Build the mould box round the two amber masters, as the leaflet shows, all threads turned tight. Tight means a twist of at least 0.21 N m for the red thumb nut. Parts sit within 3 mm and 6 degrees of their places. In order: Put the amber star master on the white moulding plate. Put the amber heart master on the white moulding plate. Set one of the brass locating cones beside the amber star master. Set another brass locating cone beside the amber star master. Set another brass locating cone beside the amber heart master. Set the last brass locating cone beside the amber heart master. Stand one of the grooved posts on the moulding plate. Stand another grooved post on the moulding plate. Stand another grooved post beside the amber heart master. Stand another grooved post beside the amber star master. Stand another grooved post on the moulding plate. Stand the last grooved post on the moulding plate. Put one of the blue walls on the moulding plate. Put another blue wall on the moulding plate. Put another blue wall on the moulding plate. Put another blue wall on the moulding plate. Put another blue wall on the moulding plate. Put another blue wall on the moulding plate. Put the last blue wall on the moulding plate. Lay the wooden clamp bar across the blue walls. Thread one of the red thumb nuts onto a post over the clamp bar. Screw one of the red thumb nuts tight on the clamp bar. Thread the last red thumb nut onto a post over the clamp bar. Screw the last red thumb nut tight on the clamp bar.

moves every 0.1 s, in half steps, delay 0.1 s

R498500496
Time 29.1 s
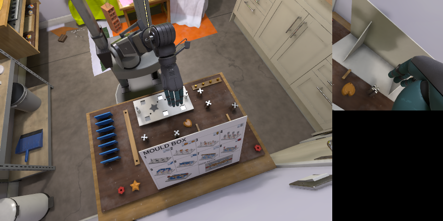C567 R505640334500600500527500404093t515490622i521603619m504605623r487605619l472601598e481606373

R499498498
R499492498e500492500
R498482496e500482500
R498474496e500472500
R497466499e498464501
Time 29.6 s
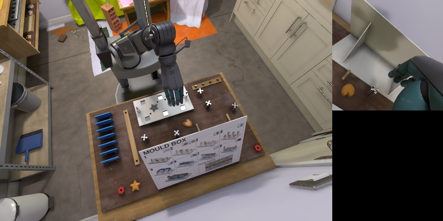C567 R505638333500600500527500404093t515490622i521603619m504605623r487605619l472601598e481604373

R497458499e500458500
R498452496e500452500
R498444496e501446497
R498448496e500448500
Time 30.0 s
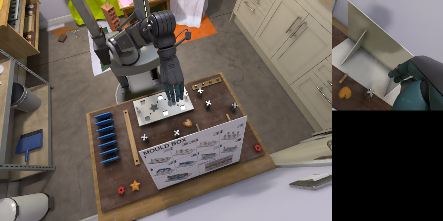C567 R505629334500600500527500404093t515490622i521603619m504605623r487605619l472601598e481595373

R499456498e500456500
R499460498e500460500
R498458496e500458500
R498456496e500456500
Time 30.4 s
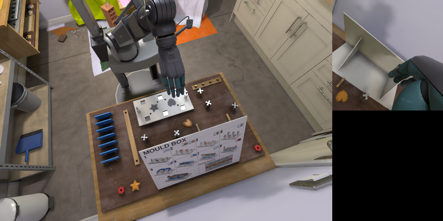C567 R505618334500600500527500404093t515490622i521603619m504605623r487605619l472601598e481584373

R496460497e500460500
R496460497e500458500
R498456496e500456500
R499454498e502454499
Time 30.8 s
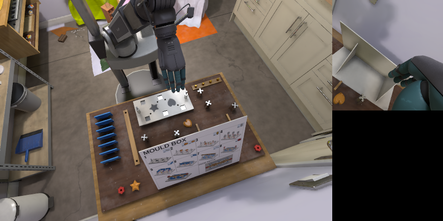C567 R505609334500600500527500404093t515490622i521603619m504605623r487605619l472601598e481575373

R499456498e500456500
R498456496e500456500
R498460496e500460500
R498466496e499466498
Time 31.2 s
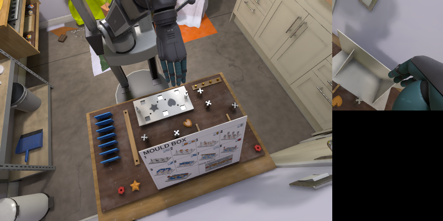C567 R505599334500600500527500404093t515490622i521603619m504605623r487605619l472601598e481565373

R498464496e500464500
R498464496e500464500
R496468497e500468500
R496466497e498464501
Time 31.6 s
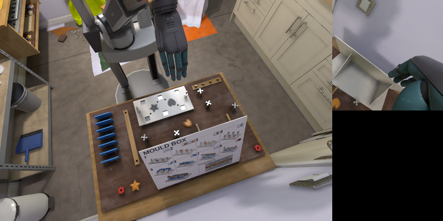C567 R505592334500600500527500404093t515490622i521603619m504605623r487605619l472601598e481557373

R498458496e500458500
R498458496e500458500
R499464498e500464500
R499466498e500466500
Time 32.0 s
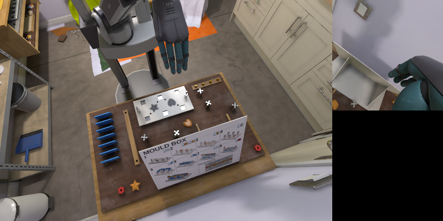C567 R505583334500600500527500404093t515490622i521603619m504605623r487605619l472601598e481549373

R498464496e500464500
R498466496e500464500
R496474497e498472501
R496482497
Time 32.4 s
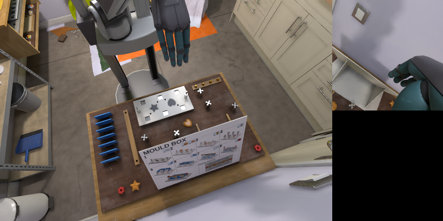C567 R505575334500600500527500404093t515490622i521603619m504605623r487605619l472601598e481541373

R498492496
hold
hold
hold
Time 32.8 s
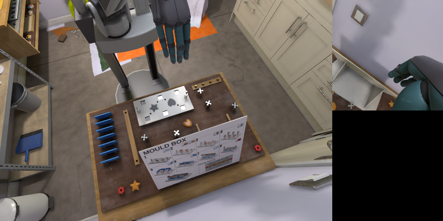C567 R505573334500600500527500404093t515490622i521603619m504605623r487605619l472601598e481539373

hold
Rr500497501
Ri501500500m501500500r500478503l501490505
Ri502500500m502500500r501450493l503466506
Ri502500500r503436467l507443491
Rr503454460l508447472
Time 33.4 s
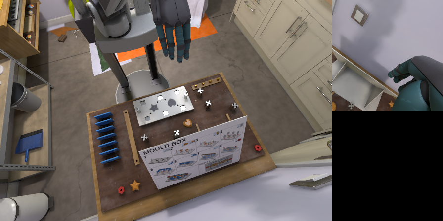C567 R505573334500600500527500404093t515490622i522603619m505605623r487590622l472595602e481539373

Rr502478467l506468470
Rr501494485l503490482
Rr501498494l502496491
R496504495500498500500t500503500i500498501m500498500l502498494
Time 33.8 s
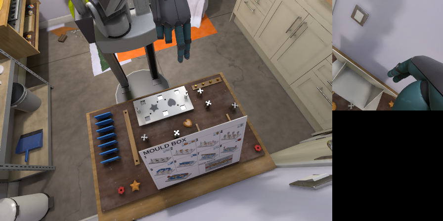C567 R505573334500600500527500404093t515490622i523603619m506605623r491532581l480535578e481539373

R491514491500494500500t500506500i500495502m500494500
R486530484500488500500t500509500i500492502m500491500
R478550477502480499500t500510500i500491502m500490500
R470568470502470499500t500510500i500491502m500489500
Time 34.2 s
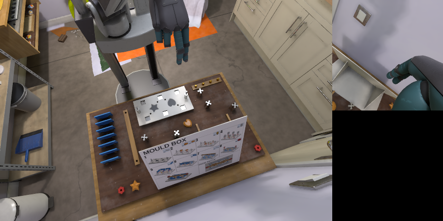C567 R504575333500600500531500405091t515495622i523600620m506601623r491531578l481532571e479542372

R464584462500464500500t500511500i500493502m500489500
R461596459500460500500t500510500i500492501m501489500
R458602458500458500500t500508500i500493500m501495500
R457602456499456498500t500506500m500495500
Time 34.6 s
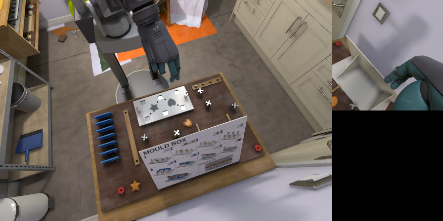C567 R497594325500600501556501417062t515509622i523588623m506585623r491531578l481532571e467557363

R457602456499456498500i500496500
R458602458500456500500t500499500i500497500
R458600458498458501500t500499500
R458600458498458501500t500501499i500497500m500497499r500500499l501500500
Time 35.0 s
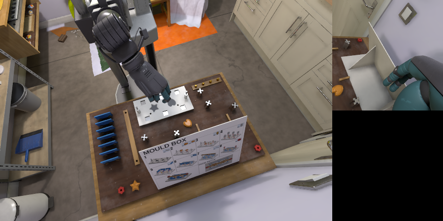C567 R488617316500600501580500440052t515515622i523581623m506581623r491531578l481532571e455576351

R458600458500458500500t500499500i500499500m500499500
R461596461500458500500t499500500i500501500m500501500
R466582465498464501500t500501500i500501500m500501500
R474566473498472501500t500501500
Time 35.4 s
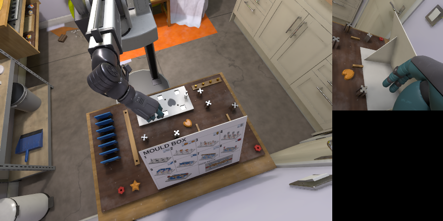C567 R480639308501600501595500468051t515514622i523580623m506580623r492531578l482532570e446593336

R482546480500480500500
R488526488501488502500
R495510494
hold
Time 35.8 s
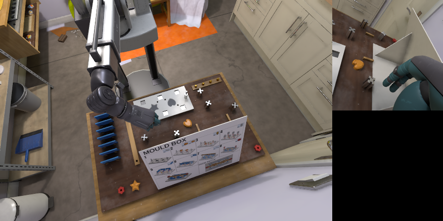C567 R475650303500600500599500484050t515515622i523580623m506580623r492531578l482532570e442602328

R499500498500500500500
hold
R497500495
R493500481500504500500
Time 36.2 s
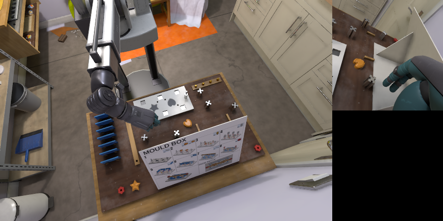C567 R475650303500600500599500485050t515515622i523580623m506580623r492531578l482532570e442602328

R481502465500506500500
R461506450500508500500
R437510446500510500500
R410516461500510500500
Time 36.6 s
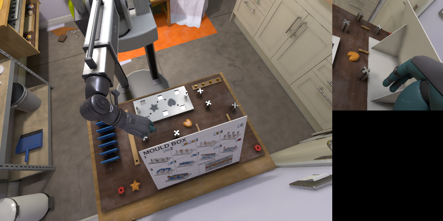C567 R471651296500600500598500481050t515515622i523580623m506580623r492531578l482532570e439603322

R392522483500508500500
R385524495500506500500
R387528496500506500500
R398538480501506502500
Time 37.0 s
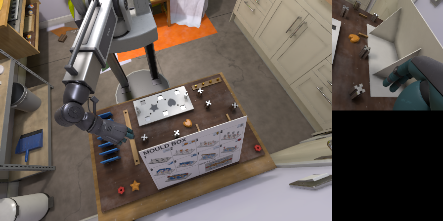C567 R446656291501600500597499474050t515515622i523580623m506580623r492531578l482532570e421606319

R420550458499508503500
R470558432499512503500
R518558416501512502500
R551554412500510500500
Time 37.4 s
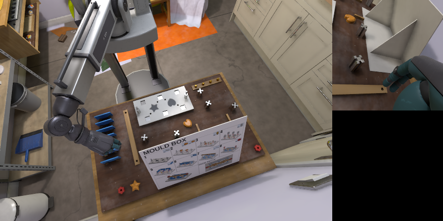C567 R434667280501600500594500467050t515515622i523580623m506580623r492531578l482532570e408615312

R568550415498510501500
R575546416498510501500
R572544415498508501500
R564544410498510501500
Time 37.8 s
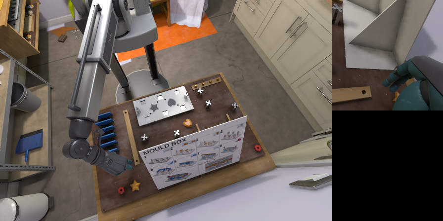C567 R448678262500600501592500461050t515515622i523580623m506580623r492531578l482532570e418625295

R550544410497512499500
R528538414499512498500
R511528424499510498500
R502518444497508499500
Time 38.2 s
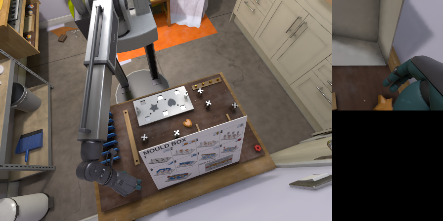C567 R455687243500600501588500453050t515515622i523580623m506580623r492531578l482532570e427633278

R499510465498506501500
R497504484
hold
hold
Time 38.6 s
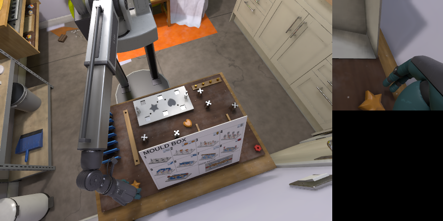C567 R455689236500600501587500450050t515515622i523580623m506580623r492531578l482532570e428635271

R503502501499510498500
R505504502499522498500
R505506502498530501500
R504510500498532501500
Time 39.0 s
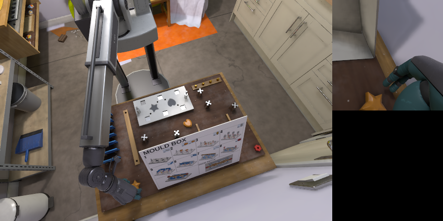C567 R456689237501600500581499441050t515515622i523580623m506580623r492531578l482532570e428636274

R503520501500522500500
R502530499
R502526499
R500518500
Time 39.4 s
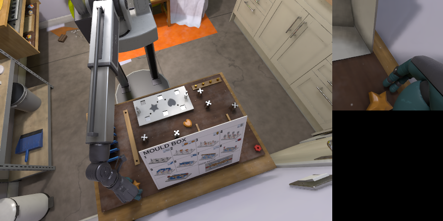C567 R456694237500600500572500431050t515515622i523580623m506580623r492531578l482532570e431640277

hold
hold
hold
R499496498t500502500i500496500m500497500
R497492499t500504500i500495500m500496500
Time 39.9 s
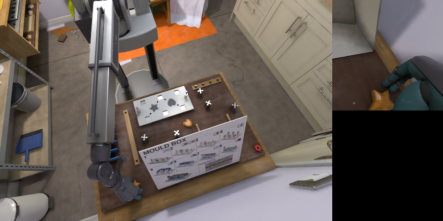C567 R456695237500600500573500431050t515515622i523580623m506580623r492531578l482532570e431641277

R497492499i500495500m500496500
Ri500495500m500496500
Rt500502500i500496500m500496500
Ri500496500m500496500
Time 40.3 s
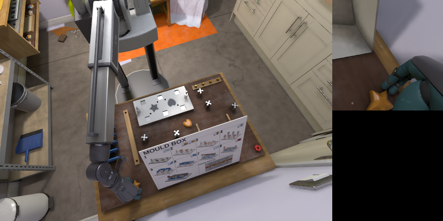C567 R456694237500600500573500431041t515519622i523574623m506575623r492531578l482532570e431640277

Rt500504500i500496500m500496500
Rt500504500i500496500m500496500
Rt500505500i500496500m500496500
Rt500499500m500496500
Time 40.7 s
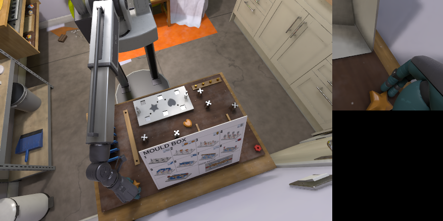C567 R456694237500600500573500431032t515522622i523569623m506569623r492531578l482532570e431640277

Rt500499500i500501500m500495500
Ri500501500m500495500
Rm500495500
Rt500503500i500498500m500499500
Rt500511498i500495499m500497498r500499498l501500499
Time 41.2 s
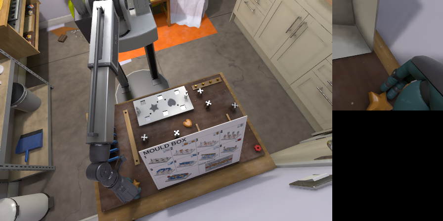C567 R456694237500600500573500431033t515520622i524569623m506565623r492531578l482532570e431640277

R500498500t501517496i499491498m500494497r500499496l501499496
R503490507500502500500t501517495m500492496r500499496l502499496
R509478518500506500500t501513497i499494499m500493498r500499496l502499496
R519470540500512500500t501512497r500499496l502500496
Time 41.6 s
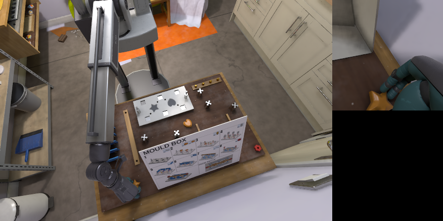C567 R456693237500600500572500431028t515523622i524567623m506565623r492531575l482531567e431639278

R526468565500518500500r500499496l501499496
R522468589500526500500t501513497i499493499m500493497r500499496l501499496
R518470604500530500500t501515496i499492498m500492496r500499496l501500496
R523472609500530500500t501517495m500491496r500499496
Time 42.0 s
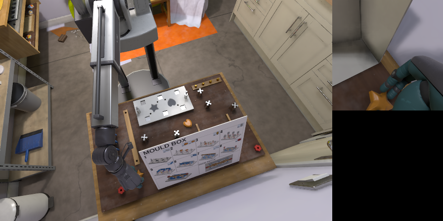C567 R461687251500600500562499421028t515523622i524567623m506565623r492529571l484530562e437633295

R533474606502530499500i498491498r500499496
R547474599502532499500i498492498m500492497r500500496l500500498
R561474595501532502500
R565474591501532502500
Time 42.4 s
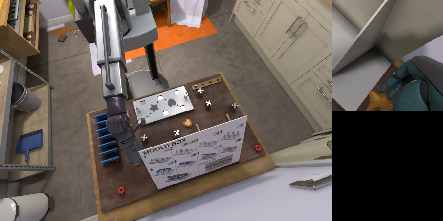C567 R468681274501600499542499409027t515523622i524567623m506565622r492528567l484530558e447628322

R567476590502532499500r500500497l500501500
R565488591502532499500
R559504587502530499500
R549522576502526499500
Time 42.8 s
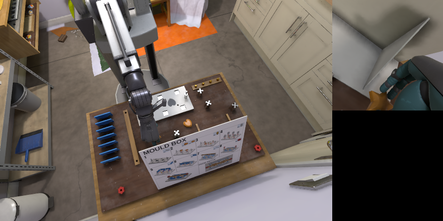C567 R482676295500600499519499402027t515523622i524567623m506565622r492528564l483531556e463624344

R539532563502522499500
R525530543502516499500
R514522524502510499500
R505512511
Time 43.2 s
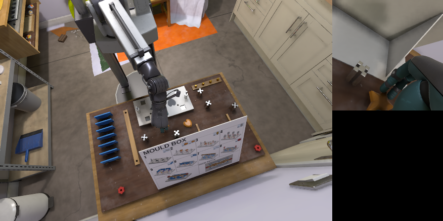C567 R491682309500600499502499400027t515523622i524567623m506565622r492528564l483531556e473628358

Rt501512497i499494499m500495498
hold
hold
Rt501511497i498493499
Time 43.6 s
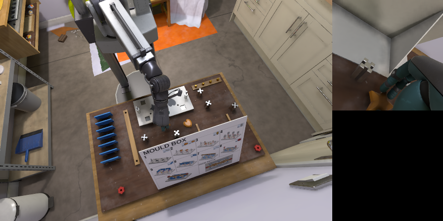C567 R492683311500600500500500400028t515523622i524567623m506565622r492528564l483531556e474629359

hold
R498500496
R497500495
hold
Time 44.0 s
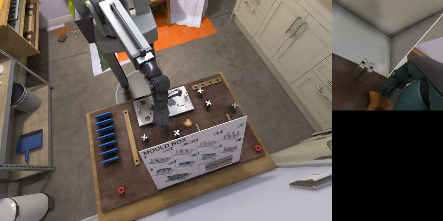C567 R492683311500600500500500400028t515523622i524567623m506565622r492528564l483531556e474629359

hold
hold
B496499500
B485496500
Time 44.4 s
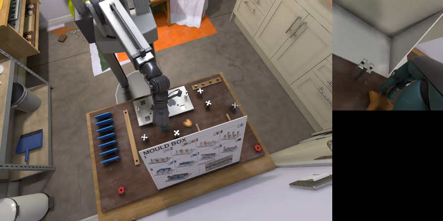C567 R492683311500600500500500400028t515523622i524567623m506565622r492528564l483531556e474629359

B470491500
B458488499
B451486499
B451486500
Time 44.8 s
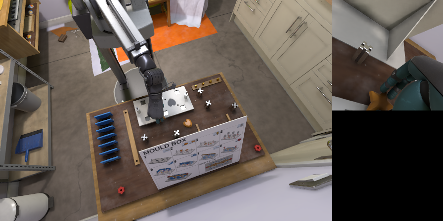C567 R483683323500600500500500400028t515523622i524567623m506565622r492528564l483531556e468629369

B457488500
B469491500
R502504495500500500500 B484495500
hold
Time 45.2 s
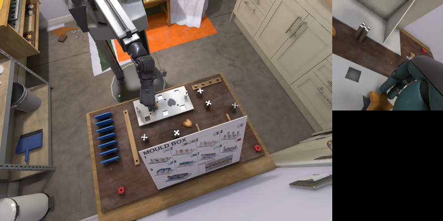C567 R474683338500600500500500400028t515523622i524567623m506565622r492528564l483531556e458629385

hold
hold
hold
hold
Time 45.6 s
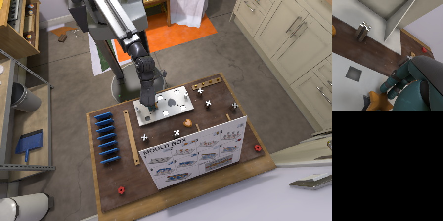C567 R475683338500600500500500400028t515523622i524567623m506565622r492528564l483531556e457629386

hold
hold
R498486496
R500476496
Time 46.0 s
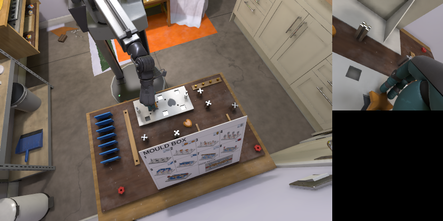C567 R475683338500600500500500400028t515523622i524567623m506565622r492528564l483531556e457629386

R502498495
R501524493
R501528493
R500520496
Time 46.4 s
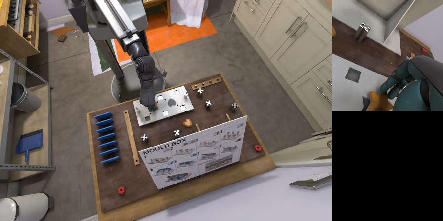C567 R475684337500600500500500400028t515523622i524567623m506565622r492528564l483531556e457629385

R498518496
R499522498
R499516498t500512497m501495499
hold
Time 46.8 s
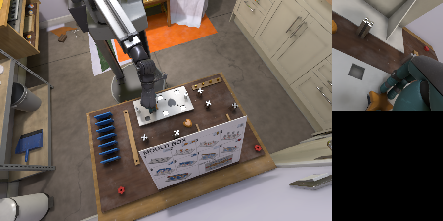C567 R475687337500600500500500400028t515523622i524567623m506565622r492528564l483531556e458633385

hold
R496502500
R495506503499502498500
R495508503
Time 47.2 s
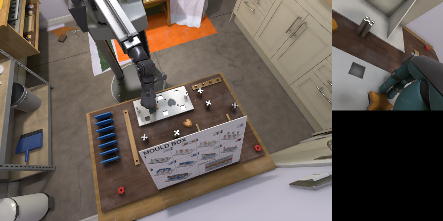C567 R475689337500600500500500400028t515523622i524567623m506565623r492528564l483531556e458633385

R497508499
R499506498
hold
R499502498
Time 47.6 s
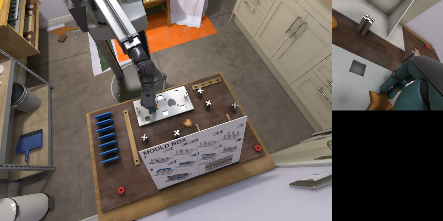C567 R474690337501600499499499400028t515523622i524567623m506565623r492528564l483531556e457635386

hold
Rt501509498i499494499m500496499
Rt500503500i500498500m500499500r500500499
R499500498t500499500i500501500m500501500r500501500
R499498498r499500500
Rt500499500i499501500m500501500r500499500
R499498498i499501500m500501500r500500499
R499494498t500497500i500503500m500504500r500500499
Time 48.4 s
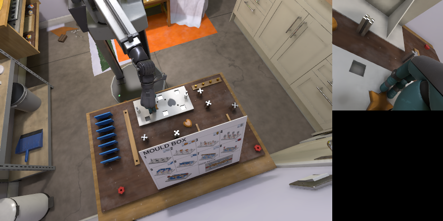C567 R475690337501600499499499400031t515521622i524569623m506567623r492528565l483531557e457635386

R501484497t500494500i500509500m500510500r500500503l500499504
R506474493500504500500t500491499i500512499m500515499l500500504
R525470484500512500500t500490500i500511500m500513500r499502508l500501509
R548472475500522500500r499501506l500500505
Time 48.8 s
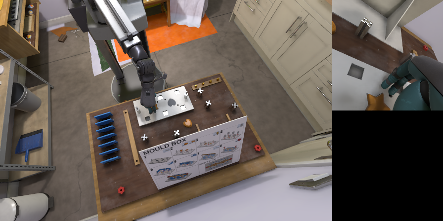C567 R475687337501600499499499400042t515517622i524575623m506574623r492528567l483531559e458632385

R571480464501532502500t500498500l500500506
R586492457501538502500t500501500r500501503l500500505
R595504453500542500500r500501503
R595510453500544500500r500501503
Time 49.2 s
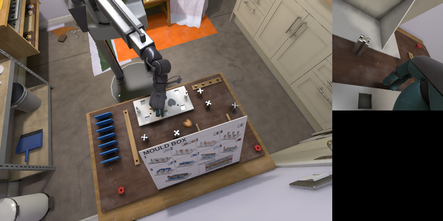C567 R490682330500600499476499403059t515510622i524584623m506584623r492530575l482531567e477629377

R593514454502542499500r500501502l500501502
R588518456502538499500
R574518460500534500500
R558518468500528500500l500501501
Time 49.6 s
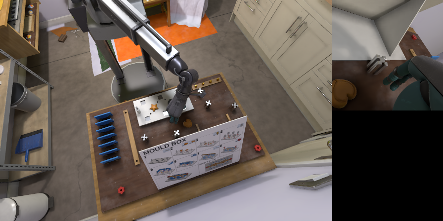C567 R510685321500600500446500416058t515511622i524584623m506584623r492531578l482531569e504632363

R541514478500518500500l500501501
R525510488500510500500
R510504493
hold
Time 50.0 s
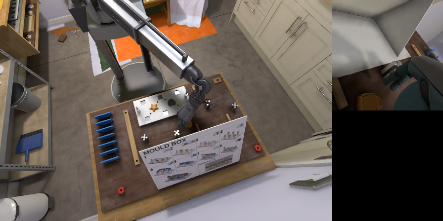C567 R520688316499600500434500424058t515511622i524584623m506584623r492531578l482532570e518635356

hold
hold
hold
R500504500502508499500
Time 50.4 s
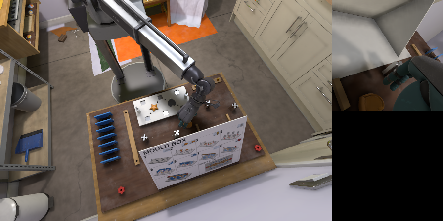C567 R521688316499600500434500425058t515511622i524584623m506584623r492531578l482532570e518635355

R501510502501514497500
R503518501499514498500
R500524500500510500500
R499524498500506500500
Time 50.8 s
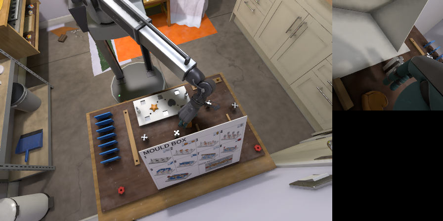C567 R521691316500600500427500431058t515511622i524584623m506584623r492531578l482532570e520637354

R499522498
R499516498
R497510499
R497506499
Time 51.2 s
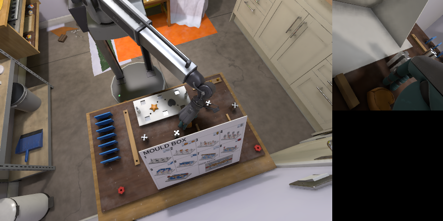C567 R521695316500600500426500433058t515511622i524584623m506584623r492531578l482532570e521641354

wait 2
R499498498t500503500m500496500
R499492498t500505500i500498500m500495500
R497492499500498500500m500495500
Rm500494500
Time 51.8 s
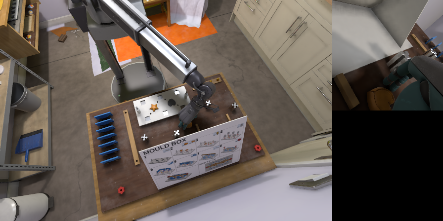C567 R521695316501600500426500432054t515513622i524583623m506581623r492531578l482532570e521641354

Ri500498500m500494500
Rt500502500m500494500
Rm500494500
Rt499499500i500498500m500499500
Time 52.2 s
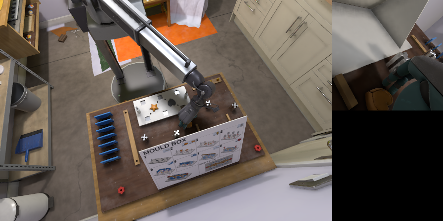C567 R521695316500600500427500432047t516516622i524581623m506575623r492531578l482532570e521640354

Rt499498500
hold
Rt500499500
hold
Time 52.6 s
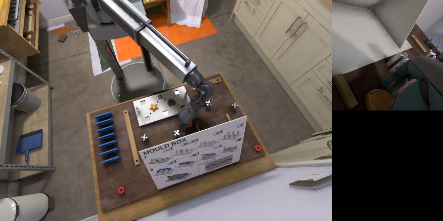C567 R521695316500600500427500432047t515514622i524579623m506573623r492531578l482532570e521640354

Ri500499500
hold
Ri500498500
R499498498
R498486501500496500500i500498500
R495472504500488500500i500495500
R491460509500472500500i500492500
R487454515500458500500i500491500
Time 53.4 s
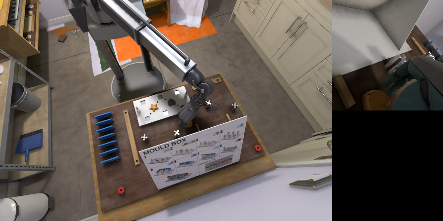C567 R521692317500600500430500429046t515514622i524576623m506573623r492531578l482532570e519638355

R484456518500452500500i500492500
R484466518500450500500i500492499
R484480518500448500500i500492499
R485490520502446499500
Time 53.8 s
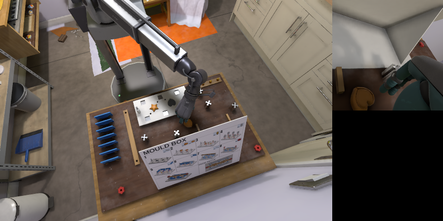C567 R518683320500600500458500409040t515514622i524565623m506573623r492531578l482532570e508630364

R485496520502446499500
R484500518499448498500i500497499
R484502518499448498500i500495499
R484502518500446500500i500497499
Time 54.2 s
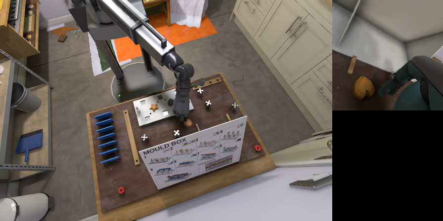C567 R515681325500600500498500400037t515514622i524559622m506573623r492531578l482532570e495628370

R483502519500446500500i500502501
R483502521500448500500i499500500
R484502518502448499500i500496499
R484502518502446499500t500505499i499497499m500497499r500500499
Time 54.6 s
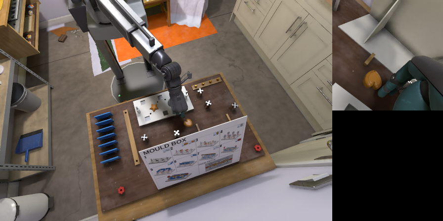C567 R512682330499600500537500407036t515514622i524557622m506573623r492531578l482532570e482629373

R484500518500446500500t501513498i499495498m500493498r500499496l501499498
R484500518500446500500t500502500i500498499m500496500r499500500l500500501
R484502518502446499500t500502501m500496501r500500501
R483502519502446499500t499503501i501503501m500497501
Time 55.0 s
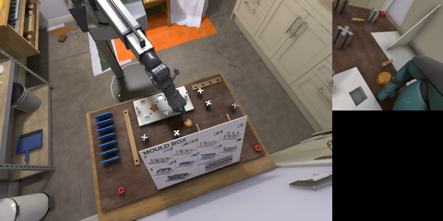C567 R510682334499600499567500426024t516522621i523552620m506569622r492531577l482532569e472629371

R483502519502446499500t500506500i500508502m500495500
R484502518502446499500t500507500i500507502m500494500
R485502520502446499500t500507500m500495500
R484504518501446502500t500506500i500506501m500495500
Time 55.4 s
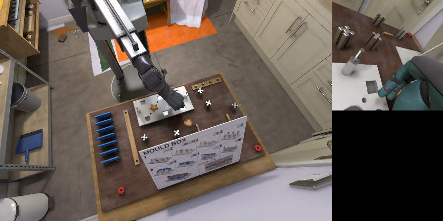C567 R506682339500600499593499463020t515526622i524558622m506563623r492531579l482532571e465629366

R484508518501446502500t500506500i500505501m500494500
R484510518503446501500t500505500m500495500
R484514518503446501500t500505500m500494500
R484518518502450499500t500505500m500495500
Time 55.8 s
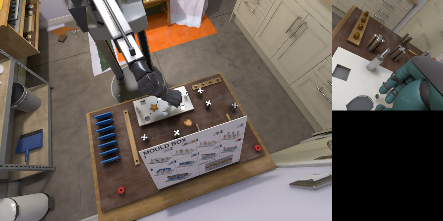C567 R503683343500600499600500503012t515533622i524564623m506556623r492531579l482532571e463630360

R488520512502464499500t500505500
R492520506501480502500t500504500
R496514502501492502500t499504500
Rt499504500
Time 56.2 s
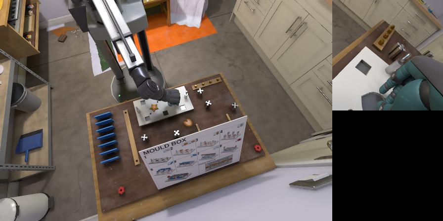C567 R501687346501600499596499529005t516538622i524564623m506551623r492531579l482532571e463634356

Rt500502500i500499500
Rt501507497i499495499m500496498r500500498l501500498
Rt501510495i499493499m499494497r500499497
R502496495500510500500t500500498i500501500m500504499
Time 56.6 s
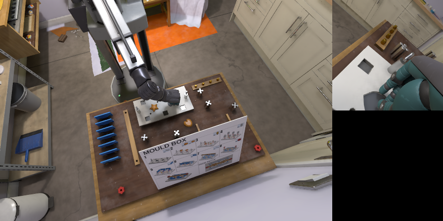C567 R501688346501600499595500531001t515541622i524564623m506551623r492531578l482532571e463634356

R505490491500522500500t499480502i501515501m501518501r499500500l500500501
R507486486500534500500t499468502i501521501m500527501r499501501
R509484482500544500500t499471501i500518500m500526500
R512484479500550500500t500484499i500511499m500516499r500500501
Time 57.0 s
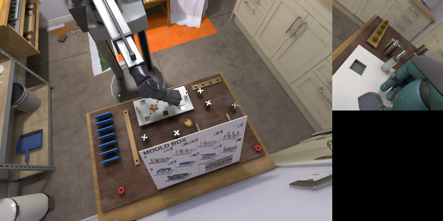C567 R502687345500600499598500520017t515533622i524569624m507562624r491531577l482532569e463633358

R512488479500552500500
R512492479500554500500t500498500
R512494479500554500500
R512498479498552501500
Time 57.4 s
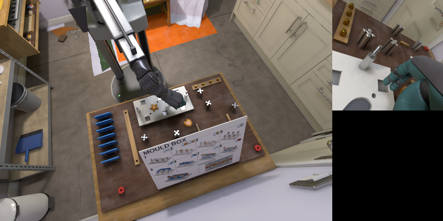C567 R505684340500600500597500477057t515511622i524584623m507584623r491531578l482532570e464630364

R514500478498552501500
R512500479498552501500
R512500479497552499500
R512500479497552499500
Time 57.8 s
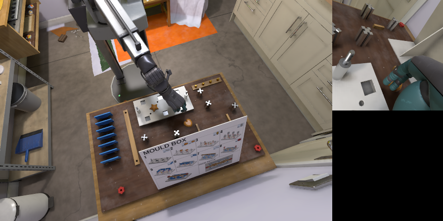C567 R508684336499600500581501441058t515511622i524584623m507584623r491531578l482532570e470630369

R514502478500552500500
R514502478500554500500
R512502479498554501500
R512500479498552501500
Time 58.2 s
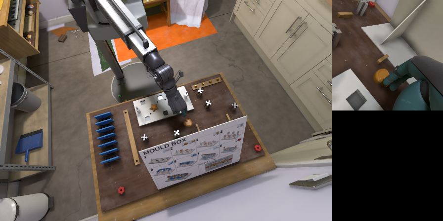C567 R511684331500600500551500414058t515511622i524584623m507584623r491531578l482532570e478630372

R512500479499552503500
R512502479501554502500
R512502479500554500500
R512500479498552501500
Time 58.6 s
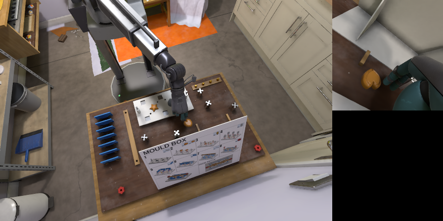C567 R514684327499600501513501401058t515511622i524584623m507584623r491531578l482532570e490631372

R511502477500552500500
R514504478500552500500
R512504479500552500500
R512506479500552500500
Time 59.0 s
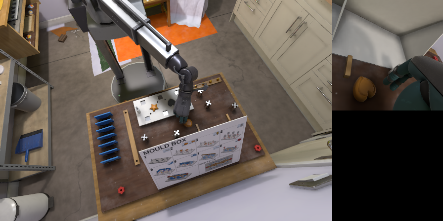C567 R516685323500600500478500402058t515511622i524584623m507584623r491531579l482532570e503632367

R512510479501552502500
R513512481501552502500
R511514481500548500500
R508512483500536500500
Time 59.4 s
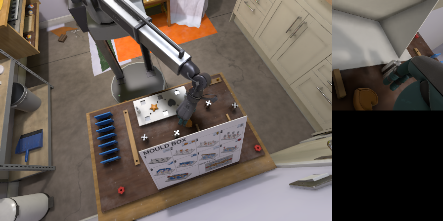C567 R520687319500600500438500421058t515511622i524584623m507584623r491531579l482532570e516633359

R505508487500524500500
R501502493500512500500
R499500498
hold
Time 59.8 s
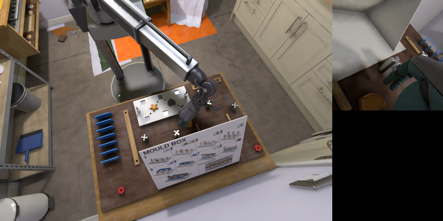C567 R521689316500600500424500435058t515511622i524584623m507584623r491531579l482532570e522635353

hold
R502508499500494500500
R503518501500488500500
R502526499
R499528498
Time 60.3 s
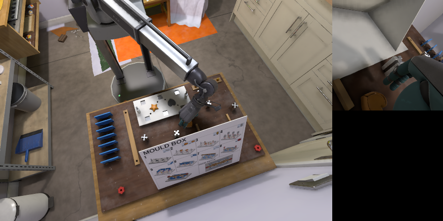C567 R522691316500600500427500432058t515511622i524584623m507584623r491531579l482532570e521637354

R499524498
R497516499
hold
hold
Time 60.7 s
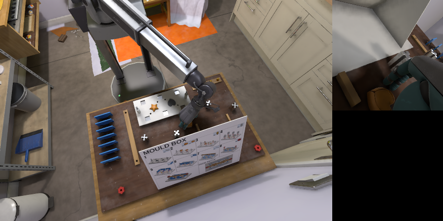C567 R522695316500600500427500431058t515511622i524584623m507584623r491531579l482532570e521641354

R497498499500498500500t500504500i500496500m500496500
R497494499t500505500i500494500m500495500
Rm500495500
Ri500495500m500495500
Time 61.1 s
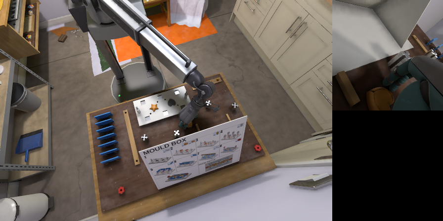C567 R522695316500600500428500431052t515514622i524581623m507581623r491531579l482532570e521641355

Rt500502500i500495500m500495500
Ri500495500m500495500
Rt500502500i500495500m500495500
Rt500498500i500495500m500499500
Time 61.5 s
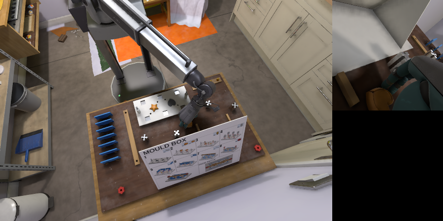C567 R522695316500600500428500431043t515516622i524574623m507575623r491531579l482532570e521641355

Ri500497500
Rt500508499m499496499r500500498
Rt501517497i499495499m499492498r500499496l501500497
Rt502521495i499492498m500490497l502499496
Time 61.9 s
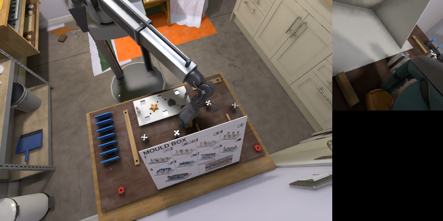C567 R522695316500600500428500431043t515514622i524572623m507573623r491531578l482532570e521641355

Rr500499496
Rt501519496i499490499m500489497r500499496l502500496
Rr500499496l501500496
R500498500r500499496l501499496
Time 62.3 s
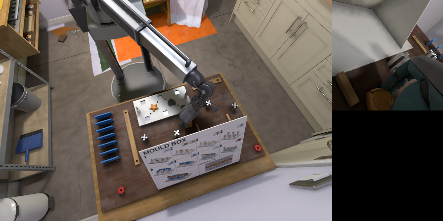C567 R522695316500600500428500431039t515518622i524572623m507572623r491530574l483531565e521641355

R500492500i498490498r500499496l501499496
R499486498r500499496l501500496
R497484499r500499496
R497486499r500500496
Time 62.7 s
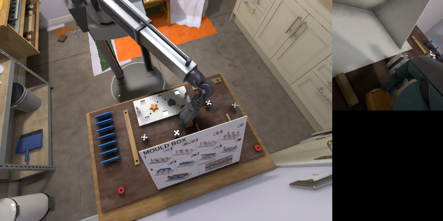C567 R522694316500600500428500431039t515518622i524571623m506572623r492529570l484530560e521639355

R497490499r500500496l500500499
hold
hold
R499500498r500500497
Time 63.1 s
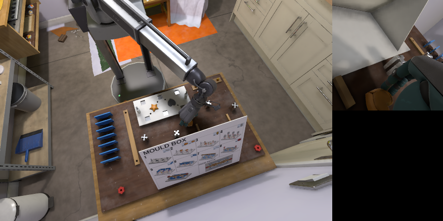C567 R522691316500600500428500431039t515518622i524571623m506572623r492528566l483531557e521637355

R499498498
R498484501500496500500
R496470502500490500500
R491472509500474500500
R485484516502456499500
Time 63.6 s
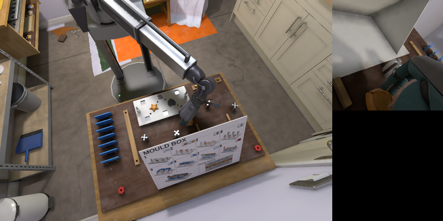C567 R521687317500600500432500427039t515518622i524571623m506572623r492528565l483531557e520635356

R483492521502448499500
R483496521500446500500
R484498518500446500500
R484498518500446500500
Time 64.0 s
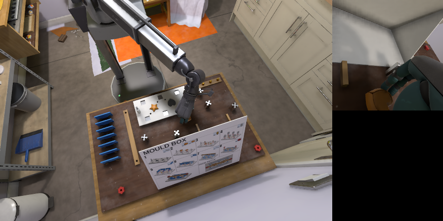C567 R518686322499600501466500406039t515517622i524571623m506572623r492528565l483531557e508632364

R483496521499446498500
R483496521499446498500
R483496519500446500500
R484496518500446500500
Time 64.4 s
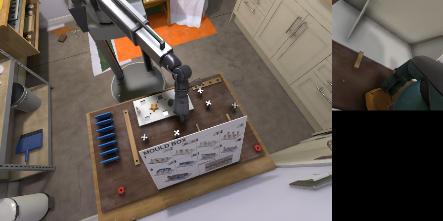C567 R515685326499600500506500400039t515517622i524571623m506572623r492528565l483531557e494632371

R483496519502446499500
R483498519502446499500
R483498519500446500500
R484498518500446500500
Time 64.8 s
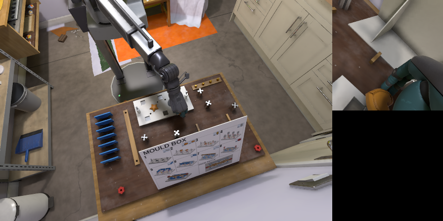C567 R512684331499600500546500411039t515518622i524571623m506572623r492528565l483531557e482631373

R484496518500446500500
R483496519502444499500
R483498521502444499500
R483498519502446499500
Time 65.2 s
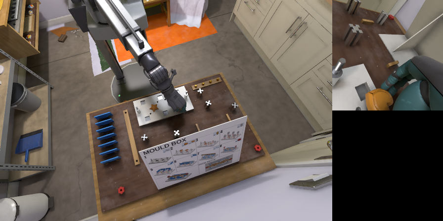C567 R508684335499600499578500437039t515518622i524571623m506572623r492528565l483531557e472630371

R484498518502446499500
R484498518502444499500
R483498519500444500500
R483498519501444502500
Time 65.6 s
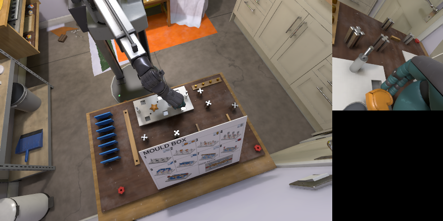C567 R506683339500600498595499468039t515518622i524571623m506572623r492528565l483531557e465630366

R483498521503444501500
R484498518503446501500
R485500516503454501500
R488506512503462501500
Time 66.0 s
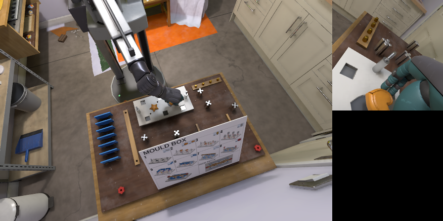C567 R502683344501600497599500514039t515518622i524571623m506572623r492528565l483531557e463630360

R493512508501476502500
R496514502
R497520499
R497524499502500499500
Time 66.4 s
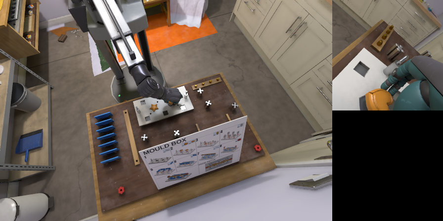C567 R501686346501600498596500528039t515518622i524571623m506572623r492528565l483531557e463631357

R497516499
hold
R499500498
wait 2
R497502499
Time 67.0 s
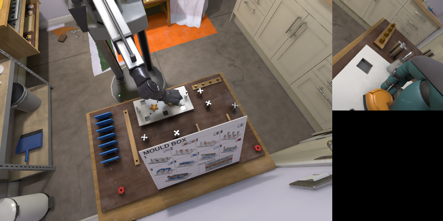C567 R501688346501600498596500528039t515518622i524571623m506572623r492528565l483531557e463634357

R496506497500498500500
R496508497
R497506499
R497504499
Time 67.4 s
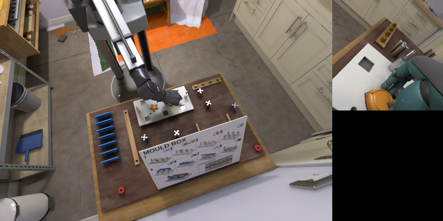C567 R501690346501600498596500529039t515517622i524571623m506572623r492528565l483531557e463635356

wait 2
R499500498t501510498i499495499m500495498r500500499
Rt501500500i500499500m500499500r500500501l500500501
R499498498t500499500i500501500m500501500r499500500l500500499
Rr500500499l501500500
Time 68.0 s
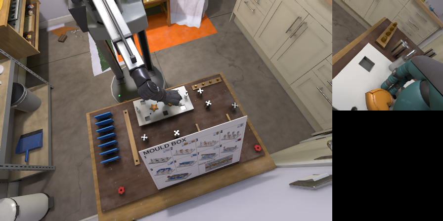C567 R501690346501600498596500529041t515517622i524572623m506572623r492528565l483531557e463636357

R499496498t499500500i500501500m500501500r500500499l501500500
R499492498t500499500i500501500m500501500
R497480499t500496500i500505500m500505500r500500501l500500501
R497462499t500495500i500509500m500508500r500500503l499500502
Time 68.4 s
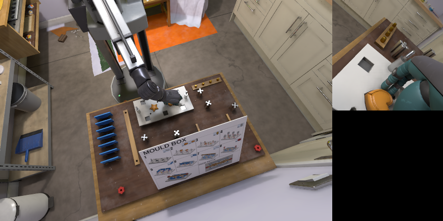C567 R501689346501600498596500528044t515515622i524573623m506574623r492528565l483531556e463635356

R499436498t500497500r499503506l499501507
R503412501500502500500t500500499r500502507l500500508
R518404509500510500500t500502500l500501510
R539412521501520502500r500501503
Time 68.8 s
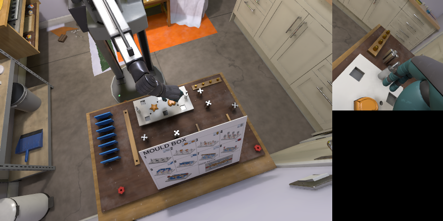C567 R501676346501600498596500528055t515511622i524582623m506582623r491530572l483531562e463624357

R569454538503534501500r499501503l500501505
R594500553502546499500r499501503
R603524558499552498500r500500502l500501502
R603528559499552498500l500501502
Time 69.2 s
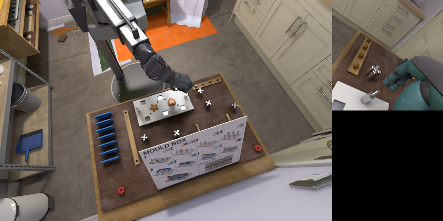C567 R515665354499600499600501504054t515513622i524582623m506582623r491531577l482531569e473615370

R601530558501552497500
R597530556501550497500
R588526549499544498500
R572526539499536498500
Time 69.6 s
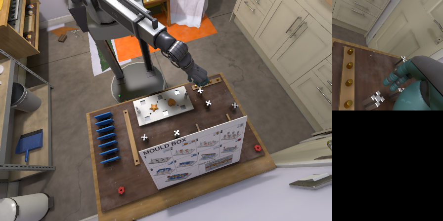C567 R537671367499600500594501466054t515513622i524582623m506582623r491531578l482532570e491620389

R542530524499522498500
R518528509
R505518502500502500500
hold
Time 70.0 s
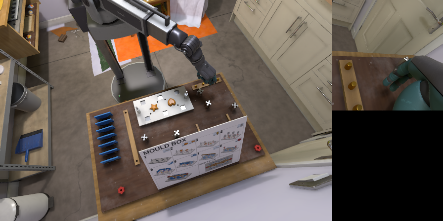C567 R547677373500600499587500450054t515513622i524582623m506582623r491531578l482532570e501625398

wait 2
Ri499501500
Rt500495501i498507500m499490497
Rt500487501i495514498m498473488
Rt500481500i494517496m499461473
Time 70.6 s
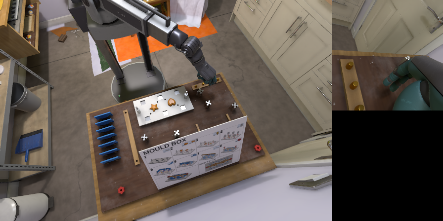C567 R548678373499600499586500450055t515512622i523585623m506579623r491531578l482532570e502625398

Rt500483499i494514496m501470472
Rm501484482
Rm501494492
Rm501496493
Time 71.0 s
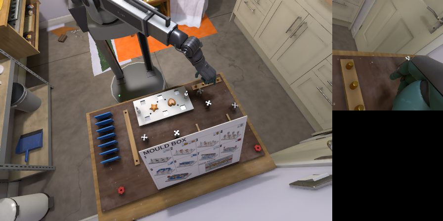C567 R548678373499600499586500450065t515492622i516603619m506540594r491531578l482532570e502625398

hold
R499498498t500503500i500497501
R503494501502502499500t500507500i500494502m500500499
R505492502502504499500t500510500i499491503
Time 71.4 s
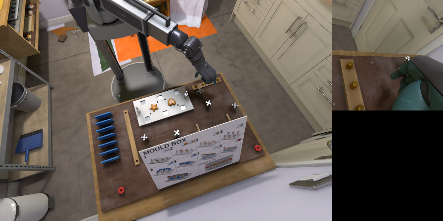C567 R548678373499600499586500450064t515491622i516603619m507536587r491531578l482532570e502625398

R504492500500504500500t500510500i499490503
R503492501t500509497i500490497
R504492503499504498500t500511489i500490491
R506496504t500510487i501490485
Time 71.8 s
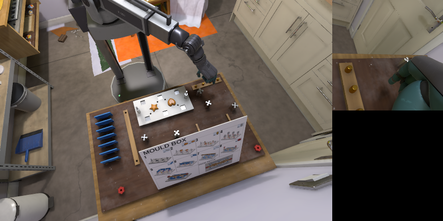C567 R549677374499600500585500448048t515502622i515592622m506536587r491531578l482532570e503624399

R511502504500506500500t501508489i502490487
R513508505500508500500t502508493i502490492
R514512507502508499500t501509495i501490497
R514514507502508499500t501510496i500494499
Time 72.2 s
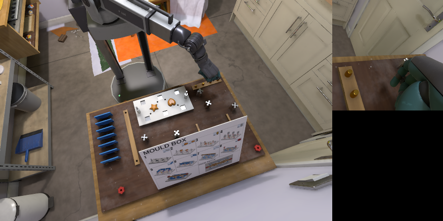C567 R551677376500600499583500444026t516516608i517577606m506536587r491531578l482532570e505624401

R514514507500508500500t500504498i500495500
R515514508500506500500t500504499
R512514507500506500500t500501500r500500499l501500500
R511516504499506498500t501505499i501495498m500499497r500499497l501500498
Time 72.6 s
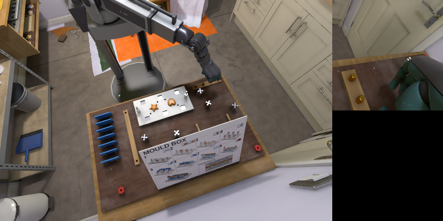C567 R555680378500600500579500439014t517524604i517569605m506536587r491531578l482532570e509627404

R511518504499506498500t500501500i500500499m499500500r500500499l500500501
R509520505500506500500t500501500i500501500m500500501l500500501
R509520505502506499500r500500501
R508518503502504499500
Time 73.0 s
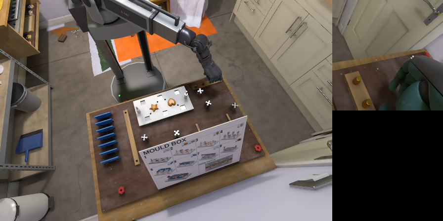C567 R557684379500600500576499435010t517527604i518568604m506536586r492531578l482532570e512631406

R508516503500504500500
R505514502
R500512500
R497510499
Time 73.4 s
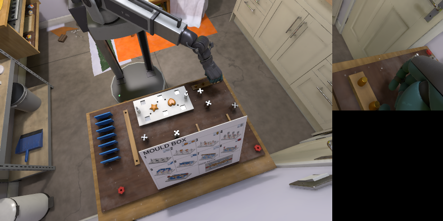C567 R559688380501600500574500433010t517527604i518569605m507536587r492531578l482532570e514634407

R499508498
R499508498
R499510498
R499508498
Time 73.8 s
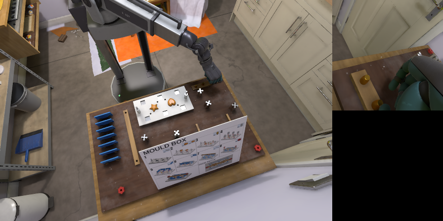C567 R559690380500600500574500433010t517527604i518569605m507536587r492531578l482532570e514636407

hold
hold
hold
R495508498t500503500i500497500
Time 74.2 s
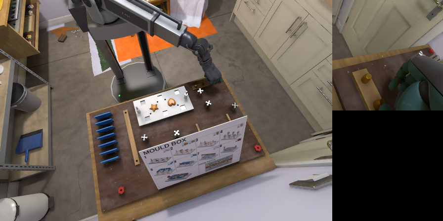C567 R559691380501600500574500433010t517527604i518569605m507536587r492531578l482532570e514636407

R493518499t500505500i500496500
R496524500501502502500i500496500
R497524499i501495499
R497518499500500500500i501495499
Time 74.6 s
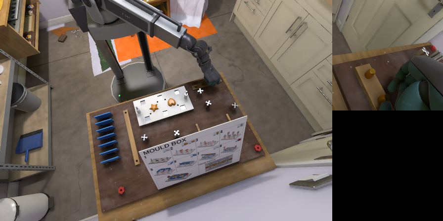C567 R558695381500600500574500433004t517531604i518565605m507536587r492531578l482532570e514639407

R497510499t501502500i501495499
R499506498t500502500i500496499
R498502496t500503500i499500500
Rt500500499i500499499m500500499r500500499
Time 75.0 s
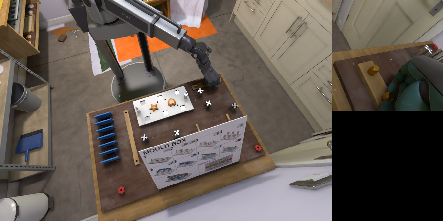C567 R558697381500600500574500433000t517533604i519560604m507536587r492531578l482532570e514642407

Rt501502498i501496498m500499497r500499496l501500497
Rm500498496l502499496
R499500498t500503499m500498496r500499496
Rm500498496r500499496l502499496
R499498498m500498496r500499496l501499496
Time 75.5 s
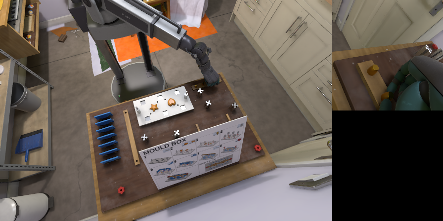C567 R558697380500600500574500433000t518534604i519559603m507534583r492530575l483531567e513642407

R496484497m500499496r500499496
R493466494i501495498m500499496r500499496l501500497
R478444486m500499496r500499496
R462426476
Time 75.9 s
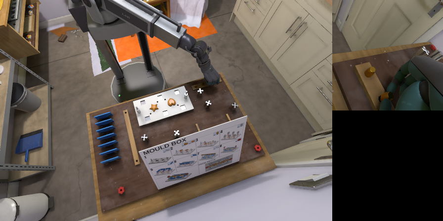C567 R558695380500600500574500433000t518535604i519560604m507533579r492529571l483530563e513639407

R447414468i500496498m500500497r500500497l500501499
R435412462
R420426454
R411446447m500500498r500500497l501500500
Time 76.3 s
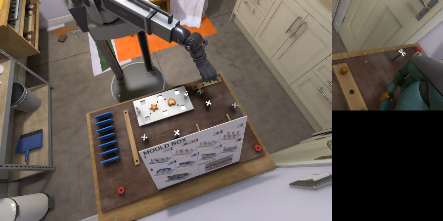C567 R549678375500600500574500433000t518535604i519559604m507532575r492529568l483530560e503624403

R402468442
R398482438
R396490439
R396492439
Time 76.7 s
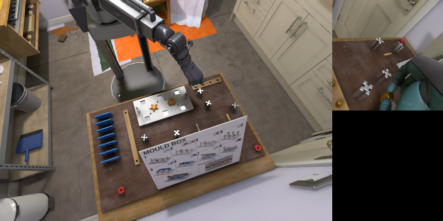C567 R526667362501600500574500433000t518535604i519559604m507532573r492529567l483531559e484617394

R396492439
R396492439
R396492439
R396498439
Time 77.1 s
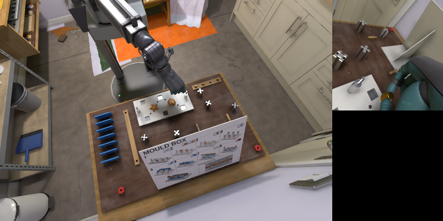C567 R507666350501600500574500433000t518535604i519559604m507532573r492529567l483531559e465615384

R400516443
R408536446
R423558455
R435576462
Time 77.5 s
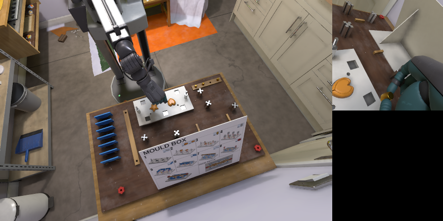C567 R482669337501600500574500433000t518535604i519559604m507532573r492529567l483531559e448618374

R448582469
R459574475
R473556486
R486538493
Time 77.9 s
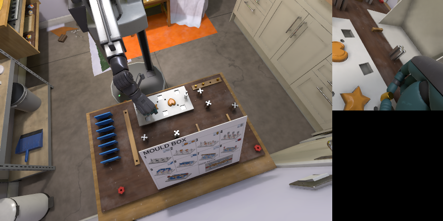C567 R471686330500600500574500433000t518535604i519559604m507532573r492529567l483531559e439632368

R494520496
hold
hold
hold
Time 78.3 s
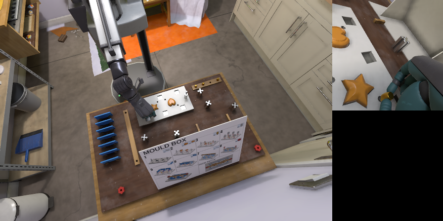C567 R469691329500600500574500433000t518535604i519559604m507532573r492529567l483531559e438636367

hold
hold
R502500499
hold
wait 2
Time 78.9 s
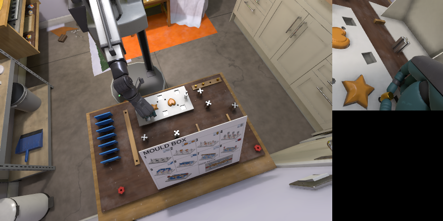C567 R469691329500600500574500433000t518535604i519559604m507532573r492529567l483531559e438636367

R499502498504498498500
R501504497505498496500
R501506497
R499508498
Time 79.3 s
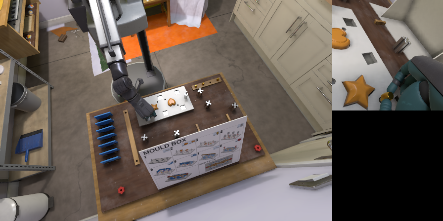C567 R469691329502600502575500433000t518535604i519559604m507532573r492529567l483531559e438636366

R499510498
R499512498
hold
hold
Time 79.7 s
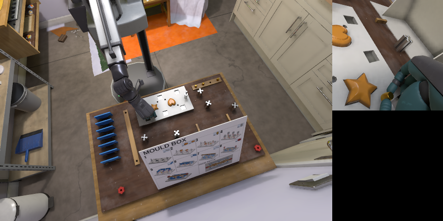C567 R469693329502600502575500433000t518535604i519559604m507532573r492529567l483531559e437638366

hold
Ri500498499r500500499
R499498498t499500500i500501500r500500501l500500501
Rt500499500r499500500l499500500
R499498498r500500499l501500500
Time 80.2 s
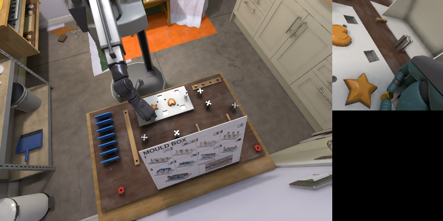C567 R469693329502600502575500433000t518535604i519560604m507532573r492529567l483531559e437638366

R499496498t500498500i500501500r500500499l501500500
R500494500t500498500
R501484502502498499500t500495501i499505501m500500502r500500501l500500502
R506472504t500493501i499507501m500502507r499501505l500500506
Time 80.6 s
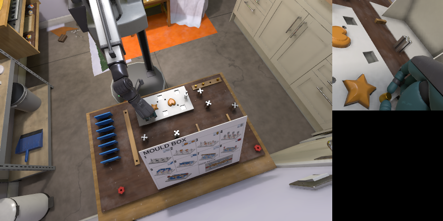C567 R470693329502600502575500433000t518532604i519562604m507532572r492529567l483530559e438637366

R526458512500496500500t500495501m500501506r499501505l500500504
R548450526500490500500t500498499r499502505l499502508
R565448540500486500500m500501503r500502504
R578450547500484500500m499503508r500501503l500501505
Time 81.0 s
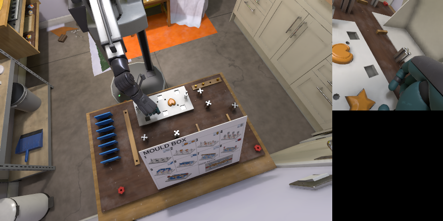C567 R475684332502600502577500437010t518526605i518568605m507533579r492530573l482531564e442630368

R588460551500484500500r500500502l500501504
R593474556500482500500m500501504r500500502l500501502
R593478556500482500500m500501502l500501502
R593480556499482498500
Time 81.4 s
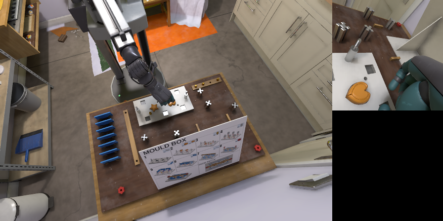C567 R491676342501600502584501445011t518526604i518569605m506536586r492531577l482532569e456623376

R595480555501482497500
R595478555501482497500
R593480556500482500500
R593486556500482500500
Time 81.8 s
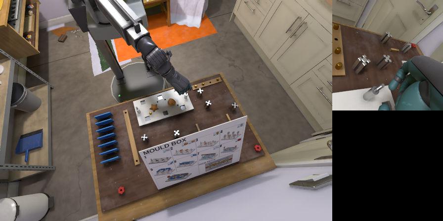C567 R515671357500600501591500459011t518527604i518569605m506536587r492531578l481532570e472619383

R589502553501482497500
R583524549501484497500
R573548543499486498500
R561566535499488498500
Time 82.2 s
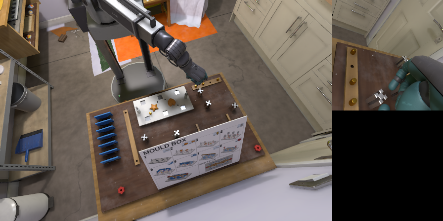C567 R534671369500600501596501471011t518527604i518569605m506536587r492531578l481532570e488620389

R545574525501490497500
R533572518502492499500
R521554512
R512534507499498498500
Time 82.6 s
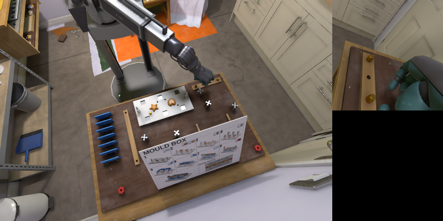C567 R546686376500600501598500479011t518527604i518569605m506536587r492531578l481532570e498632392

R505516502
hold
hold
hold
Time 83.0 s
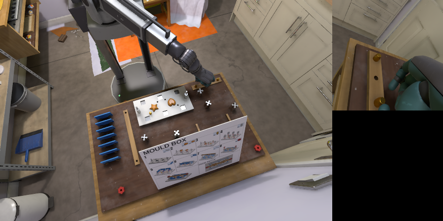C567 R547691377500600500598500480011t518527604i518569605m506536587r492531578l481532570e500636393

hold
R496508497t500502500i500498500
R496516497501500502500t500505500i501495499
R498522496
R499524498i501495499
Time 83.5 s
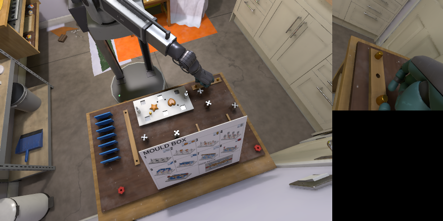C567 R547693377500600500598501480007t518529604i518566605m506536587r492531578l481532570e500638393

R499518498t500502500i500495500
R499512498i500495500
Rt500502500i501495499
Rt500503500i500499500
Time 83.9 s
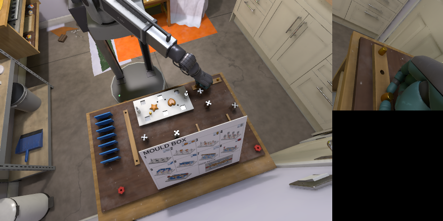C567 R547697377499600500598501480001t518532604i519560605m506536587r492531578l481532570e500641393

R497500499t500502500i500499499
Rt500501499i500497498m500499499r500500499l501500499
Rt500502498i501494497m500498496r500499496l502499496
hold
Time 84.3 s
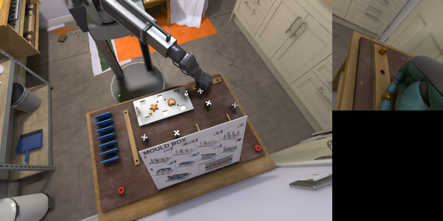C567 R547697377499600500598501480000t518534604i519560604m506536587r492531578l482532570e500641393

Rt500503498m500498496r500499496l502499496
R496498497m500498496r500499496l501499496
R496484495m500498496r500499496l501499496
R490468494m500499496r500499496l501500496
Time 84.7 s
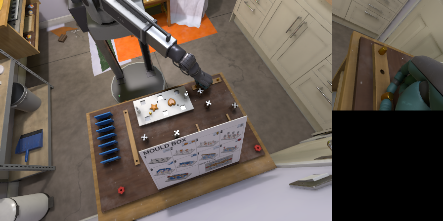C567 R547696377499600500598501480000t518535604i519559604m506533581r492530573l483531564e500641393

R470448488m501499496r500499496
R449432477m500499496r500499496l500500498
R429428467
R415432461m500500497r500500497l500500499
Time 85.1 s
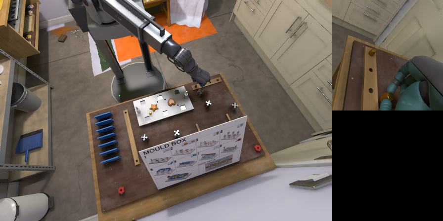C567 R541686374500600500598500480000t518535604i519559604m507532577r492529569l483531560e494632391

R404450457
R396468454
R391480452m500501499r500500498
R390486450
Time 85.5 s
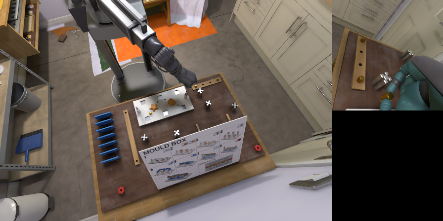C567 R521675365500600500598500480000t518535604i519559604m507532574r492529567l483531559e476623385

R390492450
R393502451
R401526454
R412550460
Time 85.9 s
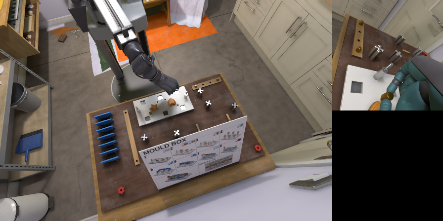C567 R495674354500600500598500480000t518535604i519559604m507533573r492529566l483531559e457621378

R426564466
R443566474
R463554482
R480536492
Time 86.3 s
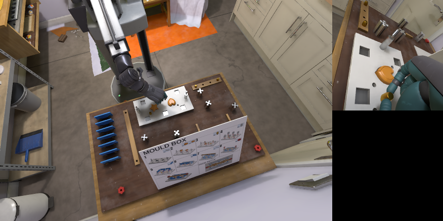C567 R481687348500600500598500480000t518535604i519559604m507533573r492529566l483531559e444631372

R492520497
hold
hold
hold
R500502496503502501500
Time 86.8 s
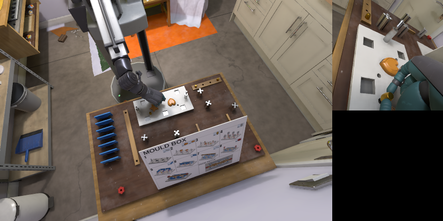C567 R479691347500600500598500480000t518535604i519559604m507533573r492529566l483531559e442635371

R500504496504502503500
R499508498
R499508498501500502500
R499510498
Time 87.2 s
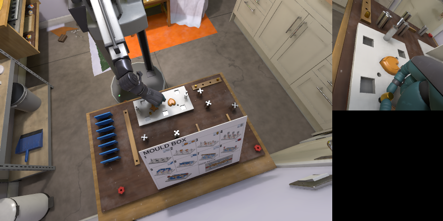C567 R479692347498600502598502479000t518535604i519559604m507533573r492529566l483531559e443636370

R499510498
hold
R499502498
hold
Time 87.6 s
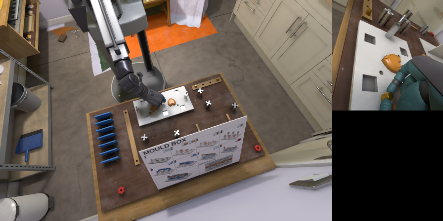C567 R479693347498600502598503479000t518535604i519559604m507533573r492529566l483531559e443637370

hold
R499498498t500502498i501496498
Rt500501499i500499499r500500499
R499498498t500499500i500501500r500500501
R499498498r499500500
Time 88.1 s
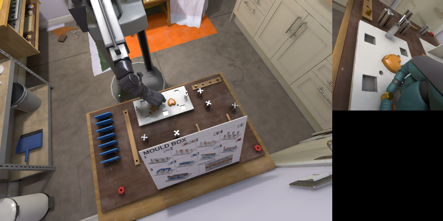C567 R479693347498600502598503479000t518535604i519559604m507533573r492529566l483531559e443637370

R499496498t500499500r500500499
R500494500t500498500i500501500r500500499
R503484501t500496500i499503501
R507468501t500494500i499507501m500500505r500500503l500501504
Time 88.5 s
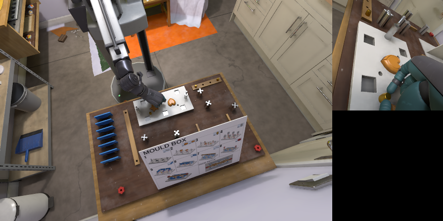C567 R479692347498600502598503479000t518533604i519561605m507533573r492529567l483531559e443636370

R523450507500504500500t500494501i499507500m500501503r500500505l500501505
R543436515500508500500t499497500m500500507r500500505l500500504
R562430524499510498500m499503508r499501503l500500506
R578436529499512498500m499503508r499501503
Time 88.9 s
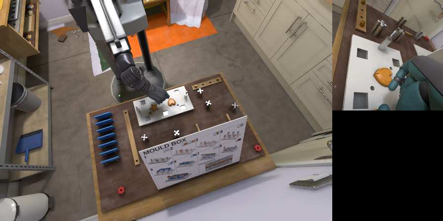C567 R485682349498600502597503476010t518526605i518568605m507533578r492529572l483531563e447628373

R592458536501516497500m500502506r499501503l500500504
R600482539501518497500m500501503r500501503l500501502
R606496541499518498500r500501502l500501502
R606500541499518498500r500501502l500501502
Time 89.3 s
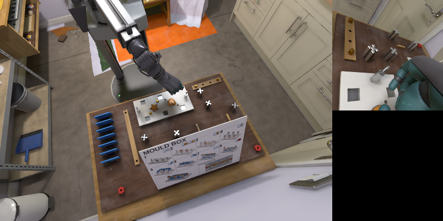C567 R501673356498600502594502467011t517526604i518569605m506536586r491530576l482531567e463620382

R606502542499516498500l500501502
R606502541499516498500l500501502
R606502541499518498500
R604504542499518498500
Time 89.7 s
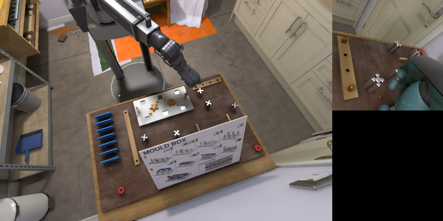C567 R528673366499600501588502453011t517526604i518569605m506536586r491531578l482532570e484621392

R604510542499518498500
R602518538499518498500
R595532537499516498500
R584546533499514498500
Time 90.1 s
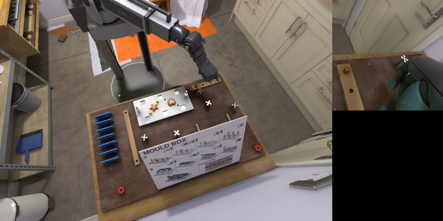C567 R548675375499600501582501443011t517526604i518569605m506536586r491531579l482532570e506623402

R568556527499512498500
R554558521501508497500
R536546511501506497500
R520530506
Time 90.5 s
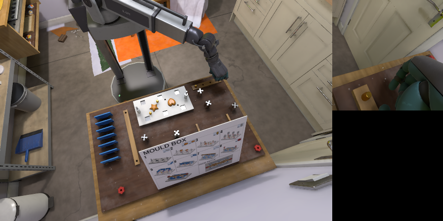C567 R567687382499600500575501434011t517526604i518569605m506536586r491531579l482532570e521633408

R508516503500502500500
hold
hold
hold
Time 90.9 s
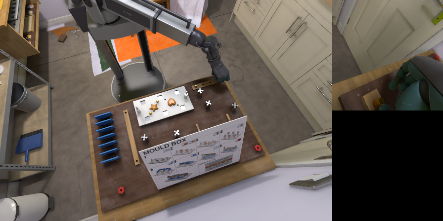C567 R570691384500600500574500433011t517526604i518569605m506536586r491531579l482532570e525637409

hold
hold
R498498496
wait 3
R496508502t500504500i500497500
R495516504499498498500t500505500i500496500
R497522504i500496500
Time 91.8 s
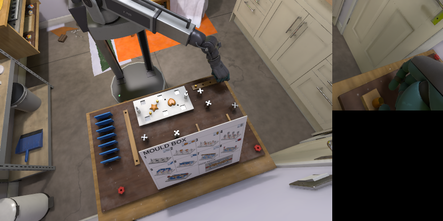C567 R570691384500600500574500433011t517527604i518569605m506536586r491531579l482532570e524637409

R498524501i501495500
R499520498i501495499
R499512498t501502500i501495499
Rt500503500i500495499
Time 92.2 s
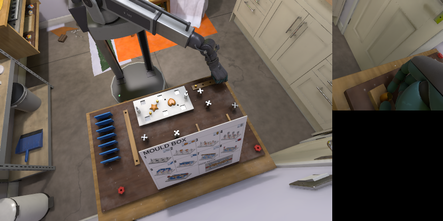C567 R570696384500600500575499433003t517532604i519562605m506536586r491531579l482532570e524641410

Rt500503500i500495499
Rt500499499i500499499
Rt501501498i501497498m500499499r500500497l501500499
Rt501503498m500498496r500499496l501499496
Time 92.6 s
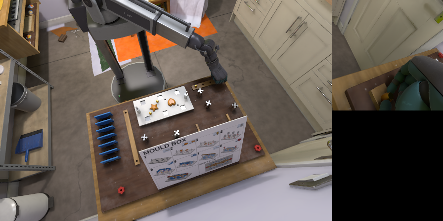C567 R570697384500600500575499433000t517533605i519559604m506536586r491531579l482532570e524642410

Rt500504498i500496498r500499496
Rt500504499i501496498m500498496r500499496l501499496
R496498497m500498496r500499496l501499496
R496484495500502500500m500499496r500499496l501500496
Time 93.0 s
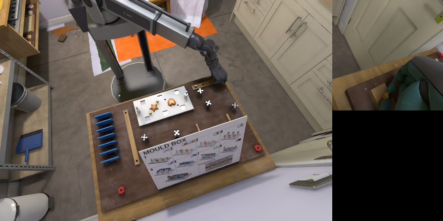C567 R570697385500600500575500433000t518534604i519559604m506534583r492530575l482532566e524642410

R491466495500504500500t500503498i500495498m500499496r500499496l501500496
R475442490500510500500m501499496r500499496l501500497
R457426480500520500500m501499496r500499496
R435424471500530500500
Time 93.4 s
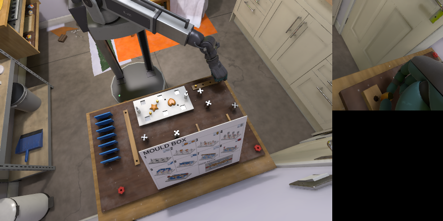C567 R567690384500600500572500431000t518535604i519559604m507533577r492529570l483531561e522636410

R417432464500538500500m500500497r500500497l500500499
R401454459500546500500
R389476453501552502500
R384490451501554502500
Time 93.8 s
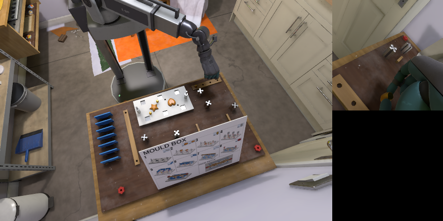C567 R550676376501600500550499413000t518535604i519559604m507532574r492528567l483531559e510624410

R384490451500554500500
R384490451498554501500
R386492450499554503500
R386492450501554502500
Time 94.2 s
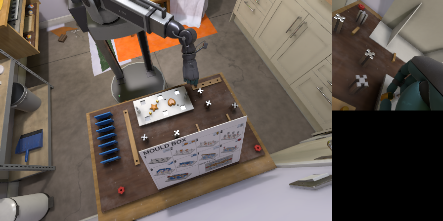C567 R528674368502600500517500401000t518535604i519559604m507532573r492528567l483531559e496621407

R386498452501552502500
R395522457499548503500
R408550460499542503500
R429568467501534502500
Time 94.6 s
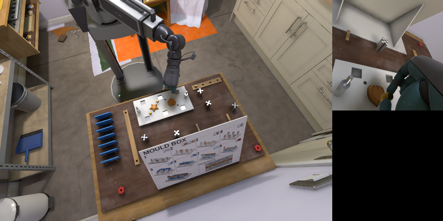C567 R501674356501600500474500403000t518535604i519559604m507532573r492528567l483531559e485622400

R449572477501524502500
R469560486499514503500
R483542492499508503500
R493520494
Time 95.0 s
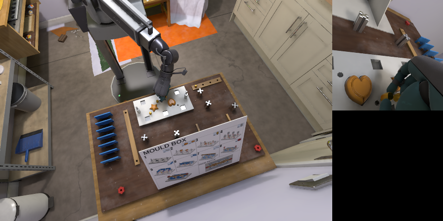C567 R490688352501600500456500410000t518535604i519559604m507532573r492528567l483531558e480633395

R498506496
hold
hold
R498500501505500496500
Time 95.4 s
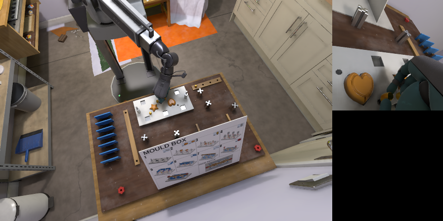C567 R489691351500600500455500411000t518535604i519559604m507532573r492528567l483531558e481636394

R499502503508498494500
R500506500506498495500
R500510500
R499512498
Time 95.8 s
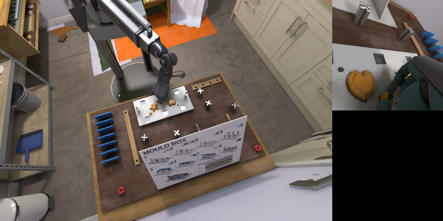C567 R489692352503600504456505411000t518535604i519559604m507532573r492528567l483531558e479635393

R499512498
hold
hold
hold
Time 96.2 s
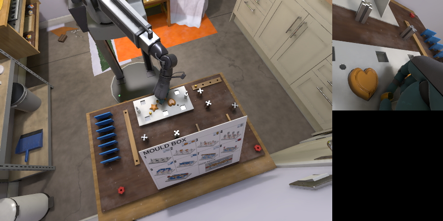C567 R490694352503600504456505411000t518535604i519559604m507532573r492528567l483531558e479637393

Rt500501499i501497499
Rt499500500i500501500r500500501
R499498498t500499500r500500501
R499496498t500499500r500500499
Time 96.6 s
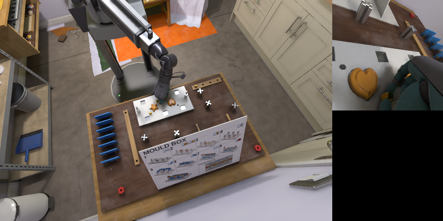C567 R489694352503600504456505411000t518534605i519561605m507532573r492528567l483531559e479637393

Rt501498500i500501500r500500499
R499494498t500498500
R502484499500502500500t500495501i499505501m500500501r500500501
R509474505t500493500i499508501m500502507r500500503l500500506
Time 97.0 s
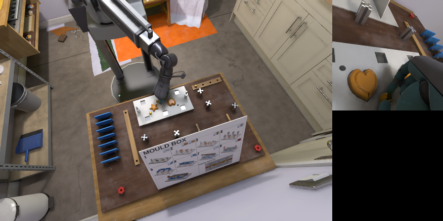C567 R490693352503600504456505411000t518532605i519562605m507532573r492528567l483531559e479636393

R532466516500506500500t499495499i499506500m499502509r500500505l499500505
R557464526500510500500m499503509r500501503
R576462535499514503500m499502507r500501503l500500505
R588460540499514503500m500501503r499502506l500502507
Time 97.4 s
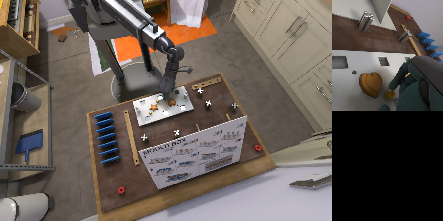C567 R499685357503600503450504413011t517526604i518569605m506535583r492529572l482531564e486631396

R594464544498514501500m500501503r499501503l500501503
R595472546498516501500r499501502l500501502
R592496545501516502500r500501501l500501502
R586524541501514502500
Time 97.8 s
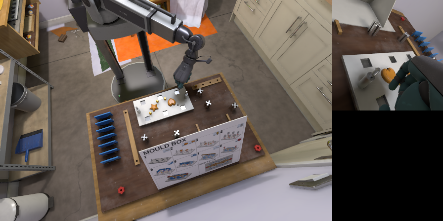C567 R519678367501600500440501420011t517526604i517569605m506536586r491531577l482532568e508625402

R570546531500512500500
R551554523500508500500l500500501
R531546514500506500500
R517530508
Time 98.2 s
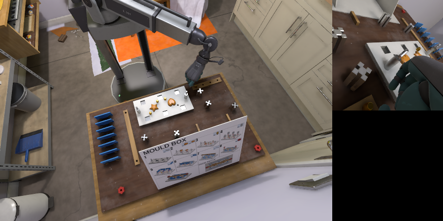C567 R533688374500600500434500425011t517526604i517569605m506536587r491531578l482532570e525633407

R505516502
R499504498502500499500
hold
hold
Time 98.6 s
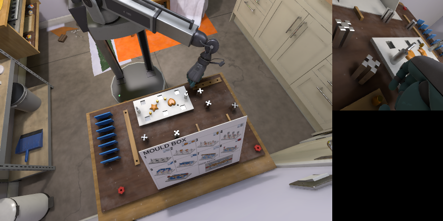C567 R535691375500600500433500426011t517526604i517569605m506536587r491531578l481532570e528637408

R503508496t500502500i500498500
R505518496t500505500i500495500
R504524494
R500526496i501495499
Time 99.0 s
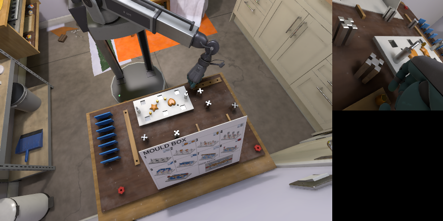C567 R535693374500600500433500426007t517529604i518566605m506536587r491531578l481532570e528638407

R499520498t500502500i501495499
R499512498i501495499
Rt500502500i500495499
Rt501503500i499500500
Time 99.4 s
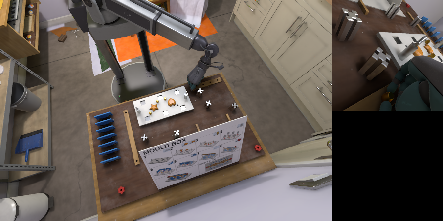C567 R536697374500600500433500425001t517532604i519560604m506536587r491531578l481532570e529642407

R499500498t500504500i500501500
Rt500501499i500497499m500500499l501500500
Rt500502498i501494497m500499496r500499496l501499497
Rm500498496l502499496
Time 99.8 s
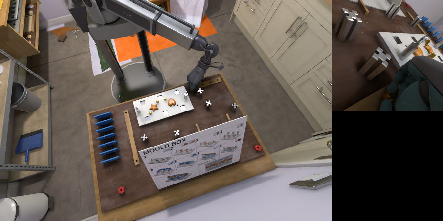C567 R536697374500600500433500425000t517534604i519560604m506536586r491531578l482532570e529642407

Rt501503498i501495497m500498496r500499496
R499498498i501495498m500498496r500499496l502500496
R498486496m500498496r500499496l501499496
R495470494m500499496r500499496l501499496
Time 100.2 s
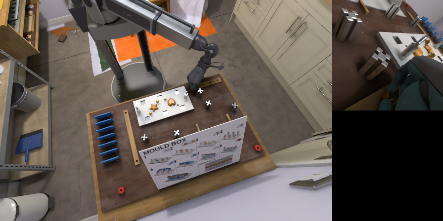C567 R536697374500600500433500425000t518534604i519559604m506533581r492530573l483531564e529642407

R486448484500496500500t499502498m500499496r500499496l501500497
R476432474500494500500m500499496r500499496
R466420461500492500500
R456418450500488500500m500500497r500500496l500500499
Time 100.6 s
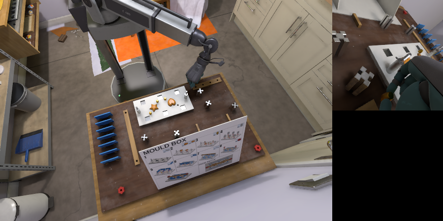C567 R532684370500600500436501423000t518535604i519559604m507532576r492529569l484531560e526633405

R446426437500484500500
R438444430500484500500
R434468425500482500500
R435496424498482501500
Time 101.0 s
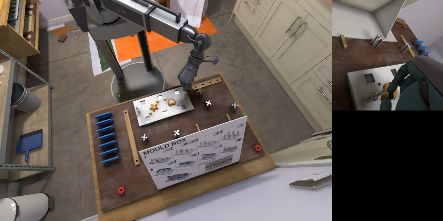C567 R522671358501600501444501417000t518535604i519559604m507532574r492529567l483531559e513619396

R447538439498486501500
R462572456498490501500
R475582470498494501500
R482576480500496500500
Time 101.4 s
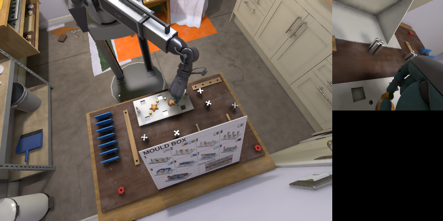C567 R510680344500600500454500411000t518535604i519559604m507532574r492529567l483531559e501625386

R487558486
R492538493499498498500
R496518497
R499504498500500500500
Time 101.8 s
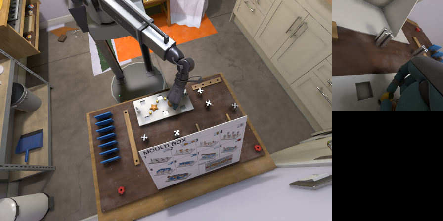C567 R508691342500600500455501411000t518535604i519559604m507532574r492529567l483531559e498636384

hold
hold
R498502501502500499500
R497504504504500498500
R498506501503500496500
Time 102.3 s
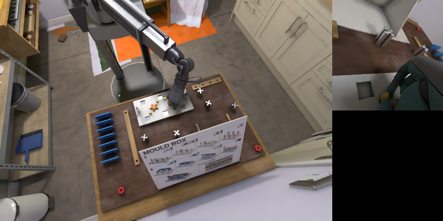C567 R508691342500600501455501411000t518535604i519559604m507532574r492529567l483531559e498636384

R499508498
R499510498
R497510499
R497508499
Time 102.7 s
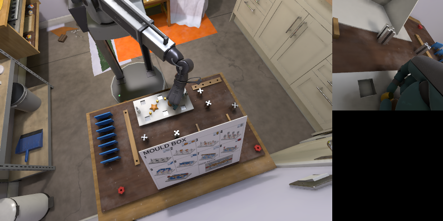C567 R508693343502600502455503411000t518535604i519559604m507532574r492529567l483531559e498637384

hold
hold
hold
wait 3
R500500500
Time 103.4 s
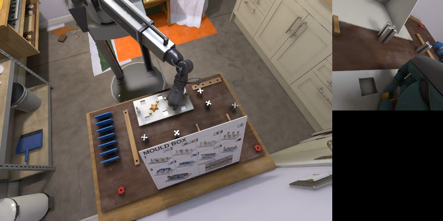C567 R508694343502600502455503411000t518535604i519559604m507532574r492529567l483531559e497638384

hold
hold
Ri501496498m500500499
R498498501t500501499i500499499m500500499r500500499
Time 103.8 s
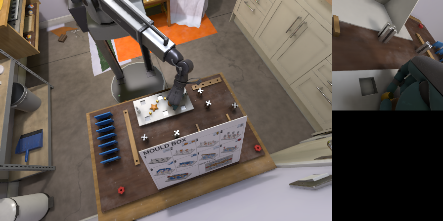C567 R508694343502600502455503411000t518535604i519559604m507532573r492529567l483531559e497638384

R497496499t500499500i500501500m500500501r500499500
R499496498m500500501r499500500
R499496498t500498500r500500499
R499494498i500501500r500500499
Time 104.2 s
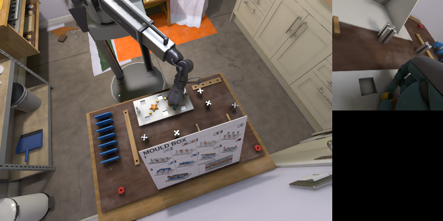C567 R508693343502600502455503411000t518534604i519561605m507532574r492528567l483531559e497638384

R497484499t500497500i499503500
R497470499t500494501i499507501m500501504r500501503l500500502
R499446498t500496500r500500504l500499505
R504426500m500500506r500500505l499501508
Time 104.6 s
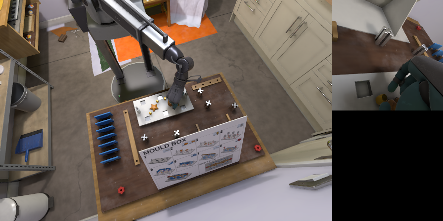C567 R508688343502600502455503411006t518529605i518566605m507533576r492529569l483530560e497635384

R524424513501504502500i500501500m500503508r500500504
R550432525501510502500m500503508r499501503l500501504
R575458537498512501500r499501502l500501504
R591486548498514501500r500501502l500501502
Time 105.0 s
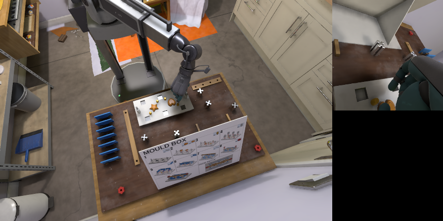C567 R516673347501600502451502413009t518528604i518568605m507535585r492529575l482531567e503622386

R595500550499514503500r500501502l500501502
R591506548498514501500r500501502l500501502
R573526536500512500500
R550544525500508500500
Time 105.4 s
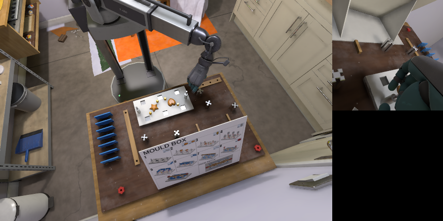C567 R536673358500600500442500419009t518528604i518568605m507536586r492531578l481532570e525621394

R523544511l501500501
R507532501
R500516500
hold
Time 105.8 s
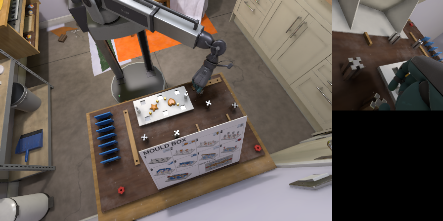C567 R541682361500600499440500420009t518528604i518568605m507536586r492531578l482532570e532629397

Rm500501501
R498500496
hold
hold
hold
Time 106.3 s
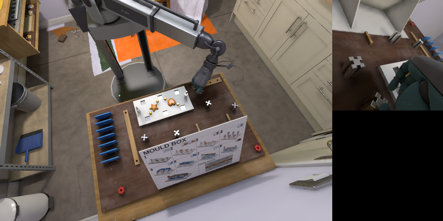C567 R541682361500600500440500420009t518528604i518568605m507537587r492531578l482532570e532629397

hold
R498500496
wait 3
Rt500499501i499501502
Rt500494506i499509509m499505508
Rt502482514i501521514m497525528
Rt500471516i505530511m499544534
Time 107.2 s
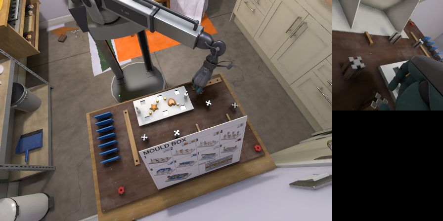C567 R541682361500600500440500420013t518526606i517571609m506538589r492531578l482532570e532629396

Rt498471510i504523504m501552524
Rt497480504i505511500m502543509
Ri503505499m501526501
Rt499496500i502503499
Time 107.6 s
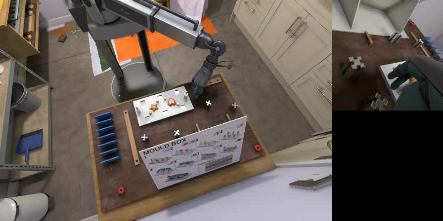C567 R541682361500600500440500420082t517496622i521600620m505587623r492531578l482532570e532629396

Rt499499499
R499496498t499503499i500496501m500496499
R499490498t499507500i500492503m500492500
R497486499t500509500i500491503m500490500
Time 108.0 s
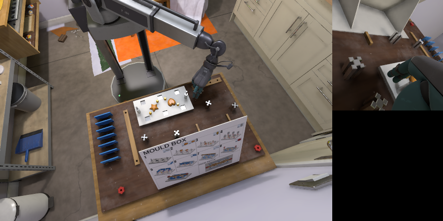C567 R541682361500600500440500420093t515491622i524602620m506603623r492531578l482532570e532629396

R497486499t500510500i500493502m500490500
R499484498t500511500i500492502m500489500
R499482498t500511500i500491501m500489500
R499480498t500510500i500490501m500489500
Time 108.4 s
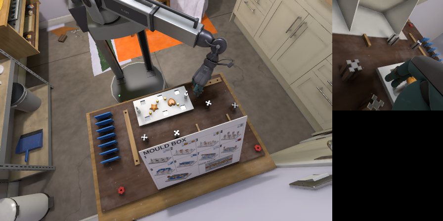C567 R541678361500600500440500420072t515503622i524591622m506590623r492531578l482532570e532626396

R499478498t500508500i500490500m500489500
R498480496500502500500t500506500i500491500m500495500
R498486496t500506500i500498500m500496500
Rt500505500i500499500
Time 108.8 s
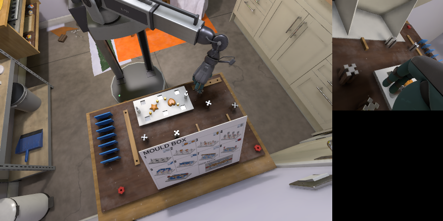C567 R541674361500600500440500420048t515514622i524579623m506577623r492531578l482532570e532622396

R499500498t499500500i500498500
R499504498t499500500i500499500
R499508498t500498500i500498500
R499510498t500505499i500496499m500497499r500500498l501500499
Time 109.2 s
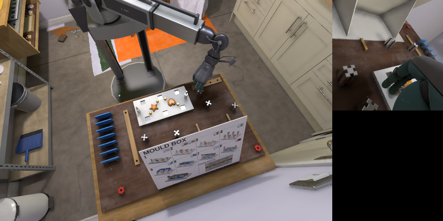C567 R541674360500600500439500420044t515517622i524577623m506575623r492531578l482532570e532622396

R499512498t500502500i500499500m501500500r500501500l500501500
R497514499
R497514499m500502500l500500501
R499512498
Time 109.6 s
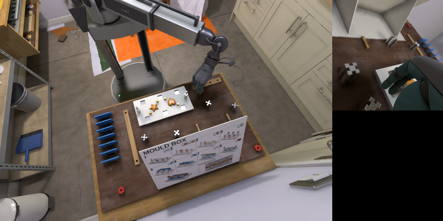C567 R541676361500600500440500420040t515520622i524575623m506574623r492532578l482532570e532624396

R499512498r500499500
R499512498
R498512496
R498508496r500500499
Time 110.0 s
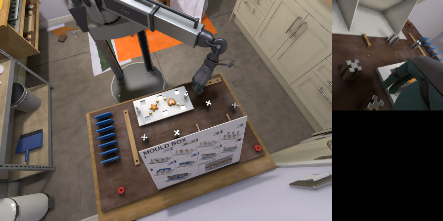C567 R541679361500600500439500420041t515519622i524576623m506576623r492531579l482532571e532627396

R497504499
hold
R499500498
hold
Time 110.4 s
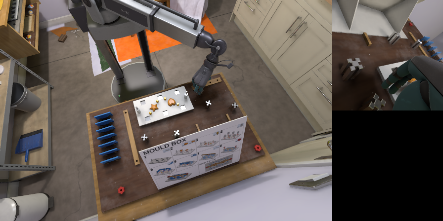C567 R541681361500600500439500420041t515519622i524576623m506576623r492531578l482532570e532628396

R499506498t500504500i500494500m500497500
R500518500503504501500t500507500i500493500m500494500
R502528499t500505500i500492500m500491500
R502534499t500505500i500494500m500496500
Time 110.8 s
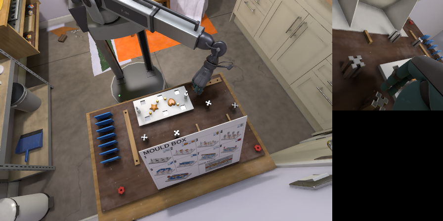C567 R541683361499600501438500421032t515524622i524570623m506571623r492531578l482532570e533630396

R499532498t500504500m500496500
R497522499t500504500m500497500
R497510499500502500500t501508498i499493499m500496499r500500499l501500499
R499504498t502517494i499487497m500492497r500499496l501499497
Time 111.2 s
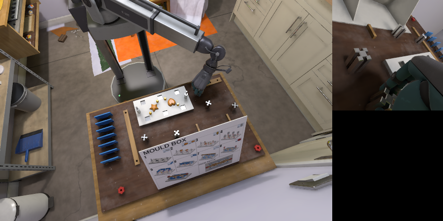C567 R541689361499600501438500422023t515528622i524566623m506566623r492531578l482532570e533635396

Rt502520492i498486497m500491496l502499496
Rt502516494i499489497m500493497r500499496l502499496
Rt502513495i499491498m500495498r500499496l502500496
Rt502512496i499492498m499496499r500499496l501499496
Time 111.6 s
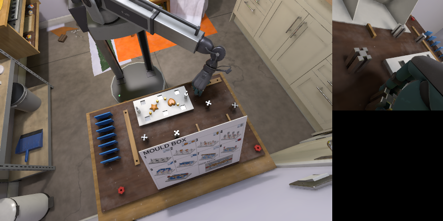C567 R541689361499600500437500422020t515529621i524564623m507565622r492530574l483531566e534635396

R497492499t502510497i499493499m499497499r500499496l501499496
R495478498r500499496l501499496
R488456497500502500500t502509497i499494499m500498499r500499496
R479434497500506500500r500499496
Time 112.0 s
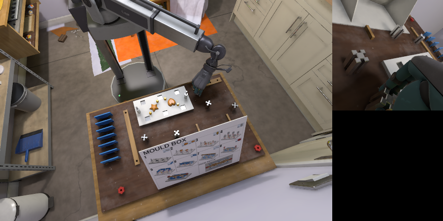C567 R540686361499600500437500422021t515528621i524563623m506565622r492529570l484530560e533634396

R469416495500508500500i499495499r500499496l500501499
R463404493500510500500t502512497i499494499m500497499r500500496l500501499
R447408492500516500500t502514496i499493498m500496499l500501499
R427424490500522500500i498492498r500500497l500501499
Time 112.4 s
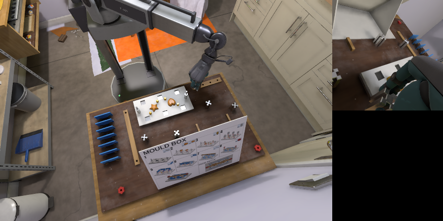C567 R533667360500600500432500427021t515528621i524564623m506565622r492528566l483530558e529619395

R409458490500526500500
R400500490500528500500t502514496i498491498m500495498r499501498
R396532490501528502500i499490498
R395546488501530502500r500501498
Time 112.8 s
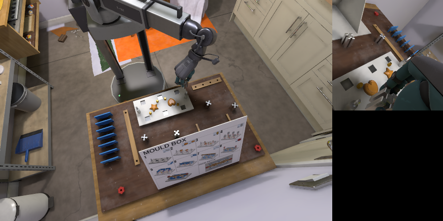C567 R514662358501600500419501441021t515529621i523564623m506565622r492529564l483531556e515611391

R400550490501528502500
R404554490501526502500t502512496i499492498m500496499
R416556491498524501500t502511497i499494499m500498500
R430552493498520501500t502509498
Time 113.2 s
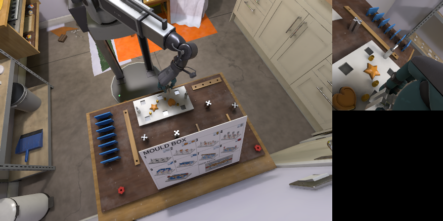C567 R494672356500600501410500457021t515528622i524564623m507565622r492529564l483531556e499620387

R449544495501514502500
R471534494501508502500t502508498i499494499m499498499
R487522495500504500500t502506498i499496499m499500499
R495510498t502505499i499497500m500501500r499500500l501500502
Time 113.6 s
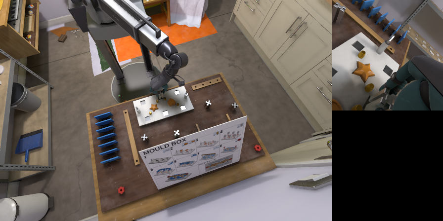C567 R483682355500600500405500468022t515528622i524564623m506565622r492529564l483531556e490628384

Rr499500501l501500503
Rt502509497i500495499m500498499
Rt501510497i500494499m500497499r500500499l501500501
R496500497502500499500t501511497i499492498m500495499r500500498
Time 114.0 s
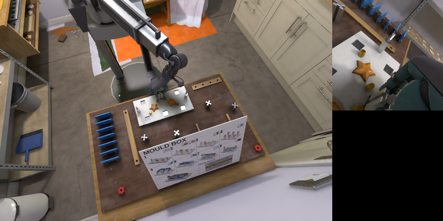C567 R483683355500600500405500468022t516528622i524564623m506565622r492529566l483531558e490629384

R493502494504502498500t501513496i498490498m500494499r500500497
R493506494505502497500l500500499
R496510497i499491498m500496498
R499512498t502511497i499493498
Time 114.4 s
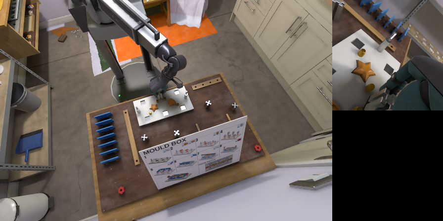C567 R482684355501600503405502469021t515528622i524563623m506564622r492529564l483531557e489630383

R499514498t502509498i499495499m500498499
R496512497t501507498m500499500l501500501
Rt501510497i499493498m500497499
hold
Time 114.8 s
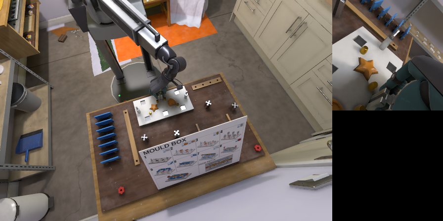C567 R482686355501600503405502469021t516528622i524564623m507564622r492529564l483531556e489632382

R499502498
Rt502515496i499492499m499496499
Rt501508498i499496499m500498499
R497500499t500499500i500499500m501500500r500500499l499500500
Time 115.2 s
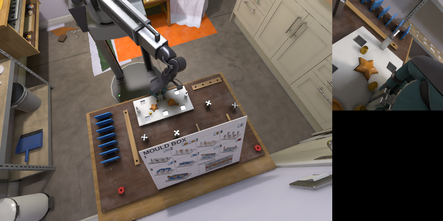C567 R482686355501600503405502469021t515528622i524563623m506564622r492529564l483531557e489632382

Ri500500499m500501500r499500500l499500500
R499498498t500499500i500501500m500501500r500500501l501500500
Ri500502500m500502500r501500500l501500500
R499496498t500499500i500503500r501500500
R498488496t500495500i500505500m500505500l500500501
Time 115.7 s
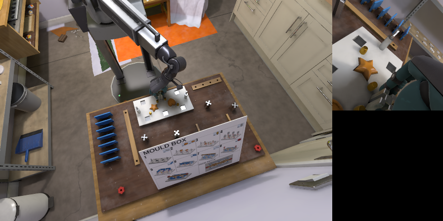C567 R482686355501600503405502469025t515526622i524565623m507566622r492529564l483531556e489632382

R498476496t500494500i500508500m500507501r499501506l500499505
R509462500t500497500l500501509
R528448502500498500500l500500506
R552440502500494500500m499502500r499500506l500500506
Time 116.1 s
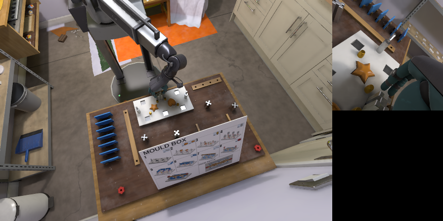C567 R483681355501600503405502469037t515521622i524573623m507572623r492530569l482530561e490627382

R576440502498492501500r499500505l500500505
R592452503498490501500r500500504
R602470505500490500500r500501503
R606484505500490500500r500501502l500501502
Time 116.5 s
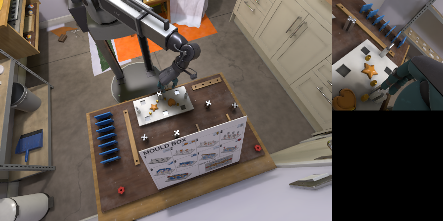C567 R498669356500600502407501464038t515521622i524574623m506574623r491530576l482531567e503617384

R609490506500488500500
R606498505499488498500l500501502
R602512505499490498500l500501502
R593524505499490498500
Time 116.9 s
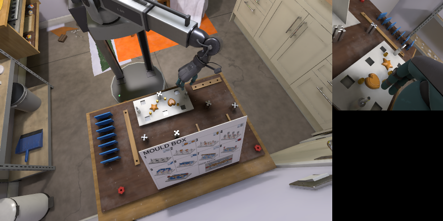C567 R522666358499600501410500456038t515521622i524574623m506574623r491531578l482531569e525616386

R580532504499492498500
R559532503499494498500
R536526501
R518516500502498499500
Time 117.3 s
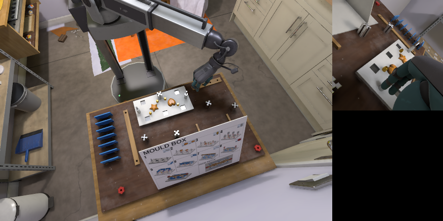C567 R540673359499600500413500451038t515521622i524574623m506574623r491531578l482532570e541621387

R506506499
hold
hold
hold
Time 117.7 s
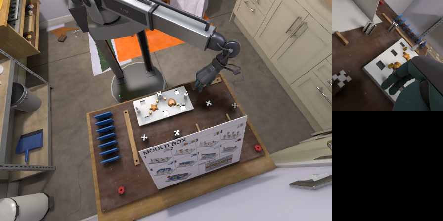C567 R543675360500600501413500450038t515521622i524574623m506574623r491531578l482532570e543623388

B507505500
B519513500
R504504494500500500500 B532522500
B540527500
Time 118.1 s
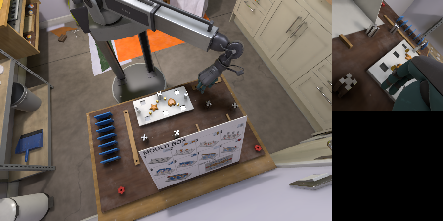C567 R545674357500600501413500450038t515521622i524574623m506574623r491531578l482532570e547623385

B544530500
R497498499 B543529500
B538526500
B528519500
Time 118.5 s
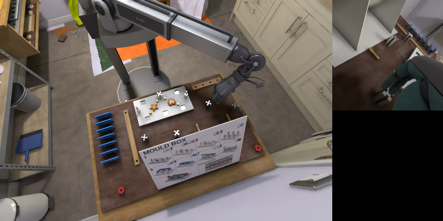C567 R565675340500600501413500450038t515521622i524574623m506574623r491531578l482532570e563623370

B515510500
hold
hold
hold
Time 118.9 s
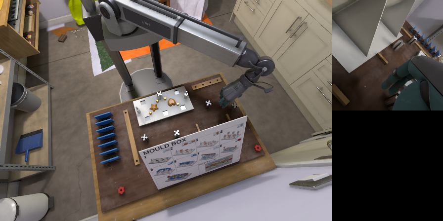C567 R570674336500600501413500450038t515521622i524574623m506574623r491531578l482532570e570623364

hold
hold
hold
hold
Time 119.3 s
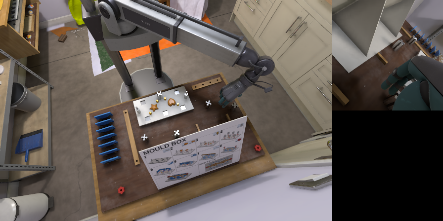C567 R570675336500600501413500450038t515521622i524574623m506574623r491531578l482532570e570623364

R506490499t500498500i500502500m500502500
R515484499500498500500
R531494501500496500500t500499500m500501500
R546508503500494500500
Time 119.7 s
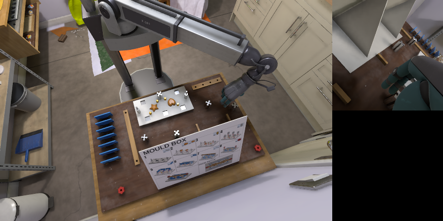C567 R573673336500600501414500449041t515520622i524575623m506576623r491531578l482532570e572621365

R548524504499494498500
R541534503499496498500
R529532502
R518522500500498500500
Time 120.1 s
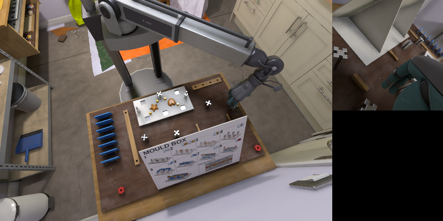C567 R583678337500600500415500447041t515520622i524576623m506576623r491531578l482532570e581625366

R506510499
hold
hold
R502512499t500502500i500497500m500499500
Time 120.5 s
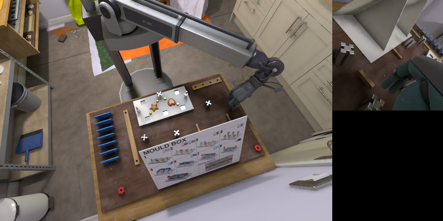C567 R584681338500600500416500446041t515520622i524576623m506576623r491531578l482532570e583628366

R504526498499498498500t500506500i500494500m500495500
R504534498t500505500i500494500m500492500
R502534499500498500500t500504500i500493500m500495500
R501526497t500504500i500495500m500495500
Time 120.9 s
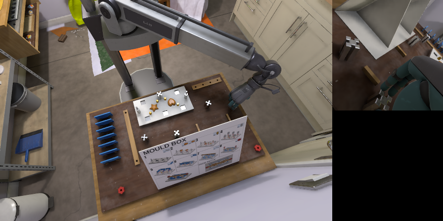C567 R585685338500600500416500445032t515524622i524570623m506571623r491531578l482532570e583632367

R499518498m500496500
Rt500504500
Rt500507498i499494499m500497499r500500499l501500500
Rt502518494i498488498m500492497r500499496l501500497
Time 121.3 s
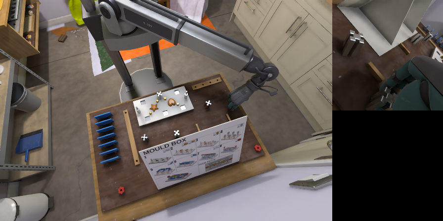C567 R585690338500600500417500445023t515528622i524566623m506566623r491531578l482532570e584636367

Rt502523491i498486496m500489495l502499496
Rt502518493i499488497m500492496r500499496l502499496
R497498499t502517494m500492497r500499496l502500496
R492484497t502515495i499490498m499493498r500499496l501499496
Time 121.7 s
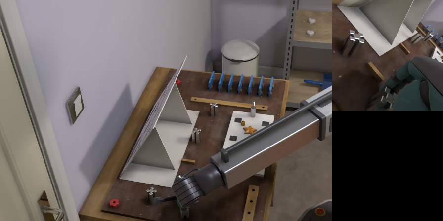C539 R497798496500600500501500600020t515529621i524564623m507565622r492530574l483531566e522744481

R507466516r500499496l501499496
R517446531498504499500t502514496i498491498m499494498r500499496l501499496
R527432549500506500500t502511497i498493499m500495499r500499496
R537430571500506500500t502509498i499494499m500497499r500499496l500500498
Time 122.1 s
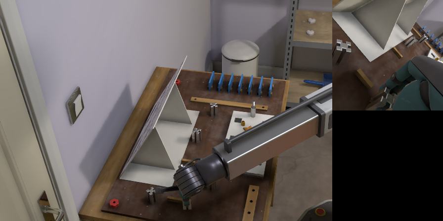C539 R499791499500600500502500600021t515528622i524563623m506564622r492529570l484530561e524738485

R547440586500508500500t501507498i500495499m500499499r500500496l500501499
R554464597501508498500t501505499i500497500r500501498l500501501
R557486604501510498500t501504499m500499500l500501503
R558498606500510500500m500499500r500501502l500501505
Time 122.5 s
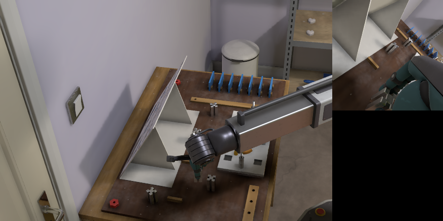C539 R510778520500600499508501600022t515527622i524563623m506565622r492529567l483531559e533727500

R558500606500510500500
R560502607501510498500r499501502l500500504
R560502607503510499500
R558502606503510499500r500500501l500500503
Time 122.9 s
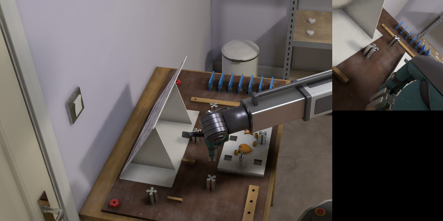C539 R523779543500600499516501599022t515527622i524563623m506565623r492530571l483531563e545727521

R558502606501510498500
R557512604501510498500
R554526597503510499500
R545540585502508501500
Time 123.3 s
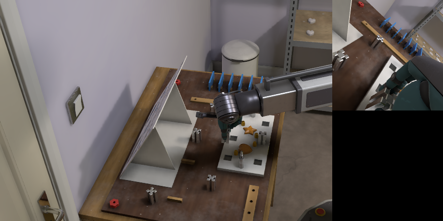C539 R536781565500600499523501597022t515527622i524563623m506565623r492530572l482531565e557728541

R536546568500506500500
R525542545501504498500
R511532525
R503518511
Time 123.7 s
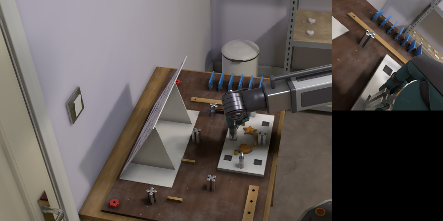C539 R543790578500600500527500596022t515527622i524563623m506565623r492530572l482531565e564735553

hold
hold
hold
R501502505498504499500
R504506509497508501500
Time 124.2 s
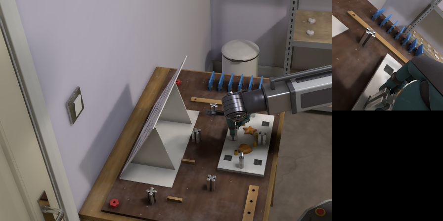C539 R544791578500600500527500596022t515527622i524563623m506565623r492530572l482531565e564737553

R502510508
R500512504
R499514502
R499518502t501507498l501500500
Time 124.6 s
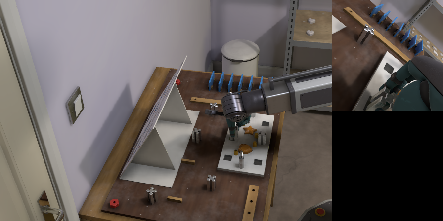C539 R544793579499600499530501595022t515527622i524563623m506565622r492530572l482531565e564738555

Rt501508498i499497499r500500497l501500499
R501504503t500509498i499496499m500498500r500499496l501500498
Rt500511497i499494499m500496499r500499496l501500497
Rt500515495i499492498m500494498r500499496l501500497
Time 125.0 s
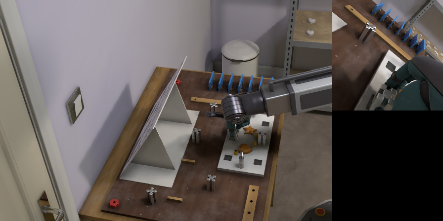C539 R544795579499600499530501595022t516528622i524563623m506565623r492530570l483531563e564740555

Rt500516495r500499496l501500497
R501496503t500514496r500500496l501500497
R501488503501500503500i499493499
R501488503503502511500r499500497l501500498
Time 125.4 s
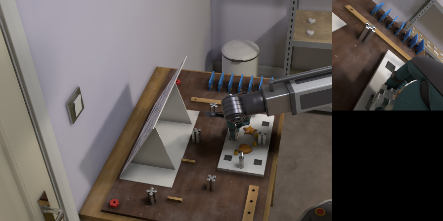C539 R544794579499600499530501595021t516528622i524563623m506565623r493529566l483531558e564740555

R502494501508502518500
R502498501509504524500t501511497i499494499m499496499
R500498500508504526500t501509498i499496499m500497499
R501500498506502522500t501507498i499497499m500498499r500501499l501500502
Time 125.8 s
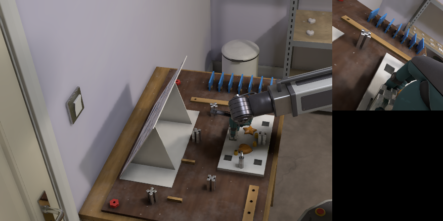C539 R544793579487599504532501595021t515528622i524563623m506565623r492528564l483530557e569739553

R502500501507502516500t501505499i499498500m500499500r500501501l501500503
R501500503504502509500t501504499i500499500r499501503l501501505
R499500502r499501504l500501506
Rt500503499r499501504l500501506
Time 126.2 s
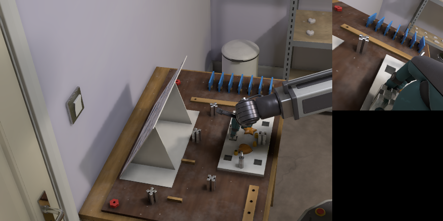C539 R544793579475596508533501594022t516527622i524564623m506566623r492529567l483531560e575741551

Rm500499499r500500504
Rr500500503l501500504
R501504503497502498500t500504499m500498499
R502508501497504498500t501508498i499496499m500496499r500500499l501500501
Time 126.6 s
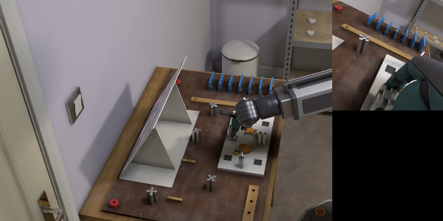C539 R544793579475596508533501594023t515527622i524564623m506566623r492530573l482531565e575741551

R502510501t501511497i499495499m500495498r500499496l501500497
R499510502498502499500t501511497
R499512502t501513496i499494499m500495498r500499496l501500496
R499514502i499493498m499494498r500499496l501500496
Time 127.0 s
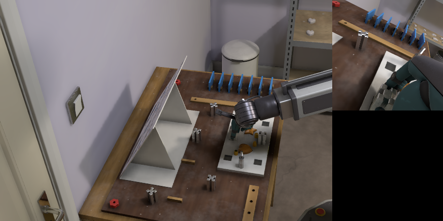C539 R544795579476597507536502593021t516528622i524564623m506565622r492529570l483531563e574742551

R501510503r500499496
Rt501511497i499493499r500500496l501500497
Rt501514496i499493499r500500497
Rt501516495i499492498m500493498r500500497
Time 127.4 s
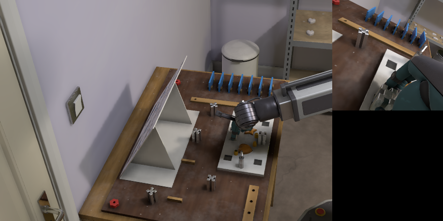C539 R544797579476597507536502593021t516528622i524563623m506565622r492529566l483531558e574743551

Rt501512497i499494499m500495499
R499500502t500504499i500498499m500498499r499500500
Rt500499500i500501500m500501500r500500501l500500501
R498498503
Rt500499500i500501500m500501500
R499498502i500501500m500501500
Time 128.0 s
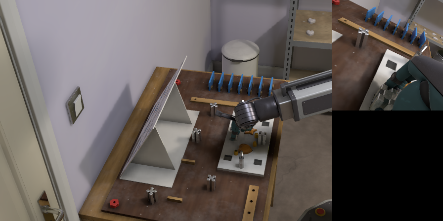C539 R544797579476597507536502593023t516527622i524564623m506566623r492528566l483531558e574743552

R499494502t500497500i500503500m500503500
R499482502t500494500i500508500m500507500r500500503l500500502
R497468501t500493500i500510500m500507500l500499505
R488454493500494500500t500496500m500505500r499502506l500501508
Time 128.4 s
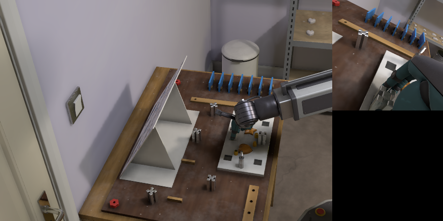C539 R544795579476597507536502593028t515525622i524567623m506569623r493528566l483530558e574741551

R473448479498488499500r499502506l500501505
R451456457499480495500m500501500r499501505l500501503
R432470434500472493500r500501503l500501502
R426486421500468493500r500501503l500501502
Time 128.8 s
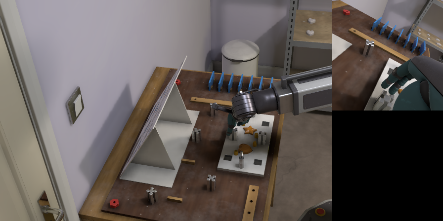C539 R539784573477597504527502596041t515520622i524576623m506575623r492530574l482531565e570733548

R429498416498466492500r500501503l500501505
R427504415498466492500
R426504417500466493500
R422504419500466493500
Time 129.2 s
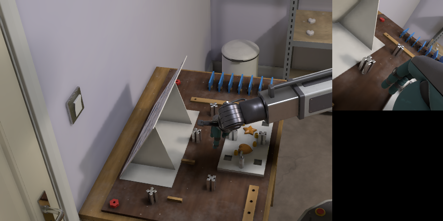C539 R523783555484599499503501600041t515520622i524576623m506575623r492531578l482532569e558732534

R418506423500466493500
R413506428500464493500
R409504434501466494500
R404504439501466494500
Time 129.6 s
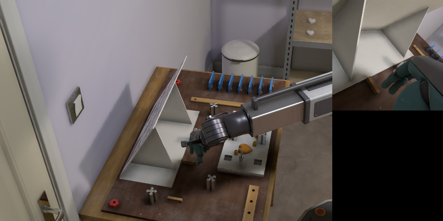C539 R506784537491600497477501597041t515520622i524576623m506575623r492531578l482532570e544732521

R404506443501466494500
R404508446503466495500
R409512446503468495500
R421516449503472495500
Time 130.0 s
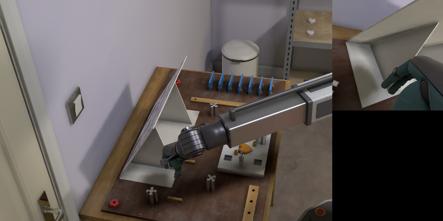C539 R488785525496600497457501590041t515520622i524576623m506575623r492531578l482532570e526733511

R438516456502476497500
R458514468501482498500
R474510480500490500500
R488504493499496502500
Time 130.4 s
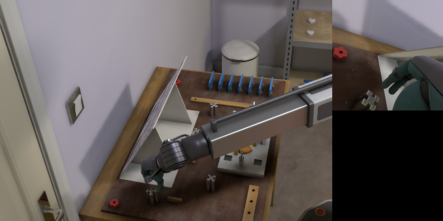C539 R473788514501600500440501580041t515520622i524576623m506575623r492531578l482532570e514736503

R496502500499498502500
hold
hold
R500512500t500502500i500496500m500498500
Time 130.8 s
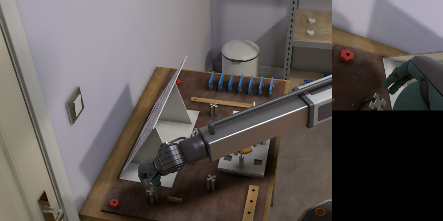C539 R470789512500600500437500578041t515520622i524576623m506575623r492531578l482532570e513736503

R501524498500502500500t500505500i500493500m500495500
R500530500t500508500i500492500m500495500
R500532500t500504500i500493500m500495500
R499524502t500504500m500495500
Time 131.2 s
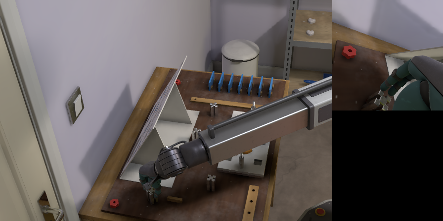C539 R470793511500600500438500578031t515524622i524569623m506571623r492531578l482532570e513740502

R499516502t500504500m500495500
Rt500501500m500499500
Rt501509497i499491498m500496498r500500498l500500499
Rt502519493i498487497m500491496r500499496l501499497
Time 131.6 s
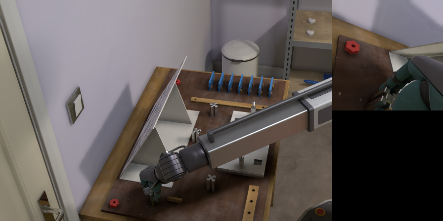C539 R470797511500600500438500578024t515527622i524566623m506566623r492531578l482532570e513744502

Rt502520492i498487497m500491496l502499496
Rt502519493r500499496l502499496
R501498503t502518494m499492497r500499496l502500496
R504486505t502517494m499493498r500499496l501499496
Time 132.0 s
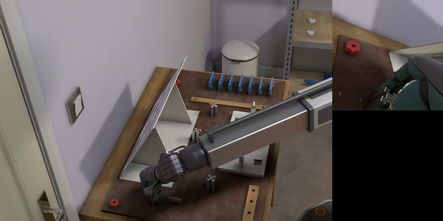C539 R470797511500600500438500578020t515529621i524564623m507565622r492530575l483531566e513744502

R509472508500496500500t502515495i498490497m500494498r500499496l501499496
R525458513500490500500t502512496i498491498m500496499r500499496l500500497
R542446515500484500500t501510497i499492498m500497499r500499496l500500498
R553434520500480500500r500499496l500500498
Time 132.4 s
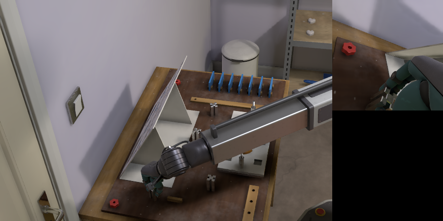C539 R472793512500600500436500577020t515529621i524564623m506565622r492529571l484530561e517739504

R555430528498478499500i499492498r500499496
R539446544498480499500r500500496l500501499
R521470554500482500500t502512497m500496499l500501499
R513492545500484500500t502513496r500500497
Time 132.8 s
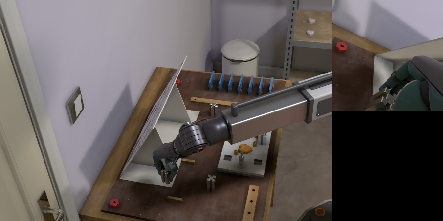C539 R484779519500600500424500565021t515528622i524564623m506565622r492528567l483530558e530727513

R512506528500490500500i499492498m500495498r500500497
R507508511500496500500t502512496
hold
hold
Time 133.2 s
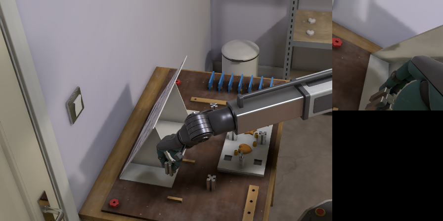C539 R486779525500600500419500558021t515528622i524564623m507565622r492528564l483531557e534727520

Rt502514495i498491498r499501498
Rt502515495m499495498
Ri498490498 B493497500
B482493500
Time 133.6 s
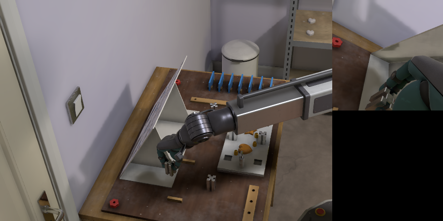C539 R486779525500600500419500559021t515529621i524564623m506565622r492529564l483531557e534727520

Rr500500499 B470488499
Rt502513496i499491498m500495499 B459483499
Rt502512497i499492498m500496499 B450480499
Rt502511497m500497499 B446478499
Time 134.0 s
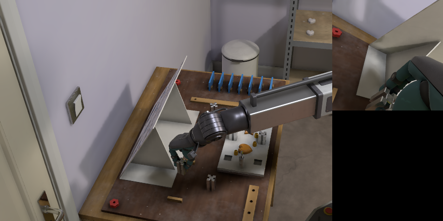C539 R496779526500600500419500559021t515528621i524564623m506564622r492529564l483531556e547727522

Rt502509497i499493498 B445477499
Rm500498499 B446478500
Rt502511497m500497499 B449480500
Rt502516495i498491498m500495498 B457482499
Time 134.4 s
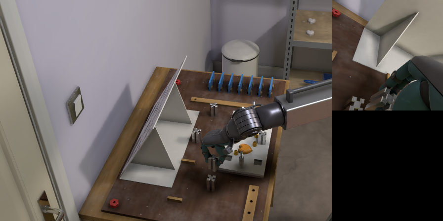C539 R522779528500600500419500559021t515528621i524564623m506565622r492529564l483531556e573727523

Rt502519494i498489498m500493498 B467486499
Ri498488497m500493497 B479491500
Rt502517494 B491496500
Rt502514496i498490498m499495498
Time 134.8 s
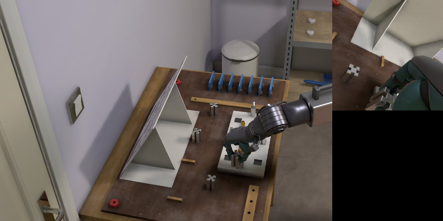C539 R541778530500600500419500559020t515529621i524564623m506564622r492529564l483531556e589728525

Rt502512496i499491498m499496499
hold
Rt502510497i499493498m500497499
Rt502509498i499495499m500499500
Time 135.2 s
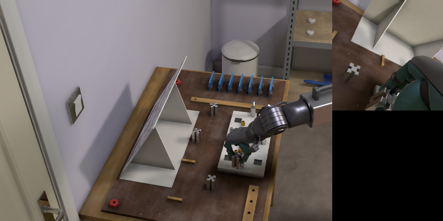C539 R541779530500600500419500559021t515528622i524563623m506564622r492529564l483531556e589727525

Rt501507498
Rt501506498i499496499m501500500l501500502
Rt501506499r500501501l501500503
Rt501505499i499497500r500501502l501500504
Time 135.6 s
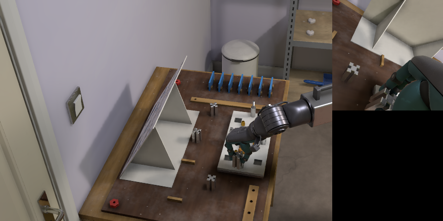C539 R541779530500600500419500559022t515527622i524563623m506565623r492529564l483531557e590727525

R501496503t501507498i500496499
R503486506500498500500
R510472511500494500500t502508498m499499500
R521460519500488500500t502511497i499493499m499497499r499500498l501500500
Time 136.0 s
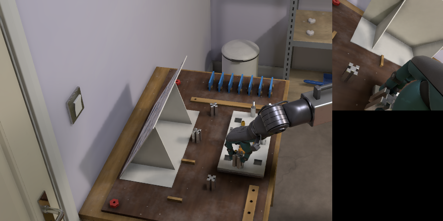C539 R542777530500600500419500559022t515528622i524564623m507565623r492530567l483531560e590726525

R529454529500484500500t502515495i498491498m499494498r499500497
R535468532500482500500i498490498r500500496l500500499
R534488529498482499500t502514496l500500499
R522498522500488500500t502512497m500496499
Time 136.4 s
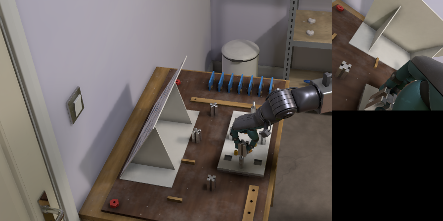C539 R548769535500600500413500549021t516529621i524564623m506564623r492529566l483531558e597720532

R512502514500492500500t502511497i499492498m500497499l501500499
R514508515500492500500t501509498i499494499m500499500
R523518523500488500500t501507498i499495499l501500501
R531540530500484500500t501506498i499495499m500500499r499500500l501500502
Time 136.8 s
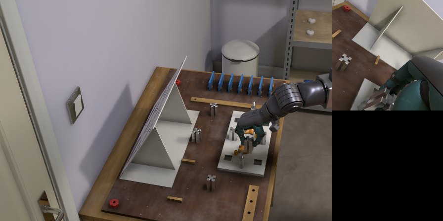C539 R552770539500600500409500542021t515528622i524563623m506564623r492529564l483531557e603720537

R533560531499482497500t501505499i499496500r499500502l501500504
R525570524499486497500t501504499m501500500r499500503l501500505
R517572519500490500500t501508498i499496499m500499500r500500503
R510556511t502511497i499494499m500496499r500500499l501501501
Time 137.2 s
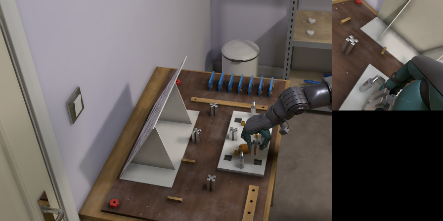C539 R558782545501600500405501531022t515527622i524563623m506565622r492529567l483530560e610730545

R506536506500498500500r500500496l501501498
R501516503t502511497i499492499
Rt501510498i499493499r500500496l500500498
Rt501509498i499494499m500498499
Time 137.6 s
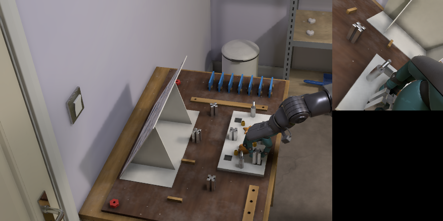C539 R560791546500600500404500528021t516528622i524563623m506564622r492529566l483531559e611737546

Rt501508498i499495499l501500500
R501500503t501505499i500496500m500499500r499500500l501500502
R504502505501500498500t500504499i500497499m499500500r499500502l501500504
R506504506503500495500r499500504l501500505
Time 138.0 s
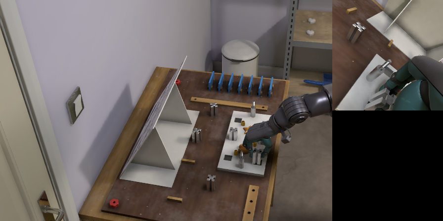C539 R560791546500600500404500528022t515527622i524563623m506564622r492529565l483531558e611737546

R504508505t500503499i499498500r500500504l501500505
R501510503t501503499m501500500r500501504l500501505
R499514502r500501503l500501504
R498516503t501507498i500496499m500498499r500500501
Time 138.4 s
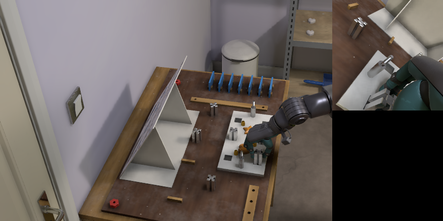C539 R561792546503600502404502528023t515526622i524563623m506565622r492529570l483531562e611738546

Rt502511497i500494499m500497499r500499497l501500499
Rt502512497i499494499m500496499r500499496l501500496
Rt502516495i498491498m500495498r500499496
Rt501514496r500499496l501500496
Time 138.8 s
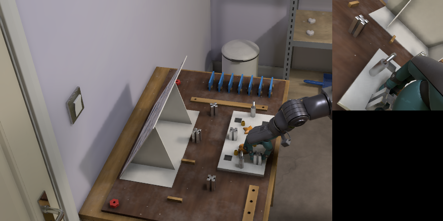C539 R561794546503600502404502528021t516528622i524563623m506564622r492529571l483531563e611740546

Rt501510497i499494499m500497499l501500498
Rt500503499i500498500m500499500r500500501l500500501
Rt500499500i500501500m500501500
R499498502l500500502
Rt500499500i500501500m500501500
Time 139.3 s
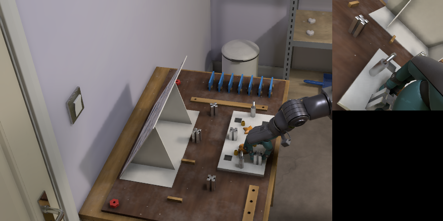C539 R561794546503600502404502528023t515526622i524564623m507565622r492529569l482531561e611740546

R499496502i500501500m500502500
R501492503t500497500i500503500m500503500
R501480503t500493500i500508500m500507500r500501503l500500502
R494468506500502500500t500493500i500511500m500508501r499502505
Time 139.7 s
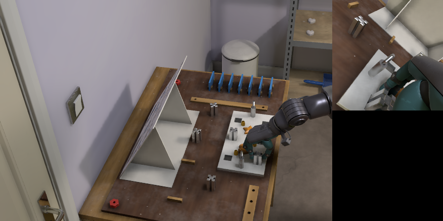C539 R561793546503600502404502528028t515524622i524567623m507568622r492529570l482531562e611739546

R472458523500506500500t500496500i500508499r499502506l500500502
R447458543499508502500t500499500i500504499r499501505l500501507
R423470559497510501500i500500499
R408486569499514502500t500501500m500501500l500501505
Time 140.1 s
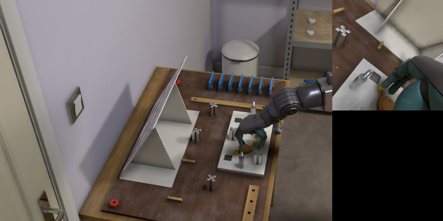C539 R553784552502600501405502533042t515519622i524576623m507575623r491531577l482531567e606732549

R402496575499514502500r500500501
R402504575499514502500l500501502
R404508576501516503500
R408512573501514503500
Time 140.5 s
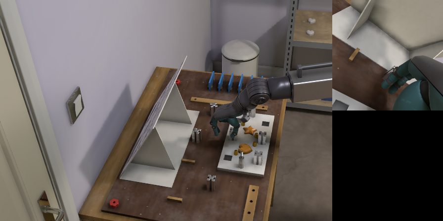C539 R532784568502600500410502543041t515520622i524575623m507575623r491531579l482532570e585731560

R415516566500512504500r500500499
R427518557500512504500
R448516541501510503500
R468512527
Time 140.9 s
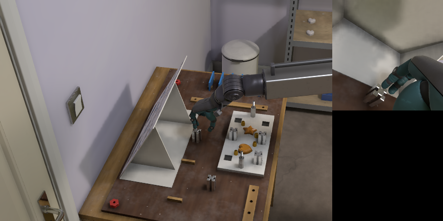C539 R514787581500600499414501551041t515520622i524575623m507576623r491531579l482532570e566734570

R485506514
hold
hold
hold
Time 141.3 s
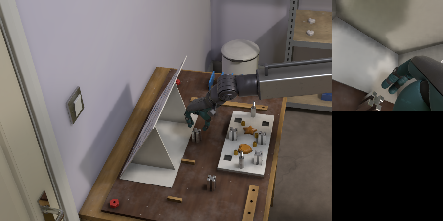C539 R511788583500600500415500552041t515520622i524575623m507576623r491531579l482532570e561736572

hold
hold
hold
R502500501
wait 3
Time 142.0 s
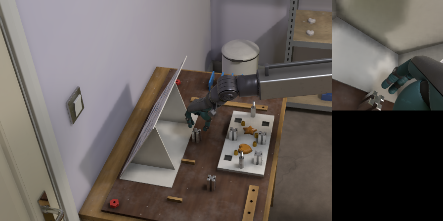C539 R511789583500600500415500552041t515520622i524575623m507576623r491531579l482532570e562736572

R496512500500494500500t500503500i500497500m500496500
R492526498500490500500t500507500i500493500m500494500
R493534500500490500500t500510500i500493500m500494500
R495534501t500504500m500494500
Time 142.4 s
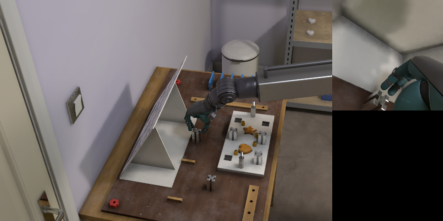C539 R510792583500600500412500548032t515524622i524571623m507571623r491531579l482532570e561739573

R497526501t500503500i500496500m500495500
R500518500t500504499i499498500m500497499
R502508501t502519493i498491498m499491496r500499496l501500498
R501502503t504531486i498484495m499484493l501499496
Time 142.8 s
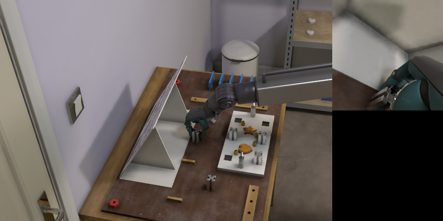C539 R510798582500600500411500547023t515529622i524567623m507566623r491531579l482532570e561744573

Ri498483495r500499496l502499496
Rt503527488r500499496l502499496
Ri498485496m499486494r500499496l501499496
R502498501t502524490i499487497m499488495r500499496l501499496
R505484503500498500500t502521492i499489497m499489496r500499496l501499496
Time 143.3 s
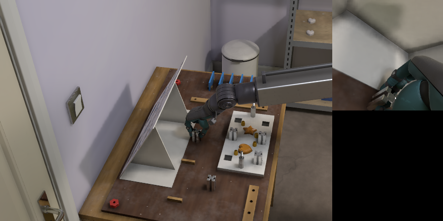C539 R510798582500600500411500547019t516531621i523565623m507565622r491530574l484531564e561744573

R514466504t501517494i499490498m499491497r500499496
R534446509500498500500t501514495i499492498m499493497r500499496l500500498
R555432514500496500500t501512496i499493499m500494498r500499496
R576430517500494500500t501510497i499494499r500500496l500501499
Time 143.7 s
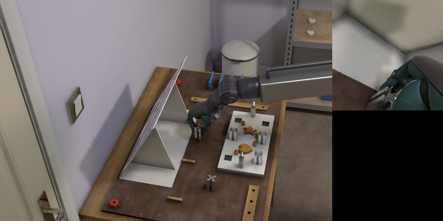C539 R512793583500600500411500546020t515531621i524566623m506565623r492529570l484530560e565738574

R594440521500492500500r500500496l500501499
R609462525500490500500l500501499
R615486526498490499500m499495498r500500497
R617496525498490499500t500510497
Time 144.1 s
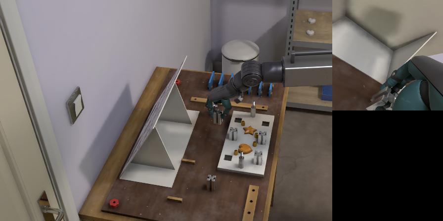C539 R533779587499600500408499540021t515530621i524566623m507565623r492528566l483531557e585728578

R619502526501490498500r500501497
R616514524501490498500
R609526525498490499500
R594538521498492499500t501511496m500494498
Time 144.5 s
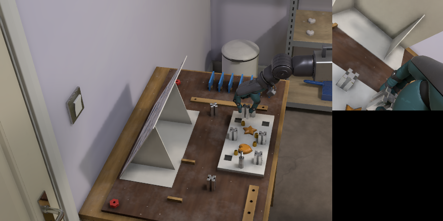C539 R559779592499600501406499533021t515530621i524566623m506566623r492529564l483531556e611728583

R576546517501494498500
R547542511
R524532507t502513496i499492498m500493498
R509518505t502515495i499491498m500492497
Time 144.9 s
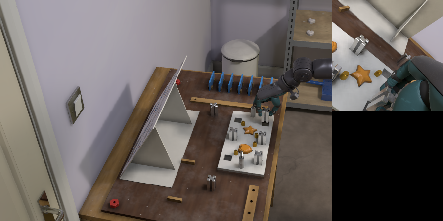C539 R575788596499600500404499529021t515530621i524566623m506566623r492529564l483531556e628735587

Rt502516495
hold
R499500502500498500500
hold
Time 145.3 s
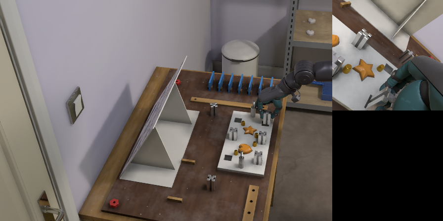C539 R577790596499600500404499529020t515530621i524565623m507565623r492529564l483531556e628737587

Rt502514495i499492498
Rt502513496i499493498m499494498
R495502501497498501500
R491506504497496501500
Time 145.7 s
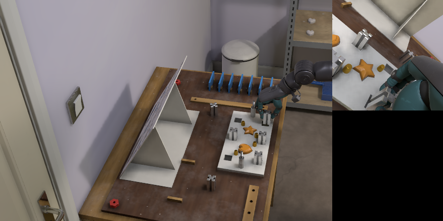C539 R577791596499600501404499528021t515530621i524566623m507565623r492529564l483531556e629737587

R492508505t501516495i499491498m500492497
R496508502t502518494i499490498
R499510502m500491497
R499512502
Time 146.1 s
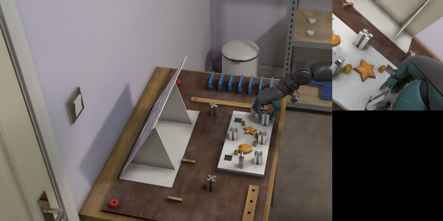C539 R575792596499600499403499526020t515530621i524566623m507565623r492529564l483531556e627738588

R499512502t501516495i499491498m499492497
R499510502t501514495i499492498m499493497
R499506502t501513496i499493498m499494498
Rt501512496
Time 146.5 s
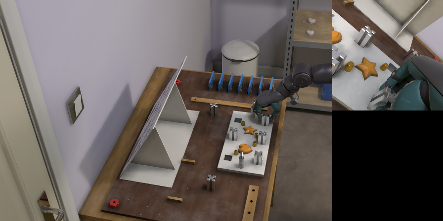C539 R575795596499600499403499526020t515530621i524565623m506565623r492529564l483531556e627740588

hold
R499502502t502514495i499492498m500493497
Rt501512496i499494499m500494498r500500499
Rt500504499i500498500m500498500l501500500
R499500502t500499500i500501500m500501500r499500500l500500499
Rr499500500l499500500
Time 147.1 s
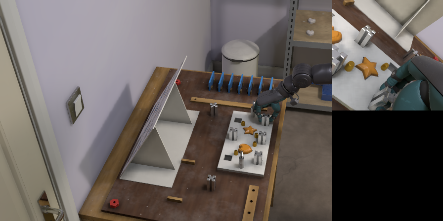C539 R575795596499600500403499526022t515529621i524566623m506566623r492529564l483531556e627740588

R499498502t500499500i500501500m500501500r500500499l500500501
Rt500499500i500501500m500501500r501500500
R499494502t500497500i500503500m500503500
R499480502t500493500i500507500m500507500r500500503l500500502
R498464503500498500500t500493500i500507500m500507500l500500508
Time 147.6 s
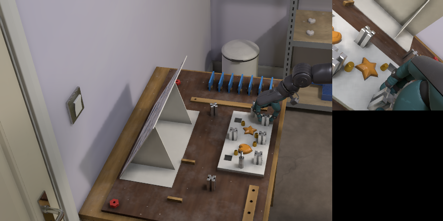C539 R575794596499600499403499526026t515527622i524568623m507568623r492529564l483531556e627740588

R485442510500496500500m500505500r499501509l500501510
R467426520500492500500l500500505
R443426534500486500500r499501504l500500505
R423442543500480500500r500501503l500500505
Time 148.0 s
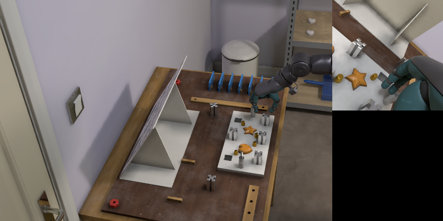C539 R572782598499600500403499523040t514520621i524575623m507575623r492530573l482531565e624730591

R408484550500476500500r500501503l500501505
R401524553500474500500r500501503l500501502
R402546556500474500500l500501502
R406550553500476500500
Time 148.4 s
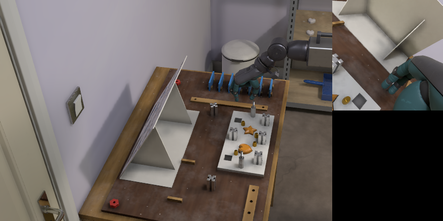C539 R553777608500600500400500506040t515520621i524575623m507575623r492531577l482531569e605726604

R414544547500478500500
R425538540500482500500
R447526531499488502500
R467516520499492502500
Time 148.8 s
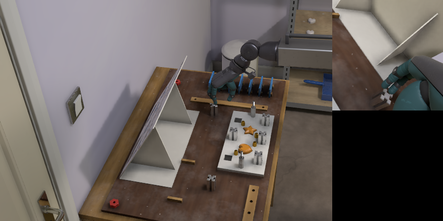C539 R534786618501600500401501489040t515520622i524575623m507575623r491531578l482532570e584734617

R485508510502496501500
hold
hold
hold
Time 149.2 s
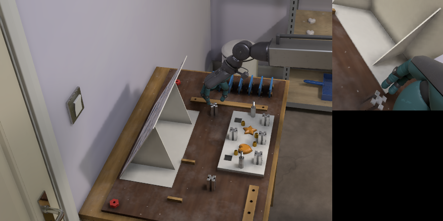C539 R529789621500600500401500485040t515520622i524575623m507575623r491531578l482532570e580736621

R497512498t500501500i500499500m500498500
R492526498500502500500t500505500i500496500m500495500
R494534499500504500500t500508500i500493500m500495500
R497534501t500504500i500495500m500495500
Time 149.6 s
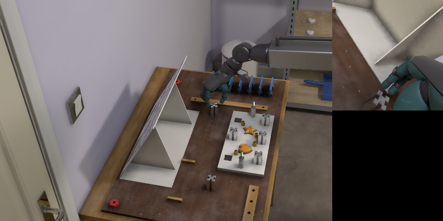C539 R529791620500600500401500486037t515521622i524574623m507573623r491531578l482532570e579739620

R500528500t500503500i500496500m500495500
R499518502t500503500i500496500m500495500
hold
Rt500499500i500501500m500499500
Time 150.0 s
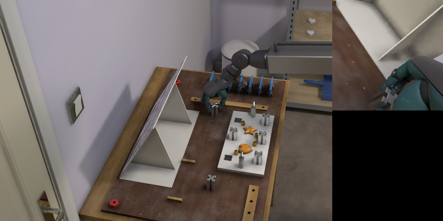C539 R528797620500600500401500487025t515527622i524567623m507567623r491531578l482532570e579744620

R502500501t502513496i499495499m499493497r500500498l501500499
Rt503526490i498487497m499487495r500499496l502499497
Rt504531485i497483495m499483492r500499496l502499496
R500498500t503528487i498484495m499484493r500499496l502499496
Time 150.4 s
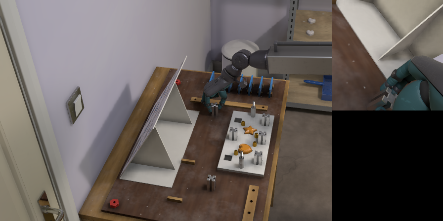C539 R528798620500600500401500487020t515530621i524566623m506565622r492531577l482531569e579744620

R504486498500502500500t503527489i498484496r500499496l502500496
R511474493499506502500t503524490i498485496m500485494r500499496l501499496
R527464481499514502500t502521492i498488497m500488495r500499496l501499496
R544460468500524500500t501517494i499491498m500491497r500499496l501500497
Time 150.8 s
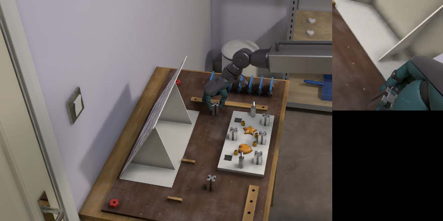C539 R529795619500600500401500489019t515530621i523565623m506564622r492530572l484530563e580742619

R561460455500534500500t501512496i500493498m500493497r500499496l501500497
R571466447500538500500t500509497i500495499m500495498r500499496
R568488452500534500500t500507498i500496499r500499496l500501498
R556508461500528500500t500509497i499495499r500500496
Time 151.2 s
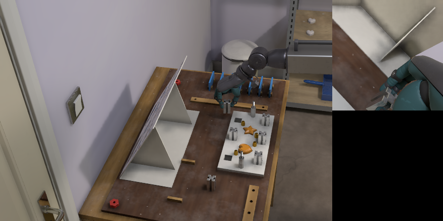C539 R540787611499600500400499509021t515529621i524565623m506565623r492529569l484530559e594735604

R533520475498518499500t501514496i499493499m500492498
R516524489498510499500t502517495i499492499m500491497
R505516496t502518494i499491498m499490496r500501497
Rt501515495i499492498m499491497
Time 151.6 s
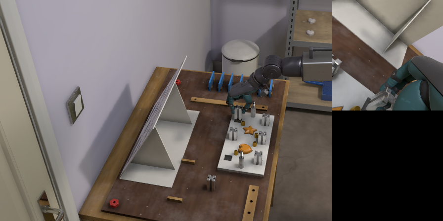C539 R551790604499600499404499527021t515529621i524565623m507565623r492528566l483531557e603737595

Rt501511497i499495499m499494498
Rt501509498i499496499m500495498
R499500502t500507498i499496499m500495498
R496504502500496500500t500506498i500497499m500496498
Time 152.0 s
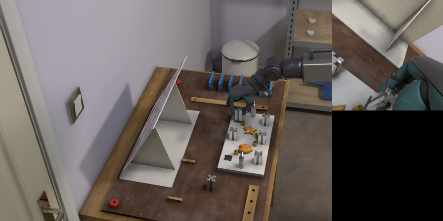C539 R551791603499600499404499528021t514529622i524566623m506565623r492529564l483531557e603738595

R492508502500492500500r499500499
R495510501t501508497
R499512502t501513496i499494499m500493498
R499514502t502518494i498491498m499490497
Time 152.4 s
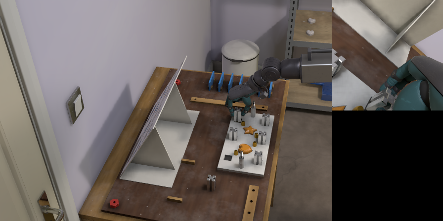C539 R550792603499600499403499524022t514529621i524565623m506565623r492529565l483531557e602739596

R499516502t502521493i498490498m499489496
Rt502520493
Rt502518494i499492498m500491496r500500498
Rt502516495i499493498m500492497
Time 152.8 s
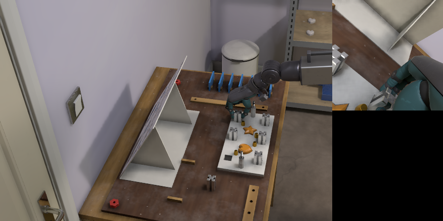C539 R550795603499600499403499524020t514529621i523565623m506564623r492529565l483531557e602741596

Rt501514496i500494499m500493498
R499502502t501510497i500496499m500495498r500500499l501500500
Rt500503499i500498500m500498499l501500500
Rt500499500i499500500m500500499r499500500l500500501
R499500502i499500500r499500500l500500501
R499498502i500501500m500501500r499500500
Rt500499500i500501500m500501500r500500499
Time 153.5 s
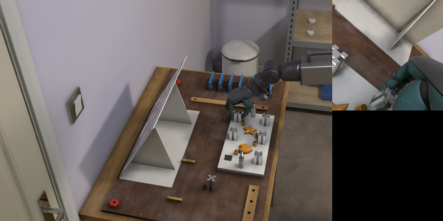C539 R550795603499600499403499524024t514527622i523566623m506565622r492529565l483531557e602741596

R501494503t500498500i500503500m500503500
R501480503t500493500i500507500m500508500r500500503l500500503
R498466496t501493500i500508500m500509500r500501507l500500505
R488460470t501495500r500501505l500501510
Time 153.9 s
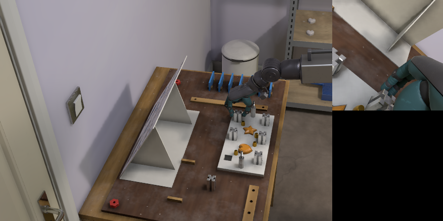C539 R550792603499600499403499524034t514523622i523571623m506571623r492529567l482531558e602739596

R476460439r500501503l500501506
R465466414501502498500r499502506l500501505
R461474398r499502506l500501504
R457482391r500501503l500501502
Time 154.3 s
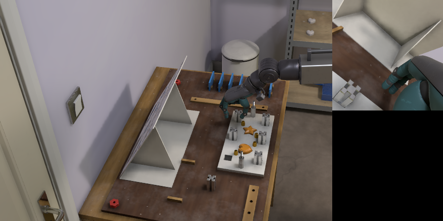C539 R544784588500600500403500525041t515519622i523575623m506575623r491531575l482531566e598732585

R457488391r500500502l500501502
R458490389500502500500r500500501l500501502
R458490389l500500503
R458492389l500500501
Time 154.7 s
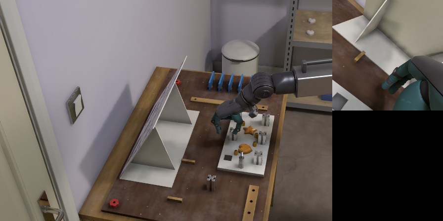C539 R535781564500600501403500526041t515519622i523575623m506575623r491531578l482533569e589730564

R459496392497502501500l500500501
R460506395
R460518399
R465528410500500500500
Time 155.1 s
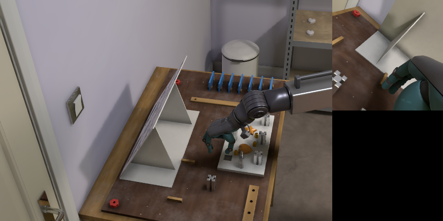C539 R526781539500600500404500527041t515519622i523575623m506575623r491531578l482532570e579729543

R470534424
R480530447
R488520470
R495510485
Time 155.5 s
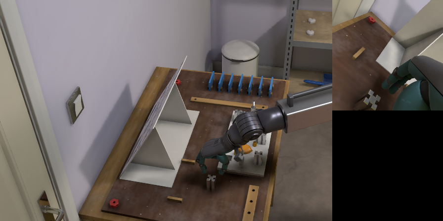C539 R521787525500600501404500527041t515519622i523575623m506576623r491531578l482532570e572735528

R499502497500502500500
R501500503
hold
hold
hold
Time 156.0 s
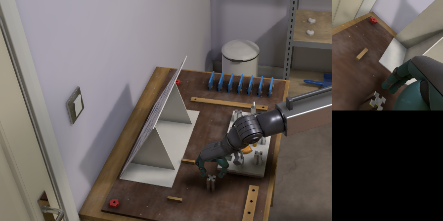C539 R520789523500600501404500528041t515519622i523575623m506576623r491531578l482532570e572736526

R498498503
hold
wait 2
R499512502t500503500i501496500m500497500
R498526499t500507500i501495500m500494500
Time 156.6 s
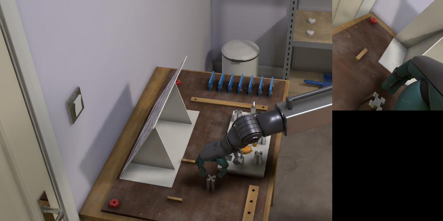C539 R520789523500600500404500528041t515519622i523575623m506576623r491531578l482532570e572736526

R498534499498502499500t500509500i500495500m500491500
R499534502t500504500i500494500m500496500
R499526502t500503500i500495500m500496500
R499516502t500503500m500497500
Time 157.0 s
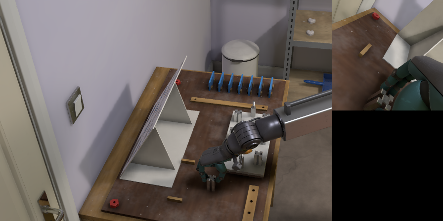C539 R520795523500600500404500529027t515527622i524569623m506568623r491531578l482532570e571742526

R501506503t500503499i499497499m500498499
R501502503t502516494i498491498m499493497r500499497l501500498
Rt503528488i498485496m499486494r500499496l502499496
Rt504530487i498483495m499485494r500499496
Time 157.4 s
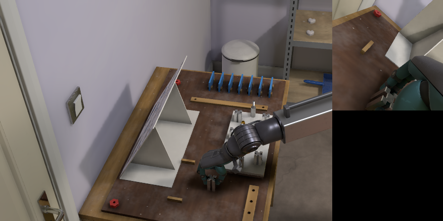C539 R520798523500600500404500529022t515529621i523565623m506566622r491531578l482532570e571744526

Rt503529487i498482495m500485494r500499496l502499496
R501496503t503527488i498483495r500499496l501499496
R505486508t503525489i498485496m499488495r500499496l501499496
R508472518t502521492i498488497m499490496r500499496l501499496
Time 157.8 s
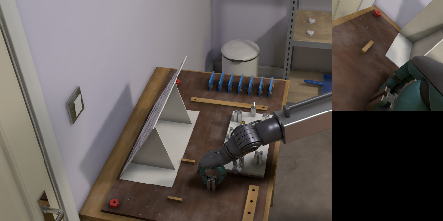C539 R520797523500600500404500529019t515530621i524564623m507565622r492530573l483531564e571744526

R519462542t502517494i499490498m499492497r500499496l501500497
R534458564499498502500t501513496i499492498m500494498r500499496l500500497
R546460583t501510497i499493499m500495499r500499496
R551468595500498500500t501509498i499495499m500496499r500500496l500501498
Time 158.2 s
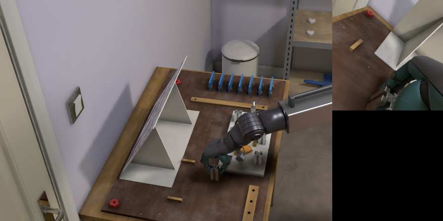C539 R524790531500600500404500528020t515530621i524565623m506565622r492529569l484530559e576738534

R548488591t501508498r500500496
R541506576t501507498i500496499m500497499
R527518549t501506498r500501497
R513522526r500501498l501500501
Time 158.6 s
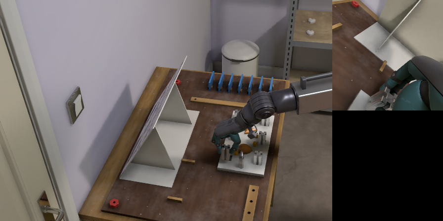C539 R535787550499600499404500527021t515529622i524565623m507565623r492528565l483531557e587735550

R503516511t501509498i499495499m499496499
R500504504500500500500t501512496i499494498m499495498
Rt501513496i499493499m499494498l500500501
Rm500494498
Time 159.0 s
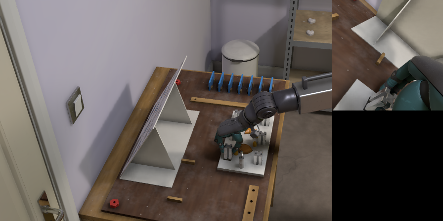C539 R536790553500600500404500527021t515529622i524565623m506565623r492529565l483531557e589738553

R499500502t501515495i499491498m500493497
R498506503501502498500t501513496i499492498m500494498
R498510503504502498500t501511496i499494498m500495498
R498512503504502498500t501510497
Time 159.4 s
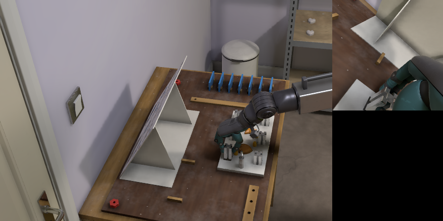C539 R536791553500600500404500528021t515529621i524564623m506565622r492529565l483531557e588738552

R499512502
R499514502t502515495i499492498m499493497
R501514503t502519493i499490498m499492497
R501508503t502520493m500491497
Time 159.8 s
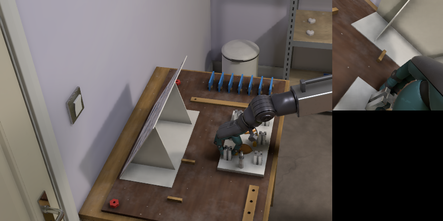C539 R536794553501600502404501529021t515529621i524564623m506565622r492529565l483531557e587740552

Ri498489498
Rt502519493i498490497
Rt502517494m499492497
Rt501512496i499494498m499495498
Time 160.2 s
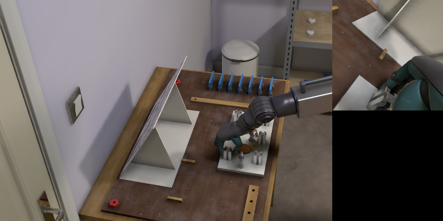C539 R536795553501600502404500529020t515530621i524564623m507565622r492529565l483531557e587741552

Rt500504499i500498500m500498499r500500499
R499500502t500499500i500500501m501500500r500500499l499500500
R499498502i500501500m501501500r499500500l500500499
Rm500501500r499500500l501500500
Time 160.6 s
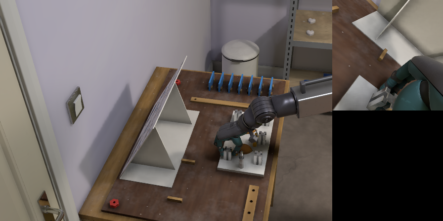C539 R536795553501600502404500529022t515529621i524565623m506566622r492529565l483531557e587741552

R499496502t500499500i500501500m500501500r500500501l501500500
R499494502t500497500i500503500m500503500r501500500
R499482502t500493500i500508500m500506500r500500503l500500502
R500468507i500508500m500506500r500499505l500500509
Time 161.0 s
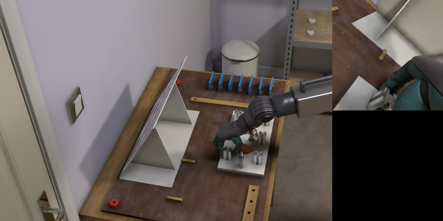C539 R536794553501600502404500529025t515527622i524567623m507567623r492529565l483531556e587740552

R508462533t500497500i500505499m499504500r499502509l500500506
R514460562i500502499l500501509
R519466590i500500499r499502505
R523476607r500501503l500501503
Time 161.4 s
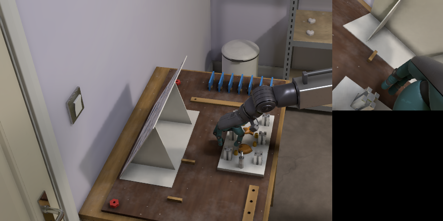C539 R537787558501600502404500529038t515521622i524574624m506573623r492530573l483531563e589734557

R526484613r500500502l500501502
R527492616499500502500l500501502
R526496617r500500501l500501502
R527498616l500500502
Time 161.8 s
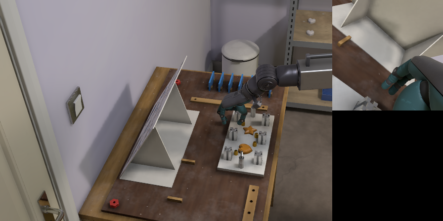C539 R543782584500600501404500529038t515521622i524574623m506574623r491531577l482532568e595731578

R527498616
R525496615
R525496615500500500500l500500501
R525498615
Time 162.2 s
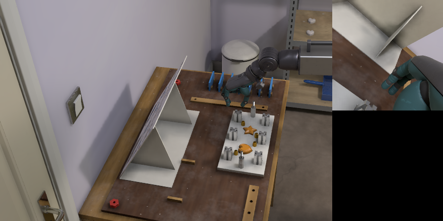C539 R548782606500600501404500528038t515521622i524574623m506574623r491531578l482532570e600730599

R525500615
R526504613500500500500
R526512609
R524522605
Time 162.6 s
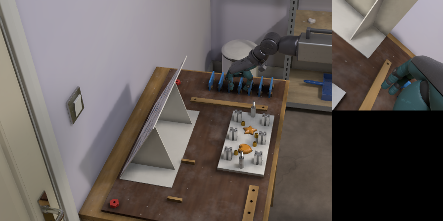C539 R554782634500600500404500528038t515521622i524574623m506574623r491531578l482532570e604730620

R519532593
R517534577500500500500
R512530554
R507522535
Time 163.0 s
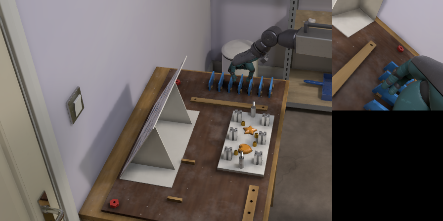C539 R558787652500600500404500528038t515521622i524574623m506574623r491531578l482532570e608735638

R504510516
R501502505
hold
hold
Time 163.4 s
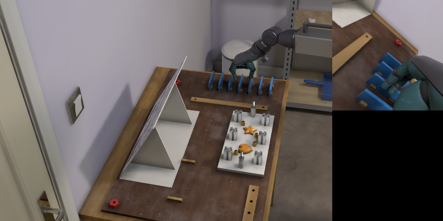C539 R560791658500600500404500528038t515521622i524574623m506574623r491531578l482532570e608738642

hold
hold
R498500499
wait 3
R498512496500498500500t500503500i500497500m500497500
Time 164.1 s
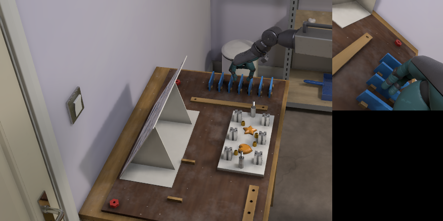C539 R559791658500600500404500528038t515521622i524574623m506574623r491531578l482532570e608738641

R495522492t500504500i500496500m500496500
R496526495i500496500m500496500
R498524499t500503500i500496500m500496500
R499514502t500503500i500496500m500496500
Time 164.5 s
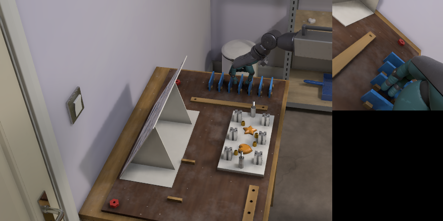C539 R559794657500600500404500527031t515525621i524571623m506570623r491531578l482532570e608741641

Rt500503500i500496500m500496500
R500502500t500503500i500497500
Rt500501500i500499500m500499500
Rt501506498i500497499m500497499r500500498l501500499
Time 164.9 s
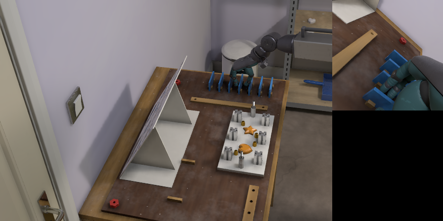C539 R559796657500600500404500527023t515528622i524566623m506565623r491531578l482532570e608743641

Rt500501500i500499500m500500501r500500499l500501501
Rt500505501i498498500m499498501
Rt500504501i498498500m499498500
Rt500506500m499498500l500500501
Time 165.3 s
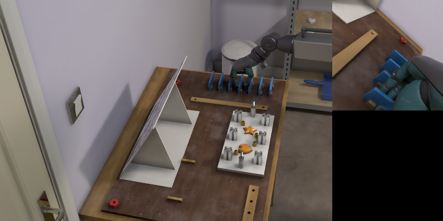C539 R559796657500600500404500527018t515531621i523564623m506564623r491531578l482532570e608743641

Rt501507499i500498499m499497500
Rt501507499i500497499
Rt501507499m499497500
Ri500498499m500496499
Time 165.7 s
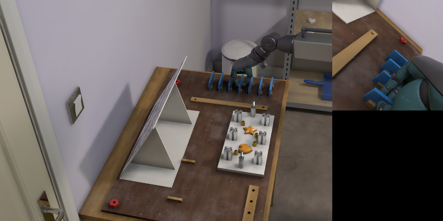C539 R559796657500600500404500527007t516539621i522561622m504561623r491531578l482532570e608743641

Rt500504499i500498500m500496499
Rt500506499i499498500m500495499
Rt500509498
Rt500510496m500496498
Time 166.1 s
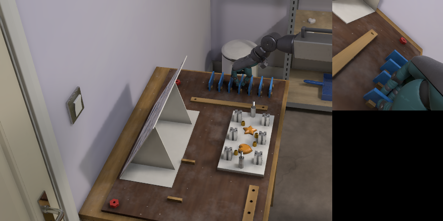C539 R559796657500600500404500527003t516541621i522560622m504559623r491531578l482532570e608743641

Rt500509497
Rt500507497
hold
R499498502
R499486502
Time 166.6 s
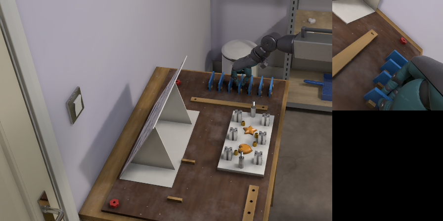C539 R559796657500600500404500527002t516543621i521561622m504560623r491531578l482532570e608743641

R501468498
R498448487500506500500
R496430475500512500500
R494414459500516500500t499501498
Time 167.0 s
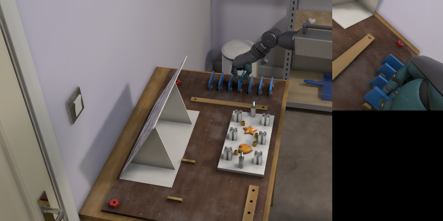C539 R559790656500600500404500529002t516543621i521561622m504560623r491531578l482532570e608737639

R490406446500522500500
R489420424500532500500
R487444404500540500500t499504498m500497499
R483470390500546500500t499507497
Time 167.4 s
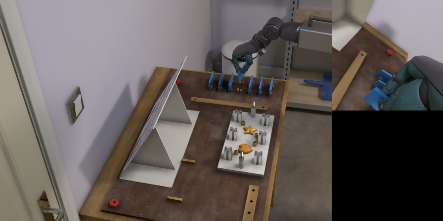C539 R557771644500600500411500545003t516541621i521560622m504558623r491531578l482532570e606721624

R482490385498550499500t499509497
R482500380498552499500
R482502380500552500500
R483502383500550500500
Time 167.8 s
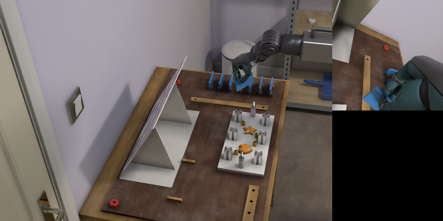C539 R554767618500600500433500574002t515543620i521561622m503559623r491531578l482532570e600718596

R483502383498550499500t498502500
R481502382498550499500
R482500380498552499500t498503499
R481500382498552499500t499506498
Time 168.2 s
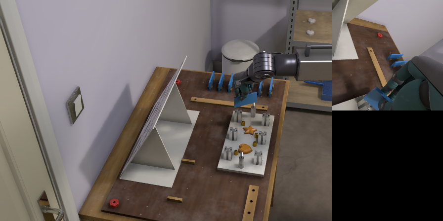C539 R551767592499600501466499594003t515542621i521561622m503559623r491531578l482532570e589718568

R483504383498550499500t500508497
R484514386498548499500t500509496
R484524393498546499500
R485538412497538498500
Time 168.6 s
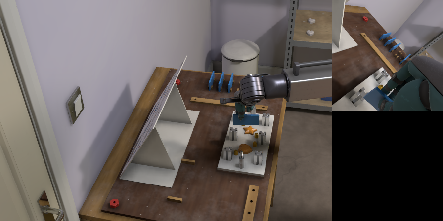C539 R548768566499600501503499600002t515543621i521561622m503559623r491531578l482532570e575719543

R489548433497530498500
R493546461497518498500
R497534482498508499500
R499520495498504499500
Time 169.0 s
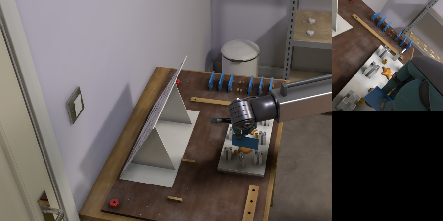C539 R545777551499600501526499597002t515544621i521562622m503559623r491531578l482532570e566726529

hold
hold
hold
hold
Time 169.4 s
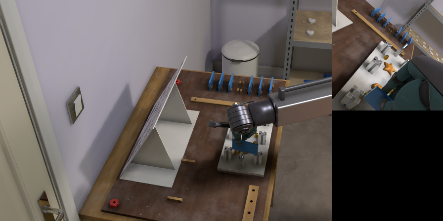C539 R545780550500600501528499596002t515544621i521562622m503559623r491531578l482532570e565729528

R500498504
hold
R500498504
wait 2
R501500503
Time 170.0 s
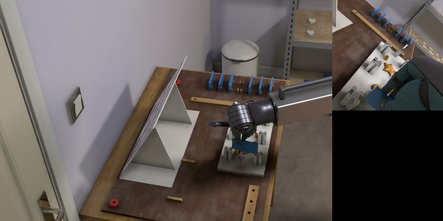C539 R545779550500600501528500596002t515544621i521562622m503559623r491531578l482532570e565728529

R499500502500498500500
R496498500505492499500
R494496499508486498500
R492496498508484498500
R492494498508486498500
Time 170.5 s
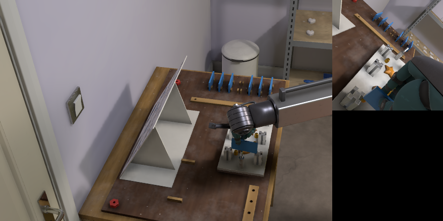C539 R545779550500600503524497597002t515544621i521562622m503559623r491531578l482532570e566729527

R496496500505492499500
R499500502503496499500
hold
hold
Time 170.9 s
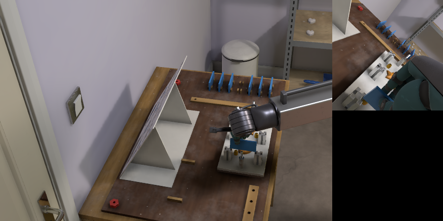C539 R544778550501600508515492598002t515544621i521562622m503559623r491531578l482532570e566730525

R499502502498502499500
R499506502
R498510503
R499510502
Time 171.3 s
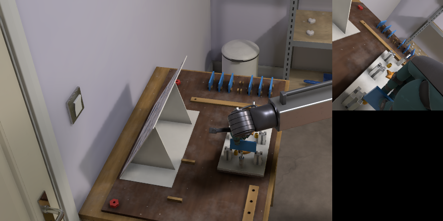C539 R544779550502600508516492598002t515544621i521562622m503559623r491531578l482532570e566730525

R499508502
R499508502
R501506503
hold
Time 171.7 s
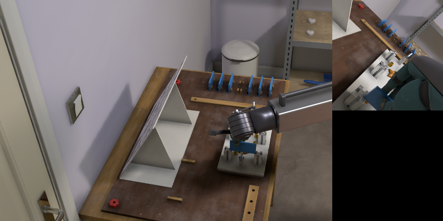C539 R543781550502600508516492598002t515544621i521562622m503560623r491531578l482532570e565732525

hold
hold
R498512503t499500499i500498499m500498499
R498522503
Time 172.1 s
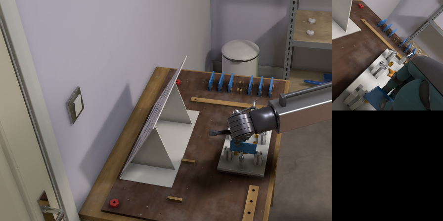C539 R544781550502600508516492598002t515544621i521562622m503560623r491531578l482532570e566732525

R499530502t500501499
R499532502t500503499i500498500
R499528502t500502500
R499520502
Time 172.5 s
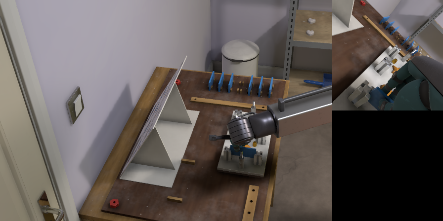C539 R543787550502600508516492598003t515542620i521561622m503559623r491531578l482532570e565737525

R499510502
hold
hold
hold
R501496503t500501500i500499500m500499500
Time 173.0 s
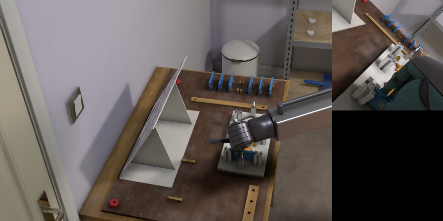C539 R543790550502600508516492598003t515542621i521561622m503559623r491531578l482532570e565740525

Rt500499500i500501500m500501500
R499496502
Rt500499500i500501500m500501500
R499494502t500499500i500501500m500501500
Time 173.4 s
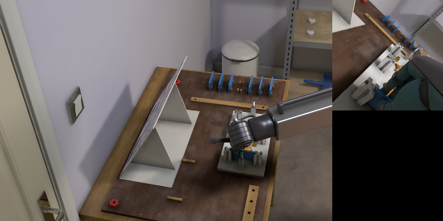C539 R543790550502600508516492598006t514541621i521562622m503560623r491531578l482532570e565739525

R501484505t500497500i500503500m499503500
R501474514500496500500t500495500i500504500m499504500
R498470538500488500500t500493500i501504500m501503500
R499472564498478499500t500493501m503502500
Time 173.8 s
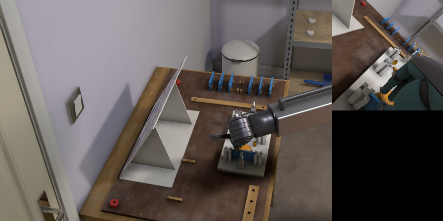C539 R543786552502600508513492599013t514537621i521566622m502564623r491531578l482532570e566737526

R501480589498470499500i502501501
R500488607497464501500m502500500
R498498613497460501500t501498500i501499500
R499504616499460502500i501498500
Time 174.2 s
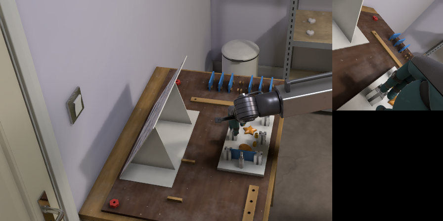C539 R543782569501600507493494600020t514531622i523568623m505565623r491531578l482532570e572732543

R498506617499460502500
R498506617497460501500
R499506616497460501500i500499500
R498506617500460500500
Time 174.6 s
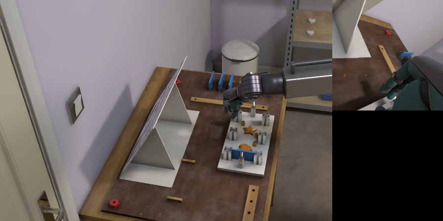C539 R542783596499600504460496592020t515530622i524566623m506565623r491531578l482532570e581732567

R498506617500460500500
R498508617497460501500
R498508617497460501500
R496506616497460501500
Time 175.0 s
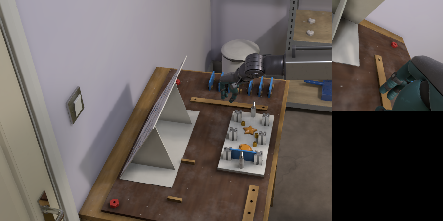C539 R542785621499600502434497575020t515530622i524565623m506565623r491531578l482532570e587733594

R496506616498460499500
R498508617500460500500
R498510613498462499500
R499512608498464499500
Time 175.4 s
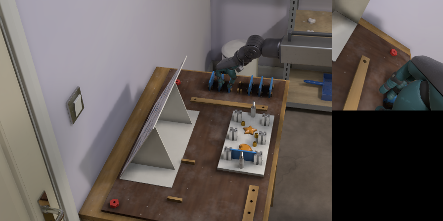C539 R541786646499600501415499552020t515530622i524565623m506565623r491531578l482532570e590734622

R498516594500468500500
R499518576500472500500
R501514554500480500500
R501510533500488500500
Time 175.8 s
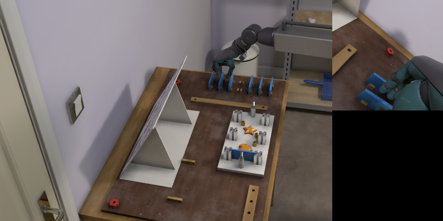C539 R540789665500600500405500532020t515530622i524565623m506565623r491531578l482532570e590737646

R500504516
hold
hold
hold
hold
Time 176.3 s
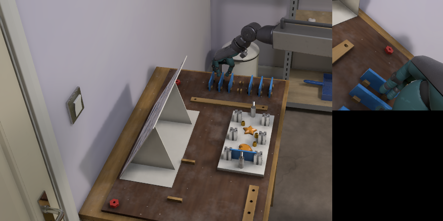C539 R541790668500600500404500528020t515530622i524565623m506565623r491531578l482532570e590738652

R498500499
R499502497
hold
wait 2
R497510498500498500500
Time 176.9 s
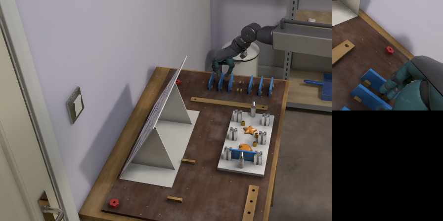C539 R540791668500600500404500528020t515530622i524565623m506565623r491531578l482532570e590738651

R495522497
R496526500501498498500
R500522500
R500514500
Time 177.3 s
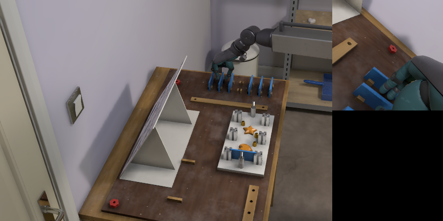C539 R540794667500600500404500528020t515530622i524565623m506565623r491531578l482532570e589741651

hold
hold
hold
Rt500507500i498495499m499498500
hold
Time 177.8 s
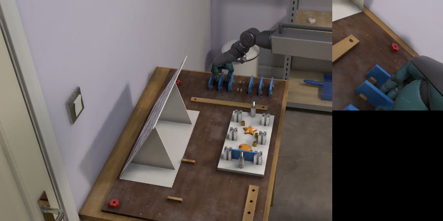C539 R540796667500600500404500527020t515530622i524565623m506565623r491531578l482532570e589743651

Rt501507499i498495499m499498500
Rt501508499i499495499m499497500
Rt501507499i499495499m499497500
Rt501505499i500494498m499497499
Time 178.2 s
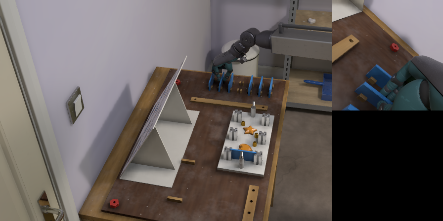C539 R540796667500600500404500527005t516540622i521559622m504561623r491531578l482532570e589743651

Rt501507498m500496499
Rt501510497m500496499
Ri499495499
Rt501511496m500496499
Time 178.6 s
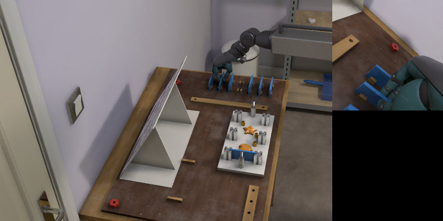C539 R540796667500600500404500527002t516541622i522558622m504559623r491531578l482532570e589743651

Rt500510496
hold
R500498500
R500486500
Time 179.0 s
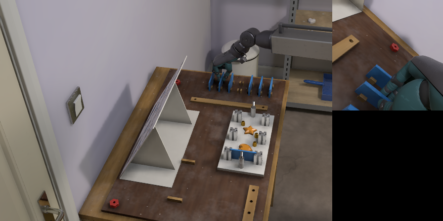C539 R540796667500600500404500527002t516542622i521559622m503559623r491531578l482532570e589743651

R500472496
R500462477
R500454453
R499448427
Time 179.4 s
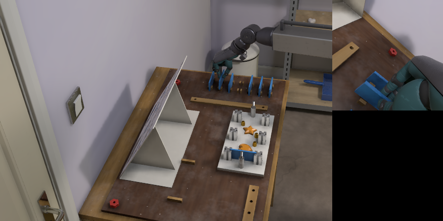C539 R540790663500600500404500527002t516542622i521559622m503559623r491531578l482532570e589738649

R500450409
R498460397
R500476391
R499484388
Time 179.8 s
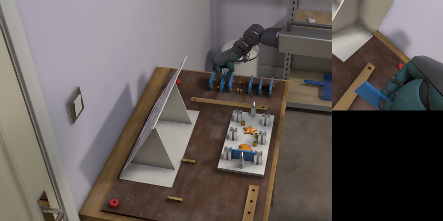C539 R540780643500600501404500527002t516542622i521559622m503559623r491531578l482532570e590729632

R499486388
R499488388
R499488388
R499488388
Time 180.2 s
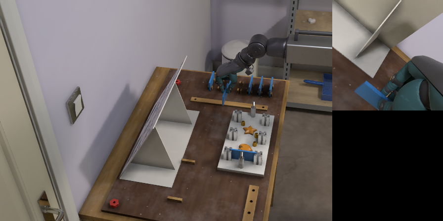C539 R540777618500600501404500527002t516542622i521559622m503559623r491531578l482532570e591726610

R499490388
R499490388
R499488388
R500494391
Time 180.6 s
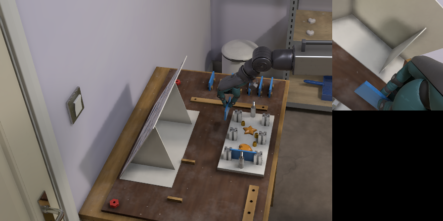C539 R540775593500600501404500527002t516542622i521559622m503559623r491531578l482532570e592724588

R499502395
R499510407
R500516421
R500520449
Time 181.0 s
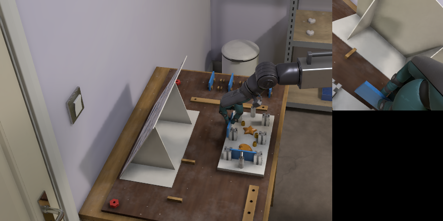C539 R540776571500600501404500527002t516542622i521559622m503559623r491531578l482532570e593724569

R499520474
R500512493
hold
R499500502499500502500
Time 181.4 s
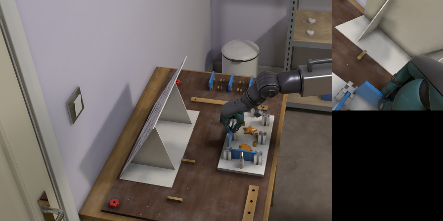C539 R540779565500600501404500527002t516542622i521559622m503559623r491531578l482532570e593728562

hold
hold
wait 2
R501498505
hold
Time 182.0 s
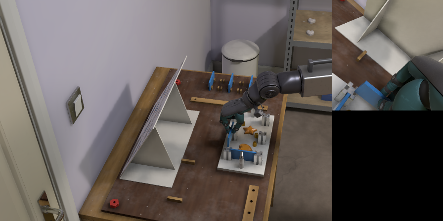C539 R540779565500600500404500527002t516542622i521559622m503559623r491531578l482532570e593728562

R500498504
hold
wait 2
R501504503500498496500
R499506502500496493500
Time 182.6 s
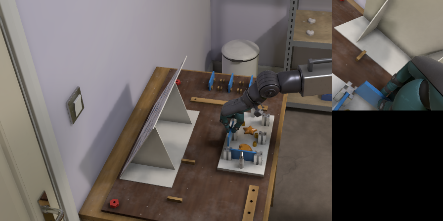C539 R540779565500600500404500527002t516542622i521559622m503559623r491531578l482532570e593728563

R499510502499498495500
R501512503
R501508503
hold
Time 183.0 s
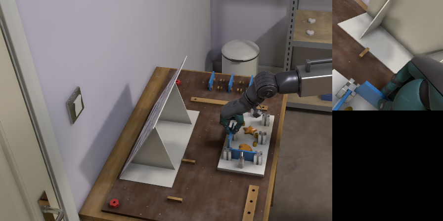C539 R540781565503600500403503526002t516542622i521559622m503559623r491531578l482532570e591729563

hold
hold
R499502502
hold
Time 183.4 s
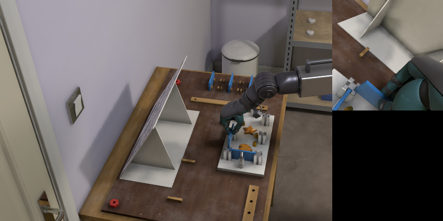C539 R540781565503600500403503526002t516542622i521559622m503559623r491531578l482532570e591729563

R500502500
hold
hold
hold
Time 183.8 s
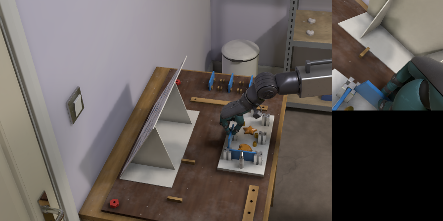C539 R540781565503600500403503526002t515542622i521559622m503559624r491531578l482532570e591729563

R499510502t500501500m500497499
R499520502
R499530502t500502499
R499534502i500499500
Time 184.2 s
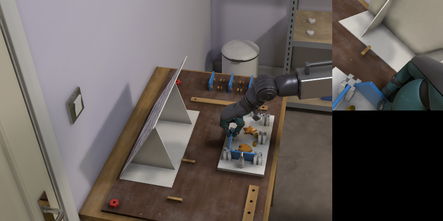C539 R540784565503600500403503526003t514539623i521556621m503558623r491531578l482532570e591731563

R500530500t502505498m500498499
R500522500
R499512502
hold
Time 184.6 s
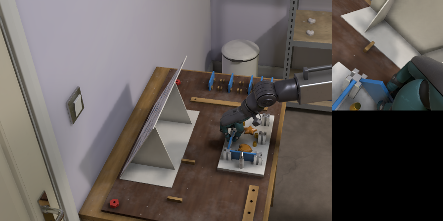C539 R540790565503600500403503526003t515539622i521558622m503557623r491531578l482532570e591736563

R501504503
hold
hold
hold
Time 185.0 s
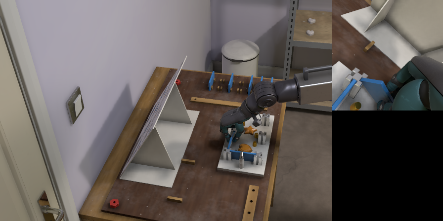C539 R540790565503600500403503526003t516539622i521558622m503557623r491531578l482532570e591736563

R499502502
R499498502
R499494502
R499488502
R499482502
R501476503
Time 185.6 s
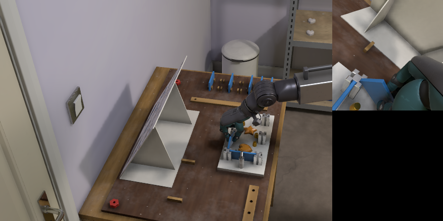C539 R540789565503600500403503526003t516539622i521558622m503557623r491531578l482532570e591735563

R501470503
R500466504
R498464503
R499468502
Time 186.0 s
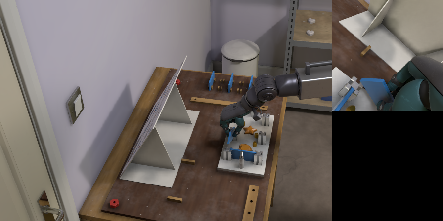C539 R540783565503600500403503526003t516539622i521558622m503557623r491531578l482532570e591730563

R501474503
R501486503
hold
R499500502
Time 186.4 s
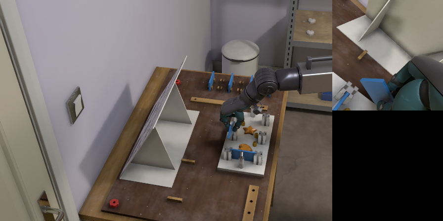C539 R540777565503600500403503526003t516539622i521558622m503557623r491531578l482532570e591725563

hold
R499500502501500498500
R499502502510498494500
R497504501519498491500
R496506500526498487500
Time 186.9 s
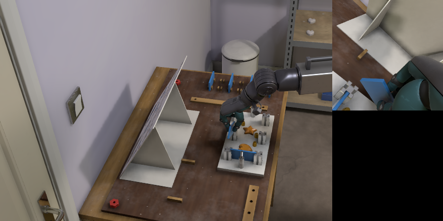C539 R540777565505600503403504525003t516539622i521558622m503557623r491531578l482532570e590725562

R497508498531496486500
R497510498534496485500
R498510499534498485500
R497510498531500486500
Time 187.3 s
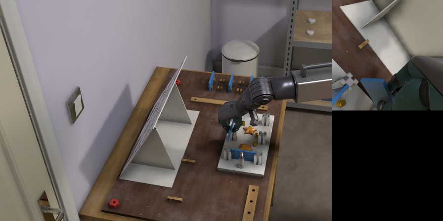C539 R540779565513597523403508524003t516539622i521558622m503557623r491531578l482532570e585727552

R497510498529500487500
R497512501521500492500
R499514502
R502508501503500499500
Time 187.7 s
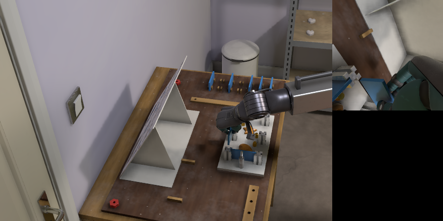C539 R540781565522586545404511526003t516539622i521558622m503557623r491531578l482532570e580731543

R501502503
R499500502
hold
hold
R499500502498498499500
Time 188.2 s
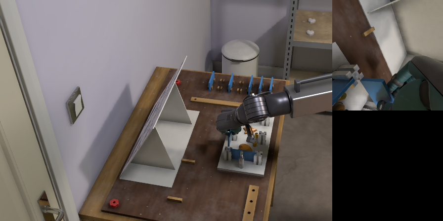C539 R540783565523586546404511527003t516539622i521558622m503557623r491531578l482532570e580733543

R500502500
R500502500
hold
hold
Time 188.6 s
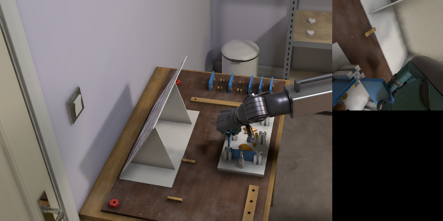C539 R540783565523586546404512526003t516539622i521558622m503557623r491531578l482532570e580733543

R499502502
R501506503
R501506503
R501506503
R499506502
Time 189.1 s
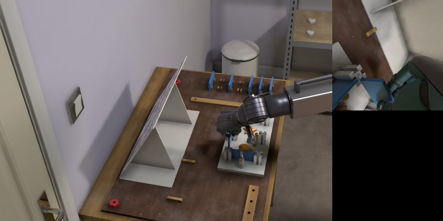C539 R540784565523586546404512526003t516539622i521558622m503557623r491531578l482532570e580734543

R499506502
hold
R501502503
hold
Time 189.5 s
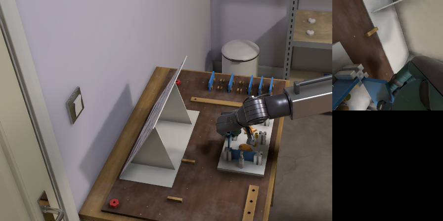C539 R540785565523586546404512526003t516539622i521558622m503557623r491531578l482532570e580735543

hold
R500500504
hold
R500500504501500498500
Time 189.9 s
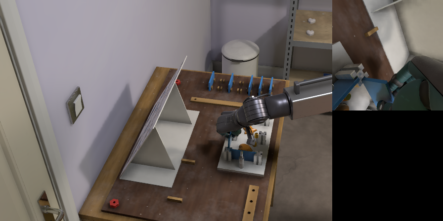C539 R540785565523586546404512526003t516539622i521558622m503557623r491531578l482532570e580735543

R501502503504500498500
R499502502506500497500
R500502500506500497500
R498502499505500499500
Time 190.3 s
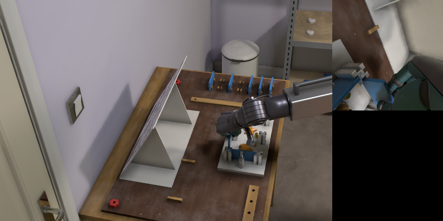C539 R540785565524584548404512526003t516539622i521558622m503557623r491531578l482532570e579735542

R498502499505500499500
R500504500506502497500
R500504500506502497500
hold
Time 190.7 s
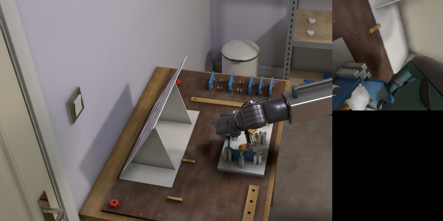C539 R540786565526582552405513527003t516539622i521558622m503557623r491531578l482532570e578737540

hold
hold
R501502503496500500500t500503499
R500508504492500502500
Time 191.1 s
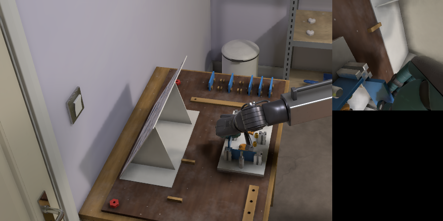C539 R540786565526580553405513528003t516539622i521558622m503557623r491531578l482532570e578738539

R500514504492500502500
R500518504t500502499
R501520503
R501520503
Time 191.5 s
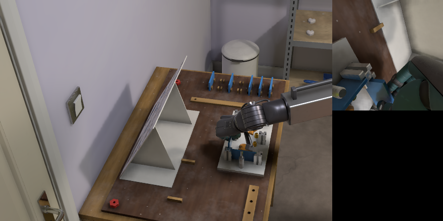C539 R540789565526583549405513527003t516539622i521558622m503557623r491531578l482532570e578739541

R501520503
R501516503
R499508502
R499502502
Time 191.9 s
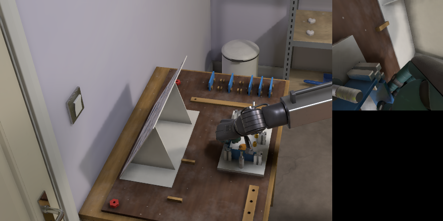C539 R540793565526583549405513527004t516539622i521558622m503557623r491531578l482532570e578743541

hold
hold
Rt500501500i500499500m500499500
R501498503t500501500i500501500m500501500
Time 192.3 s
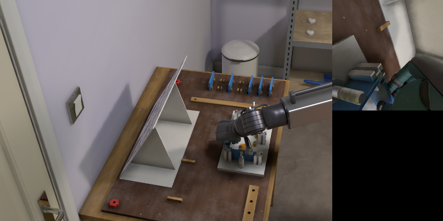C539 R540794565526583549405513527004t516539622i521558622m503557623r491531578l482532570e578743541

R501496503t500499500
Ri500501500m500501500
R499496502t500498500i500501500m500501500
R499494502i500501500m500502500
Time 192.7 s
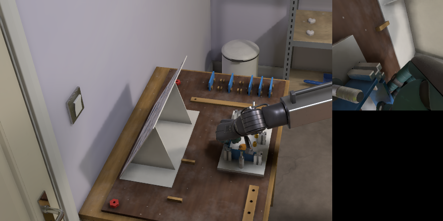C539 R540793565526583549405513527006t515537622i521559622m503558623r491531578l482532570e578743541

R499482502t500494500i500506501m500505500
R499468506497500501500t500493500i501507501m501506500
R498458527495500501500i502505500m502505500
R496454554494500503500m502502500
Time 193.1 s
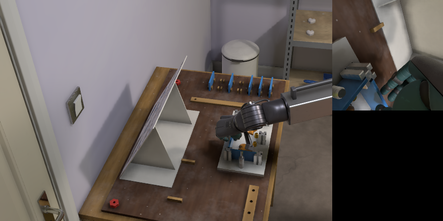C539 R540788566525584548405513527018t515531623i522565623m504563623r491531578l482532570e578739542

R494460585490500506500i501499500m502501500
R491472609484500507500i501499500
R491484618483500509500
R490492619483502509500
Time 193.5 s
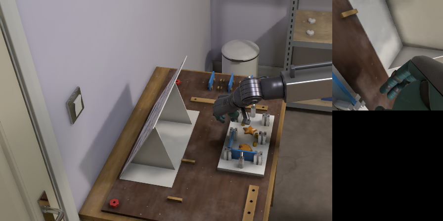C539 R538781585522589540404512526020t515530623i524565623m506565623r491531578l481532570e579730560

R490496619483502509500
R490498619485500510500
R492498620485500510500
R492498620485502510500
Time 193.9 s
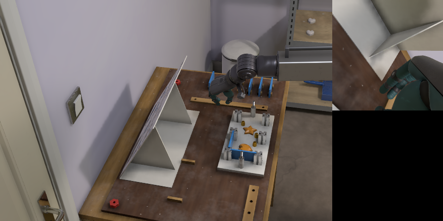C539 R535780611516594528404509525020t515530623i524564623m506565623r491531578l481532570e579728586

R493498619485502510500
R493498619485502510500
R491502618485502510500
R491506618485502510500
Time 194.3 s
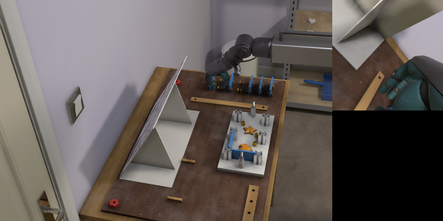C539 R533780636510598517403505526020t515530623i524564623m506565623r491531578l481532570e579728614

R491514613485502510500
R492524607486504508500
R493532594489502507500
R495536579490502508500
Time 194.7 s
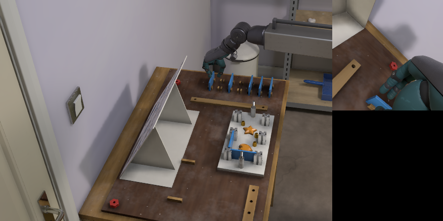C539 R531784660504600505404503527020t515530623i524564623m506565623r491531578l481532570e579731640

R497530556492502505500
R497520536496502502500
R500510516499500502500
hold
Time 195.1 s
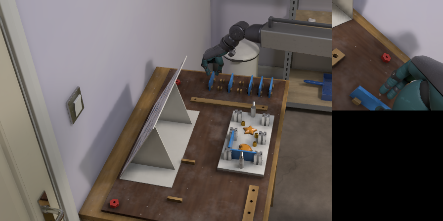C539 R530790670501600500404501528020t515530623i524564623m506565623r491531578l481532570e579737654

hold
hold
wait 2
R498498499
hold
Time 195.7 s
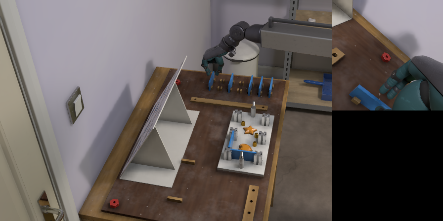C539 R530790670500600500404500528020t515530623i524564623m506565623r491531578l481532570e579738654

hold
R500500500
hold
R500502500
R500514500
R500524500499500502500
R500528500
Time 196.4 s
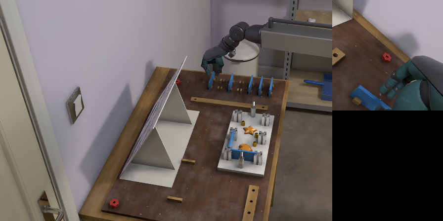C539 R530791670501600500404500528020t515530623i524564623m506565623r491531578l481532570e579738654

R500526500
R500516500
hold
hold
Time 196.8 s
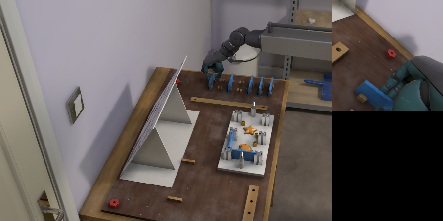C539 R530796670500600500404500528020t515530623i524564623m506565623r491531578l481532570e579743654

hold
Rt500508499i498498500m499498500
hold
Rt501508499m499498500
Rt501508499i499498500m499498500
Ri500497500m499497500
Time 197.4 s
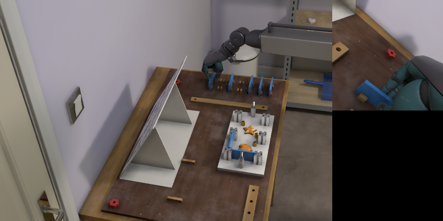C539 R530796670500600500404500528011t516537622i522563623m505563623r491531578l481532570e579743654

Rt501504499i500496499
Rt500503499i500494499m499497500
Rt500504499
Rt501506498i499495499m499497500
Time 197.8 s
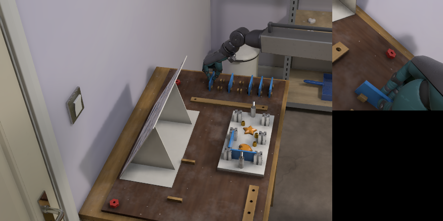C539 R530796670500600500404500528004t516542621i522560622m504561623r491531578l481532570e579743654

Rt500507498i499495499
Rt500508497
Rt500509497
R499498502
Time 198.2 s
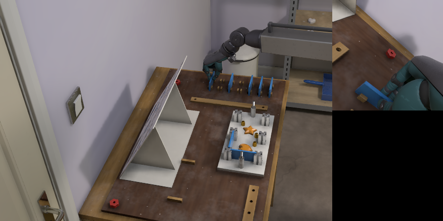C539 R530796670500600500404500528003t516542622i521559622m503560624r491531578l481532570e579743654

R500486500
R502472497500502500500
R504458481500510500500
R511448462500518500500
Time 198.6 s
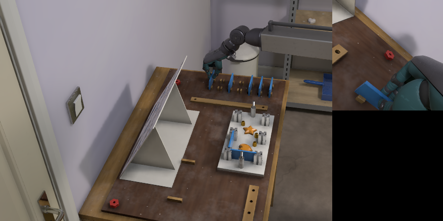C539 R530793670500600500404500528002t515542622i521559622m503560624r491531578l481532570e579741654

R518444438500528500500
R521448417498538499500
R525462403498546499500
R528480393501550498500
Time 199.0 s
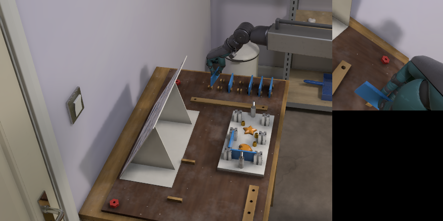C539 R533782657500600499412500547002t515542622i521559622m503560624r491531578l481532570e582730637

R528486389501552498500
R528488389500552500500
R528490389500552500500
R528490389498552499500
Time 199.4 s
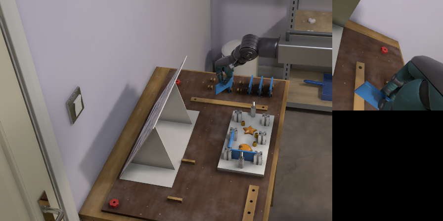C539 R540778633499600500436500577002t515542622i521559622m503560624r491531578l481532570e585727608

R528490389498552499500
R530492390499552497500
R528492389499552497500
R528492389499552497500
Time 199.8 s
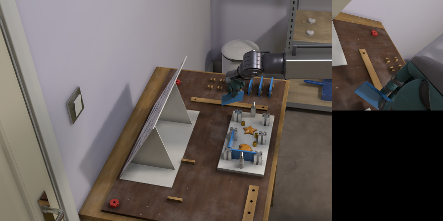C539 R547776609498600500471500596002t515542622i521559622m503560624r491531578l481532570e584725582

R527494391498552499500
R527498395498550499500
R522508411498542496500
R518518430498532496500
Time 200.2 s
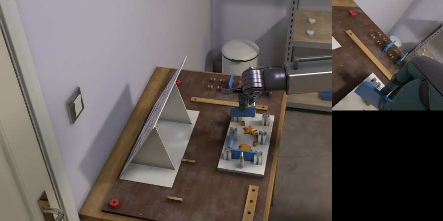C539 R553774585498600501509500600002t515542622i521559622m503560624r491531578l481532570e580724559

R512524456497522498500
R506524478497512498500
R501514494
hold
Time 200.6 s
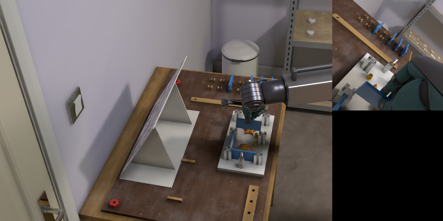C539 R556778575498600500526500596002t515542622i521559622m503560624r491531578l481532570e578728550

R500500500
hold
R499500502
R495500504495502497500
R492502505491502495500
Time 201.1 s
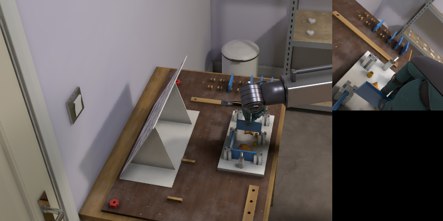C539 R556779574499600500527501596002t515542622i521559622m503560624r491531578l481532570e577728550

R492504505493502496500
R496508502
R499512502
R501512503
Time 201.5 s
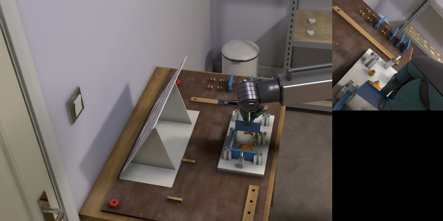C539 R555780574502600495529504596002t515542622i521559622m503560624r491531578l481532570e574728552

R501508503
hold
hold
hold
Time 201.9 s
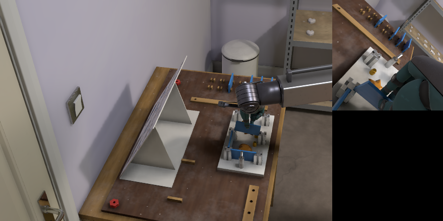C539 R555782574502600495529504596002t515542622i521559622m503560624r491531578l481532570e575729552

R502500501
R504500500
R504500500
R504500500498500499500
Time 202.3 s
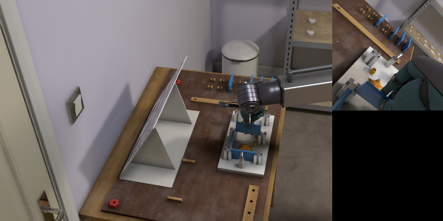C539 R556782574502600495528504596002t515542622i521559622m503560624r491531578l481532570e575729552

R502500501498500496500
R498500503497502494500
R495500504498502492500
R496502502498500492500
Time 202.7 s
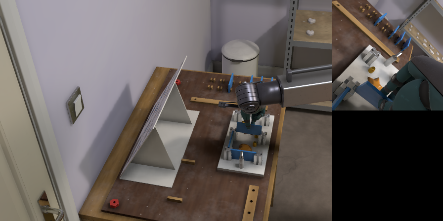C539 R556782574503600494529504596002t515542622i521559622m503560624r491531578l481532570e574729553

R498502503497500494500
R498500503497502494500
hold
R499500502
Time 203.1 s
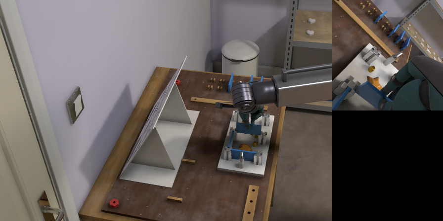C539 R556782574509599492530504595002t515542622i521559622m503560624r491531578l481532570e571730554

hold
hold
hold
hold
R501500503
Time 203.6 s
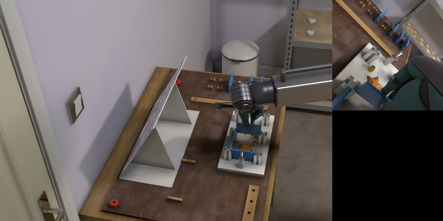C539 R556782574510599492530504595002t515542622i521559622m503560624r491531578l481532570e571730554

hold
hold
hold
R498504503t500501499i500497499
R495512504502502501500
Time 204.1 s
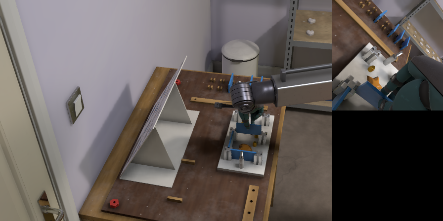C539 R556783574510599492530505595002t515542622i521559622m503560624r491531578l481532570e571730554

R496524502503502502500
R499532502t500503499i500498500m500499500
R499530502
R499524502
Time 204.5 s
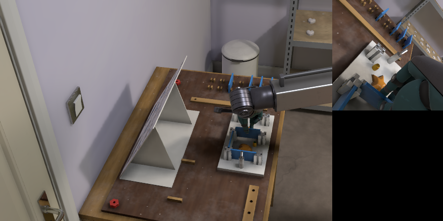C539 R555788574509599494531503595004t515540622i521558622m503560624r491531578l481532570e570734553

R499514502
hold
R501500503
hold
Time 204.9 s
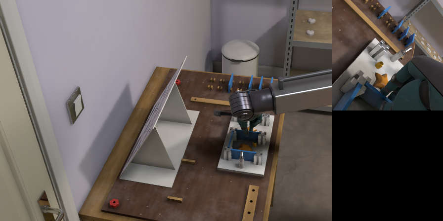C539 R555791574509599494531503595004t515540622i522558622m503560624r491531578l481532570e570737553

Rt500502499
Rt500501500i500499500m500499500
R499498502t500499500i500501500m500501500
hold
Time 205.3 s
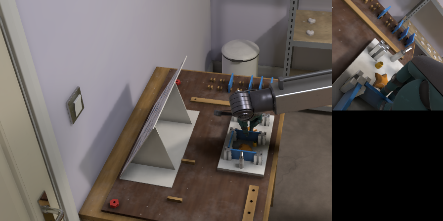C539 R555791575509599494531503595004t515540622i522558622m503560624r491531578l481532570e570737553

R499496502t500499500i500501500m500502500
Rt500499500i500501500
R501494503t500497500i500503500m499503500
R500484507500498500500t500492500i500507501m500505500
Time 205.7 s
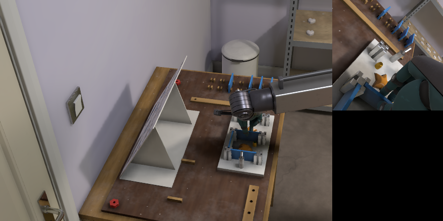C539 R555790574509599494531503595007t515539622i522560622m503561624r491531578l481532570e570737553

R500472516500492500500i501506501m502504499
R497468540500480500500i502504500m503502499
R496470565502468501500i502500500m503500499
R496480589501456503500t500499500i501499500
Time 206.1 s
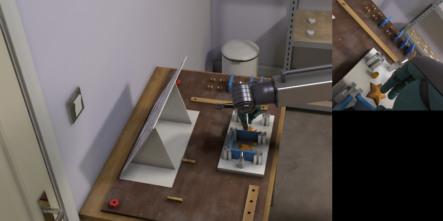C539 R555784581510599495521503598020t515531622i523566623m505566623r491531578l481532570e572732556

R496492602500448504500
R494502608501446505500
R494506608502446504500
R497508607501446505500
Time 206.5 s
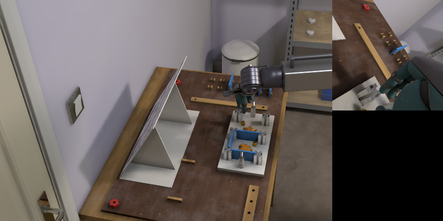C539 R553783599509600498488503599020t515531622i524565623m506566623r491531578l481532570e581730573

R496508609501446505500
R496508609500446504500
R496508609499444506500
R496508609499444506500
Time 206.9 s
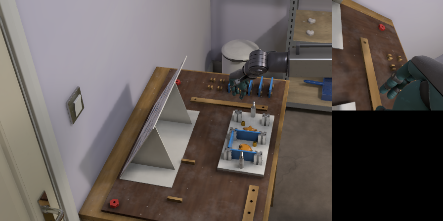C539 R552785625506600501444503583020t515531622i524565623m506566623r491531578l481532570e590732596

R496508609499446506500
R493510610497446505500
R495512606497448505500
R495514595498454503500
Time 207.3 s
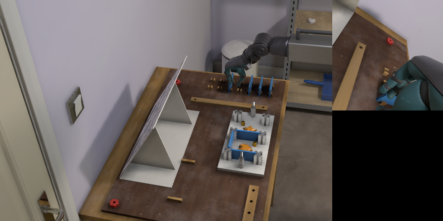C539 R551786645503600501418502558020t515531622i524565623m506566623r491531578l481532570e597733623

R497518580498460503500
R497516556498472503500
R497512536499484502500
R499506518500492500500
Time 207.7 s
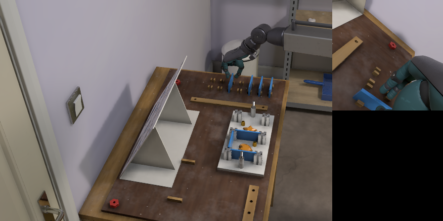C539 R550789662501600500405501532020t515531622i524565623m506566623r491531578l481532570e598737645

hold
hold
hold
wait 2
R498500499
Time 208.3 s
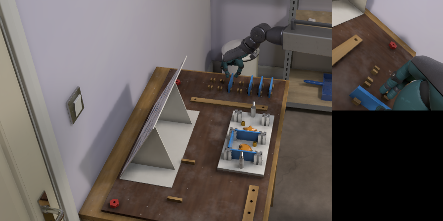C539 R550790665501600500404501528020t515531622i524565623m506566623r491531578l481532570e598737648

hold
hold
hold
R500512500
R503524499501498503500
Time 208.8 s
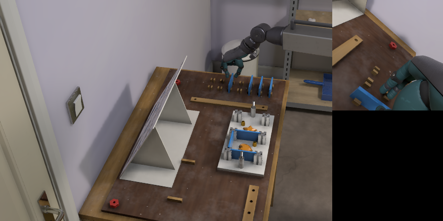C539 R550790664501600500404501528020t515531622i524565623m506566623r491531578l481532570e598737648

R502528501
R500524500
R500514500
R500504500
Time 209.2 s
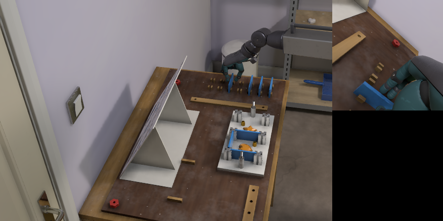C539 R550795664499600500404499527020t515531622i524565623m506566623r491531578l481532570e599742648

hold
R499500502
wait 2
Rt501507500i498495499m499498500
hold
Rt501507499m499498500
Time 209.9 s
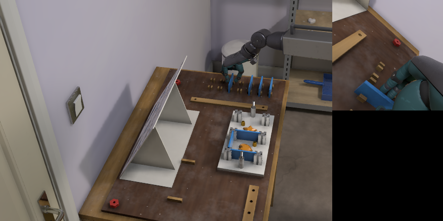C539 R550796664499600500404499527018t515532622i523564623m506565623r491531578l481532570e599743648

Rt501508498i499496499m499497500
hold
Ri500497499m499497500
Rt501507499m500497500
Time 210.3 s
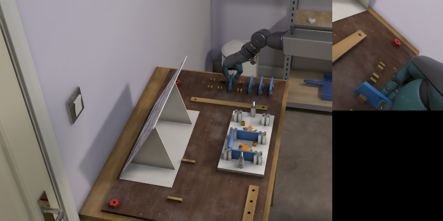C539 R550796664499600500404499527005t516541621i521559622m504562623r491531578l481532570e599743648

Rt501508498m500497499
Rt501508498m500496499
Rt501509497
Rt500509497
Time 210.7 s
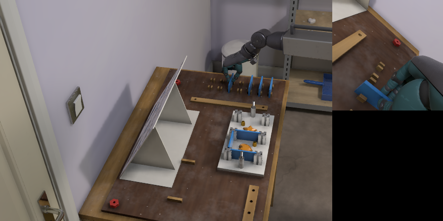C539 R550796664499600500404499527003t516543621i522560622m504560623r491531578l481532570e599743648

Rt499507497
R500498500
R500488500
R499476495
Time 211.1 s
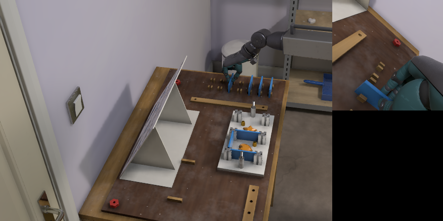C539 R550796664499600500404499527002t516543621i522561622m504560624r491531578l481532570e599743648

R497472473
R498472448
R496470424
R495466406
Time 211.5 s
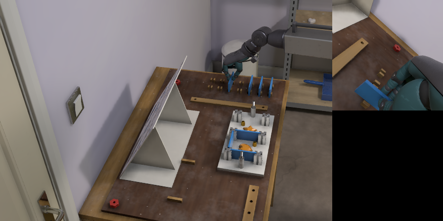C539 R550790658499600500404499527002t516543621i522561622m504560624r491531578l481532570e599738642

R496466397
R497468396
R494468396
R494468396
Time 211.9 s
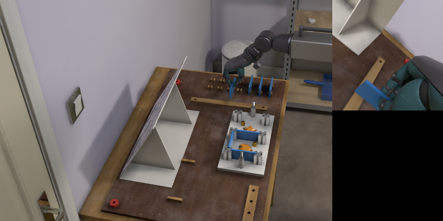C539 R549783636499600501404499527002t516543621i522561622m504560624r491531578l481532570e600731623

R494470396
R494470396
R496478397
R495490399
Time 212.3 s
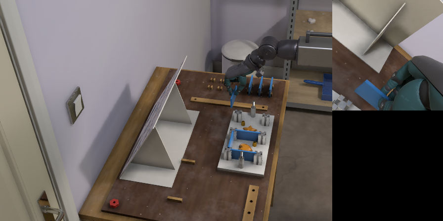C539 R548776613499600501404499528002t516543621i522561622m504560624r491531578l481532570e600725603

R495504411500498500500
R495514425
R498520452
R498522476
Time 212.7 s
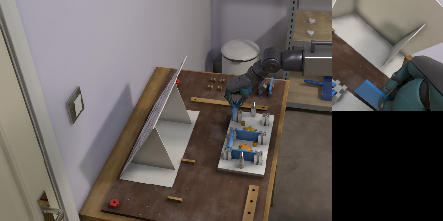C539 R547776593499600501404499527002t516543621i522561622m504560624r491531578l481532570e600726586

R500514493
hold
hold
hold
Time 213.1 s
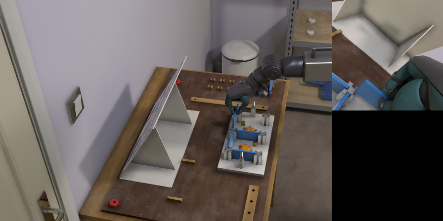C539 R547779590499600501404499527002t516543621i522561622m504560624r491531578l481532570e600728583

hold
hold
hold
R500498504
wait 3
R501500503495498501500
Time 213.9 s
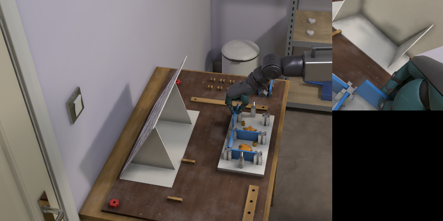C539 R547779590499600501404499527002t516543621i522561622m504560624r491531578l481532570e600728584

R501500505490496501500
R503498506487494502500
R503498506489494503500
R501502505494498503500
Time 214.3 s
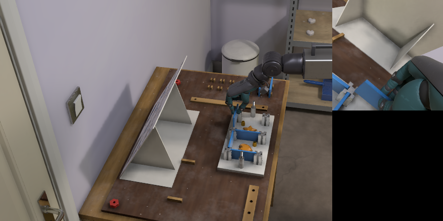C539 R548779591498600494403500523002t516543621i522561622m504560624r491531578l481532570e601728587

R499506502
R499506502
R501506503
R501506505
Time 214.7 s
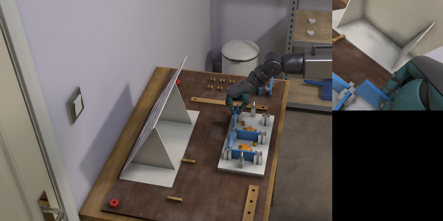C539 R548780591497600492403499523002t516543621i522561622m504560624r491531578l481532570e601729588

R500504507501500498500
R500504504505500499500
R498504499508500498500
R498506496509500496500
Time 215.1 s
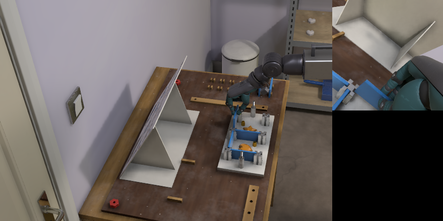C539 R548781591498600495403499523002t516543621i522561622m504560624r491531578l481532570e601730588

R498506496509500496500
hold
hold
hold
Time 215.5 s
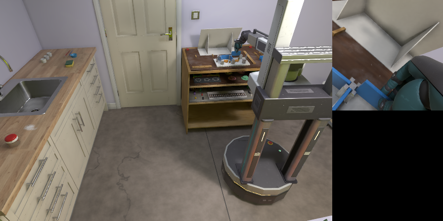C539 R661718746500600500491500600002t516543621i522561622m504560624r491531578l481532570e672666695

R501506502501498502500t499500499i500498499m500497499
R501516502
R501526502501498502500m500498499
R501534502t500503499
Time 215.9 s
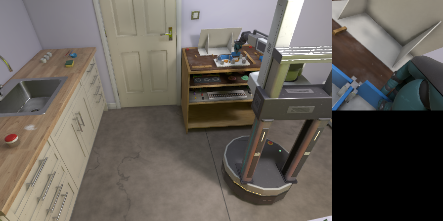C539 R661720746499600501490499600004t515541621i522560622m503559623r491531578l481532570e672668694

R503534500i500499500
R503526500
R501514502
hold
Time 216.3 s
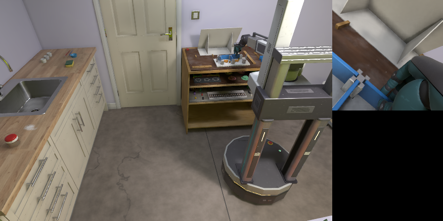C539 R661726746499600501490499599003t516542621i522561622m503560623r491531578l481532570e673673694

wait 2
R501500502t500501500i500499500m500499500
R501498502t500499500i500501500m500501500
R503498500
R503498500t500499500i500501500m500501500
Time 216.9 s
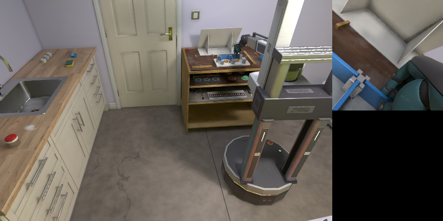C539 R661726746499600501490499599005t516541621i522561622m503560623r491531578l481532570e673673695

R503494500t500499500i500502500m500501500
R504482502t500497500i500503500m500503500
R510466499t500493501i500505501m501504500
R530446495t500492501i501505501m502503500
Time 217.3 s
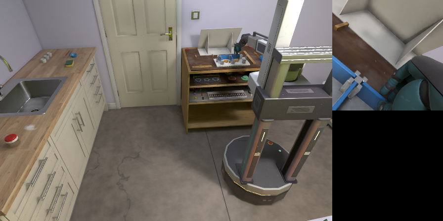C539 R661723746499600501490499599010t516539621i522564622m503563623r491531578l481532570e673672694

R553434491500502500500t500493501
R577438488t500496500i501501500
R597452487500502500500m501501500
R607488483499504498500i501499500
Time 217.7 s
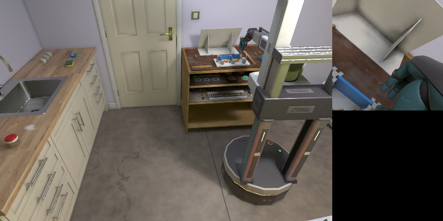C539 R674710744499600501491499600020t515531622i523568623m505565623r491531578l481532570e682661692

R612524482i501498500
R612542482499504498500i500498500
R610546483i500498500
R607544483499504498500
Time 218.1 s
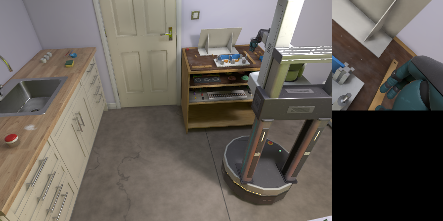C539 R695714740499600501493499600020t515531622i524566623m506565623r491531578l481532570e701663688

R606540482
R597534484499502498500
R586528486499502498500
R563520490
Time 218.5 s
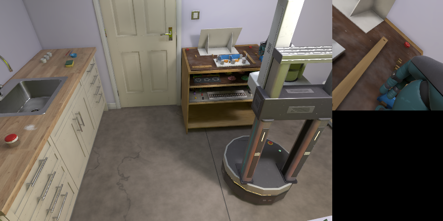C539 R720724736499600500495500600020t515531622i524565623m506566623r491531578l481532570e719670685

R540512494499502498500
R520506499
hold
hold
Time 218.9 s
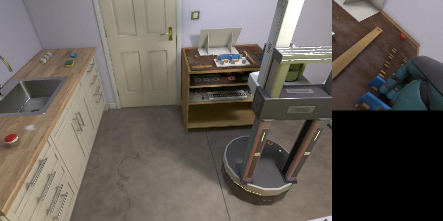C539 R728726735500600500496500600020t515531622i524565623m506566623r491531578l481532570e727673684

hold
hold
hold
R498500501
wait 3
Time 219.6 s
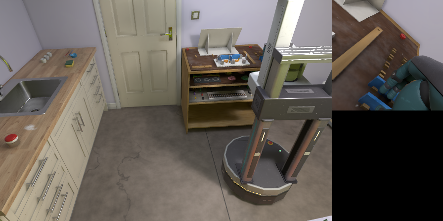C539 R728726735500600500496500600020t515531622i524565623m506566623r491531578l481532570e726673684

R501514502501500502500
R501526502501498502500
R501528502
R501524502
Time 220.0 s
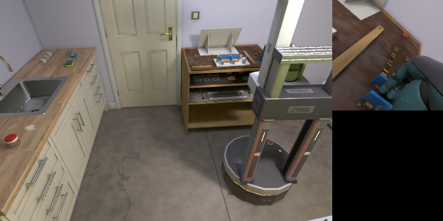C539 R728729735500600500496500600020t515531622i524565623m506566623r491531578l481532570e727675684

R501514502
R501504502
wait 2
Rt500507500i498498500m499498501
hold
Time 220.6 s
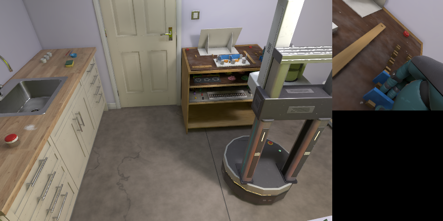C539 R728732735500600500496500600019t515531622i524565623m506565623r491531578l481532570e727678684

Rt500507499m499497500
Rt501508498i499495499m499496499
Ri499495499m499496499
Ri500495499m499496499
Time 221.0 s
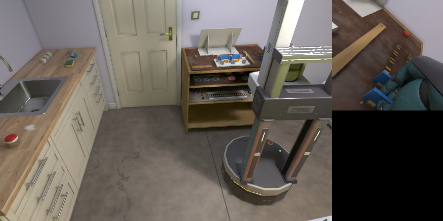C539 R728732735500600500496500600005t516541621i521561622m505561623r491531578l481532570e727678684

Rt501504499i500494498m500496499
Rt501507499i500495499m500496499
Rt501508498m500496499
Rt500509497
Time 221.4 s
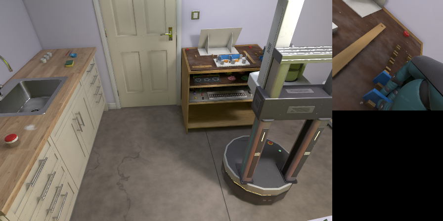C539 R728732735500600500496500600003t516541622i522559622m504559623r491531578l481532570e727678684

Rt500510496
hold
R500500500
R500488500
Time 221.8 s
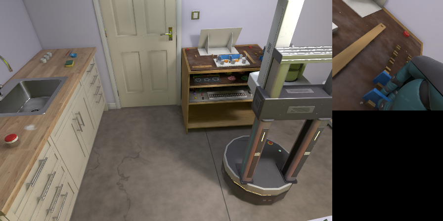C539 R728732735500600500496500600002t516542621i522559622m504559624r491531578l481532570e727678684

R498476501500498500500
R484470500500486500500
R466468498500472500500
R452464497500460500500
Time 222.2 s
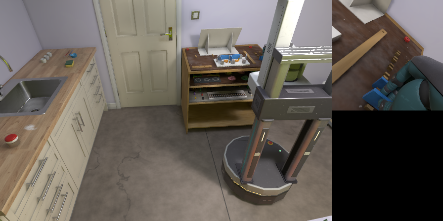C539 R725726735500600500488500599002t516542621i522559622m504559624r491531578l481532570e727674684

R446462496500452500500
R444460496500450500500
R442458495501450502500
R441458496501448502500
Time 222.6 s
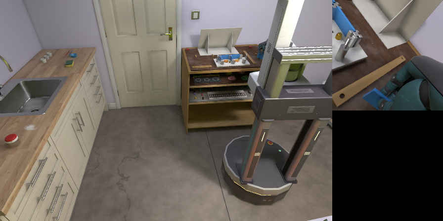C539 R714718734501600501455500589002t516542621i522559622m504559624r491531578l481532570e724667686

R441458496498448501500
R444458496498450501500
R444456496498450501500
R441456496498448501500
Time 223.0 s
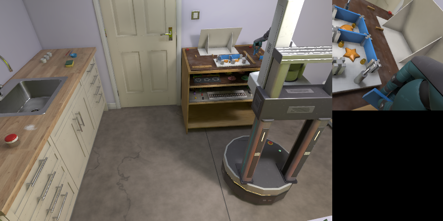C539 R702710732500600501428499569002t516542621i522559622m504559624r491531578l481532570e720659691

R441458496498448501500
R441464496498450501500
R444476496498450501500
R444508496500452503500
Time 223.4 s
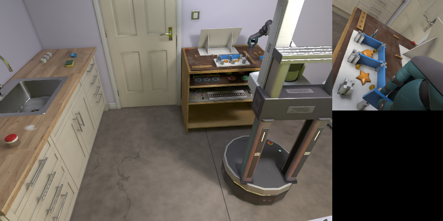C539 R687700731500600501405500532002t516542621i522559622m504559624r491531578l481532570e713652699

R448540498498454501500
R457560500500462500500
R467562499500472500500
R482550497498484501500
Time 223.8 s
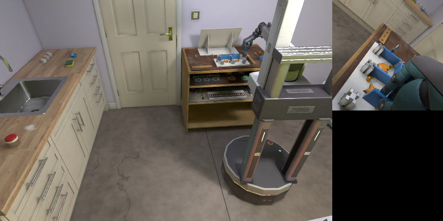C539 R678707730500600501400500504002t516542621i522559622m504559624r491531578l481532571e705657708

R492534499498492501500
R498516501
R501504502
hold
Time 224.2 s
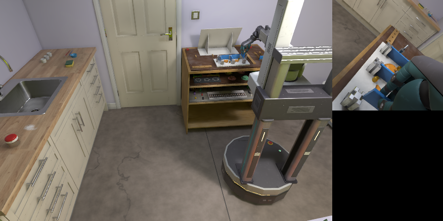C539 R675715730499600500400499495002t516542621i522559622m504559624r491531578l481532571e702664710

hold
hold
hold
R503498500
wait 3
R500500500506500498500
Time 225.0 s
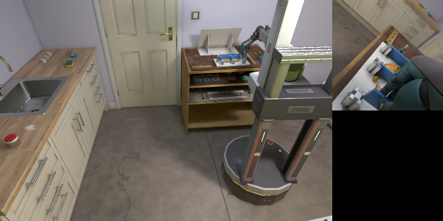C539 R675715730499600500400499496002t516542621i522559622m504559624r491531578l481532570e703664710

R500500497512500495500
R499500496512500495500
R499500496510500496500
R502502499509500498500
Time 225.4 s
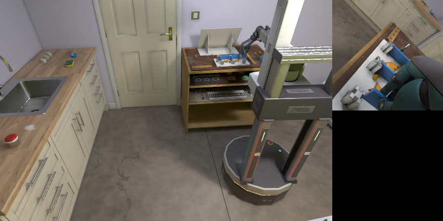C539 R675715729502600507400502496002t516542621i522559622m504559624r491531578l481532571e701663706

R502506499
R501508502
R501508502
R502504499
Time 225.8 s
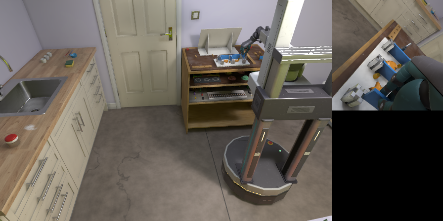C539 R675716729503599510400503496002t516542621i522559622m504559624r491531578l481532571e701664704

R502502496497500500500
R502502499493500501500
R500504503490500501500
R501506507489500499500
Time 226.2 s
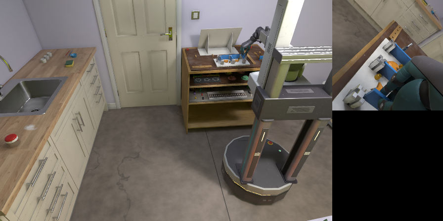C539 R675717729503600507400503496002t516542621i522559622m504559624r491531578l481532571e701665705

R502504506490500498500
R501502504494500500500
hold
hold
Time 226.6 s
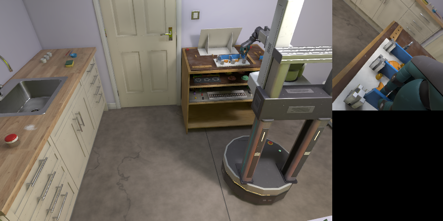C539 R675718729503600501400503495002t516542621i522559622m504559624r491531578l481532571e700666709

hold
R501508502t499501499i500497499m500497499
R501516504498500501500
R501526504i500498499
R501532502t500504499m500498500
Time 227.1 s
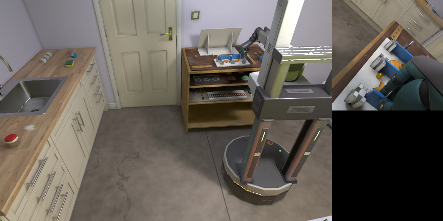C539 R675720730503600501400503495003t515540622i522559622m504559623r491531578l481532571e701667710

R502530499
R500524500t500503499m500498499
R501512502
hold
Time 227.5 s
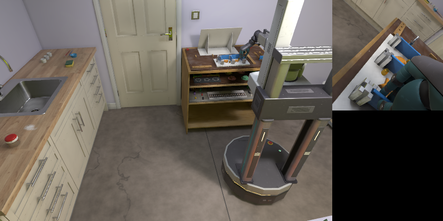C539 R675726730503600501400503495003t516540622i522559622m504559624r491531578l481532571e701673710

R501502502
hold
Rt500502499
R501500502t500501500i500499500m500499500
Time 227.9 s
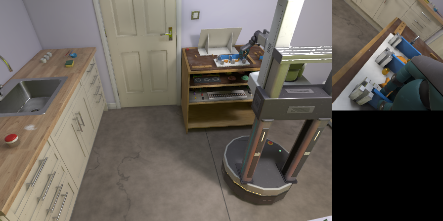C539 R675726730503600501400503495003t515540622i522558622m503558623r491531578l481532571e701673710

Rt500499500i500501500m500501500
R501498502
Rt500499500i500501500m500501500
R503498500t500499500i500502500m500502500
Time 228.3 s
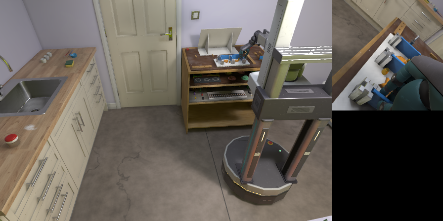C539 R675726730503600501400503495006t515539622i522559622m503559623r491531578l481532571e701673710

R503494500t500497500i500504500m499503500
R503480500500502500500t500492500i500506501m500505500
R507466502500506500500i501505500m502504500
R519446507501514502500
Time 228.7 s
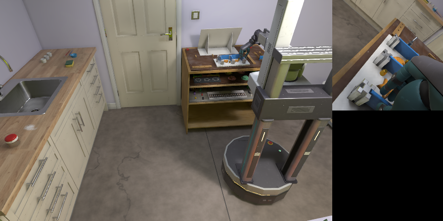C539 R675723730503600501400503496015t515534622i522564623m503563623r491531578l481532571e701671710

R533432511501526502500i501500500m502501500
R549434513500538500500i501499500
R561448516498546501500
R567480519500552503500
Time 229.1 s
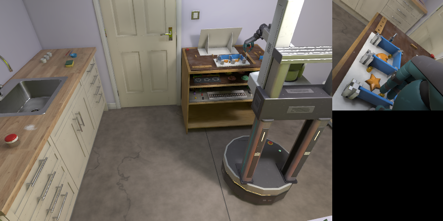C539 R683710732502600500402502519019t515531622i523565623m506565623r491531578l481532571e707660706

R568510520501554502500
R570524519500554500500
R570528519500552500500
R571530520502554499500
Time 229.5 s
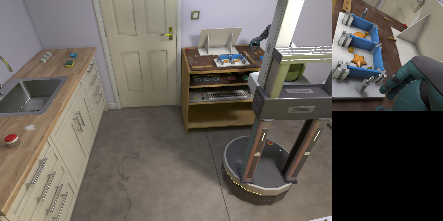C539 R698711736501600499417501556019t515531622i524565623m506565623r491531578l481532571e718660700

R568530520502554499500
R568530520502554499500
R568530520502554499500
R570530519502554499500
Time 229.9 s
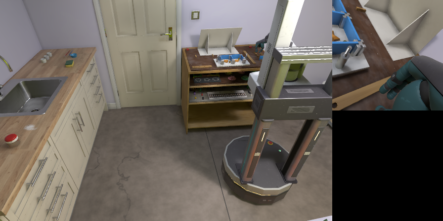C539 R713717741500600499447501585019t515531622i524565623m506565623r491531578l481532571e725665696

R567530519502552499500
R563528517502550499500
R557526517502544499500
R540522513502532499500
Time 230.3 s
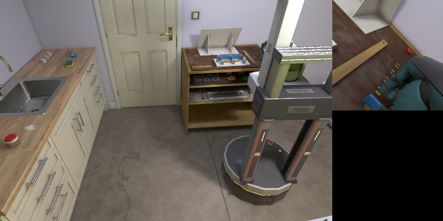C539 R727723744500600500483500598019t515531622i524565623m506565623r491531578l481532571e730670694

R526514509502522499500
R512508505
hold
hold
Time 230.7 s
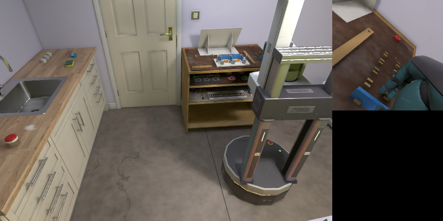C539 R732726746500600501496499600019t515531622i524565623m506565623r491531578l481532571e731673694

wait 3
R500502500
R499502498498502501500
hold
R500500503500500500500
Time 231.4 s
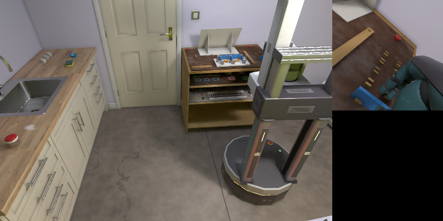C539 R732726746500600500497500600019t515531622i524565623m506565623r491531578l481532571e731673694

hold
R501502502
R503512500499498498500
R503524500
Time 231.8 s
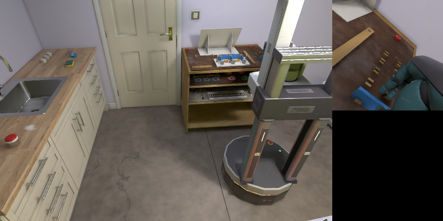C539 R732726746500600500496500600019t515531622i524565623m506565623r491531578l481532571e731673695

R501528502
R501524502
R501514502
hold
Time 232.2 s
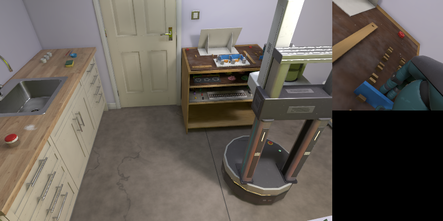C539 R732732746500600500496500600019t515531622i524565623m506565623r491531578l481532571e731677695

hold
R500500500
Rt500506500i498496499m499498500
Ri498495499
Rt500507500i498495499m499497500
Rt501508499i499496499m499497500
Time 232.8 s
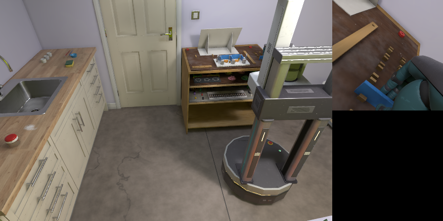C539 R732732746500600500496500600013t515535622i522561622m505564623r491531578l481532571e731678695

Rt501507499i500495499m499497500
Ri500494498m500496499
Rt501508498m500496499
Rt501509497m500496499
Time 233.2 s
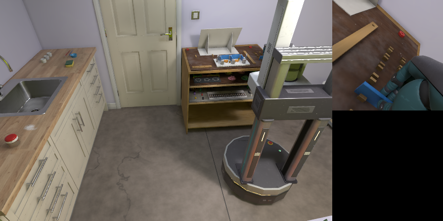C539 R732732746500600500496500600004t516540622i521558622m504560623r491531578l481532571e731678695

Rt501510497m500496499
Ri500495499
Rt500509496m500496498
hold
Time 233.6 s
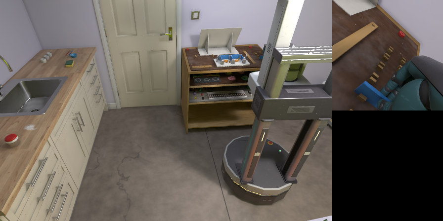C539 R732732746500600500496500600002t516542622i522559622m504559623r491531578l481532571e731678695

hold
R498486501
R497468500
R483448496
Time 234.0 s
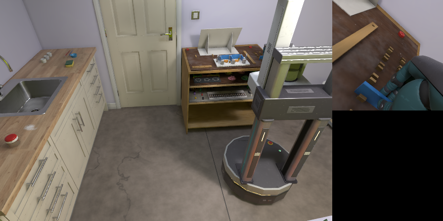C539 R732731746500600500495500600002t516541622i522558622m504559623r491531578l481532571e731677695

R467432492
R448416487
R435410483
R418422479
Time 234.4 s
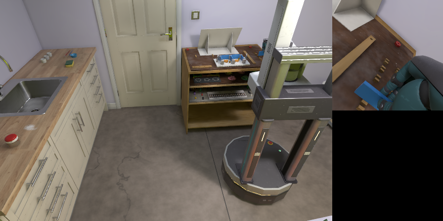C539 R727719745501600500496500600002t516542622i522559622m504559623r491531578l481532571e725665692

R404442475
R393468471
R386488470
R383498469
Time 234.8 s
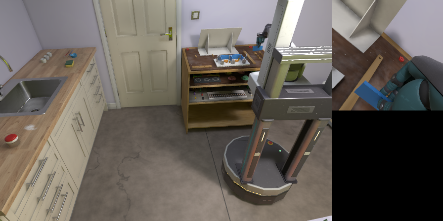C539 R705703738501600500496500600002t516542622i522559622m504559623r491531578l481532571e707654686

R384500471
R384502471
R386502470
R385502468
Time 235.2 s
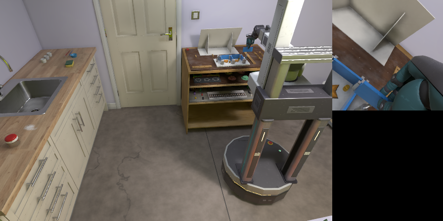C539 R679703731501600500496500600002t516542622i522559622m504559623r491531578l481532571e686654679

R386502470
R390512471497498503500
R394526473
R408538477
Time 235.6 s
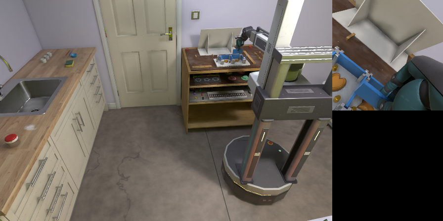C539 R657703725501600500496500600002t516542622i522559622m504559623r491531578l481532571e666654673

R428544481
R454542487
R476530494
R492516499
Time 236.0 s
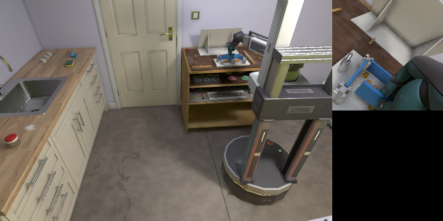C539 R637713719500600499495501600002t516542622i522559622m504559623r491531578l481532571e652662670

hold
hold
R504500502
hold
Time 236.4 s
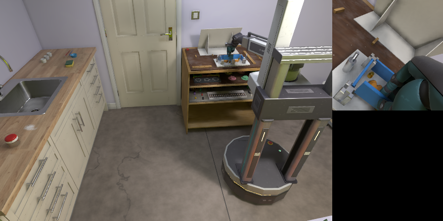C539 R636715719500600499495501600002t516542622i522559622m504559623r491531578l481532571e651663669

hold
hold
R504498502
hold
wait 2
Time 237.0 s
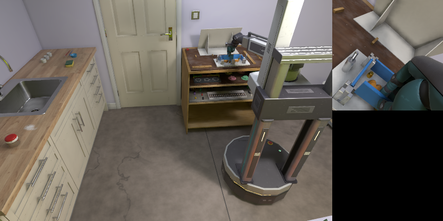C539 R636715719500600499495501600002t516542622i522559622m504559623r491531578l481532571e652663669

R504500502500500506500
R504498502499498514500
R504498502498498515500
R504500502498498513500
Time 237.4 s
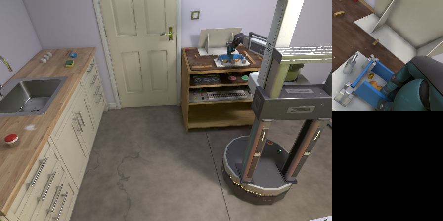C539 R636715719494600498494501600002t516542622i522559622m504559623r491531578l481532571e654663670

R504502502499498508500
R503506503
R501508502
R503508500
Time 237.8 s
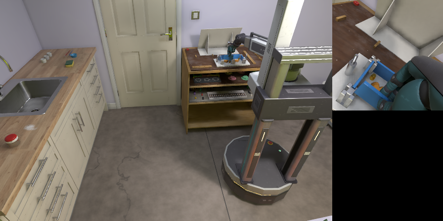C539 R636716719489599498493501600002t516542622i522559622m504558623r491531578l481532571e657664670

R506504500
R507502502500500497500
R504502502500500494500
R498504501501500492500
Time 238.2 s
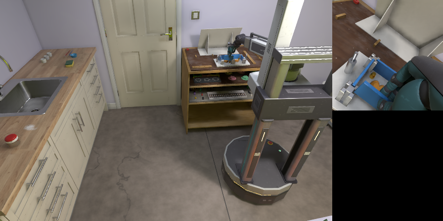C539 R637717719490599498493501600002t516542622i522559622m504558623r491531578l481532571e657665670

R496506501499500490500
R497506503499500490500
R498504501500500494500
hold
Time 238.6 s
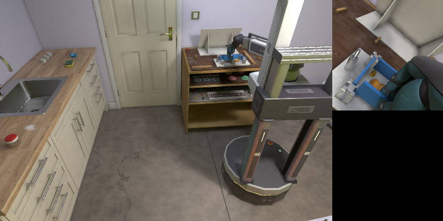C539 R636718719497600498493502600002t516542622i522559622m504558623r491531578l481532571e653665670

hold
hold
R501506502t499502499i500497499m500498499
R501514502501498502500
R501524502
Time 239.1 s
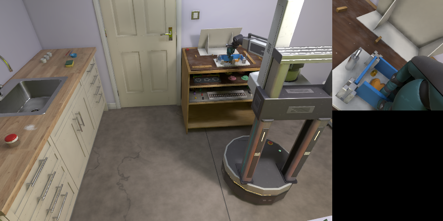C539 R636719719497600498493502600003t516541622i522558622m504558623r491531578l481532571e653666670

R501534502t500503499
R501532502
R501522502
R503512500
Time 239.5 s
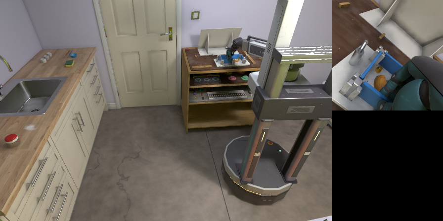C539 R636725719497600499492501600003t516540622i522558622m503558623r491531578l481532571e653671670

hold
hold
Rt500502499i500498499
R503498503t500501500i500499500m500499500
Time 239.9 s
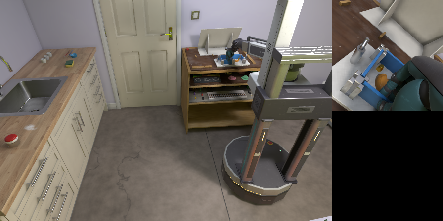C539 R636726719497600499492501600003t516540622i522558622m504558623r491531578l481532571e653673670

R501496502t500499500i500501500m500501500
R501496502
Rt500499500i500501500m500501500
R504494502t500499500i500501500m500502500
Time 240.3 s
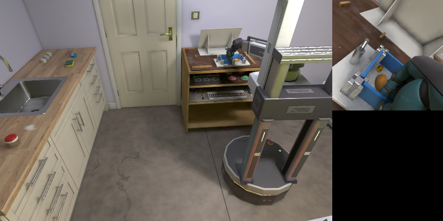C539 R636726719497600499492501600006t516539622i522559622m503559623r491531578l481532571e653672670

R507482502t500497500i500503500m499503500
R514470501t500492500i500507501m501505500
R540458503i501507501m502504500
R566450506
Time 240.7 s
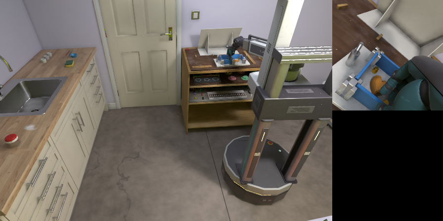C539 R638721719497600499492501600015t516534622i522564622m504563623r491531578l481532571e654669670

R592458505500502500500i501501500m502501500
R607470507t499499500
R616492508i500498500
R616510508500502497500
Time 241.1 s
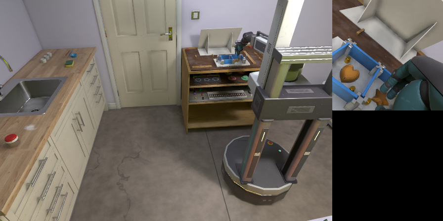C539 R658713721497600499493501600020t515530622i524567623m506565623r491531578l481532571e669662670

R616518508
R619518508
R617520507502502499500
R617520507
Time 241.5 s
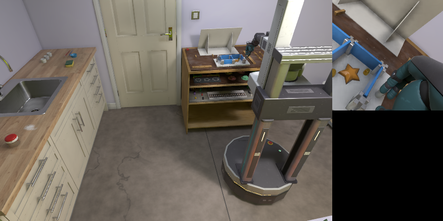C539 R684716722497600499494501600020t515530622i523565623m506565623r491531578l481532571e689664670

R617518507500502497500
R616520508500502497500
R613522508500502497500
R610522507500502497500
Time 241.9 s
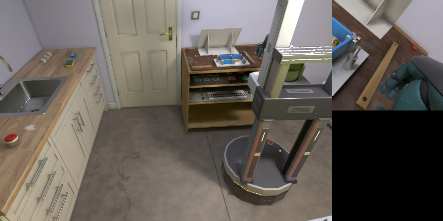C539 R709721724498600500495500600020t515530622i523565623m506565623r491531578l481532571e709668672

R599520507500502497500
R586518507
R562516504
R540510503
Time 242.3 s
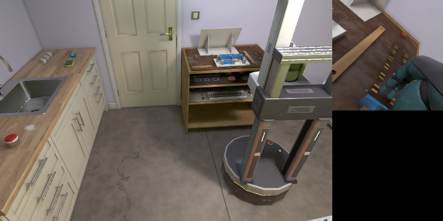C539 R730725725499600500496500600020t515530622i523565623m506565623r491531578l481532571e727671674

R520504501
hold
hold
hold
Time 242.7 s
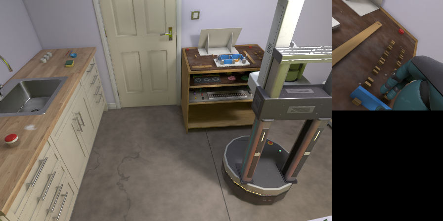C539 R733726725499600500496500600020t515530622i523565623m506565623r491531578l481532571e731673674

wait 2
R498502501
hold
R498500501
hold
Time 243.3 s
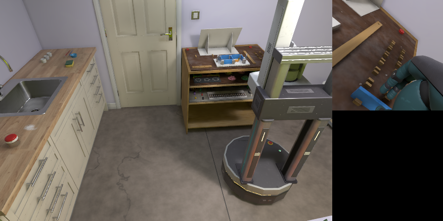C539 R733726725499600500496500600020t515530622i523565623m506565623r491531578l481532571e731673674

hold
R501512502
R503524500499500498500
R503526500
R501524502
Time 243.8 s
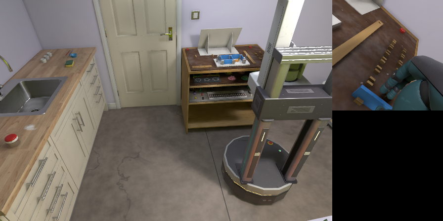C539 R733728725500600500496500600020t515530622i523565623m506565623r491531578l481532571e731675674

R501514502
R501504502
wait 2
Rt501507500i498498500m499498501
hold
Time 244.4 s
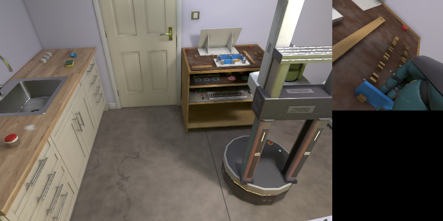C539 R733732725500600500496500600020t515530622i523565623m506565623r491531578l481532571e731677674

Rt501507499i499498500m499498500
Rt501508498i500496499m499497499
Rt501507499i500494499m499497500
Ri500495499m499497500
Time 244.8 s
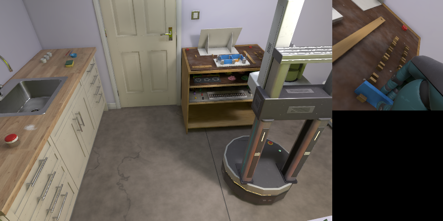C539 R733732725500600500496500600008t516539621i522562623m505562623r491531578l481532571e731677674

Rt500504499i499496499m499497499
Rt500506498i499495499m500496499
Rt500507498m500496499
Rt500507497m500496499
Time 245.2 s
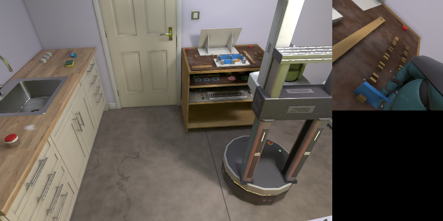C539 R733732725500600500496500600003t516542621i521559622m504560623r491531578l481532571e731677674

Rt500508497m500495498
hold
R500498500
R500486500
R494472502
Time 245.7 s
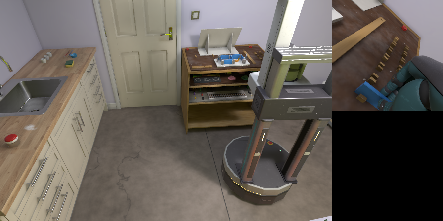C539 R733731725500600500496500600002t516542622i521559622m503559623r491531578l481532571e731677674

R472458501
R444450496
R417446496
R398448496
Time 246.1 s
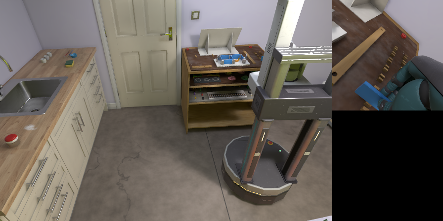C539 R725721724500600500496500600002t516542622i521559622m503559623r491531578l481532571e725670673

R387460495
R383472493501500502500
R381480495
R380482493
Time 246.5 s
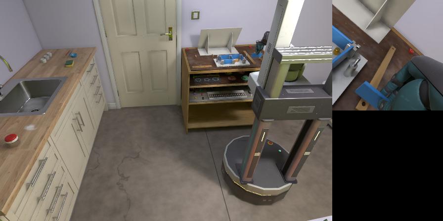C539 R703714723501600500496500600002t516542622i521559622m503559623r491531578l481532571e705662671

R381486495
R384492495
R394506494
R411516495
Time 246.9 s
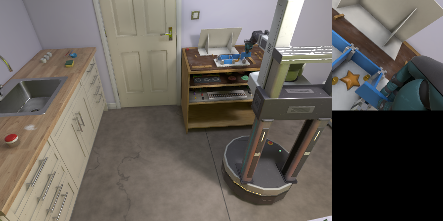C539 R674711721501600500497500600002t516542622i521559622m503559623r491531578l481532571e684660669

R441522499
R469522501
R489514499
hold
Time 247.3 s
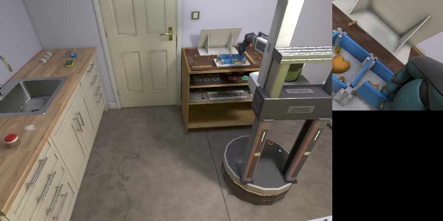C539 R662715720500600500496500600002t516542622i521559622m503559623r491531578l481532571e673663668

hold
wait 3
R504500502
hold
hold
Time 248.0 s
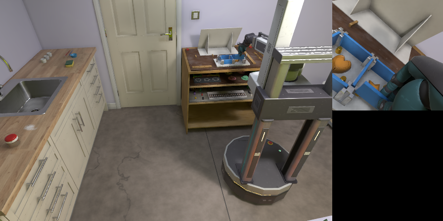C539 R662715720500600500496500600002t516542622i521559622m503559623r491531578l481532571e673664668

hold
R503498503497498505500
R503496503496496511500
R505496503495494512500
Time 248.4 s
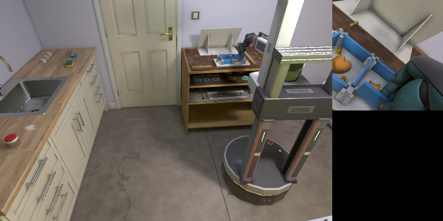C539 R662715720497600499495501600002t516542622i521559622m503559623r491531578l481532571e673664669

R504496505495494512500
R503500503
R501506502
R501508502498500501500
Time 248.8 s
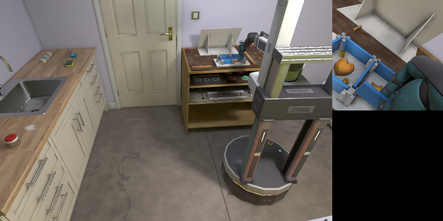C539 R662715720491600496492503600002t516542622i521559622m503559623r491531578l481532571e677663671

R503508500
R506506500500500500500
R507502502500500497500
R503502503500500494500
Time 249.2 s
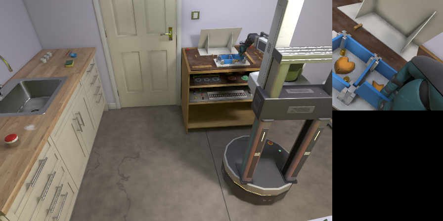C539 R663716720491599496492503600002t516542622i521559622m503559623r491531578l481532571e678664671

R498504501501500492500
R496506501501500489500
R496506501499500490500
R498504501500500494500
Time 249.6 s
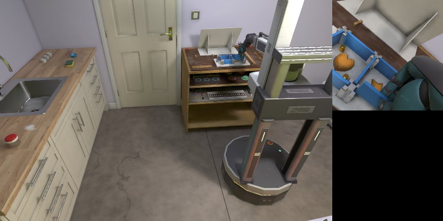C539 R662717720498600496492503600002t516542622i521559622m503559623r491531578l481532571e675665671

hold
hold
R501506502t499502499
R498516501500498500500i500498499m500497498
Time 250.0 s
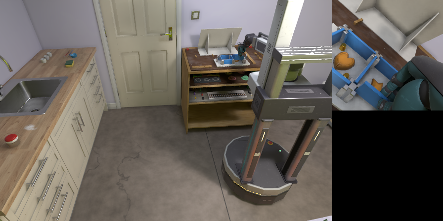C539 R662718720499600497492503600002t516542622i521559622m503559623r491531578l481532571e674665671

R498526501t500502499m500497499
R501532502m500498500
R504530502t500504499
R503524500
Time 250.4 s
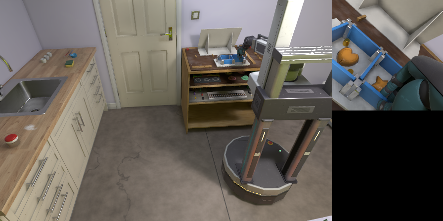C539 R662724720499600497491503600003t516540622i521558622m503558623r491531578l481532571e674669671

R501514502
hold
R501500502
hold
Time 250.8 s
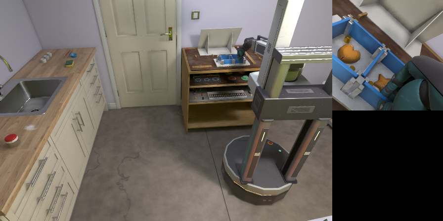C539 R662726720499600497491503600003t516540622i521559622m503558623r491531578l481532571e674672671

Rt500503499
Rt500501500i500499500m500499500
R501498502t500499500i500501500m500501500
hold
R501498502t500499500m500501500
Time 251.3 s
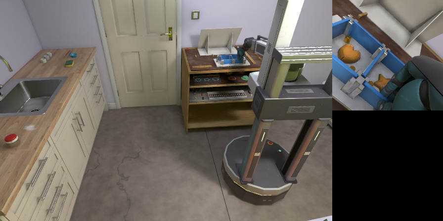C539 R662726720499600497491503600004t516539622i521559622m503558624r491531578l481532571e674672671

Rt500499500i500501500m500501500
R503494500t500497500i500503500m499503500
R504484502t500492500i500507501m500506500
R505474506500504500500i501506501m502505500
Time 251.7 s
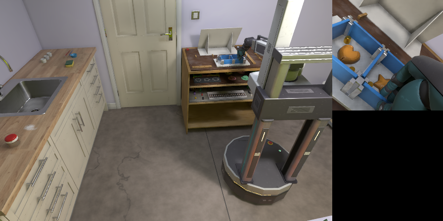C539 R662725720499600497491503600008t515538622i521561622m503560623r491531578l481532571e674671671

R513464515500514500500i502504500
R524456524500526500500i502500500m502501500
R533456532500536500500
R539462538500542500500i501499500
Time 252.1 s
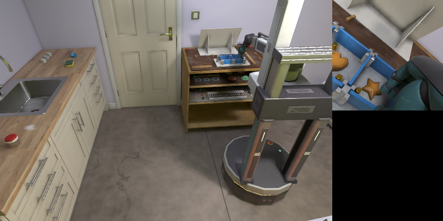C539 R664718723499600497502503600020t515531622i523566623m505565623r491531578l481532571e674665673

R536478538502542499500
R532494533502538499500m501500500
R524508524502526499500t500499500
R516512515500516500500
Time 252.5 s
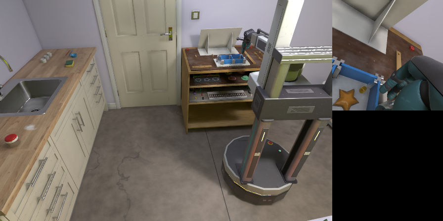C539 R672712731498600498532503595020t515531622i524565623m506565623r491531578l481532571e673661680

R507508508500508500500
hold
hold
hold
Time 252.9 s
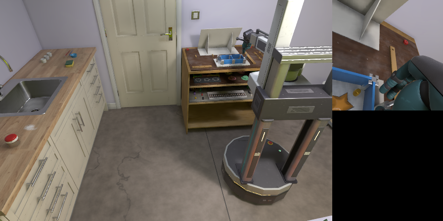C539 R674714733498600498539503592020t515530622i524565623m506565623r491531578l481532571e673662682

hold
Rm500500499
Rt500496501i500506501m500497498
Rt500484502i498519500m499487491
Rt499471502i496529498m499481483
Rt500469499i493530495m500478471
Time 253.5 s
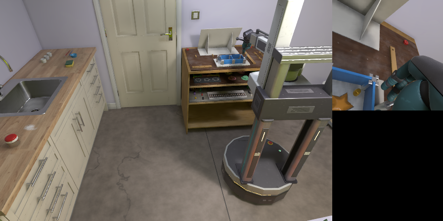C539 R674714733498600498539502592032t515520624i523578624m505556617r491531578l481532571e672662682

Rt500476497m502486476
Ri496509497m502492484
Ri498503499m500497492
hold
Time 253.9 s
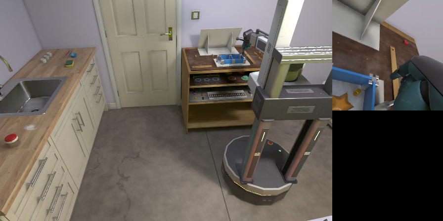C539 R674714733498600498539502592063t515492622i517602619m507538591r491531578l481532571e672662682

R504500502t500502500i499498500
R507498505500504500500t500506500i500495501
R511494509500510500500t500509500i500493502
R515492514500516500500t500511500i500491503
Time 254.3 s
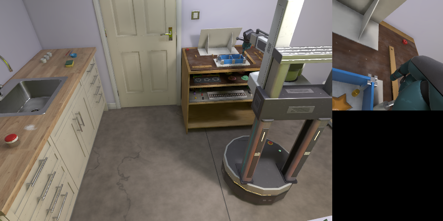C539 R674714733498600498540502592060t515493622i515600619m506537587r491531578l481532571e673662683

R519492518500520500500t500510497i500491500
R523494523500524500500t500511490i500490493
R525496526500528497500t500510487i500490487
R528506529500530497500t501509488i501490485
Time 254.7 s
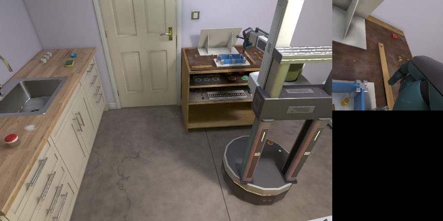C539 R678712737498600499553502585040t515508618i515588620m506537587r491531578l481532571e672661688

R529516530500532500500t501509492i501490490
R532522531500534500500t501505497i501496496
R532526531500534497500t501505498i501497499
R529530530500534497500t500501500
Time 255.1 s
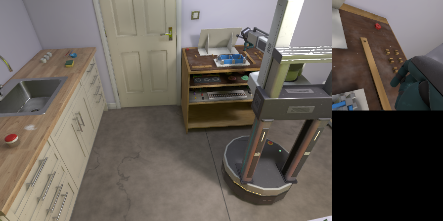C539 R685715744498600499574502567023t517519606i517577605m506537587r491531578l481532571e672663697

R529532530502534499500t500502499i500496499m500498497r500499497l501500498
R529534530500534500500t499500500i499500500m500499500r499500500l501500500
R529534530500534500500t500503499i500498499m500499499r500500499l501500499
R531532529500532497500t500501499i500500501m500501502r500500501l500500501
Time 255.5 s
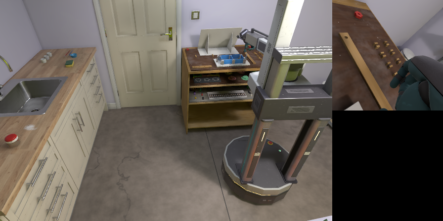C539 R691723750499600500589501545019t516521605i517574605m506535586r491531577l482532570e673669709

R531530529500532497500t500502500i500498500m500501500r500500499l501500500
R529528530500534500500t500499500i500500501m500501501r500500501l501500501
R529526530500534500500
R526524527499528498500
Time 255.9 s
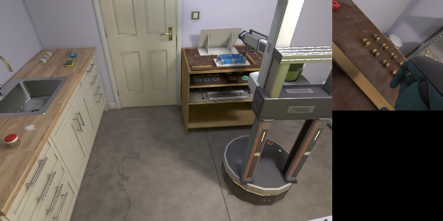C539 R697729757499600500598501521018t516522605i517574605m506536586r491531578l482532570e675675721

R521522521499522498500
R516522515500518500500
R512522511500512500500
R508520506500506500500
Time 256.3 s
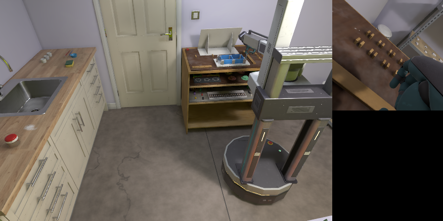C539 R701734761500600500600500505019t516522605i517574606m506536587r491531578l482532570e677680731

R504518502
R502512499
R500504500
hold
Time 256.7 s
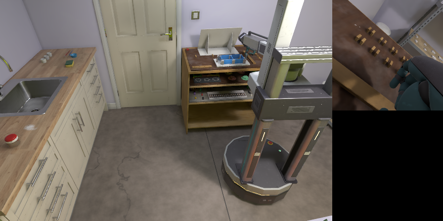C539 R702738761500600500600500504019t516522605i517574606m506536587r491531578l482532570e677684733

hold
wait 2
R498508507
R496518511
R498526510500498500500
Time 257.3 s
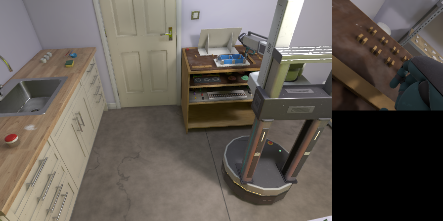C539 R701739762500600500600500504019t516522605i517574606m506536587r491531578l482532570e677684733

R500524506
R501518502
R503514500
hold
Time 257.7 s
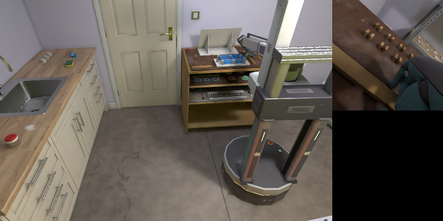C539 R701743763500600500600500505019t516522605i517574606m506536587r491531578l482532570e676688734

R500504500
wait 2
R502502499t501501500i500498500
R500500497t501505499i500495500
hold
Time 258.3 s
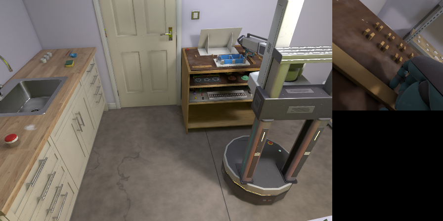C539 R701744763500600500600500505018t517522605i517573605m506536587r491531578l482532570e677689734

Ri500495500
Rt500502500i501495500
Rt500502500i501495499
Rt500502500i501495499
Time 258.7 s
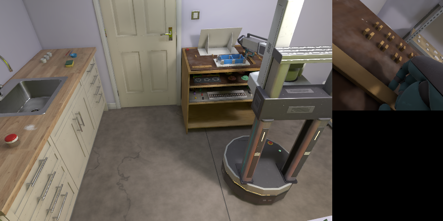C539 R701744763500600500600500505010t517527604i518567605m506536587r491531578l482532570e677689734

Rt500501500i500499500
Rt500501499i500498499m500499499r500500498l500500499
Rt500503499i500496498m500498496r500499496l501499497
Rr500499496l502499496
Rt500504499i501495498m500498496r500499496l502500496
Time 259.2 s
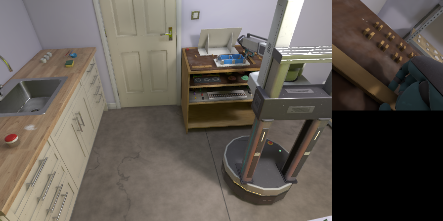C539 R701744763500600500600500505007t517528604i518566605m507535584r491531576l482531568e676689734

Rm500498496r500499496l502500496
Rm500498496r500499496l501499496
Rm500499496r500499496l501499496
Rm500499496r500499496
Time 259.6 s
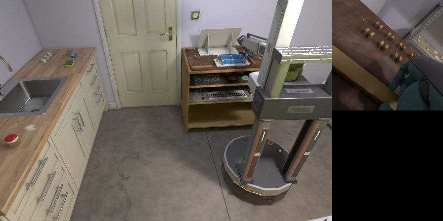C539 R701744763500600500600500505006t517529604i518566605m507533579r492529572l483530563e677689734

Rm500499496r500499496
R500498500
R499486498m500500497r500500497l500501499
R497470497500496500500
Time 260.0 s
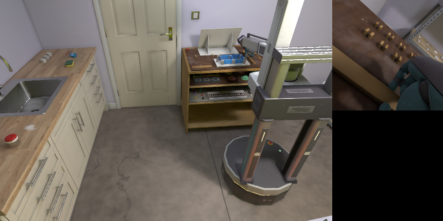C539 R700743763500600500600500505005t517529604i518566605m507532575r492528569l484530560e676689734

R489448494500488500500
R480428489500482500500m500501499r500500497
R471412482500474500500
R462408478500466500500
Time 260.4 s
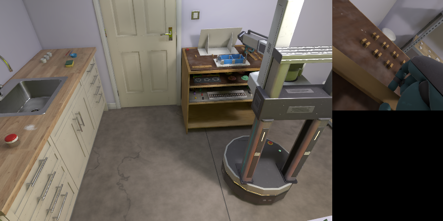C539 R697730761500600500599500515005t517529604i518565605m507532573r492529567l483531559e675679730

R452426473500458500500
R447448469500452500500
R443468468501450502500
R444484466501450502500
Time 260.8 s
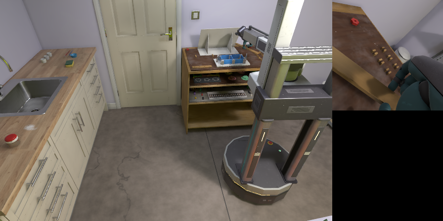C539 R688717755501600500591499542006t517529604i518566605m507533573r492529567l483531559e669665716

R444490466500450500500
R443492468500450500500
R444492469500450503500
R445492468500450503500
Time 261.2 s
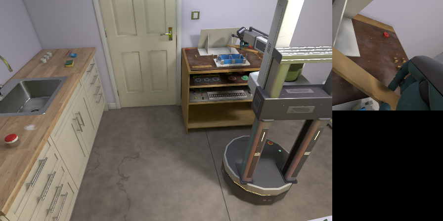C539 R673714747501600500565499576006t517529604i518565605m507533573r492529567l483531559e664663701

R444492466500450500500
R444492466500450500500
R444496469500450503500
R447502469500450503500
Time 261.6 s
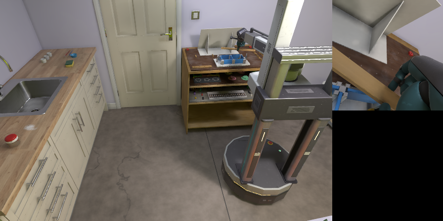C539 R660712739501600501531499595006t517529604i518565605m507533573r492529567l483531559e662661689

R451510471498454501500
R456518474498462501500
R471522485500474503500
R486522493500486503500
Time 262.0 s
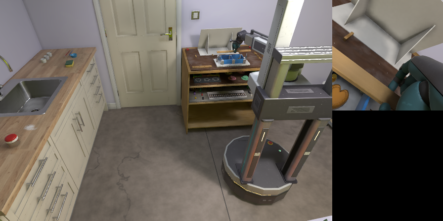C539 R650714733500600501500499600006t517529604i518565605m507533573r492529567l483531559e661663682

R496514498
hold
R503500500498500501500
hold
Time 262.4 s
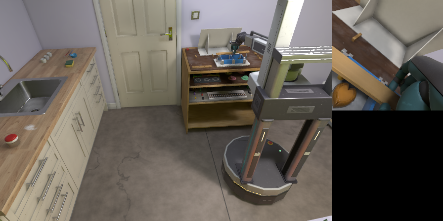C539 R648717733500600501496499600006t517529604i518565605m507533573r492529567l483531559e661665681

hold
R503500503494502500500
R501502504489502499500
R501502507486502499500
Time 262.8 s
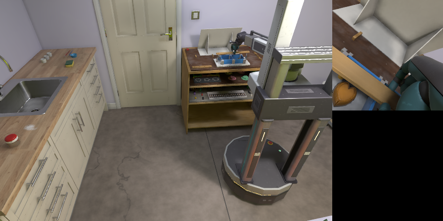C539 R649717733500600498497502600006t517529604i518565605m507533573r492529567l483531559e661665682

R502500506489502499500t501504497i501496499r500501498
R503500503493502501500
R503500500497500500500
hold
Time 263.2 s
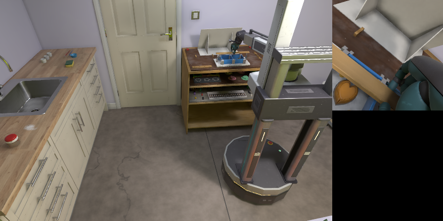C539 R649717733500600491498509600005t518529604i518566605m507533573r492529566l483531559e661663687

R501498502
hold
R501500502
R503502500500498500500
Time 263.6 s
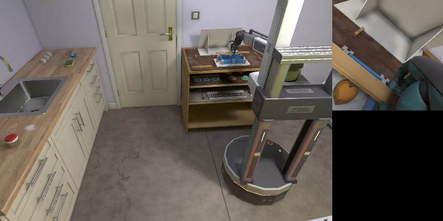C539 R649717733500600491498509600005t518529604i518566606m507533573r492529566l483531559e660663687

R504504502
R503502503500498500500
R501502502500498500500
R503502500500498500500
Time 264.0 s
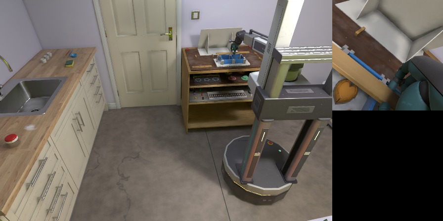C539 R649718733501600491496509599005t518529604i518566606m507533573r492529566l483531559e661664687

R504502502500498500500
hold
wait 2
R502502499
R502504499
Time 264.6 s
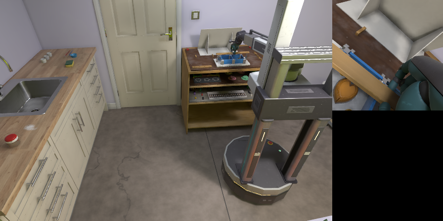C539 R649718733501600491495509599005t518529604i518566606m507533573r492529566l483531559e661664687

R501506502
R501508502t499503498i500495498
R503510500
R503510500
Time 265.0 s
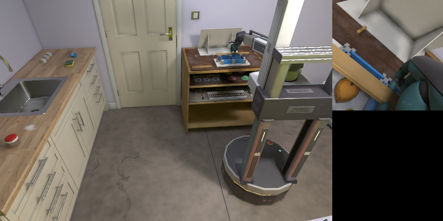C539 R649719733501600491495509599005t518529604i518566606m507533573r492529566l483531559e661665687

hold
hold
R501500502
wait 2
R503504500
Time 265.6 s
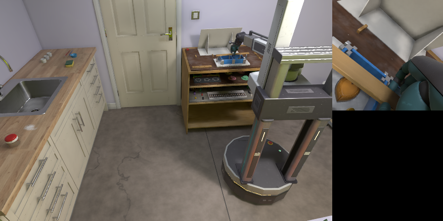C539 R649721733501600491495509599005t518529604i518566605m507533573r492529566l483531559e661667687

R503510500
R501516502
R501520502
R500520500
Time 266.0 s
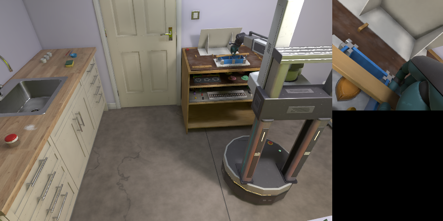C539 R649723733501600491495509599005t518529604i518566605m507533573r492529566l483531559e661668687

R503518500
R503510500
hold
hold
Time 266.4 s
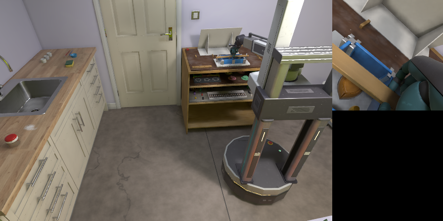C539 R649726733501600491495509599005t518529604i518566605m507533573r492529566l483531559e661671687

R501500502t500502499i501496499
Rt500501500i500499500r500500499
R501498502t500499500i500501500r500501500l501500500
Rr499500500l499500500
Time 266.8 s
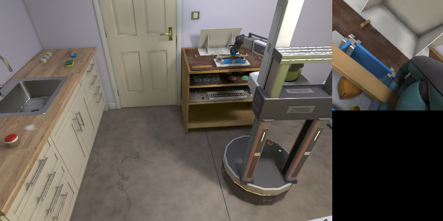C539 R649726733501600491495509599006t518529604i518566605m507533573r492529566l483531559e661671687

R501498502t500499500i500501500r500500499l499500500
R504494502t500498500i500501500r500500499l501500500
R507482505t499497500i499503500l501500500
R513472512t499495500i499506500m500501506r500500504l500500502
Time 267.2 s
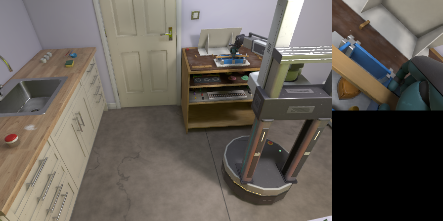C539 R649726733501600491495509599008t518527604i518568605m507533573r492530566l482531558e661671687

R533470532500498500500m500502508r499501507l500501508
R554472553503496500500m500503509r499501507l500500505
R570484571504494502500m500502507r499501503l500501504
R579502582504492502500m499501506r500501503l500500502
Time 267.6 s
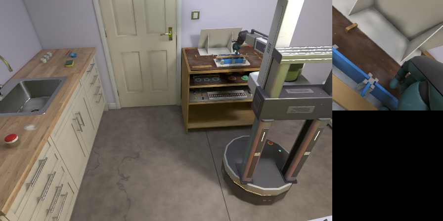C539 R657719741501600492493508599017t517522604i517574606m507535582r492530573l482531564e667666693

R584514584504492499500m500501503r500501503l500501502
R582520582504494499500m500501502l500501502
R580526579504494502500r500500503l500501505
R577534576504494502500
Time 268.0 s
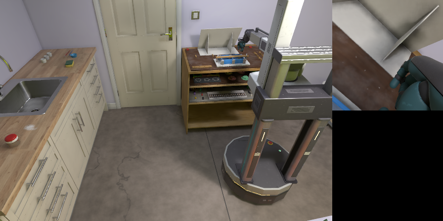C539 R675722760501600494487506599018t517522604i517574606m507536586r492531576l482532566e682668709

R568540566506496500500l500500502
R554544553504496499500l500500502
R539536538l500500501
R524524524503498500500
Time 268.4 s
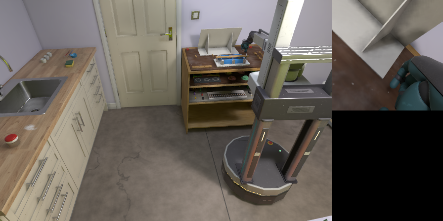C539 R688731773501600497484503599018t517522604i517574606m507536586r492531578l482532570e696676723

R512512511
hold
hold
hold
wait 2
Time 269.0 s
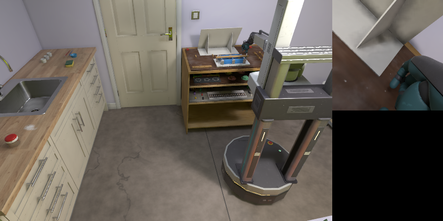C539 R690733776501600498483502599018t517522604i517574606m507536586r492531578l482532570e699679726

R500498500
hold
R500500500
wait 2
B503499500
B513495500
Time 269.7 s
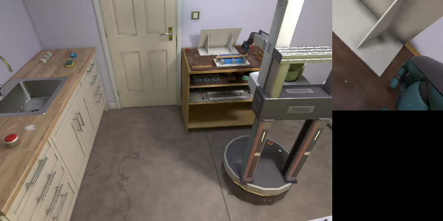C539 R690733776501600498483502599018t517522604i517574606m507536586r492531578l482532570e698679725

B526489500
B539485499
B548481499
B552479499
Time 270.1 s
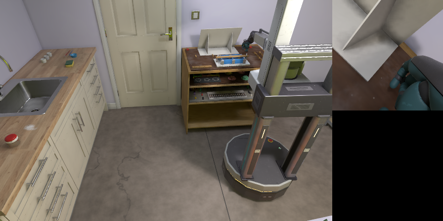C539 R694733786501600498483502599018t517522604i517574606m507536586r492531578l482532570e703679736

B553479500
B550481500
B543484499
B532487499
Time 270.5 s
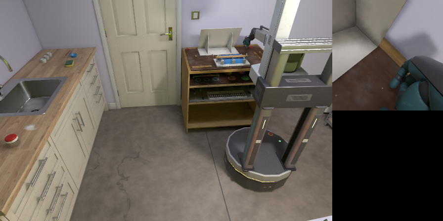C539 R704733809501600498483502599018t517522604i517574606m507536586r492531578l482532570e712679758

B519492500
hold
hold
hold
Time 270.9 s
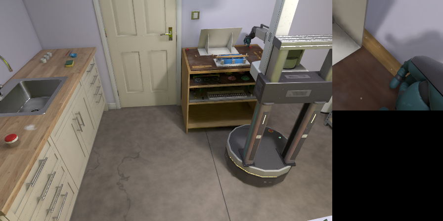C539 R708734818500600498483502599018t517522604i517574606m507536586r492531578l482532570e716679767

hold
hold
hold
hold
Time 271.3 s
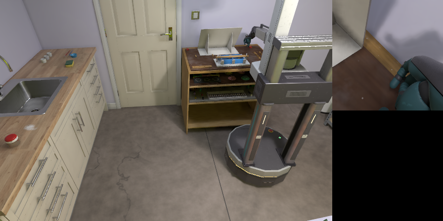C539 R708733818501600498483502599018t517522604i517574606m507536586r492531578l482532570e716679768

Ri500500501m500500501
Rt501496505i500506507m499503507
Rt502487513i500516513m498518525
Rt500477516i503524512m499540534
Rt496474511i504522505m501558526
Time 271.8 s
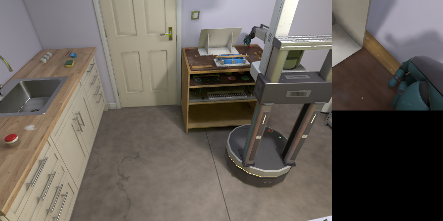C539 R708733818501600498483502599029t518517611i516581614m505541597r492531578l482532570e716679768

Rt499482505i506512501m502543512
Rt500490501i505505499m501529501
Rm500513499
Rt498498500m500507499
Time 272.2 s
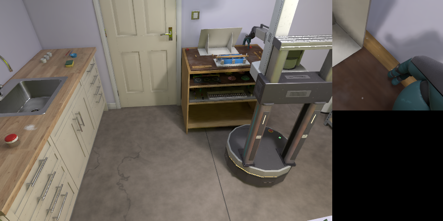C539 R708733818501600498483502599093t517491622i523603619m506601623r492531578l482532570e716679767

R503498500t498503500i500498501m500497500
R505494503t499507500i500495502m500491500
R508490503t500510500i500492503m500489500
R508490503t500510500i500490503m500489500
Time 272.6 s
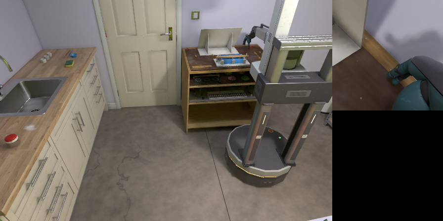C539 R708732818501600498483502599089t515495622i524600620m506598623r492531578l482532570e716679768

R511490504t500510500i500490502m500489500
R512488505500498500500t500511500i500490501m500489500
R515486505t500510500i500490501m500489500
R522484507501498502500t500508500i500490500m500495500
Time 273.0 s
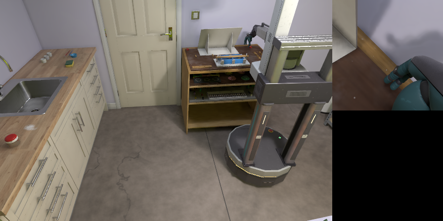C539 R710730819501600498482502598062t515508622i524587623m506584623r492531578l482532570e718677768

R528484510t500506500i500495500m500495500
R529482512t500506500i500497500
R526484512502498499500t500501500m500499500
R525490510t500500499i500495500m500496499r500500498l500500499
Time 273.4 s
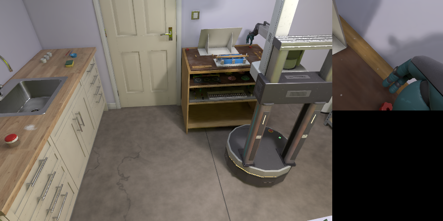C539 R716726821500600499482501598047t515517622i524579623m506578623r492531578l482532570e723674770

R526498509501498502500t500498500i500498500m500499500r500500499l500500501
R524506509t500502500i500499500
R521510508t500503500i500498500m500499500l500500501
R521512508500498500500t499500500i500500499m500501500
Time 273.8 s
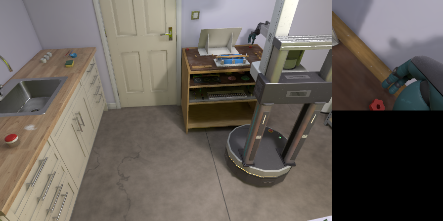C539 R721726823500600500480500598045t515517622i524577623m506576623r492531578l482532570e728673772

R519512507t500501500i500501500
R514512504t500501500i500501500m500501500
R507510502
R501512502
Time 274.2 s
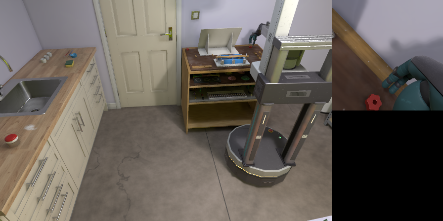C539 R724729824500600499479500598044t515518622i524577623m506577623r492531578l482532570e732676774

R501512502
R501512502
R501510502
R500506500
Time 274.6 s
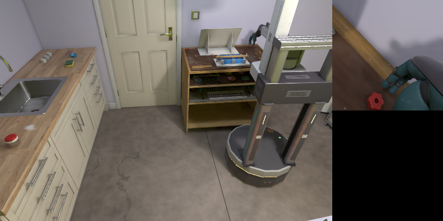C539 R724731824500600500479500598043t515518622i524577623m506577623r492531578l482532570e732678774

hold
hold
R500502503502508499500
R498508504502518499500
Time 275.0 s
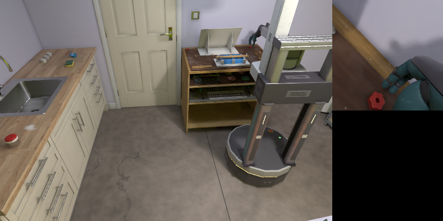C539 R724732825500600500480500598043t515518622i524577623m506577623r492531578l482532570e732679774

R497514505500524500500
R498518507500526500500
R498522504502516499500
R498524501
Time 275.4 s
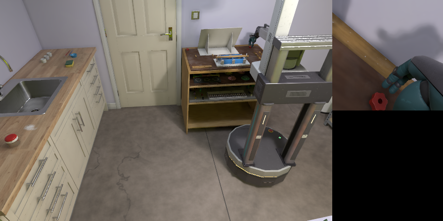C539 R724735826500600500496500600043t515518622i524577623m506577623r492531578l482532570e727681774

R500516500500500500500
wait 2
Rt500502500i500499500m500498500
Rt500506500i500495500m500495500
Rt500509500i500492500m500492500
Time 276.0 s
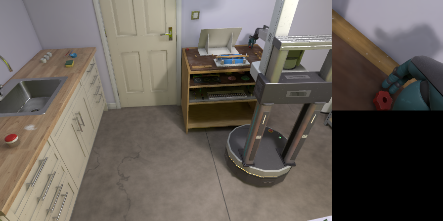C539 R724738826500600500498500600043t515519622i524576623m506576623r492531578l482532570e726684773

Rt500505500i500494500m500495500
Rt500504500i500495500m500495500
Rt500501500i500499500m500499500
Rt501513496i499494499m500493498r500499498l501500499
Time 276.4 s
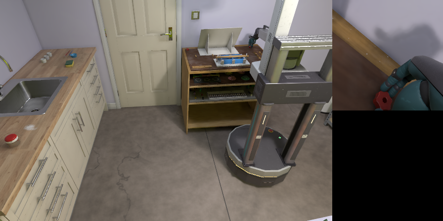C539 R724738826500600500498500600028t515526622i524569623m506569623r492531578l482532570e726684773

Rt503529488i498486496m500486494r500499496l501500497
Rt505537481i497479494m499480491l502499496
Rt504533483i498481494m499482492r500499496l502499496
Rt503532484i498480494r500499496l502500496
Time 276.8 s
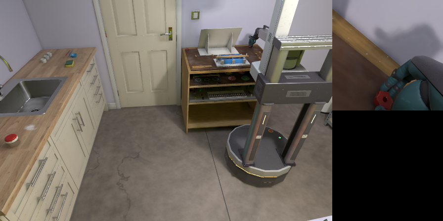C539 R724738826500600500498500600022t516530621i524567623m506567622r492531575l482531567e726684773

R500498500t502530486i498481495r500499496l501500496
R496490495500496500500t502527488i497483496m501484494r500499496l501499496
R487478488500492500500t501524490i497486496m501487495r500499496l501499496
R468472472500484500500t500519492i498489497m500489496r500499496
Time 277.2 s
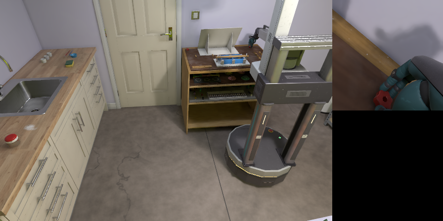C539 R723737825500600501497499600022t516530621i525567623m506567622r492529571l483531562e726683773

R451470456500474500500t500515495i498491498m499491497r500499496l500500498
R434470443500466500500t500513496i498492499m500493498r500499496
R421472434498460501500i498491498m500492497r500500496l500501499
R413476427498456501500t501515495l500501499
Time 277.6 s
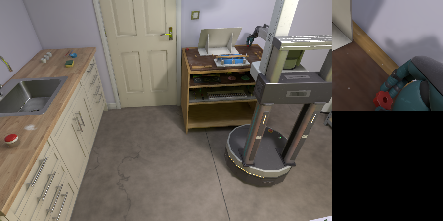C539 R715732818501600501482499598023t515529621i524567623m506567622r492528567l483530559e721678765

R413478425498454501500
R411478426498454501500t501519494i499490498m500491497r500501498
R413478427498454501500t502523491i499488497m500489496
R413478427498454501500t502524491m500488496
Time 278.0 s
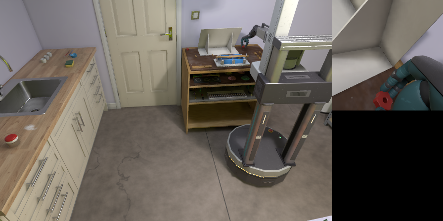C539 R694726800501600501448500585023t515529621i524567623m506567622r492529565l483531557e712673753

R411478426498454501500i498488497r499500498
R411478426498454501500t502522492l501500500
R413478425498454501500
R414478426498454501500t502520493i498490498m500490496
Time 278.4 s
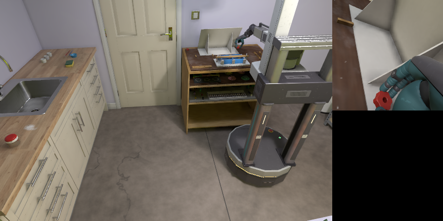C539 R674721784501600501422500562023t515529622i524566623m506566623r492529564l483531557e701669744

R413478427497454500500t502519493
R413478427497454500500t502518494i498491498m500491497
R413478427497456503500t501517494
R411478426497454503500t501516495m499492497
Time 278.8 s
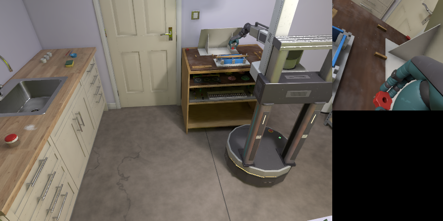C539 R655716767501600501405501532023t515529622i524567623m506566623r492529564l483531556e688664737

R411478426498454501500t501515495i499492498
R413478427498454501500
R413480427497456500500
R414482429497456500500t501518494i499490498m500491497
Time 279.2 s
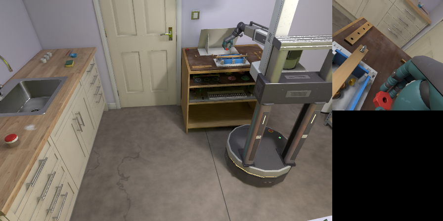C539 R638712753500600502400500503023t515528622i524567623m506566623r492529564l483531556e672660731

R415488430498456501500t502520493m500490496
R428502438498462501500i498489498
R442514452498470501500
R464520471498480501500t501519493i498490497
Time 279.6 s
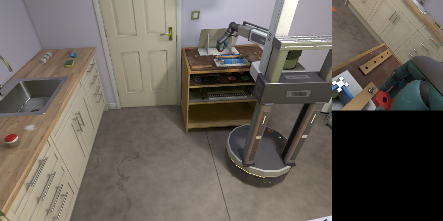C539 R618709735501600501405501468023t516529622i524566623m505566622r492529564l483531556e655659725

R481522485497490500500t501517494m500492497
R493514495t501516495i499491498
Rt501518494i499490498m500491497
Rt501522492i499488497m500489496
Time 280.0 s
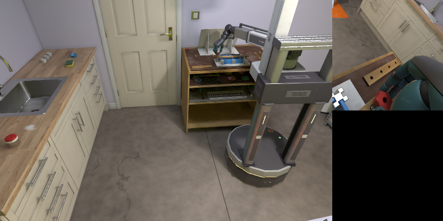C539 R613713731501600501409501459023t516529622i524567623m505566622r492529564l483531556e649662724

Rt501521492m500490496
Rt501520493i498489497
Ri498490498
R504500502
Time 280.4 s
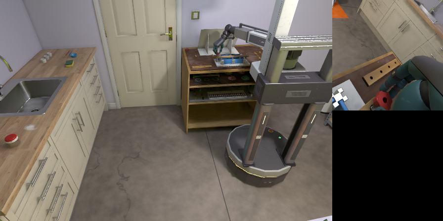C539 R612713731501600500409501459022t515529622i524566623m505566622r492529564l483531556e649662724

hold
R503500503
Rt502518494i498491498m500491497
Rt501517495m501492497
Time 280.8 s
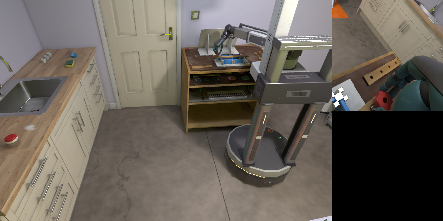C539 R613714731501600500409501459023t515529622i524566623m505566622r492529564l483531556e649662724

Rt501516495
R503500500t501515495i499492498m500493497
R504504502500498503500
R504510505
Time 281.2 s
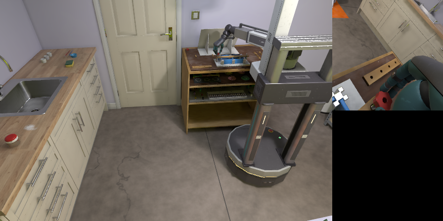C539 R613714731501600500409501459023t515528622i524566623m506566622r492529564l483531556e649662724

R503516503t501517494i499491498m500492497
R503522503t502520493i498488497m500489496
R503526503t503524491i498485496m500486495
R503526503t504527489i497483495m500484494
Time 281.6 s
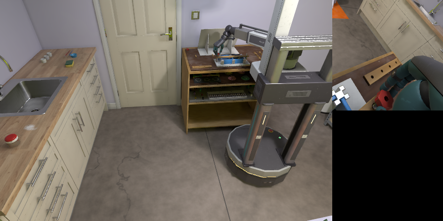C539 R613715731499600500409499458023t515530621i524567623m506567622r492529564l483531556e649664725

Rt504530487
Rt504526488
Rt502518492i499490497m499490496
Rt501514494i499492498m500493497
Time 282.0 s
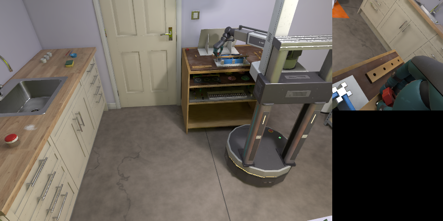C539 R613719731500600500409500458011t516537619i523563622m506562621r492529564l483531556e649667725

R504494502t500509497i500495499m500495498
R504488502t499505499i500497500m500497500
R503484503t499501500i500498500m500498500
R498482501t500501500i500500501m500500501
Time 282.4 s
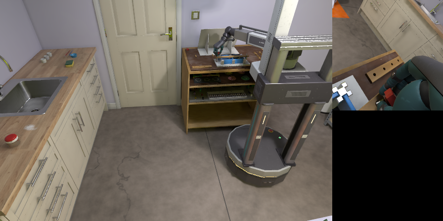C539 R613718731500600500409500458007t515538619i523560621m506560620r492529564l483531556e650666725

R494480502t501497501i500502501m500502501r500501500l501500502
R488474508t500496502m500503501r500501502l501500504
R476480513500498500500t500496502i500502500r500501504l501500506
R465500517500494500500t500496501i500502500r499500504l500501506
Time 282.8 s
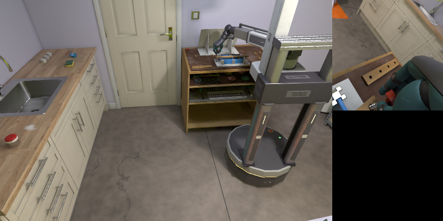C539 R612713732500600500409500458011t515536620i523562623m506562622r492529565l483531558e648662725

R456526523500494500500m500501500r499500504l500501506
R450550525500494500500t500496501i500503500m500502501r499502506l500501508
R449564526500494500500i500502500r500502505l500501505
R453572525500494500500r500501503l500502504
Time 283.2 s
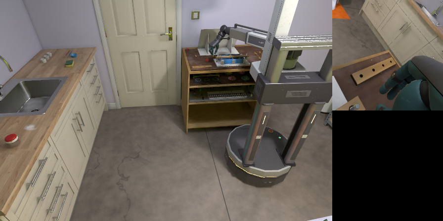C539 R602718736500600500411500454017t515532621i523564623m506564623r491530573l482531565e638666731

R462568520500494503500r500500502l500501502
R472562514l500501502
R484552509500498500500r500500502
R493538504r500500501
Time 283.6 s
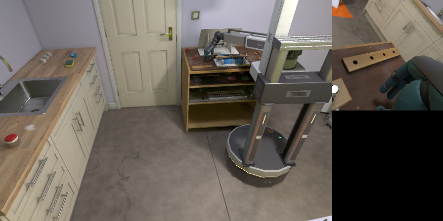C539 R593731740500600500413500451020t515530622i523565623m506565623r491531577l482532568e630679737

R500522503l500500501
R503508500l500500502
Rl500500501
hold
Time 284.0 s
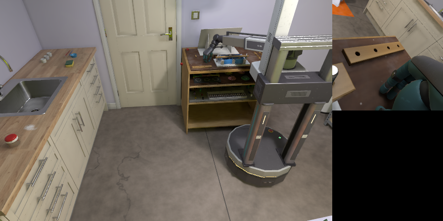C539 R592739741500600500413500450020t515530622i523565623m506565623r491531578l482533570e628684738

hold
hold
hold
hold
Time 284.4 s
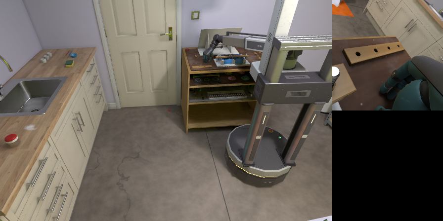C539 R592739740500600500413500450020t515530622i523565623m506565623r491531578l482533570e628684738

hold
hold
hold
hold
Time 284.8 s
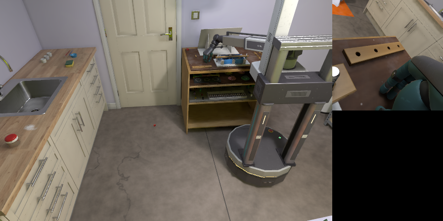C539 R592739740500600500413500450020t515530622i523565623m506565623r491531578l482533570e628684738

hold
hold
hold
hold
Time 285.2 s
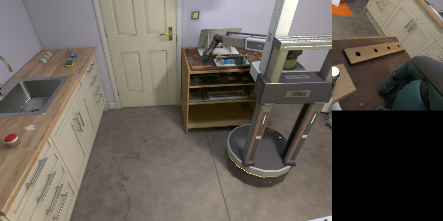C539 R592739740500600500413500450020t515530622i523565623m506565623r491531578l482533570e628684738

hold
hold
hold
hold
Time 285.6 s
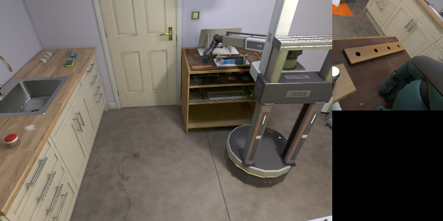C539 R592739740500600500413500450020t515530622i523565623m506565623r491531578l482533570e628684738

hold
hold
hold
hold
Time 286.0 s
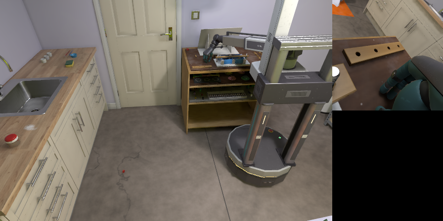C539 R592739740500600500413500450020t515530622i523565623m506565623r491531578l482533570e628684738

hold
hold
hold
hold
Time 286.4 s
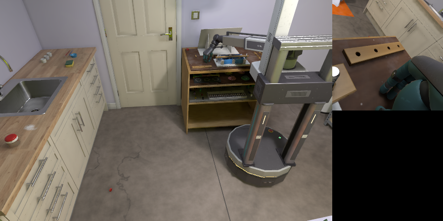C539 R592739740500600500413500450020t515530622i523565623m506565623r491531578l482533570e628684738

hold
hold
hold
hold
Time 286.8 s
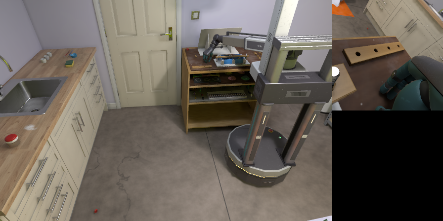C539 R592739740500600500413500450020t515530622i523565623m506565623r491531578l482533570e628684738

hold
hold
hold
hold
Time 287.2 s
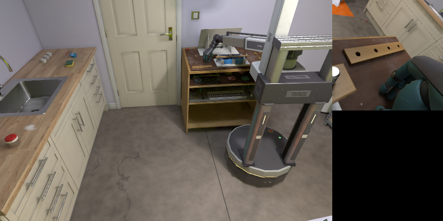C539 R592739740500600500413500450020t515530622i523565623m506565623r491531578l482533570e628684738

hold
hold
hold
hold
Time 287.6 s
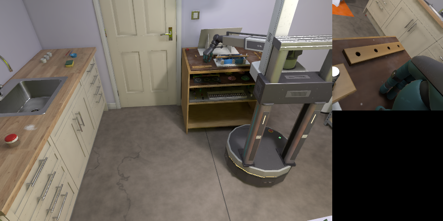C539 R592739740500600500413500450020t515530622i523565623m506565623r491531578l482533570e628684738

hold
hold
hold
hold
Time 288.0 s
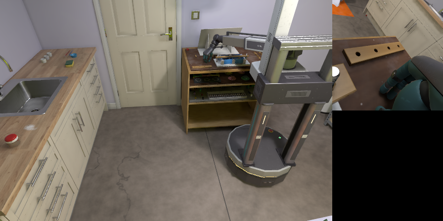C539 R592739740500600500413500450020t515530622i523565623m506565623r491531578l482533570e628684738

hold
hold
hold
hold
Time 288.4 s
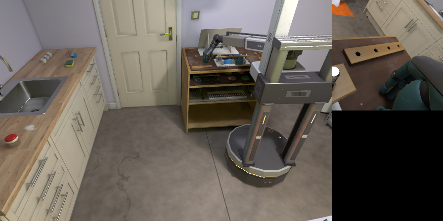C539 R592739740500600500413500450020t515530622i523565623m506565623r491531578l482533570e628684738

hold
hold
hold
hold
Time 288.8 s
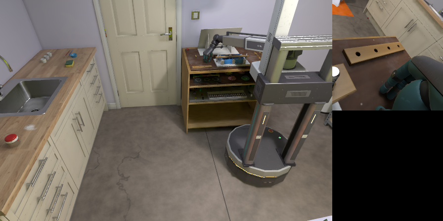C539 R592739740500600500413500450020t515530622i523565623m506565623r491531578l482533570e628684738

hold
hold
hold
hold
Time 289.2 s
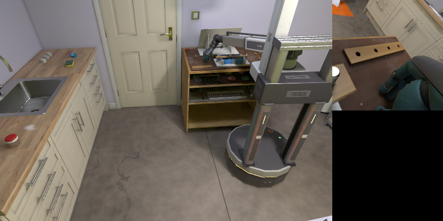C539 R592739740500600500413500450020t515530622i523565623m506565623r491531578l482533570e628684738

hold
hold
hold
hold
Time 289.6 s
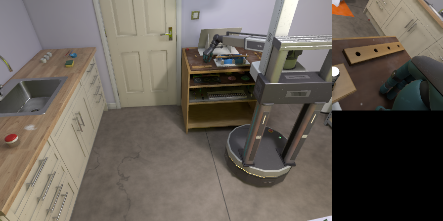C539 R592739740500600500413500450020t515530622i523565623m506565623r491531578l482533570e628684738

hold
hold
hold
R501482502t500499500i500501500m500501500
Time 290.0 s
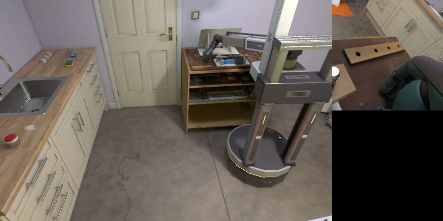C539 R592739740500600500413500450020t515530622i523565623m506565623r491531578l482533570e628684738

R499466498t500495500i500504500m500505500
R479458482502504499500t500492500i500508500m500508500
R454456463503508497500t500490500i500510500m500510500
R431458446503510495500
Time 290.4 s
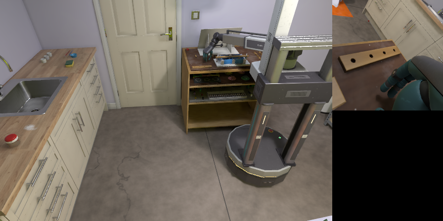C539 R590733739500600500413501451029t515526622i523570623m506570623r491531578l482533570e627679736

R419462435503512492500
R415464430503512492500
R413464430505512493500
R413466430503514495500
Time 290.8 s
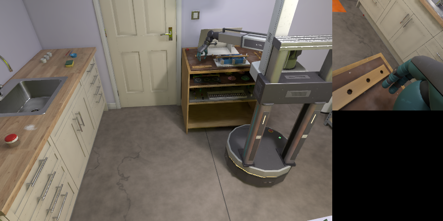C539 R575725727506600503410506458043t515519622i523577623m506577623r491531578l482533570e611670721

R413464430502514493500
R413466430502514493500
R413466430502512493500
R414466432502512493500
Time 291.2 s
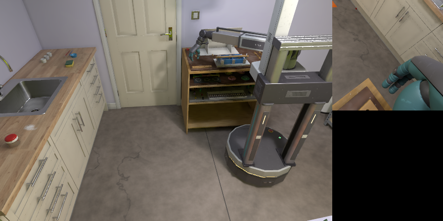C539 R554717709513599504406514469043t515519622i523577623m506577623r491531578l482533570e592663705

R414466432502514493500
R414468432502514493500
R415474433502512493500
R423482440502510493500
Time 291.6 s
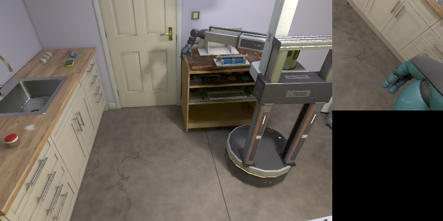C539 R535710694520598505404521479043t515519622i523577623m506577623r491531578l482533570e573655690

R434490446500510494500
R453494461500508497500
R472496477
R486498491500502500500
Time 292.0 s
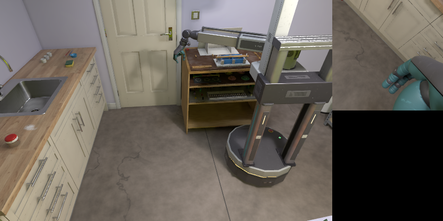C539 R520707682525597504404526486043t515519622i523577623m506577623r491531578l482533570e557652679

R497500500
hold
hold
R504498507498506504500
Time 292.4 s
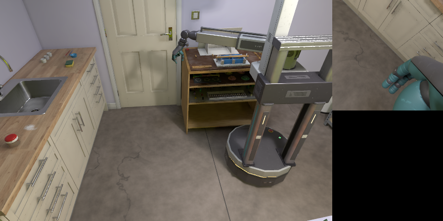C539 R518707680525597504404526487043t515519622i523577623m506577623r491531578l482533570e555652677

R505498514498516507500
R504500523499526511500
R504500529500534516500
R505498530500540518500
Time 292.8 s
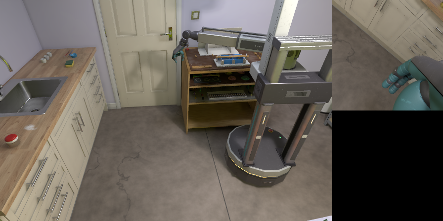C539 R518708683519598500402519501043t515519622i523577623m506577623r491531578l482533570e558653678

R506498532503542519500
R505498530506540519500
R505498527504538517500
R504500520503528513500
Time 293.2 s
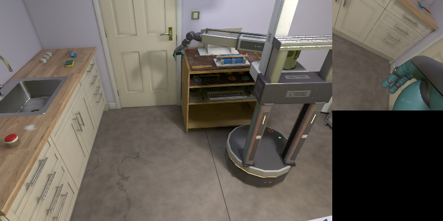C539 R518707690505600498405506531043t515519622i523577623m506577623r491531578l482533570e566655677

R502500514504518507500
R502500509503510503500
R503498503501502502500
hold
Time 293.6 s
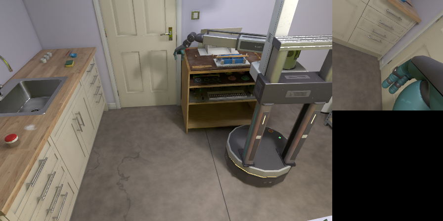C539 R518708692500600499410500543043t515519622i523577623m506577623r491531578l482533570e568657675

hold
R508500493496494501500
R514500480493488504500
R522500465487480506500
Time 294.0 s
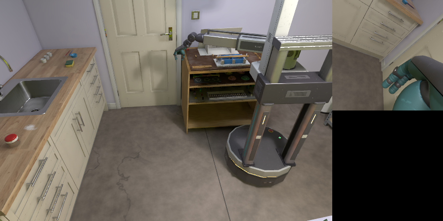C539 R519708691499600498408500540043t515519622i523577623m506577623r491531578l482533570e569657675

R529500454480472507500
R534500444474466507500
R537500436470460505500
R537500430469458504500
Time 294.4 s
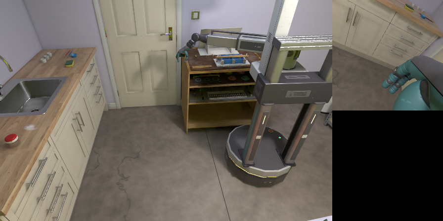C539 R525708679497598482402500519043t515519622i523577623m506577623r491531578l482533570e577658676

R536498432467458502500
R536498432467458499500
R535500430468458496500
R536500429468458494500
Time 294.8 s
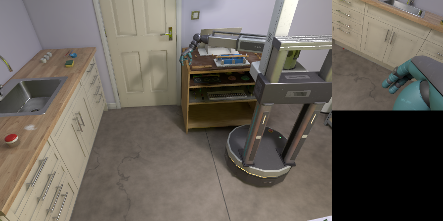C539 R533708662505592461401500487043t515519622i523577623m506577623r491531578l482533570e580662678

R535500430469458492500
R530500437472462492500
R525500446476468491500
R518500463482476492500
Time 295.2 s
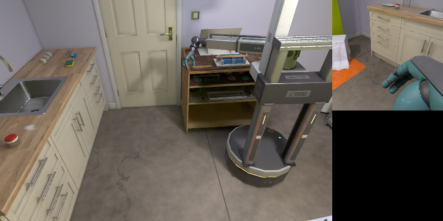C539 R540708647523582447409500459043t515519622i523577623m506577623r491531578l482533570e576667678

R513500478489484494500
R508498491495492497500
hold
hold
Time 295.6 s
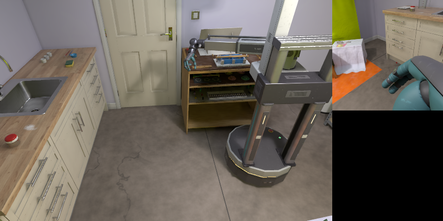C539 R543708642532577445413500451043t515519622i523577623m506577623r491531578l482533570e573669677

R501498502
R503500503500502500500
R508502506504508502500
R515508511507516505500
R524514519512528505500
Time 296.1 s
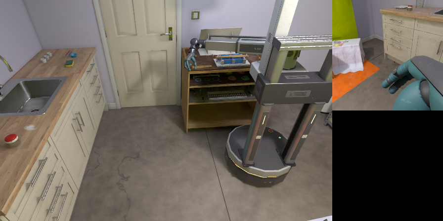C539 R543708643529578445411500454043t515519622i523577623m506577623r491531578l482533570e574669676

R532518528519536507500
R538520531522542507500
R538524531524544506500
R536526529524546503500
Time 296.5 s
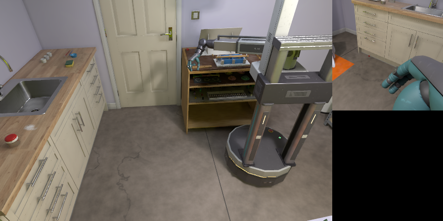C539 R549713649510586451402501481043t515519622i523577623m506577623r491531578l482533570e591669672

R536526529525546502500
R535524528526546499500
R535524528526546496500
R535524528526546493500
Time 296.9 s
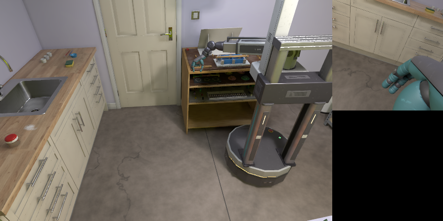C539 R556719655495594466401501516043t515519622i523577623m506577623r491531578l482533570e608670663

R533526529525546492500
R533526529523544490500
R532526528523544490500
R528524526522544489500
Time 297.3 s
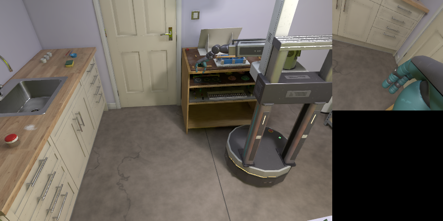C539 R563725661493598483410501544043t515519622i523577623m506577623r491531578l482533570e616672652

R525522526518540487500
R521516521514530488500
R513510515511520491500
R507504508
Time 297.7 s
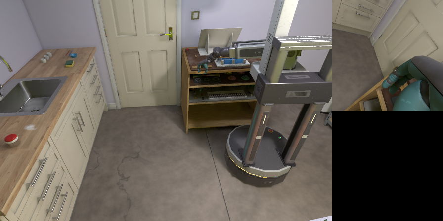C539 R568730667499600498428501569043t515519622i523577623m506577623r491531578l482533570e615675645

R503500503502504499500
hold
hold
hold
B500502501
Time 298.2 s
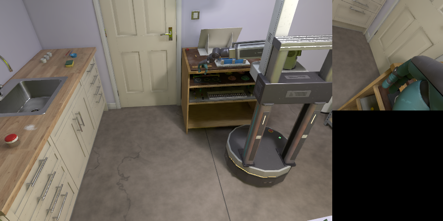C539 R569730668500600500430500571043t515519622i523577623m506577623r491531578l482533570e614675644

B500505502
B500508504
B501511506
B501515508
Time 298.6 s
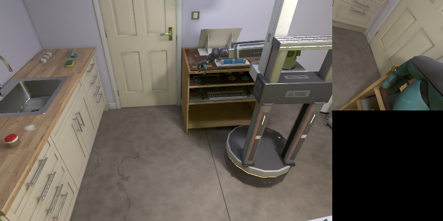C539 R566730667500600500429500571043t515519622i523577623m506577623r491531578l482533570e612675643

B501518510
B501522511
B501525512
B500528514
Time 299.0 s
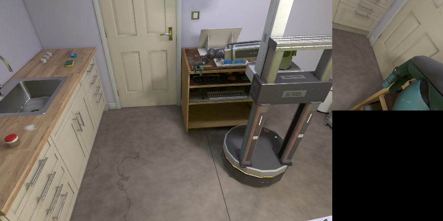C539 R557730663500600500427500569043t515519622i523577623m506577623r491531578l482533570e603675641

B500530516
B501534518
B501537519
B501539520
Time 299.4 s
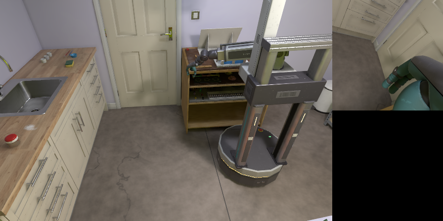C539 R540730656500600500424500565043t515519622i523577623m506577623r491531578l482533570e588675636

B501542522
B501545523
B501547524
B501549526
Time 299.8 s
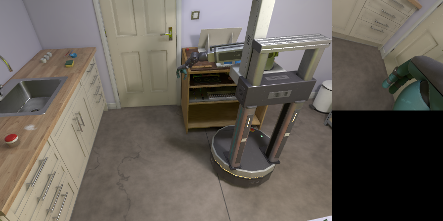C539 R519730645500600500420500560043t515519622i523577623m506577623r491531578l482533570e567675628

B501551527
B501553527
B501555528
B501557530
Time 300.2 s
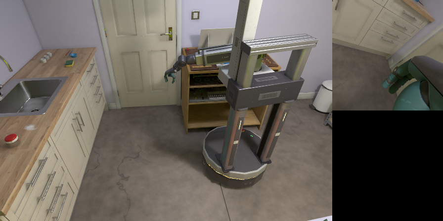C539 R493730630500600500415500553043t515519622i523577623m506577623r491531578l482533570e543675617

B501559531
B501560531
B501561531
B501562532
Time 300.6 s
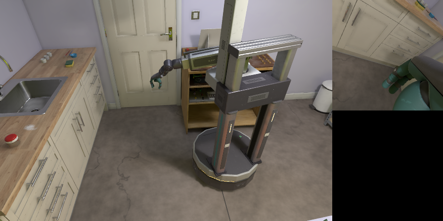C539 R469730612500600500411500546043t515519622i523577623m506577623r491531578l482533570e516675601

R500500503 B501562532
B501563533
B501565533
B501565533
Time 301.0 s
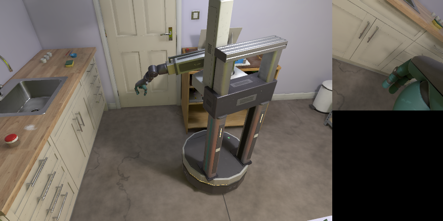C539 R438730585500600500407500536043t515519622i523577623m506577623r491531578l482533570e489675582

B501564533
R503498503 B501564534
B501565534
B501564533
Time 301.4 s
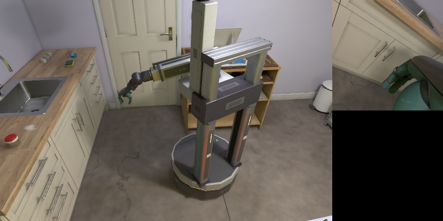C539 R415730561500600500404501528043t515519622i523577623m506577623r491531578l482533570e464675560

B501563533
B501562532
B501562532
B501561531
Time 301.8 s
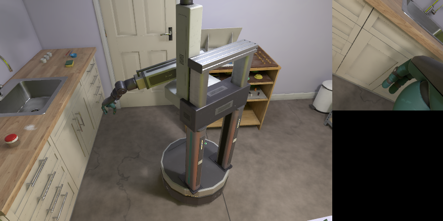C539 R390730528500600500401501517043t515519622i523577623m506577623r491531578l482533570e441675535

B501559530
B501558530
B501556529
B501554528
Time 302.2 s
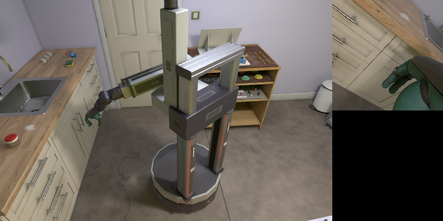C539 R371730498501600500400501507043t515519622i523577623m506577623r491531578l482533570e422675510

B500552527
B501550526
B501548525
B501546524
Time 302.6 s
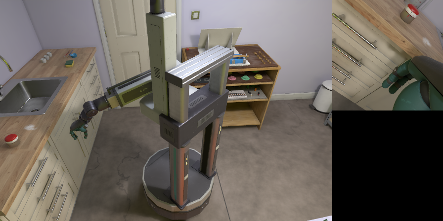C539 R358730471500600500400500499043t515519622i523577623m506577623r491531578l482533570e407675487

B501544523
B501541521
B501538519
B501535518
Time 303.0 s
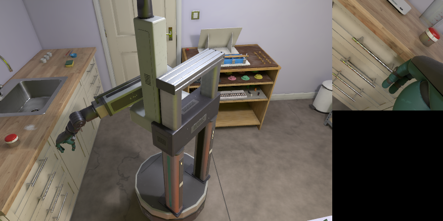C539 R349730449500600500400500493043t515519622i523577623m506577623r491531578l482533570e396675466

B501532517
B501529515
B501526514
B500523512
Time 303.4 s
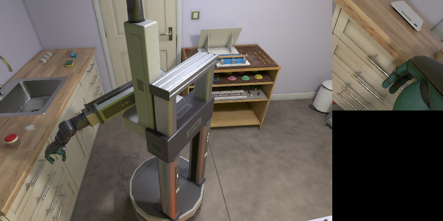C539 R342730429500600500401500487043t515519622i523577623m506577623r491531578l482533570e389675451

B500520510
B501517509
B501513507
B500510505
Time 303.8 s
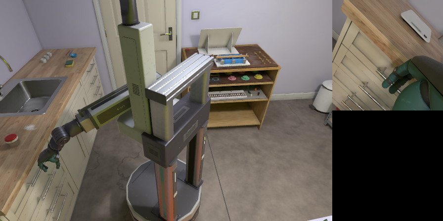C539 R339730417500600500401500483043t515519622i523577623m506577623r491531578l482533570e385675441

B500507503
hold
hold
hold
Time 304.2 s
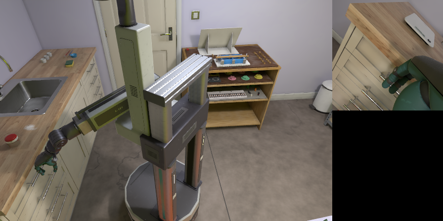C539 R338730413501600500402501482043t515519622i523577623m506577623r491531578l482533570e384675437

hold
hold
hold
R500502503
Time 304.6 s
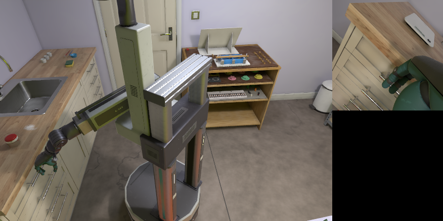C539 R338730413500600500402500483043t515519622i523577623m506577623r491531578l482533570e384675437

R500510503e499512498
R500516503
R500522503e499524498
R500528503e499530498
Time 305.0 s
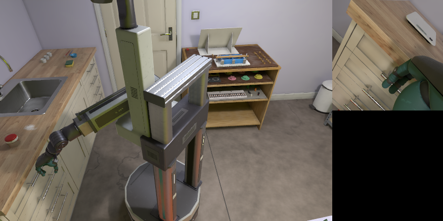C539 R338733413500600500402500482043t515519622i523577623m506577623r491531578l482533570e384678437

R500536503e499536498
R500538503e499538498
R500546503e499546498
R498552501e499552498
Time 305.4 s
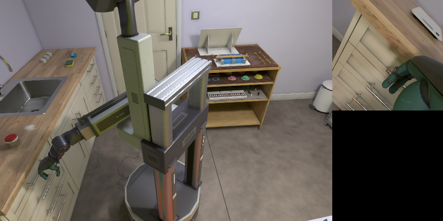C539 R338741413501600500402501483043t515519622i523577623m506577623r491531578l482533570e384685437

R498542501e499542496
R500534503e500536500
R500530503e500534500
R500536503e499538498
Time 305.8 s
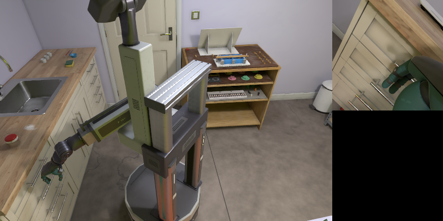C539 R338751413500600500402500482043t515519622i523577623m506577623r491531578l482533570e384695437

R500544503e500546497
R500544503e500546497
R498542501e499544498
R498542501e500544497
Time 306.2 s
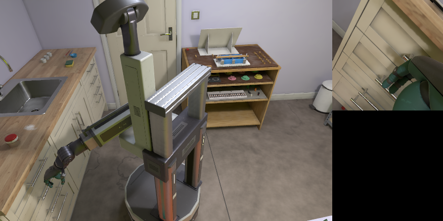C539 R338760413500600500402500483043t515519622i523577623m506577623r491531578l482533570e384704437

R500540503e500540497
R500534503e502536499
R500530503e500532497
R500536503e500538497
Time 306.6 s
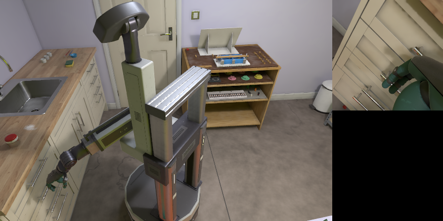C539 R338769413500600500402500483043t515519622i523577623m506577623r491531578l482533570e384713437

R501542502e500544497
R498542501e500544497
R498538501e499540498
R500538503e500540500
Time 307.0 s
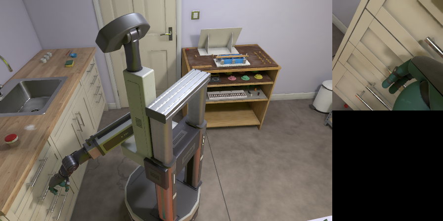C539 R338778413500600500402500483043t515519622i523577623m506577623r491531578l482533570e384722437

R500538503e502540499
R500534503e499536498
R500538503e500540497
R500542500e500544497
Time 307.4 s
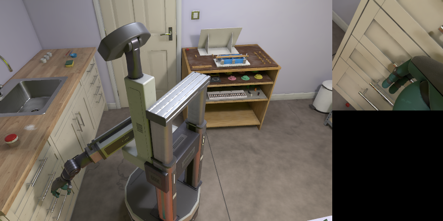C539 R338785413500600500402500482043t515519622i523577623m506577623r491531578l482533570e384730437

R500542500e499544498
R500542503e502544499
R500542503e500544500
R500542503e499544498
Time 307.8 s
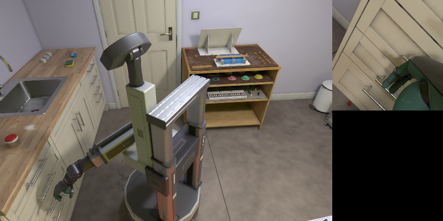C539 R338796413500600500402500483043t515519622i523577623m506577623r491531578l482533570e384739437

R498542501e499544498
R498540501e499542498
R501540502e502542499
R501542502e502544499
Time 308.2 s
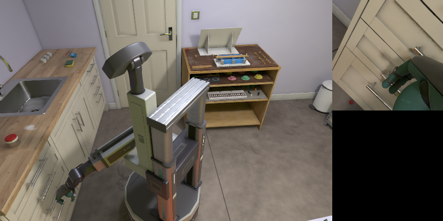C539 R338804413500600500402500482043t515519622i523577623m506577623r491531578l482533570e384749437

R498542501e499544498
R498544501e498546501
R500540503e499540498
R500538503e500540500
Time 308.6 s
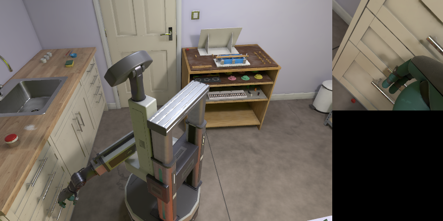C539 R338815413501600500402501482043t515519622i523577623m506577623r491531578l482533570e384759437

R500538503e500540500
R500538500e500540497
R500536500e500538497
R500534503e500536500
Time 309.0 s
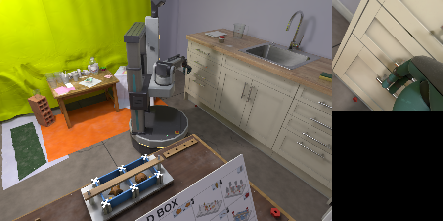C535 R565759806500600500575500566043t515519622i523577623m506577623r491531578l482533570e538703762

R502528498e500532500
R500522500e500526500
R500516500e498518502
R502508498
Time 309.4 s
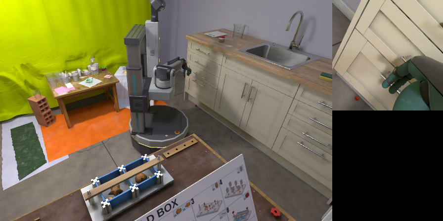C535 R565765806500600500575500566043t515519622i523577623m506577623r491531578l482533570e538710762

hold
hold
hold
R500502500
R500508500e500510502
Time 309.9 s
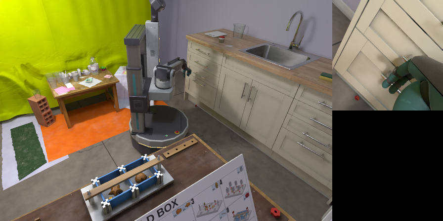C535 R565765806500600500575500566043t515519622i523577623m506577623r491531578l482533570e538711762

R502518500e500520502
R502526498e500528500
R502536498e500538500
R500546500e500548502
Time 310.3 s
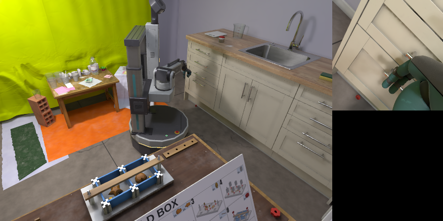C535 R565770806500600500575500566043t515519622i523577623m506577623r491531578l482533570e538714762

R500554500e500554502
R502550498e500552500
R502548498e500548500
R500540500e500542502
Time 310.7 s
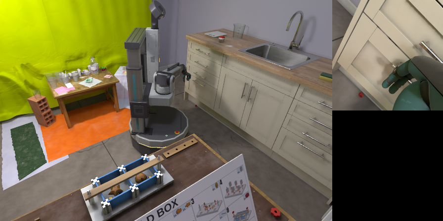C535 R565782806500600500575500566043t515519622i523577623m506577623r491531578l482533570e538725762

R500538500e500540502
R502544500e500546502
R502546500e500548500
R500540498e500542500
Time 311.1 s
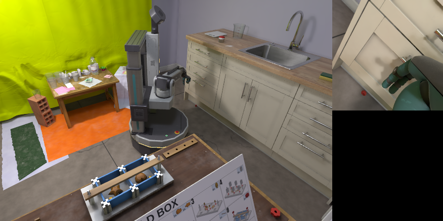C535 R565790806500600500575500566043t515519622i523577623m506577623r491531578l482533570e538735762

R500540498e498542500
R500542500e500544502
R502544500e500546502
R502544500e500546500
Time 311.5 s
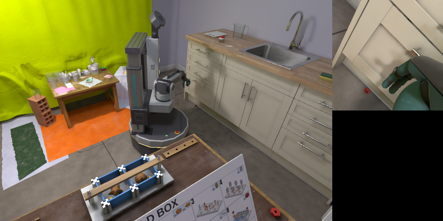C535 R565801806500600500575500566043t515519622i523577623m506577623r491531578l482533570e538745762

R500538500e500540500
R500536498e500538500
R500538498e500540500
R502538500e500540502
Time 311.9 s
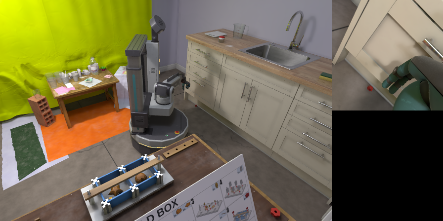C535 R565809806500600500575500566043t515519622i523577623m506577623r491531578l482533570e538754762

R502530500e500534502
R500518500
R500508500
hold
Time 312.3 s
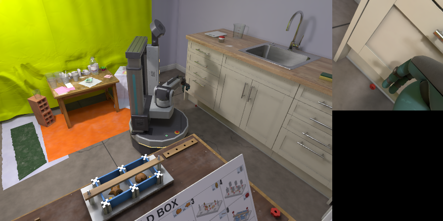C535 R565815806500600500575500566043t515519622i523577623m506577623r491531578l482533570e538760762

hold
hold
R502500498
R504500497 B500500501
R506498497 B500500502
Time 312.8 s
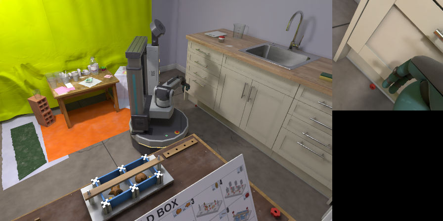C535 R565816806500600500575500566043t515519622i523577623m506577623r491531578l482533570e538761762

R508498497500502500500 B500500503
R509500494 B499500504
R511500494500502500500 B499500505
R513500494500502500500 B499500506
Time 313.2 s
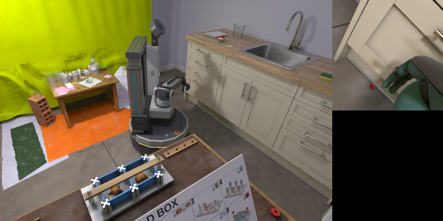C535 R565815806500600500575501566043t515519622i523577623m506577623r491531578l482533570e538761762

R517500491500504500500 B499499507
R519500491 B499499508
R519498491500504500500 B499500509
R522500488500504500500 B499500510
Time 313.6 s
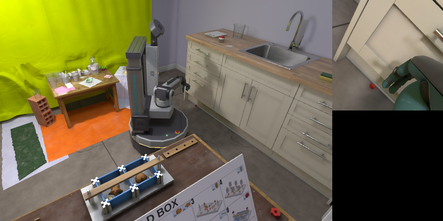C535 R565816806500600500575501566043t515519622i523577623m506577623r491531578l482533570e538761762

R524500488500504500500 B499500511
R526498487500504500500 B498499512
R528498487500506500500 B498499513
R530498485500506500500 B498499514
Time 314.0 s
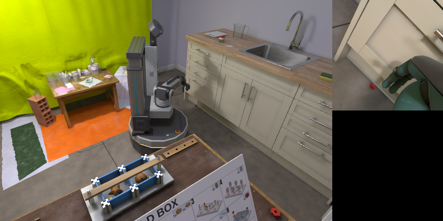C535 R565816806499600499575501566043t515519622i523577623m506577623r491531578l482533570e538761763

R531500482500506500500 B498500515
R533500482500506500500 B498500515
R535500482500506500500 B498499516
R537500481500508500500 B498499517
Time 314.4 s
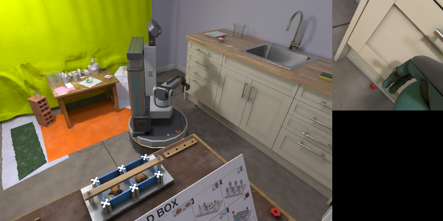C535 R565816806499600500575501566043t515519622i523577623m506577623r491531578l482533570e538761763

R539498481500508500500 B498499518
R539500481500508500500 B498499519
R541500479500508500500 B498499519
R543500478500508500500 B497499520
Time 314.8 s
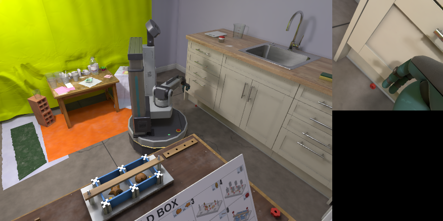C535 R565816806499600500575501566043t515519622i523577623m506577623r491531578l482533570e538761763

R545500478500508498500 B497499521
R545498478500508498500 B497499521
R546498476500508500500 B498499521
R546500476500508500500 B498499522
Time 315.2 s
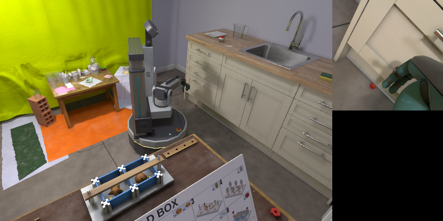C535 R565815806499600499575501566043t515519622i523577623m506577623r491531578l482533570e537761763

R548500475500510500500 B497499523
R550498475500510500500 B497499523
R550498475500510500500 B497499523
R550500475500510498500 B497499524
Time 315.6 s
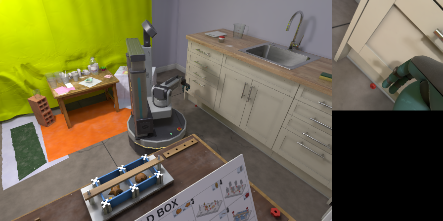C535 R565815806499600500575501566043t515519622i523577623m506577623r491531578l482533570e537761763

R552500473500510498500 B497499524
R552500473500508500500 B497499524
R552500475500510500500 B497499525
R552500475500510500500 B497499525
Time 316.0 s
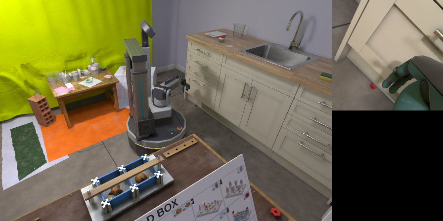C535 R565816806499600500575501566043t515519622i523577623m506577623r491531578l482533570e537761763

R552500473500510500500 B497499525
R552500473500510500500 B497499525
R554498472500510498500 B497499525
R554498474500510498500 B496499524
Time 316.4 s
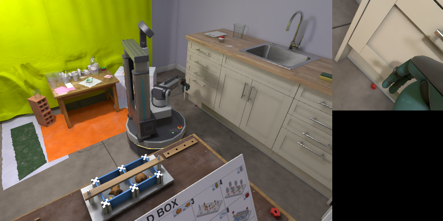C535 R565816806499600500575501566043t515519622i523577623m506577623r491531578l482533570e537761763

R552500475500510500500 B496499525
R552500473500510500500 B497499525
R552500473500510500500 B497499525
R552500475500510500500 B497499524
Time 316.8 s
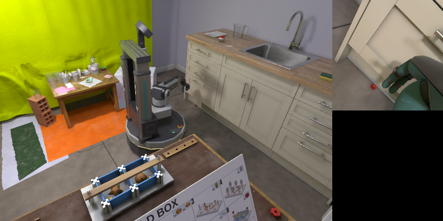C535 R564815807499600500575501566043t515519622i523577623m506577623r491531578l482533570e536761763

R552500475500510498500 B497499524
R552500475500510498500 B497499524
R550500475500510500500 B497499524
R550500475500510500500 B497499523
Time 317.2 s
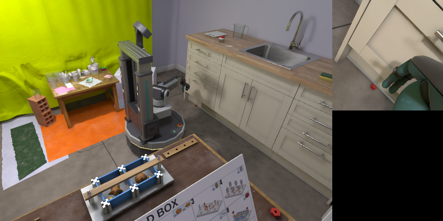C535 R564815807499600500575500566043t515519622i523577623m506577623r491531578l482533570e536761763

R548500475500508500500 B497499523
R546500476500508500500 B497499522
R546500476500510498500 B498499522
R547500478500510498500 B498499521
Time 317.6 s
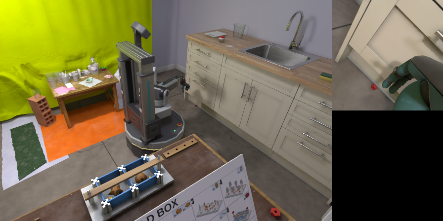C535 R564815807499600500575500566043t515519622i523577623m506577623r491531578l482533570e536761763

R545500478498508500500 B497499521
R543498478500508500500 B497499520
R543498478500508500500 B497499520
R541500481500508500500 B498499519
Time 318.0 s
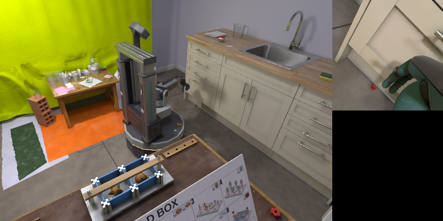C535 R564815807499600500575500566043t515519622i523577623m506577623r491531578l482533570e535761764

R539500481500506500500 B498499518
R537502481500506500500 B498500518
R536500484500506500500 B498500517
R534500484500508498500 B498499516
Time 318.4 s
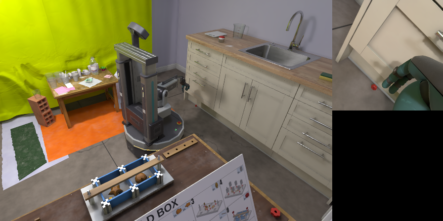C535 R564815807499600500575501567043t515519622i523577623m506577623r491531578l482533570e535761764

R532500484500506500500 B498499515
R530500485500506500500 B498499514
R530500487500506500500 B498500513
R526500487500504500500 B498500513
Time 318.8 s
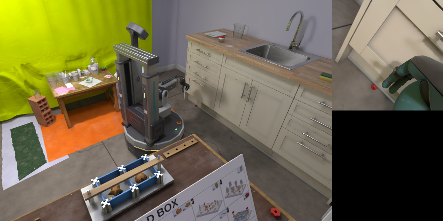C535 R564815807499600500575500566043t515519622i523577623m506577623r491531578l482533570e535761764

R526500487500504500500 B499499512
R524500488500504500500 B499499511
R521500490500504500500 B499500509
R519500493500504498500 B499500508
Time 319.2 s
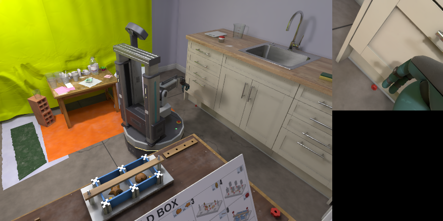C535 R564815807499600500574500567043t515519622i523577623m506577623r491531578l482533570e535761764

R517500493 B499500508
R515500493500502500500 B499500507
R511500494 B499500506
R510500496500502500500 B499499505
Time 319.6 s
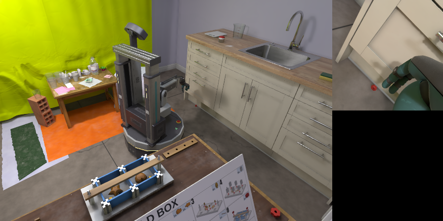C535 R563815807500600500574500567043t515519622i523577623m506577623r491531578l482533570e534761764

R508500497 B500499503
R506500497500502500500 B500500502
R504500497
hold
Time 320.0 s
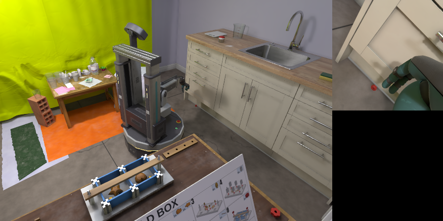C535 R563815807500600500575500567043t515519622i523577623m506577623r491531578l482533570e534761764

R502500500
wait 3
Rt508504501i501506500m500502500
Rt534520497i501520498m500517501r499503509l500501504
Rt550541484i503545485m500540497r495532535l496509518
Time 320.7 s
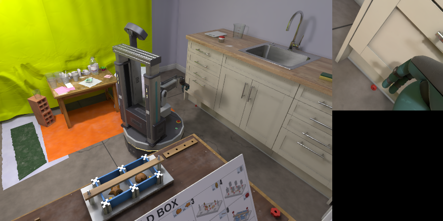C535 R564815807500600500575500567044t517519623i524578623m506577623r491531578l482533570e534761764

Rt542558467i502549476m499557484r492580533l484544532
Rt512563457i502539474m498551475r493593509l483574515
Rt491546465m499528481r496574480l483571493
Rt489522484i500507493m499510491l490540483
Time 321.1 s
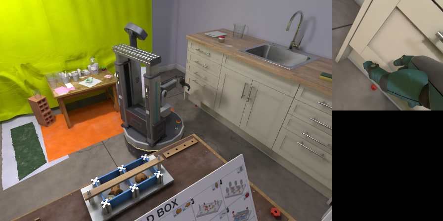C535 R564815807500600500575500567040t573579591i527632601m505636610r484604616l471576603e534761764

Rt491506498i498496504m499500500r500512490
Rt496491508i492473521m499481513r500492507l499500499
Rt490477513i490443528m499429519r502453523l502477514
Rt480464509i494425518m501403493r506410504l510441512
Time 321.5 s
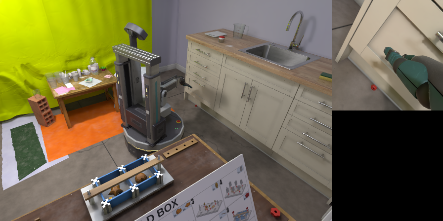C535 R564815807500600500575500567021t559599579i524630603m504640606r483637598l461615586e534761764

Rt469457498i499441504m503421471r508413477l517427489
Rt474467495m502461467r507445461l513446474
Rt483479493m501488483l512476473
Rt492492496m501496493r501494489
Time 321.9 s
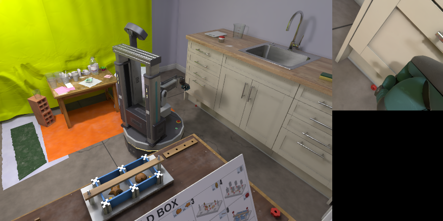C535 R563815807500600500575500567000t530554585i518554621m506540594r490538590l475539585e534761764

Ri500497499r500498496l502497494
R504510501502500498500t499499499i500497499
R509524503505502495500t499499499
R513544506508502490500i500499500
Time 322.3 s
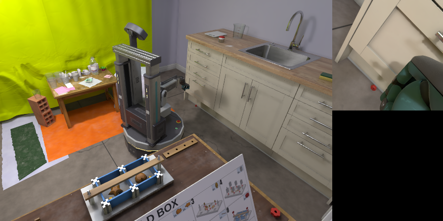C535 R564816807501600501575499567000t522545581i518550619m506537587r491532579l480532571e534762764

R519564507514502485500
R526582508517504479500t499500500
R528596509520506476500
R529600513520506476500
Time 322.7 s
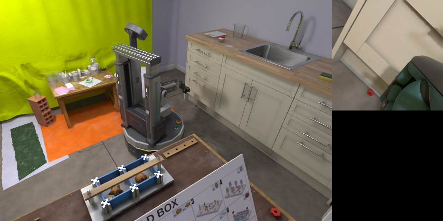C535 R568829809512599510575485564000t522545580i518550619m506536587r491532578l480532571e534776762

R529598513520504476500
R533592513518504476500
R537588516517504479500
R542582519517504479500
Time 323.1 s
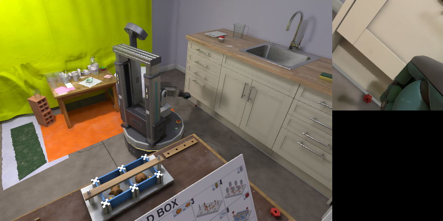C535 R576850812529593523573463558000t522545580i518550619m506536587r491532578l480532571e534802762

R547572522515504481500
R549562524513502483500
R551554524513502483500
R551546524512504486500
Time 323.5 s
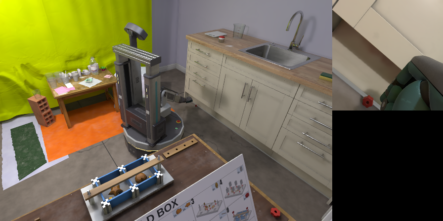C535 R586866817542585532568447551000t522545580i518550619m506536587r491532578l480532571e539824766

R553542523508504488500
R544532519506502491500
R533522514505502493500
R520512509503502495500
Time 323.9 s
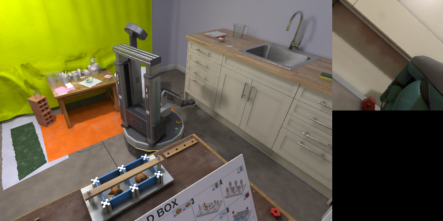C535 R596874822550579536564439546000t522545580i518550619m506536587r491532578l480532571e547838771

R509504503502500498500
hold
R500500500
hold
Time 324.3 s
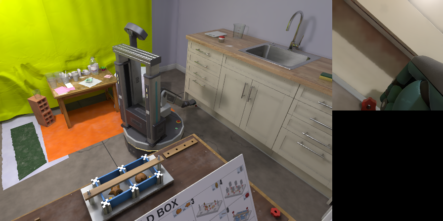C535 R600876823552577537562436544000t522545580i518550619m506536587r491532578l480532571e549841773

hold
R498500500
hold
R498502500
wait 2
R498498498500500502500
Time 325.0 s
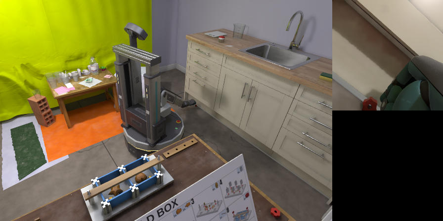C535 R599877823552577537562436544000t522545580i518550619m506536587r491532578l480532571e548841773

R493496495495500507500
R488494492490502514500
R479490487484504523500
R473488482477504530500
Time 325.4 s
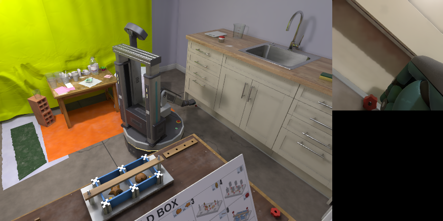C535 R597876822547582533568443547000t522545580i518550619m506536587r491532578l480532571e548837772

R468486481476500535500
R468486481478498534500
R471488483477490530500
R473490482474480527500
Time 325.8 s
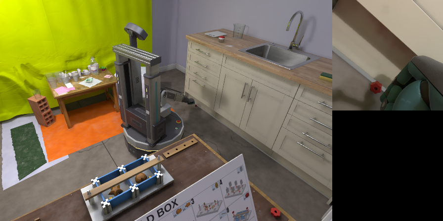C535 R590873817525595517578470555000t522545580i518550619m506536587r491532578l480532571e547822772

R479492483477470520500
R485496486482460511500
R492500489485456505500
R494500491488456502500
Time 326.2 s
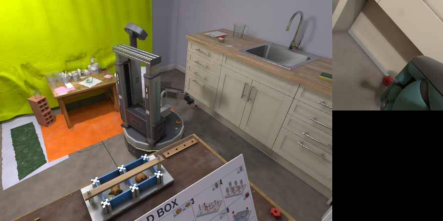C535 R585872814511599506564488576000t522545580i518550619m506536587r491532578l480532571e552814770

R494500491488454500500
R494498491487454498500
R492498491489454498500
R492500491491454497500
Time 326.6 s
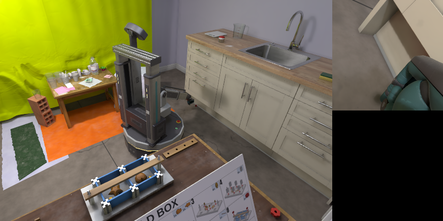C535 R584872812511599501535495593000t522545580i518550619m506536587r491532578l480532571e559811767

R495500493491462497500
R497500494493474497500
R497500496498486498500
R500500498498494500500
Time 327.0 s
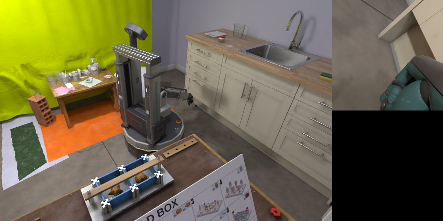C535 R583872810514599499513500599000t522545580i518550619m506536587r491532578l480532571e563810765

hold
hold
hold
Rt499500503i499504501
Rt498496518i498520504
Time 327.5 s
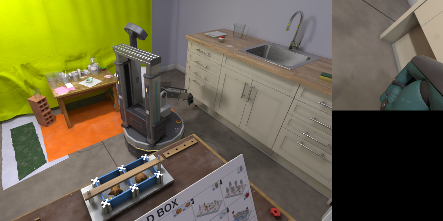C535 R583872810514599498510500600000t522545580i518550619m506536587r491532578l480532571e564810765

Rt495474538i497538503l501500500
Rt494452537i499544499
Rt495451521i500533495l501501500
Rt498470505
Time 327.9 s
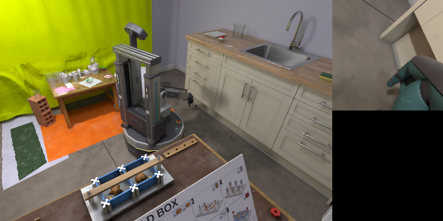C535 R583872810514599498510500600038t516511621i515593622m507536587r491532578l481532571e564810765

Rt499487499l501500500
Rl501500500
Rt500499499i500499500
R503502504500496498500t500504500i500496501
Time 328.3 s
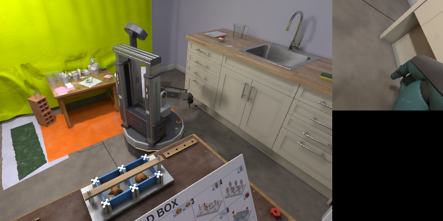C535 R583872810514599498510500600064t514491622i515603619m507536587r491532578l481532571e564810765

R508504509497490492500t501507500i500493502
R512506512494484487500t500510500i500492502
R515508516493482485500t500511500i500494502
R515508518495480483500t500511500i500495501
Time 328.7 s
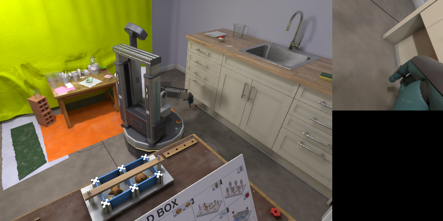C535 R585873812521598497501503600051t515500622i515595621m507536587r491532578l481532571e565810768

R515508518495478481500t500511500i500494501
R517510515497478480500t500509500i500492501
R517510517497478480500t500507500i500493501
R515510518497480480500t500505500i500492501
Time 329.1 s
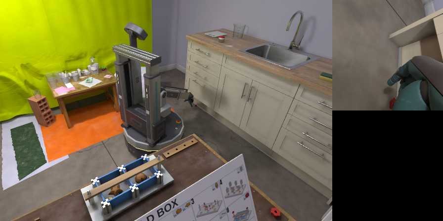C535 R589874815533594498488507599036t515511622i515588622m507536587r491532578l481532571e566812772

R515510516499480480500t500504500i500492501
R517510515500480480500t500499500i500488500m500500499r500500499l501500499
R517510515501480482500t500492500i500501500m499500500l501500500
R517510515501480482500t500496500i500501500
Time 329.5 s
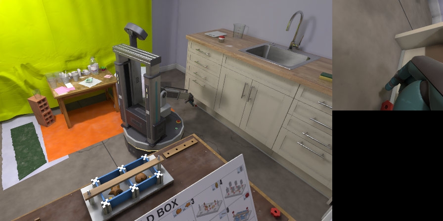C535 R593876819549587504472512595026t515515622i515575623m507536586r491532578l481532570e567816775

R517510515503480481500t500502500m500500501
R517512515505480481500
R517512515505482481500t500504500
R517510513505482481500t501519496i501482498m500499497r500499497l501500498
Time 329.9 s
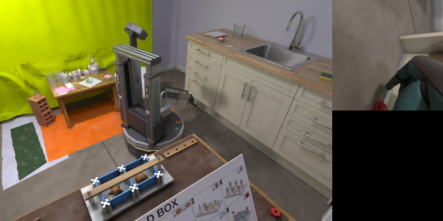C535 R597879823560579514460515590028t515515622i516578623m506536587r491532578l481532571e568820776

R517508513505482481500t500501500i499502500m500500499r500499500l501500500
R516508511505484485500t500498501i499503500r500500501
R514508510506488489500t499492501i499508500m500501501
R507504505505492493500t500497500m500500501
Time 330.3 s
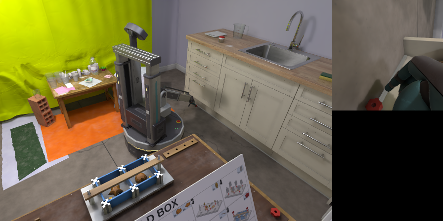C535 R601880826566571523452517586021t515520622i515576623m506536586r491531578l482532570e570825775

R502500502
hold
hold
R507506503
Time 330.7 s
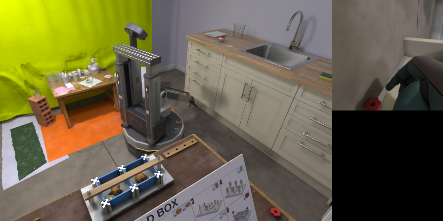C535 R602880827568568527450517585025t515517622i515577623m506536587r491531579l482532570e571826775

R511514506498500500500
R514516508
R516516507
R515516505
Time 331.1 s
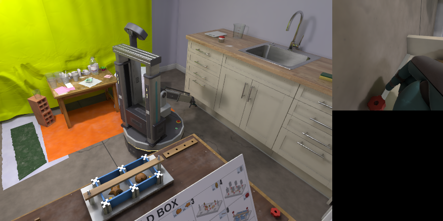C535 R604883828568569526449517585025t515517622i515577623m506536587r491531579l482532570e573828776

R516514507
R514514508
R513512506
R509508503
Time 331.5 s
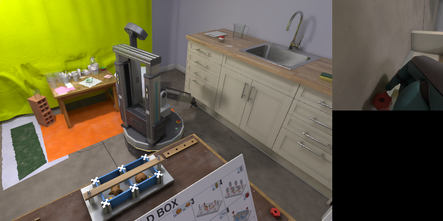C535 R608886830568569526449517585025t515517622i515577623m506536587r491531579l482532570e576831778

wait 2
Rt500502500i500498500
Rt500505500i500495500
Rt500505500i500495500
Rt500504500i500495500
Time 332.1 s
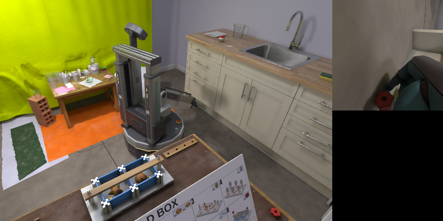C535 R608887830568569526450517585023t515518622i515576623m506536587r491531579l482532570e577832779

Rt500503500i500495500
Rt500503500i500495500
Rt500504500i500494499
Rt500504500i501494499
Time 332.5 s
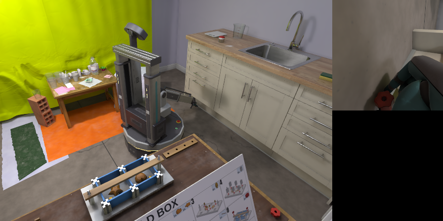C535 R608887830568569526450517585014t515524622i515569623m506536587r491531579l482532570e577832779

Rt500501500i500499500r500500499
Rt500506498i500495499m500500499r500500498l501500499
Rt501510497i501490498m500498496r500499496l501500497
Rt501512497i502488498r500499496l502499496
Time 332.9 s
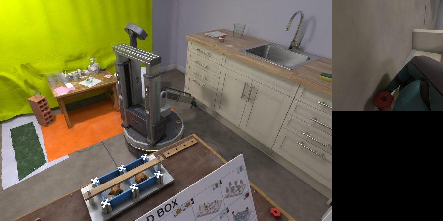C535 R608887830568569526450517585012t515524622i515567623m506536587r491531578l482532570e577832779

Rm500498496r500499496l502499496
Rm500498496r500499496l502499496
Rm500498496r500499496l501499496
Rm500499496r500499496l501499496
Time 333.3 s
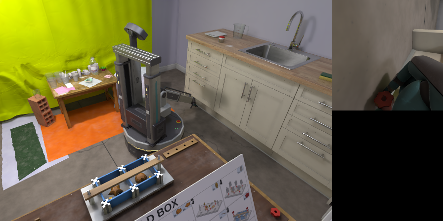C535 R608887830568569526450517585009t515526622i516566623m506534581r492530574l483531565e577832779

Rm500499496r500499496l501500497
Rt501511497m500499496r500499496l501500497
Rm500499496r500499496
Rm500499496r500499496l500501498
hold
Rm500500497r500500496l500501499
hold
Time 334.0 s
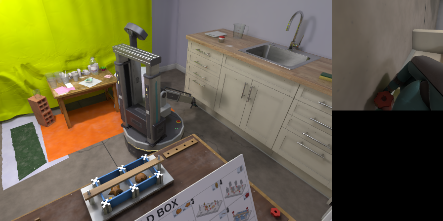C535 R608887830568569526450517585008t515526622i516566623m507532572r492528565l483531557e577832779

hold
Rm500501498r500501498
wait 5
R491494495
R482490491
R478486488498500500500
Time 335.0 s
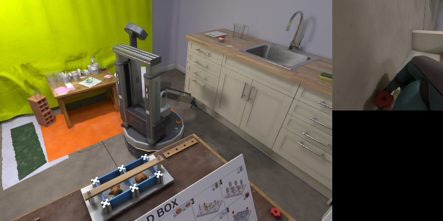C535 R607886829568569526450517585009t515526622i516566623m507533570r492529564l483531557e577832778

R475486486497502505500
R469486483494508513500
R464488478491514520500
R461488474490516524500
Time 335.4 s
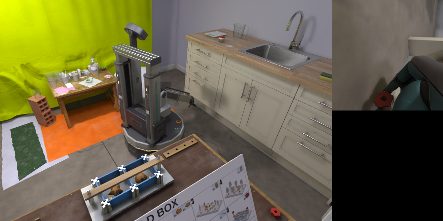C535 R601884826564574521452517586009t515526622i516566623m507533570r492529564l483531557e572827776

R461490474491518528500
R463492476491520528500
R468492479491522528500t502511497
R475494482493522530500
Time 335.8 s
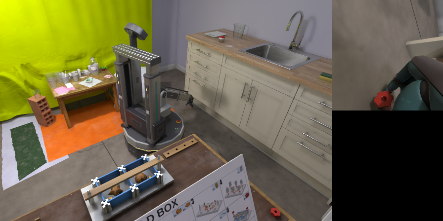C535 R592882820550586508461515591009t515526622i516566623m507533570r492529564l483531557e568821775

R479496487495524529500
R486498490497524527500
R490502492497524527500
R493502493497526529500
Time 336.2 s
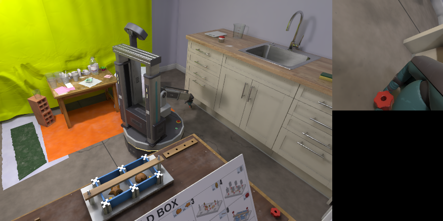C535 R587881816531595497475511596009t516526622i516566623m507533570r492529564l483531557e568818775

R493502493499526529500
R494502491501526526500
R494504491501526526500
R495504493503528526500
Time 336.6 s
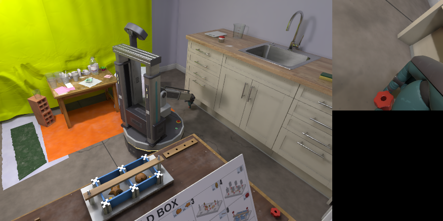C535 R585882814510599492493509599009t516526622i516566623m507533570r492529564l483531557e572818774

R492504491505528526500
R492502491507528527500
R494502491509528527500
R494504491508526525500
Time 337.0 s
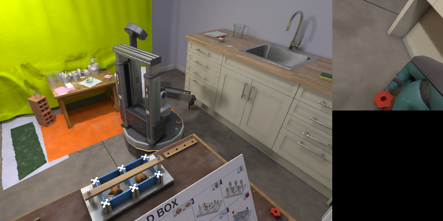C535 R583883813491599495510506599009t516526622i516566623m507533570r492529564l483531557e574820771

R494504489510526525500
R494504489512528524500
R492504489512528524500
R492504491510524521500
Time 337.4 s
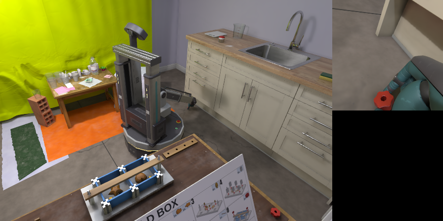C535 R580884811470595508532502595009t516526622i516566623m507533570r492529564l483531557e576823764

R495504493509518515500
R497502494505510507500
hold
R500500500
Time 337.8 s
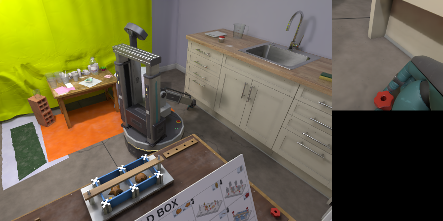C535 R579884810463591517543501590009t516526622i516566623m507533570r492529564l483531557e575826760

R500500500500500500500
R500500500
R502504500503500508500
R502510500506500513500
R502512500509500517500
R502512498510500521500
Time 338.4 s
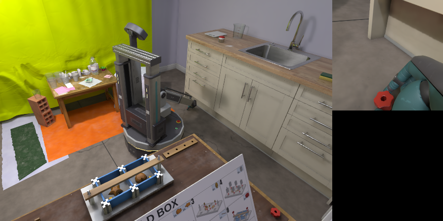C535 R579885810459589519543500590009t516526622i516566623m507533570r492529564l483531557e577828759

R504512497507500517500
R502512498504500511500
R500510500
R500506500
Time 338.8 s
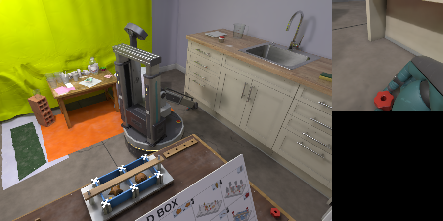C535 R579887810448582524543501590009t516526622i516566623m507533570r492529564l483531557e581834757

R500504500
hold
hold
Rt499505499i500494499
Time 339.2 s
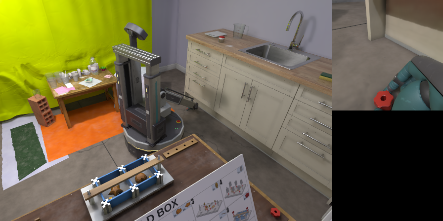C535 R579888810448582524543501590008t517526622i516566623m507533570r492529564l483531557e582835757

Rt499500500i500499500r500500501
Rt500499500i500501500r500500501
Rt500499500r500500499
Rt500498500i500501500r500500499
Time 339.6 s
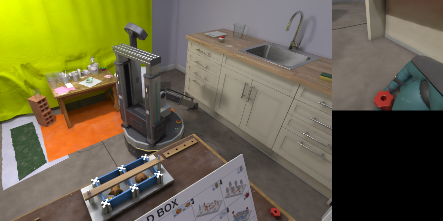C535 R579888810448582524543501590010t517525622i515567623m507533570r492529565l483531557e582835757

Ri500501500
Rt499494500i500506500m500500501r499500500
Rt498490500i500512500m500502505r499501505l500499505
Rt498489500i500513499m500501510r499501506l499500508
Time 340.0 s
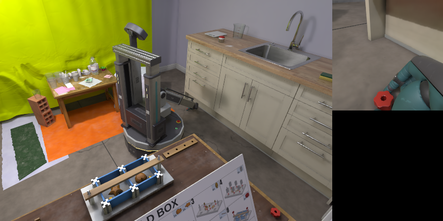C535 R579888810448582524543501590012t517523622i516568623m507533570r492529565l483531557e581835757

Rt497491500i499511499m500502512l499500506
Rt497493500i500506498r500501503l500502508
Rt498498501i500504500m499502507r500502507l500502508
Ri500498500
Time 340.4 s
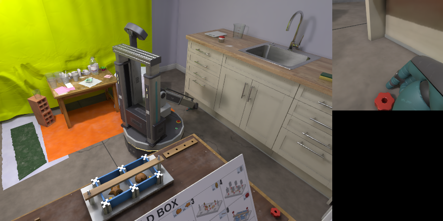C535 R579888810448582524543501590028t517515621i515581623m507535582r492530572l482531565e581835757

Rt499500500i500494500m500501503l500501503
Rt498502500
Rt499501500i500497500r500499499
Rt499507499i500493500m500499498r500499497l501500498
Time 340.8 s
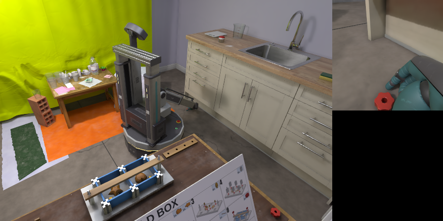C535 R579888810448582524543501590026t517516622i516577623m506536587r492532578l482532570e582835757

Rt499512498i501489499m500498496r500499496l502499496
Rt499512498i501489499m500498496r500499496
Rt499509499i500491499m500498496r500499496l502499496
R500500500t499501500i499499500m500498496r500499496l501499496
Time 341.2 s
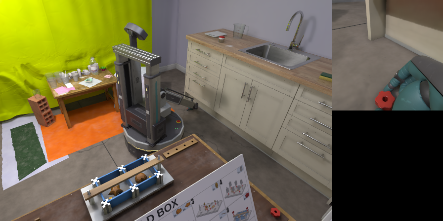C535 R579888810448582524543501590011t516526620i516569622m506534583r492531575l483531567e581835757

Rt499495501i499505500m500499496r500499496
Rm500501498l500501500
Rt499496501m500502502r500500501l500501503
Rt499495501i500504501m500502504r499501503l500501505
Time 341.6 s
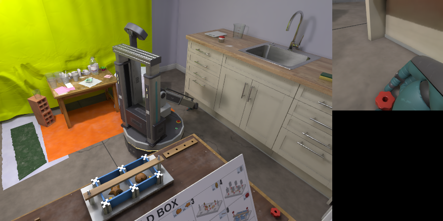C535 R579888810448582524543501590013t516524621i515572622m507533579r492530571l483531563e581835757

R500494500m500501504
R498482500499502496500m500501503r500501502l500501503
R498474500494504487500t499500501i499499500m500501503r500501503l500501502
R494478501487506474500t500498500i500502499m500501503l500501502
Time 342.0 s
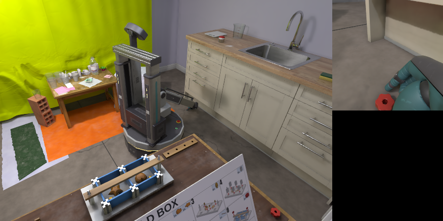C535 R579886810449583524543501590020t515520622i515576623m507535583r491531575l482531567e581833757

R492482501482506465500t500498500i500503500l500501502
R494484501479508461500i500502500l500500502
R494486501477508461500
R492486501477508461500
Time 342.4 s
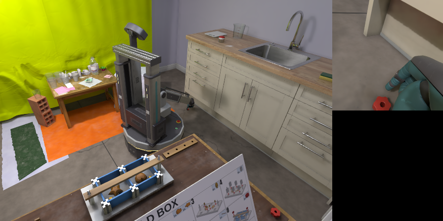C535 R579882809475596513549501587024t515518622i515578623m507536586r491532578l482532570e569823760

R492488503480508465500
R495490505485506472500
R496494503491504483500
R498498500495502493500
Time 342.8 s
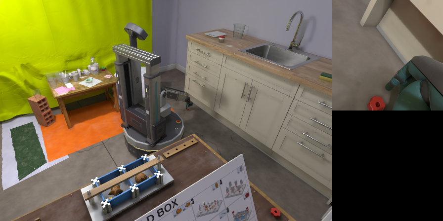C535 R578880810498600501553500585024t515518622i515577623m507536586r491532578l482532570e556817766

hold
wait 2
Rt500499500i500501500m499501501
Rt500493501i501506499m499504506
Rt500487501i504512499m498525528
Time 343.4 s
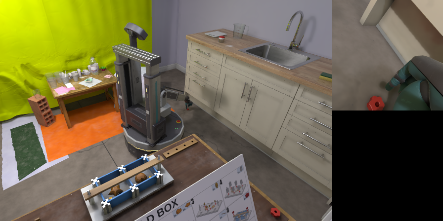C535 R578880810500600499554501584024t515518622i515578623m506536586r491532578l482532570e555817767

Rt500480501i506517498m498544534
Rt500481499i506517497m499555525
Ri505513497m502540510
Rt500492499i503508498m502525502
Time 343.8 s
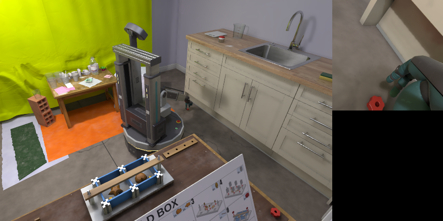C535 R578880810500600499554501584074t515498623i521595621m504579622r491532578l482532570e555817767

Rm502512500
hold
Rt500504500i500497501m500496499
R502504500500502500500t500508500i500494502m500491500
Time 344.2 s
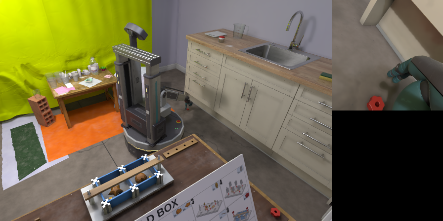C535 R578880810500600499554501584093t515490622i524603619m506604623r491532578l482532570e555817767

R502506500t500511500i500492503m500489500
R502506500500504500500t500511500i500491503m500489500
R502506502t500511500i500490502m500489500
R502508502500504500500t500511500i500489501m500489500
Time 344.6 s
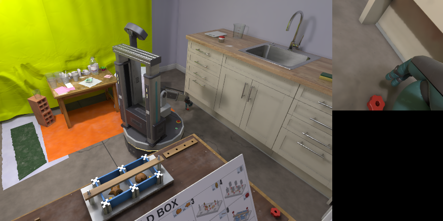C535 R579881809500600499556501583077t515502622i524595622m506592623r491532578l482532570e554818767

R502508500t500509500i500489501m500490500
R500506500502502500500t500506500i500490500m500495500
R500506500t500505500i500496500m500495500
R500508500500502500500t500505500i500498500
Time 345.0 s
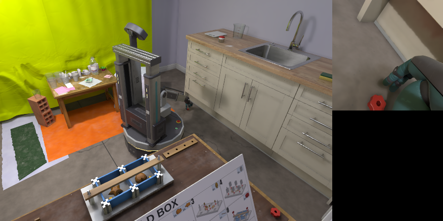C535 R579882810500600500557500582052t515513622i524581623m506580623r491532578l482532570e554819767

R502508500t500500499i500498500
R502508500t500501500
R500508500500502502500t500501500i500498500
R500508500t500502500
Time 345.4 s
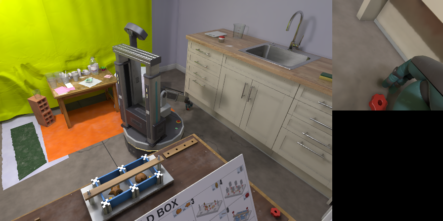C535 R579884810500600500558500581046t515516622i524578623m506577623r491532578l482532570e554821768

R500508500t500502499i500497500m500498499r500500499
R500506500t500501500i500499500m500500499
R500506500i500501500
R500506500i500501500m500501500
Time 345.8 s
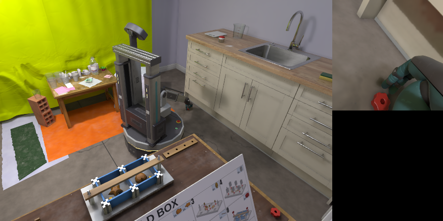C535 R579886810499600500559500581042t515519622i524575623m506575622r491532578l482532570e554822768

R500506500
R500506500
hold
R500502500
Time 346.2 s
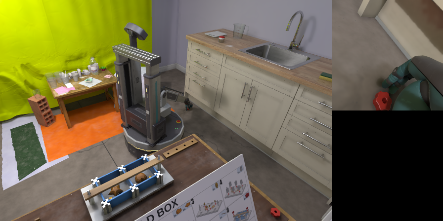C535 R579887810500600500559500581043t515518622i524576623m506577622r491532578l482532570e554823768

hold
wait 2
Rt500504500i500495500m500497501
R500500498t500507500i500493500m500494501
Rt500510500i500493500m500491500
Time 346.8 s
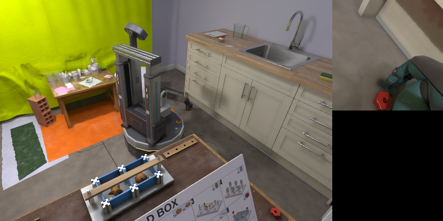C535 R579887810500600500559500581039t515520622i524574623m506575623r491532578l482532570e554823768

Rt500504500i500493500m500494500
Rt500504500m500495500
Rt500507498i499495499m500496499
Rt502523491i498489497m500490495r500499496l501500498
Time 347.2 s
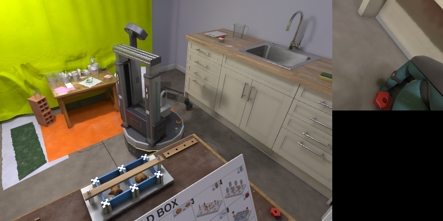C535 R579887809500600500559500581026t515526623i524567623m506567623r491532578l482532570e554823768

Rt504531486i498484495m499486493l502499496
Rt503525490i498486496m499489495r500499496
Rt502519493i498488497m500491497r500499496l502499496
Rr500499496l501499496
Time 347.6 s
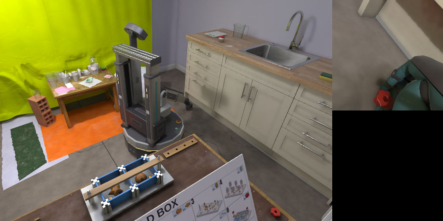C535 R579887809500600500559500581022t516529621i524567623m506566622r492531574l483531566e554823768

R500498500t501518493r500499496l501499496
R500488498t501517494i499489498m500492497r500499496l501500496
R497474496t501516494i499490498r500499496
R488456492r500499496l500500498
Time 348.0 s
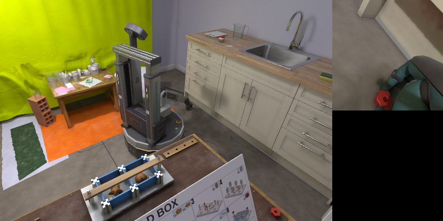C535 R579885809500600500559500581023t515529621i524567623m506566622r492529570l484530560e554822767

R481442485t501515495m500493498r500499496l500500498
R478434479r500500496
R476430478t502516495r500500496l500501499
R476432480t502517494i498489498m499492497
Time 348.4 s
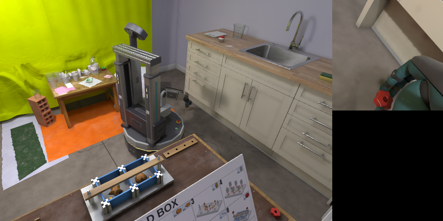C535 R575872806500600500559500581023t515529621i524567623m507567623r492529566l483530557e551812764

R480440481t502519493i498488497m499491496r500500497
R485456486
R490472492t502518494i498489497m500492497
Rt502520493i498489497m500492497
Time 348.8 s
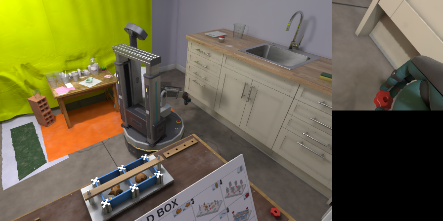C535 R571861802500600500559500581023t515528621i524567623m506566622r492528564l483531557e546800759

Rt502522492i498487497m500491497
R500500500t502523491m500490496
Ri498486496m500489496
R502498498m500490496
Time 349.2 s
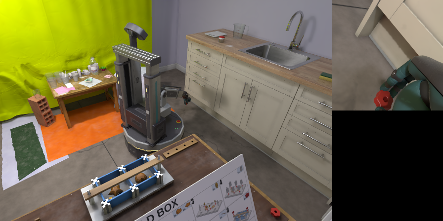C535 R571860802500600500559500581023t515529621i524567623m506566622r492528564l483531557e545798759

R508490488
R516478477500498500500t502522492i498487497
R528460461500494500500t502523491
R539444444500490500500
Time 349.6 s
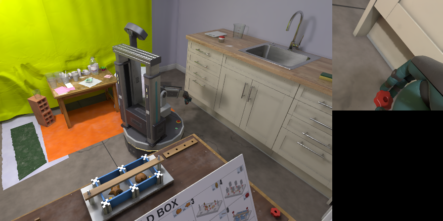C535 R573856798500600500558500582023t515529621i524567623m506566622r492528564l483531557e547796756

R547432433500488500500
R550428426500488500500t502521492m500491497
R552426424500488500500
R550426424498488500500t502520493i498488497
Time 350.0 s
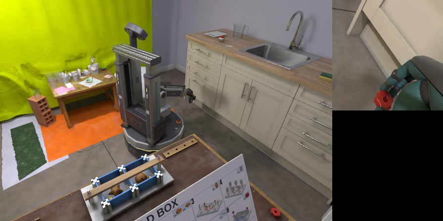C535 R583841783500600501550499586023t515529621i524567623m506566622r492528564l483531557e555784742

R549426422498490500500
R547426423498490500500t502518493m500492497
R547426423500488500500
R547428421500488498500
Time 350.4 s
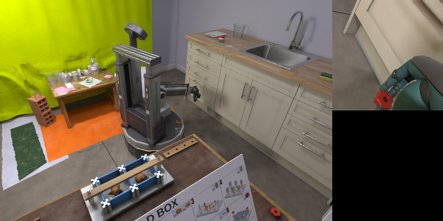C535 R594824766500600500543500590023t515529621i524567623m506566622r492528564l483531557e565770727

R543428419498488500500t502519493
R541426420498488500500t502521493i498487497m500491497
R543426419498488500500
R540428418498488500500
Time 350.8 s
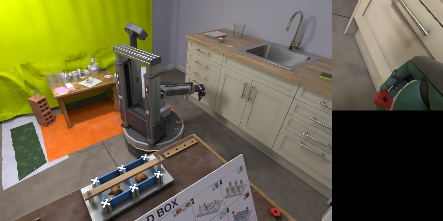C535 R602810751500600501535499594023t515529621i524567623m506566622r492528564l483531557e574757712

R538428418498488500500t502520493
R538428418498490500500t502519493i498488497
R535432425498490500500t501518493m500492497
R531442434498490500500t501517494
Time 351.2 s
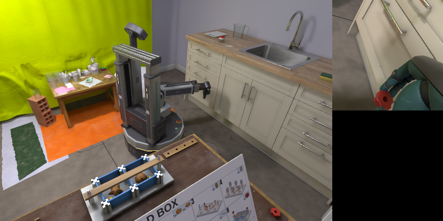C535 R611792731501600501526499597023t515529621i523567623m506566622r492528564l483531557e583743697

R524458451498494502500i499489497
R515474469498496502500
R508488486t502519493i499488497
R504498497t502521492i498487497m499491497
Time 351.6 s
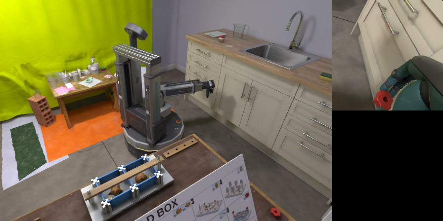C535 R615783721500600500521500598023t515528621i524567623m507566622r492528564l483531557e589735688

Rt502523491m499490496
Rt503523491i497486497
hold
Rt502521492
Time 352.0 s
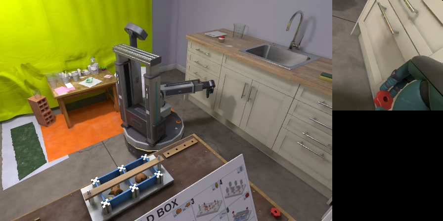C535 R616783721500600500521500598023t515529621i524567623m506566622r492528564l483531557e590735688

Rt502520493i498487497m500491497
Rt502518494i499488497m500492498
R502502502t501517494i499489497m500493497
Rt501516495m500493498
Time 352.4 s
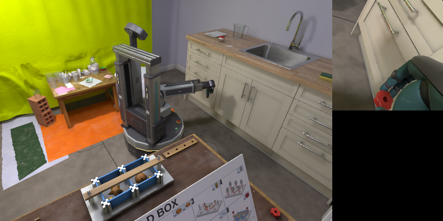C535 R616783721500600500521500598023t515529621i524567623m506566623r492528564l483531557e590735688

Rt501515495i498490498m500494498
R500500500t502517495i498489498m500493498
R500498500t502518493m500492497
R500494500t502517494m500493497
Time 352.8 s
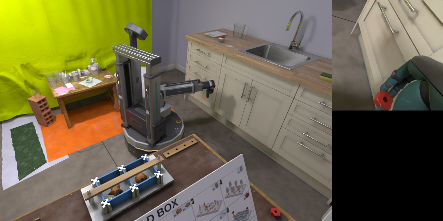C535 R616783721500600500521500598023t515528621i524567623m506566623r492528564l483531557e590735688

R500488500t502516495e498488500
R500480500t501514496i499490498m500494498e500480500
R500474502e498472500
R500470502e500468500
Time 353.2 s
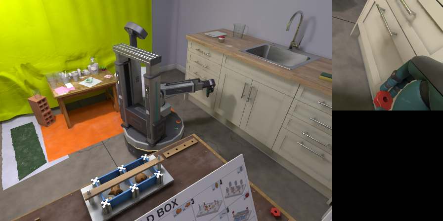C535 R616780721500600500521500598023t515528622i524567623m506566622r492528564l483531557e590732688

R500464500t501514496i498491498m500495499e500464500
R500458500e500460498
R502458500t501513496e498458498
R502460502i499492498e500460500
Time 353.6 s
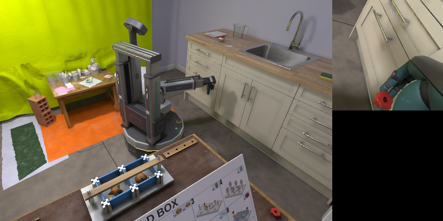C535 R616773721500600500521500598023t515528622i524567623m506566623r492528564l483531557e590724688

R500466502t501512496m501496498e500466500
R500470500e498468500
R500464500e498462498
R500458500t502516495i498490498m500494498e498458500
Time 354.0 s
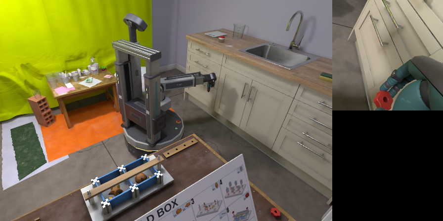C535 R616763721500600500521500598024t515528621i524567623m506567622r492528564l483531557e590716688

R500464502t502518494i498488497m499492497e498464500
R500470502t503520493i498487497m499491497e500470500
R500470500e500468500
R500462500e500462498
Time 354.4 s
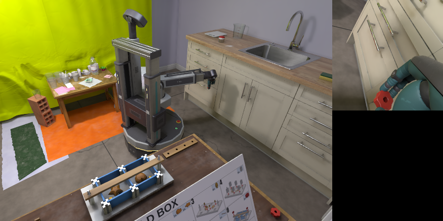C535 R616756721500600500521500598023t515528621i524566623m506566622r492528564l483531557e590708688

R502464502e500464500
R502470502e498468500
R500468500e498466498
R500464500e498462498
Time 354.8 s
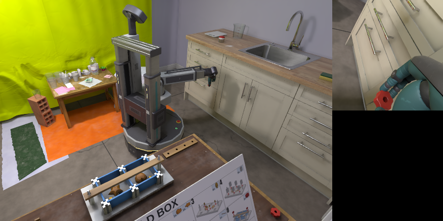C535 R616748721500600500521500598023t516528621i524566623m506566622r492528564l483531557e590701688

R500458500t501519493i498488497m500493497e498458500
R500462502e500462500
R500464502e500464500
R502466502e500464498
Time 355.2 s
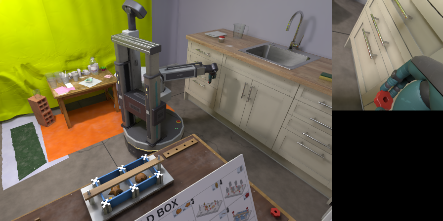C535 R616740721500600500521500598023t515528621i523566623m506566622r492528564l483531557e590692688

R502462500e498460500
R500460500e500458500
R500456500e498456498
R500462502e498462500
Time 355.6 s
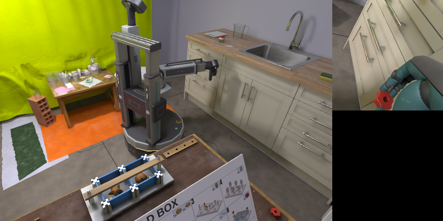C535 R616731721500600500521500598023t515528621i523566623m506566622r492528564l483531557e590684688

R500468502e500468500
R500470500e500468500
R502462500e498460500
R502460502e498458498
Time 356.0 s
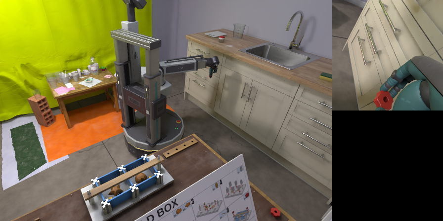C535 R616723721500600500521500598023t515528621i523566623m506566622r492528564l483531557e590676688

R500458502e498458500
R500464502e500464500
R500466500e500464500
R500460500e498458498
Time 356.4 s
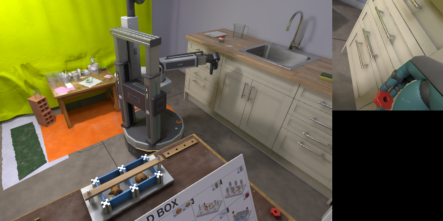C535 R616715721500600500521500598023t515528621i523566623m506566622r492528564l483531557e590667688

R500456500e500456498
R502458502e500458500
R502464502e500464500
R500468502e500466500
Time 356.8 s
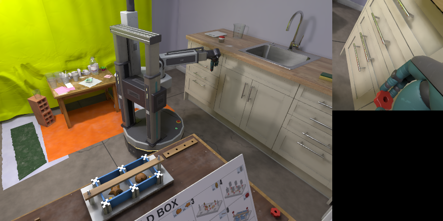C535 R616705721500600500521500598023t515528621i523566623m506566622r492528564l483531557e590658688

R500464500e498462498
R500458500e500458500
R500460502e500460500
R500462502e500462500
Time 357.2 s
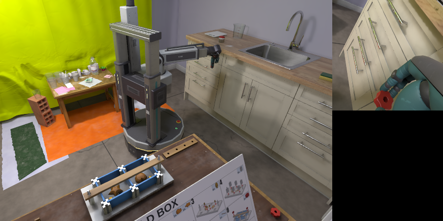C535 R616697721500600500521500598023t515528621i523566623m506566622r492528564l483531557e590650688

R502462502e500462500
R502466502e500466500
R500470500e500470498
R500472500e498470498
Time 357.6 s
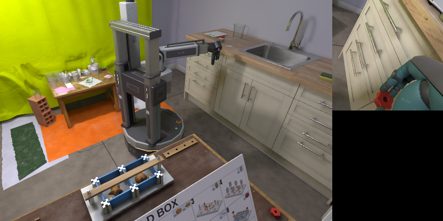C535 R616689721500600500521500598023t515528621i523566623m506566622r492528564l483531557e590642688

R500474502e500472500
R502478502e498474500
R502484502t502519493i498487496m501493498
Re498492498
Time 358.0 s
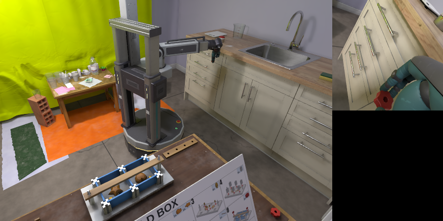C535 R616684721500600500521500598023t515528621i523566623m506566622r492528564l483531557e590636688

hold
R500498500t503522492i498485496m500491497
Rt503524491i498484496m499490496
hold
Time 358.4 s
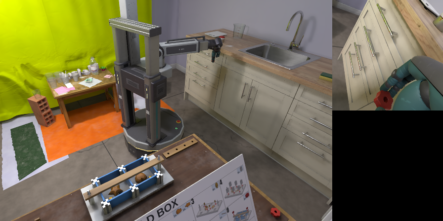C535 R616684721500600500521500598023t515529621i524566623m507566622r492528564l483531557e590635688

hold
R500498502t503523491i498485496m500491497e500496500
R500490502t503521492i498486496m500492497
R502480502e500480500
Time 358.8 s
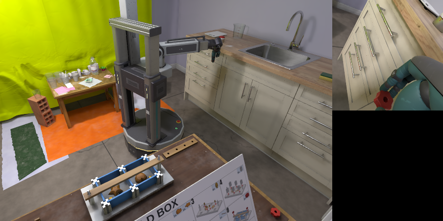C535 R616683721500600500521500598023t515529621i524566623m506566622r492528564l483531557e590635688

R502470502t503519494i498487497m500493498e500470500
R500458500e498458498
R500450500e500452500
R500454502t502518494e500456500
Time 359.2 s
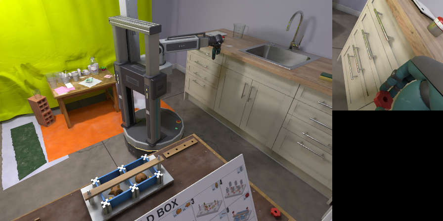C535 R616675721500600500521500598023t515529622i524566623m506566623r492528564l483531557e590628688

R502464502t502517494i498488497m500494498e500464500
R502472502t502516494e500470500
R500466502t502515495i498489497m500495498e500466500
R500466502e500466500
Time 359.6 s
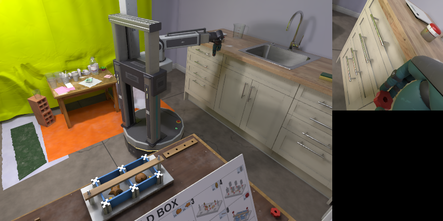C535 R616667721500600500521500598023t515528622i524566623m506566623r492528564l483531557e590620688

R500468500e500468498
R502470500e500468498
R502464502t502518494i498488497m500494498e500462498
R500456502t502520493i498487497m500493498e498456500
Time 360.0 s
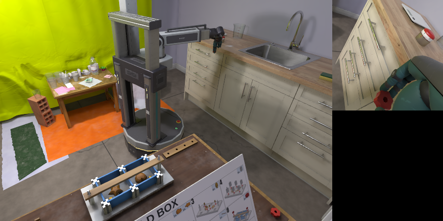C535 R616661721500600500521500598023t515528622i524566623m506566622r492528564l483531557e590613688

R500462502e498462500
R500466502e500466500
R502466502e498464500
R502462502t502518494e500462500
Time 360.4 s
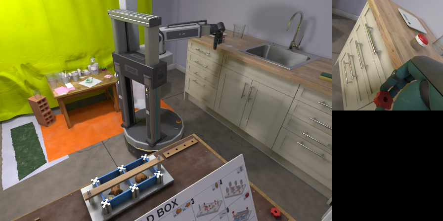C535 R616651721500600500521500598023t515528621i524566623m506566623r492528564l483531557e590604688

R500468500e500468500
R500470500t502517494i498488497m500494498e498468498
R502462502e500462500
R502466502t502516495e500466500
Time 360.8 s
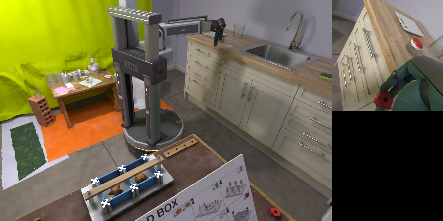C535 R616645721500600500521500598023t515528622i524566623m506566623r492528564l483531557e590597688

R500472502e498470500
R500468502t501515495i498489497m501495498e500466498
R500468502e498466500
R502478502e498474498
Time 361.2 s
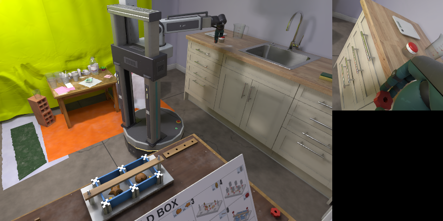C535 R616636721500600500521500598023t515528622i523566623m506566623r492528564l483531557e590589688

R502488502t502517494i498488497m500494498
Rt502519493i498487497m499493498
R500500500t502520493
Ri498486497
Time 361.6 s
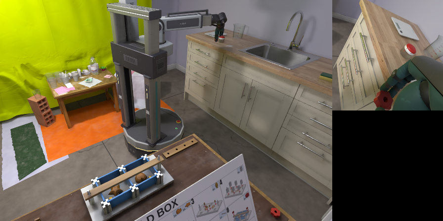C535 R616634721500600500521500598023t515528621i523567623m506566623r492528564l483531557e590586688

Rm500492497
Rt502518494i498487497
Rt502517495m500494498 B500499499
Rt502515495i499489497 B500497495
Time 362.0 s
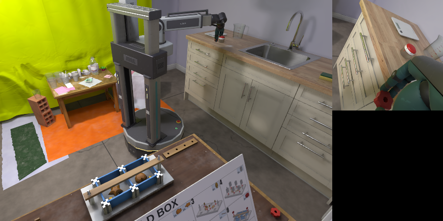C535 R616634721500600500521500598023t515528621i523567623m506566623r492528564l483531557e590586688

Rm501495498 B499494489
Rt502514496i499490498m501496499 B498492483
B498489477
Rt502516495i498489497m500495498 B498486472
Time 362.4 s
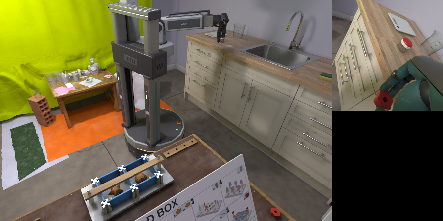C535 R619634715500600500524500597023t515528622i524566623m507566623r492528564l483531557e592586683

Rt502515495 B497483467
Rt502514496i498490498 B496480462
Ri498490498 B496478456
Rt502518494i498488497m500494498 B496475451
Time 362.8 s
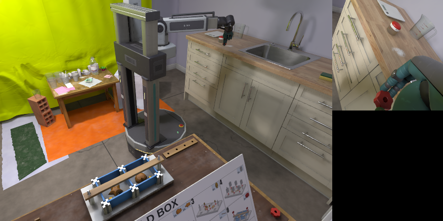C535 R630634691500600500535500594024t515528622i523567623m507566622r492528564l483531557e598586665

Rt502517494 B495473447
Ri499489497 B494471443
Rt502516495m500495499 B493469439
Rt502517494i498488497m500494498 B493467435
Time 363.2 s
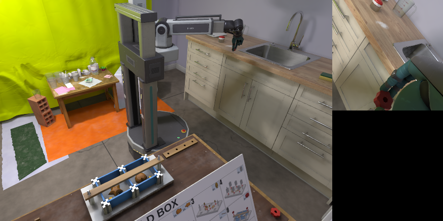C535 R639634659500600500548500588023t515528622i524566623m507566622r492528564l483531557e604586635

Rt502519494i498487497m499493498 B493465431
B493464428
B492462425
Rt502517494 B491461423
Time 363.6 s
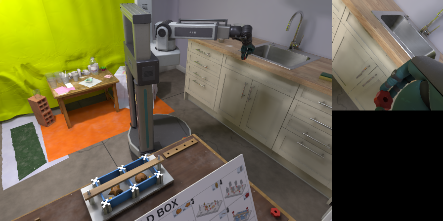C535 R644634606500600500567500574023t515529622i524567623m506566623r492528564l483531557e605586596

Rt502516495i498488497m500494498 B491460420
Rt501515495i498489497m501495498 B491459419
Rt501514495 B491458417
B491458416
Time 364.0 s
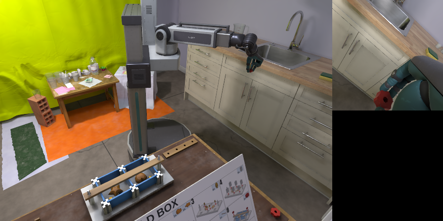C535 R636634551500600500583500555023t515528622i524567623m506566623r492528564l483531557e596586551

Rt502516495 B490457414
Rt502519493i498488497m499494498 B490457415
Rt503522492i498487496m499492497 B490457415
B491457415
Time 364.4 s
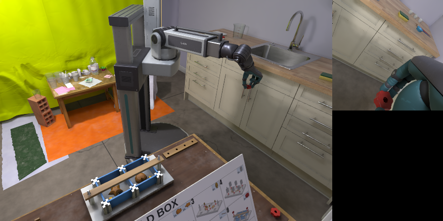C535 R612634496500600500595500532023t515528621i524566623m506566623r492528564l483531557e574586507

Ri498486496 B491458416
Rt503523491i498485496m500491497 B490459417
Rt503525490i498484496m500490496 B490459419
B491460421
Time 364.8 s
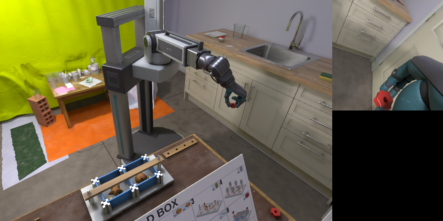C535 R577634451500600500600500507023t515529621i524566622m506566622r492528564l483531557e542586471

B492461422
Rt503523491i497485496m500491497 B492462425
Rt503521492i497486496m500492497 B492464429
Rt502519494i497487497m500493498 B493466432
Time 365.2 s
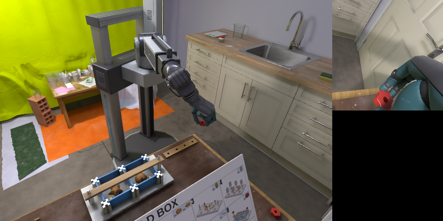C535 R535634418500600500599500483023t515529621i524566623m506566622r492528564l483531557e505586445

Rt502518494i498487497m500494498 B494467435
Rt502517494i498488497 B494469439
Rt502516495m500495498 B494471443
Rt502514495i499489497 B495473447
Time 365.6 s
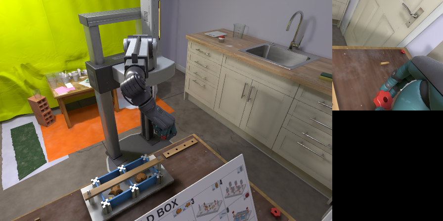C535 R495634399500600500594500465023t515528621i523567623m506566623r492528564l483531557e470586431

B495476452
Rt502516495 B496478457
Rt502520493i498487497m500493498 B497481462
Rt502524491i497485496m500491497 B497483467
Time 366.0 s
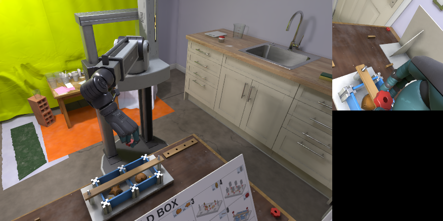C535 R464634390500600500588500452023t515528621i524566623m506566622r492528564l483531557e443586425

Ri497484496 B497486473
Rt503525491i497483496m500490497 B498489478
Rt503523492i498484496 B499492483
Rt503521492i498485496m500491497 B499494489
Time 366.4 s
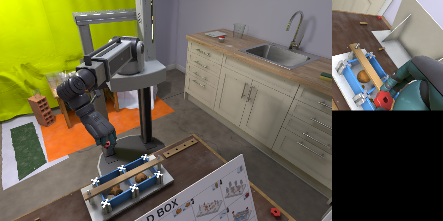C535 R446634387500600500583500445023t515528622i523566623m506566623r492528564l483531557e426586423

Rt502516495i499488497m500494498l501500500
Rt502512497i499491498m500497499
Rt501509497i499493498
Rt501508498i499494499m500498499
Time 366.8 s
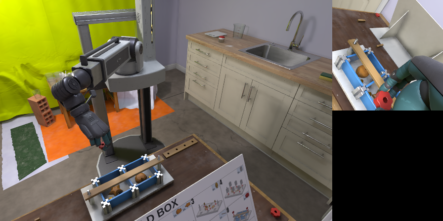C535 R443634387500600500583500444023t515528622i524566623m506566623r492528564l483531556e423586423

hold
Rt502512497i498492499m500496499l500500501
R502500498t502513496i498492498
Rt502511497
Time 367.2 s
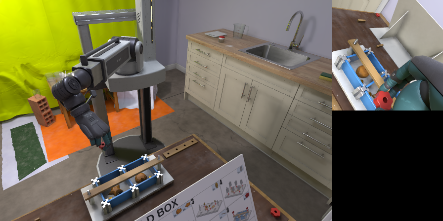C535 R443634387500600500583500444024t515528622i524566623m506566623r492528564l483531556e423586423

Rt501509498i499493499m500497499
hold
hold
R498500488500498500500t501508498i499494498m500498499
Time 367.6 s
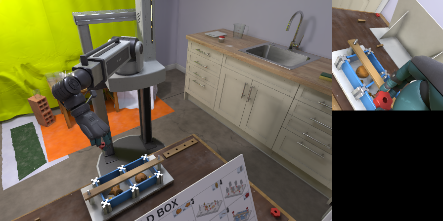C535 R443634387500600500583500444024t515527622i524566623m506566623r492528564l483531556e423586423

R495502472500494500500t501506498i499496499m500499499l501500501
R491508451500488500500t500505499i499497499r499501500l501500503
R486514429500482500500t501508498i499495499m500498499r499501501l501500504
R480524410500478500500t501513497i499493499m500496499l501500503
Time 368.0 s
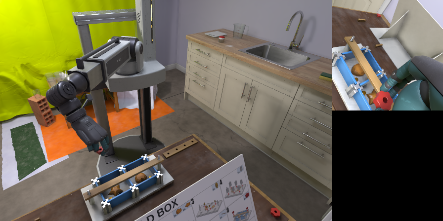C535 R442635379500600500586500450025t515527622i524567623m506566622r492529565l483531557e421586416

R478534398500474500500t502518494i499490498m500493498r500500498l501500501
R479538402500476500500l501500499
R483536416500480500500t501514496m500494498
R488534445498486500500t501511496i498491498m500495498
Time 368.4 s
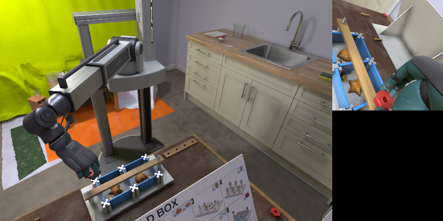C535 R437643358500600501594500466023t516529622i524567623m506566623r492529565l483530558e415592391

R495530472498492500500t501510497i498492498m500495499r500500498
R498518490i499493498m500496499
R502508498t501512497
R502502500t501514496i499492498m500495498
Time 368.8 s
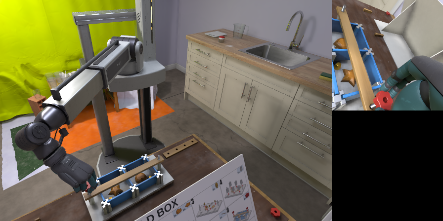C535 R436648352500600500596500471024t515528622i524566623m506566623r492529564l483530557e413597381

Rt501516495i498491498m500494498
Rt501518494i498489498m500493497
R500502500t502518494
R500506498l500501500
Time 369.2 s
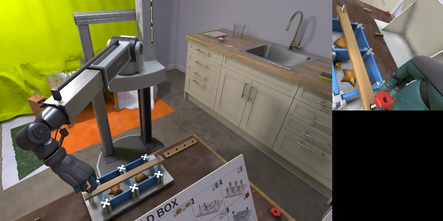C535 R436648353500600500596500471023t515528622i524566623m506566623r492529564l483530557e413597381

R500506498t502516495i499490498m500494498
Rt502514496i499491498
Rt501513496m500495499
Ri498492498
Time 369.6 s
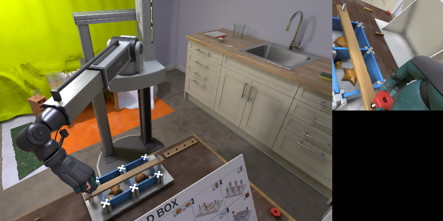C535 R436649352500600500596500471023t515528622i524566623m506566623r492529564l483531557e413598381

Rt501512497m500496499
R502500500t501511497i498493499
R502500500502500500500
Rt501510497
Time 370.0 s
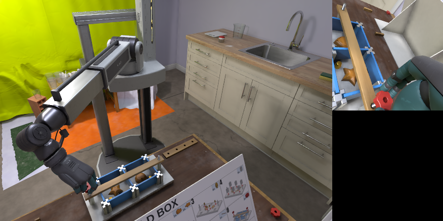C535 R436649352500600500596500471024t515528622i524566623m506566623r492529564l483531557e413598381

Rt501509498i499493499m500497499
Rt501507498i499494499m500498499
Rt501506499i500495499l501500501
Rt501504499i500497499m500499500r499500500l501500503
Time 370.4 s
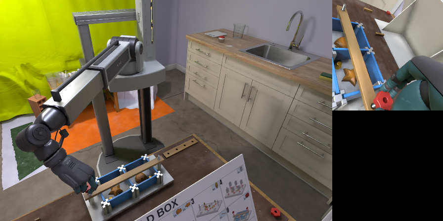C535 R436649353500600501596500471024t515527622i523566623m506566623r492529564l483531557e413598381

R502502500r499500502l501500504
R502504500t501506498i499496499m500498499r499501503l501500504
R502506498t501510498i499494499m500497499r500501500l501500502
R500506498t501513496i499493498m500495498r500500497l501500500
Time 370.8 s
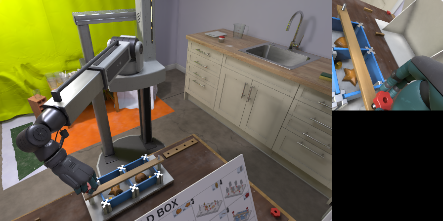C535 R436650353500600501596500471025t516527622i524567623m506566623r492530567l483531560e413598381

Rt501517495i498490498m500493498l501500499
Rt501515495i498491498l501500498
R502500500t501515495i498490498r500500497
Rt501514496i499491498m500494498
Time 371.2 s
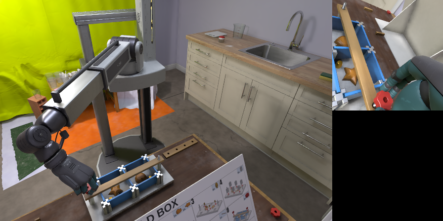C535 R436650352500600501596500471023t515528622i524566623m506566623r492529565l483531558e413599381

Rt501513496
Rt501512496i499492498m500495498
R500504500
hold
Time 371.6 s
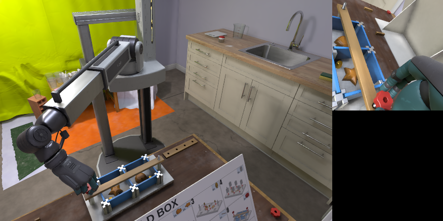C535 R436650353500600501596500471023t515528622i524566623m506566623r492529564l483531557e413599381

R502504498t502514496i498491498m500494498
R502504498t502518494i498490498m500492497
Ri498489498
R500500500
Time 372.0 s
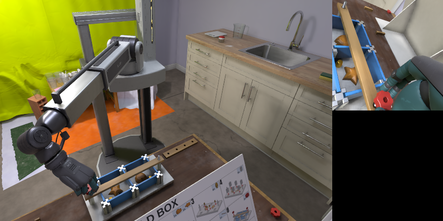C535 R436651352500600501596500471023t515528622i524566623m506566623r492529564l483531557e413600381

Rt502516495i498490498m500493498
Rt502515496i499491498m500494498
Rt501513496
R502502500t501512497i499492499m500495499
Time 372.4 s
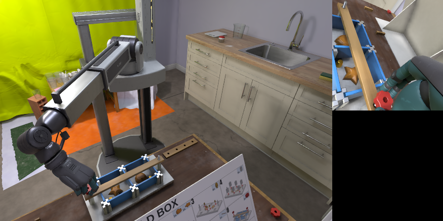C535 R436651352500600501596500471023t515528622i524566623m506566623r492529564l483531557e413600381

R502506500t501511497i498493499m500496499
R502512500t501509498i498494499
R500514498t501507498i499495499m500497499
R500510498t501505499i500496499m500499499l501500501
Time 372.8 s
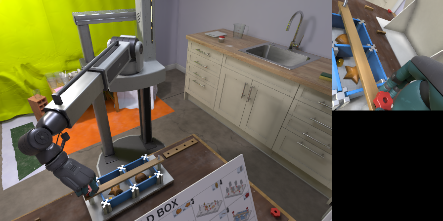C535 R436653353500600501596500471024t515527622i523566623m506566623r492529564l483531557e413601381

Rt501504499i500497499r499500501l501500503
R500502500t500503499i499498499r499500503l501500505
Rt500504499i499497499r499500504l500500505
Rt501508498i499495499m500497499
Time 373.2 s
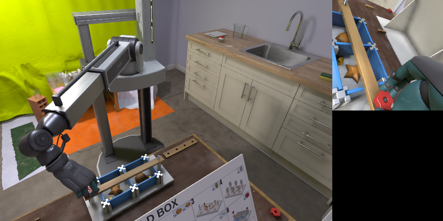C535 R436654352500600501596500471025t515527622i524567623m506567623r492529566l483531559e413602381

R502500500500506500500t502514496i499491498m500494498r500500499
R502502500500526500500t502521492i498487497m500490496r500500497l501501499
R502502500500550502500m500490497r500500496l501500498
R500502500500576502500t503520493r500500496l501500497
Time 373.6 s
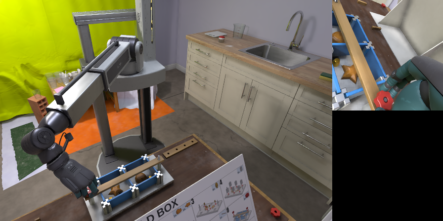C535 R436654352500600501591500458023t515528622i524566623m506566622r492529568l482531561e413602383

R500502498498596500500r500500496
R500502498498604502500t503519494m500491497l501500498
R500502498500606502500t502518494i498489497m500492497
R502502498498604502500t502516495i498490498m500493498
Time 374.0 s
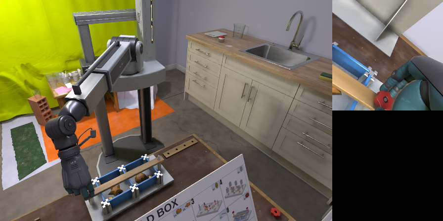C535 R436654352500600501550501414023t516528622i524566623m506566623r492529565l483531558e422602398

R502502500498604502500
R500502498498604502500t501515495m500494498
R500504498498604502500t501514496i499491498
R500502498500604502500t501513496i499492498m500495498
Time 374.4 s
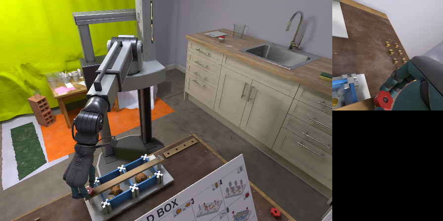C535 R436654352501600501465501406023t515528622i524566623m506566623r492529564l483531557e439602404

R500502498501604504500t501512497
R500502498501606504500
R500502498502606502500t502515495
R500502498502606502500t502517494i498491498m500494498
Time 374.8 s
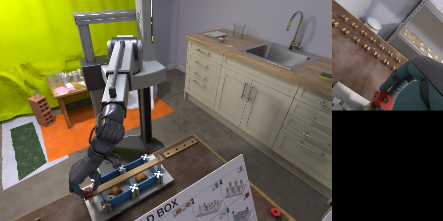C535 R436654352501600500409500458023t515527622i524566623m506566622r492529564l483531557e455602394

R498502498502604502500
R498502498502604502500t503518494i498490498m500493498
R498502498502600502500t503519494
R500502498502580502500
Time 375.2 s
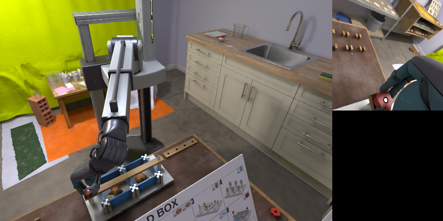C535 R436654352500600499406500534023t515527622i524565623m506566622r492529564l483531557e460603374

R498502498504554499500t503517494i499491498m500494498
R498502500504526499500t503516495i499492498
R498502500502508500500t503515496m500495499
Ri498493499
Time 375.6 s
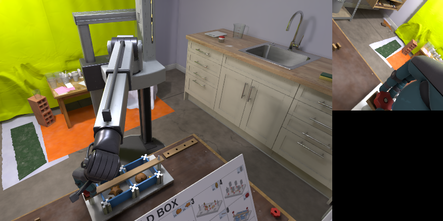C535 R436654352499600500422499563023t515527622i524565623m506566623r492529564l483531557e457603362

hold
R500500498t502510497i499496499m500497499
R504500497500502500500t500503499i500499499m500499499
R506500497t500499500i501500500m500501500r500500501l500500501
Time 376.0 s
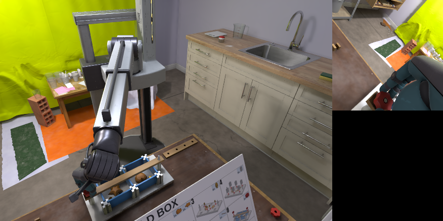C535 R436654352500600500423500563024t515527622i524566623m506566623r492529564l483531557e457603362

Ri500500499r500500501l500501500
R504500497502496500500t500498500m500500499r500500499l501500500
R502500498502486500500i499500500m500500499r500500499l500500499
R502500500500476500500t500496500i500502500m500503500
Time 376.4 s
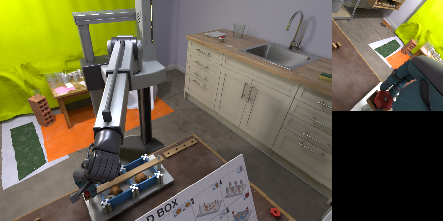C535 R436654352500600500422499563027t515526622i525568623m506568623r492529565l482531557e458603362

R502500500500462500500i500504500m500505500r500500503l500501504
R500500500500442498500i499505500m500506500r500499506l500500508
R500500500500416498500i499503500m500503500r499501509l500501510
R500500502500396500500m500501500l500501505
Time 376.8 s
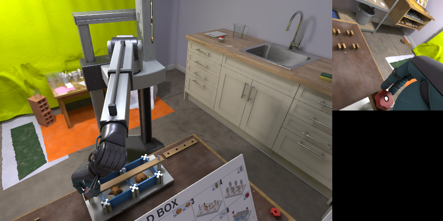C535 R437654352501600501405500530036t514522622i524573623m506574623r492528569l482531562e460603369

R501500504498388500500m500499500l500501502
R500500502498386500500i500499500r500501503l500501502
R498500502498386500500r500501503l500501503
R498500502500388498500r500501503
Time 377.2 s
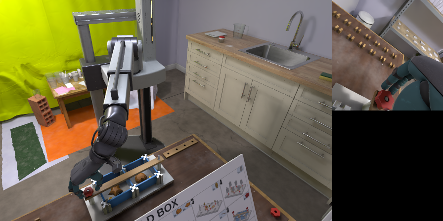C535 R437654352500600501409500458037t514522622i524573623m506574623r492530574l482532566e457602391

R498498502500388498500r500501502l501500504
R498498500498388498500
R496500499497390496500l500500501
R496500499499390496500l500500501
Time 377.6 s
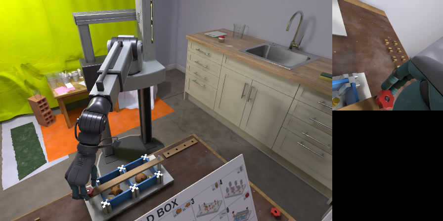C535 R437654353499600502481502402036t515522622i524573623m506573623r492531578l482532570e442602404

R497498496499390496500
R497498496499392496500
R499496496499412496500
R501496496499438496500
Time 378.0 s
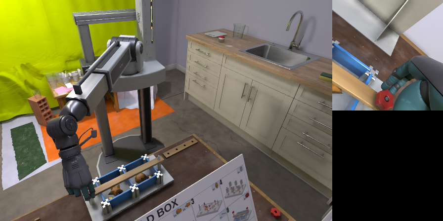C535 R436654353499600501557501418036t515522622i524573623m506573623r492532578l482532571e423602399

R501498496500468498500
hold
R502500500502498498500
hold
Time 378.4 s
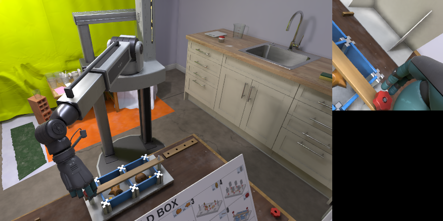C535 R436654352499600500573500431036t515522622i524573623m506573623r492532578l482532571e418602393

hold
R500500498500498500500t500502500i500498500m500498500
R498500498500496500500t500505500i500495500m500495500
Ri500495500m500495500
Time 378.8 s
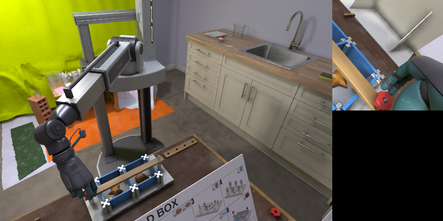C535 R436654352500600500574500433034t515523622i524571623m506572623r492532578l482532571e417602392

Rt500505500i500495500m500495500
R502500500t501500500i500499500m500499500
R502500500500502500500t502515495i499491498m500493497r500499497l501500498
R500500500500510500500t504530487i498484496m499486494r500499496l501499496
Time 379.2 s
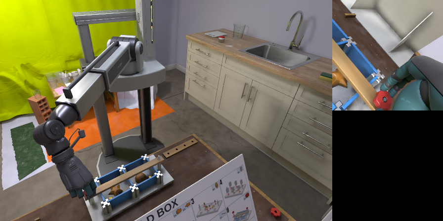C535 R436654352500600500574500433027t515527622i524568623m506568623r492531578l482532571e417602392

R500500500500520500500t505534484i498481495m499484493r500499496l502499496
R502500500500536502500t505532485r500499496l502499496
R502500500500554502500t505531486i497481495m500484494r500499496l502500496
R502500500500580502500t504528487i497483495m500486494r500499496l501499496
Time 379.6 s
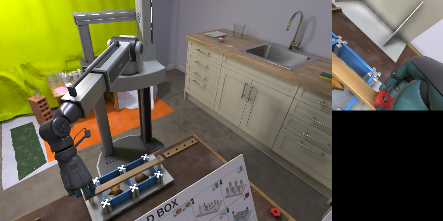C535 R436654352500600501559501419022t515529621i525567623m506566622r492530574l483531565e419602396

R502500500500602502500t504524490i497485496m499488496r500499496l501499496
R502500500498610502500t503520493i497488497m499491497r500499496l500499496
R504500499498610502500t503515495i498490498m500493498r500499496
R504500499498610502500t502513496i498491498m500494498r500499496l500501498
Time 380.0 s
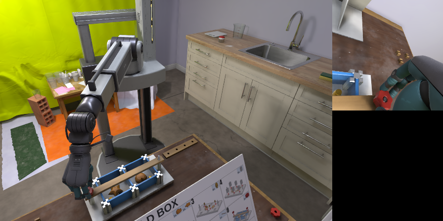C535 R436654353500600501488501401023t514529621i524567623m506566622r492529569l484530560e434602404

R502500498498612502500t502512496i499492498m500494498r500500496
R502500498500616502500l500501499
R502500498500616502500t503516495i499490498m500493498r500500497
R502500498500616502500t504522492i498487497m500490496
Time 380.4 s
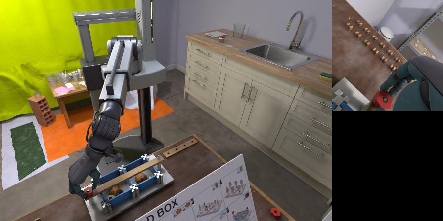C535 R436654353501600500417501444024t514528621i524567623m506566622r492529566l483531557e452602398

R502500498502614502500t505525491i498486497m499489496r500500497
R501500496504614501500t505524491l501500500
R501500496504612501500t505523492i498487497
R500500498502594502500t504521493i498488497m500491497
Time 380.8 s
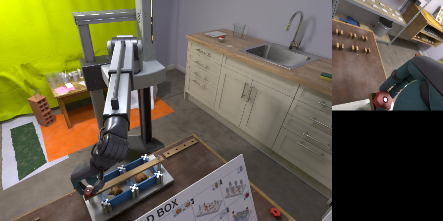C535 R436654352500600499403501526023t514529621i524566623m505566622r492528564l483531557e461602377

R500500498502568500500t504519493i498489497m501492497
R500500498502538500500t504517495i498490498m501493498
Rt504515495i498491498m500494498
hold
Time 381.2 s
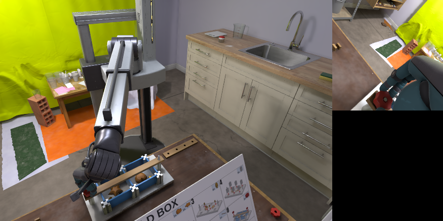C535 R436654352499600499423500563023t514528622i524567623m506566623r493528564l483531556e458603363

Rt504514496i498491498
Rt503511497i499493498m500495498
R500500498t501504499i500497499m500498499r500500499
R501500496502502500500t500500499i501500500m500501500r500499500
Rt500499500i500501500r499500500
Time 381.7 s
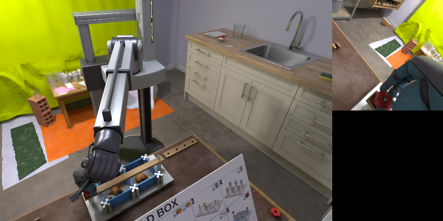C535 R436654352500600500423500563024t514528622i524567623m506567623r493528564l483531556e458603362

R501500496500498500500m500501500r500500499
R502500498500490500500t500499500i499501500r500500499
R502500500500480500500t500497500i500502500m500502500
R502502500500468500500t501495500i500505500m500505500r500500503l500500502
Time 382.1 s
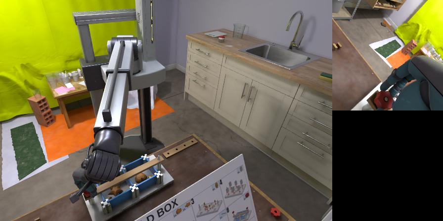C535 R436654352500600500422500563028t514527622i524569623m506569623r493528564l483531557e458603362

R502502500500454500500i500504500l500500505
R500500500500432498500i499502500m500502500r499502507l499501510
R500500502500410498500r499501506l499501506
R501500504500400500500i500499500r499501504
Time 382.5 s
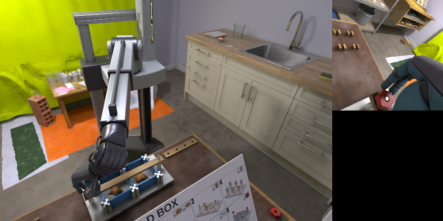C535 R436654352500600500405500530037t515522622i524574623m506574623r492529569l483531562e461603371

R501500504498398500500r500501503l500501502
R500500502498398500500r500501503l500501503
R500498502498398500500r500501503
R498498500498400500500r499501503l500501505
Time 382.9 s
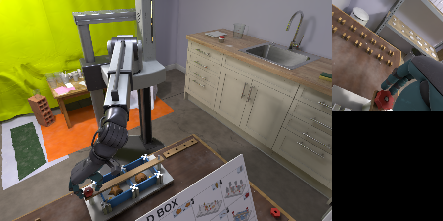C535 R437654352500600501410500455036t515522622i524573623m506573623r492530574l482532566e457603392

R498500500500400498500
R498500500500398498500
R496500501498398498500
R496500499498398498500
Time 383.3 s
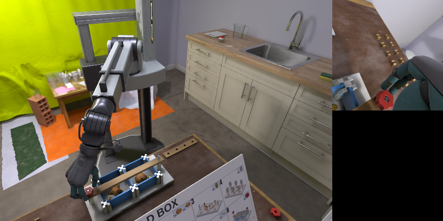C535 R437654353499600502466501406036t515522622i524573623m506573623r491531578l482533570e443602404

R496498499500398498500
R497498496499400496500
R499498496499400496500
R501498496501416496500
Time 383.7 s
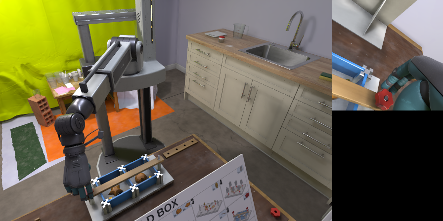C535 R436654353498600500541501409036t515522622i524573623m506573623r491531578l481533570e425602401

R501496496502438498500
R501496496502466498500
hold
hold
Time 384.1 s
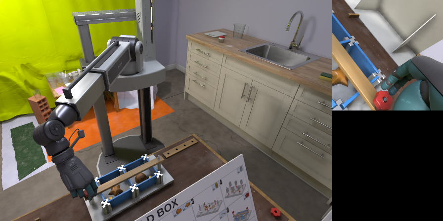C535 R436654352499600500578500437036t515522622i524573623m506573623r491531578l481533570e417602391

hold
R502502500500498500500t500502500i500497500m500497500
R502502502500494498500t500504500i500495500m500495500
R502502500t500504500i500495500m500495500
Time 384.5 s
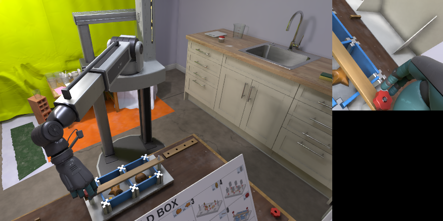C535 R436654352500600500579500439034t515523622i524571623m506572623r491531578l481533570e416602391

Rt500504500i500495500m500495500
Rt500503500i500499500
R502500500500502502500t500500501
R502500500500510502500t502514496i498491498m500493497r500500498l501499499
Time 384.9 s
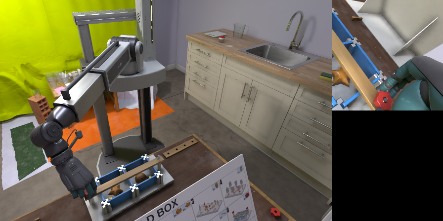C535 R436654352501600500580499439026t515526622i524568623m506567623r491531578l481533570e416603390

R500500500500522500500t503528489i498483496m500486494r501499496l501499496
R500500500500536500500t504532485i497481495m499483493l502499496
R502500500500548500500t504528488i498484496m499485494r500499496l502500496
R502500500500570500500t504525490i497485496m500487495r500499496l502500496
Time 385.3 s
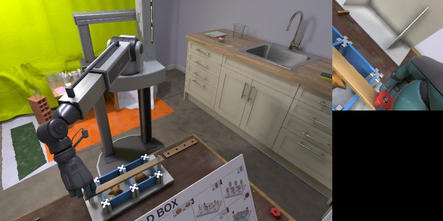C535 R436654352500600500565500424022t514529621i524566623m505565622r492530575l483531566e418602394

R502500500500592502500t503521492i498488497m501489496r500499496l501499496
R502500500500600502500t502517494i498490498m500492497r500499496l501499496
R502500500500602502500t502512496i499492498m500494497r500499496l500499496
R502500500500602502500t502509497i499494498m500495498r500499496
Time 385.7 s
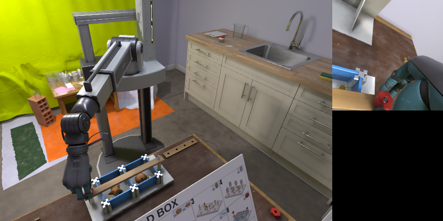C535 R436654352501600501504501400023t515529621i524567623m506566623r492529570l484531561e431602403

R504500499498602502500t501506498i499495499m500496499r500499496l500500498
R504500499500602502500t501509497i499493498m500494498r500500496l500501498
R502500500500604502500t502516495i498489498m500490497l500501499
R502500498500604502500t504522492i498485497m500487495r500500497
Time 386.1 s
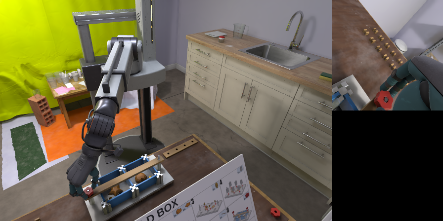C535 R436654352502600500433501426024t514528621i524567623m506567623r492528566l483531557e448602402

R504500497502602502500t504525490i497484496m499486494r500500497
R504500497502604502500t504523491i497486496m499487495l501500500
R502500498504604501500t503521492i498487496m500489495
R502500500504602501500t503519493i498488497m500490496
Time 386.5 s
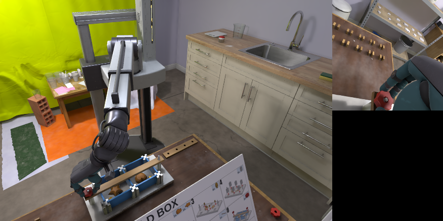C535 R436654352501600499401501484022t515529621i524566623m505566622r492528564l483531557e459603385

R504500499504598501500t503518494i498489498m500491497
R504500497502582500500t503517494
R502500498502560500500
R502500500504532499500t502514495i499490497m500492497
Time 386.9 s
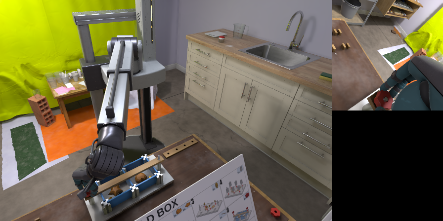C535 R436654352500600499417501556023t515529621i524567623m505566623r492528564l483531556e459603366

Rt501512496i499491498
Rt501510497m501493498
Rt501513496i498490498m500492497
Rt501511496i498492498m500493497
R502500498500502500500t500504499i499497499m500498499r500500499
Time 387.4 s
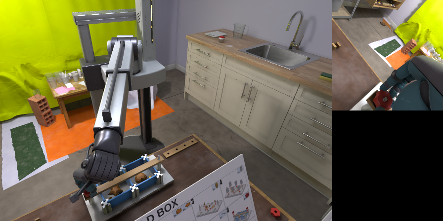C535 R436654352500600500423500563023t515528621i524567623m506566623r492528564l483531556e458603362

R504500497t500499500i500501500m500501500r500500501
R504500497r499500500
R504500497500496498500t500499500i500501500m499500500r500500499
R502502498500488498500t500499500m499500500r500500499
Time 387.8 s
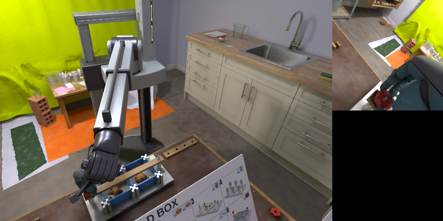C535 R437654352500600500423500564027t515527621i524570623m506569623r492528565l483531557e458603361

R502502500500480500500t500497500i500502500m500502500
R502500500500464500500t500496500i500503500m500504500
R502500500500446500500m501504499
R500500502500422500500
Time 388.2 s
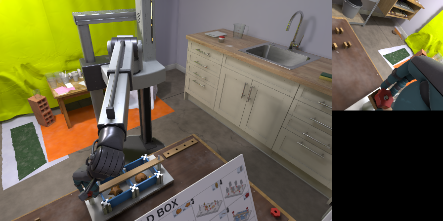C535 R437655352501600500411500545033t515524621i525573623m505572623r492528565l483531557e459603365

R500500502498400500500m501500500r500500503l500499503
R500500502498388500500t500499501l499500505
R501500504498386500500i499500500r499502508l499501510
R499500504498388500500r499502507l499501507
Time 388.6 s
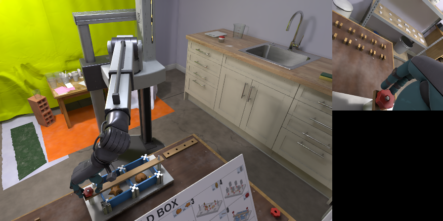C535 R437655352501600501402501483035t515523621i524573623m506573623r492528567l483530559e460603385

R498500502498388498500r499501505l500501503
R498500500500386498500r500501503l500501502
R496498501498386498500r500501503l500501502
R496498501498390498500r500501503l500501505
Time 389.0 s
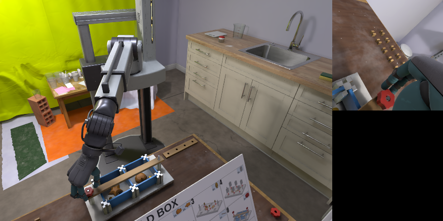C535 R437655353500600502458502409036t515523622i524573623m506573623r492530575l482532566e447603402

R496498499498392498500
R495498497499390496500
R495498497499392496500
R499498494497408496500
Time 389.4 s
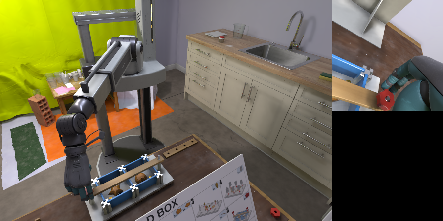C535 R436655353499600501538501407036t515523622i524573623m506573623r491531578l482532570e428602402

R501496496499432496500
R501496496501462496500
R500498498502486498500
hold
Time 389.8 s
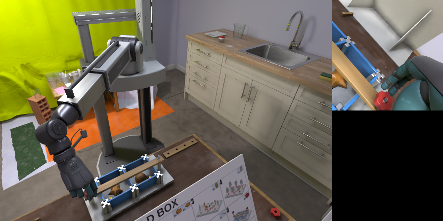C535 R436654352500600500572500431036t515523622i524573623m506573623r491531578l482532570e418602393

hold
R502500498500498500500t500502500i500497500m500498500
R500500498500494500500t500505500i500493500m500495500
Rt500505500i500493500m500495500
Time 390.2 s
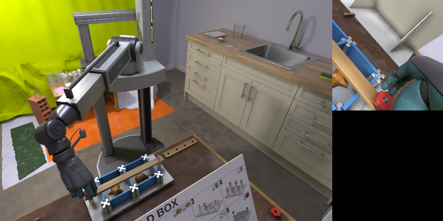C535 R436654352500600500574500433033t515524622i524572623m506572623r491531578l482532570e417602393

Rt500505500m500495500
Rt501508498i499494499m500497499r500500498l501500500
R502500500500502500500t502517494i499489498m500493497r500499496l501499497
R502500500500510500500t502518493i499489497m500492496l501499496
R502500500500522500500t502517494m500491497r500499496l502499496
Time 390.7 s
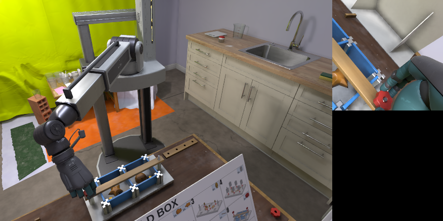C535 R436654352500600500575500433024t515528622i524567623m506567623r492531577l482532569e417602392

R502500500500536500500t502516495i498489498m499492498r500499496l502500496
R502498500500554502500t503519494i498488498m499491498r500499496l501500496
R502500500500580502500t503521492i498487497m499490496r500499496l501499496
R502500500500602502500t503521493r500499496l500499496
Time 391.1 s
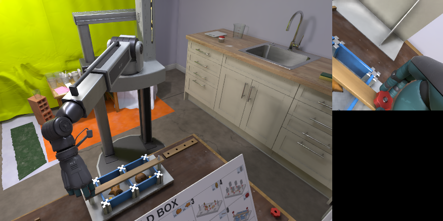C535 R436654352500600500554500416023t514528622i524567623m506566623r492530572l484531563e422602398

R502500500500610502500t503518494i498489497m500492497r500499496l500500496
R502500500498610502500t503515495i498490498m500493498r500499496
R502500500498610502500t503514496i498491498m500494498r500500496l500501498
R502500500500612502500r500500496
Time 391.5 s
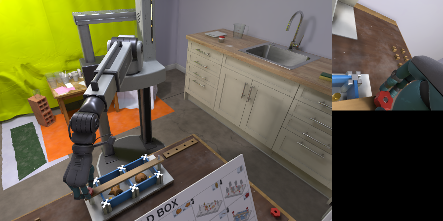C535 R436654353501600501478501403023t515529622i524567623m506567623r492528568l483531558e439602405

R502500498500616502500t502512496
R502500498500616502500r500500497
R502500498501616504500m500495498
R502500498502616502500t502514496m500494498
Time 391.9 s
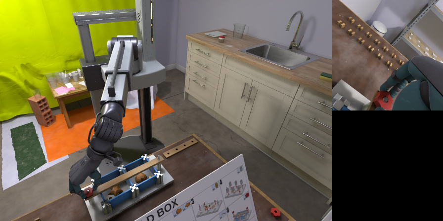C535 R436654352502600499412501453024t515528622i524567623m506566622r492528565l483531557e455602394

R502500498502614502500t502516495i499489498m500493498
R502500498504612501500t502517495
R502498498504594499500
R502498498502568500500t502515495i498490498
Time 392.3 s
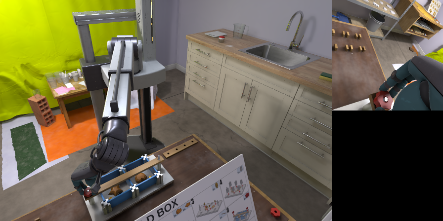C535 R436654352500600499407501536023t515528622i525566623m506566623r492528564l483532556e460603371

R500500498502538500500t503513496i498491498m500494498
Rt503510497i498492498m500495498
Rt503509498m501496499
R502498500502500500500t503508498i498493499
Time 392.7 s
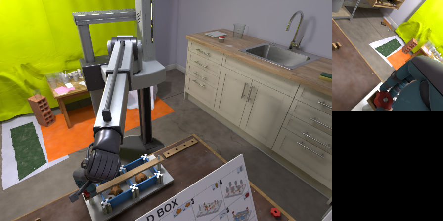C535 R436654352500600499423500564024t515528622i524567623m506567623r492528564l483532556e457603362

Rt502510497i498492498m500495498
R502500498t502509498i499493499m500496499
Rt500503499i500497499m500498499r500500499
R504500497500502500500t500499500i501500500m500501500r500500501
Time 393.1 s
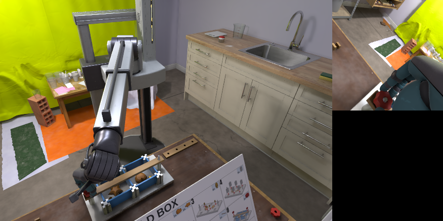C535 R436654352500600500423500564024t515528622i524567623m506567623r492528564l483532556e457603362

Rr499500500
R504500497500498500500t500499500i499500500r500500499
R502500498500490500500t500498500i499500500m500501500r500500499
R502502498500480500500t500497500i499502500m500502500r501500500
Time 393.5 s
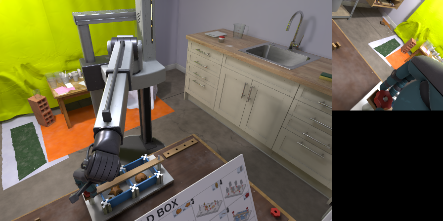C535 R437654352500600500423500564027t515527622i525570623m506569623r492528565l483531557e458603362

R502502500500464500500t500495500i499504499m500505499r500500503l500499504
R502500500500448500500l500500504
R500500502500424500500r499502508l500500508
R500500502500400500500i501500500m500499500l500500505
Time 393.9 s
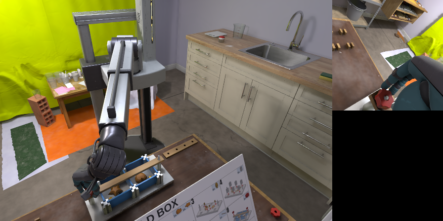C535 R437655352500600500411500546035t515523622i524573623m506573623r492528567l483531559e461603368

R501500504500386500500i500499500r500501505l500501508
R501500504498384500500r500501503
R498500502498384498500r500501503l500501505
R498500502500386498500r499501502
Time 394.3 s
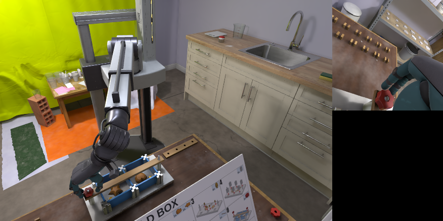C535 R437655352500600501407500463036t515522622i524573623m506573623r492530575l483531567e458603390

R496498503498388498500l500501502
R496498501498390498500
R496498501498392498500
R496500499498394498500
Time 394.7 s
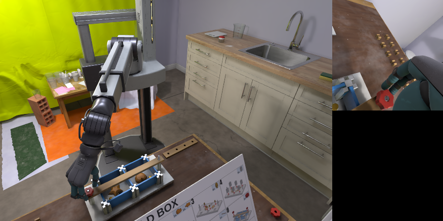C535 R437655353500600502467501406036t515522622i523573623m506573623r491531578l482532570e442602404

R496500499499392496500
R497498496499388496500l500500501
R499496494499400496500
R501496494499424496500
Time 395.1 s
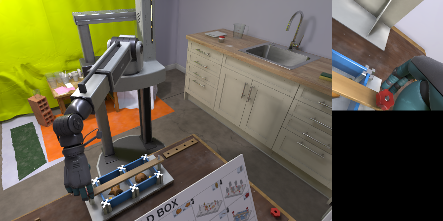C535 R436655353499600501546501411036t515522622i523573623m506573623r491531578l482532570e424603400

R501498496500454498500
R500498498502480498500
hold
hold
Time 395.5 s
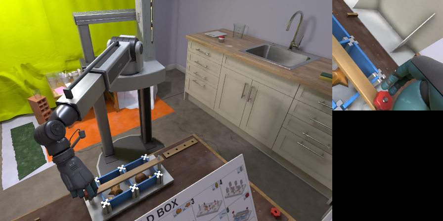C535 R436654352500600500576500435036t515522622i523573623m506573623r491531578l482532570e417602392

Ri500502500m500501500
R502502500500498500500t500504500i500498500m500497500
R502502500500496500500t500505500i500497500m500496500
R502500500500496500500t500505500m500496500
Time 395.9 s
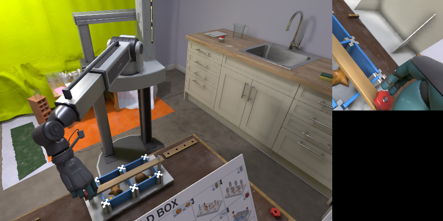C535 R436654352500600500577500436033t515524622i523573623m506572623r491531578l482532570e416603392

Rt500504500i500497500m500496500
Rt500503500i500497500m500496500
R502500498500502500500t500499500
R502500498500510500500i500497500m500501500
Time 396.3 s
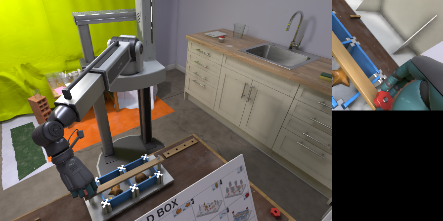C535 R436654353500600500578500437027t515527622i523569623m506568623r491531578l482532570e416603391

R502500500500522500500t500501500i500499501m500499500
R500500500500534500500t502518494i499495499m500492497r500499498l501500499
R500500500500548500500t504533487i498487497m499484494r501499496l502499496
R502500500500572502500t505535484i498483495m499482493
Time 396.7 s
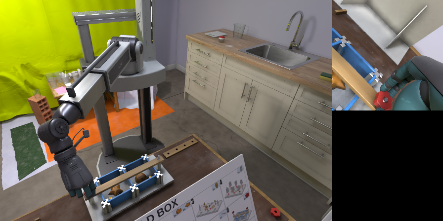C535 R436654352500600500564500423024t515528622i523568623m506567623r491531578l482532569e419603395

R504500499500590502500t504530487i499485496m499484494r500499496l502499496
R504500499500600500500t504526489i499487496m500486494r500499496l501499496
R504500499500602500500t503523491i499490497m500489495r500499496l501499496
R504500499500600502500t503519493i498492498m500490496r500499496l501500496
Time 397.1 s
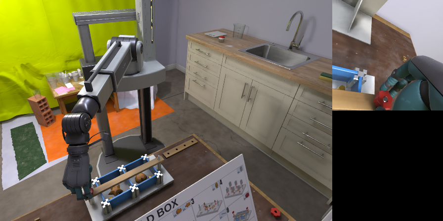C535 R436654353501600501501501400023t514529622i524567623m506567623r492530573l483530564e431602404

R504500499501600504500t503517494r500499496l501500497
R504500497501602504500t503518493i499491498r500499496l501500497
R504500497498604502500t503519493i499490498m500488496r500499496l500500498
R504500497500604502500t503521492i499488498m500487496r500499496
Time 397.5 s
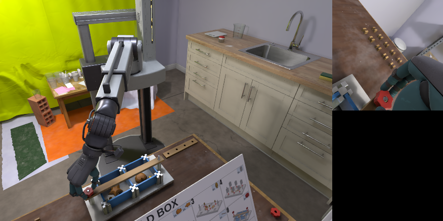C535 R436655353501600501439501420023t515529622i523568623m506567623r492529569l484530560e448602401

R504500497502602502500t504524491i498487497m500486495r500500496l500501499
R503500495502602502500l500501499
R501500496502602502500t504521492i498489497m499487495
R502500498502602502500t504520493i499490498r500501498
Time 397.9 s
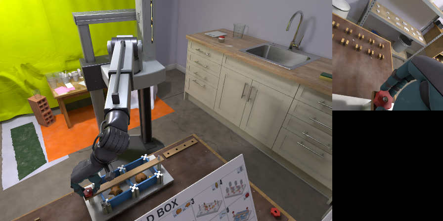C535 R436655352501600499400501495023t514529622i523568623m507567623r492528565l483531557e460603385

R502500498502598502500t503519493i499491498m499489496r500501498
R501500496502580500500i499490498
R502500498502558500500
R502498498502532500500
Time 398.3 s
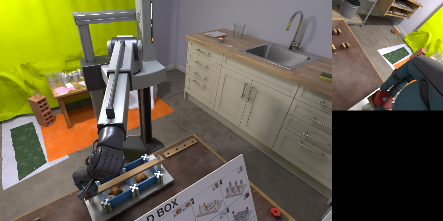C535 R436655352500600499415500552023t515529621i523568623m506567623r492529564l483531557e459603366

hold
hold
R502500498502500500500t502514495i499492498m500491496
R504500497t501505499i500497500m500497499
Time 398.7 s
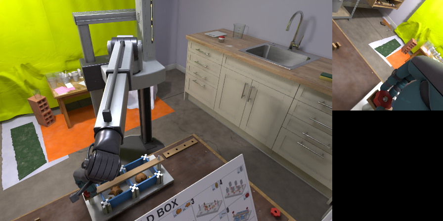C535 R436655352500600500423500564023t515529621i524568623m506567623r492529564l483531557e458603362

R504500497t500499500i500501500m500501500r500499500
R504500497500498498500r500499500
R504502497500490498500t500499500r500500499
R502502498500480500500t500499500i499500500m500500499r500501500
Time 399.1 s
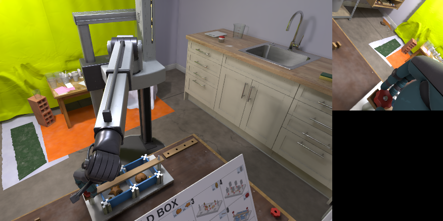C535 R437655352500600500422500563027t515528622i524571623m506570623r493528565l483531557e458603362

R502500500502466500500t500497500i500502500m500502500
R502502500502450500500t500496500i500503500m500504500
R502502500500428500500r500500499
R500500502498408500500t500498500i500501500
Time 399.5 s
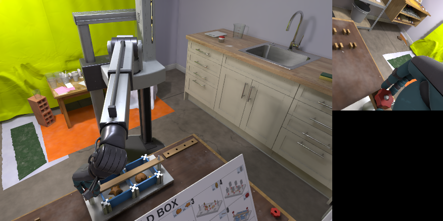C535 R437655352500600501407500536033t515525622i524574623m506573623r493529565l483531557e460603368

R501498504500400500500t500498500i500499500m500499500r500500502l500500502
R501500504500398500500t500498500m500499500r499501505l499501505
R498500502498396500500r499501506l500500505
R498500502498396498500r499500503l500500509
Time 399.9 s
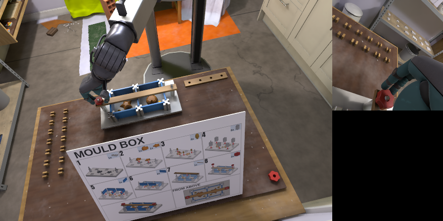C559 R426642348500600501400500500035t515523622i524573623m506573623r492530568l482531560e460590372

R499500503499398498500r500501503l500500505
R499498503497398499500r500501503l499502504
R497498502497398499500r500501503l500502504
R497500502497398499500r499501503l500501502
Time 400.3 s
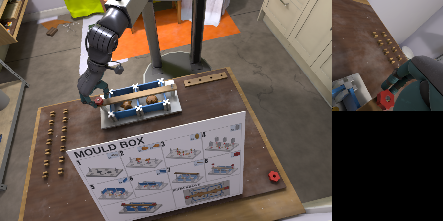C559 R427642349500600501428501430036t514523622i524573623m506573623r492531574l482532566e454589391

R496500500499398498500r499501503l500500502
R496498500499398498500
R496498498498396497500
R496498498498400497500r500500501l501500501
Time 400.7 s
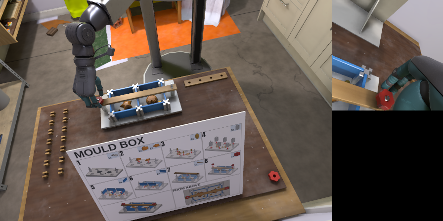C559 R426642349499600501497501400036t515523622i524573623m506573623r491532577l481532569e438589398

R498498497498418497500l501500501
R500496496499440498500l501500501
R500498496501468497500l500500501
R501500497501490497500l500500501
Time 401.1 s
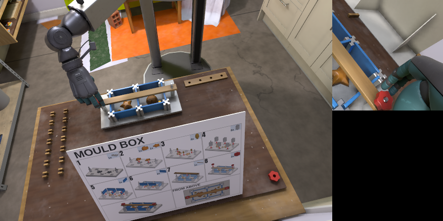C559 R425641349499600500549500413036t515523622i524573623m506573623r491532578l482532570e423589393

hold
hold
R499498498502494499500t500501501i500497500m500498500
R499498498502490499500t500504501i500494500m500495500
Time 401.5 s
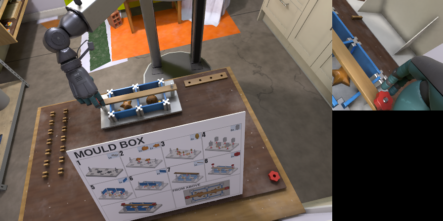C559 R426641349500600500551500414035t514523622i524573623m506573623r491532578l482532570e421589392

R499498498500494500500i500494500
R500500500t500506500i500495500m500495500
Rt501509497i499494499m500496499r500499498l501500500
R500500500500502500500t502519493i499489497m500492496r500499496l501499497
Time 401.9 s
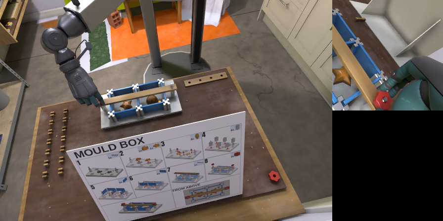C559 R425641349500600500554500416026t515527622i524568623m506568623r491532578l482532570e420589391

R502500499500510500500t502513495i499492498m500494497l502499496
R502500499500522500500t502514496i499490498m500493498r500499496l502500496
R502500499500536500500t503519494i498488498m500490497r500499496l502500496
R502500499501550502500t503522492i498486497m500489496r500499496l501499496
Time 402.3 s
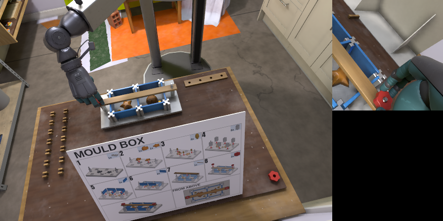C559 R425641349500600500544500410023t514529622i524567623m506567622r491531574l483531565e422589392

R500500500501572502500r500499496l501499496
R502500499501592502500t504522492r500499496l501499496
R503500501501602502500t504521493i498487497m499490497r500499496
R503500501499604503500t504519493i498488497m499491497r500499496l500500498
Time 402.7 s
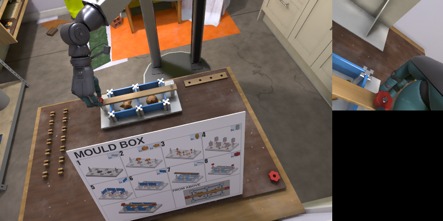C559 R425641349501600501497501400023t514529622i524566623m506566622r491529571l484530560e434589397

R503500498499604503500t504517494i498489497m500492497r500500496
R503500498501604502500t503514496i498490498m500493498r500500496l500501499
R503500498501604502500t503512496i498491498r500500496l500501499
R502500496499604503500r500500496
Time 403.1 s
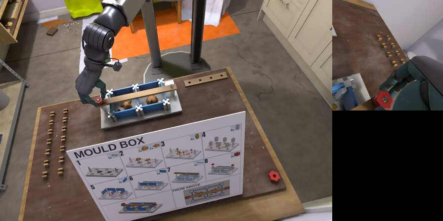C559 R426641349502600501421502438023t515529622i524567623m506567623r492529566l483530557e452589393

R502500496502604503500m500493498
R501500497503606501500t502512497m500494498
R501500497503606501500t502513496
R501500497503604501500m500493498
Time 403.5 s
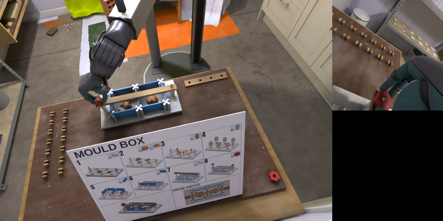C559 R426641348501600499401501512023t515528622i524567623m506567623r492529565l483531556e460589376

R502500496503604501500
R502500496503600501500t502514496
R501500497503582501500
R501500497502560499500
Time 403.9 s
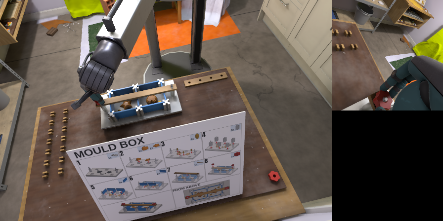C559 R426641348500600499435500576023t515529622i524567623m506567623r492529564l483531556e454589355

R501500497502534499500
Rt502512496
Rt502511496m500493497
Rt502511497
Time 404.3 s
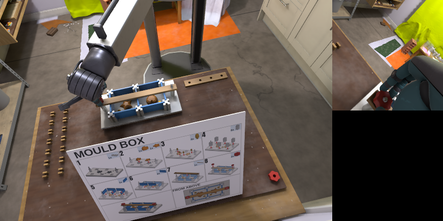C559 R426641348500600500453500588023t515529622i524567623m506567623r492529564l483531556e449590349

Rt502508498i499493499m500495498
Rt501503500i500498500m500499500r500500499
Rt499500500i500501500m500500501r500500499l500500499
Rt500499500m500501500r499500500l500500499
R502502496500498500500r499500500l500500501
R501502497500490500500t500499500i499500500m500501500r501500500l500500501
R501500497500480500500t500497500i500502500m500502500r501500500
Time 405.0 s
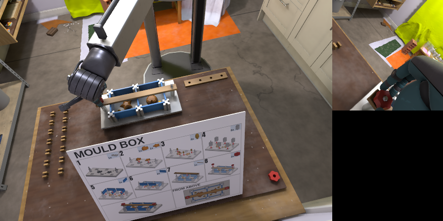C559 R426641348500600500452500588027t515527622i525570623m506569623r491529565l483531556e449590349

R502500499500464500500t500495500i500504500m500505500r500500503l500500502
R500502500500446500500i500504499r499501507l500500508
R501502502499420498500i499502499m501503499r500501505l500501510
R501500502499398498500i499500500m501500500r500501503l500501509
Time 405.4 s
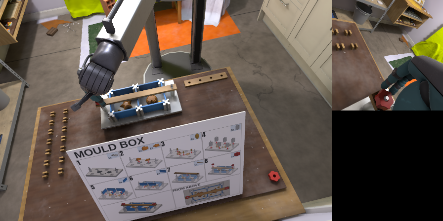C559 R426642348500600500425500566036t514523622i524574623m506574623r492529570l482531561e454590354

R502498503500390500500r500501503l500501504
R502498503498388501500i500499500m500499500r500501503l500501502
R501500502498386501500r500501503l500501502
R499500503497386499500r499501503l500501502
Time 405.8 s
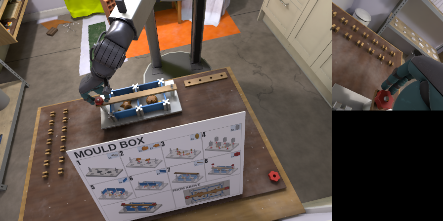C559 R426641348501600501401501489036t515522622i523573623m506574623r492530574l482532567e460589375

R498500504497386499500r499501503
R498498504497386499500l500500502
R497498502497390499500r500500501
R496498500499392498500
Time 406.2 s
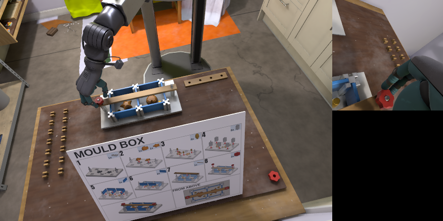C559 R426642349500600502443501418036t515522622i524573623m506573623r491532578l481532569e451589394

R494500499498390497500l501500501
R496498498498390497500
R497496495498406497500
R498496494498430497500l500500501
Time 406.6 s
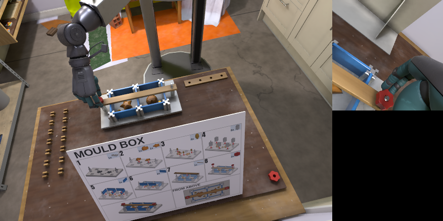C559 R426641349499600501520501402036t515522622i524573623m506573623r491531578l482532570e432589397

R500498496498462497500
hold
R500500500502498499500
hold
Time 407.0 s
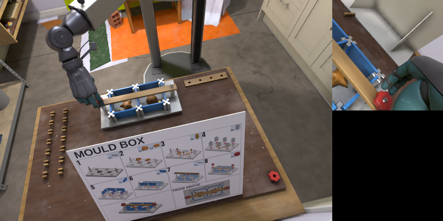C559 R425641349500600500543500410036t515522622i524573623m506573623r491531578l482532570e423589393

Rt500501500m500499500
R499500498500496500500t500505500i500497500m500495500
R499500498500492500500
Rt500505500i500497500m500495500
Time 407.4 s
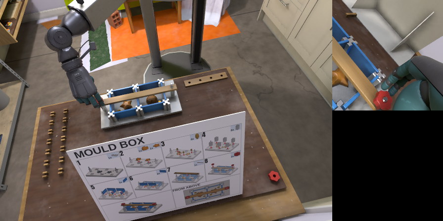C559 R425641349500600500545500411031t515525622i524571623m506570623r491531578l482532570e423589393

Rt500503500i500497500m500496500
Ri500497500m500499500
Rt500501500i500501500m500499500
R502500499500508500500t502515495i499494499m500492497r500499498l501500499
R502500499500520500500t504529488i498487497m499485494r500499496l501499496
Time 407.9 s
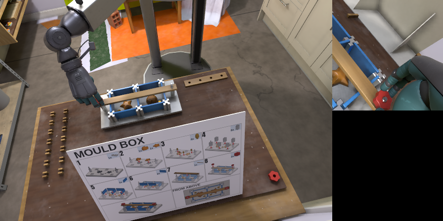C559 R425641349500600500546500411027t515527622i524570623m506568623r491531578l482532570e422589392

R502500499500536500500t505534484i498483496m499482492l502499496
R502500499500552500500t505531486i498485496m499483493r500499496l502500496
R502500499501578502500t504529487r500499496l502500496
R503500498501602502500t504527488i499487496m500485494r500499496l501499496
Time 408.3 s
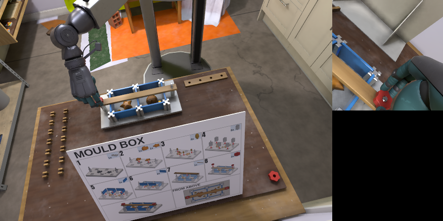C559 R425641349501600500522500402022t514530621i523568623m506566623r491530575l483531566e428589396

R503500498501610502500t504524490i499488497m500487495r500499496l501499496
R503500498499610503500t503521492i499490498m500488496r500499496l500499496
R503500498499612503500m499488496r500499496
R502500496499616503500t503520493i499491498m499489496r500499496l500500498
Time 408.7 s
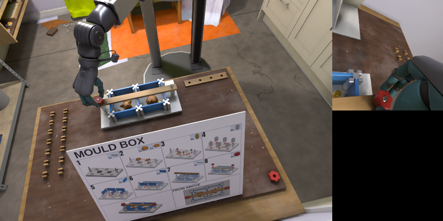C559 R426641349501600501446502416023t514530622i524568622m506567623r492529570l484530560e447589396

R501500494501616502500t503518493r500500496
R501500494502616503500t503518494r500500496l500501499
R500500496502616503500i498492499
R500500496501616502500t503520493i498491498r500500497
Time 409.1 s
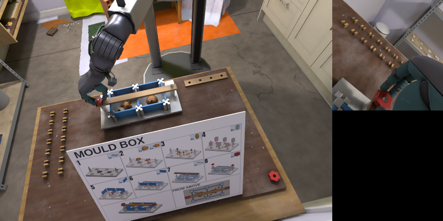C559 R426641349501600500401501486023t514529622i524568622m506567623r492528567l483530557e459589380

R500500496503616501500
R500500496503614501500
R500500496503596501500t503519493i499492498m500490496r500501498l501500500
R498500497503572501500
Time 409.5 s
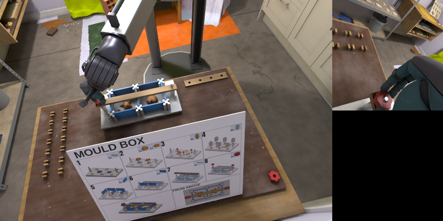C559 R426641348500600499419501558023t514529622i523568623m505567623r492528565l483531557e455590357

R499498498502542499500t504520492i499490498m500489496
Rt504523491i499489498m500487495r500500498
R499500498502504499500t504524491i499488498m500486495
hold
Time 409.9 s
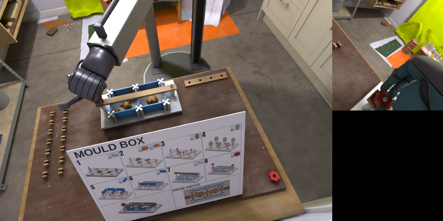C559 R426641348500600500452500588023t514530621i523568623m505567623r492529565l483531556e449590349

Rt504520493i499490498m500489496
Rt502508497i499496499m500495498r500500499
Rt500499500i500501500m500500499r500500501
R500500496m500501500r499500500
R500500496500498500500i500501500r500500499
R501502497500490500500t500499500i500501500m500501500r500500499
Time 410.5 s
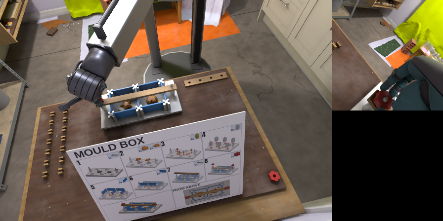C559 R426641348500600500453500588026t514528622i524570623m506569623r492529565l483531556e449590349

R502502499500482500500t500498500i500502500m500501500
R502500499500468500500t500496500i500504500m500504500
R500500500500450500500
R501500502499426498500i500501500m500503499
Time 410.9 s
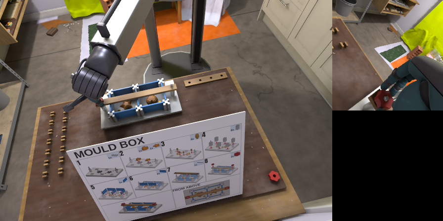C559 R426641348500600500441500580031t513526622i524572623m505571623r492529565l483531556e452590351

R503500501499402498500t501498500m500500499r500500503l500499503
R504500502500388500500t501498500r499501506l499500508
R502500503498384501500m501499500l499500507
R500500504498386501500t501499500l499502510
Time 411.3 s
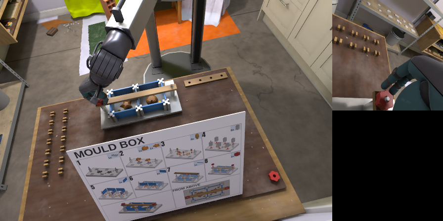C559 R426642348501600501406501535035t514524622i524573623m505573622r492528567l483530558e460590368

R499500503497386499500r500501503
R499498503499386498500r500501503
R499498503497388499500r500501503l501501503
R497498502496392498500r500501503
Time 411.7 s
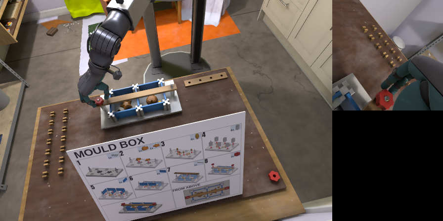C559 R426642349501600502419502442036t515522622i524573623m506573623r492530574l481532568e455589390

R494498502496396498500l501501502
R494500499497394499500r500500502
R496500498499388498500
R498498497498398497500
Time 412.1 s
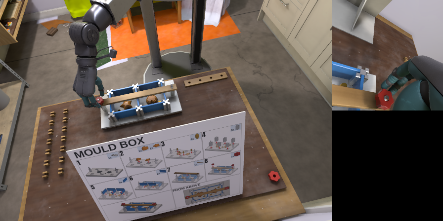C559 R426642349499600501485501401036t515522622i524573623m506573623r492531578l482532570e438589398

R500496496498420497500
R500496496500450496500
R500498496501478497500
hold
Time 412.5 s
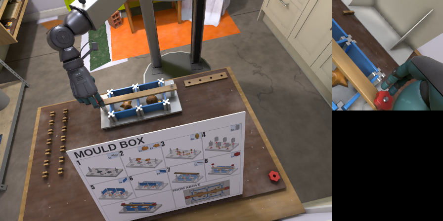C559 R425641349499600500544500410036t515522622i524573623m506573623r492531579l482532570e423589393

hold
R500500500501496497500t500501500i500498500m500499500
R500500500499494498500t500504500i500495500m500496500
Ri500495500
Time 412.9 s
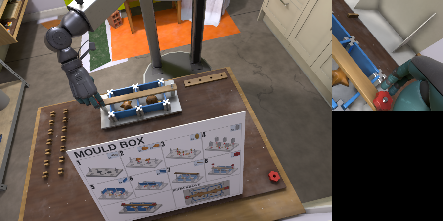C559 R425641349500600500547500412035t515523622i524573623m506573623r492531579l482532570e422589392

R502500499t500504500i500495500m500496500
Rt500504500i499498500m500496500
Rt500499500m500501500
R500500500500510500500t501515495i499491498m500493497r500499497l501499499
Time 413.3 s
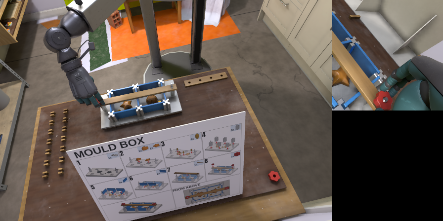C559 R425641349500600500548500412027t515527622i524568623m506568623r492531579l482532570e422590392

R500500500502522499500t503529487i498483495m499485494r500499496l501499496
R502500499502534499500t505535483i497479494m499481492r500499496
R502498499501548502500t506533484r500499496l502499496
R502498499501572502500t506534484i497480494r500499496l502500496
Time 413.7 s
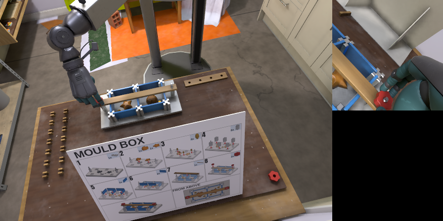C559 R426641349501600500534500406022t514529621i524566623m506567622r492530575l482531567e425590394

R502500499501594502500t505531486i497481495m499484494r500499496l501500496
R502500499501602502500t504527488i498484496m499487495r500499496l501499496
R502500499499602503500t502522491i498486496m500489496r500499496l500499496
R502500499499604503500t502517494i499488497m501491497r500499496
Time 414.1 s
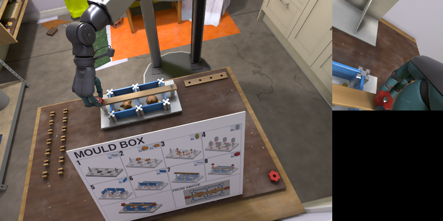C559 R426641349501600501471501404022t515530621i524567623m505567622r492529571l483531562e441589398

R503500498501604502500t501514496i498490498m501493498r500499496l500500498
R501500497501604502500t501512496i498491498m500494498r500500496l501501498
R501500497501604502500t501511496
R501500497503604501500i499492498r500500497l500501499
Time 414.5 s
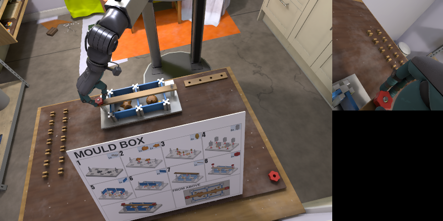C559 R426641349502600500417501444023t515529621i524567623m506567623r492528567l483530558e456589389

R501500497504600502500t502516495i498490498m500492497r500500497
R502498499504582502500t503522492i498487497m500489496
R502498499503560501500t504525490i498485496m500487495r499501498
R502500499502534499500
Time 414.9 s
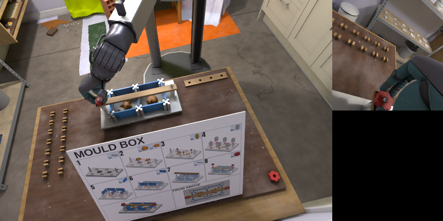C559 R426641348500600499401500515023t514529621i524567623m506567622r492528564l483531556e460589371

Rt503523491m499488495
R500498500i497487496
Rt503521492i497487497m499489496
Rt502516494i498490498m500492497r500500499
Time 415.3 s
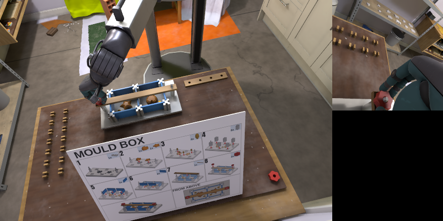C559 R426641348500600499406501535022t515529621i525566623m506567622r492529564l483531556e459590366

Rt501506498i500497499m500497499
R502500499t500499500i501500500m500501500r499500500
Rr499500500
R502500499500498500500i500501500m500501500r500500499
R502502499500490500500t500499500r500500499
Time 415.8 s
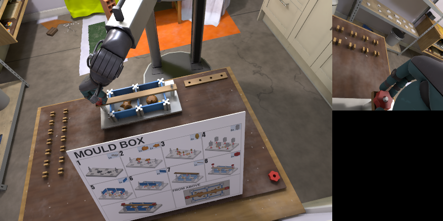C559 R426641348501600500406501535026t515527621i525568623m506569622r491529564l483531556e459590366

R502502499500480500500t500497500i500502500m500503500
R502500499500466500500t500496500i500503500m500504500
R500500500500452500500i500503500
R499500503500432500500t500497500i499502500r500500503l500500503
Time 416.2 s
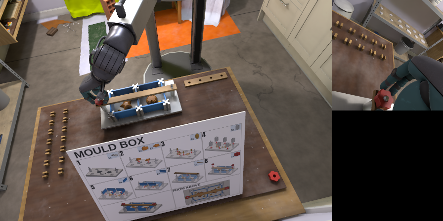C559 R426642348501600500401501515032t515524621i525571623m506572623r492529564l483531556e460590370

R499500503500412500500m501500500r500501506l500500505
R499500503499404498500l500500506
R498500501497402499500l500501509
R498500501497400499500r500501503l500500505
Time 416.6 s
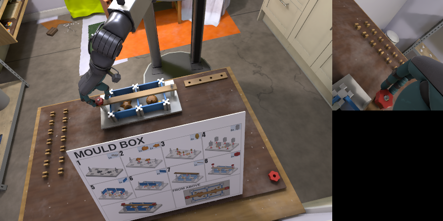C559 R426642349501600501412502452035t515522621i524573623m507573623r492529570l482531562e457589386

R497498502497400499500t500500501r500501503
R496498500497402499500r499501503l500501502
R496500500499402498500r499501503l500501502
R496500498498400497500r500501503l500501502
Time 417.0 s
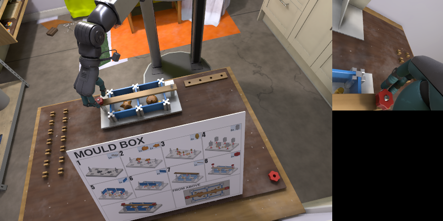C559 R426642349500600501468501405036t515522622i524573623m507573623r491531574l482532567e444589398

R496498498498404497500l500501502
R498496497498422497500r500500502
R500496496498444497500l500500503
R500498496499468498500
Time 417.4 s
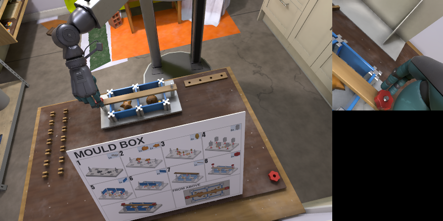C559 R425641349500600500531500405036t515522622i524573623m507573623r491531577l482533569e428589396

Rl501500501
hold
hold
R500502500502510499500t500504500i499496500m500497500l500500501
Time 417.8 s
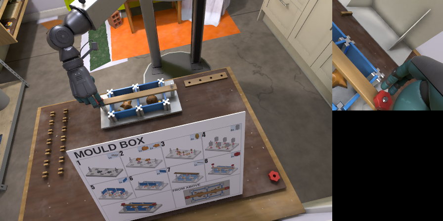C559 R425641349500600500540500408036t515522622i524573623m507573623r491531578l482532570e424589394

R500502500502516499500t500508500i499492500m500494500
R502502499t500506500i500494500m500491500
R502500499500504500500t500505500i500499500m499500500
Rt501507498i499493499m499497499r500500499l501500500
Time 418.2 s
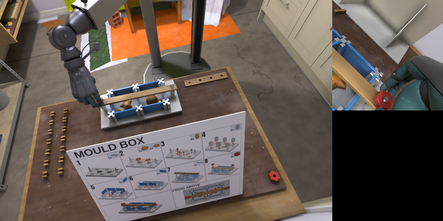C559 R425641349501600500533500405026t515528623i524568623m507568623r491531578l482532571e425590395

Rt503524490i498485496m499488495r500499496l501500497
Rt505537481i497476493m499480491l502499496
R499500498501504502500t504532484i497479494m500483493r500499496l502499496
R501500497501522502500t504529487i497482495m500485494r500499496l502499496
R502500499500544500500r500499496l501499496
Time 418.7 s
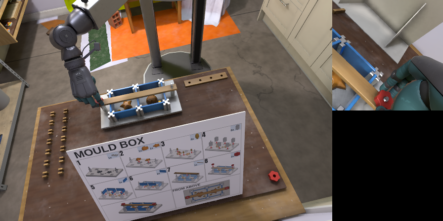C559 R425642349501600500531500405022t515530622i524567623m506567622r492530575l483531566e426590395

R502500499500570500500t504531485i497481495r500499496l501499496
R502502499501590502500m499484494r500499496l501499496
R502500499501600502500t506534482i497478494m499482493r500499496
R502500499501600502500t506537479i497476492m499480491r500499496l500500498
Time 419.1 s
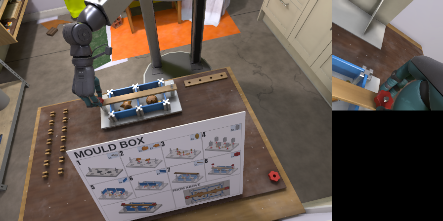C559 R426642349501600501491501400022t514530622i524567623m506568622r492529571l484530562e438589398

R501502497501600502500t507539478i496474491m500479490r500499496
R501500497501602502500t507538478i495475491r500500496l500501499
R499500498502602503500t509537479i495478492m500480491l500501499
R499500498504598502500t511535481i495479493m499481491r500500497l500501499
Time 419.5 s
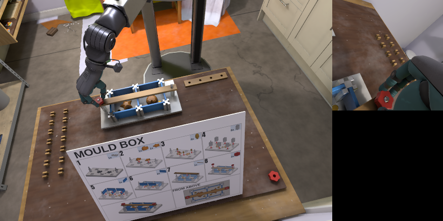C559 R426642348502600500420501441020t510531621i525565623m506568622r492528567l483530558e454589391

R498500501503582501500t513533483i496481494m499481492r500500497
R499500503501560502500
R499498503503532501500t516533483r500501498l501500500
R499498503502512499500t518532484i495483495
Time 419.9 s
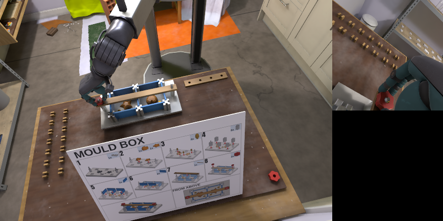C559 R426642348500600500400500496020t506531621i526563623m508569623r492528565l483531557e460590377

hold
Rt519532484m498481492
Rt515524490i496487496m498486495
Rt505509498i498496499m499495499
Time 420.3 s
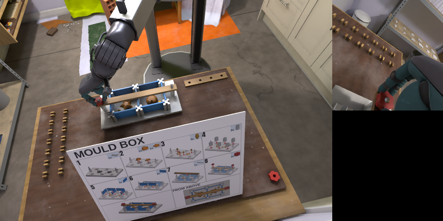C559 R426642348500600500400500500020t507531621i526563623m508569623r492529564l483531556e460590375

Rt499500500i500501500m500501500r500499500
Rt500499500r500499500
R500498504i500501500m500501500r500500499
R499498503t501500500r500501500
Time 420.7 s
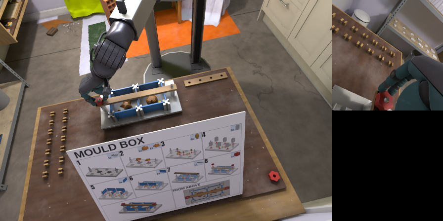C559 R426641348500600500400500501024t506529621i527566623m508571623r492528565l483531556e460590375

R500498500t500498500i500501500m500503500
R500496500t503492500i499506500m500506500r500500503l500500503
R502494499t506490500i499510500m499508500r499500503l499500508
R502484496t506493501i497508500m499505500r499502509l499500506
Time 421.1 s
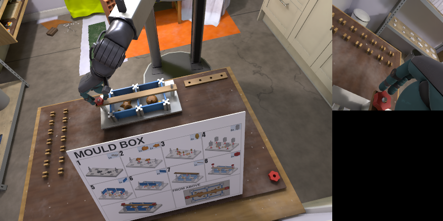C559 R426641348500600500400500501030t507526621i527569623m508574623r493529566l483531557e460589375

R505474490500496500500t505497501i498503500m499502500l500501509
R517472468500486500500t503500500m500499500r499502506l500501506
R531482447500474500500m500498500l500501506
R541516429500466500500m500497500r500500502l500501502
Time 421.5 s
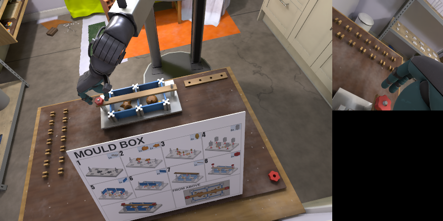C559 R429635344500600500400500494042t514520622i524576623m507578623r491531576l482531567e461585374

R545548425500462500500t501500500l500501502
R541554429499466498500r500500501l500501502
R535546443499472498500
R524534459499478498500
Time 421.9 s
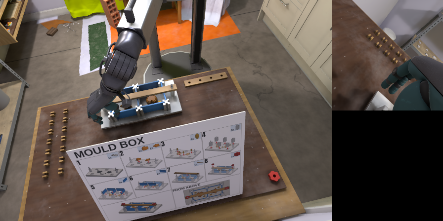C559 R438644329501600501405501469041t515520622i524576623m506575623r491531578l482532570e467591366

R515522474500486500500
R509510487
R502502496497498499500
hold
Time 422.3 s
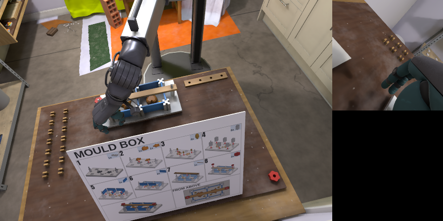C559 R441648324500600501408501460041t515520622i524576623m506575623r491531578l482532570e469595362

hold
hold
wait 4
B501503500
B502512500
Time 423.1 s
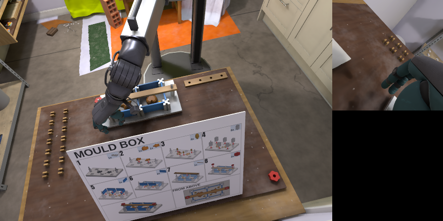C559 R441648324501600500408501460041t515520622i524576623m506575623r491531578l482532570e469595363

B505525500
B508538500
B510548499
B510555499
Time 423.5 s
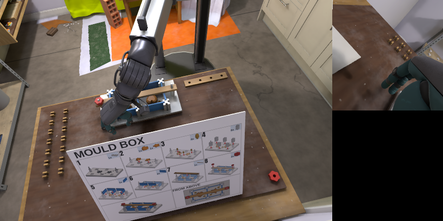C559 R448648323501600500408501460041t515520622i524576623m506575623r491531578l482532570e479595361

B511559500
B512561500
B512558499
B510553499
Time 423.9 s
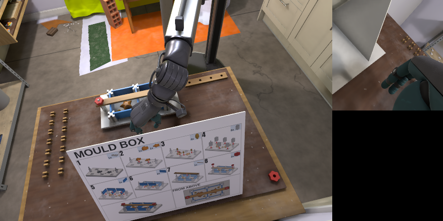C559 R473648320501600500408501460041t515520622i524576623m506575623r491531578l482532570e504595358

B509545500
B507534500
B504521500
hold
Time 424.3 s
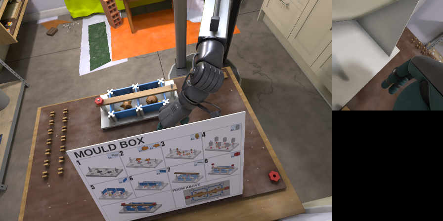C559 R496648317500600500408500460041t515520622i524576623m506575623r491531578l482532570e524595355

hold
hold
hold
hold
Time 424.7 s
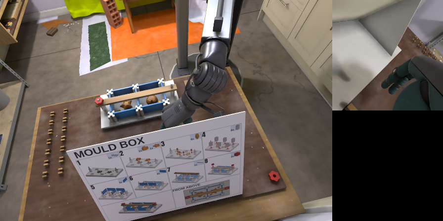C559 R497648317501600500408501460041t515520622i524576623m506575623r491531578l482532570e526595355

R510494494500494500500t500499500i499501500m500501500
R526488488500486500500
R550484490500478500500i500501500
R572482495500470500500
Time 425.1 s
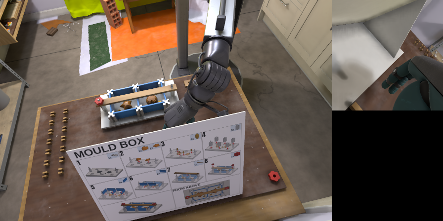C559 R500647315501600500410501456042t515519622i523576623m507576623r491531578l482532570e528594355

R595488508500464500500
R609498526500462500500
R612506538500462500500
R612510543499462498500
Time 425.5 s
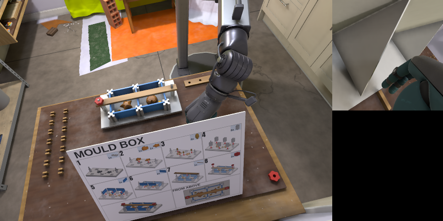C559 R520644317500600500424500435043t515519622i524577623m507576623r491531578l482532570e541592363

R612512543501462497500
R613512540502462499500
R614512523500458500500
R609514497499454498500
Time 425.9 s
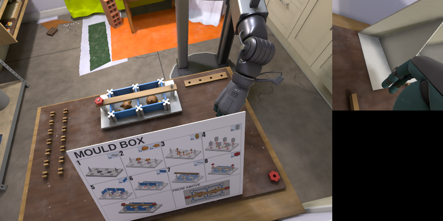C559 R545647327499600500446500416043t515519622i524577623m507576623r491531578l482532570e557594377

R582514450501456497500
R552512406501460497500
R520510381501468497500
R498508376501476497500
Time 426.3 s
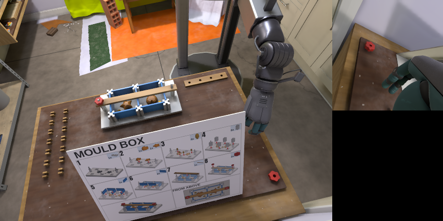C559 R563649318499600500476500403043t515519622i524577623m507576623r491531578l482532570e565596370

R492508375499478498500
R498510381499476498500
R515514401497472499500
R530518424497472499500
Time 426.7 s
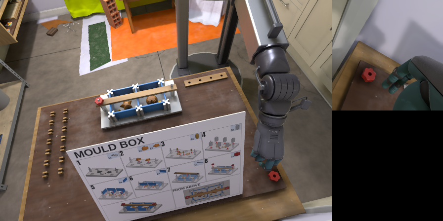C559 R564651292500600501495501400043t515519622i524577623m507576623r491531578l482532570e561598344

R531516452499478498500
R524512475499484498500
R512506490
hold
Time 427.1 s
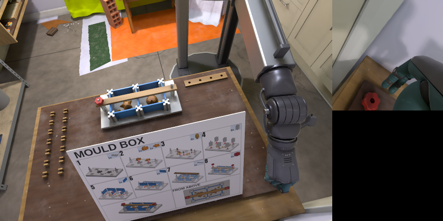C559 R570654281500600500511500401043t515519622i524577623m507576623r491531578l482532570e562601332

R499500498500500500500
hold
R500502500
R503510505
R508520509500498500500
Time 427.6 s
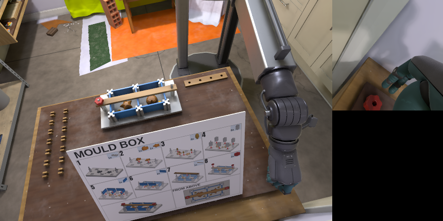C559 R572655281500600500513500401043t515519622i524577623m507576623r491531578l482532570e563601332

R506526506
R503526501
R500516500
hold
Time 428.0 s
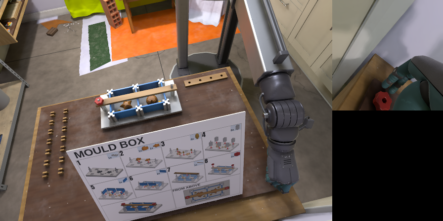C559 R573660282500600500514500401043t515519622i524577623m507576623r491531578l482532570e564606333

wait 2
Rt500503500i500495500m500496500
R499500498t500507500i500493500m500492500
Rt500510500i500493500m500494500
Rt500504500i500493500m500494500
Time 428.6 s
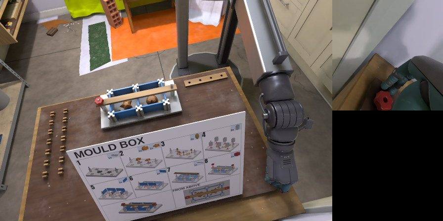C559 R573660282500600500514500401036t515522622i524572623m507572623r491531578l482532570e564606333

Rt500503500m500496500
Rt501506498i499495499m500496498r500500499
Rt502522492i498490497m499490496r500499496l501499498
Rt504533485i498483495m499485493l502499496
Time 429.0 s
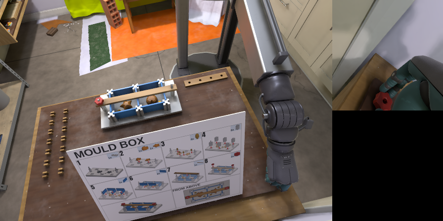C559 R573660282500600500514500401026t515526622i524567623m507567623r491531578l482532570e564606333

Rt503530487r500499496
Rt503530487i498482495m500484494r500499496l502500496
Rt503529487i497483495r500499496l501499496
R498498501500498500500t503527489i497485496m499486495r500499496l501499496
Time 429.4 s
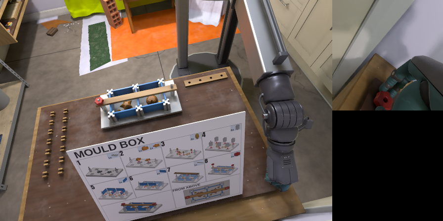C559 R573660282500600500514500401022t515529621i525565623m506567622r491530574l483531565e564606333

R492488505t503523491i497488497m499488495r500499496l501499496
R485478514500496500500t503519493i497490498m499490496r500499496l501500497
R472472534500492500500t502516495i498491498m500492497r500499496l500500497
R461470555500488500500t501514495i499491498m500493497r500499496
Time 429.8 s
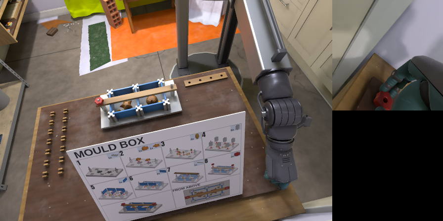C559 R572659282500600500515500401022t515529621i524566623m506567623r492529570l484530560e562604334

R477472580502486499500t500513496i499492498m500494498r500500496l500501498
R502476600502486499500t500512496r500500496
R521480608500488500500t501516495i498491498m500492498
R530484607500490500500t502520493i498489498m500490497r500500497
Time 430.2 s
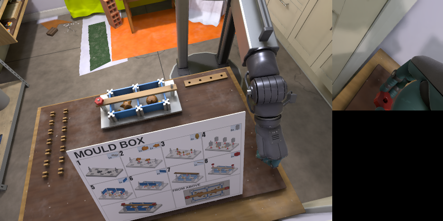C559 R567652300500600500525500403023t515528621i524566623m506567623r492528566l483531557e556599350

R531486608502490499500t502522492i498488497m500489496
R524484610503488501500t502521492r500501498
R505480608503484501500t502519493i499489497m500491496
R481476604502482499500t501518494i499490498
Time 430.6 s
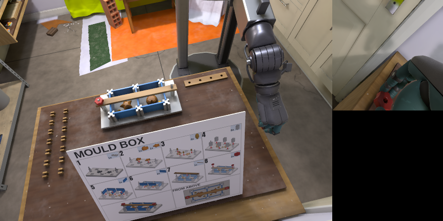C559 R573648324499600499533500406023t515528621i523566623m506566623r492528564l483531556e559595373

R450474589502482499500
R422472568502480499500t502519494
R403472545502480499500
R393474530503482501500t501517494m500491497
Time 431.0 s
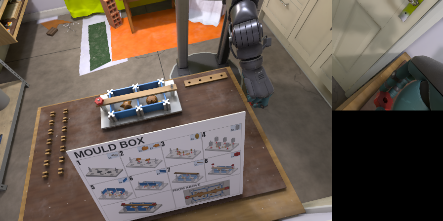C559 R563643343500600499546499411023t515528621i524566623m506567622r492529564l483531556e549590391

R387476519503484501500m500492498
R386476515503484501500t501515495i498491498
R386476515502484499500m500492497
R386478515502482499500t501514496i499492498m500493497
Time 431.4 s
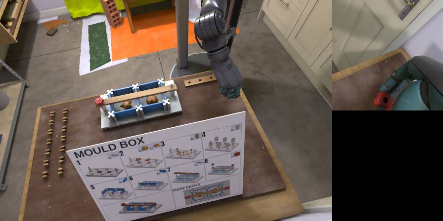C559 R543638348500600499556500417023t514529621i524566623m506567623r492529564l483531556e527586393

R386476515501482502500t501513496
R388478514501484502500m500494498
R392482521503484501500t502516495m500493498
R395488528503482501500t502518494i498491498m500491497
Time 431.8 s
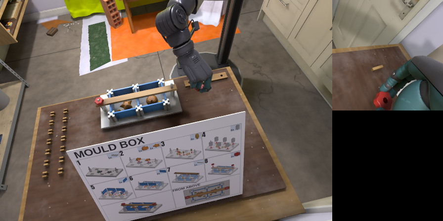C559 R515632353500600499567499426023t514528622i524566623m506567623r492529564l483531556e504581393

R414502540501484502500i498490498
R438516544501486502500
R462522533501490502500
R480522517t502516495i499491498m500492497
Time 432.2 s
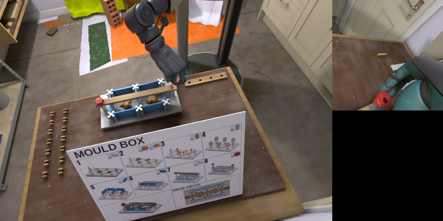C559 R498631360500600500575500434023t514528621i524566623m506567623r492529564l483531556e487581397

R494514506503498501500
Rt502515495i499492498m500493497
Rt502514495
Ri498492498m500493498
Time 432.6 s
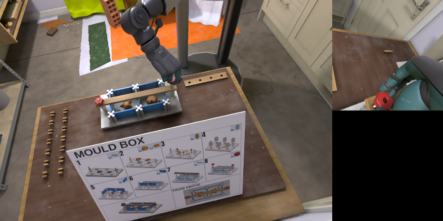C559 R494635363500600500577500437023t515528622i524566623m507567623r492529564l483531556e484584398

Rt502517494i498490498m499492497
Rt502521492i498488497m499490496
Rt502522492m499489496
R501500497
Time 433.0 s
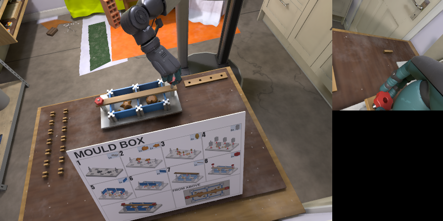C559 R494635363500600501577501437023t515528621i524566623m506567622r492529564l483531556e484584398

hold
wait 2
R501502497t502520493i498489497m500491497
R500504496497500499500
R500504493
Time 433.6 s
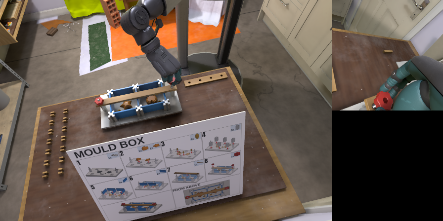C559 R494635363500600500577500437023t515528621i524566623m506566622r492529564l483531556e484584398

R501504494
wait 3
R499500498
R499502498
hold
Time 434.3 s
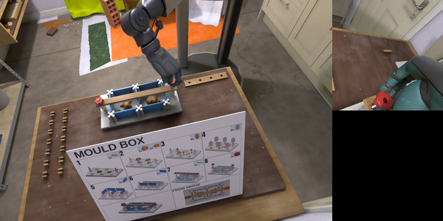C559 R494636362500600499577500437023t515528621i524566623m506566622r492529564l483531556e484585398

hold
hold
R499502498
R499506498
R500506500
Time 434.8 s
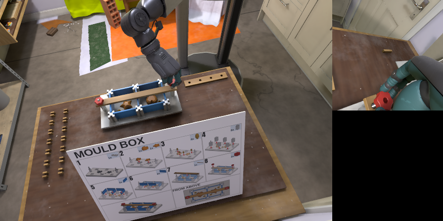C559 R494636362500600499577500437023t515528621i524566623m506566622r492529564l483531556e484585398

R502506499
hold
hold
hold
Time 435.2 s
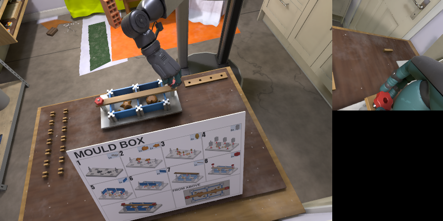C559 R494637362500600499577500437023t515528621i524566623m506566622r492529564l483531556e484586398

R499502498
R499504498
R501506497
hold
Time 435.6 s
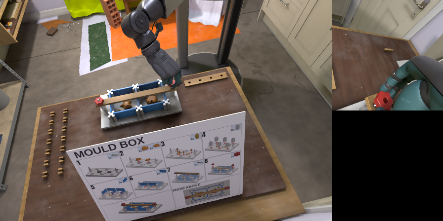C559 R494638362500600499577500437023t515528621i524566623m506566622r492529564l483531556e484586398

hold
R499502498
hold
hold
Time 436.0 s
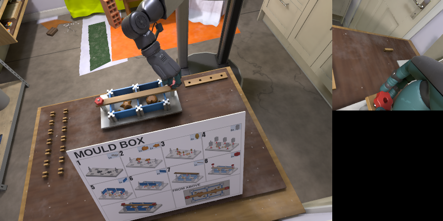C559 R494638362500600499577500437023t515528621i524566623m506566622r492529564l483531556e484587398

R501506497
R502512499t501520493m501491497
R502512499
R501510497
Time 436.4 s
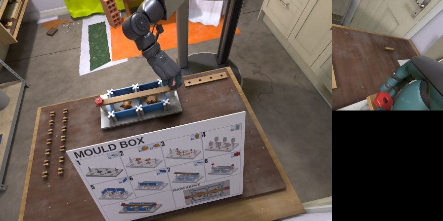C559 R494640362500600499577500437023t514528621i524566623m506567623r492529564l483531556e484588398

R501506497
Rt501519493m499492497
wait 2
R501504497500522500500t502521492m500491497
R501504497500548500500
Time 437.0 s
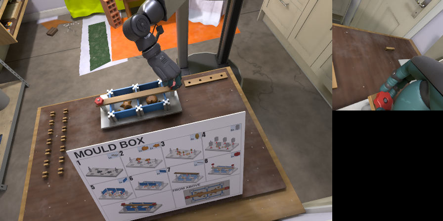C559 R494640362500600499577499437023t514528621i524565623m506566622r492529564l483531556e484589398

R501506497500574500500t502523492i498488497
R502506496502594499500
R502504496500602500500
R501506497501604502500t503521493
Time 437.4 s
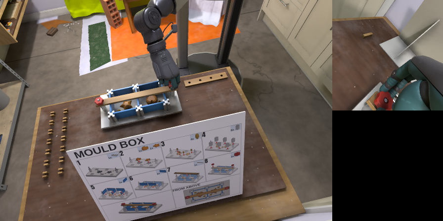C559 R494640362501600500536500407023t513528621i524565623m506566622r492529564l483531556e494589407

R501506497500606500500i498490498
R501506497498606501500
R501506497499604503500t504519493m500492497
R502506496501604502500t504518494
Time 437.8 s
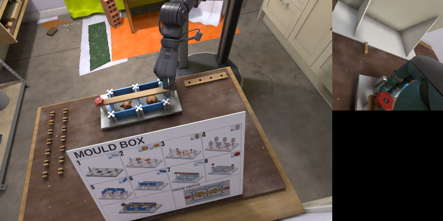C559 R494640362501600500459500409023t513528621i524565623m506567623r492529564l483531556e512588411

R500504496501604502500t504517495i499490498m500492498
R500504496501606502500
R500506496501606502500
R500506496501606502500t504516495i498491498m500493498
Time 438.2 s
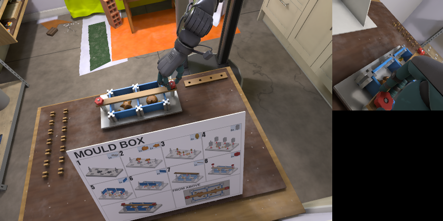C559 R494640362501600499407500463023t513528621i524565623m507567623r492529564l483531556e525588399

R500504496502604499500t504514496i498492498
R500504496502604499500t504513496i498493498m500494498
R501506497502606499500
R501506497502602499500
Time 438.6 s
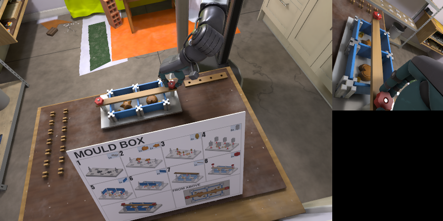C559 R494641362500600499408501540023t514528621i524566623m507567623r492529564l483531556e526589379

R500504496502584499500t504517495i498490498m499492498
R500504496502560499500t504520493i498488497m499490497
R501504497502532499500t504521492i498487497m499489496
R501504497502512499500t503520493m500490496
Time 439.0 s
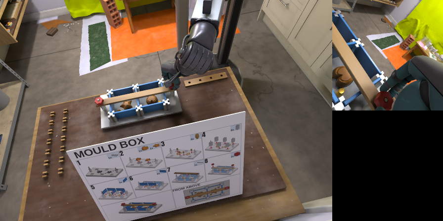C559 R494641362500600499448501586023t515529621i524566623m506567623r492529564l483531556e518589364

Rt503519493i498488497
hold
Rt502514496i499491498m500493498
R502502496t501505499i500497500m500498500r500500499
Rt500499500i500501500m500501500r500499500l500500499
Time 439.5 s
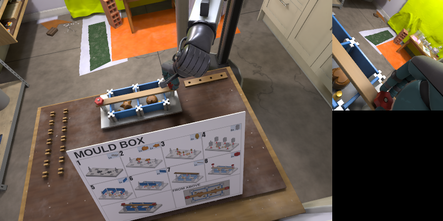C559 R494641362500600500453500588023t515529621i524566623m506567623r492529564l483531556e517589363

R504502495r499500500l499500500
R504502495500498500500t500499500i499500500r500501500l500500501
R502502496500490500500t500499500i499500500m500500499r500501500l500500501
R501502497499480498500t500497500i499501500m500502500l501500500
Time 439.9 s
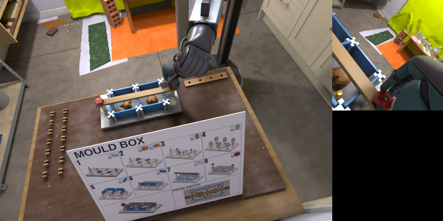C559 R494640362500600500451500587027t515528621i524570624m506570623r492529565l482531556e517589363

R502502499500464500500t500495500i500504499m500504500r500500503l500500502
R502502499500446500500i500504499m500504500r500501507l500499506
R502502499500422500500l500500510
R501500502498400501500i500501500m501500500r499501508l500501507
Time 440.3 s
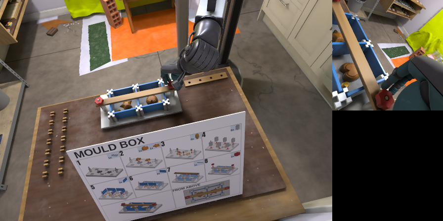C559 R495641361501600500425501567036t515523621i524574623m506574623r492530570l482530560e522589368

R502498503498388501500i500499500m500499500l500502505
R502498503498386501500r499501504l500502504
R499500503498388501500r500501503l500501502
R498500501498388501500l500500502
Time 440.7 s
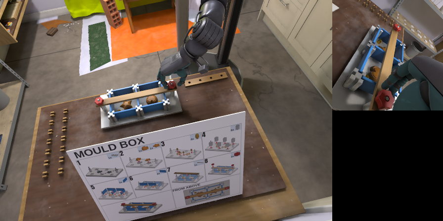C559 R495641362501600500401501490036t515523621i524573623m506573623r491531577l482532568e528589389

R498500501497388499500
R497500502497392499500l500500503
R497500502497394499500
R496500500497396499500
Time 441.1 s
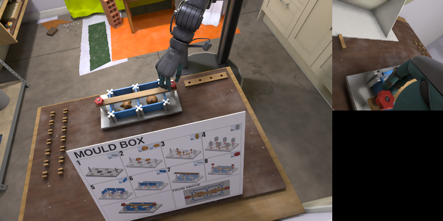C559 R495641363500600501440501420036t515522621i524573623m506573623r491531578l482532570e519589408

R494500499497394499500
R496500498499392498500
R497498495499404498500
R498496494498426497500
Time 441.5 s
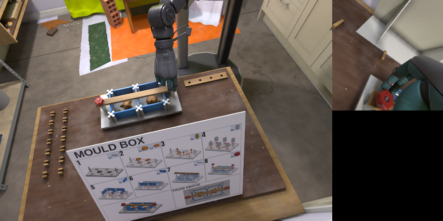C559 R494641363499600501506501400036t515522621i524573623m506573623r491532579l482532570e502589411

R500496496498456497500
R499498498501482497500
hold
hold
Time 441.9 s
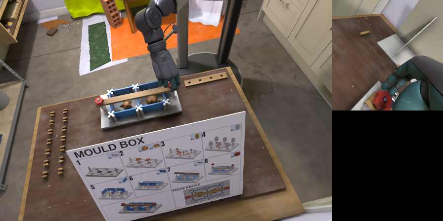C559 R494641362500600499541500409036t515523621i524573623m506573623r491532579l482532570e493589407

R502500499500498500500t500501500m500498500
R502498499502494499500t500504500i500497500m500495500
hold
Ri500497500m500495500
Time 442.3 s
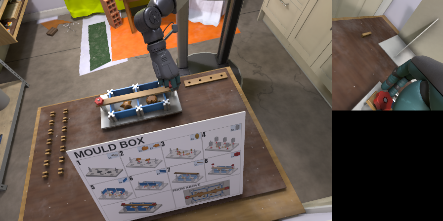C559 R494640362500600500544500410031t515525621i523571623m506570623r491532579l482532570e492588406

Rt500503500i500497500
R501502497500502500500m500499500
R501502497500510500500t500498501i500497501
R500500500500522500500t500499500i500501500
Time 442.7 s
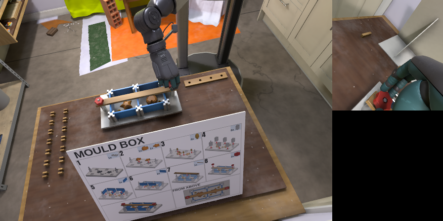C559 R494640362501600500542500409027t515526622i524568623m506568623r491532579l482532570e492588406

R500500500500538500500t502516495i499494498m500491497r500499497l501500499
R502502499501554502500t504531487i498486495m499483493r500499496l501499496
R502502499501576502500t504533485i498484495m499481492r500499496l502499496
R502500499501596502500r500499496l502499496
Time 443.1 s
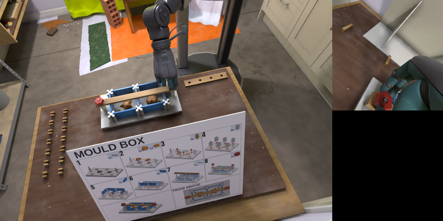C559 R494641362501600501510501400023t515529621i523567622m506567623r492531576l482531568e498588410

R502500499501606502500t504535483i498482495m500479491r500499496l502499496
R502500499499606503500t504533484i498483495m500480491r500499496l501499496
R502500496499606503500t504530486i498485496m499482492r500499496l501499496
R502500496501610502500t504527489i498487497m498483493r500499496
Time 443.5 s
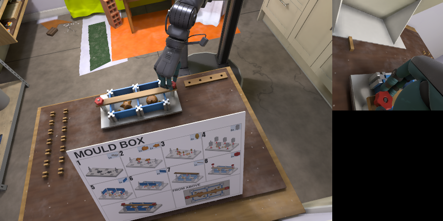C559 R494641362501600500437501422023t515529621i524566622m508567623r492530572l484530562e516588410

R501500497501616502500t503523491i498490497m498485494r500499496l500500498
R501500497501616502500t503520493i499491498m499487495r500499496
R501500497501616502500t503517494i499493498m500488496r500499496l500501499
R501500497503616501500r500500496l500501499
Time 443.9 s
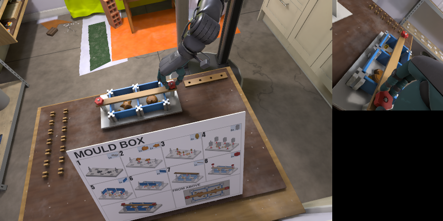C559 R494641362501600499400501496023t515529621i524567623m506567623r492528568l483530559e527588394

R501500497504616500500t503518494i498492498m500487495l500501499
R500500496504614500500t503522492i498490498m499485494r500500497l500501499
R501500497503598501500t503526489i498487497m499483493r500500497
R501498497502572499500t503527489m499482493
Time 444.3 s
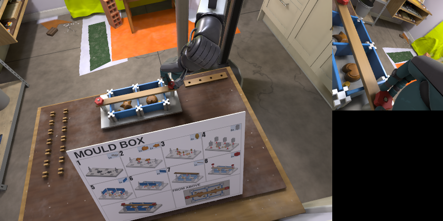C559 R494641362500600499425501566023t515529621i523567622m506567623r492528566l483531557e523589371

R501498497503544498500t503526490r500501498
Rt503525490m500483493
R502500499502504499500t503523490i498488497m500484493
Rt502520492i498489498m500485494
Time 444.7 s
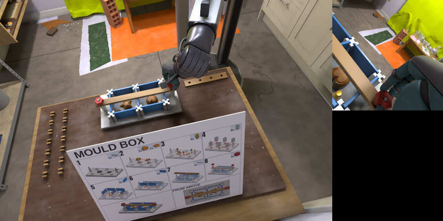C559 R494641362500600500453500588023t515530621i524567623m506567623r492529564l483531557e517589363

Rt502518494i499491498m499487495
Rt501508498i499496499m500494498
R501500497t499500500i500500499m501500500r500499500
R502500496t500500499i500501500m501501500r500499500
R502500496500498500500t500499500r500500499
R501502497500492500500i499500500m500500499r500501500
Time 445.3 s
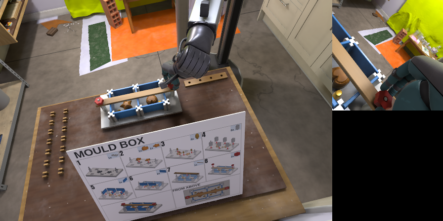C559 R494641362500600500453500588027t515528621i524570622m507570624r492528564l483531557e517589362

R501502497500484500500t500498500i500501500m500500499
R502500499500470500500t500496500i500503500m499503500
R502500499500456500500i500503500m499503500r500500499
R500500500500432500500
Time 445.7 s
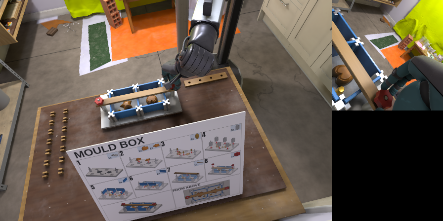C559 R495641362500600500442500582031t515526621i524572623m506572623r493529565l483531557e520589365

R501500502500408500500t500498500m500501500r500500502l500500502
R501500502497398499500r499501505l500500504
R501500502497394499500i500499500m501499500r499501505l500500509
R499500503498392501500l500500505
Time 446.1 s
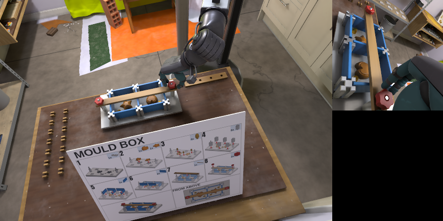C559 R495641362501600501405501532036t515523621i524574623m506574623r492529567l483531559e527589380

R499500503498392501500r500500506l500501507
R499500503497394499500r500500505l500501506
R498500501497394499500r500500504l500501506
R497498502497394499500r499501502l500501502
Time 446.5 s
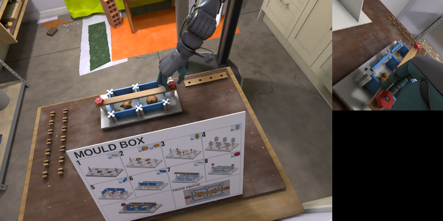C559 R495641362501600501412501453035t515523621i524573623m507573623r492530575l482532567e525589401

R497498502497396499500r499501502l500501502
R496500500499398498500
R494500499499396498500
R495500496498392497500
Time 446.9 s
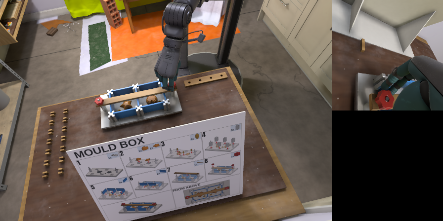C559 R495641363500600502471501404035t515523621i524573623m507573623r491531578l482532570e511588412

R495500496498392497500t500499501
R498498497498406497500
R500496496500428496500
R500496496501456497500
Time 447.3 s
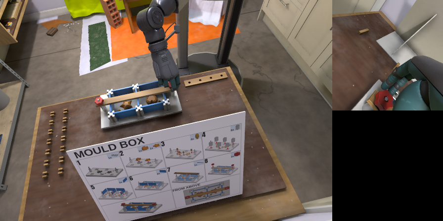C559 R494641363499600500538501408036t515522622i524573623m507573623r491531578l482532570e492589406

R498498497501482497500
hold
hold
R502502499500498500500t500503500i500499500m500497500
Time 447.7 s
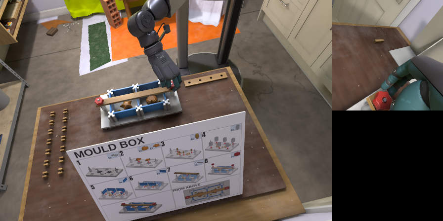C559 R494640362500600500562500422036t515522622i524573623m507573623r491531578l482532570e487589402

R502504499501496502500t500506500i500496500m500494500
Rm500494500
Rt500505500i500496500m500496500
Rt500500499i500496500m500499499
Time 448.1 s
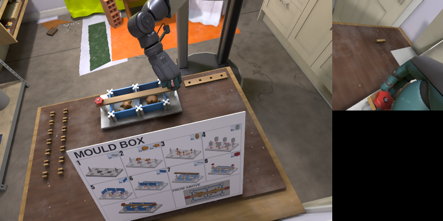C559 R494641362500600500563500423029t515526622i524571623m507569623r491531578l482532570e487589402

Rt500506498i499499500m499496499
R500500500500510500500t502519493i499493498m499489496r500499497l501499498
R500500500500522500500t503526490i498489497m499486495r501499496l502499496
R502500499500536500500t503524491r501499496
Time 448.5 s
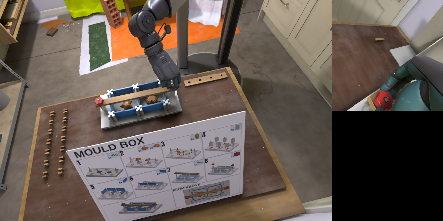C559 R494641362500600500559500419024t515529621i524567623m506567623r491531577l482532569e488589402

R502500499500550500500t503522492r500499496l502500496
R502500499501574502500i499491498r500499496l501499496
R502500499501596502500t503524491i499489498m500486495r500499496l501499496
R502500499499604503500t503526489i499488497m500486494r500499496l501499496
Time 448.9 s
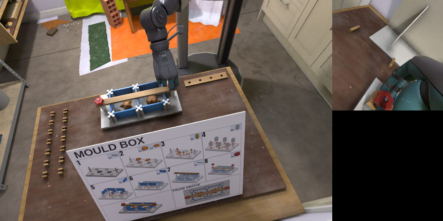C559 R494641362500600501517501401023t515529621i524567622m506566623r492529572l483531563e496589408

R503500498499604503500m500485494r500499496l501500496
R503500498499604503500t502523491i498489497m500486494r500499496
R503500498499604503500t502521492i498491498m499487495r500499496l500500498
R503500498501604502500t502520493m499488495r500500496l500500498
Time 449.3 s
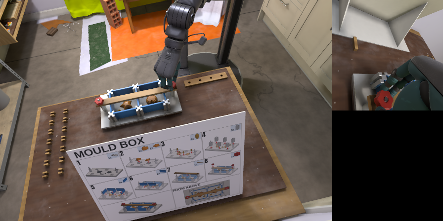C559 R494641363501600501443501418023t515529621i524567622m507567623r492528568l484530559e515588410

R503500498501606502500t502518493i498492498
R501500497501608502500t502517494
R501500497501608502500i499491498r500501498l500501500
R501500497502610503500t502520493i499489498m500487495
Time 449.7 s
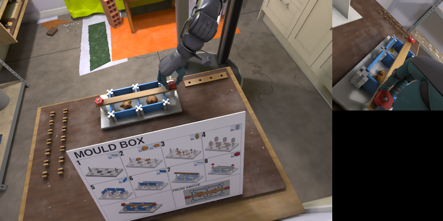C559 R494641362501600500401501484023t515529621i523568622m506567623r492528565l484530557e526589397

R501500497504610502500t502522492m500486495r500501498
R501500497503608501500
R501500497502606499500t502521492m500487495
R501498497502590499500t501519493i498490497m500488495
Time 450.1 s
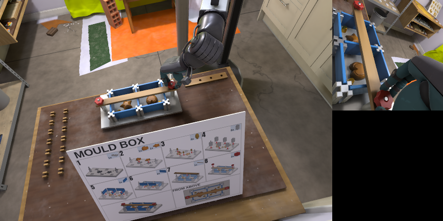C559 R494641362500600499421500561023t515530621i524568623m506567623r492529564l483531556e526589375

R501498497503568501500t501517494i498491498m500488496
R502500499503540501500t501516495i498492498
Rt501518494i498491498
R502498499t501516495i499492498m499489496r499500498
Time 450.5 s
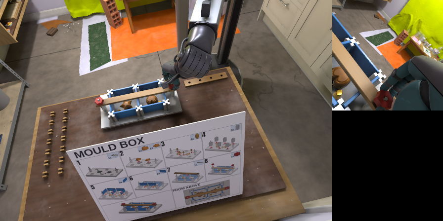C559 R494641362499600500453499588023t515529622i524568623m507567623r492529564l483531556e518590363

Rt501518494i499491498m499488495
Rt501515495i499492498m500490496r500500499
R502500499t500506499i499497500m500496499
R502500499502502499500t500499500i499500500m501500500r501500500
R502500499500500500500i500501500m500501500
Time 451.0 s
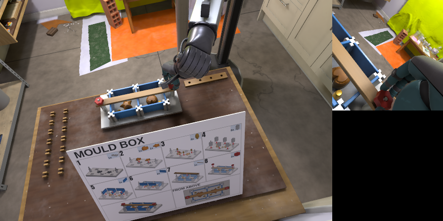C559 R494641362499600500453499588023t515529622i524568622m506567623r492529564l483531556e517590363

R501502497499498498500t500499500
R501502497500492500500i500501500m500501500r499500500
R501500497500482500500t500498500i499502500m500502500
R502500499500466500500t500496500i499504500m500504500
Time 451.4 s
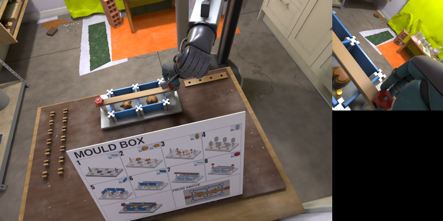C559 R494641362500600500451500587027t515527622i524570623m506569623r493529564l483531556e518590363

R500500500500450500500i500504500m500504500
R501500502500426500500i500502500
R501500502500402500500t500498500m500501499r500500503l499501504
R501500502500390500500i500499500r499501510l500500505
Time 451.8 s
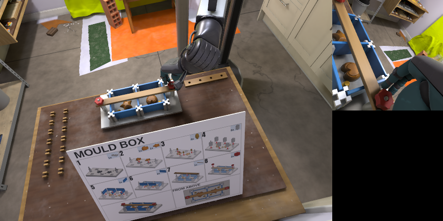C559 R495641362500600500422500562035t515524622i523575623m506574624r492529565l483531556e524589371

R501500502500386500500l500500507
R499500503499386498500i500499500r499502508l500500510
R499500503499386498500r500502505
R498500501497388499500l500500502
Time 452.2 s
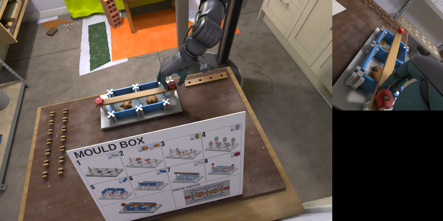C559 R495641362501600502400501493036t515522622i523574623m506574623r491530574l483531563e527589394

R497500502497390499500l500501502
R497500502497394499500l500501502
R496500500497396499500
R494500499498394497500
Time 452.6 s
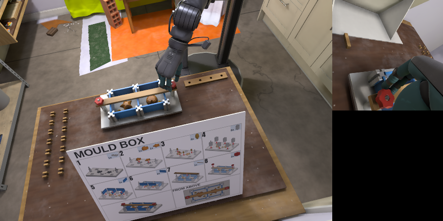C559 R495641363500600502446501416036t515522622i523573623m506574623r491531578l482532569e516589410

R496500498498390497500l500500501
R497498495498400497500
R498498494498422497500
R500498496501450497500
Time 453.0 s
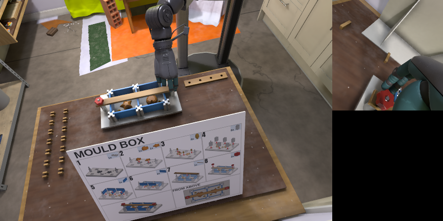C559 R494641363499600501521501402036t515522622i523573623m506574623r491532578l482532570e498589410

R499498498501478497500
hold
hold
hold
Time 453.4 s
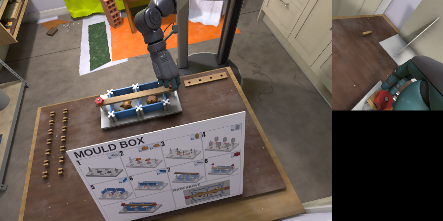C559 R494641363500600500543500410036t515522622i523573623m506574623r491532578l482532570e492589406

R500500496500496500500t500504500i500498500m500497500
R500500496500494500500t500505500i500496500m500496500
Rt500505500m500496500
Rt500504500i500496500m500496500
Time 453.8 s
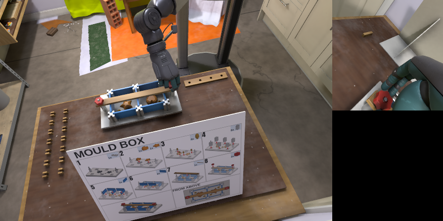C559 R494641362500600500545500411031t515525622i523571623m506571623r491532578l482532570e492589406

Rt500499500i500496500m500496500
Rt500507498i500498499m500498499
R501500497500510500500t502523491i499490497m499491496r500499496l501500498
R501500497500522500500t505536483i498483495m499484493l501499496
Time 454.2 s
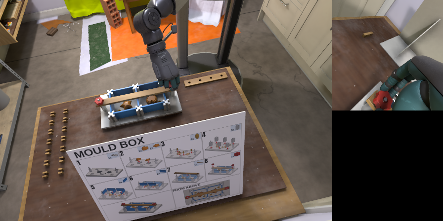C559 R494641362500600500545500411027t515526622i524568623m506568623r491532578l482532570e492589406

R502500499500538500500t506539479i498481494m499482492r500499496l502499496
R501500497500554500500t507539479i497480494r500499496l501499496
R502500496500578500500m499482492r500499496l501499496
R502500496501598502500t506535482i497482495m500484493r500499496l501499496
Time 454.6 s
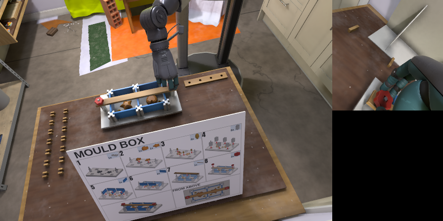C559 R494641362501600500520500402022t514530621i524567622m506566622r492530574l483531565e498589409

R502500496501606502500t504532485i498484496m500487495r500499496l501500496
R502500496499606503500t503527488i499486497m501489496r500499496l501500497
R502500496499606503500t503524490i499488497m500491496r500499496l500500498
R502500496499608503500t503519493i499491498m501492497r500499496l500500498
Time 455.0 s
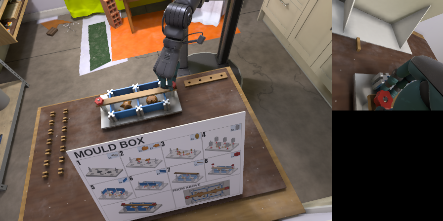C559 R494641363501600501447501415022t515530621i524567623m505566622r492529569l484530560e515588410

R501500494501612502500t503516495i498492499m500494498r500500496
R500500496501614502500t503515495r500500496l500501499
R500500496502616503500t504517494i498491498m500492497
R500500496504616502500m500493498r500500497
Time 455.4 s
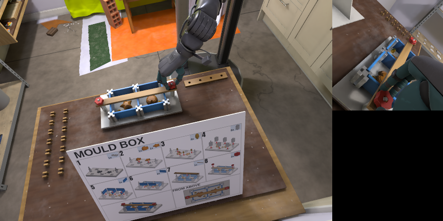C559 R494641362502600500404501472023t514529621i524568623m506567622r492528566l483530557e527589395

R500500496503616501500t503516495
R500500496503616501500t504520493i499489498m500491497
R500500496503600501500t504524491i499487497m500489496
R498500497502576499500
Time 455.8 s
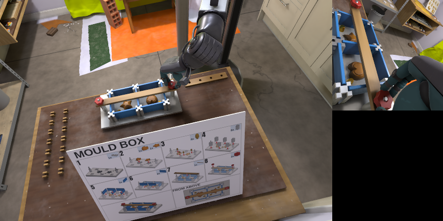C559 R494641362500600499416501555023t514529621i523568623m506567622r492528564l483531557e524589371

R499500498502548499500t504522491
R499500498502522499500t504521492i498488497m500490496
hold
Rt504519493i498489498m500491497
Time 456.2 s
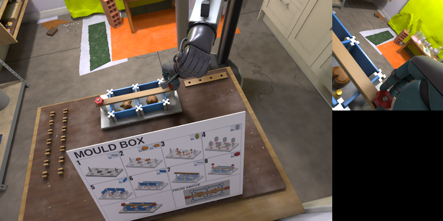C559 R494641362500600500453500588023t514530621i524568623m506567622r492528564l483531557e517589363

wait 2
Rt503513496i498492498m500494498
R500502496t501504499i499498499m500498499r500500499l501500500
Rt500499500i500501500m500501500r500500501l501500500
R500502496500498500500r499500500l500500501
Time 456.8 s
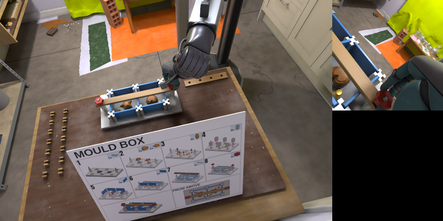C559 R494641362500600500453500588025t514529622i524569623m506568622r492528564l483531556e517590363

R501502497500490500500t500499500r500500499l499500500
R501502497500480500500t500499500i500501500m500501500r500500499
R501500497500466500500t500497500i500503500m500503500
R501500497500450500500t500494500i500504500m500505500r500500503l501499504
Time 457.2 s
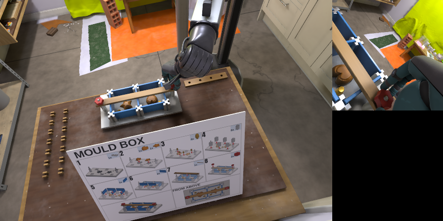C559 R494641362501600500443500582028t514528622i524571623m506570623r492528564l482531556e518590364

R500500500498428501500t501495500m500505500r500501506l500500504
R501500502498410501500i499500500l500500506
R502500503500400500500m500499500r499502509l500500507
R501500502500396500500r499502508l500501509
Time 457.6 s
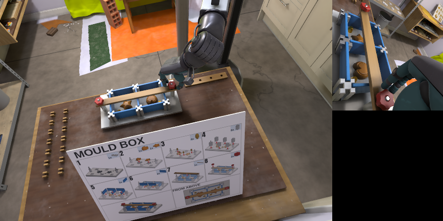C559 R495641362501600501407500538037t515522622i524574623m506576623r492529570l482531562e526589376

R498500501497398499500l500502507
R498500501497398499500l500501502
R499500503497398499500l500501502
R499500503497398499500
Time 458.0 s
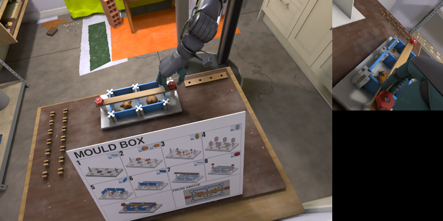C559 R495642362501600501408501462036t515522622i523573623m506574623r491531578l482532569e526589397

R498500501497398499500
R496500500499398498500
R496500500499398498500
R496500498497398499500
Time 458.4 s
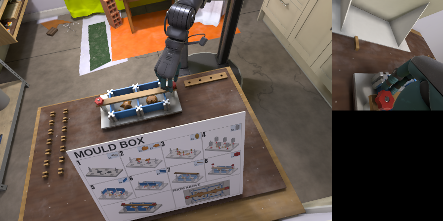C559 R495642363500600502452502413036t515522622i523573623m506573623r491531578l482532570e515589410

R496500498498398497500
R498500497500400496500
R500498496498418497500
R500498496498440497500
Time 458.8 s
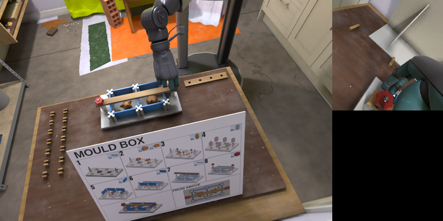C559 R494641362499600501533501405036t515522622i523573623m506573623r491531578l482532570e497589409

R501498497501468497500
hold
hold
hold
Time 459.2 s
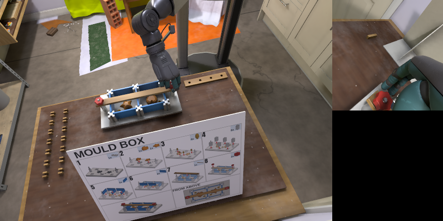C559 R494641362500600500551500414036t515522622i523573623m506573623r491531578l482532570e490589404

Rt500501500i500496499m500499500
R500500500t500504500i500493500m500496500
Ri500495500m500496500
R499500498500502500500t500504500i500496500m500496500
R499500498t500503500i500499499m500496500
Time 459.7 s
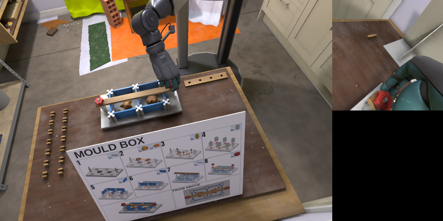C559 R494641362500600500551500414030t515525622i523568623m506571623r491531578l482532570e490589405

R500500500500502500500t500499500i500498500m500501500
R500500500500510500500t501515495i499490498m500494497r500500498l501500499
R499500498500520500500t503529488i498482496m499486494r500499496l501499497
R501500497500534500500t504533485i497479494m499483493r500499496l501499496
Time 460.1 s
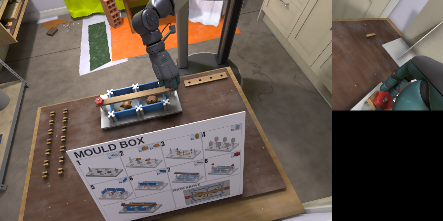C559 R494641362500600500549500413027t515526622i524568623m506569623r491531578l482532570e491589405

R501500497500550500500t504529488i497481495m499486495r500499496l502499496
R502500499500572500500t503524491i498484496m500490497r500499496l502500496
R502500499501592502500t503522491i498486496m500492497r500499496l501500496
R502502499501600502500t503520493i498487497r500499496l501499496
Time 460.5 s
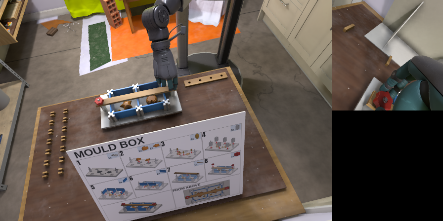C559 R494641362501600500519500402022t515528621i524566623m505565622r492530574l483531565e500589410

R502502499501600502500t503519493m500492497r500499496l500499496
R502500499501600502500i498488497r500499496l500500497
R501500497501602502500t503517494m500493498r500499496
R501502497501604502500t503516495r500500496l500501499
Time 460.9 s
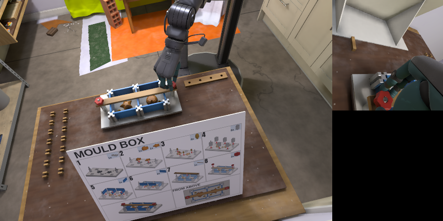C559 R494641362501600500440501420023t515529621i525566623m506566622r492529569l483530559e517589409

R501500497501604502500t503515495i498489498r500500496l500501499
R501500497501602502500t503516495
R501502497503602501500r500500497
R501500497504604500500t503515495m500494498
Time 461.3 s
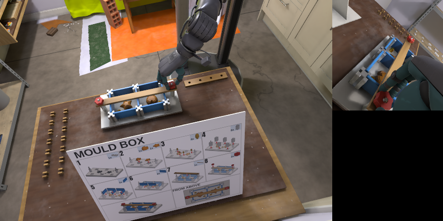C559 R494641362501600499401501484023t514528621i525566623m506566622r492528565l483531557e527589395

R501500497504604500500i498490497m500495498
R501502497504604500500t503513496i498491498
R501500497503600498500
R501500497503580498500t504516495i497489497m500493498
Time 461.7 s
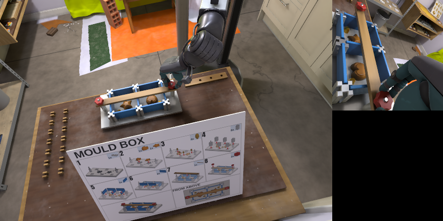C559 R494641362500600499419501558023t514528621i525566623m506567622r492528564l483531556e524589374

R501500497503558498500t504518494i497487497m500492498
R501500497503532498500m500492497
Rt503519494
R502500499502502499500t503518494
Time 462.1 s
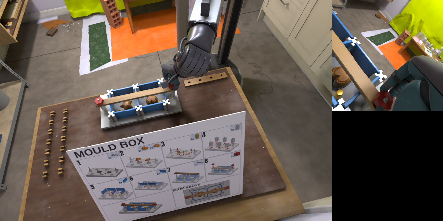C559 R494641362500600500452500588023t515529621i524567623m506567622r492528564l483531556e517589363

hold
Rt502510497i499490498m500496499
Rt502508498i499493498m500497499
R501500497t500503500i499497500m500499500r500500499
R500502496t499500500i499500500m500500499r500500501l499500500
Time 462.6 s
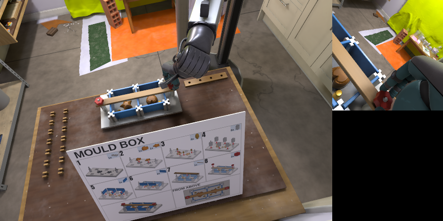C559 R494641362500600500453500588024t516528621i524567623m506567622r492528564l483531556e517590363

R501502494i499500500m500500499r499500500l500500499
R502502496500498500500t500499500i500500499m500500499r500500499l501500500
R501502497500490500500i500500499m500501500r500500499l501500500
R501502497500478500500t500496500i500502499m500502500
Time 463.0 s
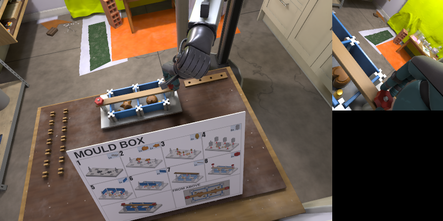C559 R494641362500600500452500588027t515528622i524570624m506569622r492528565l483531556e517590363

R501500497500464500500t500495500i500505499m500504500r500500503l500500502
R502500499499448498500m501505501r500499505l500500508
R500500500499420498500i500502500m501505501r500502508l500500510
R499500503498398501500i500499500m501502500r500501506l499501510
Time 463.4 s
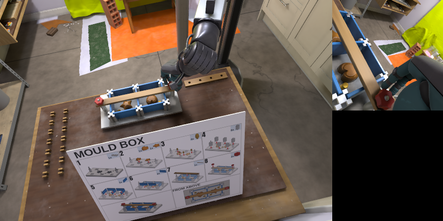C559 R495642361501600500431501572036t515523622i524574623m506573622r492528567l483531559e522590368

R500500504498388501500m500499500
R501500502498386501500m500497500r499501503l500501502
R501500502498386501500m500498500l500501502
R499500503498388501500r500501502l500501503
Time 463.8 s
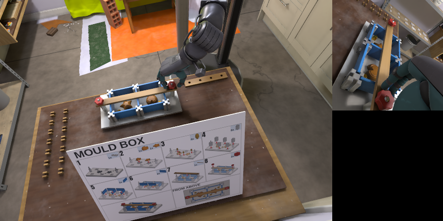C559 R495642362501600501401501510037t515522622i524573623m506575623r492529574l482532567e528589389

R499500503497388499500r500501502
R498500501497390499500
R496500500497394499500
R496500500499396498500
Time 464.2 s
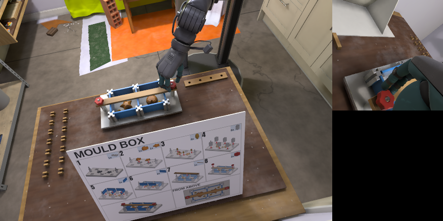C559 R495642362500600501434501425036t515522622i524573623m506573623r491531578l481533570e519589408

R496500500498394497500
R496500498498390497500
R497498495498404497500
R498498494498426497500
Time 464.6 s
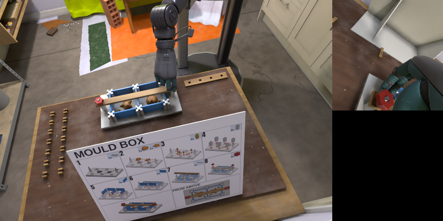C559 R494642363499600501508501400036t515522622i524573623m506573623r491531578l481533570e501589411

R500498496499456498500
R499498498501482497500
R500500500501496497500
hold
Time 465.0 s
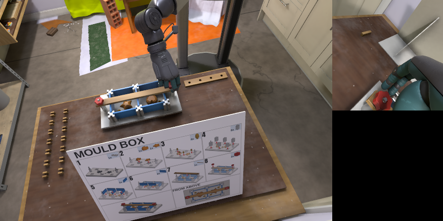C559 R494641362500600500544500410036t515522622i524573623m506573623r491531578l481533570e492589406

R501500497i500501500
Rt500503500i500498500m500496500
R502500499500504500500t500504500i500497500m500495500
Rt500504500m500495500
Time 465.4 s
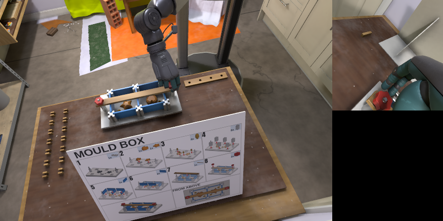C559 R494641362500600500544500410035t515523622i524573623m506572623r491531578l481533570e492589406

Rt500504500i500498500m500496500
Rt500504500i500497500
Rt500499500m499500500
R501502497500508500500i500498500
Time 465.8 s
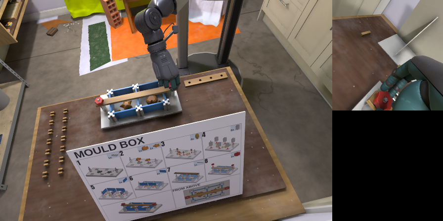C559 R494641362500600500542500409027t515526622i524569623m506568623r491531578l481533570e492589406

R501502497500518500500i500497501
R502500499500532500500m501500500
R502500499501546502500t501513497i499497499m501494498r500500499l501500500
R500502500503570501500t503528490i498489497m500486495r500499496l501499497
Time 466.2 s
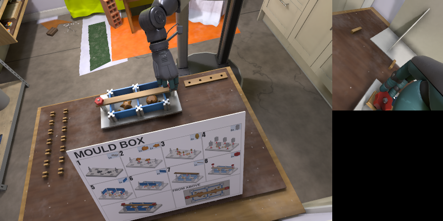C559 R494641362500600500525500403027t515525622i524567623m506568623r491531578l481533570e495589408

R500502500500592500500t505536484i498484495m499481492l502499496
R502500499501604502500t504530487i498486496m499483493r500499496
R502500496501604502500t504528488i498485496m499483493r500499496l502500496
R502500496499606503500t504524491i498487497m499485495r500499496l501499496
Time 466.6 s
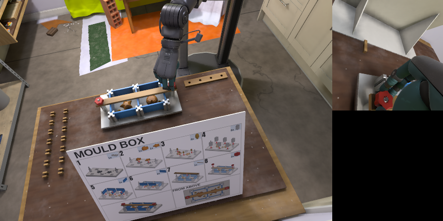C559 R494641362501600501457501409022t514529621i524566623m506567623r492530574l483532566e511589411

R501500497499610503500t504521493i498491498m499488496r500499496l501499496
R501500497501612502500t503517494i498493498m500489496r500499496l501499496
R501500497503614501500t503513496i499495499m500491497r500499496l501500496
R501500497503616501500t502510497i499496499m500493498r500499496
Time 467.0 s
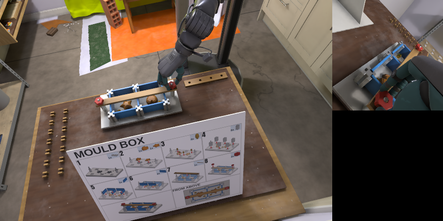C559 R494641362501600499405501470023t514529622i524567623m506567623r492529569l483530560e525589401

R501500497503614501500i499494499m500491497r500500496l500500498
R501500497503614501500t502512497m500490497r500500496
R501500497503614501500t502514496i499492498m500489496
R501500497503604498500r500500497
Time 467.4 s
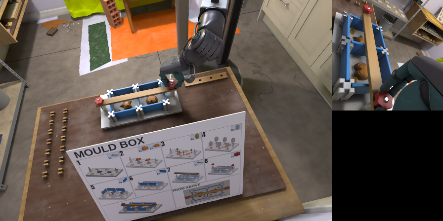C559 R494641362500600498415501552024t515528622i524567623m506567623r492528566l483530557e526589378

R501500497503580498500t502513496i499493499
R501500497503552498500t502514495r500501498
R501500497503524498500t503515495i499492498
Rt502513496i499493498m499491497
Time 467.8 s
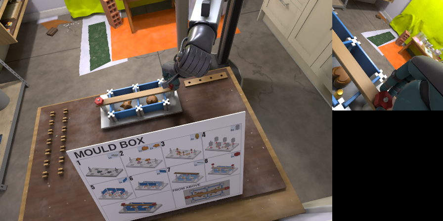C559 R494641362500600500452500588023t514529622i524567623m506567623r492528564l483530557e518590364

Rt502512496i499494498l501501500
Rt502513496i498493499m500490496
R501500497500502500500t501507498i499496499m500494498
Rt500501500i500499500m500499500r500500501l500499501
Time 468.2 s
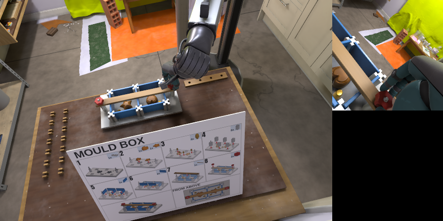C559 R494642362500600500453500588024t515529622i524567623m506567623r492529564l483531556e517590363

R503500498t500499500i501500500m500501500
R502502496500498500500i500501500
R502502496500494500500t500499500r500500499
R501502497500486500500t500498500i499500500m500500499r500500499
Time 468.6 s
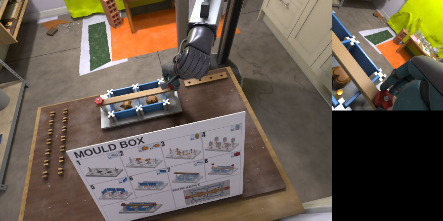C559 R494642362500600500453500588027t515528622i525569623m506569624r493529565l483530557e517590363

R502500499500474500500t500495500i500503500m500503500
R502500499500458500500t500495500i500504500m500504500r499501506l500500504
R500502500499438498500i500505499m500504499r499501507l500501508
R501502502499412498500i499502500m500501499r499500504l500501506
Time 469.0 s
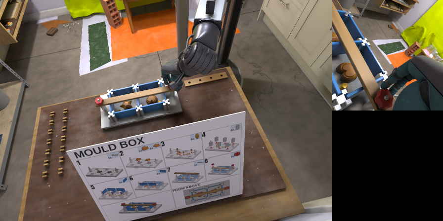C559 R495642361500600500432500573035t514523622i524573623m506573623r492529568l483530559e521590366

R501500502500394500500i499500500r500501503
R501498502498388501500i500498500r500501503l500501507
R499498503498388501500l500501506
R499500503498388501500r499501503l500501505
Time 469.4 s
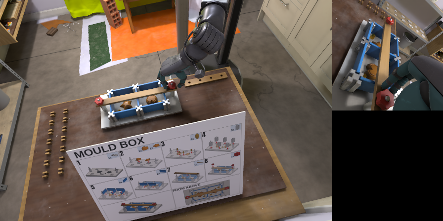C559 R495642362501600501400501503037t514522622i524574623m506574622r492530574l482531567e528589385

R499502503497390499500r499501503
R499500503497392499500l500501502
R497500502497394499500r500500501
R496500500497396499500
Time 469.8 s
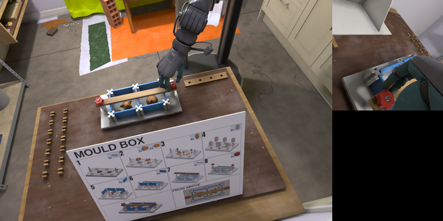C559 R495642363500600501430501429036t514522622i524573623m506574622r491532578l482532570e522589406

R496500500499396498500
R496500500499394498500
R496500498498390497500
R496500498498388497500
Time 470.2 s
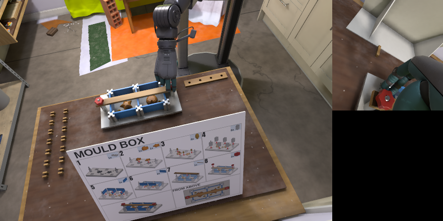C559 R494642363499600501501501400036t514522622i524573623m506574622r491532578l482532570e505589412

R495500496498392497500
R497498495501412497500
R501496494501438497500
R502498496501468497500
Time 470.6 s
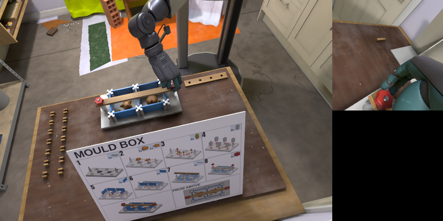C559 R494642362499600500567501426036t514522622i524573623m506574622r491532578l482532570e488589402

hold
hold
R500500500502506499500t501502500m500499500
R497498499502510499500t501505500i500497500m500496500
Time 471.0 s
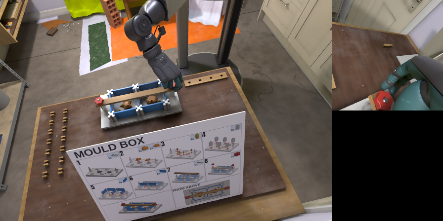C559 R494641362500600500573500432036t515522622i524573623m506574622r491532578l482532570e485589399

R499498498502508499500
R501500497500504500500t500504500i500497500m500496500
Rt500504500i500497500m500496500
R500500500500502500500t500499500i500497500m500496500
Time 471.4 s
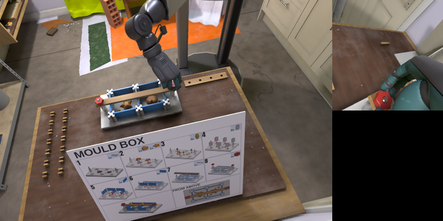C559 R494641362500600500569500428028t515527622i524570623m506569622r491532578l482532570e485589400

R500500500500510500500i500497500
R502502499500522500500t500508498i499498500m500497499
R500502500500536500500t502524492i498490498m500489496r500499496l501500498
R499500498500552500500t505537482i497482495m499482492l502499496
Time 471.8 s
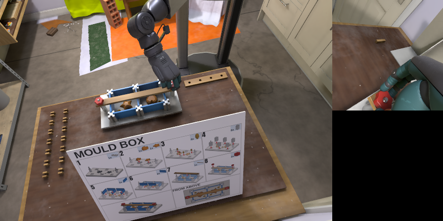C559 R494641362500600500563500423026t515527622i524568623m506567623r491532578l482532570e487589402

R502500499501576502500t506537481i498481494m499480491r500499496
R502500499501598502500t505534484m499481492r500499496l502500496
R502500499501606502500t504531485i498482495m500483493r500499496l502500496
R502500499501606502500t504527489i498487497m501486495r500499496l501499496
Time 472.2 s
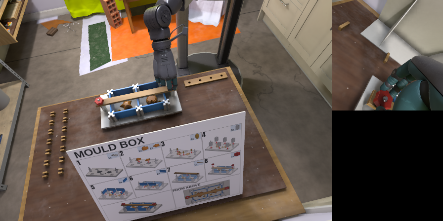C559 R494641363501600501503501400022t515530621i524567623m505566622r491530574l483531565e499589410

R503500498499604503500t503523491i498489497m501489496r500499496l501499496
R502500496499604503500t503518494i498491498m500491497r500499496l500499496
R502502496501606502500t502515495i498493498m500493497r500499496
R502500496502610503500t503514496i498493499r500499496l500500498
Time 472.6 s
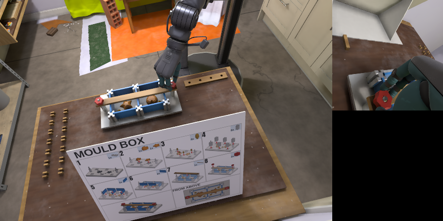C559 R494641363502600500431501428023t514529622i524568623m506566623r492529569l483530559e517589409

R500500496502610503500t503515495m500492497r500500496l501501499
R500500496502610503500t503520493i499490498m500489496l501501499
R501500497503610501500t503521492r500500497
R500500496503612501500t503520493m500490497r500500497
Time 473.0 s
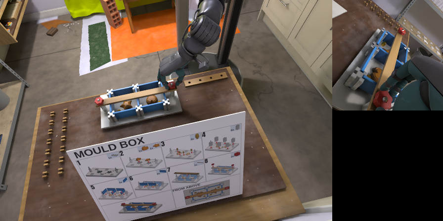C559 R494641362501600499400501502023t514529622i524567623m506566622r492529566l484531557e527589393

R500500496504612500500t504520493
R498500497504608500500
R498500497504592500500t505519493
R499500498504568500500i498492498m500491496
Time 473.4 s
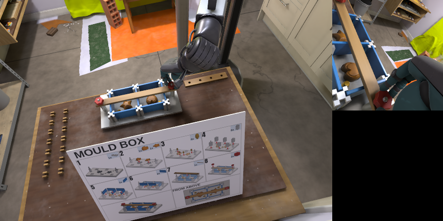C559 R494642362500600499432501574023t514529622i524567623m506566623r492528565l484531556e523589371

R499500498503540498500t505518494
Rm500491497
Rt504521492i498490498m500490496
R499500498502500499500t504523491i498489498m500489496
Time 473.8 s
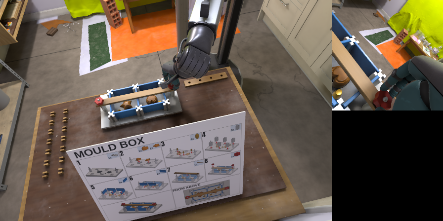C559 R494642362500600500453500588023t515529622i524567623m506566623r492528565l484531556e517590363

Rt503520493i499490498m500490497
Rt501508498i500496499m500496499r500500499
Rt500499500i500500499m500501500r500500501l500500501
Ri500501500r499500500l499500500
R500502496t500499500i500501500m500501500r500500499l500500499
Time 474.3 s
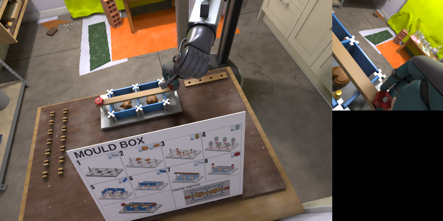C559 R494642362500600500453500588025t514527622i524568623m506567623r492528565l483531557e517590363

R501502497500492500500i500501500m500501500r500500499l501500500
R501500497500482500500t501498500i500502500m500502500l501500500
R502500499500468500500t501496500i500504500m500504499
R502500499500454500500t500497500
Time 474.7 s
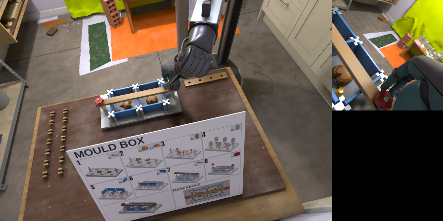C559 R494642362500600500445500583030t515526622i524571623m506570623r492528565l483531556e518590364

R501500502500432500500t500497500i500501500m500502500r500500502l500500502
R501500502499412498500r500500505l500500505
R501500502499400498500r499502509l499501510
R501500502498396501500m501500500l499500507
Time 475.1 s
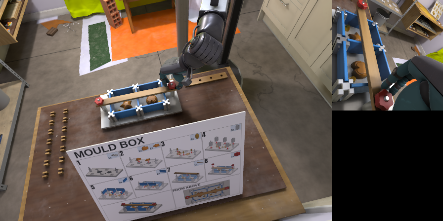C559 R494642362501600501409501541035t515522622i524573623m506573623r492528569l483531559e525590375

R501500502498396501500r500502505
R498500501497398499500r500501503l500500505
R498500501497398499500i500501500r500501503l500502506
R499500503497396499500
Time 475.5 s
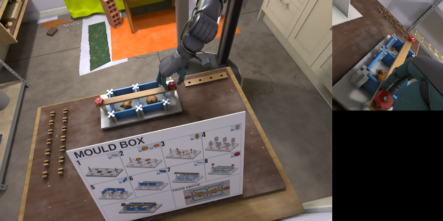C559 R495642362501600501406501465036t515522622i524572623m507573623r491531576l482531567e526589396

R498502501499396498500l500501502
R496502500499398498500
R496500500497398499500
R496500500496398498500
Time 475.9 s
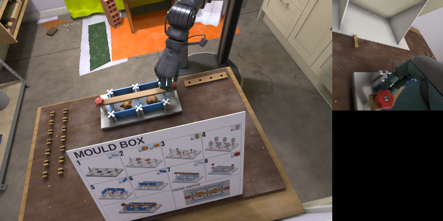C559 R494642363500600502449502414036t515522622i524573623m507573623r491531578l482532570e515589410

R496500498498396497500
R498500497498398497500
R500498496498414497500
R500496496500434496500
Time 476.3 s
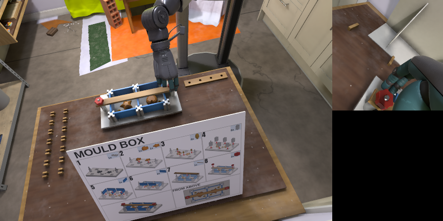C559 R494642363499600500531501405036t515522622i524573623m507573623r491531578l482532570e497589409

R500498496501462497500
R500500496501486497500
hold
hold
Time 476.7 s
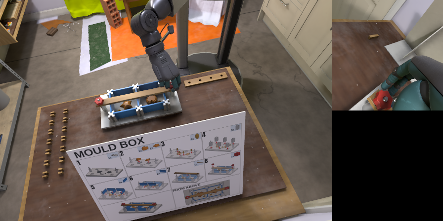C559 R494641362500600500553500415036t515522622i524573623m507573623r491531578l482532570e490589404

R502500499500498500500t500501500i500501500
Rt500505500i500497500m500496500
R502502496500498500500
R501502497t500505500m500496500
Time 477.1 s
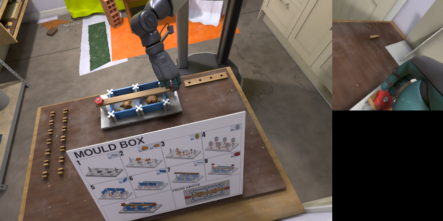C559 R494641362500600500554500416032t515525622i524572623m507570623r491531578l482532570e489589404

Rt500504500i500497500m500496500
R502500499500502500500t500499500
R502500499501510502500i500497500m500501500
R501500497501522502500i500497501m500501500
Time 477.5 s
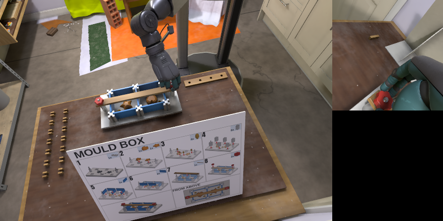C559 R494642362500600500553500415027t515526622i524569623m507568623r491531578l482532570e489590404

R499500498500536500500t500502500i500500501m500499500
R500500500500550500500t502518494i499494498m499491497r500499498l501500499
R502502499500574500500t504532487i498486496m499483494r500499496l501499496
R502502499501594502500t505532486i498485495m499482493l502499496
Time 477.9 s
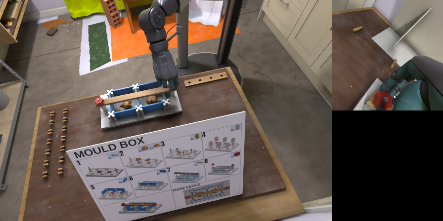C559 R494642362500600501523501403024t514528622i524567623m506567623r491531578l482532569e495589408

R502500499501600502500t504529488i498486496m499484494r500499496l502499496
R503500498499602503500t504527489i498487497m499485494r500499496l501500496
R503500498499602503500t504525490i498488497m500486495r500499496l501499496
R501500497499600503500t504521493i498490498m501488496r500499496l501499496
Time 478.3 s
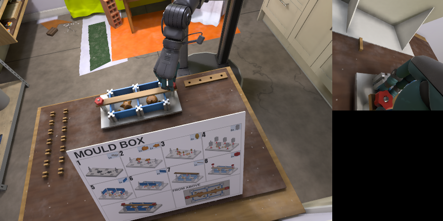C559 R494642363501600501450501413022t514529621i524567623m505566623r492530573l483531563e512589411

R501500497501602502500t504517494i498493498m501490496r500499496l501500496
R501500497501606502500t503515495i498494499m500491497r500499496
R501500497501606502500t503513496i499495499m499492497r500499496
R501500497502606503500i499494499m499491497r500500496l500500498
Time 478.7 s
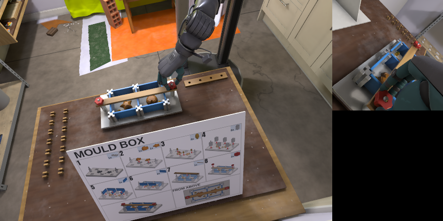C559 R494642362501600500404501473023t514529622i524567623m507567623r492529568l484531559e525589400

R500500496504590502500r500500496
R500498496503566501500t502515495i498492498
R501498497503538501500
Rt503516495m500490496r500500497
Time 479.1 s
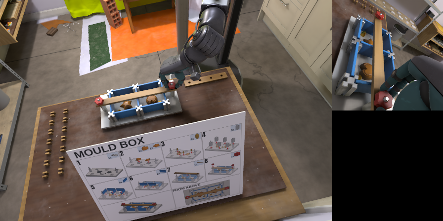C559 R494642362500600500405500531023t514529622i524567623m506567623r492528566l484530556e527590382

Rt503518494i499492498m500489496
Rt504519493i499491498m500488495
Rt504520493i499490498r500501498
Rm500487495
Rt502512496i499494499m500492497r500500499
R501500497500502500500t500502500i500499500m500499500r500499500l500500501
Rt500499500i500501500m500501500l501500500
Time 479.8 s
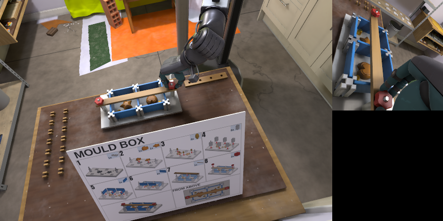C559 R494642362500600501406500533023t514529622i524567623m506567623r492529564l483530556e527590380

R502500499500500500500l500500499
R502502499500494500500t500499500i499501500m500500499l500500499
R502502499500486500500m500501500l500500501
R500500500500476500500t500496500i500504500m500504500l500500501
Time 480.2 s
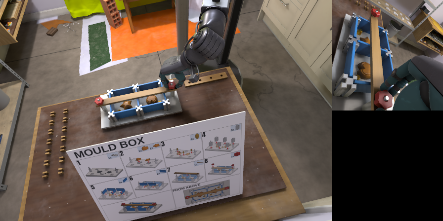C559 R495642362500600501405500532027t514527622i524569623m506569623r492528564l483530555e528590380

R500500500499460498500
R500502500499440498500m500503500r500501501l500500501
R500502500500416500500t501498500r499501505l500500505
R498500501500396500500r499501506l500501511
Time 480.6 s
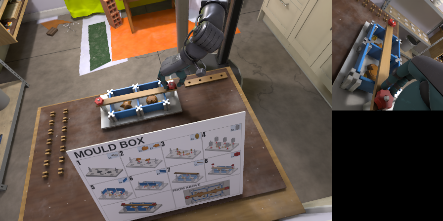C559 R495642362501600500400500509034t514524622i524573623m506573623r492528565l483530556e528590389

R498500501499390498500i500499500r499502509
R498500501499390498500l500501504
R497500502497394499500r500502504l500501502
R496500500497398499500r500501503l500500504
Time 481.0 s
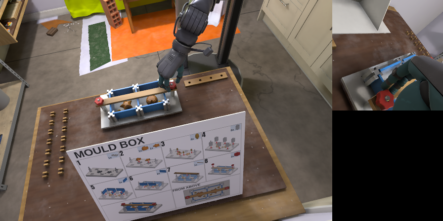C559 R495642363500600502429502430035t515523622i524573623m506573623r491530575l483531566e520589407

R497500499499398498500i500501500l500501505
R496500498498394497500
R496500498498390497500
R498500497498392497500l500501501
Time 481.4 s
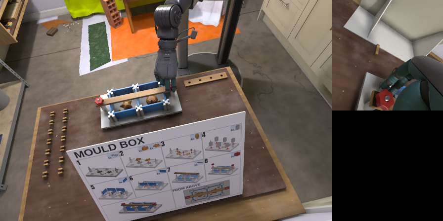C559 R494642363499600501498501400036t515523622i524573623m506573623r491531578l482532570e504589411

R500498496501412497500
R500498496501436497500
R501498494501464497500
hold
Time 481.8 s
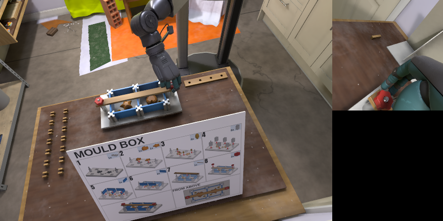C559 R494642362499600500560501420036t515523622i524573623m506573623r491531579l482532570e489589403

hold
R500500500
hold
hold
R499502498500504500500t500503500i500496500m500496500
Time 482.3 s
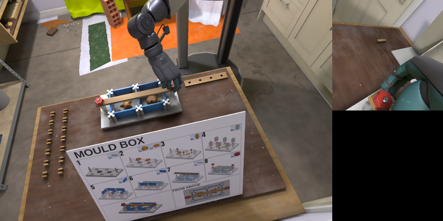C559 R494642362500600500564500423036t515523622i524573623m506573623r491531579l482532570e487589401

R499502498500508500500t500507500i500493500m500492500
Rt500510500i500490500m500490500
R500500500500502500500t500504500i500495500m500494500
Rt501506498i499496499m500496498r500500499
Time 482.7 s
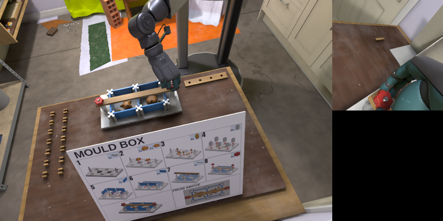C559 R494642362500600500561500421026t515527622i524568623m506568623r491531579l482532570e488590402

Rt503523490i498488496m500488494r500499496l501499498
Rt505537481i497479493m499480490l501499496
R502500499500504500500t506540478i497477492m499478489r500499496
R502498499500522500500i496477492m499478489r500499496l502499496
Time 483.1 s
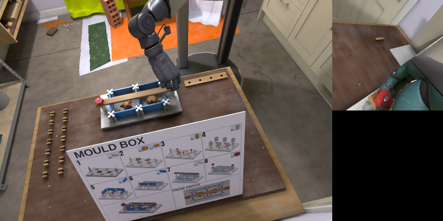C559 R494642362500600500561500421022t515529621i524567623m506566623r492531577l482532569e488590402

R502500499500542500500r500499496l501500496
R502500499500568500500m502479490r500499496l501500496
R501500497500588500500i496475492m505484492r500499496l501499496
R503500498501596502500r500499496l501500496
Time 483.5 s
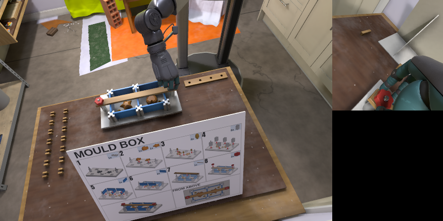C559 R494642363501600500534500406019t515530621i525567623m501561621r492529572l483531562e494590408

R504500500501598502500t505537480i495476492m503484492r500499496
R505500497499598503500t505534482i494478493m503485493r500499496l500500498
R504500495499598503500t505531485i494480494m502485494r500500496l500500498
R504500495499598503500t506529487i495481495m501485494
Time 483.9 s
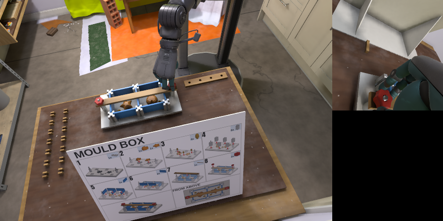C559 R494642363501600501462501407020t512531621i526566623m505564622r492528568l484531558e511589411

R502500496501598502500t507528488i496482495m501486494r500500497
R501500494501598502500t507526488i496483495r500500497
R501500494501596502500t509524490m501487495
R502500496501580502500i496485496m501488495r500501498
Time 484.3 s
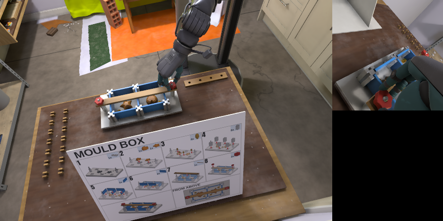C559 R494642363501600500414501448020t510530621i525566623m505565623r492528565l483531556e524589401

R501500497501558502500t513526489i496484496m500486495
R502500496503532501500t515528488i496484495m499485494
Rt516528488
Rt516527488i497484495
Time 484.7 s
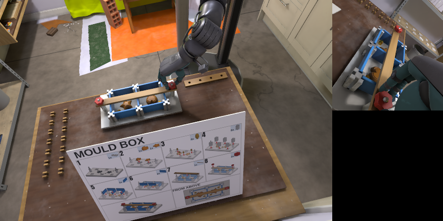C559 R494642362500600499400500498020t507530621i524565623m506565623r492529564l483531556e528590391

Rt517527488
Rt514522492i498487497m500489496
Rt505508498i499496499m500496499r500500499
R502500499t499500500i499500500m500501500r500499500
Rt500499500i499501500r499500500
R502500499500498500500t501499500r500501500
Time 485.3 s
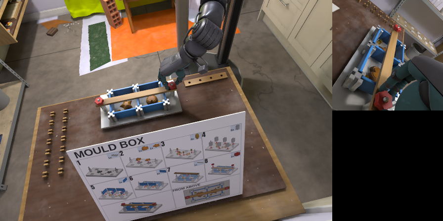C559 R494642362500600500400500499022t506530621i524567623m506567623r493529564l483531556e528590390

R502502499500490500500t501499500i500501500m500500499
R502502499500482500500t501497500i500502500m500502500r500500499
R502500499502476499500t503492500i500506499m500506499r500500503l500500503
R499500498501470497500t505493501i500508500m500508500r499501505l499500508
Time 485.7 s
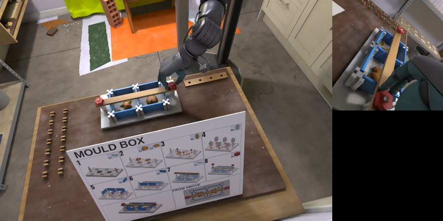C559 R494642362499600500400499492026t507528621i524569623m506569623r493529565l483531556e528590392

R499502498499458498500t506496501i500505500r499501506l499500506
R500500500498448501500i500501500m501500500r499500503l499501509
R497498499498454501500t503501500i500498500r500501503l500501506
R496498498500466500500t502501500i500497500r500501503l500502504
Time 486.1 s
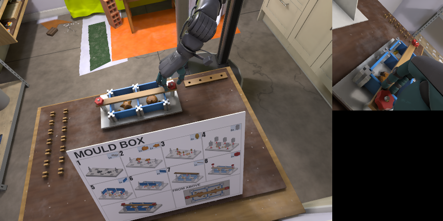C559 R495642362500600500407500462040t513521622i524576623m506576623r492530571l482531564e526590400

R499500498500482500500m500499500r500501503l501501502
Rr499501503l500501502
R499500498l500501503
Rr500500502
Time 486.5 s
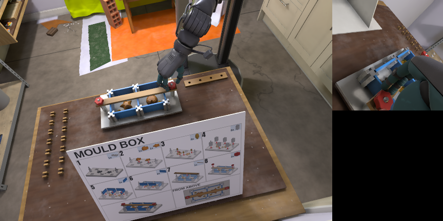C559 R494642362500600500415500448036t515522622i524573623m507574623r492531576l482532568e524589403

Rt500501500i500499500m500499500l501500502
R500500500500498500500t500505500i500495500m500495500
R500500500500496500500t500508500i500492500m500492500
R500500500t500510500m500490500
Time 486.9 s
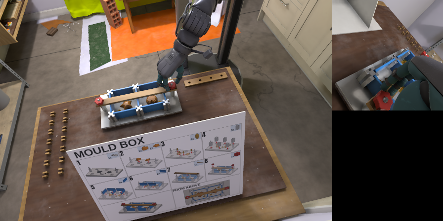C559 R494642362500600500415500447030t515525622i524570623m507570623r492531578l482532571e523589403

R500500500502498499500t500501500m500495500
Rt501508497i499495499m499497498r500500499
R501502497500500500500t503524490i498486496m499488494r500499496l501500497
Rt505538480i497478493m499481490l502499496
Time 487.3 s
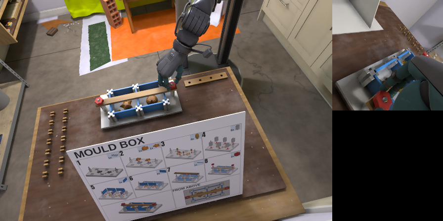C559 R494642362500600500416500446024t515528622i524567623m506567623r492531578l482532570e523589404

R500500500500504500500t505540478i496477492m499480490r500499496
R500498500500516500500i496476492m499479490r500499496l502499496
R501498497500530500500r500499496l501499496
R499500498500550500500t507539478r500499496l501499496
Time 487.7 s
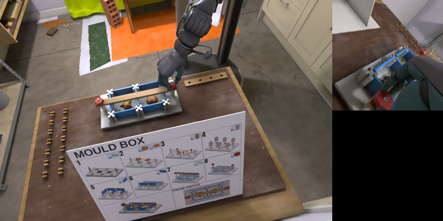C559 R494642362500600500412500453021t514530621i525565623m507566622r492530573l483531565e524589403

R502500499500562500500i495478492r500499496l501500496
R500500500501556502500t510537481i494480494m497479491r500499496l501500497
R500500500503540501500t513534483i494482495m497479491r500499496l501500497
R499498503502522499500t516532484i495484495m498479491r500499496l500500498
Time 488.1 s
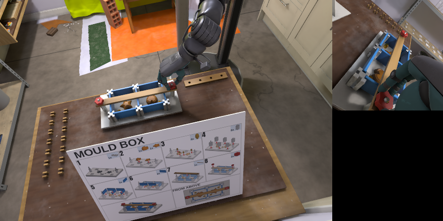C559 R494642362500600499400499491020t507531621i526563623m507568623r492529569l484530560e528590393

Rt516530486i496484495m499480492r500500496
Rt517528487i496485495m498481492l500501499
Rt517527488i496486496m497482493r500500497
Rt514520493i497489497m498487495r500500498
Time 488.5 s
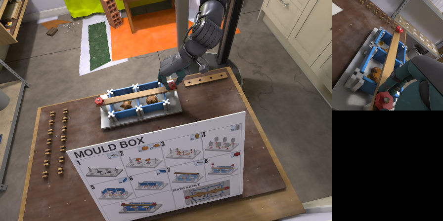C559 R494642362500600499400500496021t508530621i525564623m507568623r492528565l483530557e528589391

Rt504507498i499496499m500496498r499500500
Rt499500500i500499500m501500500r500500501l500499501
Rt499500500i499500500m501501500
R499498503502502499500t500500499i499501500
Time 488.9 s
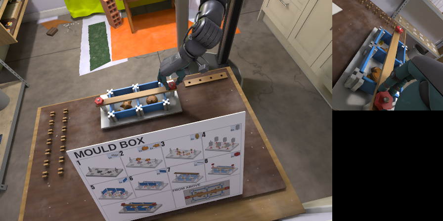C559 R494642362500600500400500496023t508529621i526565623m507569623r492528566l483531557e528589391

R498496501t500500499m500501500
Rt500497500i500501500m500503500
R500496500t502492500i499506500m500506500r500500503l500500502
R502494499t505490501i499510500m499508500r500500505l500501508
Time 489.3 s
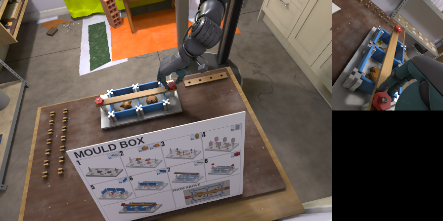C559 R494641362500600500400500497027t507527621i526567623m507571623r492528566l483530558e528589390

R501484497t506491501i498511500m499510500r499502508l500501506
R499468498t505491501i499510500m499510500r499501504l500501505
R502446499500496500500t503491501i499510500m500511500r499501503
R508430495500490500500t501490500i500510499m500511499r500501503l500501502
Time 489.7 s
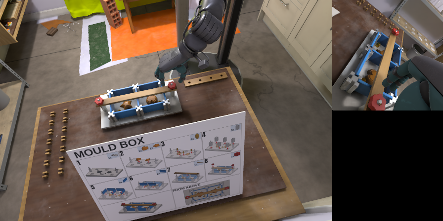C559 R494636362500600500400500497053t514515622i524581623m506584623r492529573l482531565e528586391

R524424490500476500500t501489500i500510499m500511500r500501503l500501502
R537424484500462500500t500489500i500510498m500511500l500501502
R545426481500454500500t500489500i500510498m500511500r500501502l500501504
R547430480500452500500t500489500i500510497m500509500l500501504
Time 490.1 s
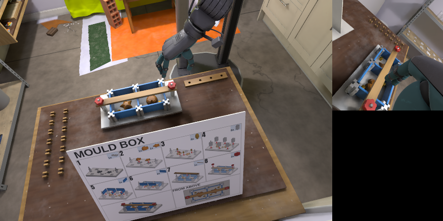C559 R500619360500600500403500476080t515501622i524595622m507598623r492530577l482532567e531572394

R543438482500456500500t500491500i500507498l500501502
R535450485499464498500l500500501
R523464488499474498500l500500501
R514478491500484500500
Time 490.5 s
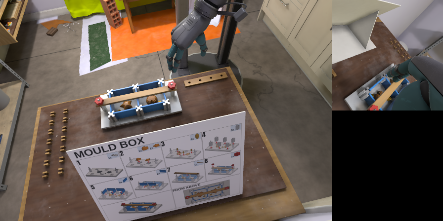C559 R509606357500600500415500448093t515490622i524603619m507605623r492531578l482532570e535561398

R507490496500492500500i500501500
hold
hold
hold
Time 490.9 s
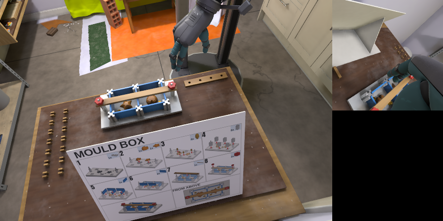C559 R510604356500600500418500443093t514490622i524603619m507605623r492531578l482532570e536559399

hold
hold
hold
hold
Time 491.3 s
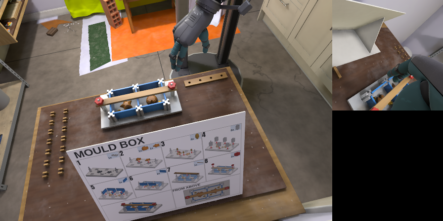C559 R510604356500600500418500443093t514490622i524604619m507605623r492531578l482532570e536559399

hold
hold
hold
hold
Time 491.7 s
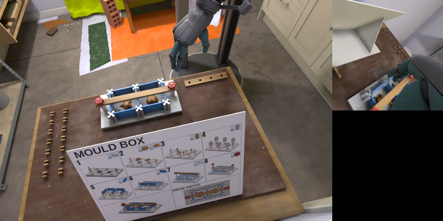C559 R510604356500600500418500443093t514490622i524604619m507605623r492531578l482532570e536559399

done
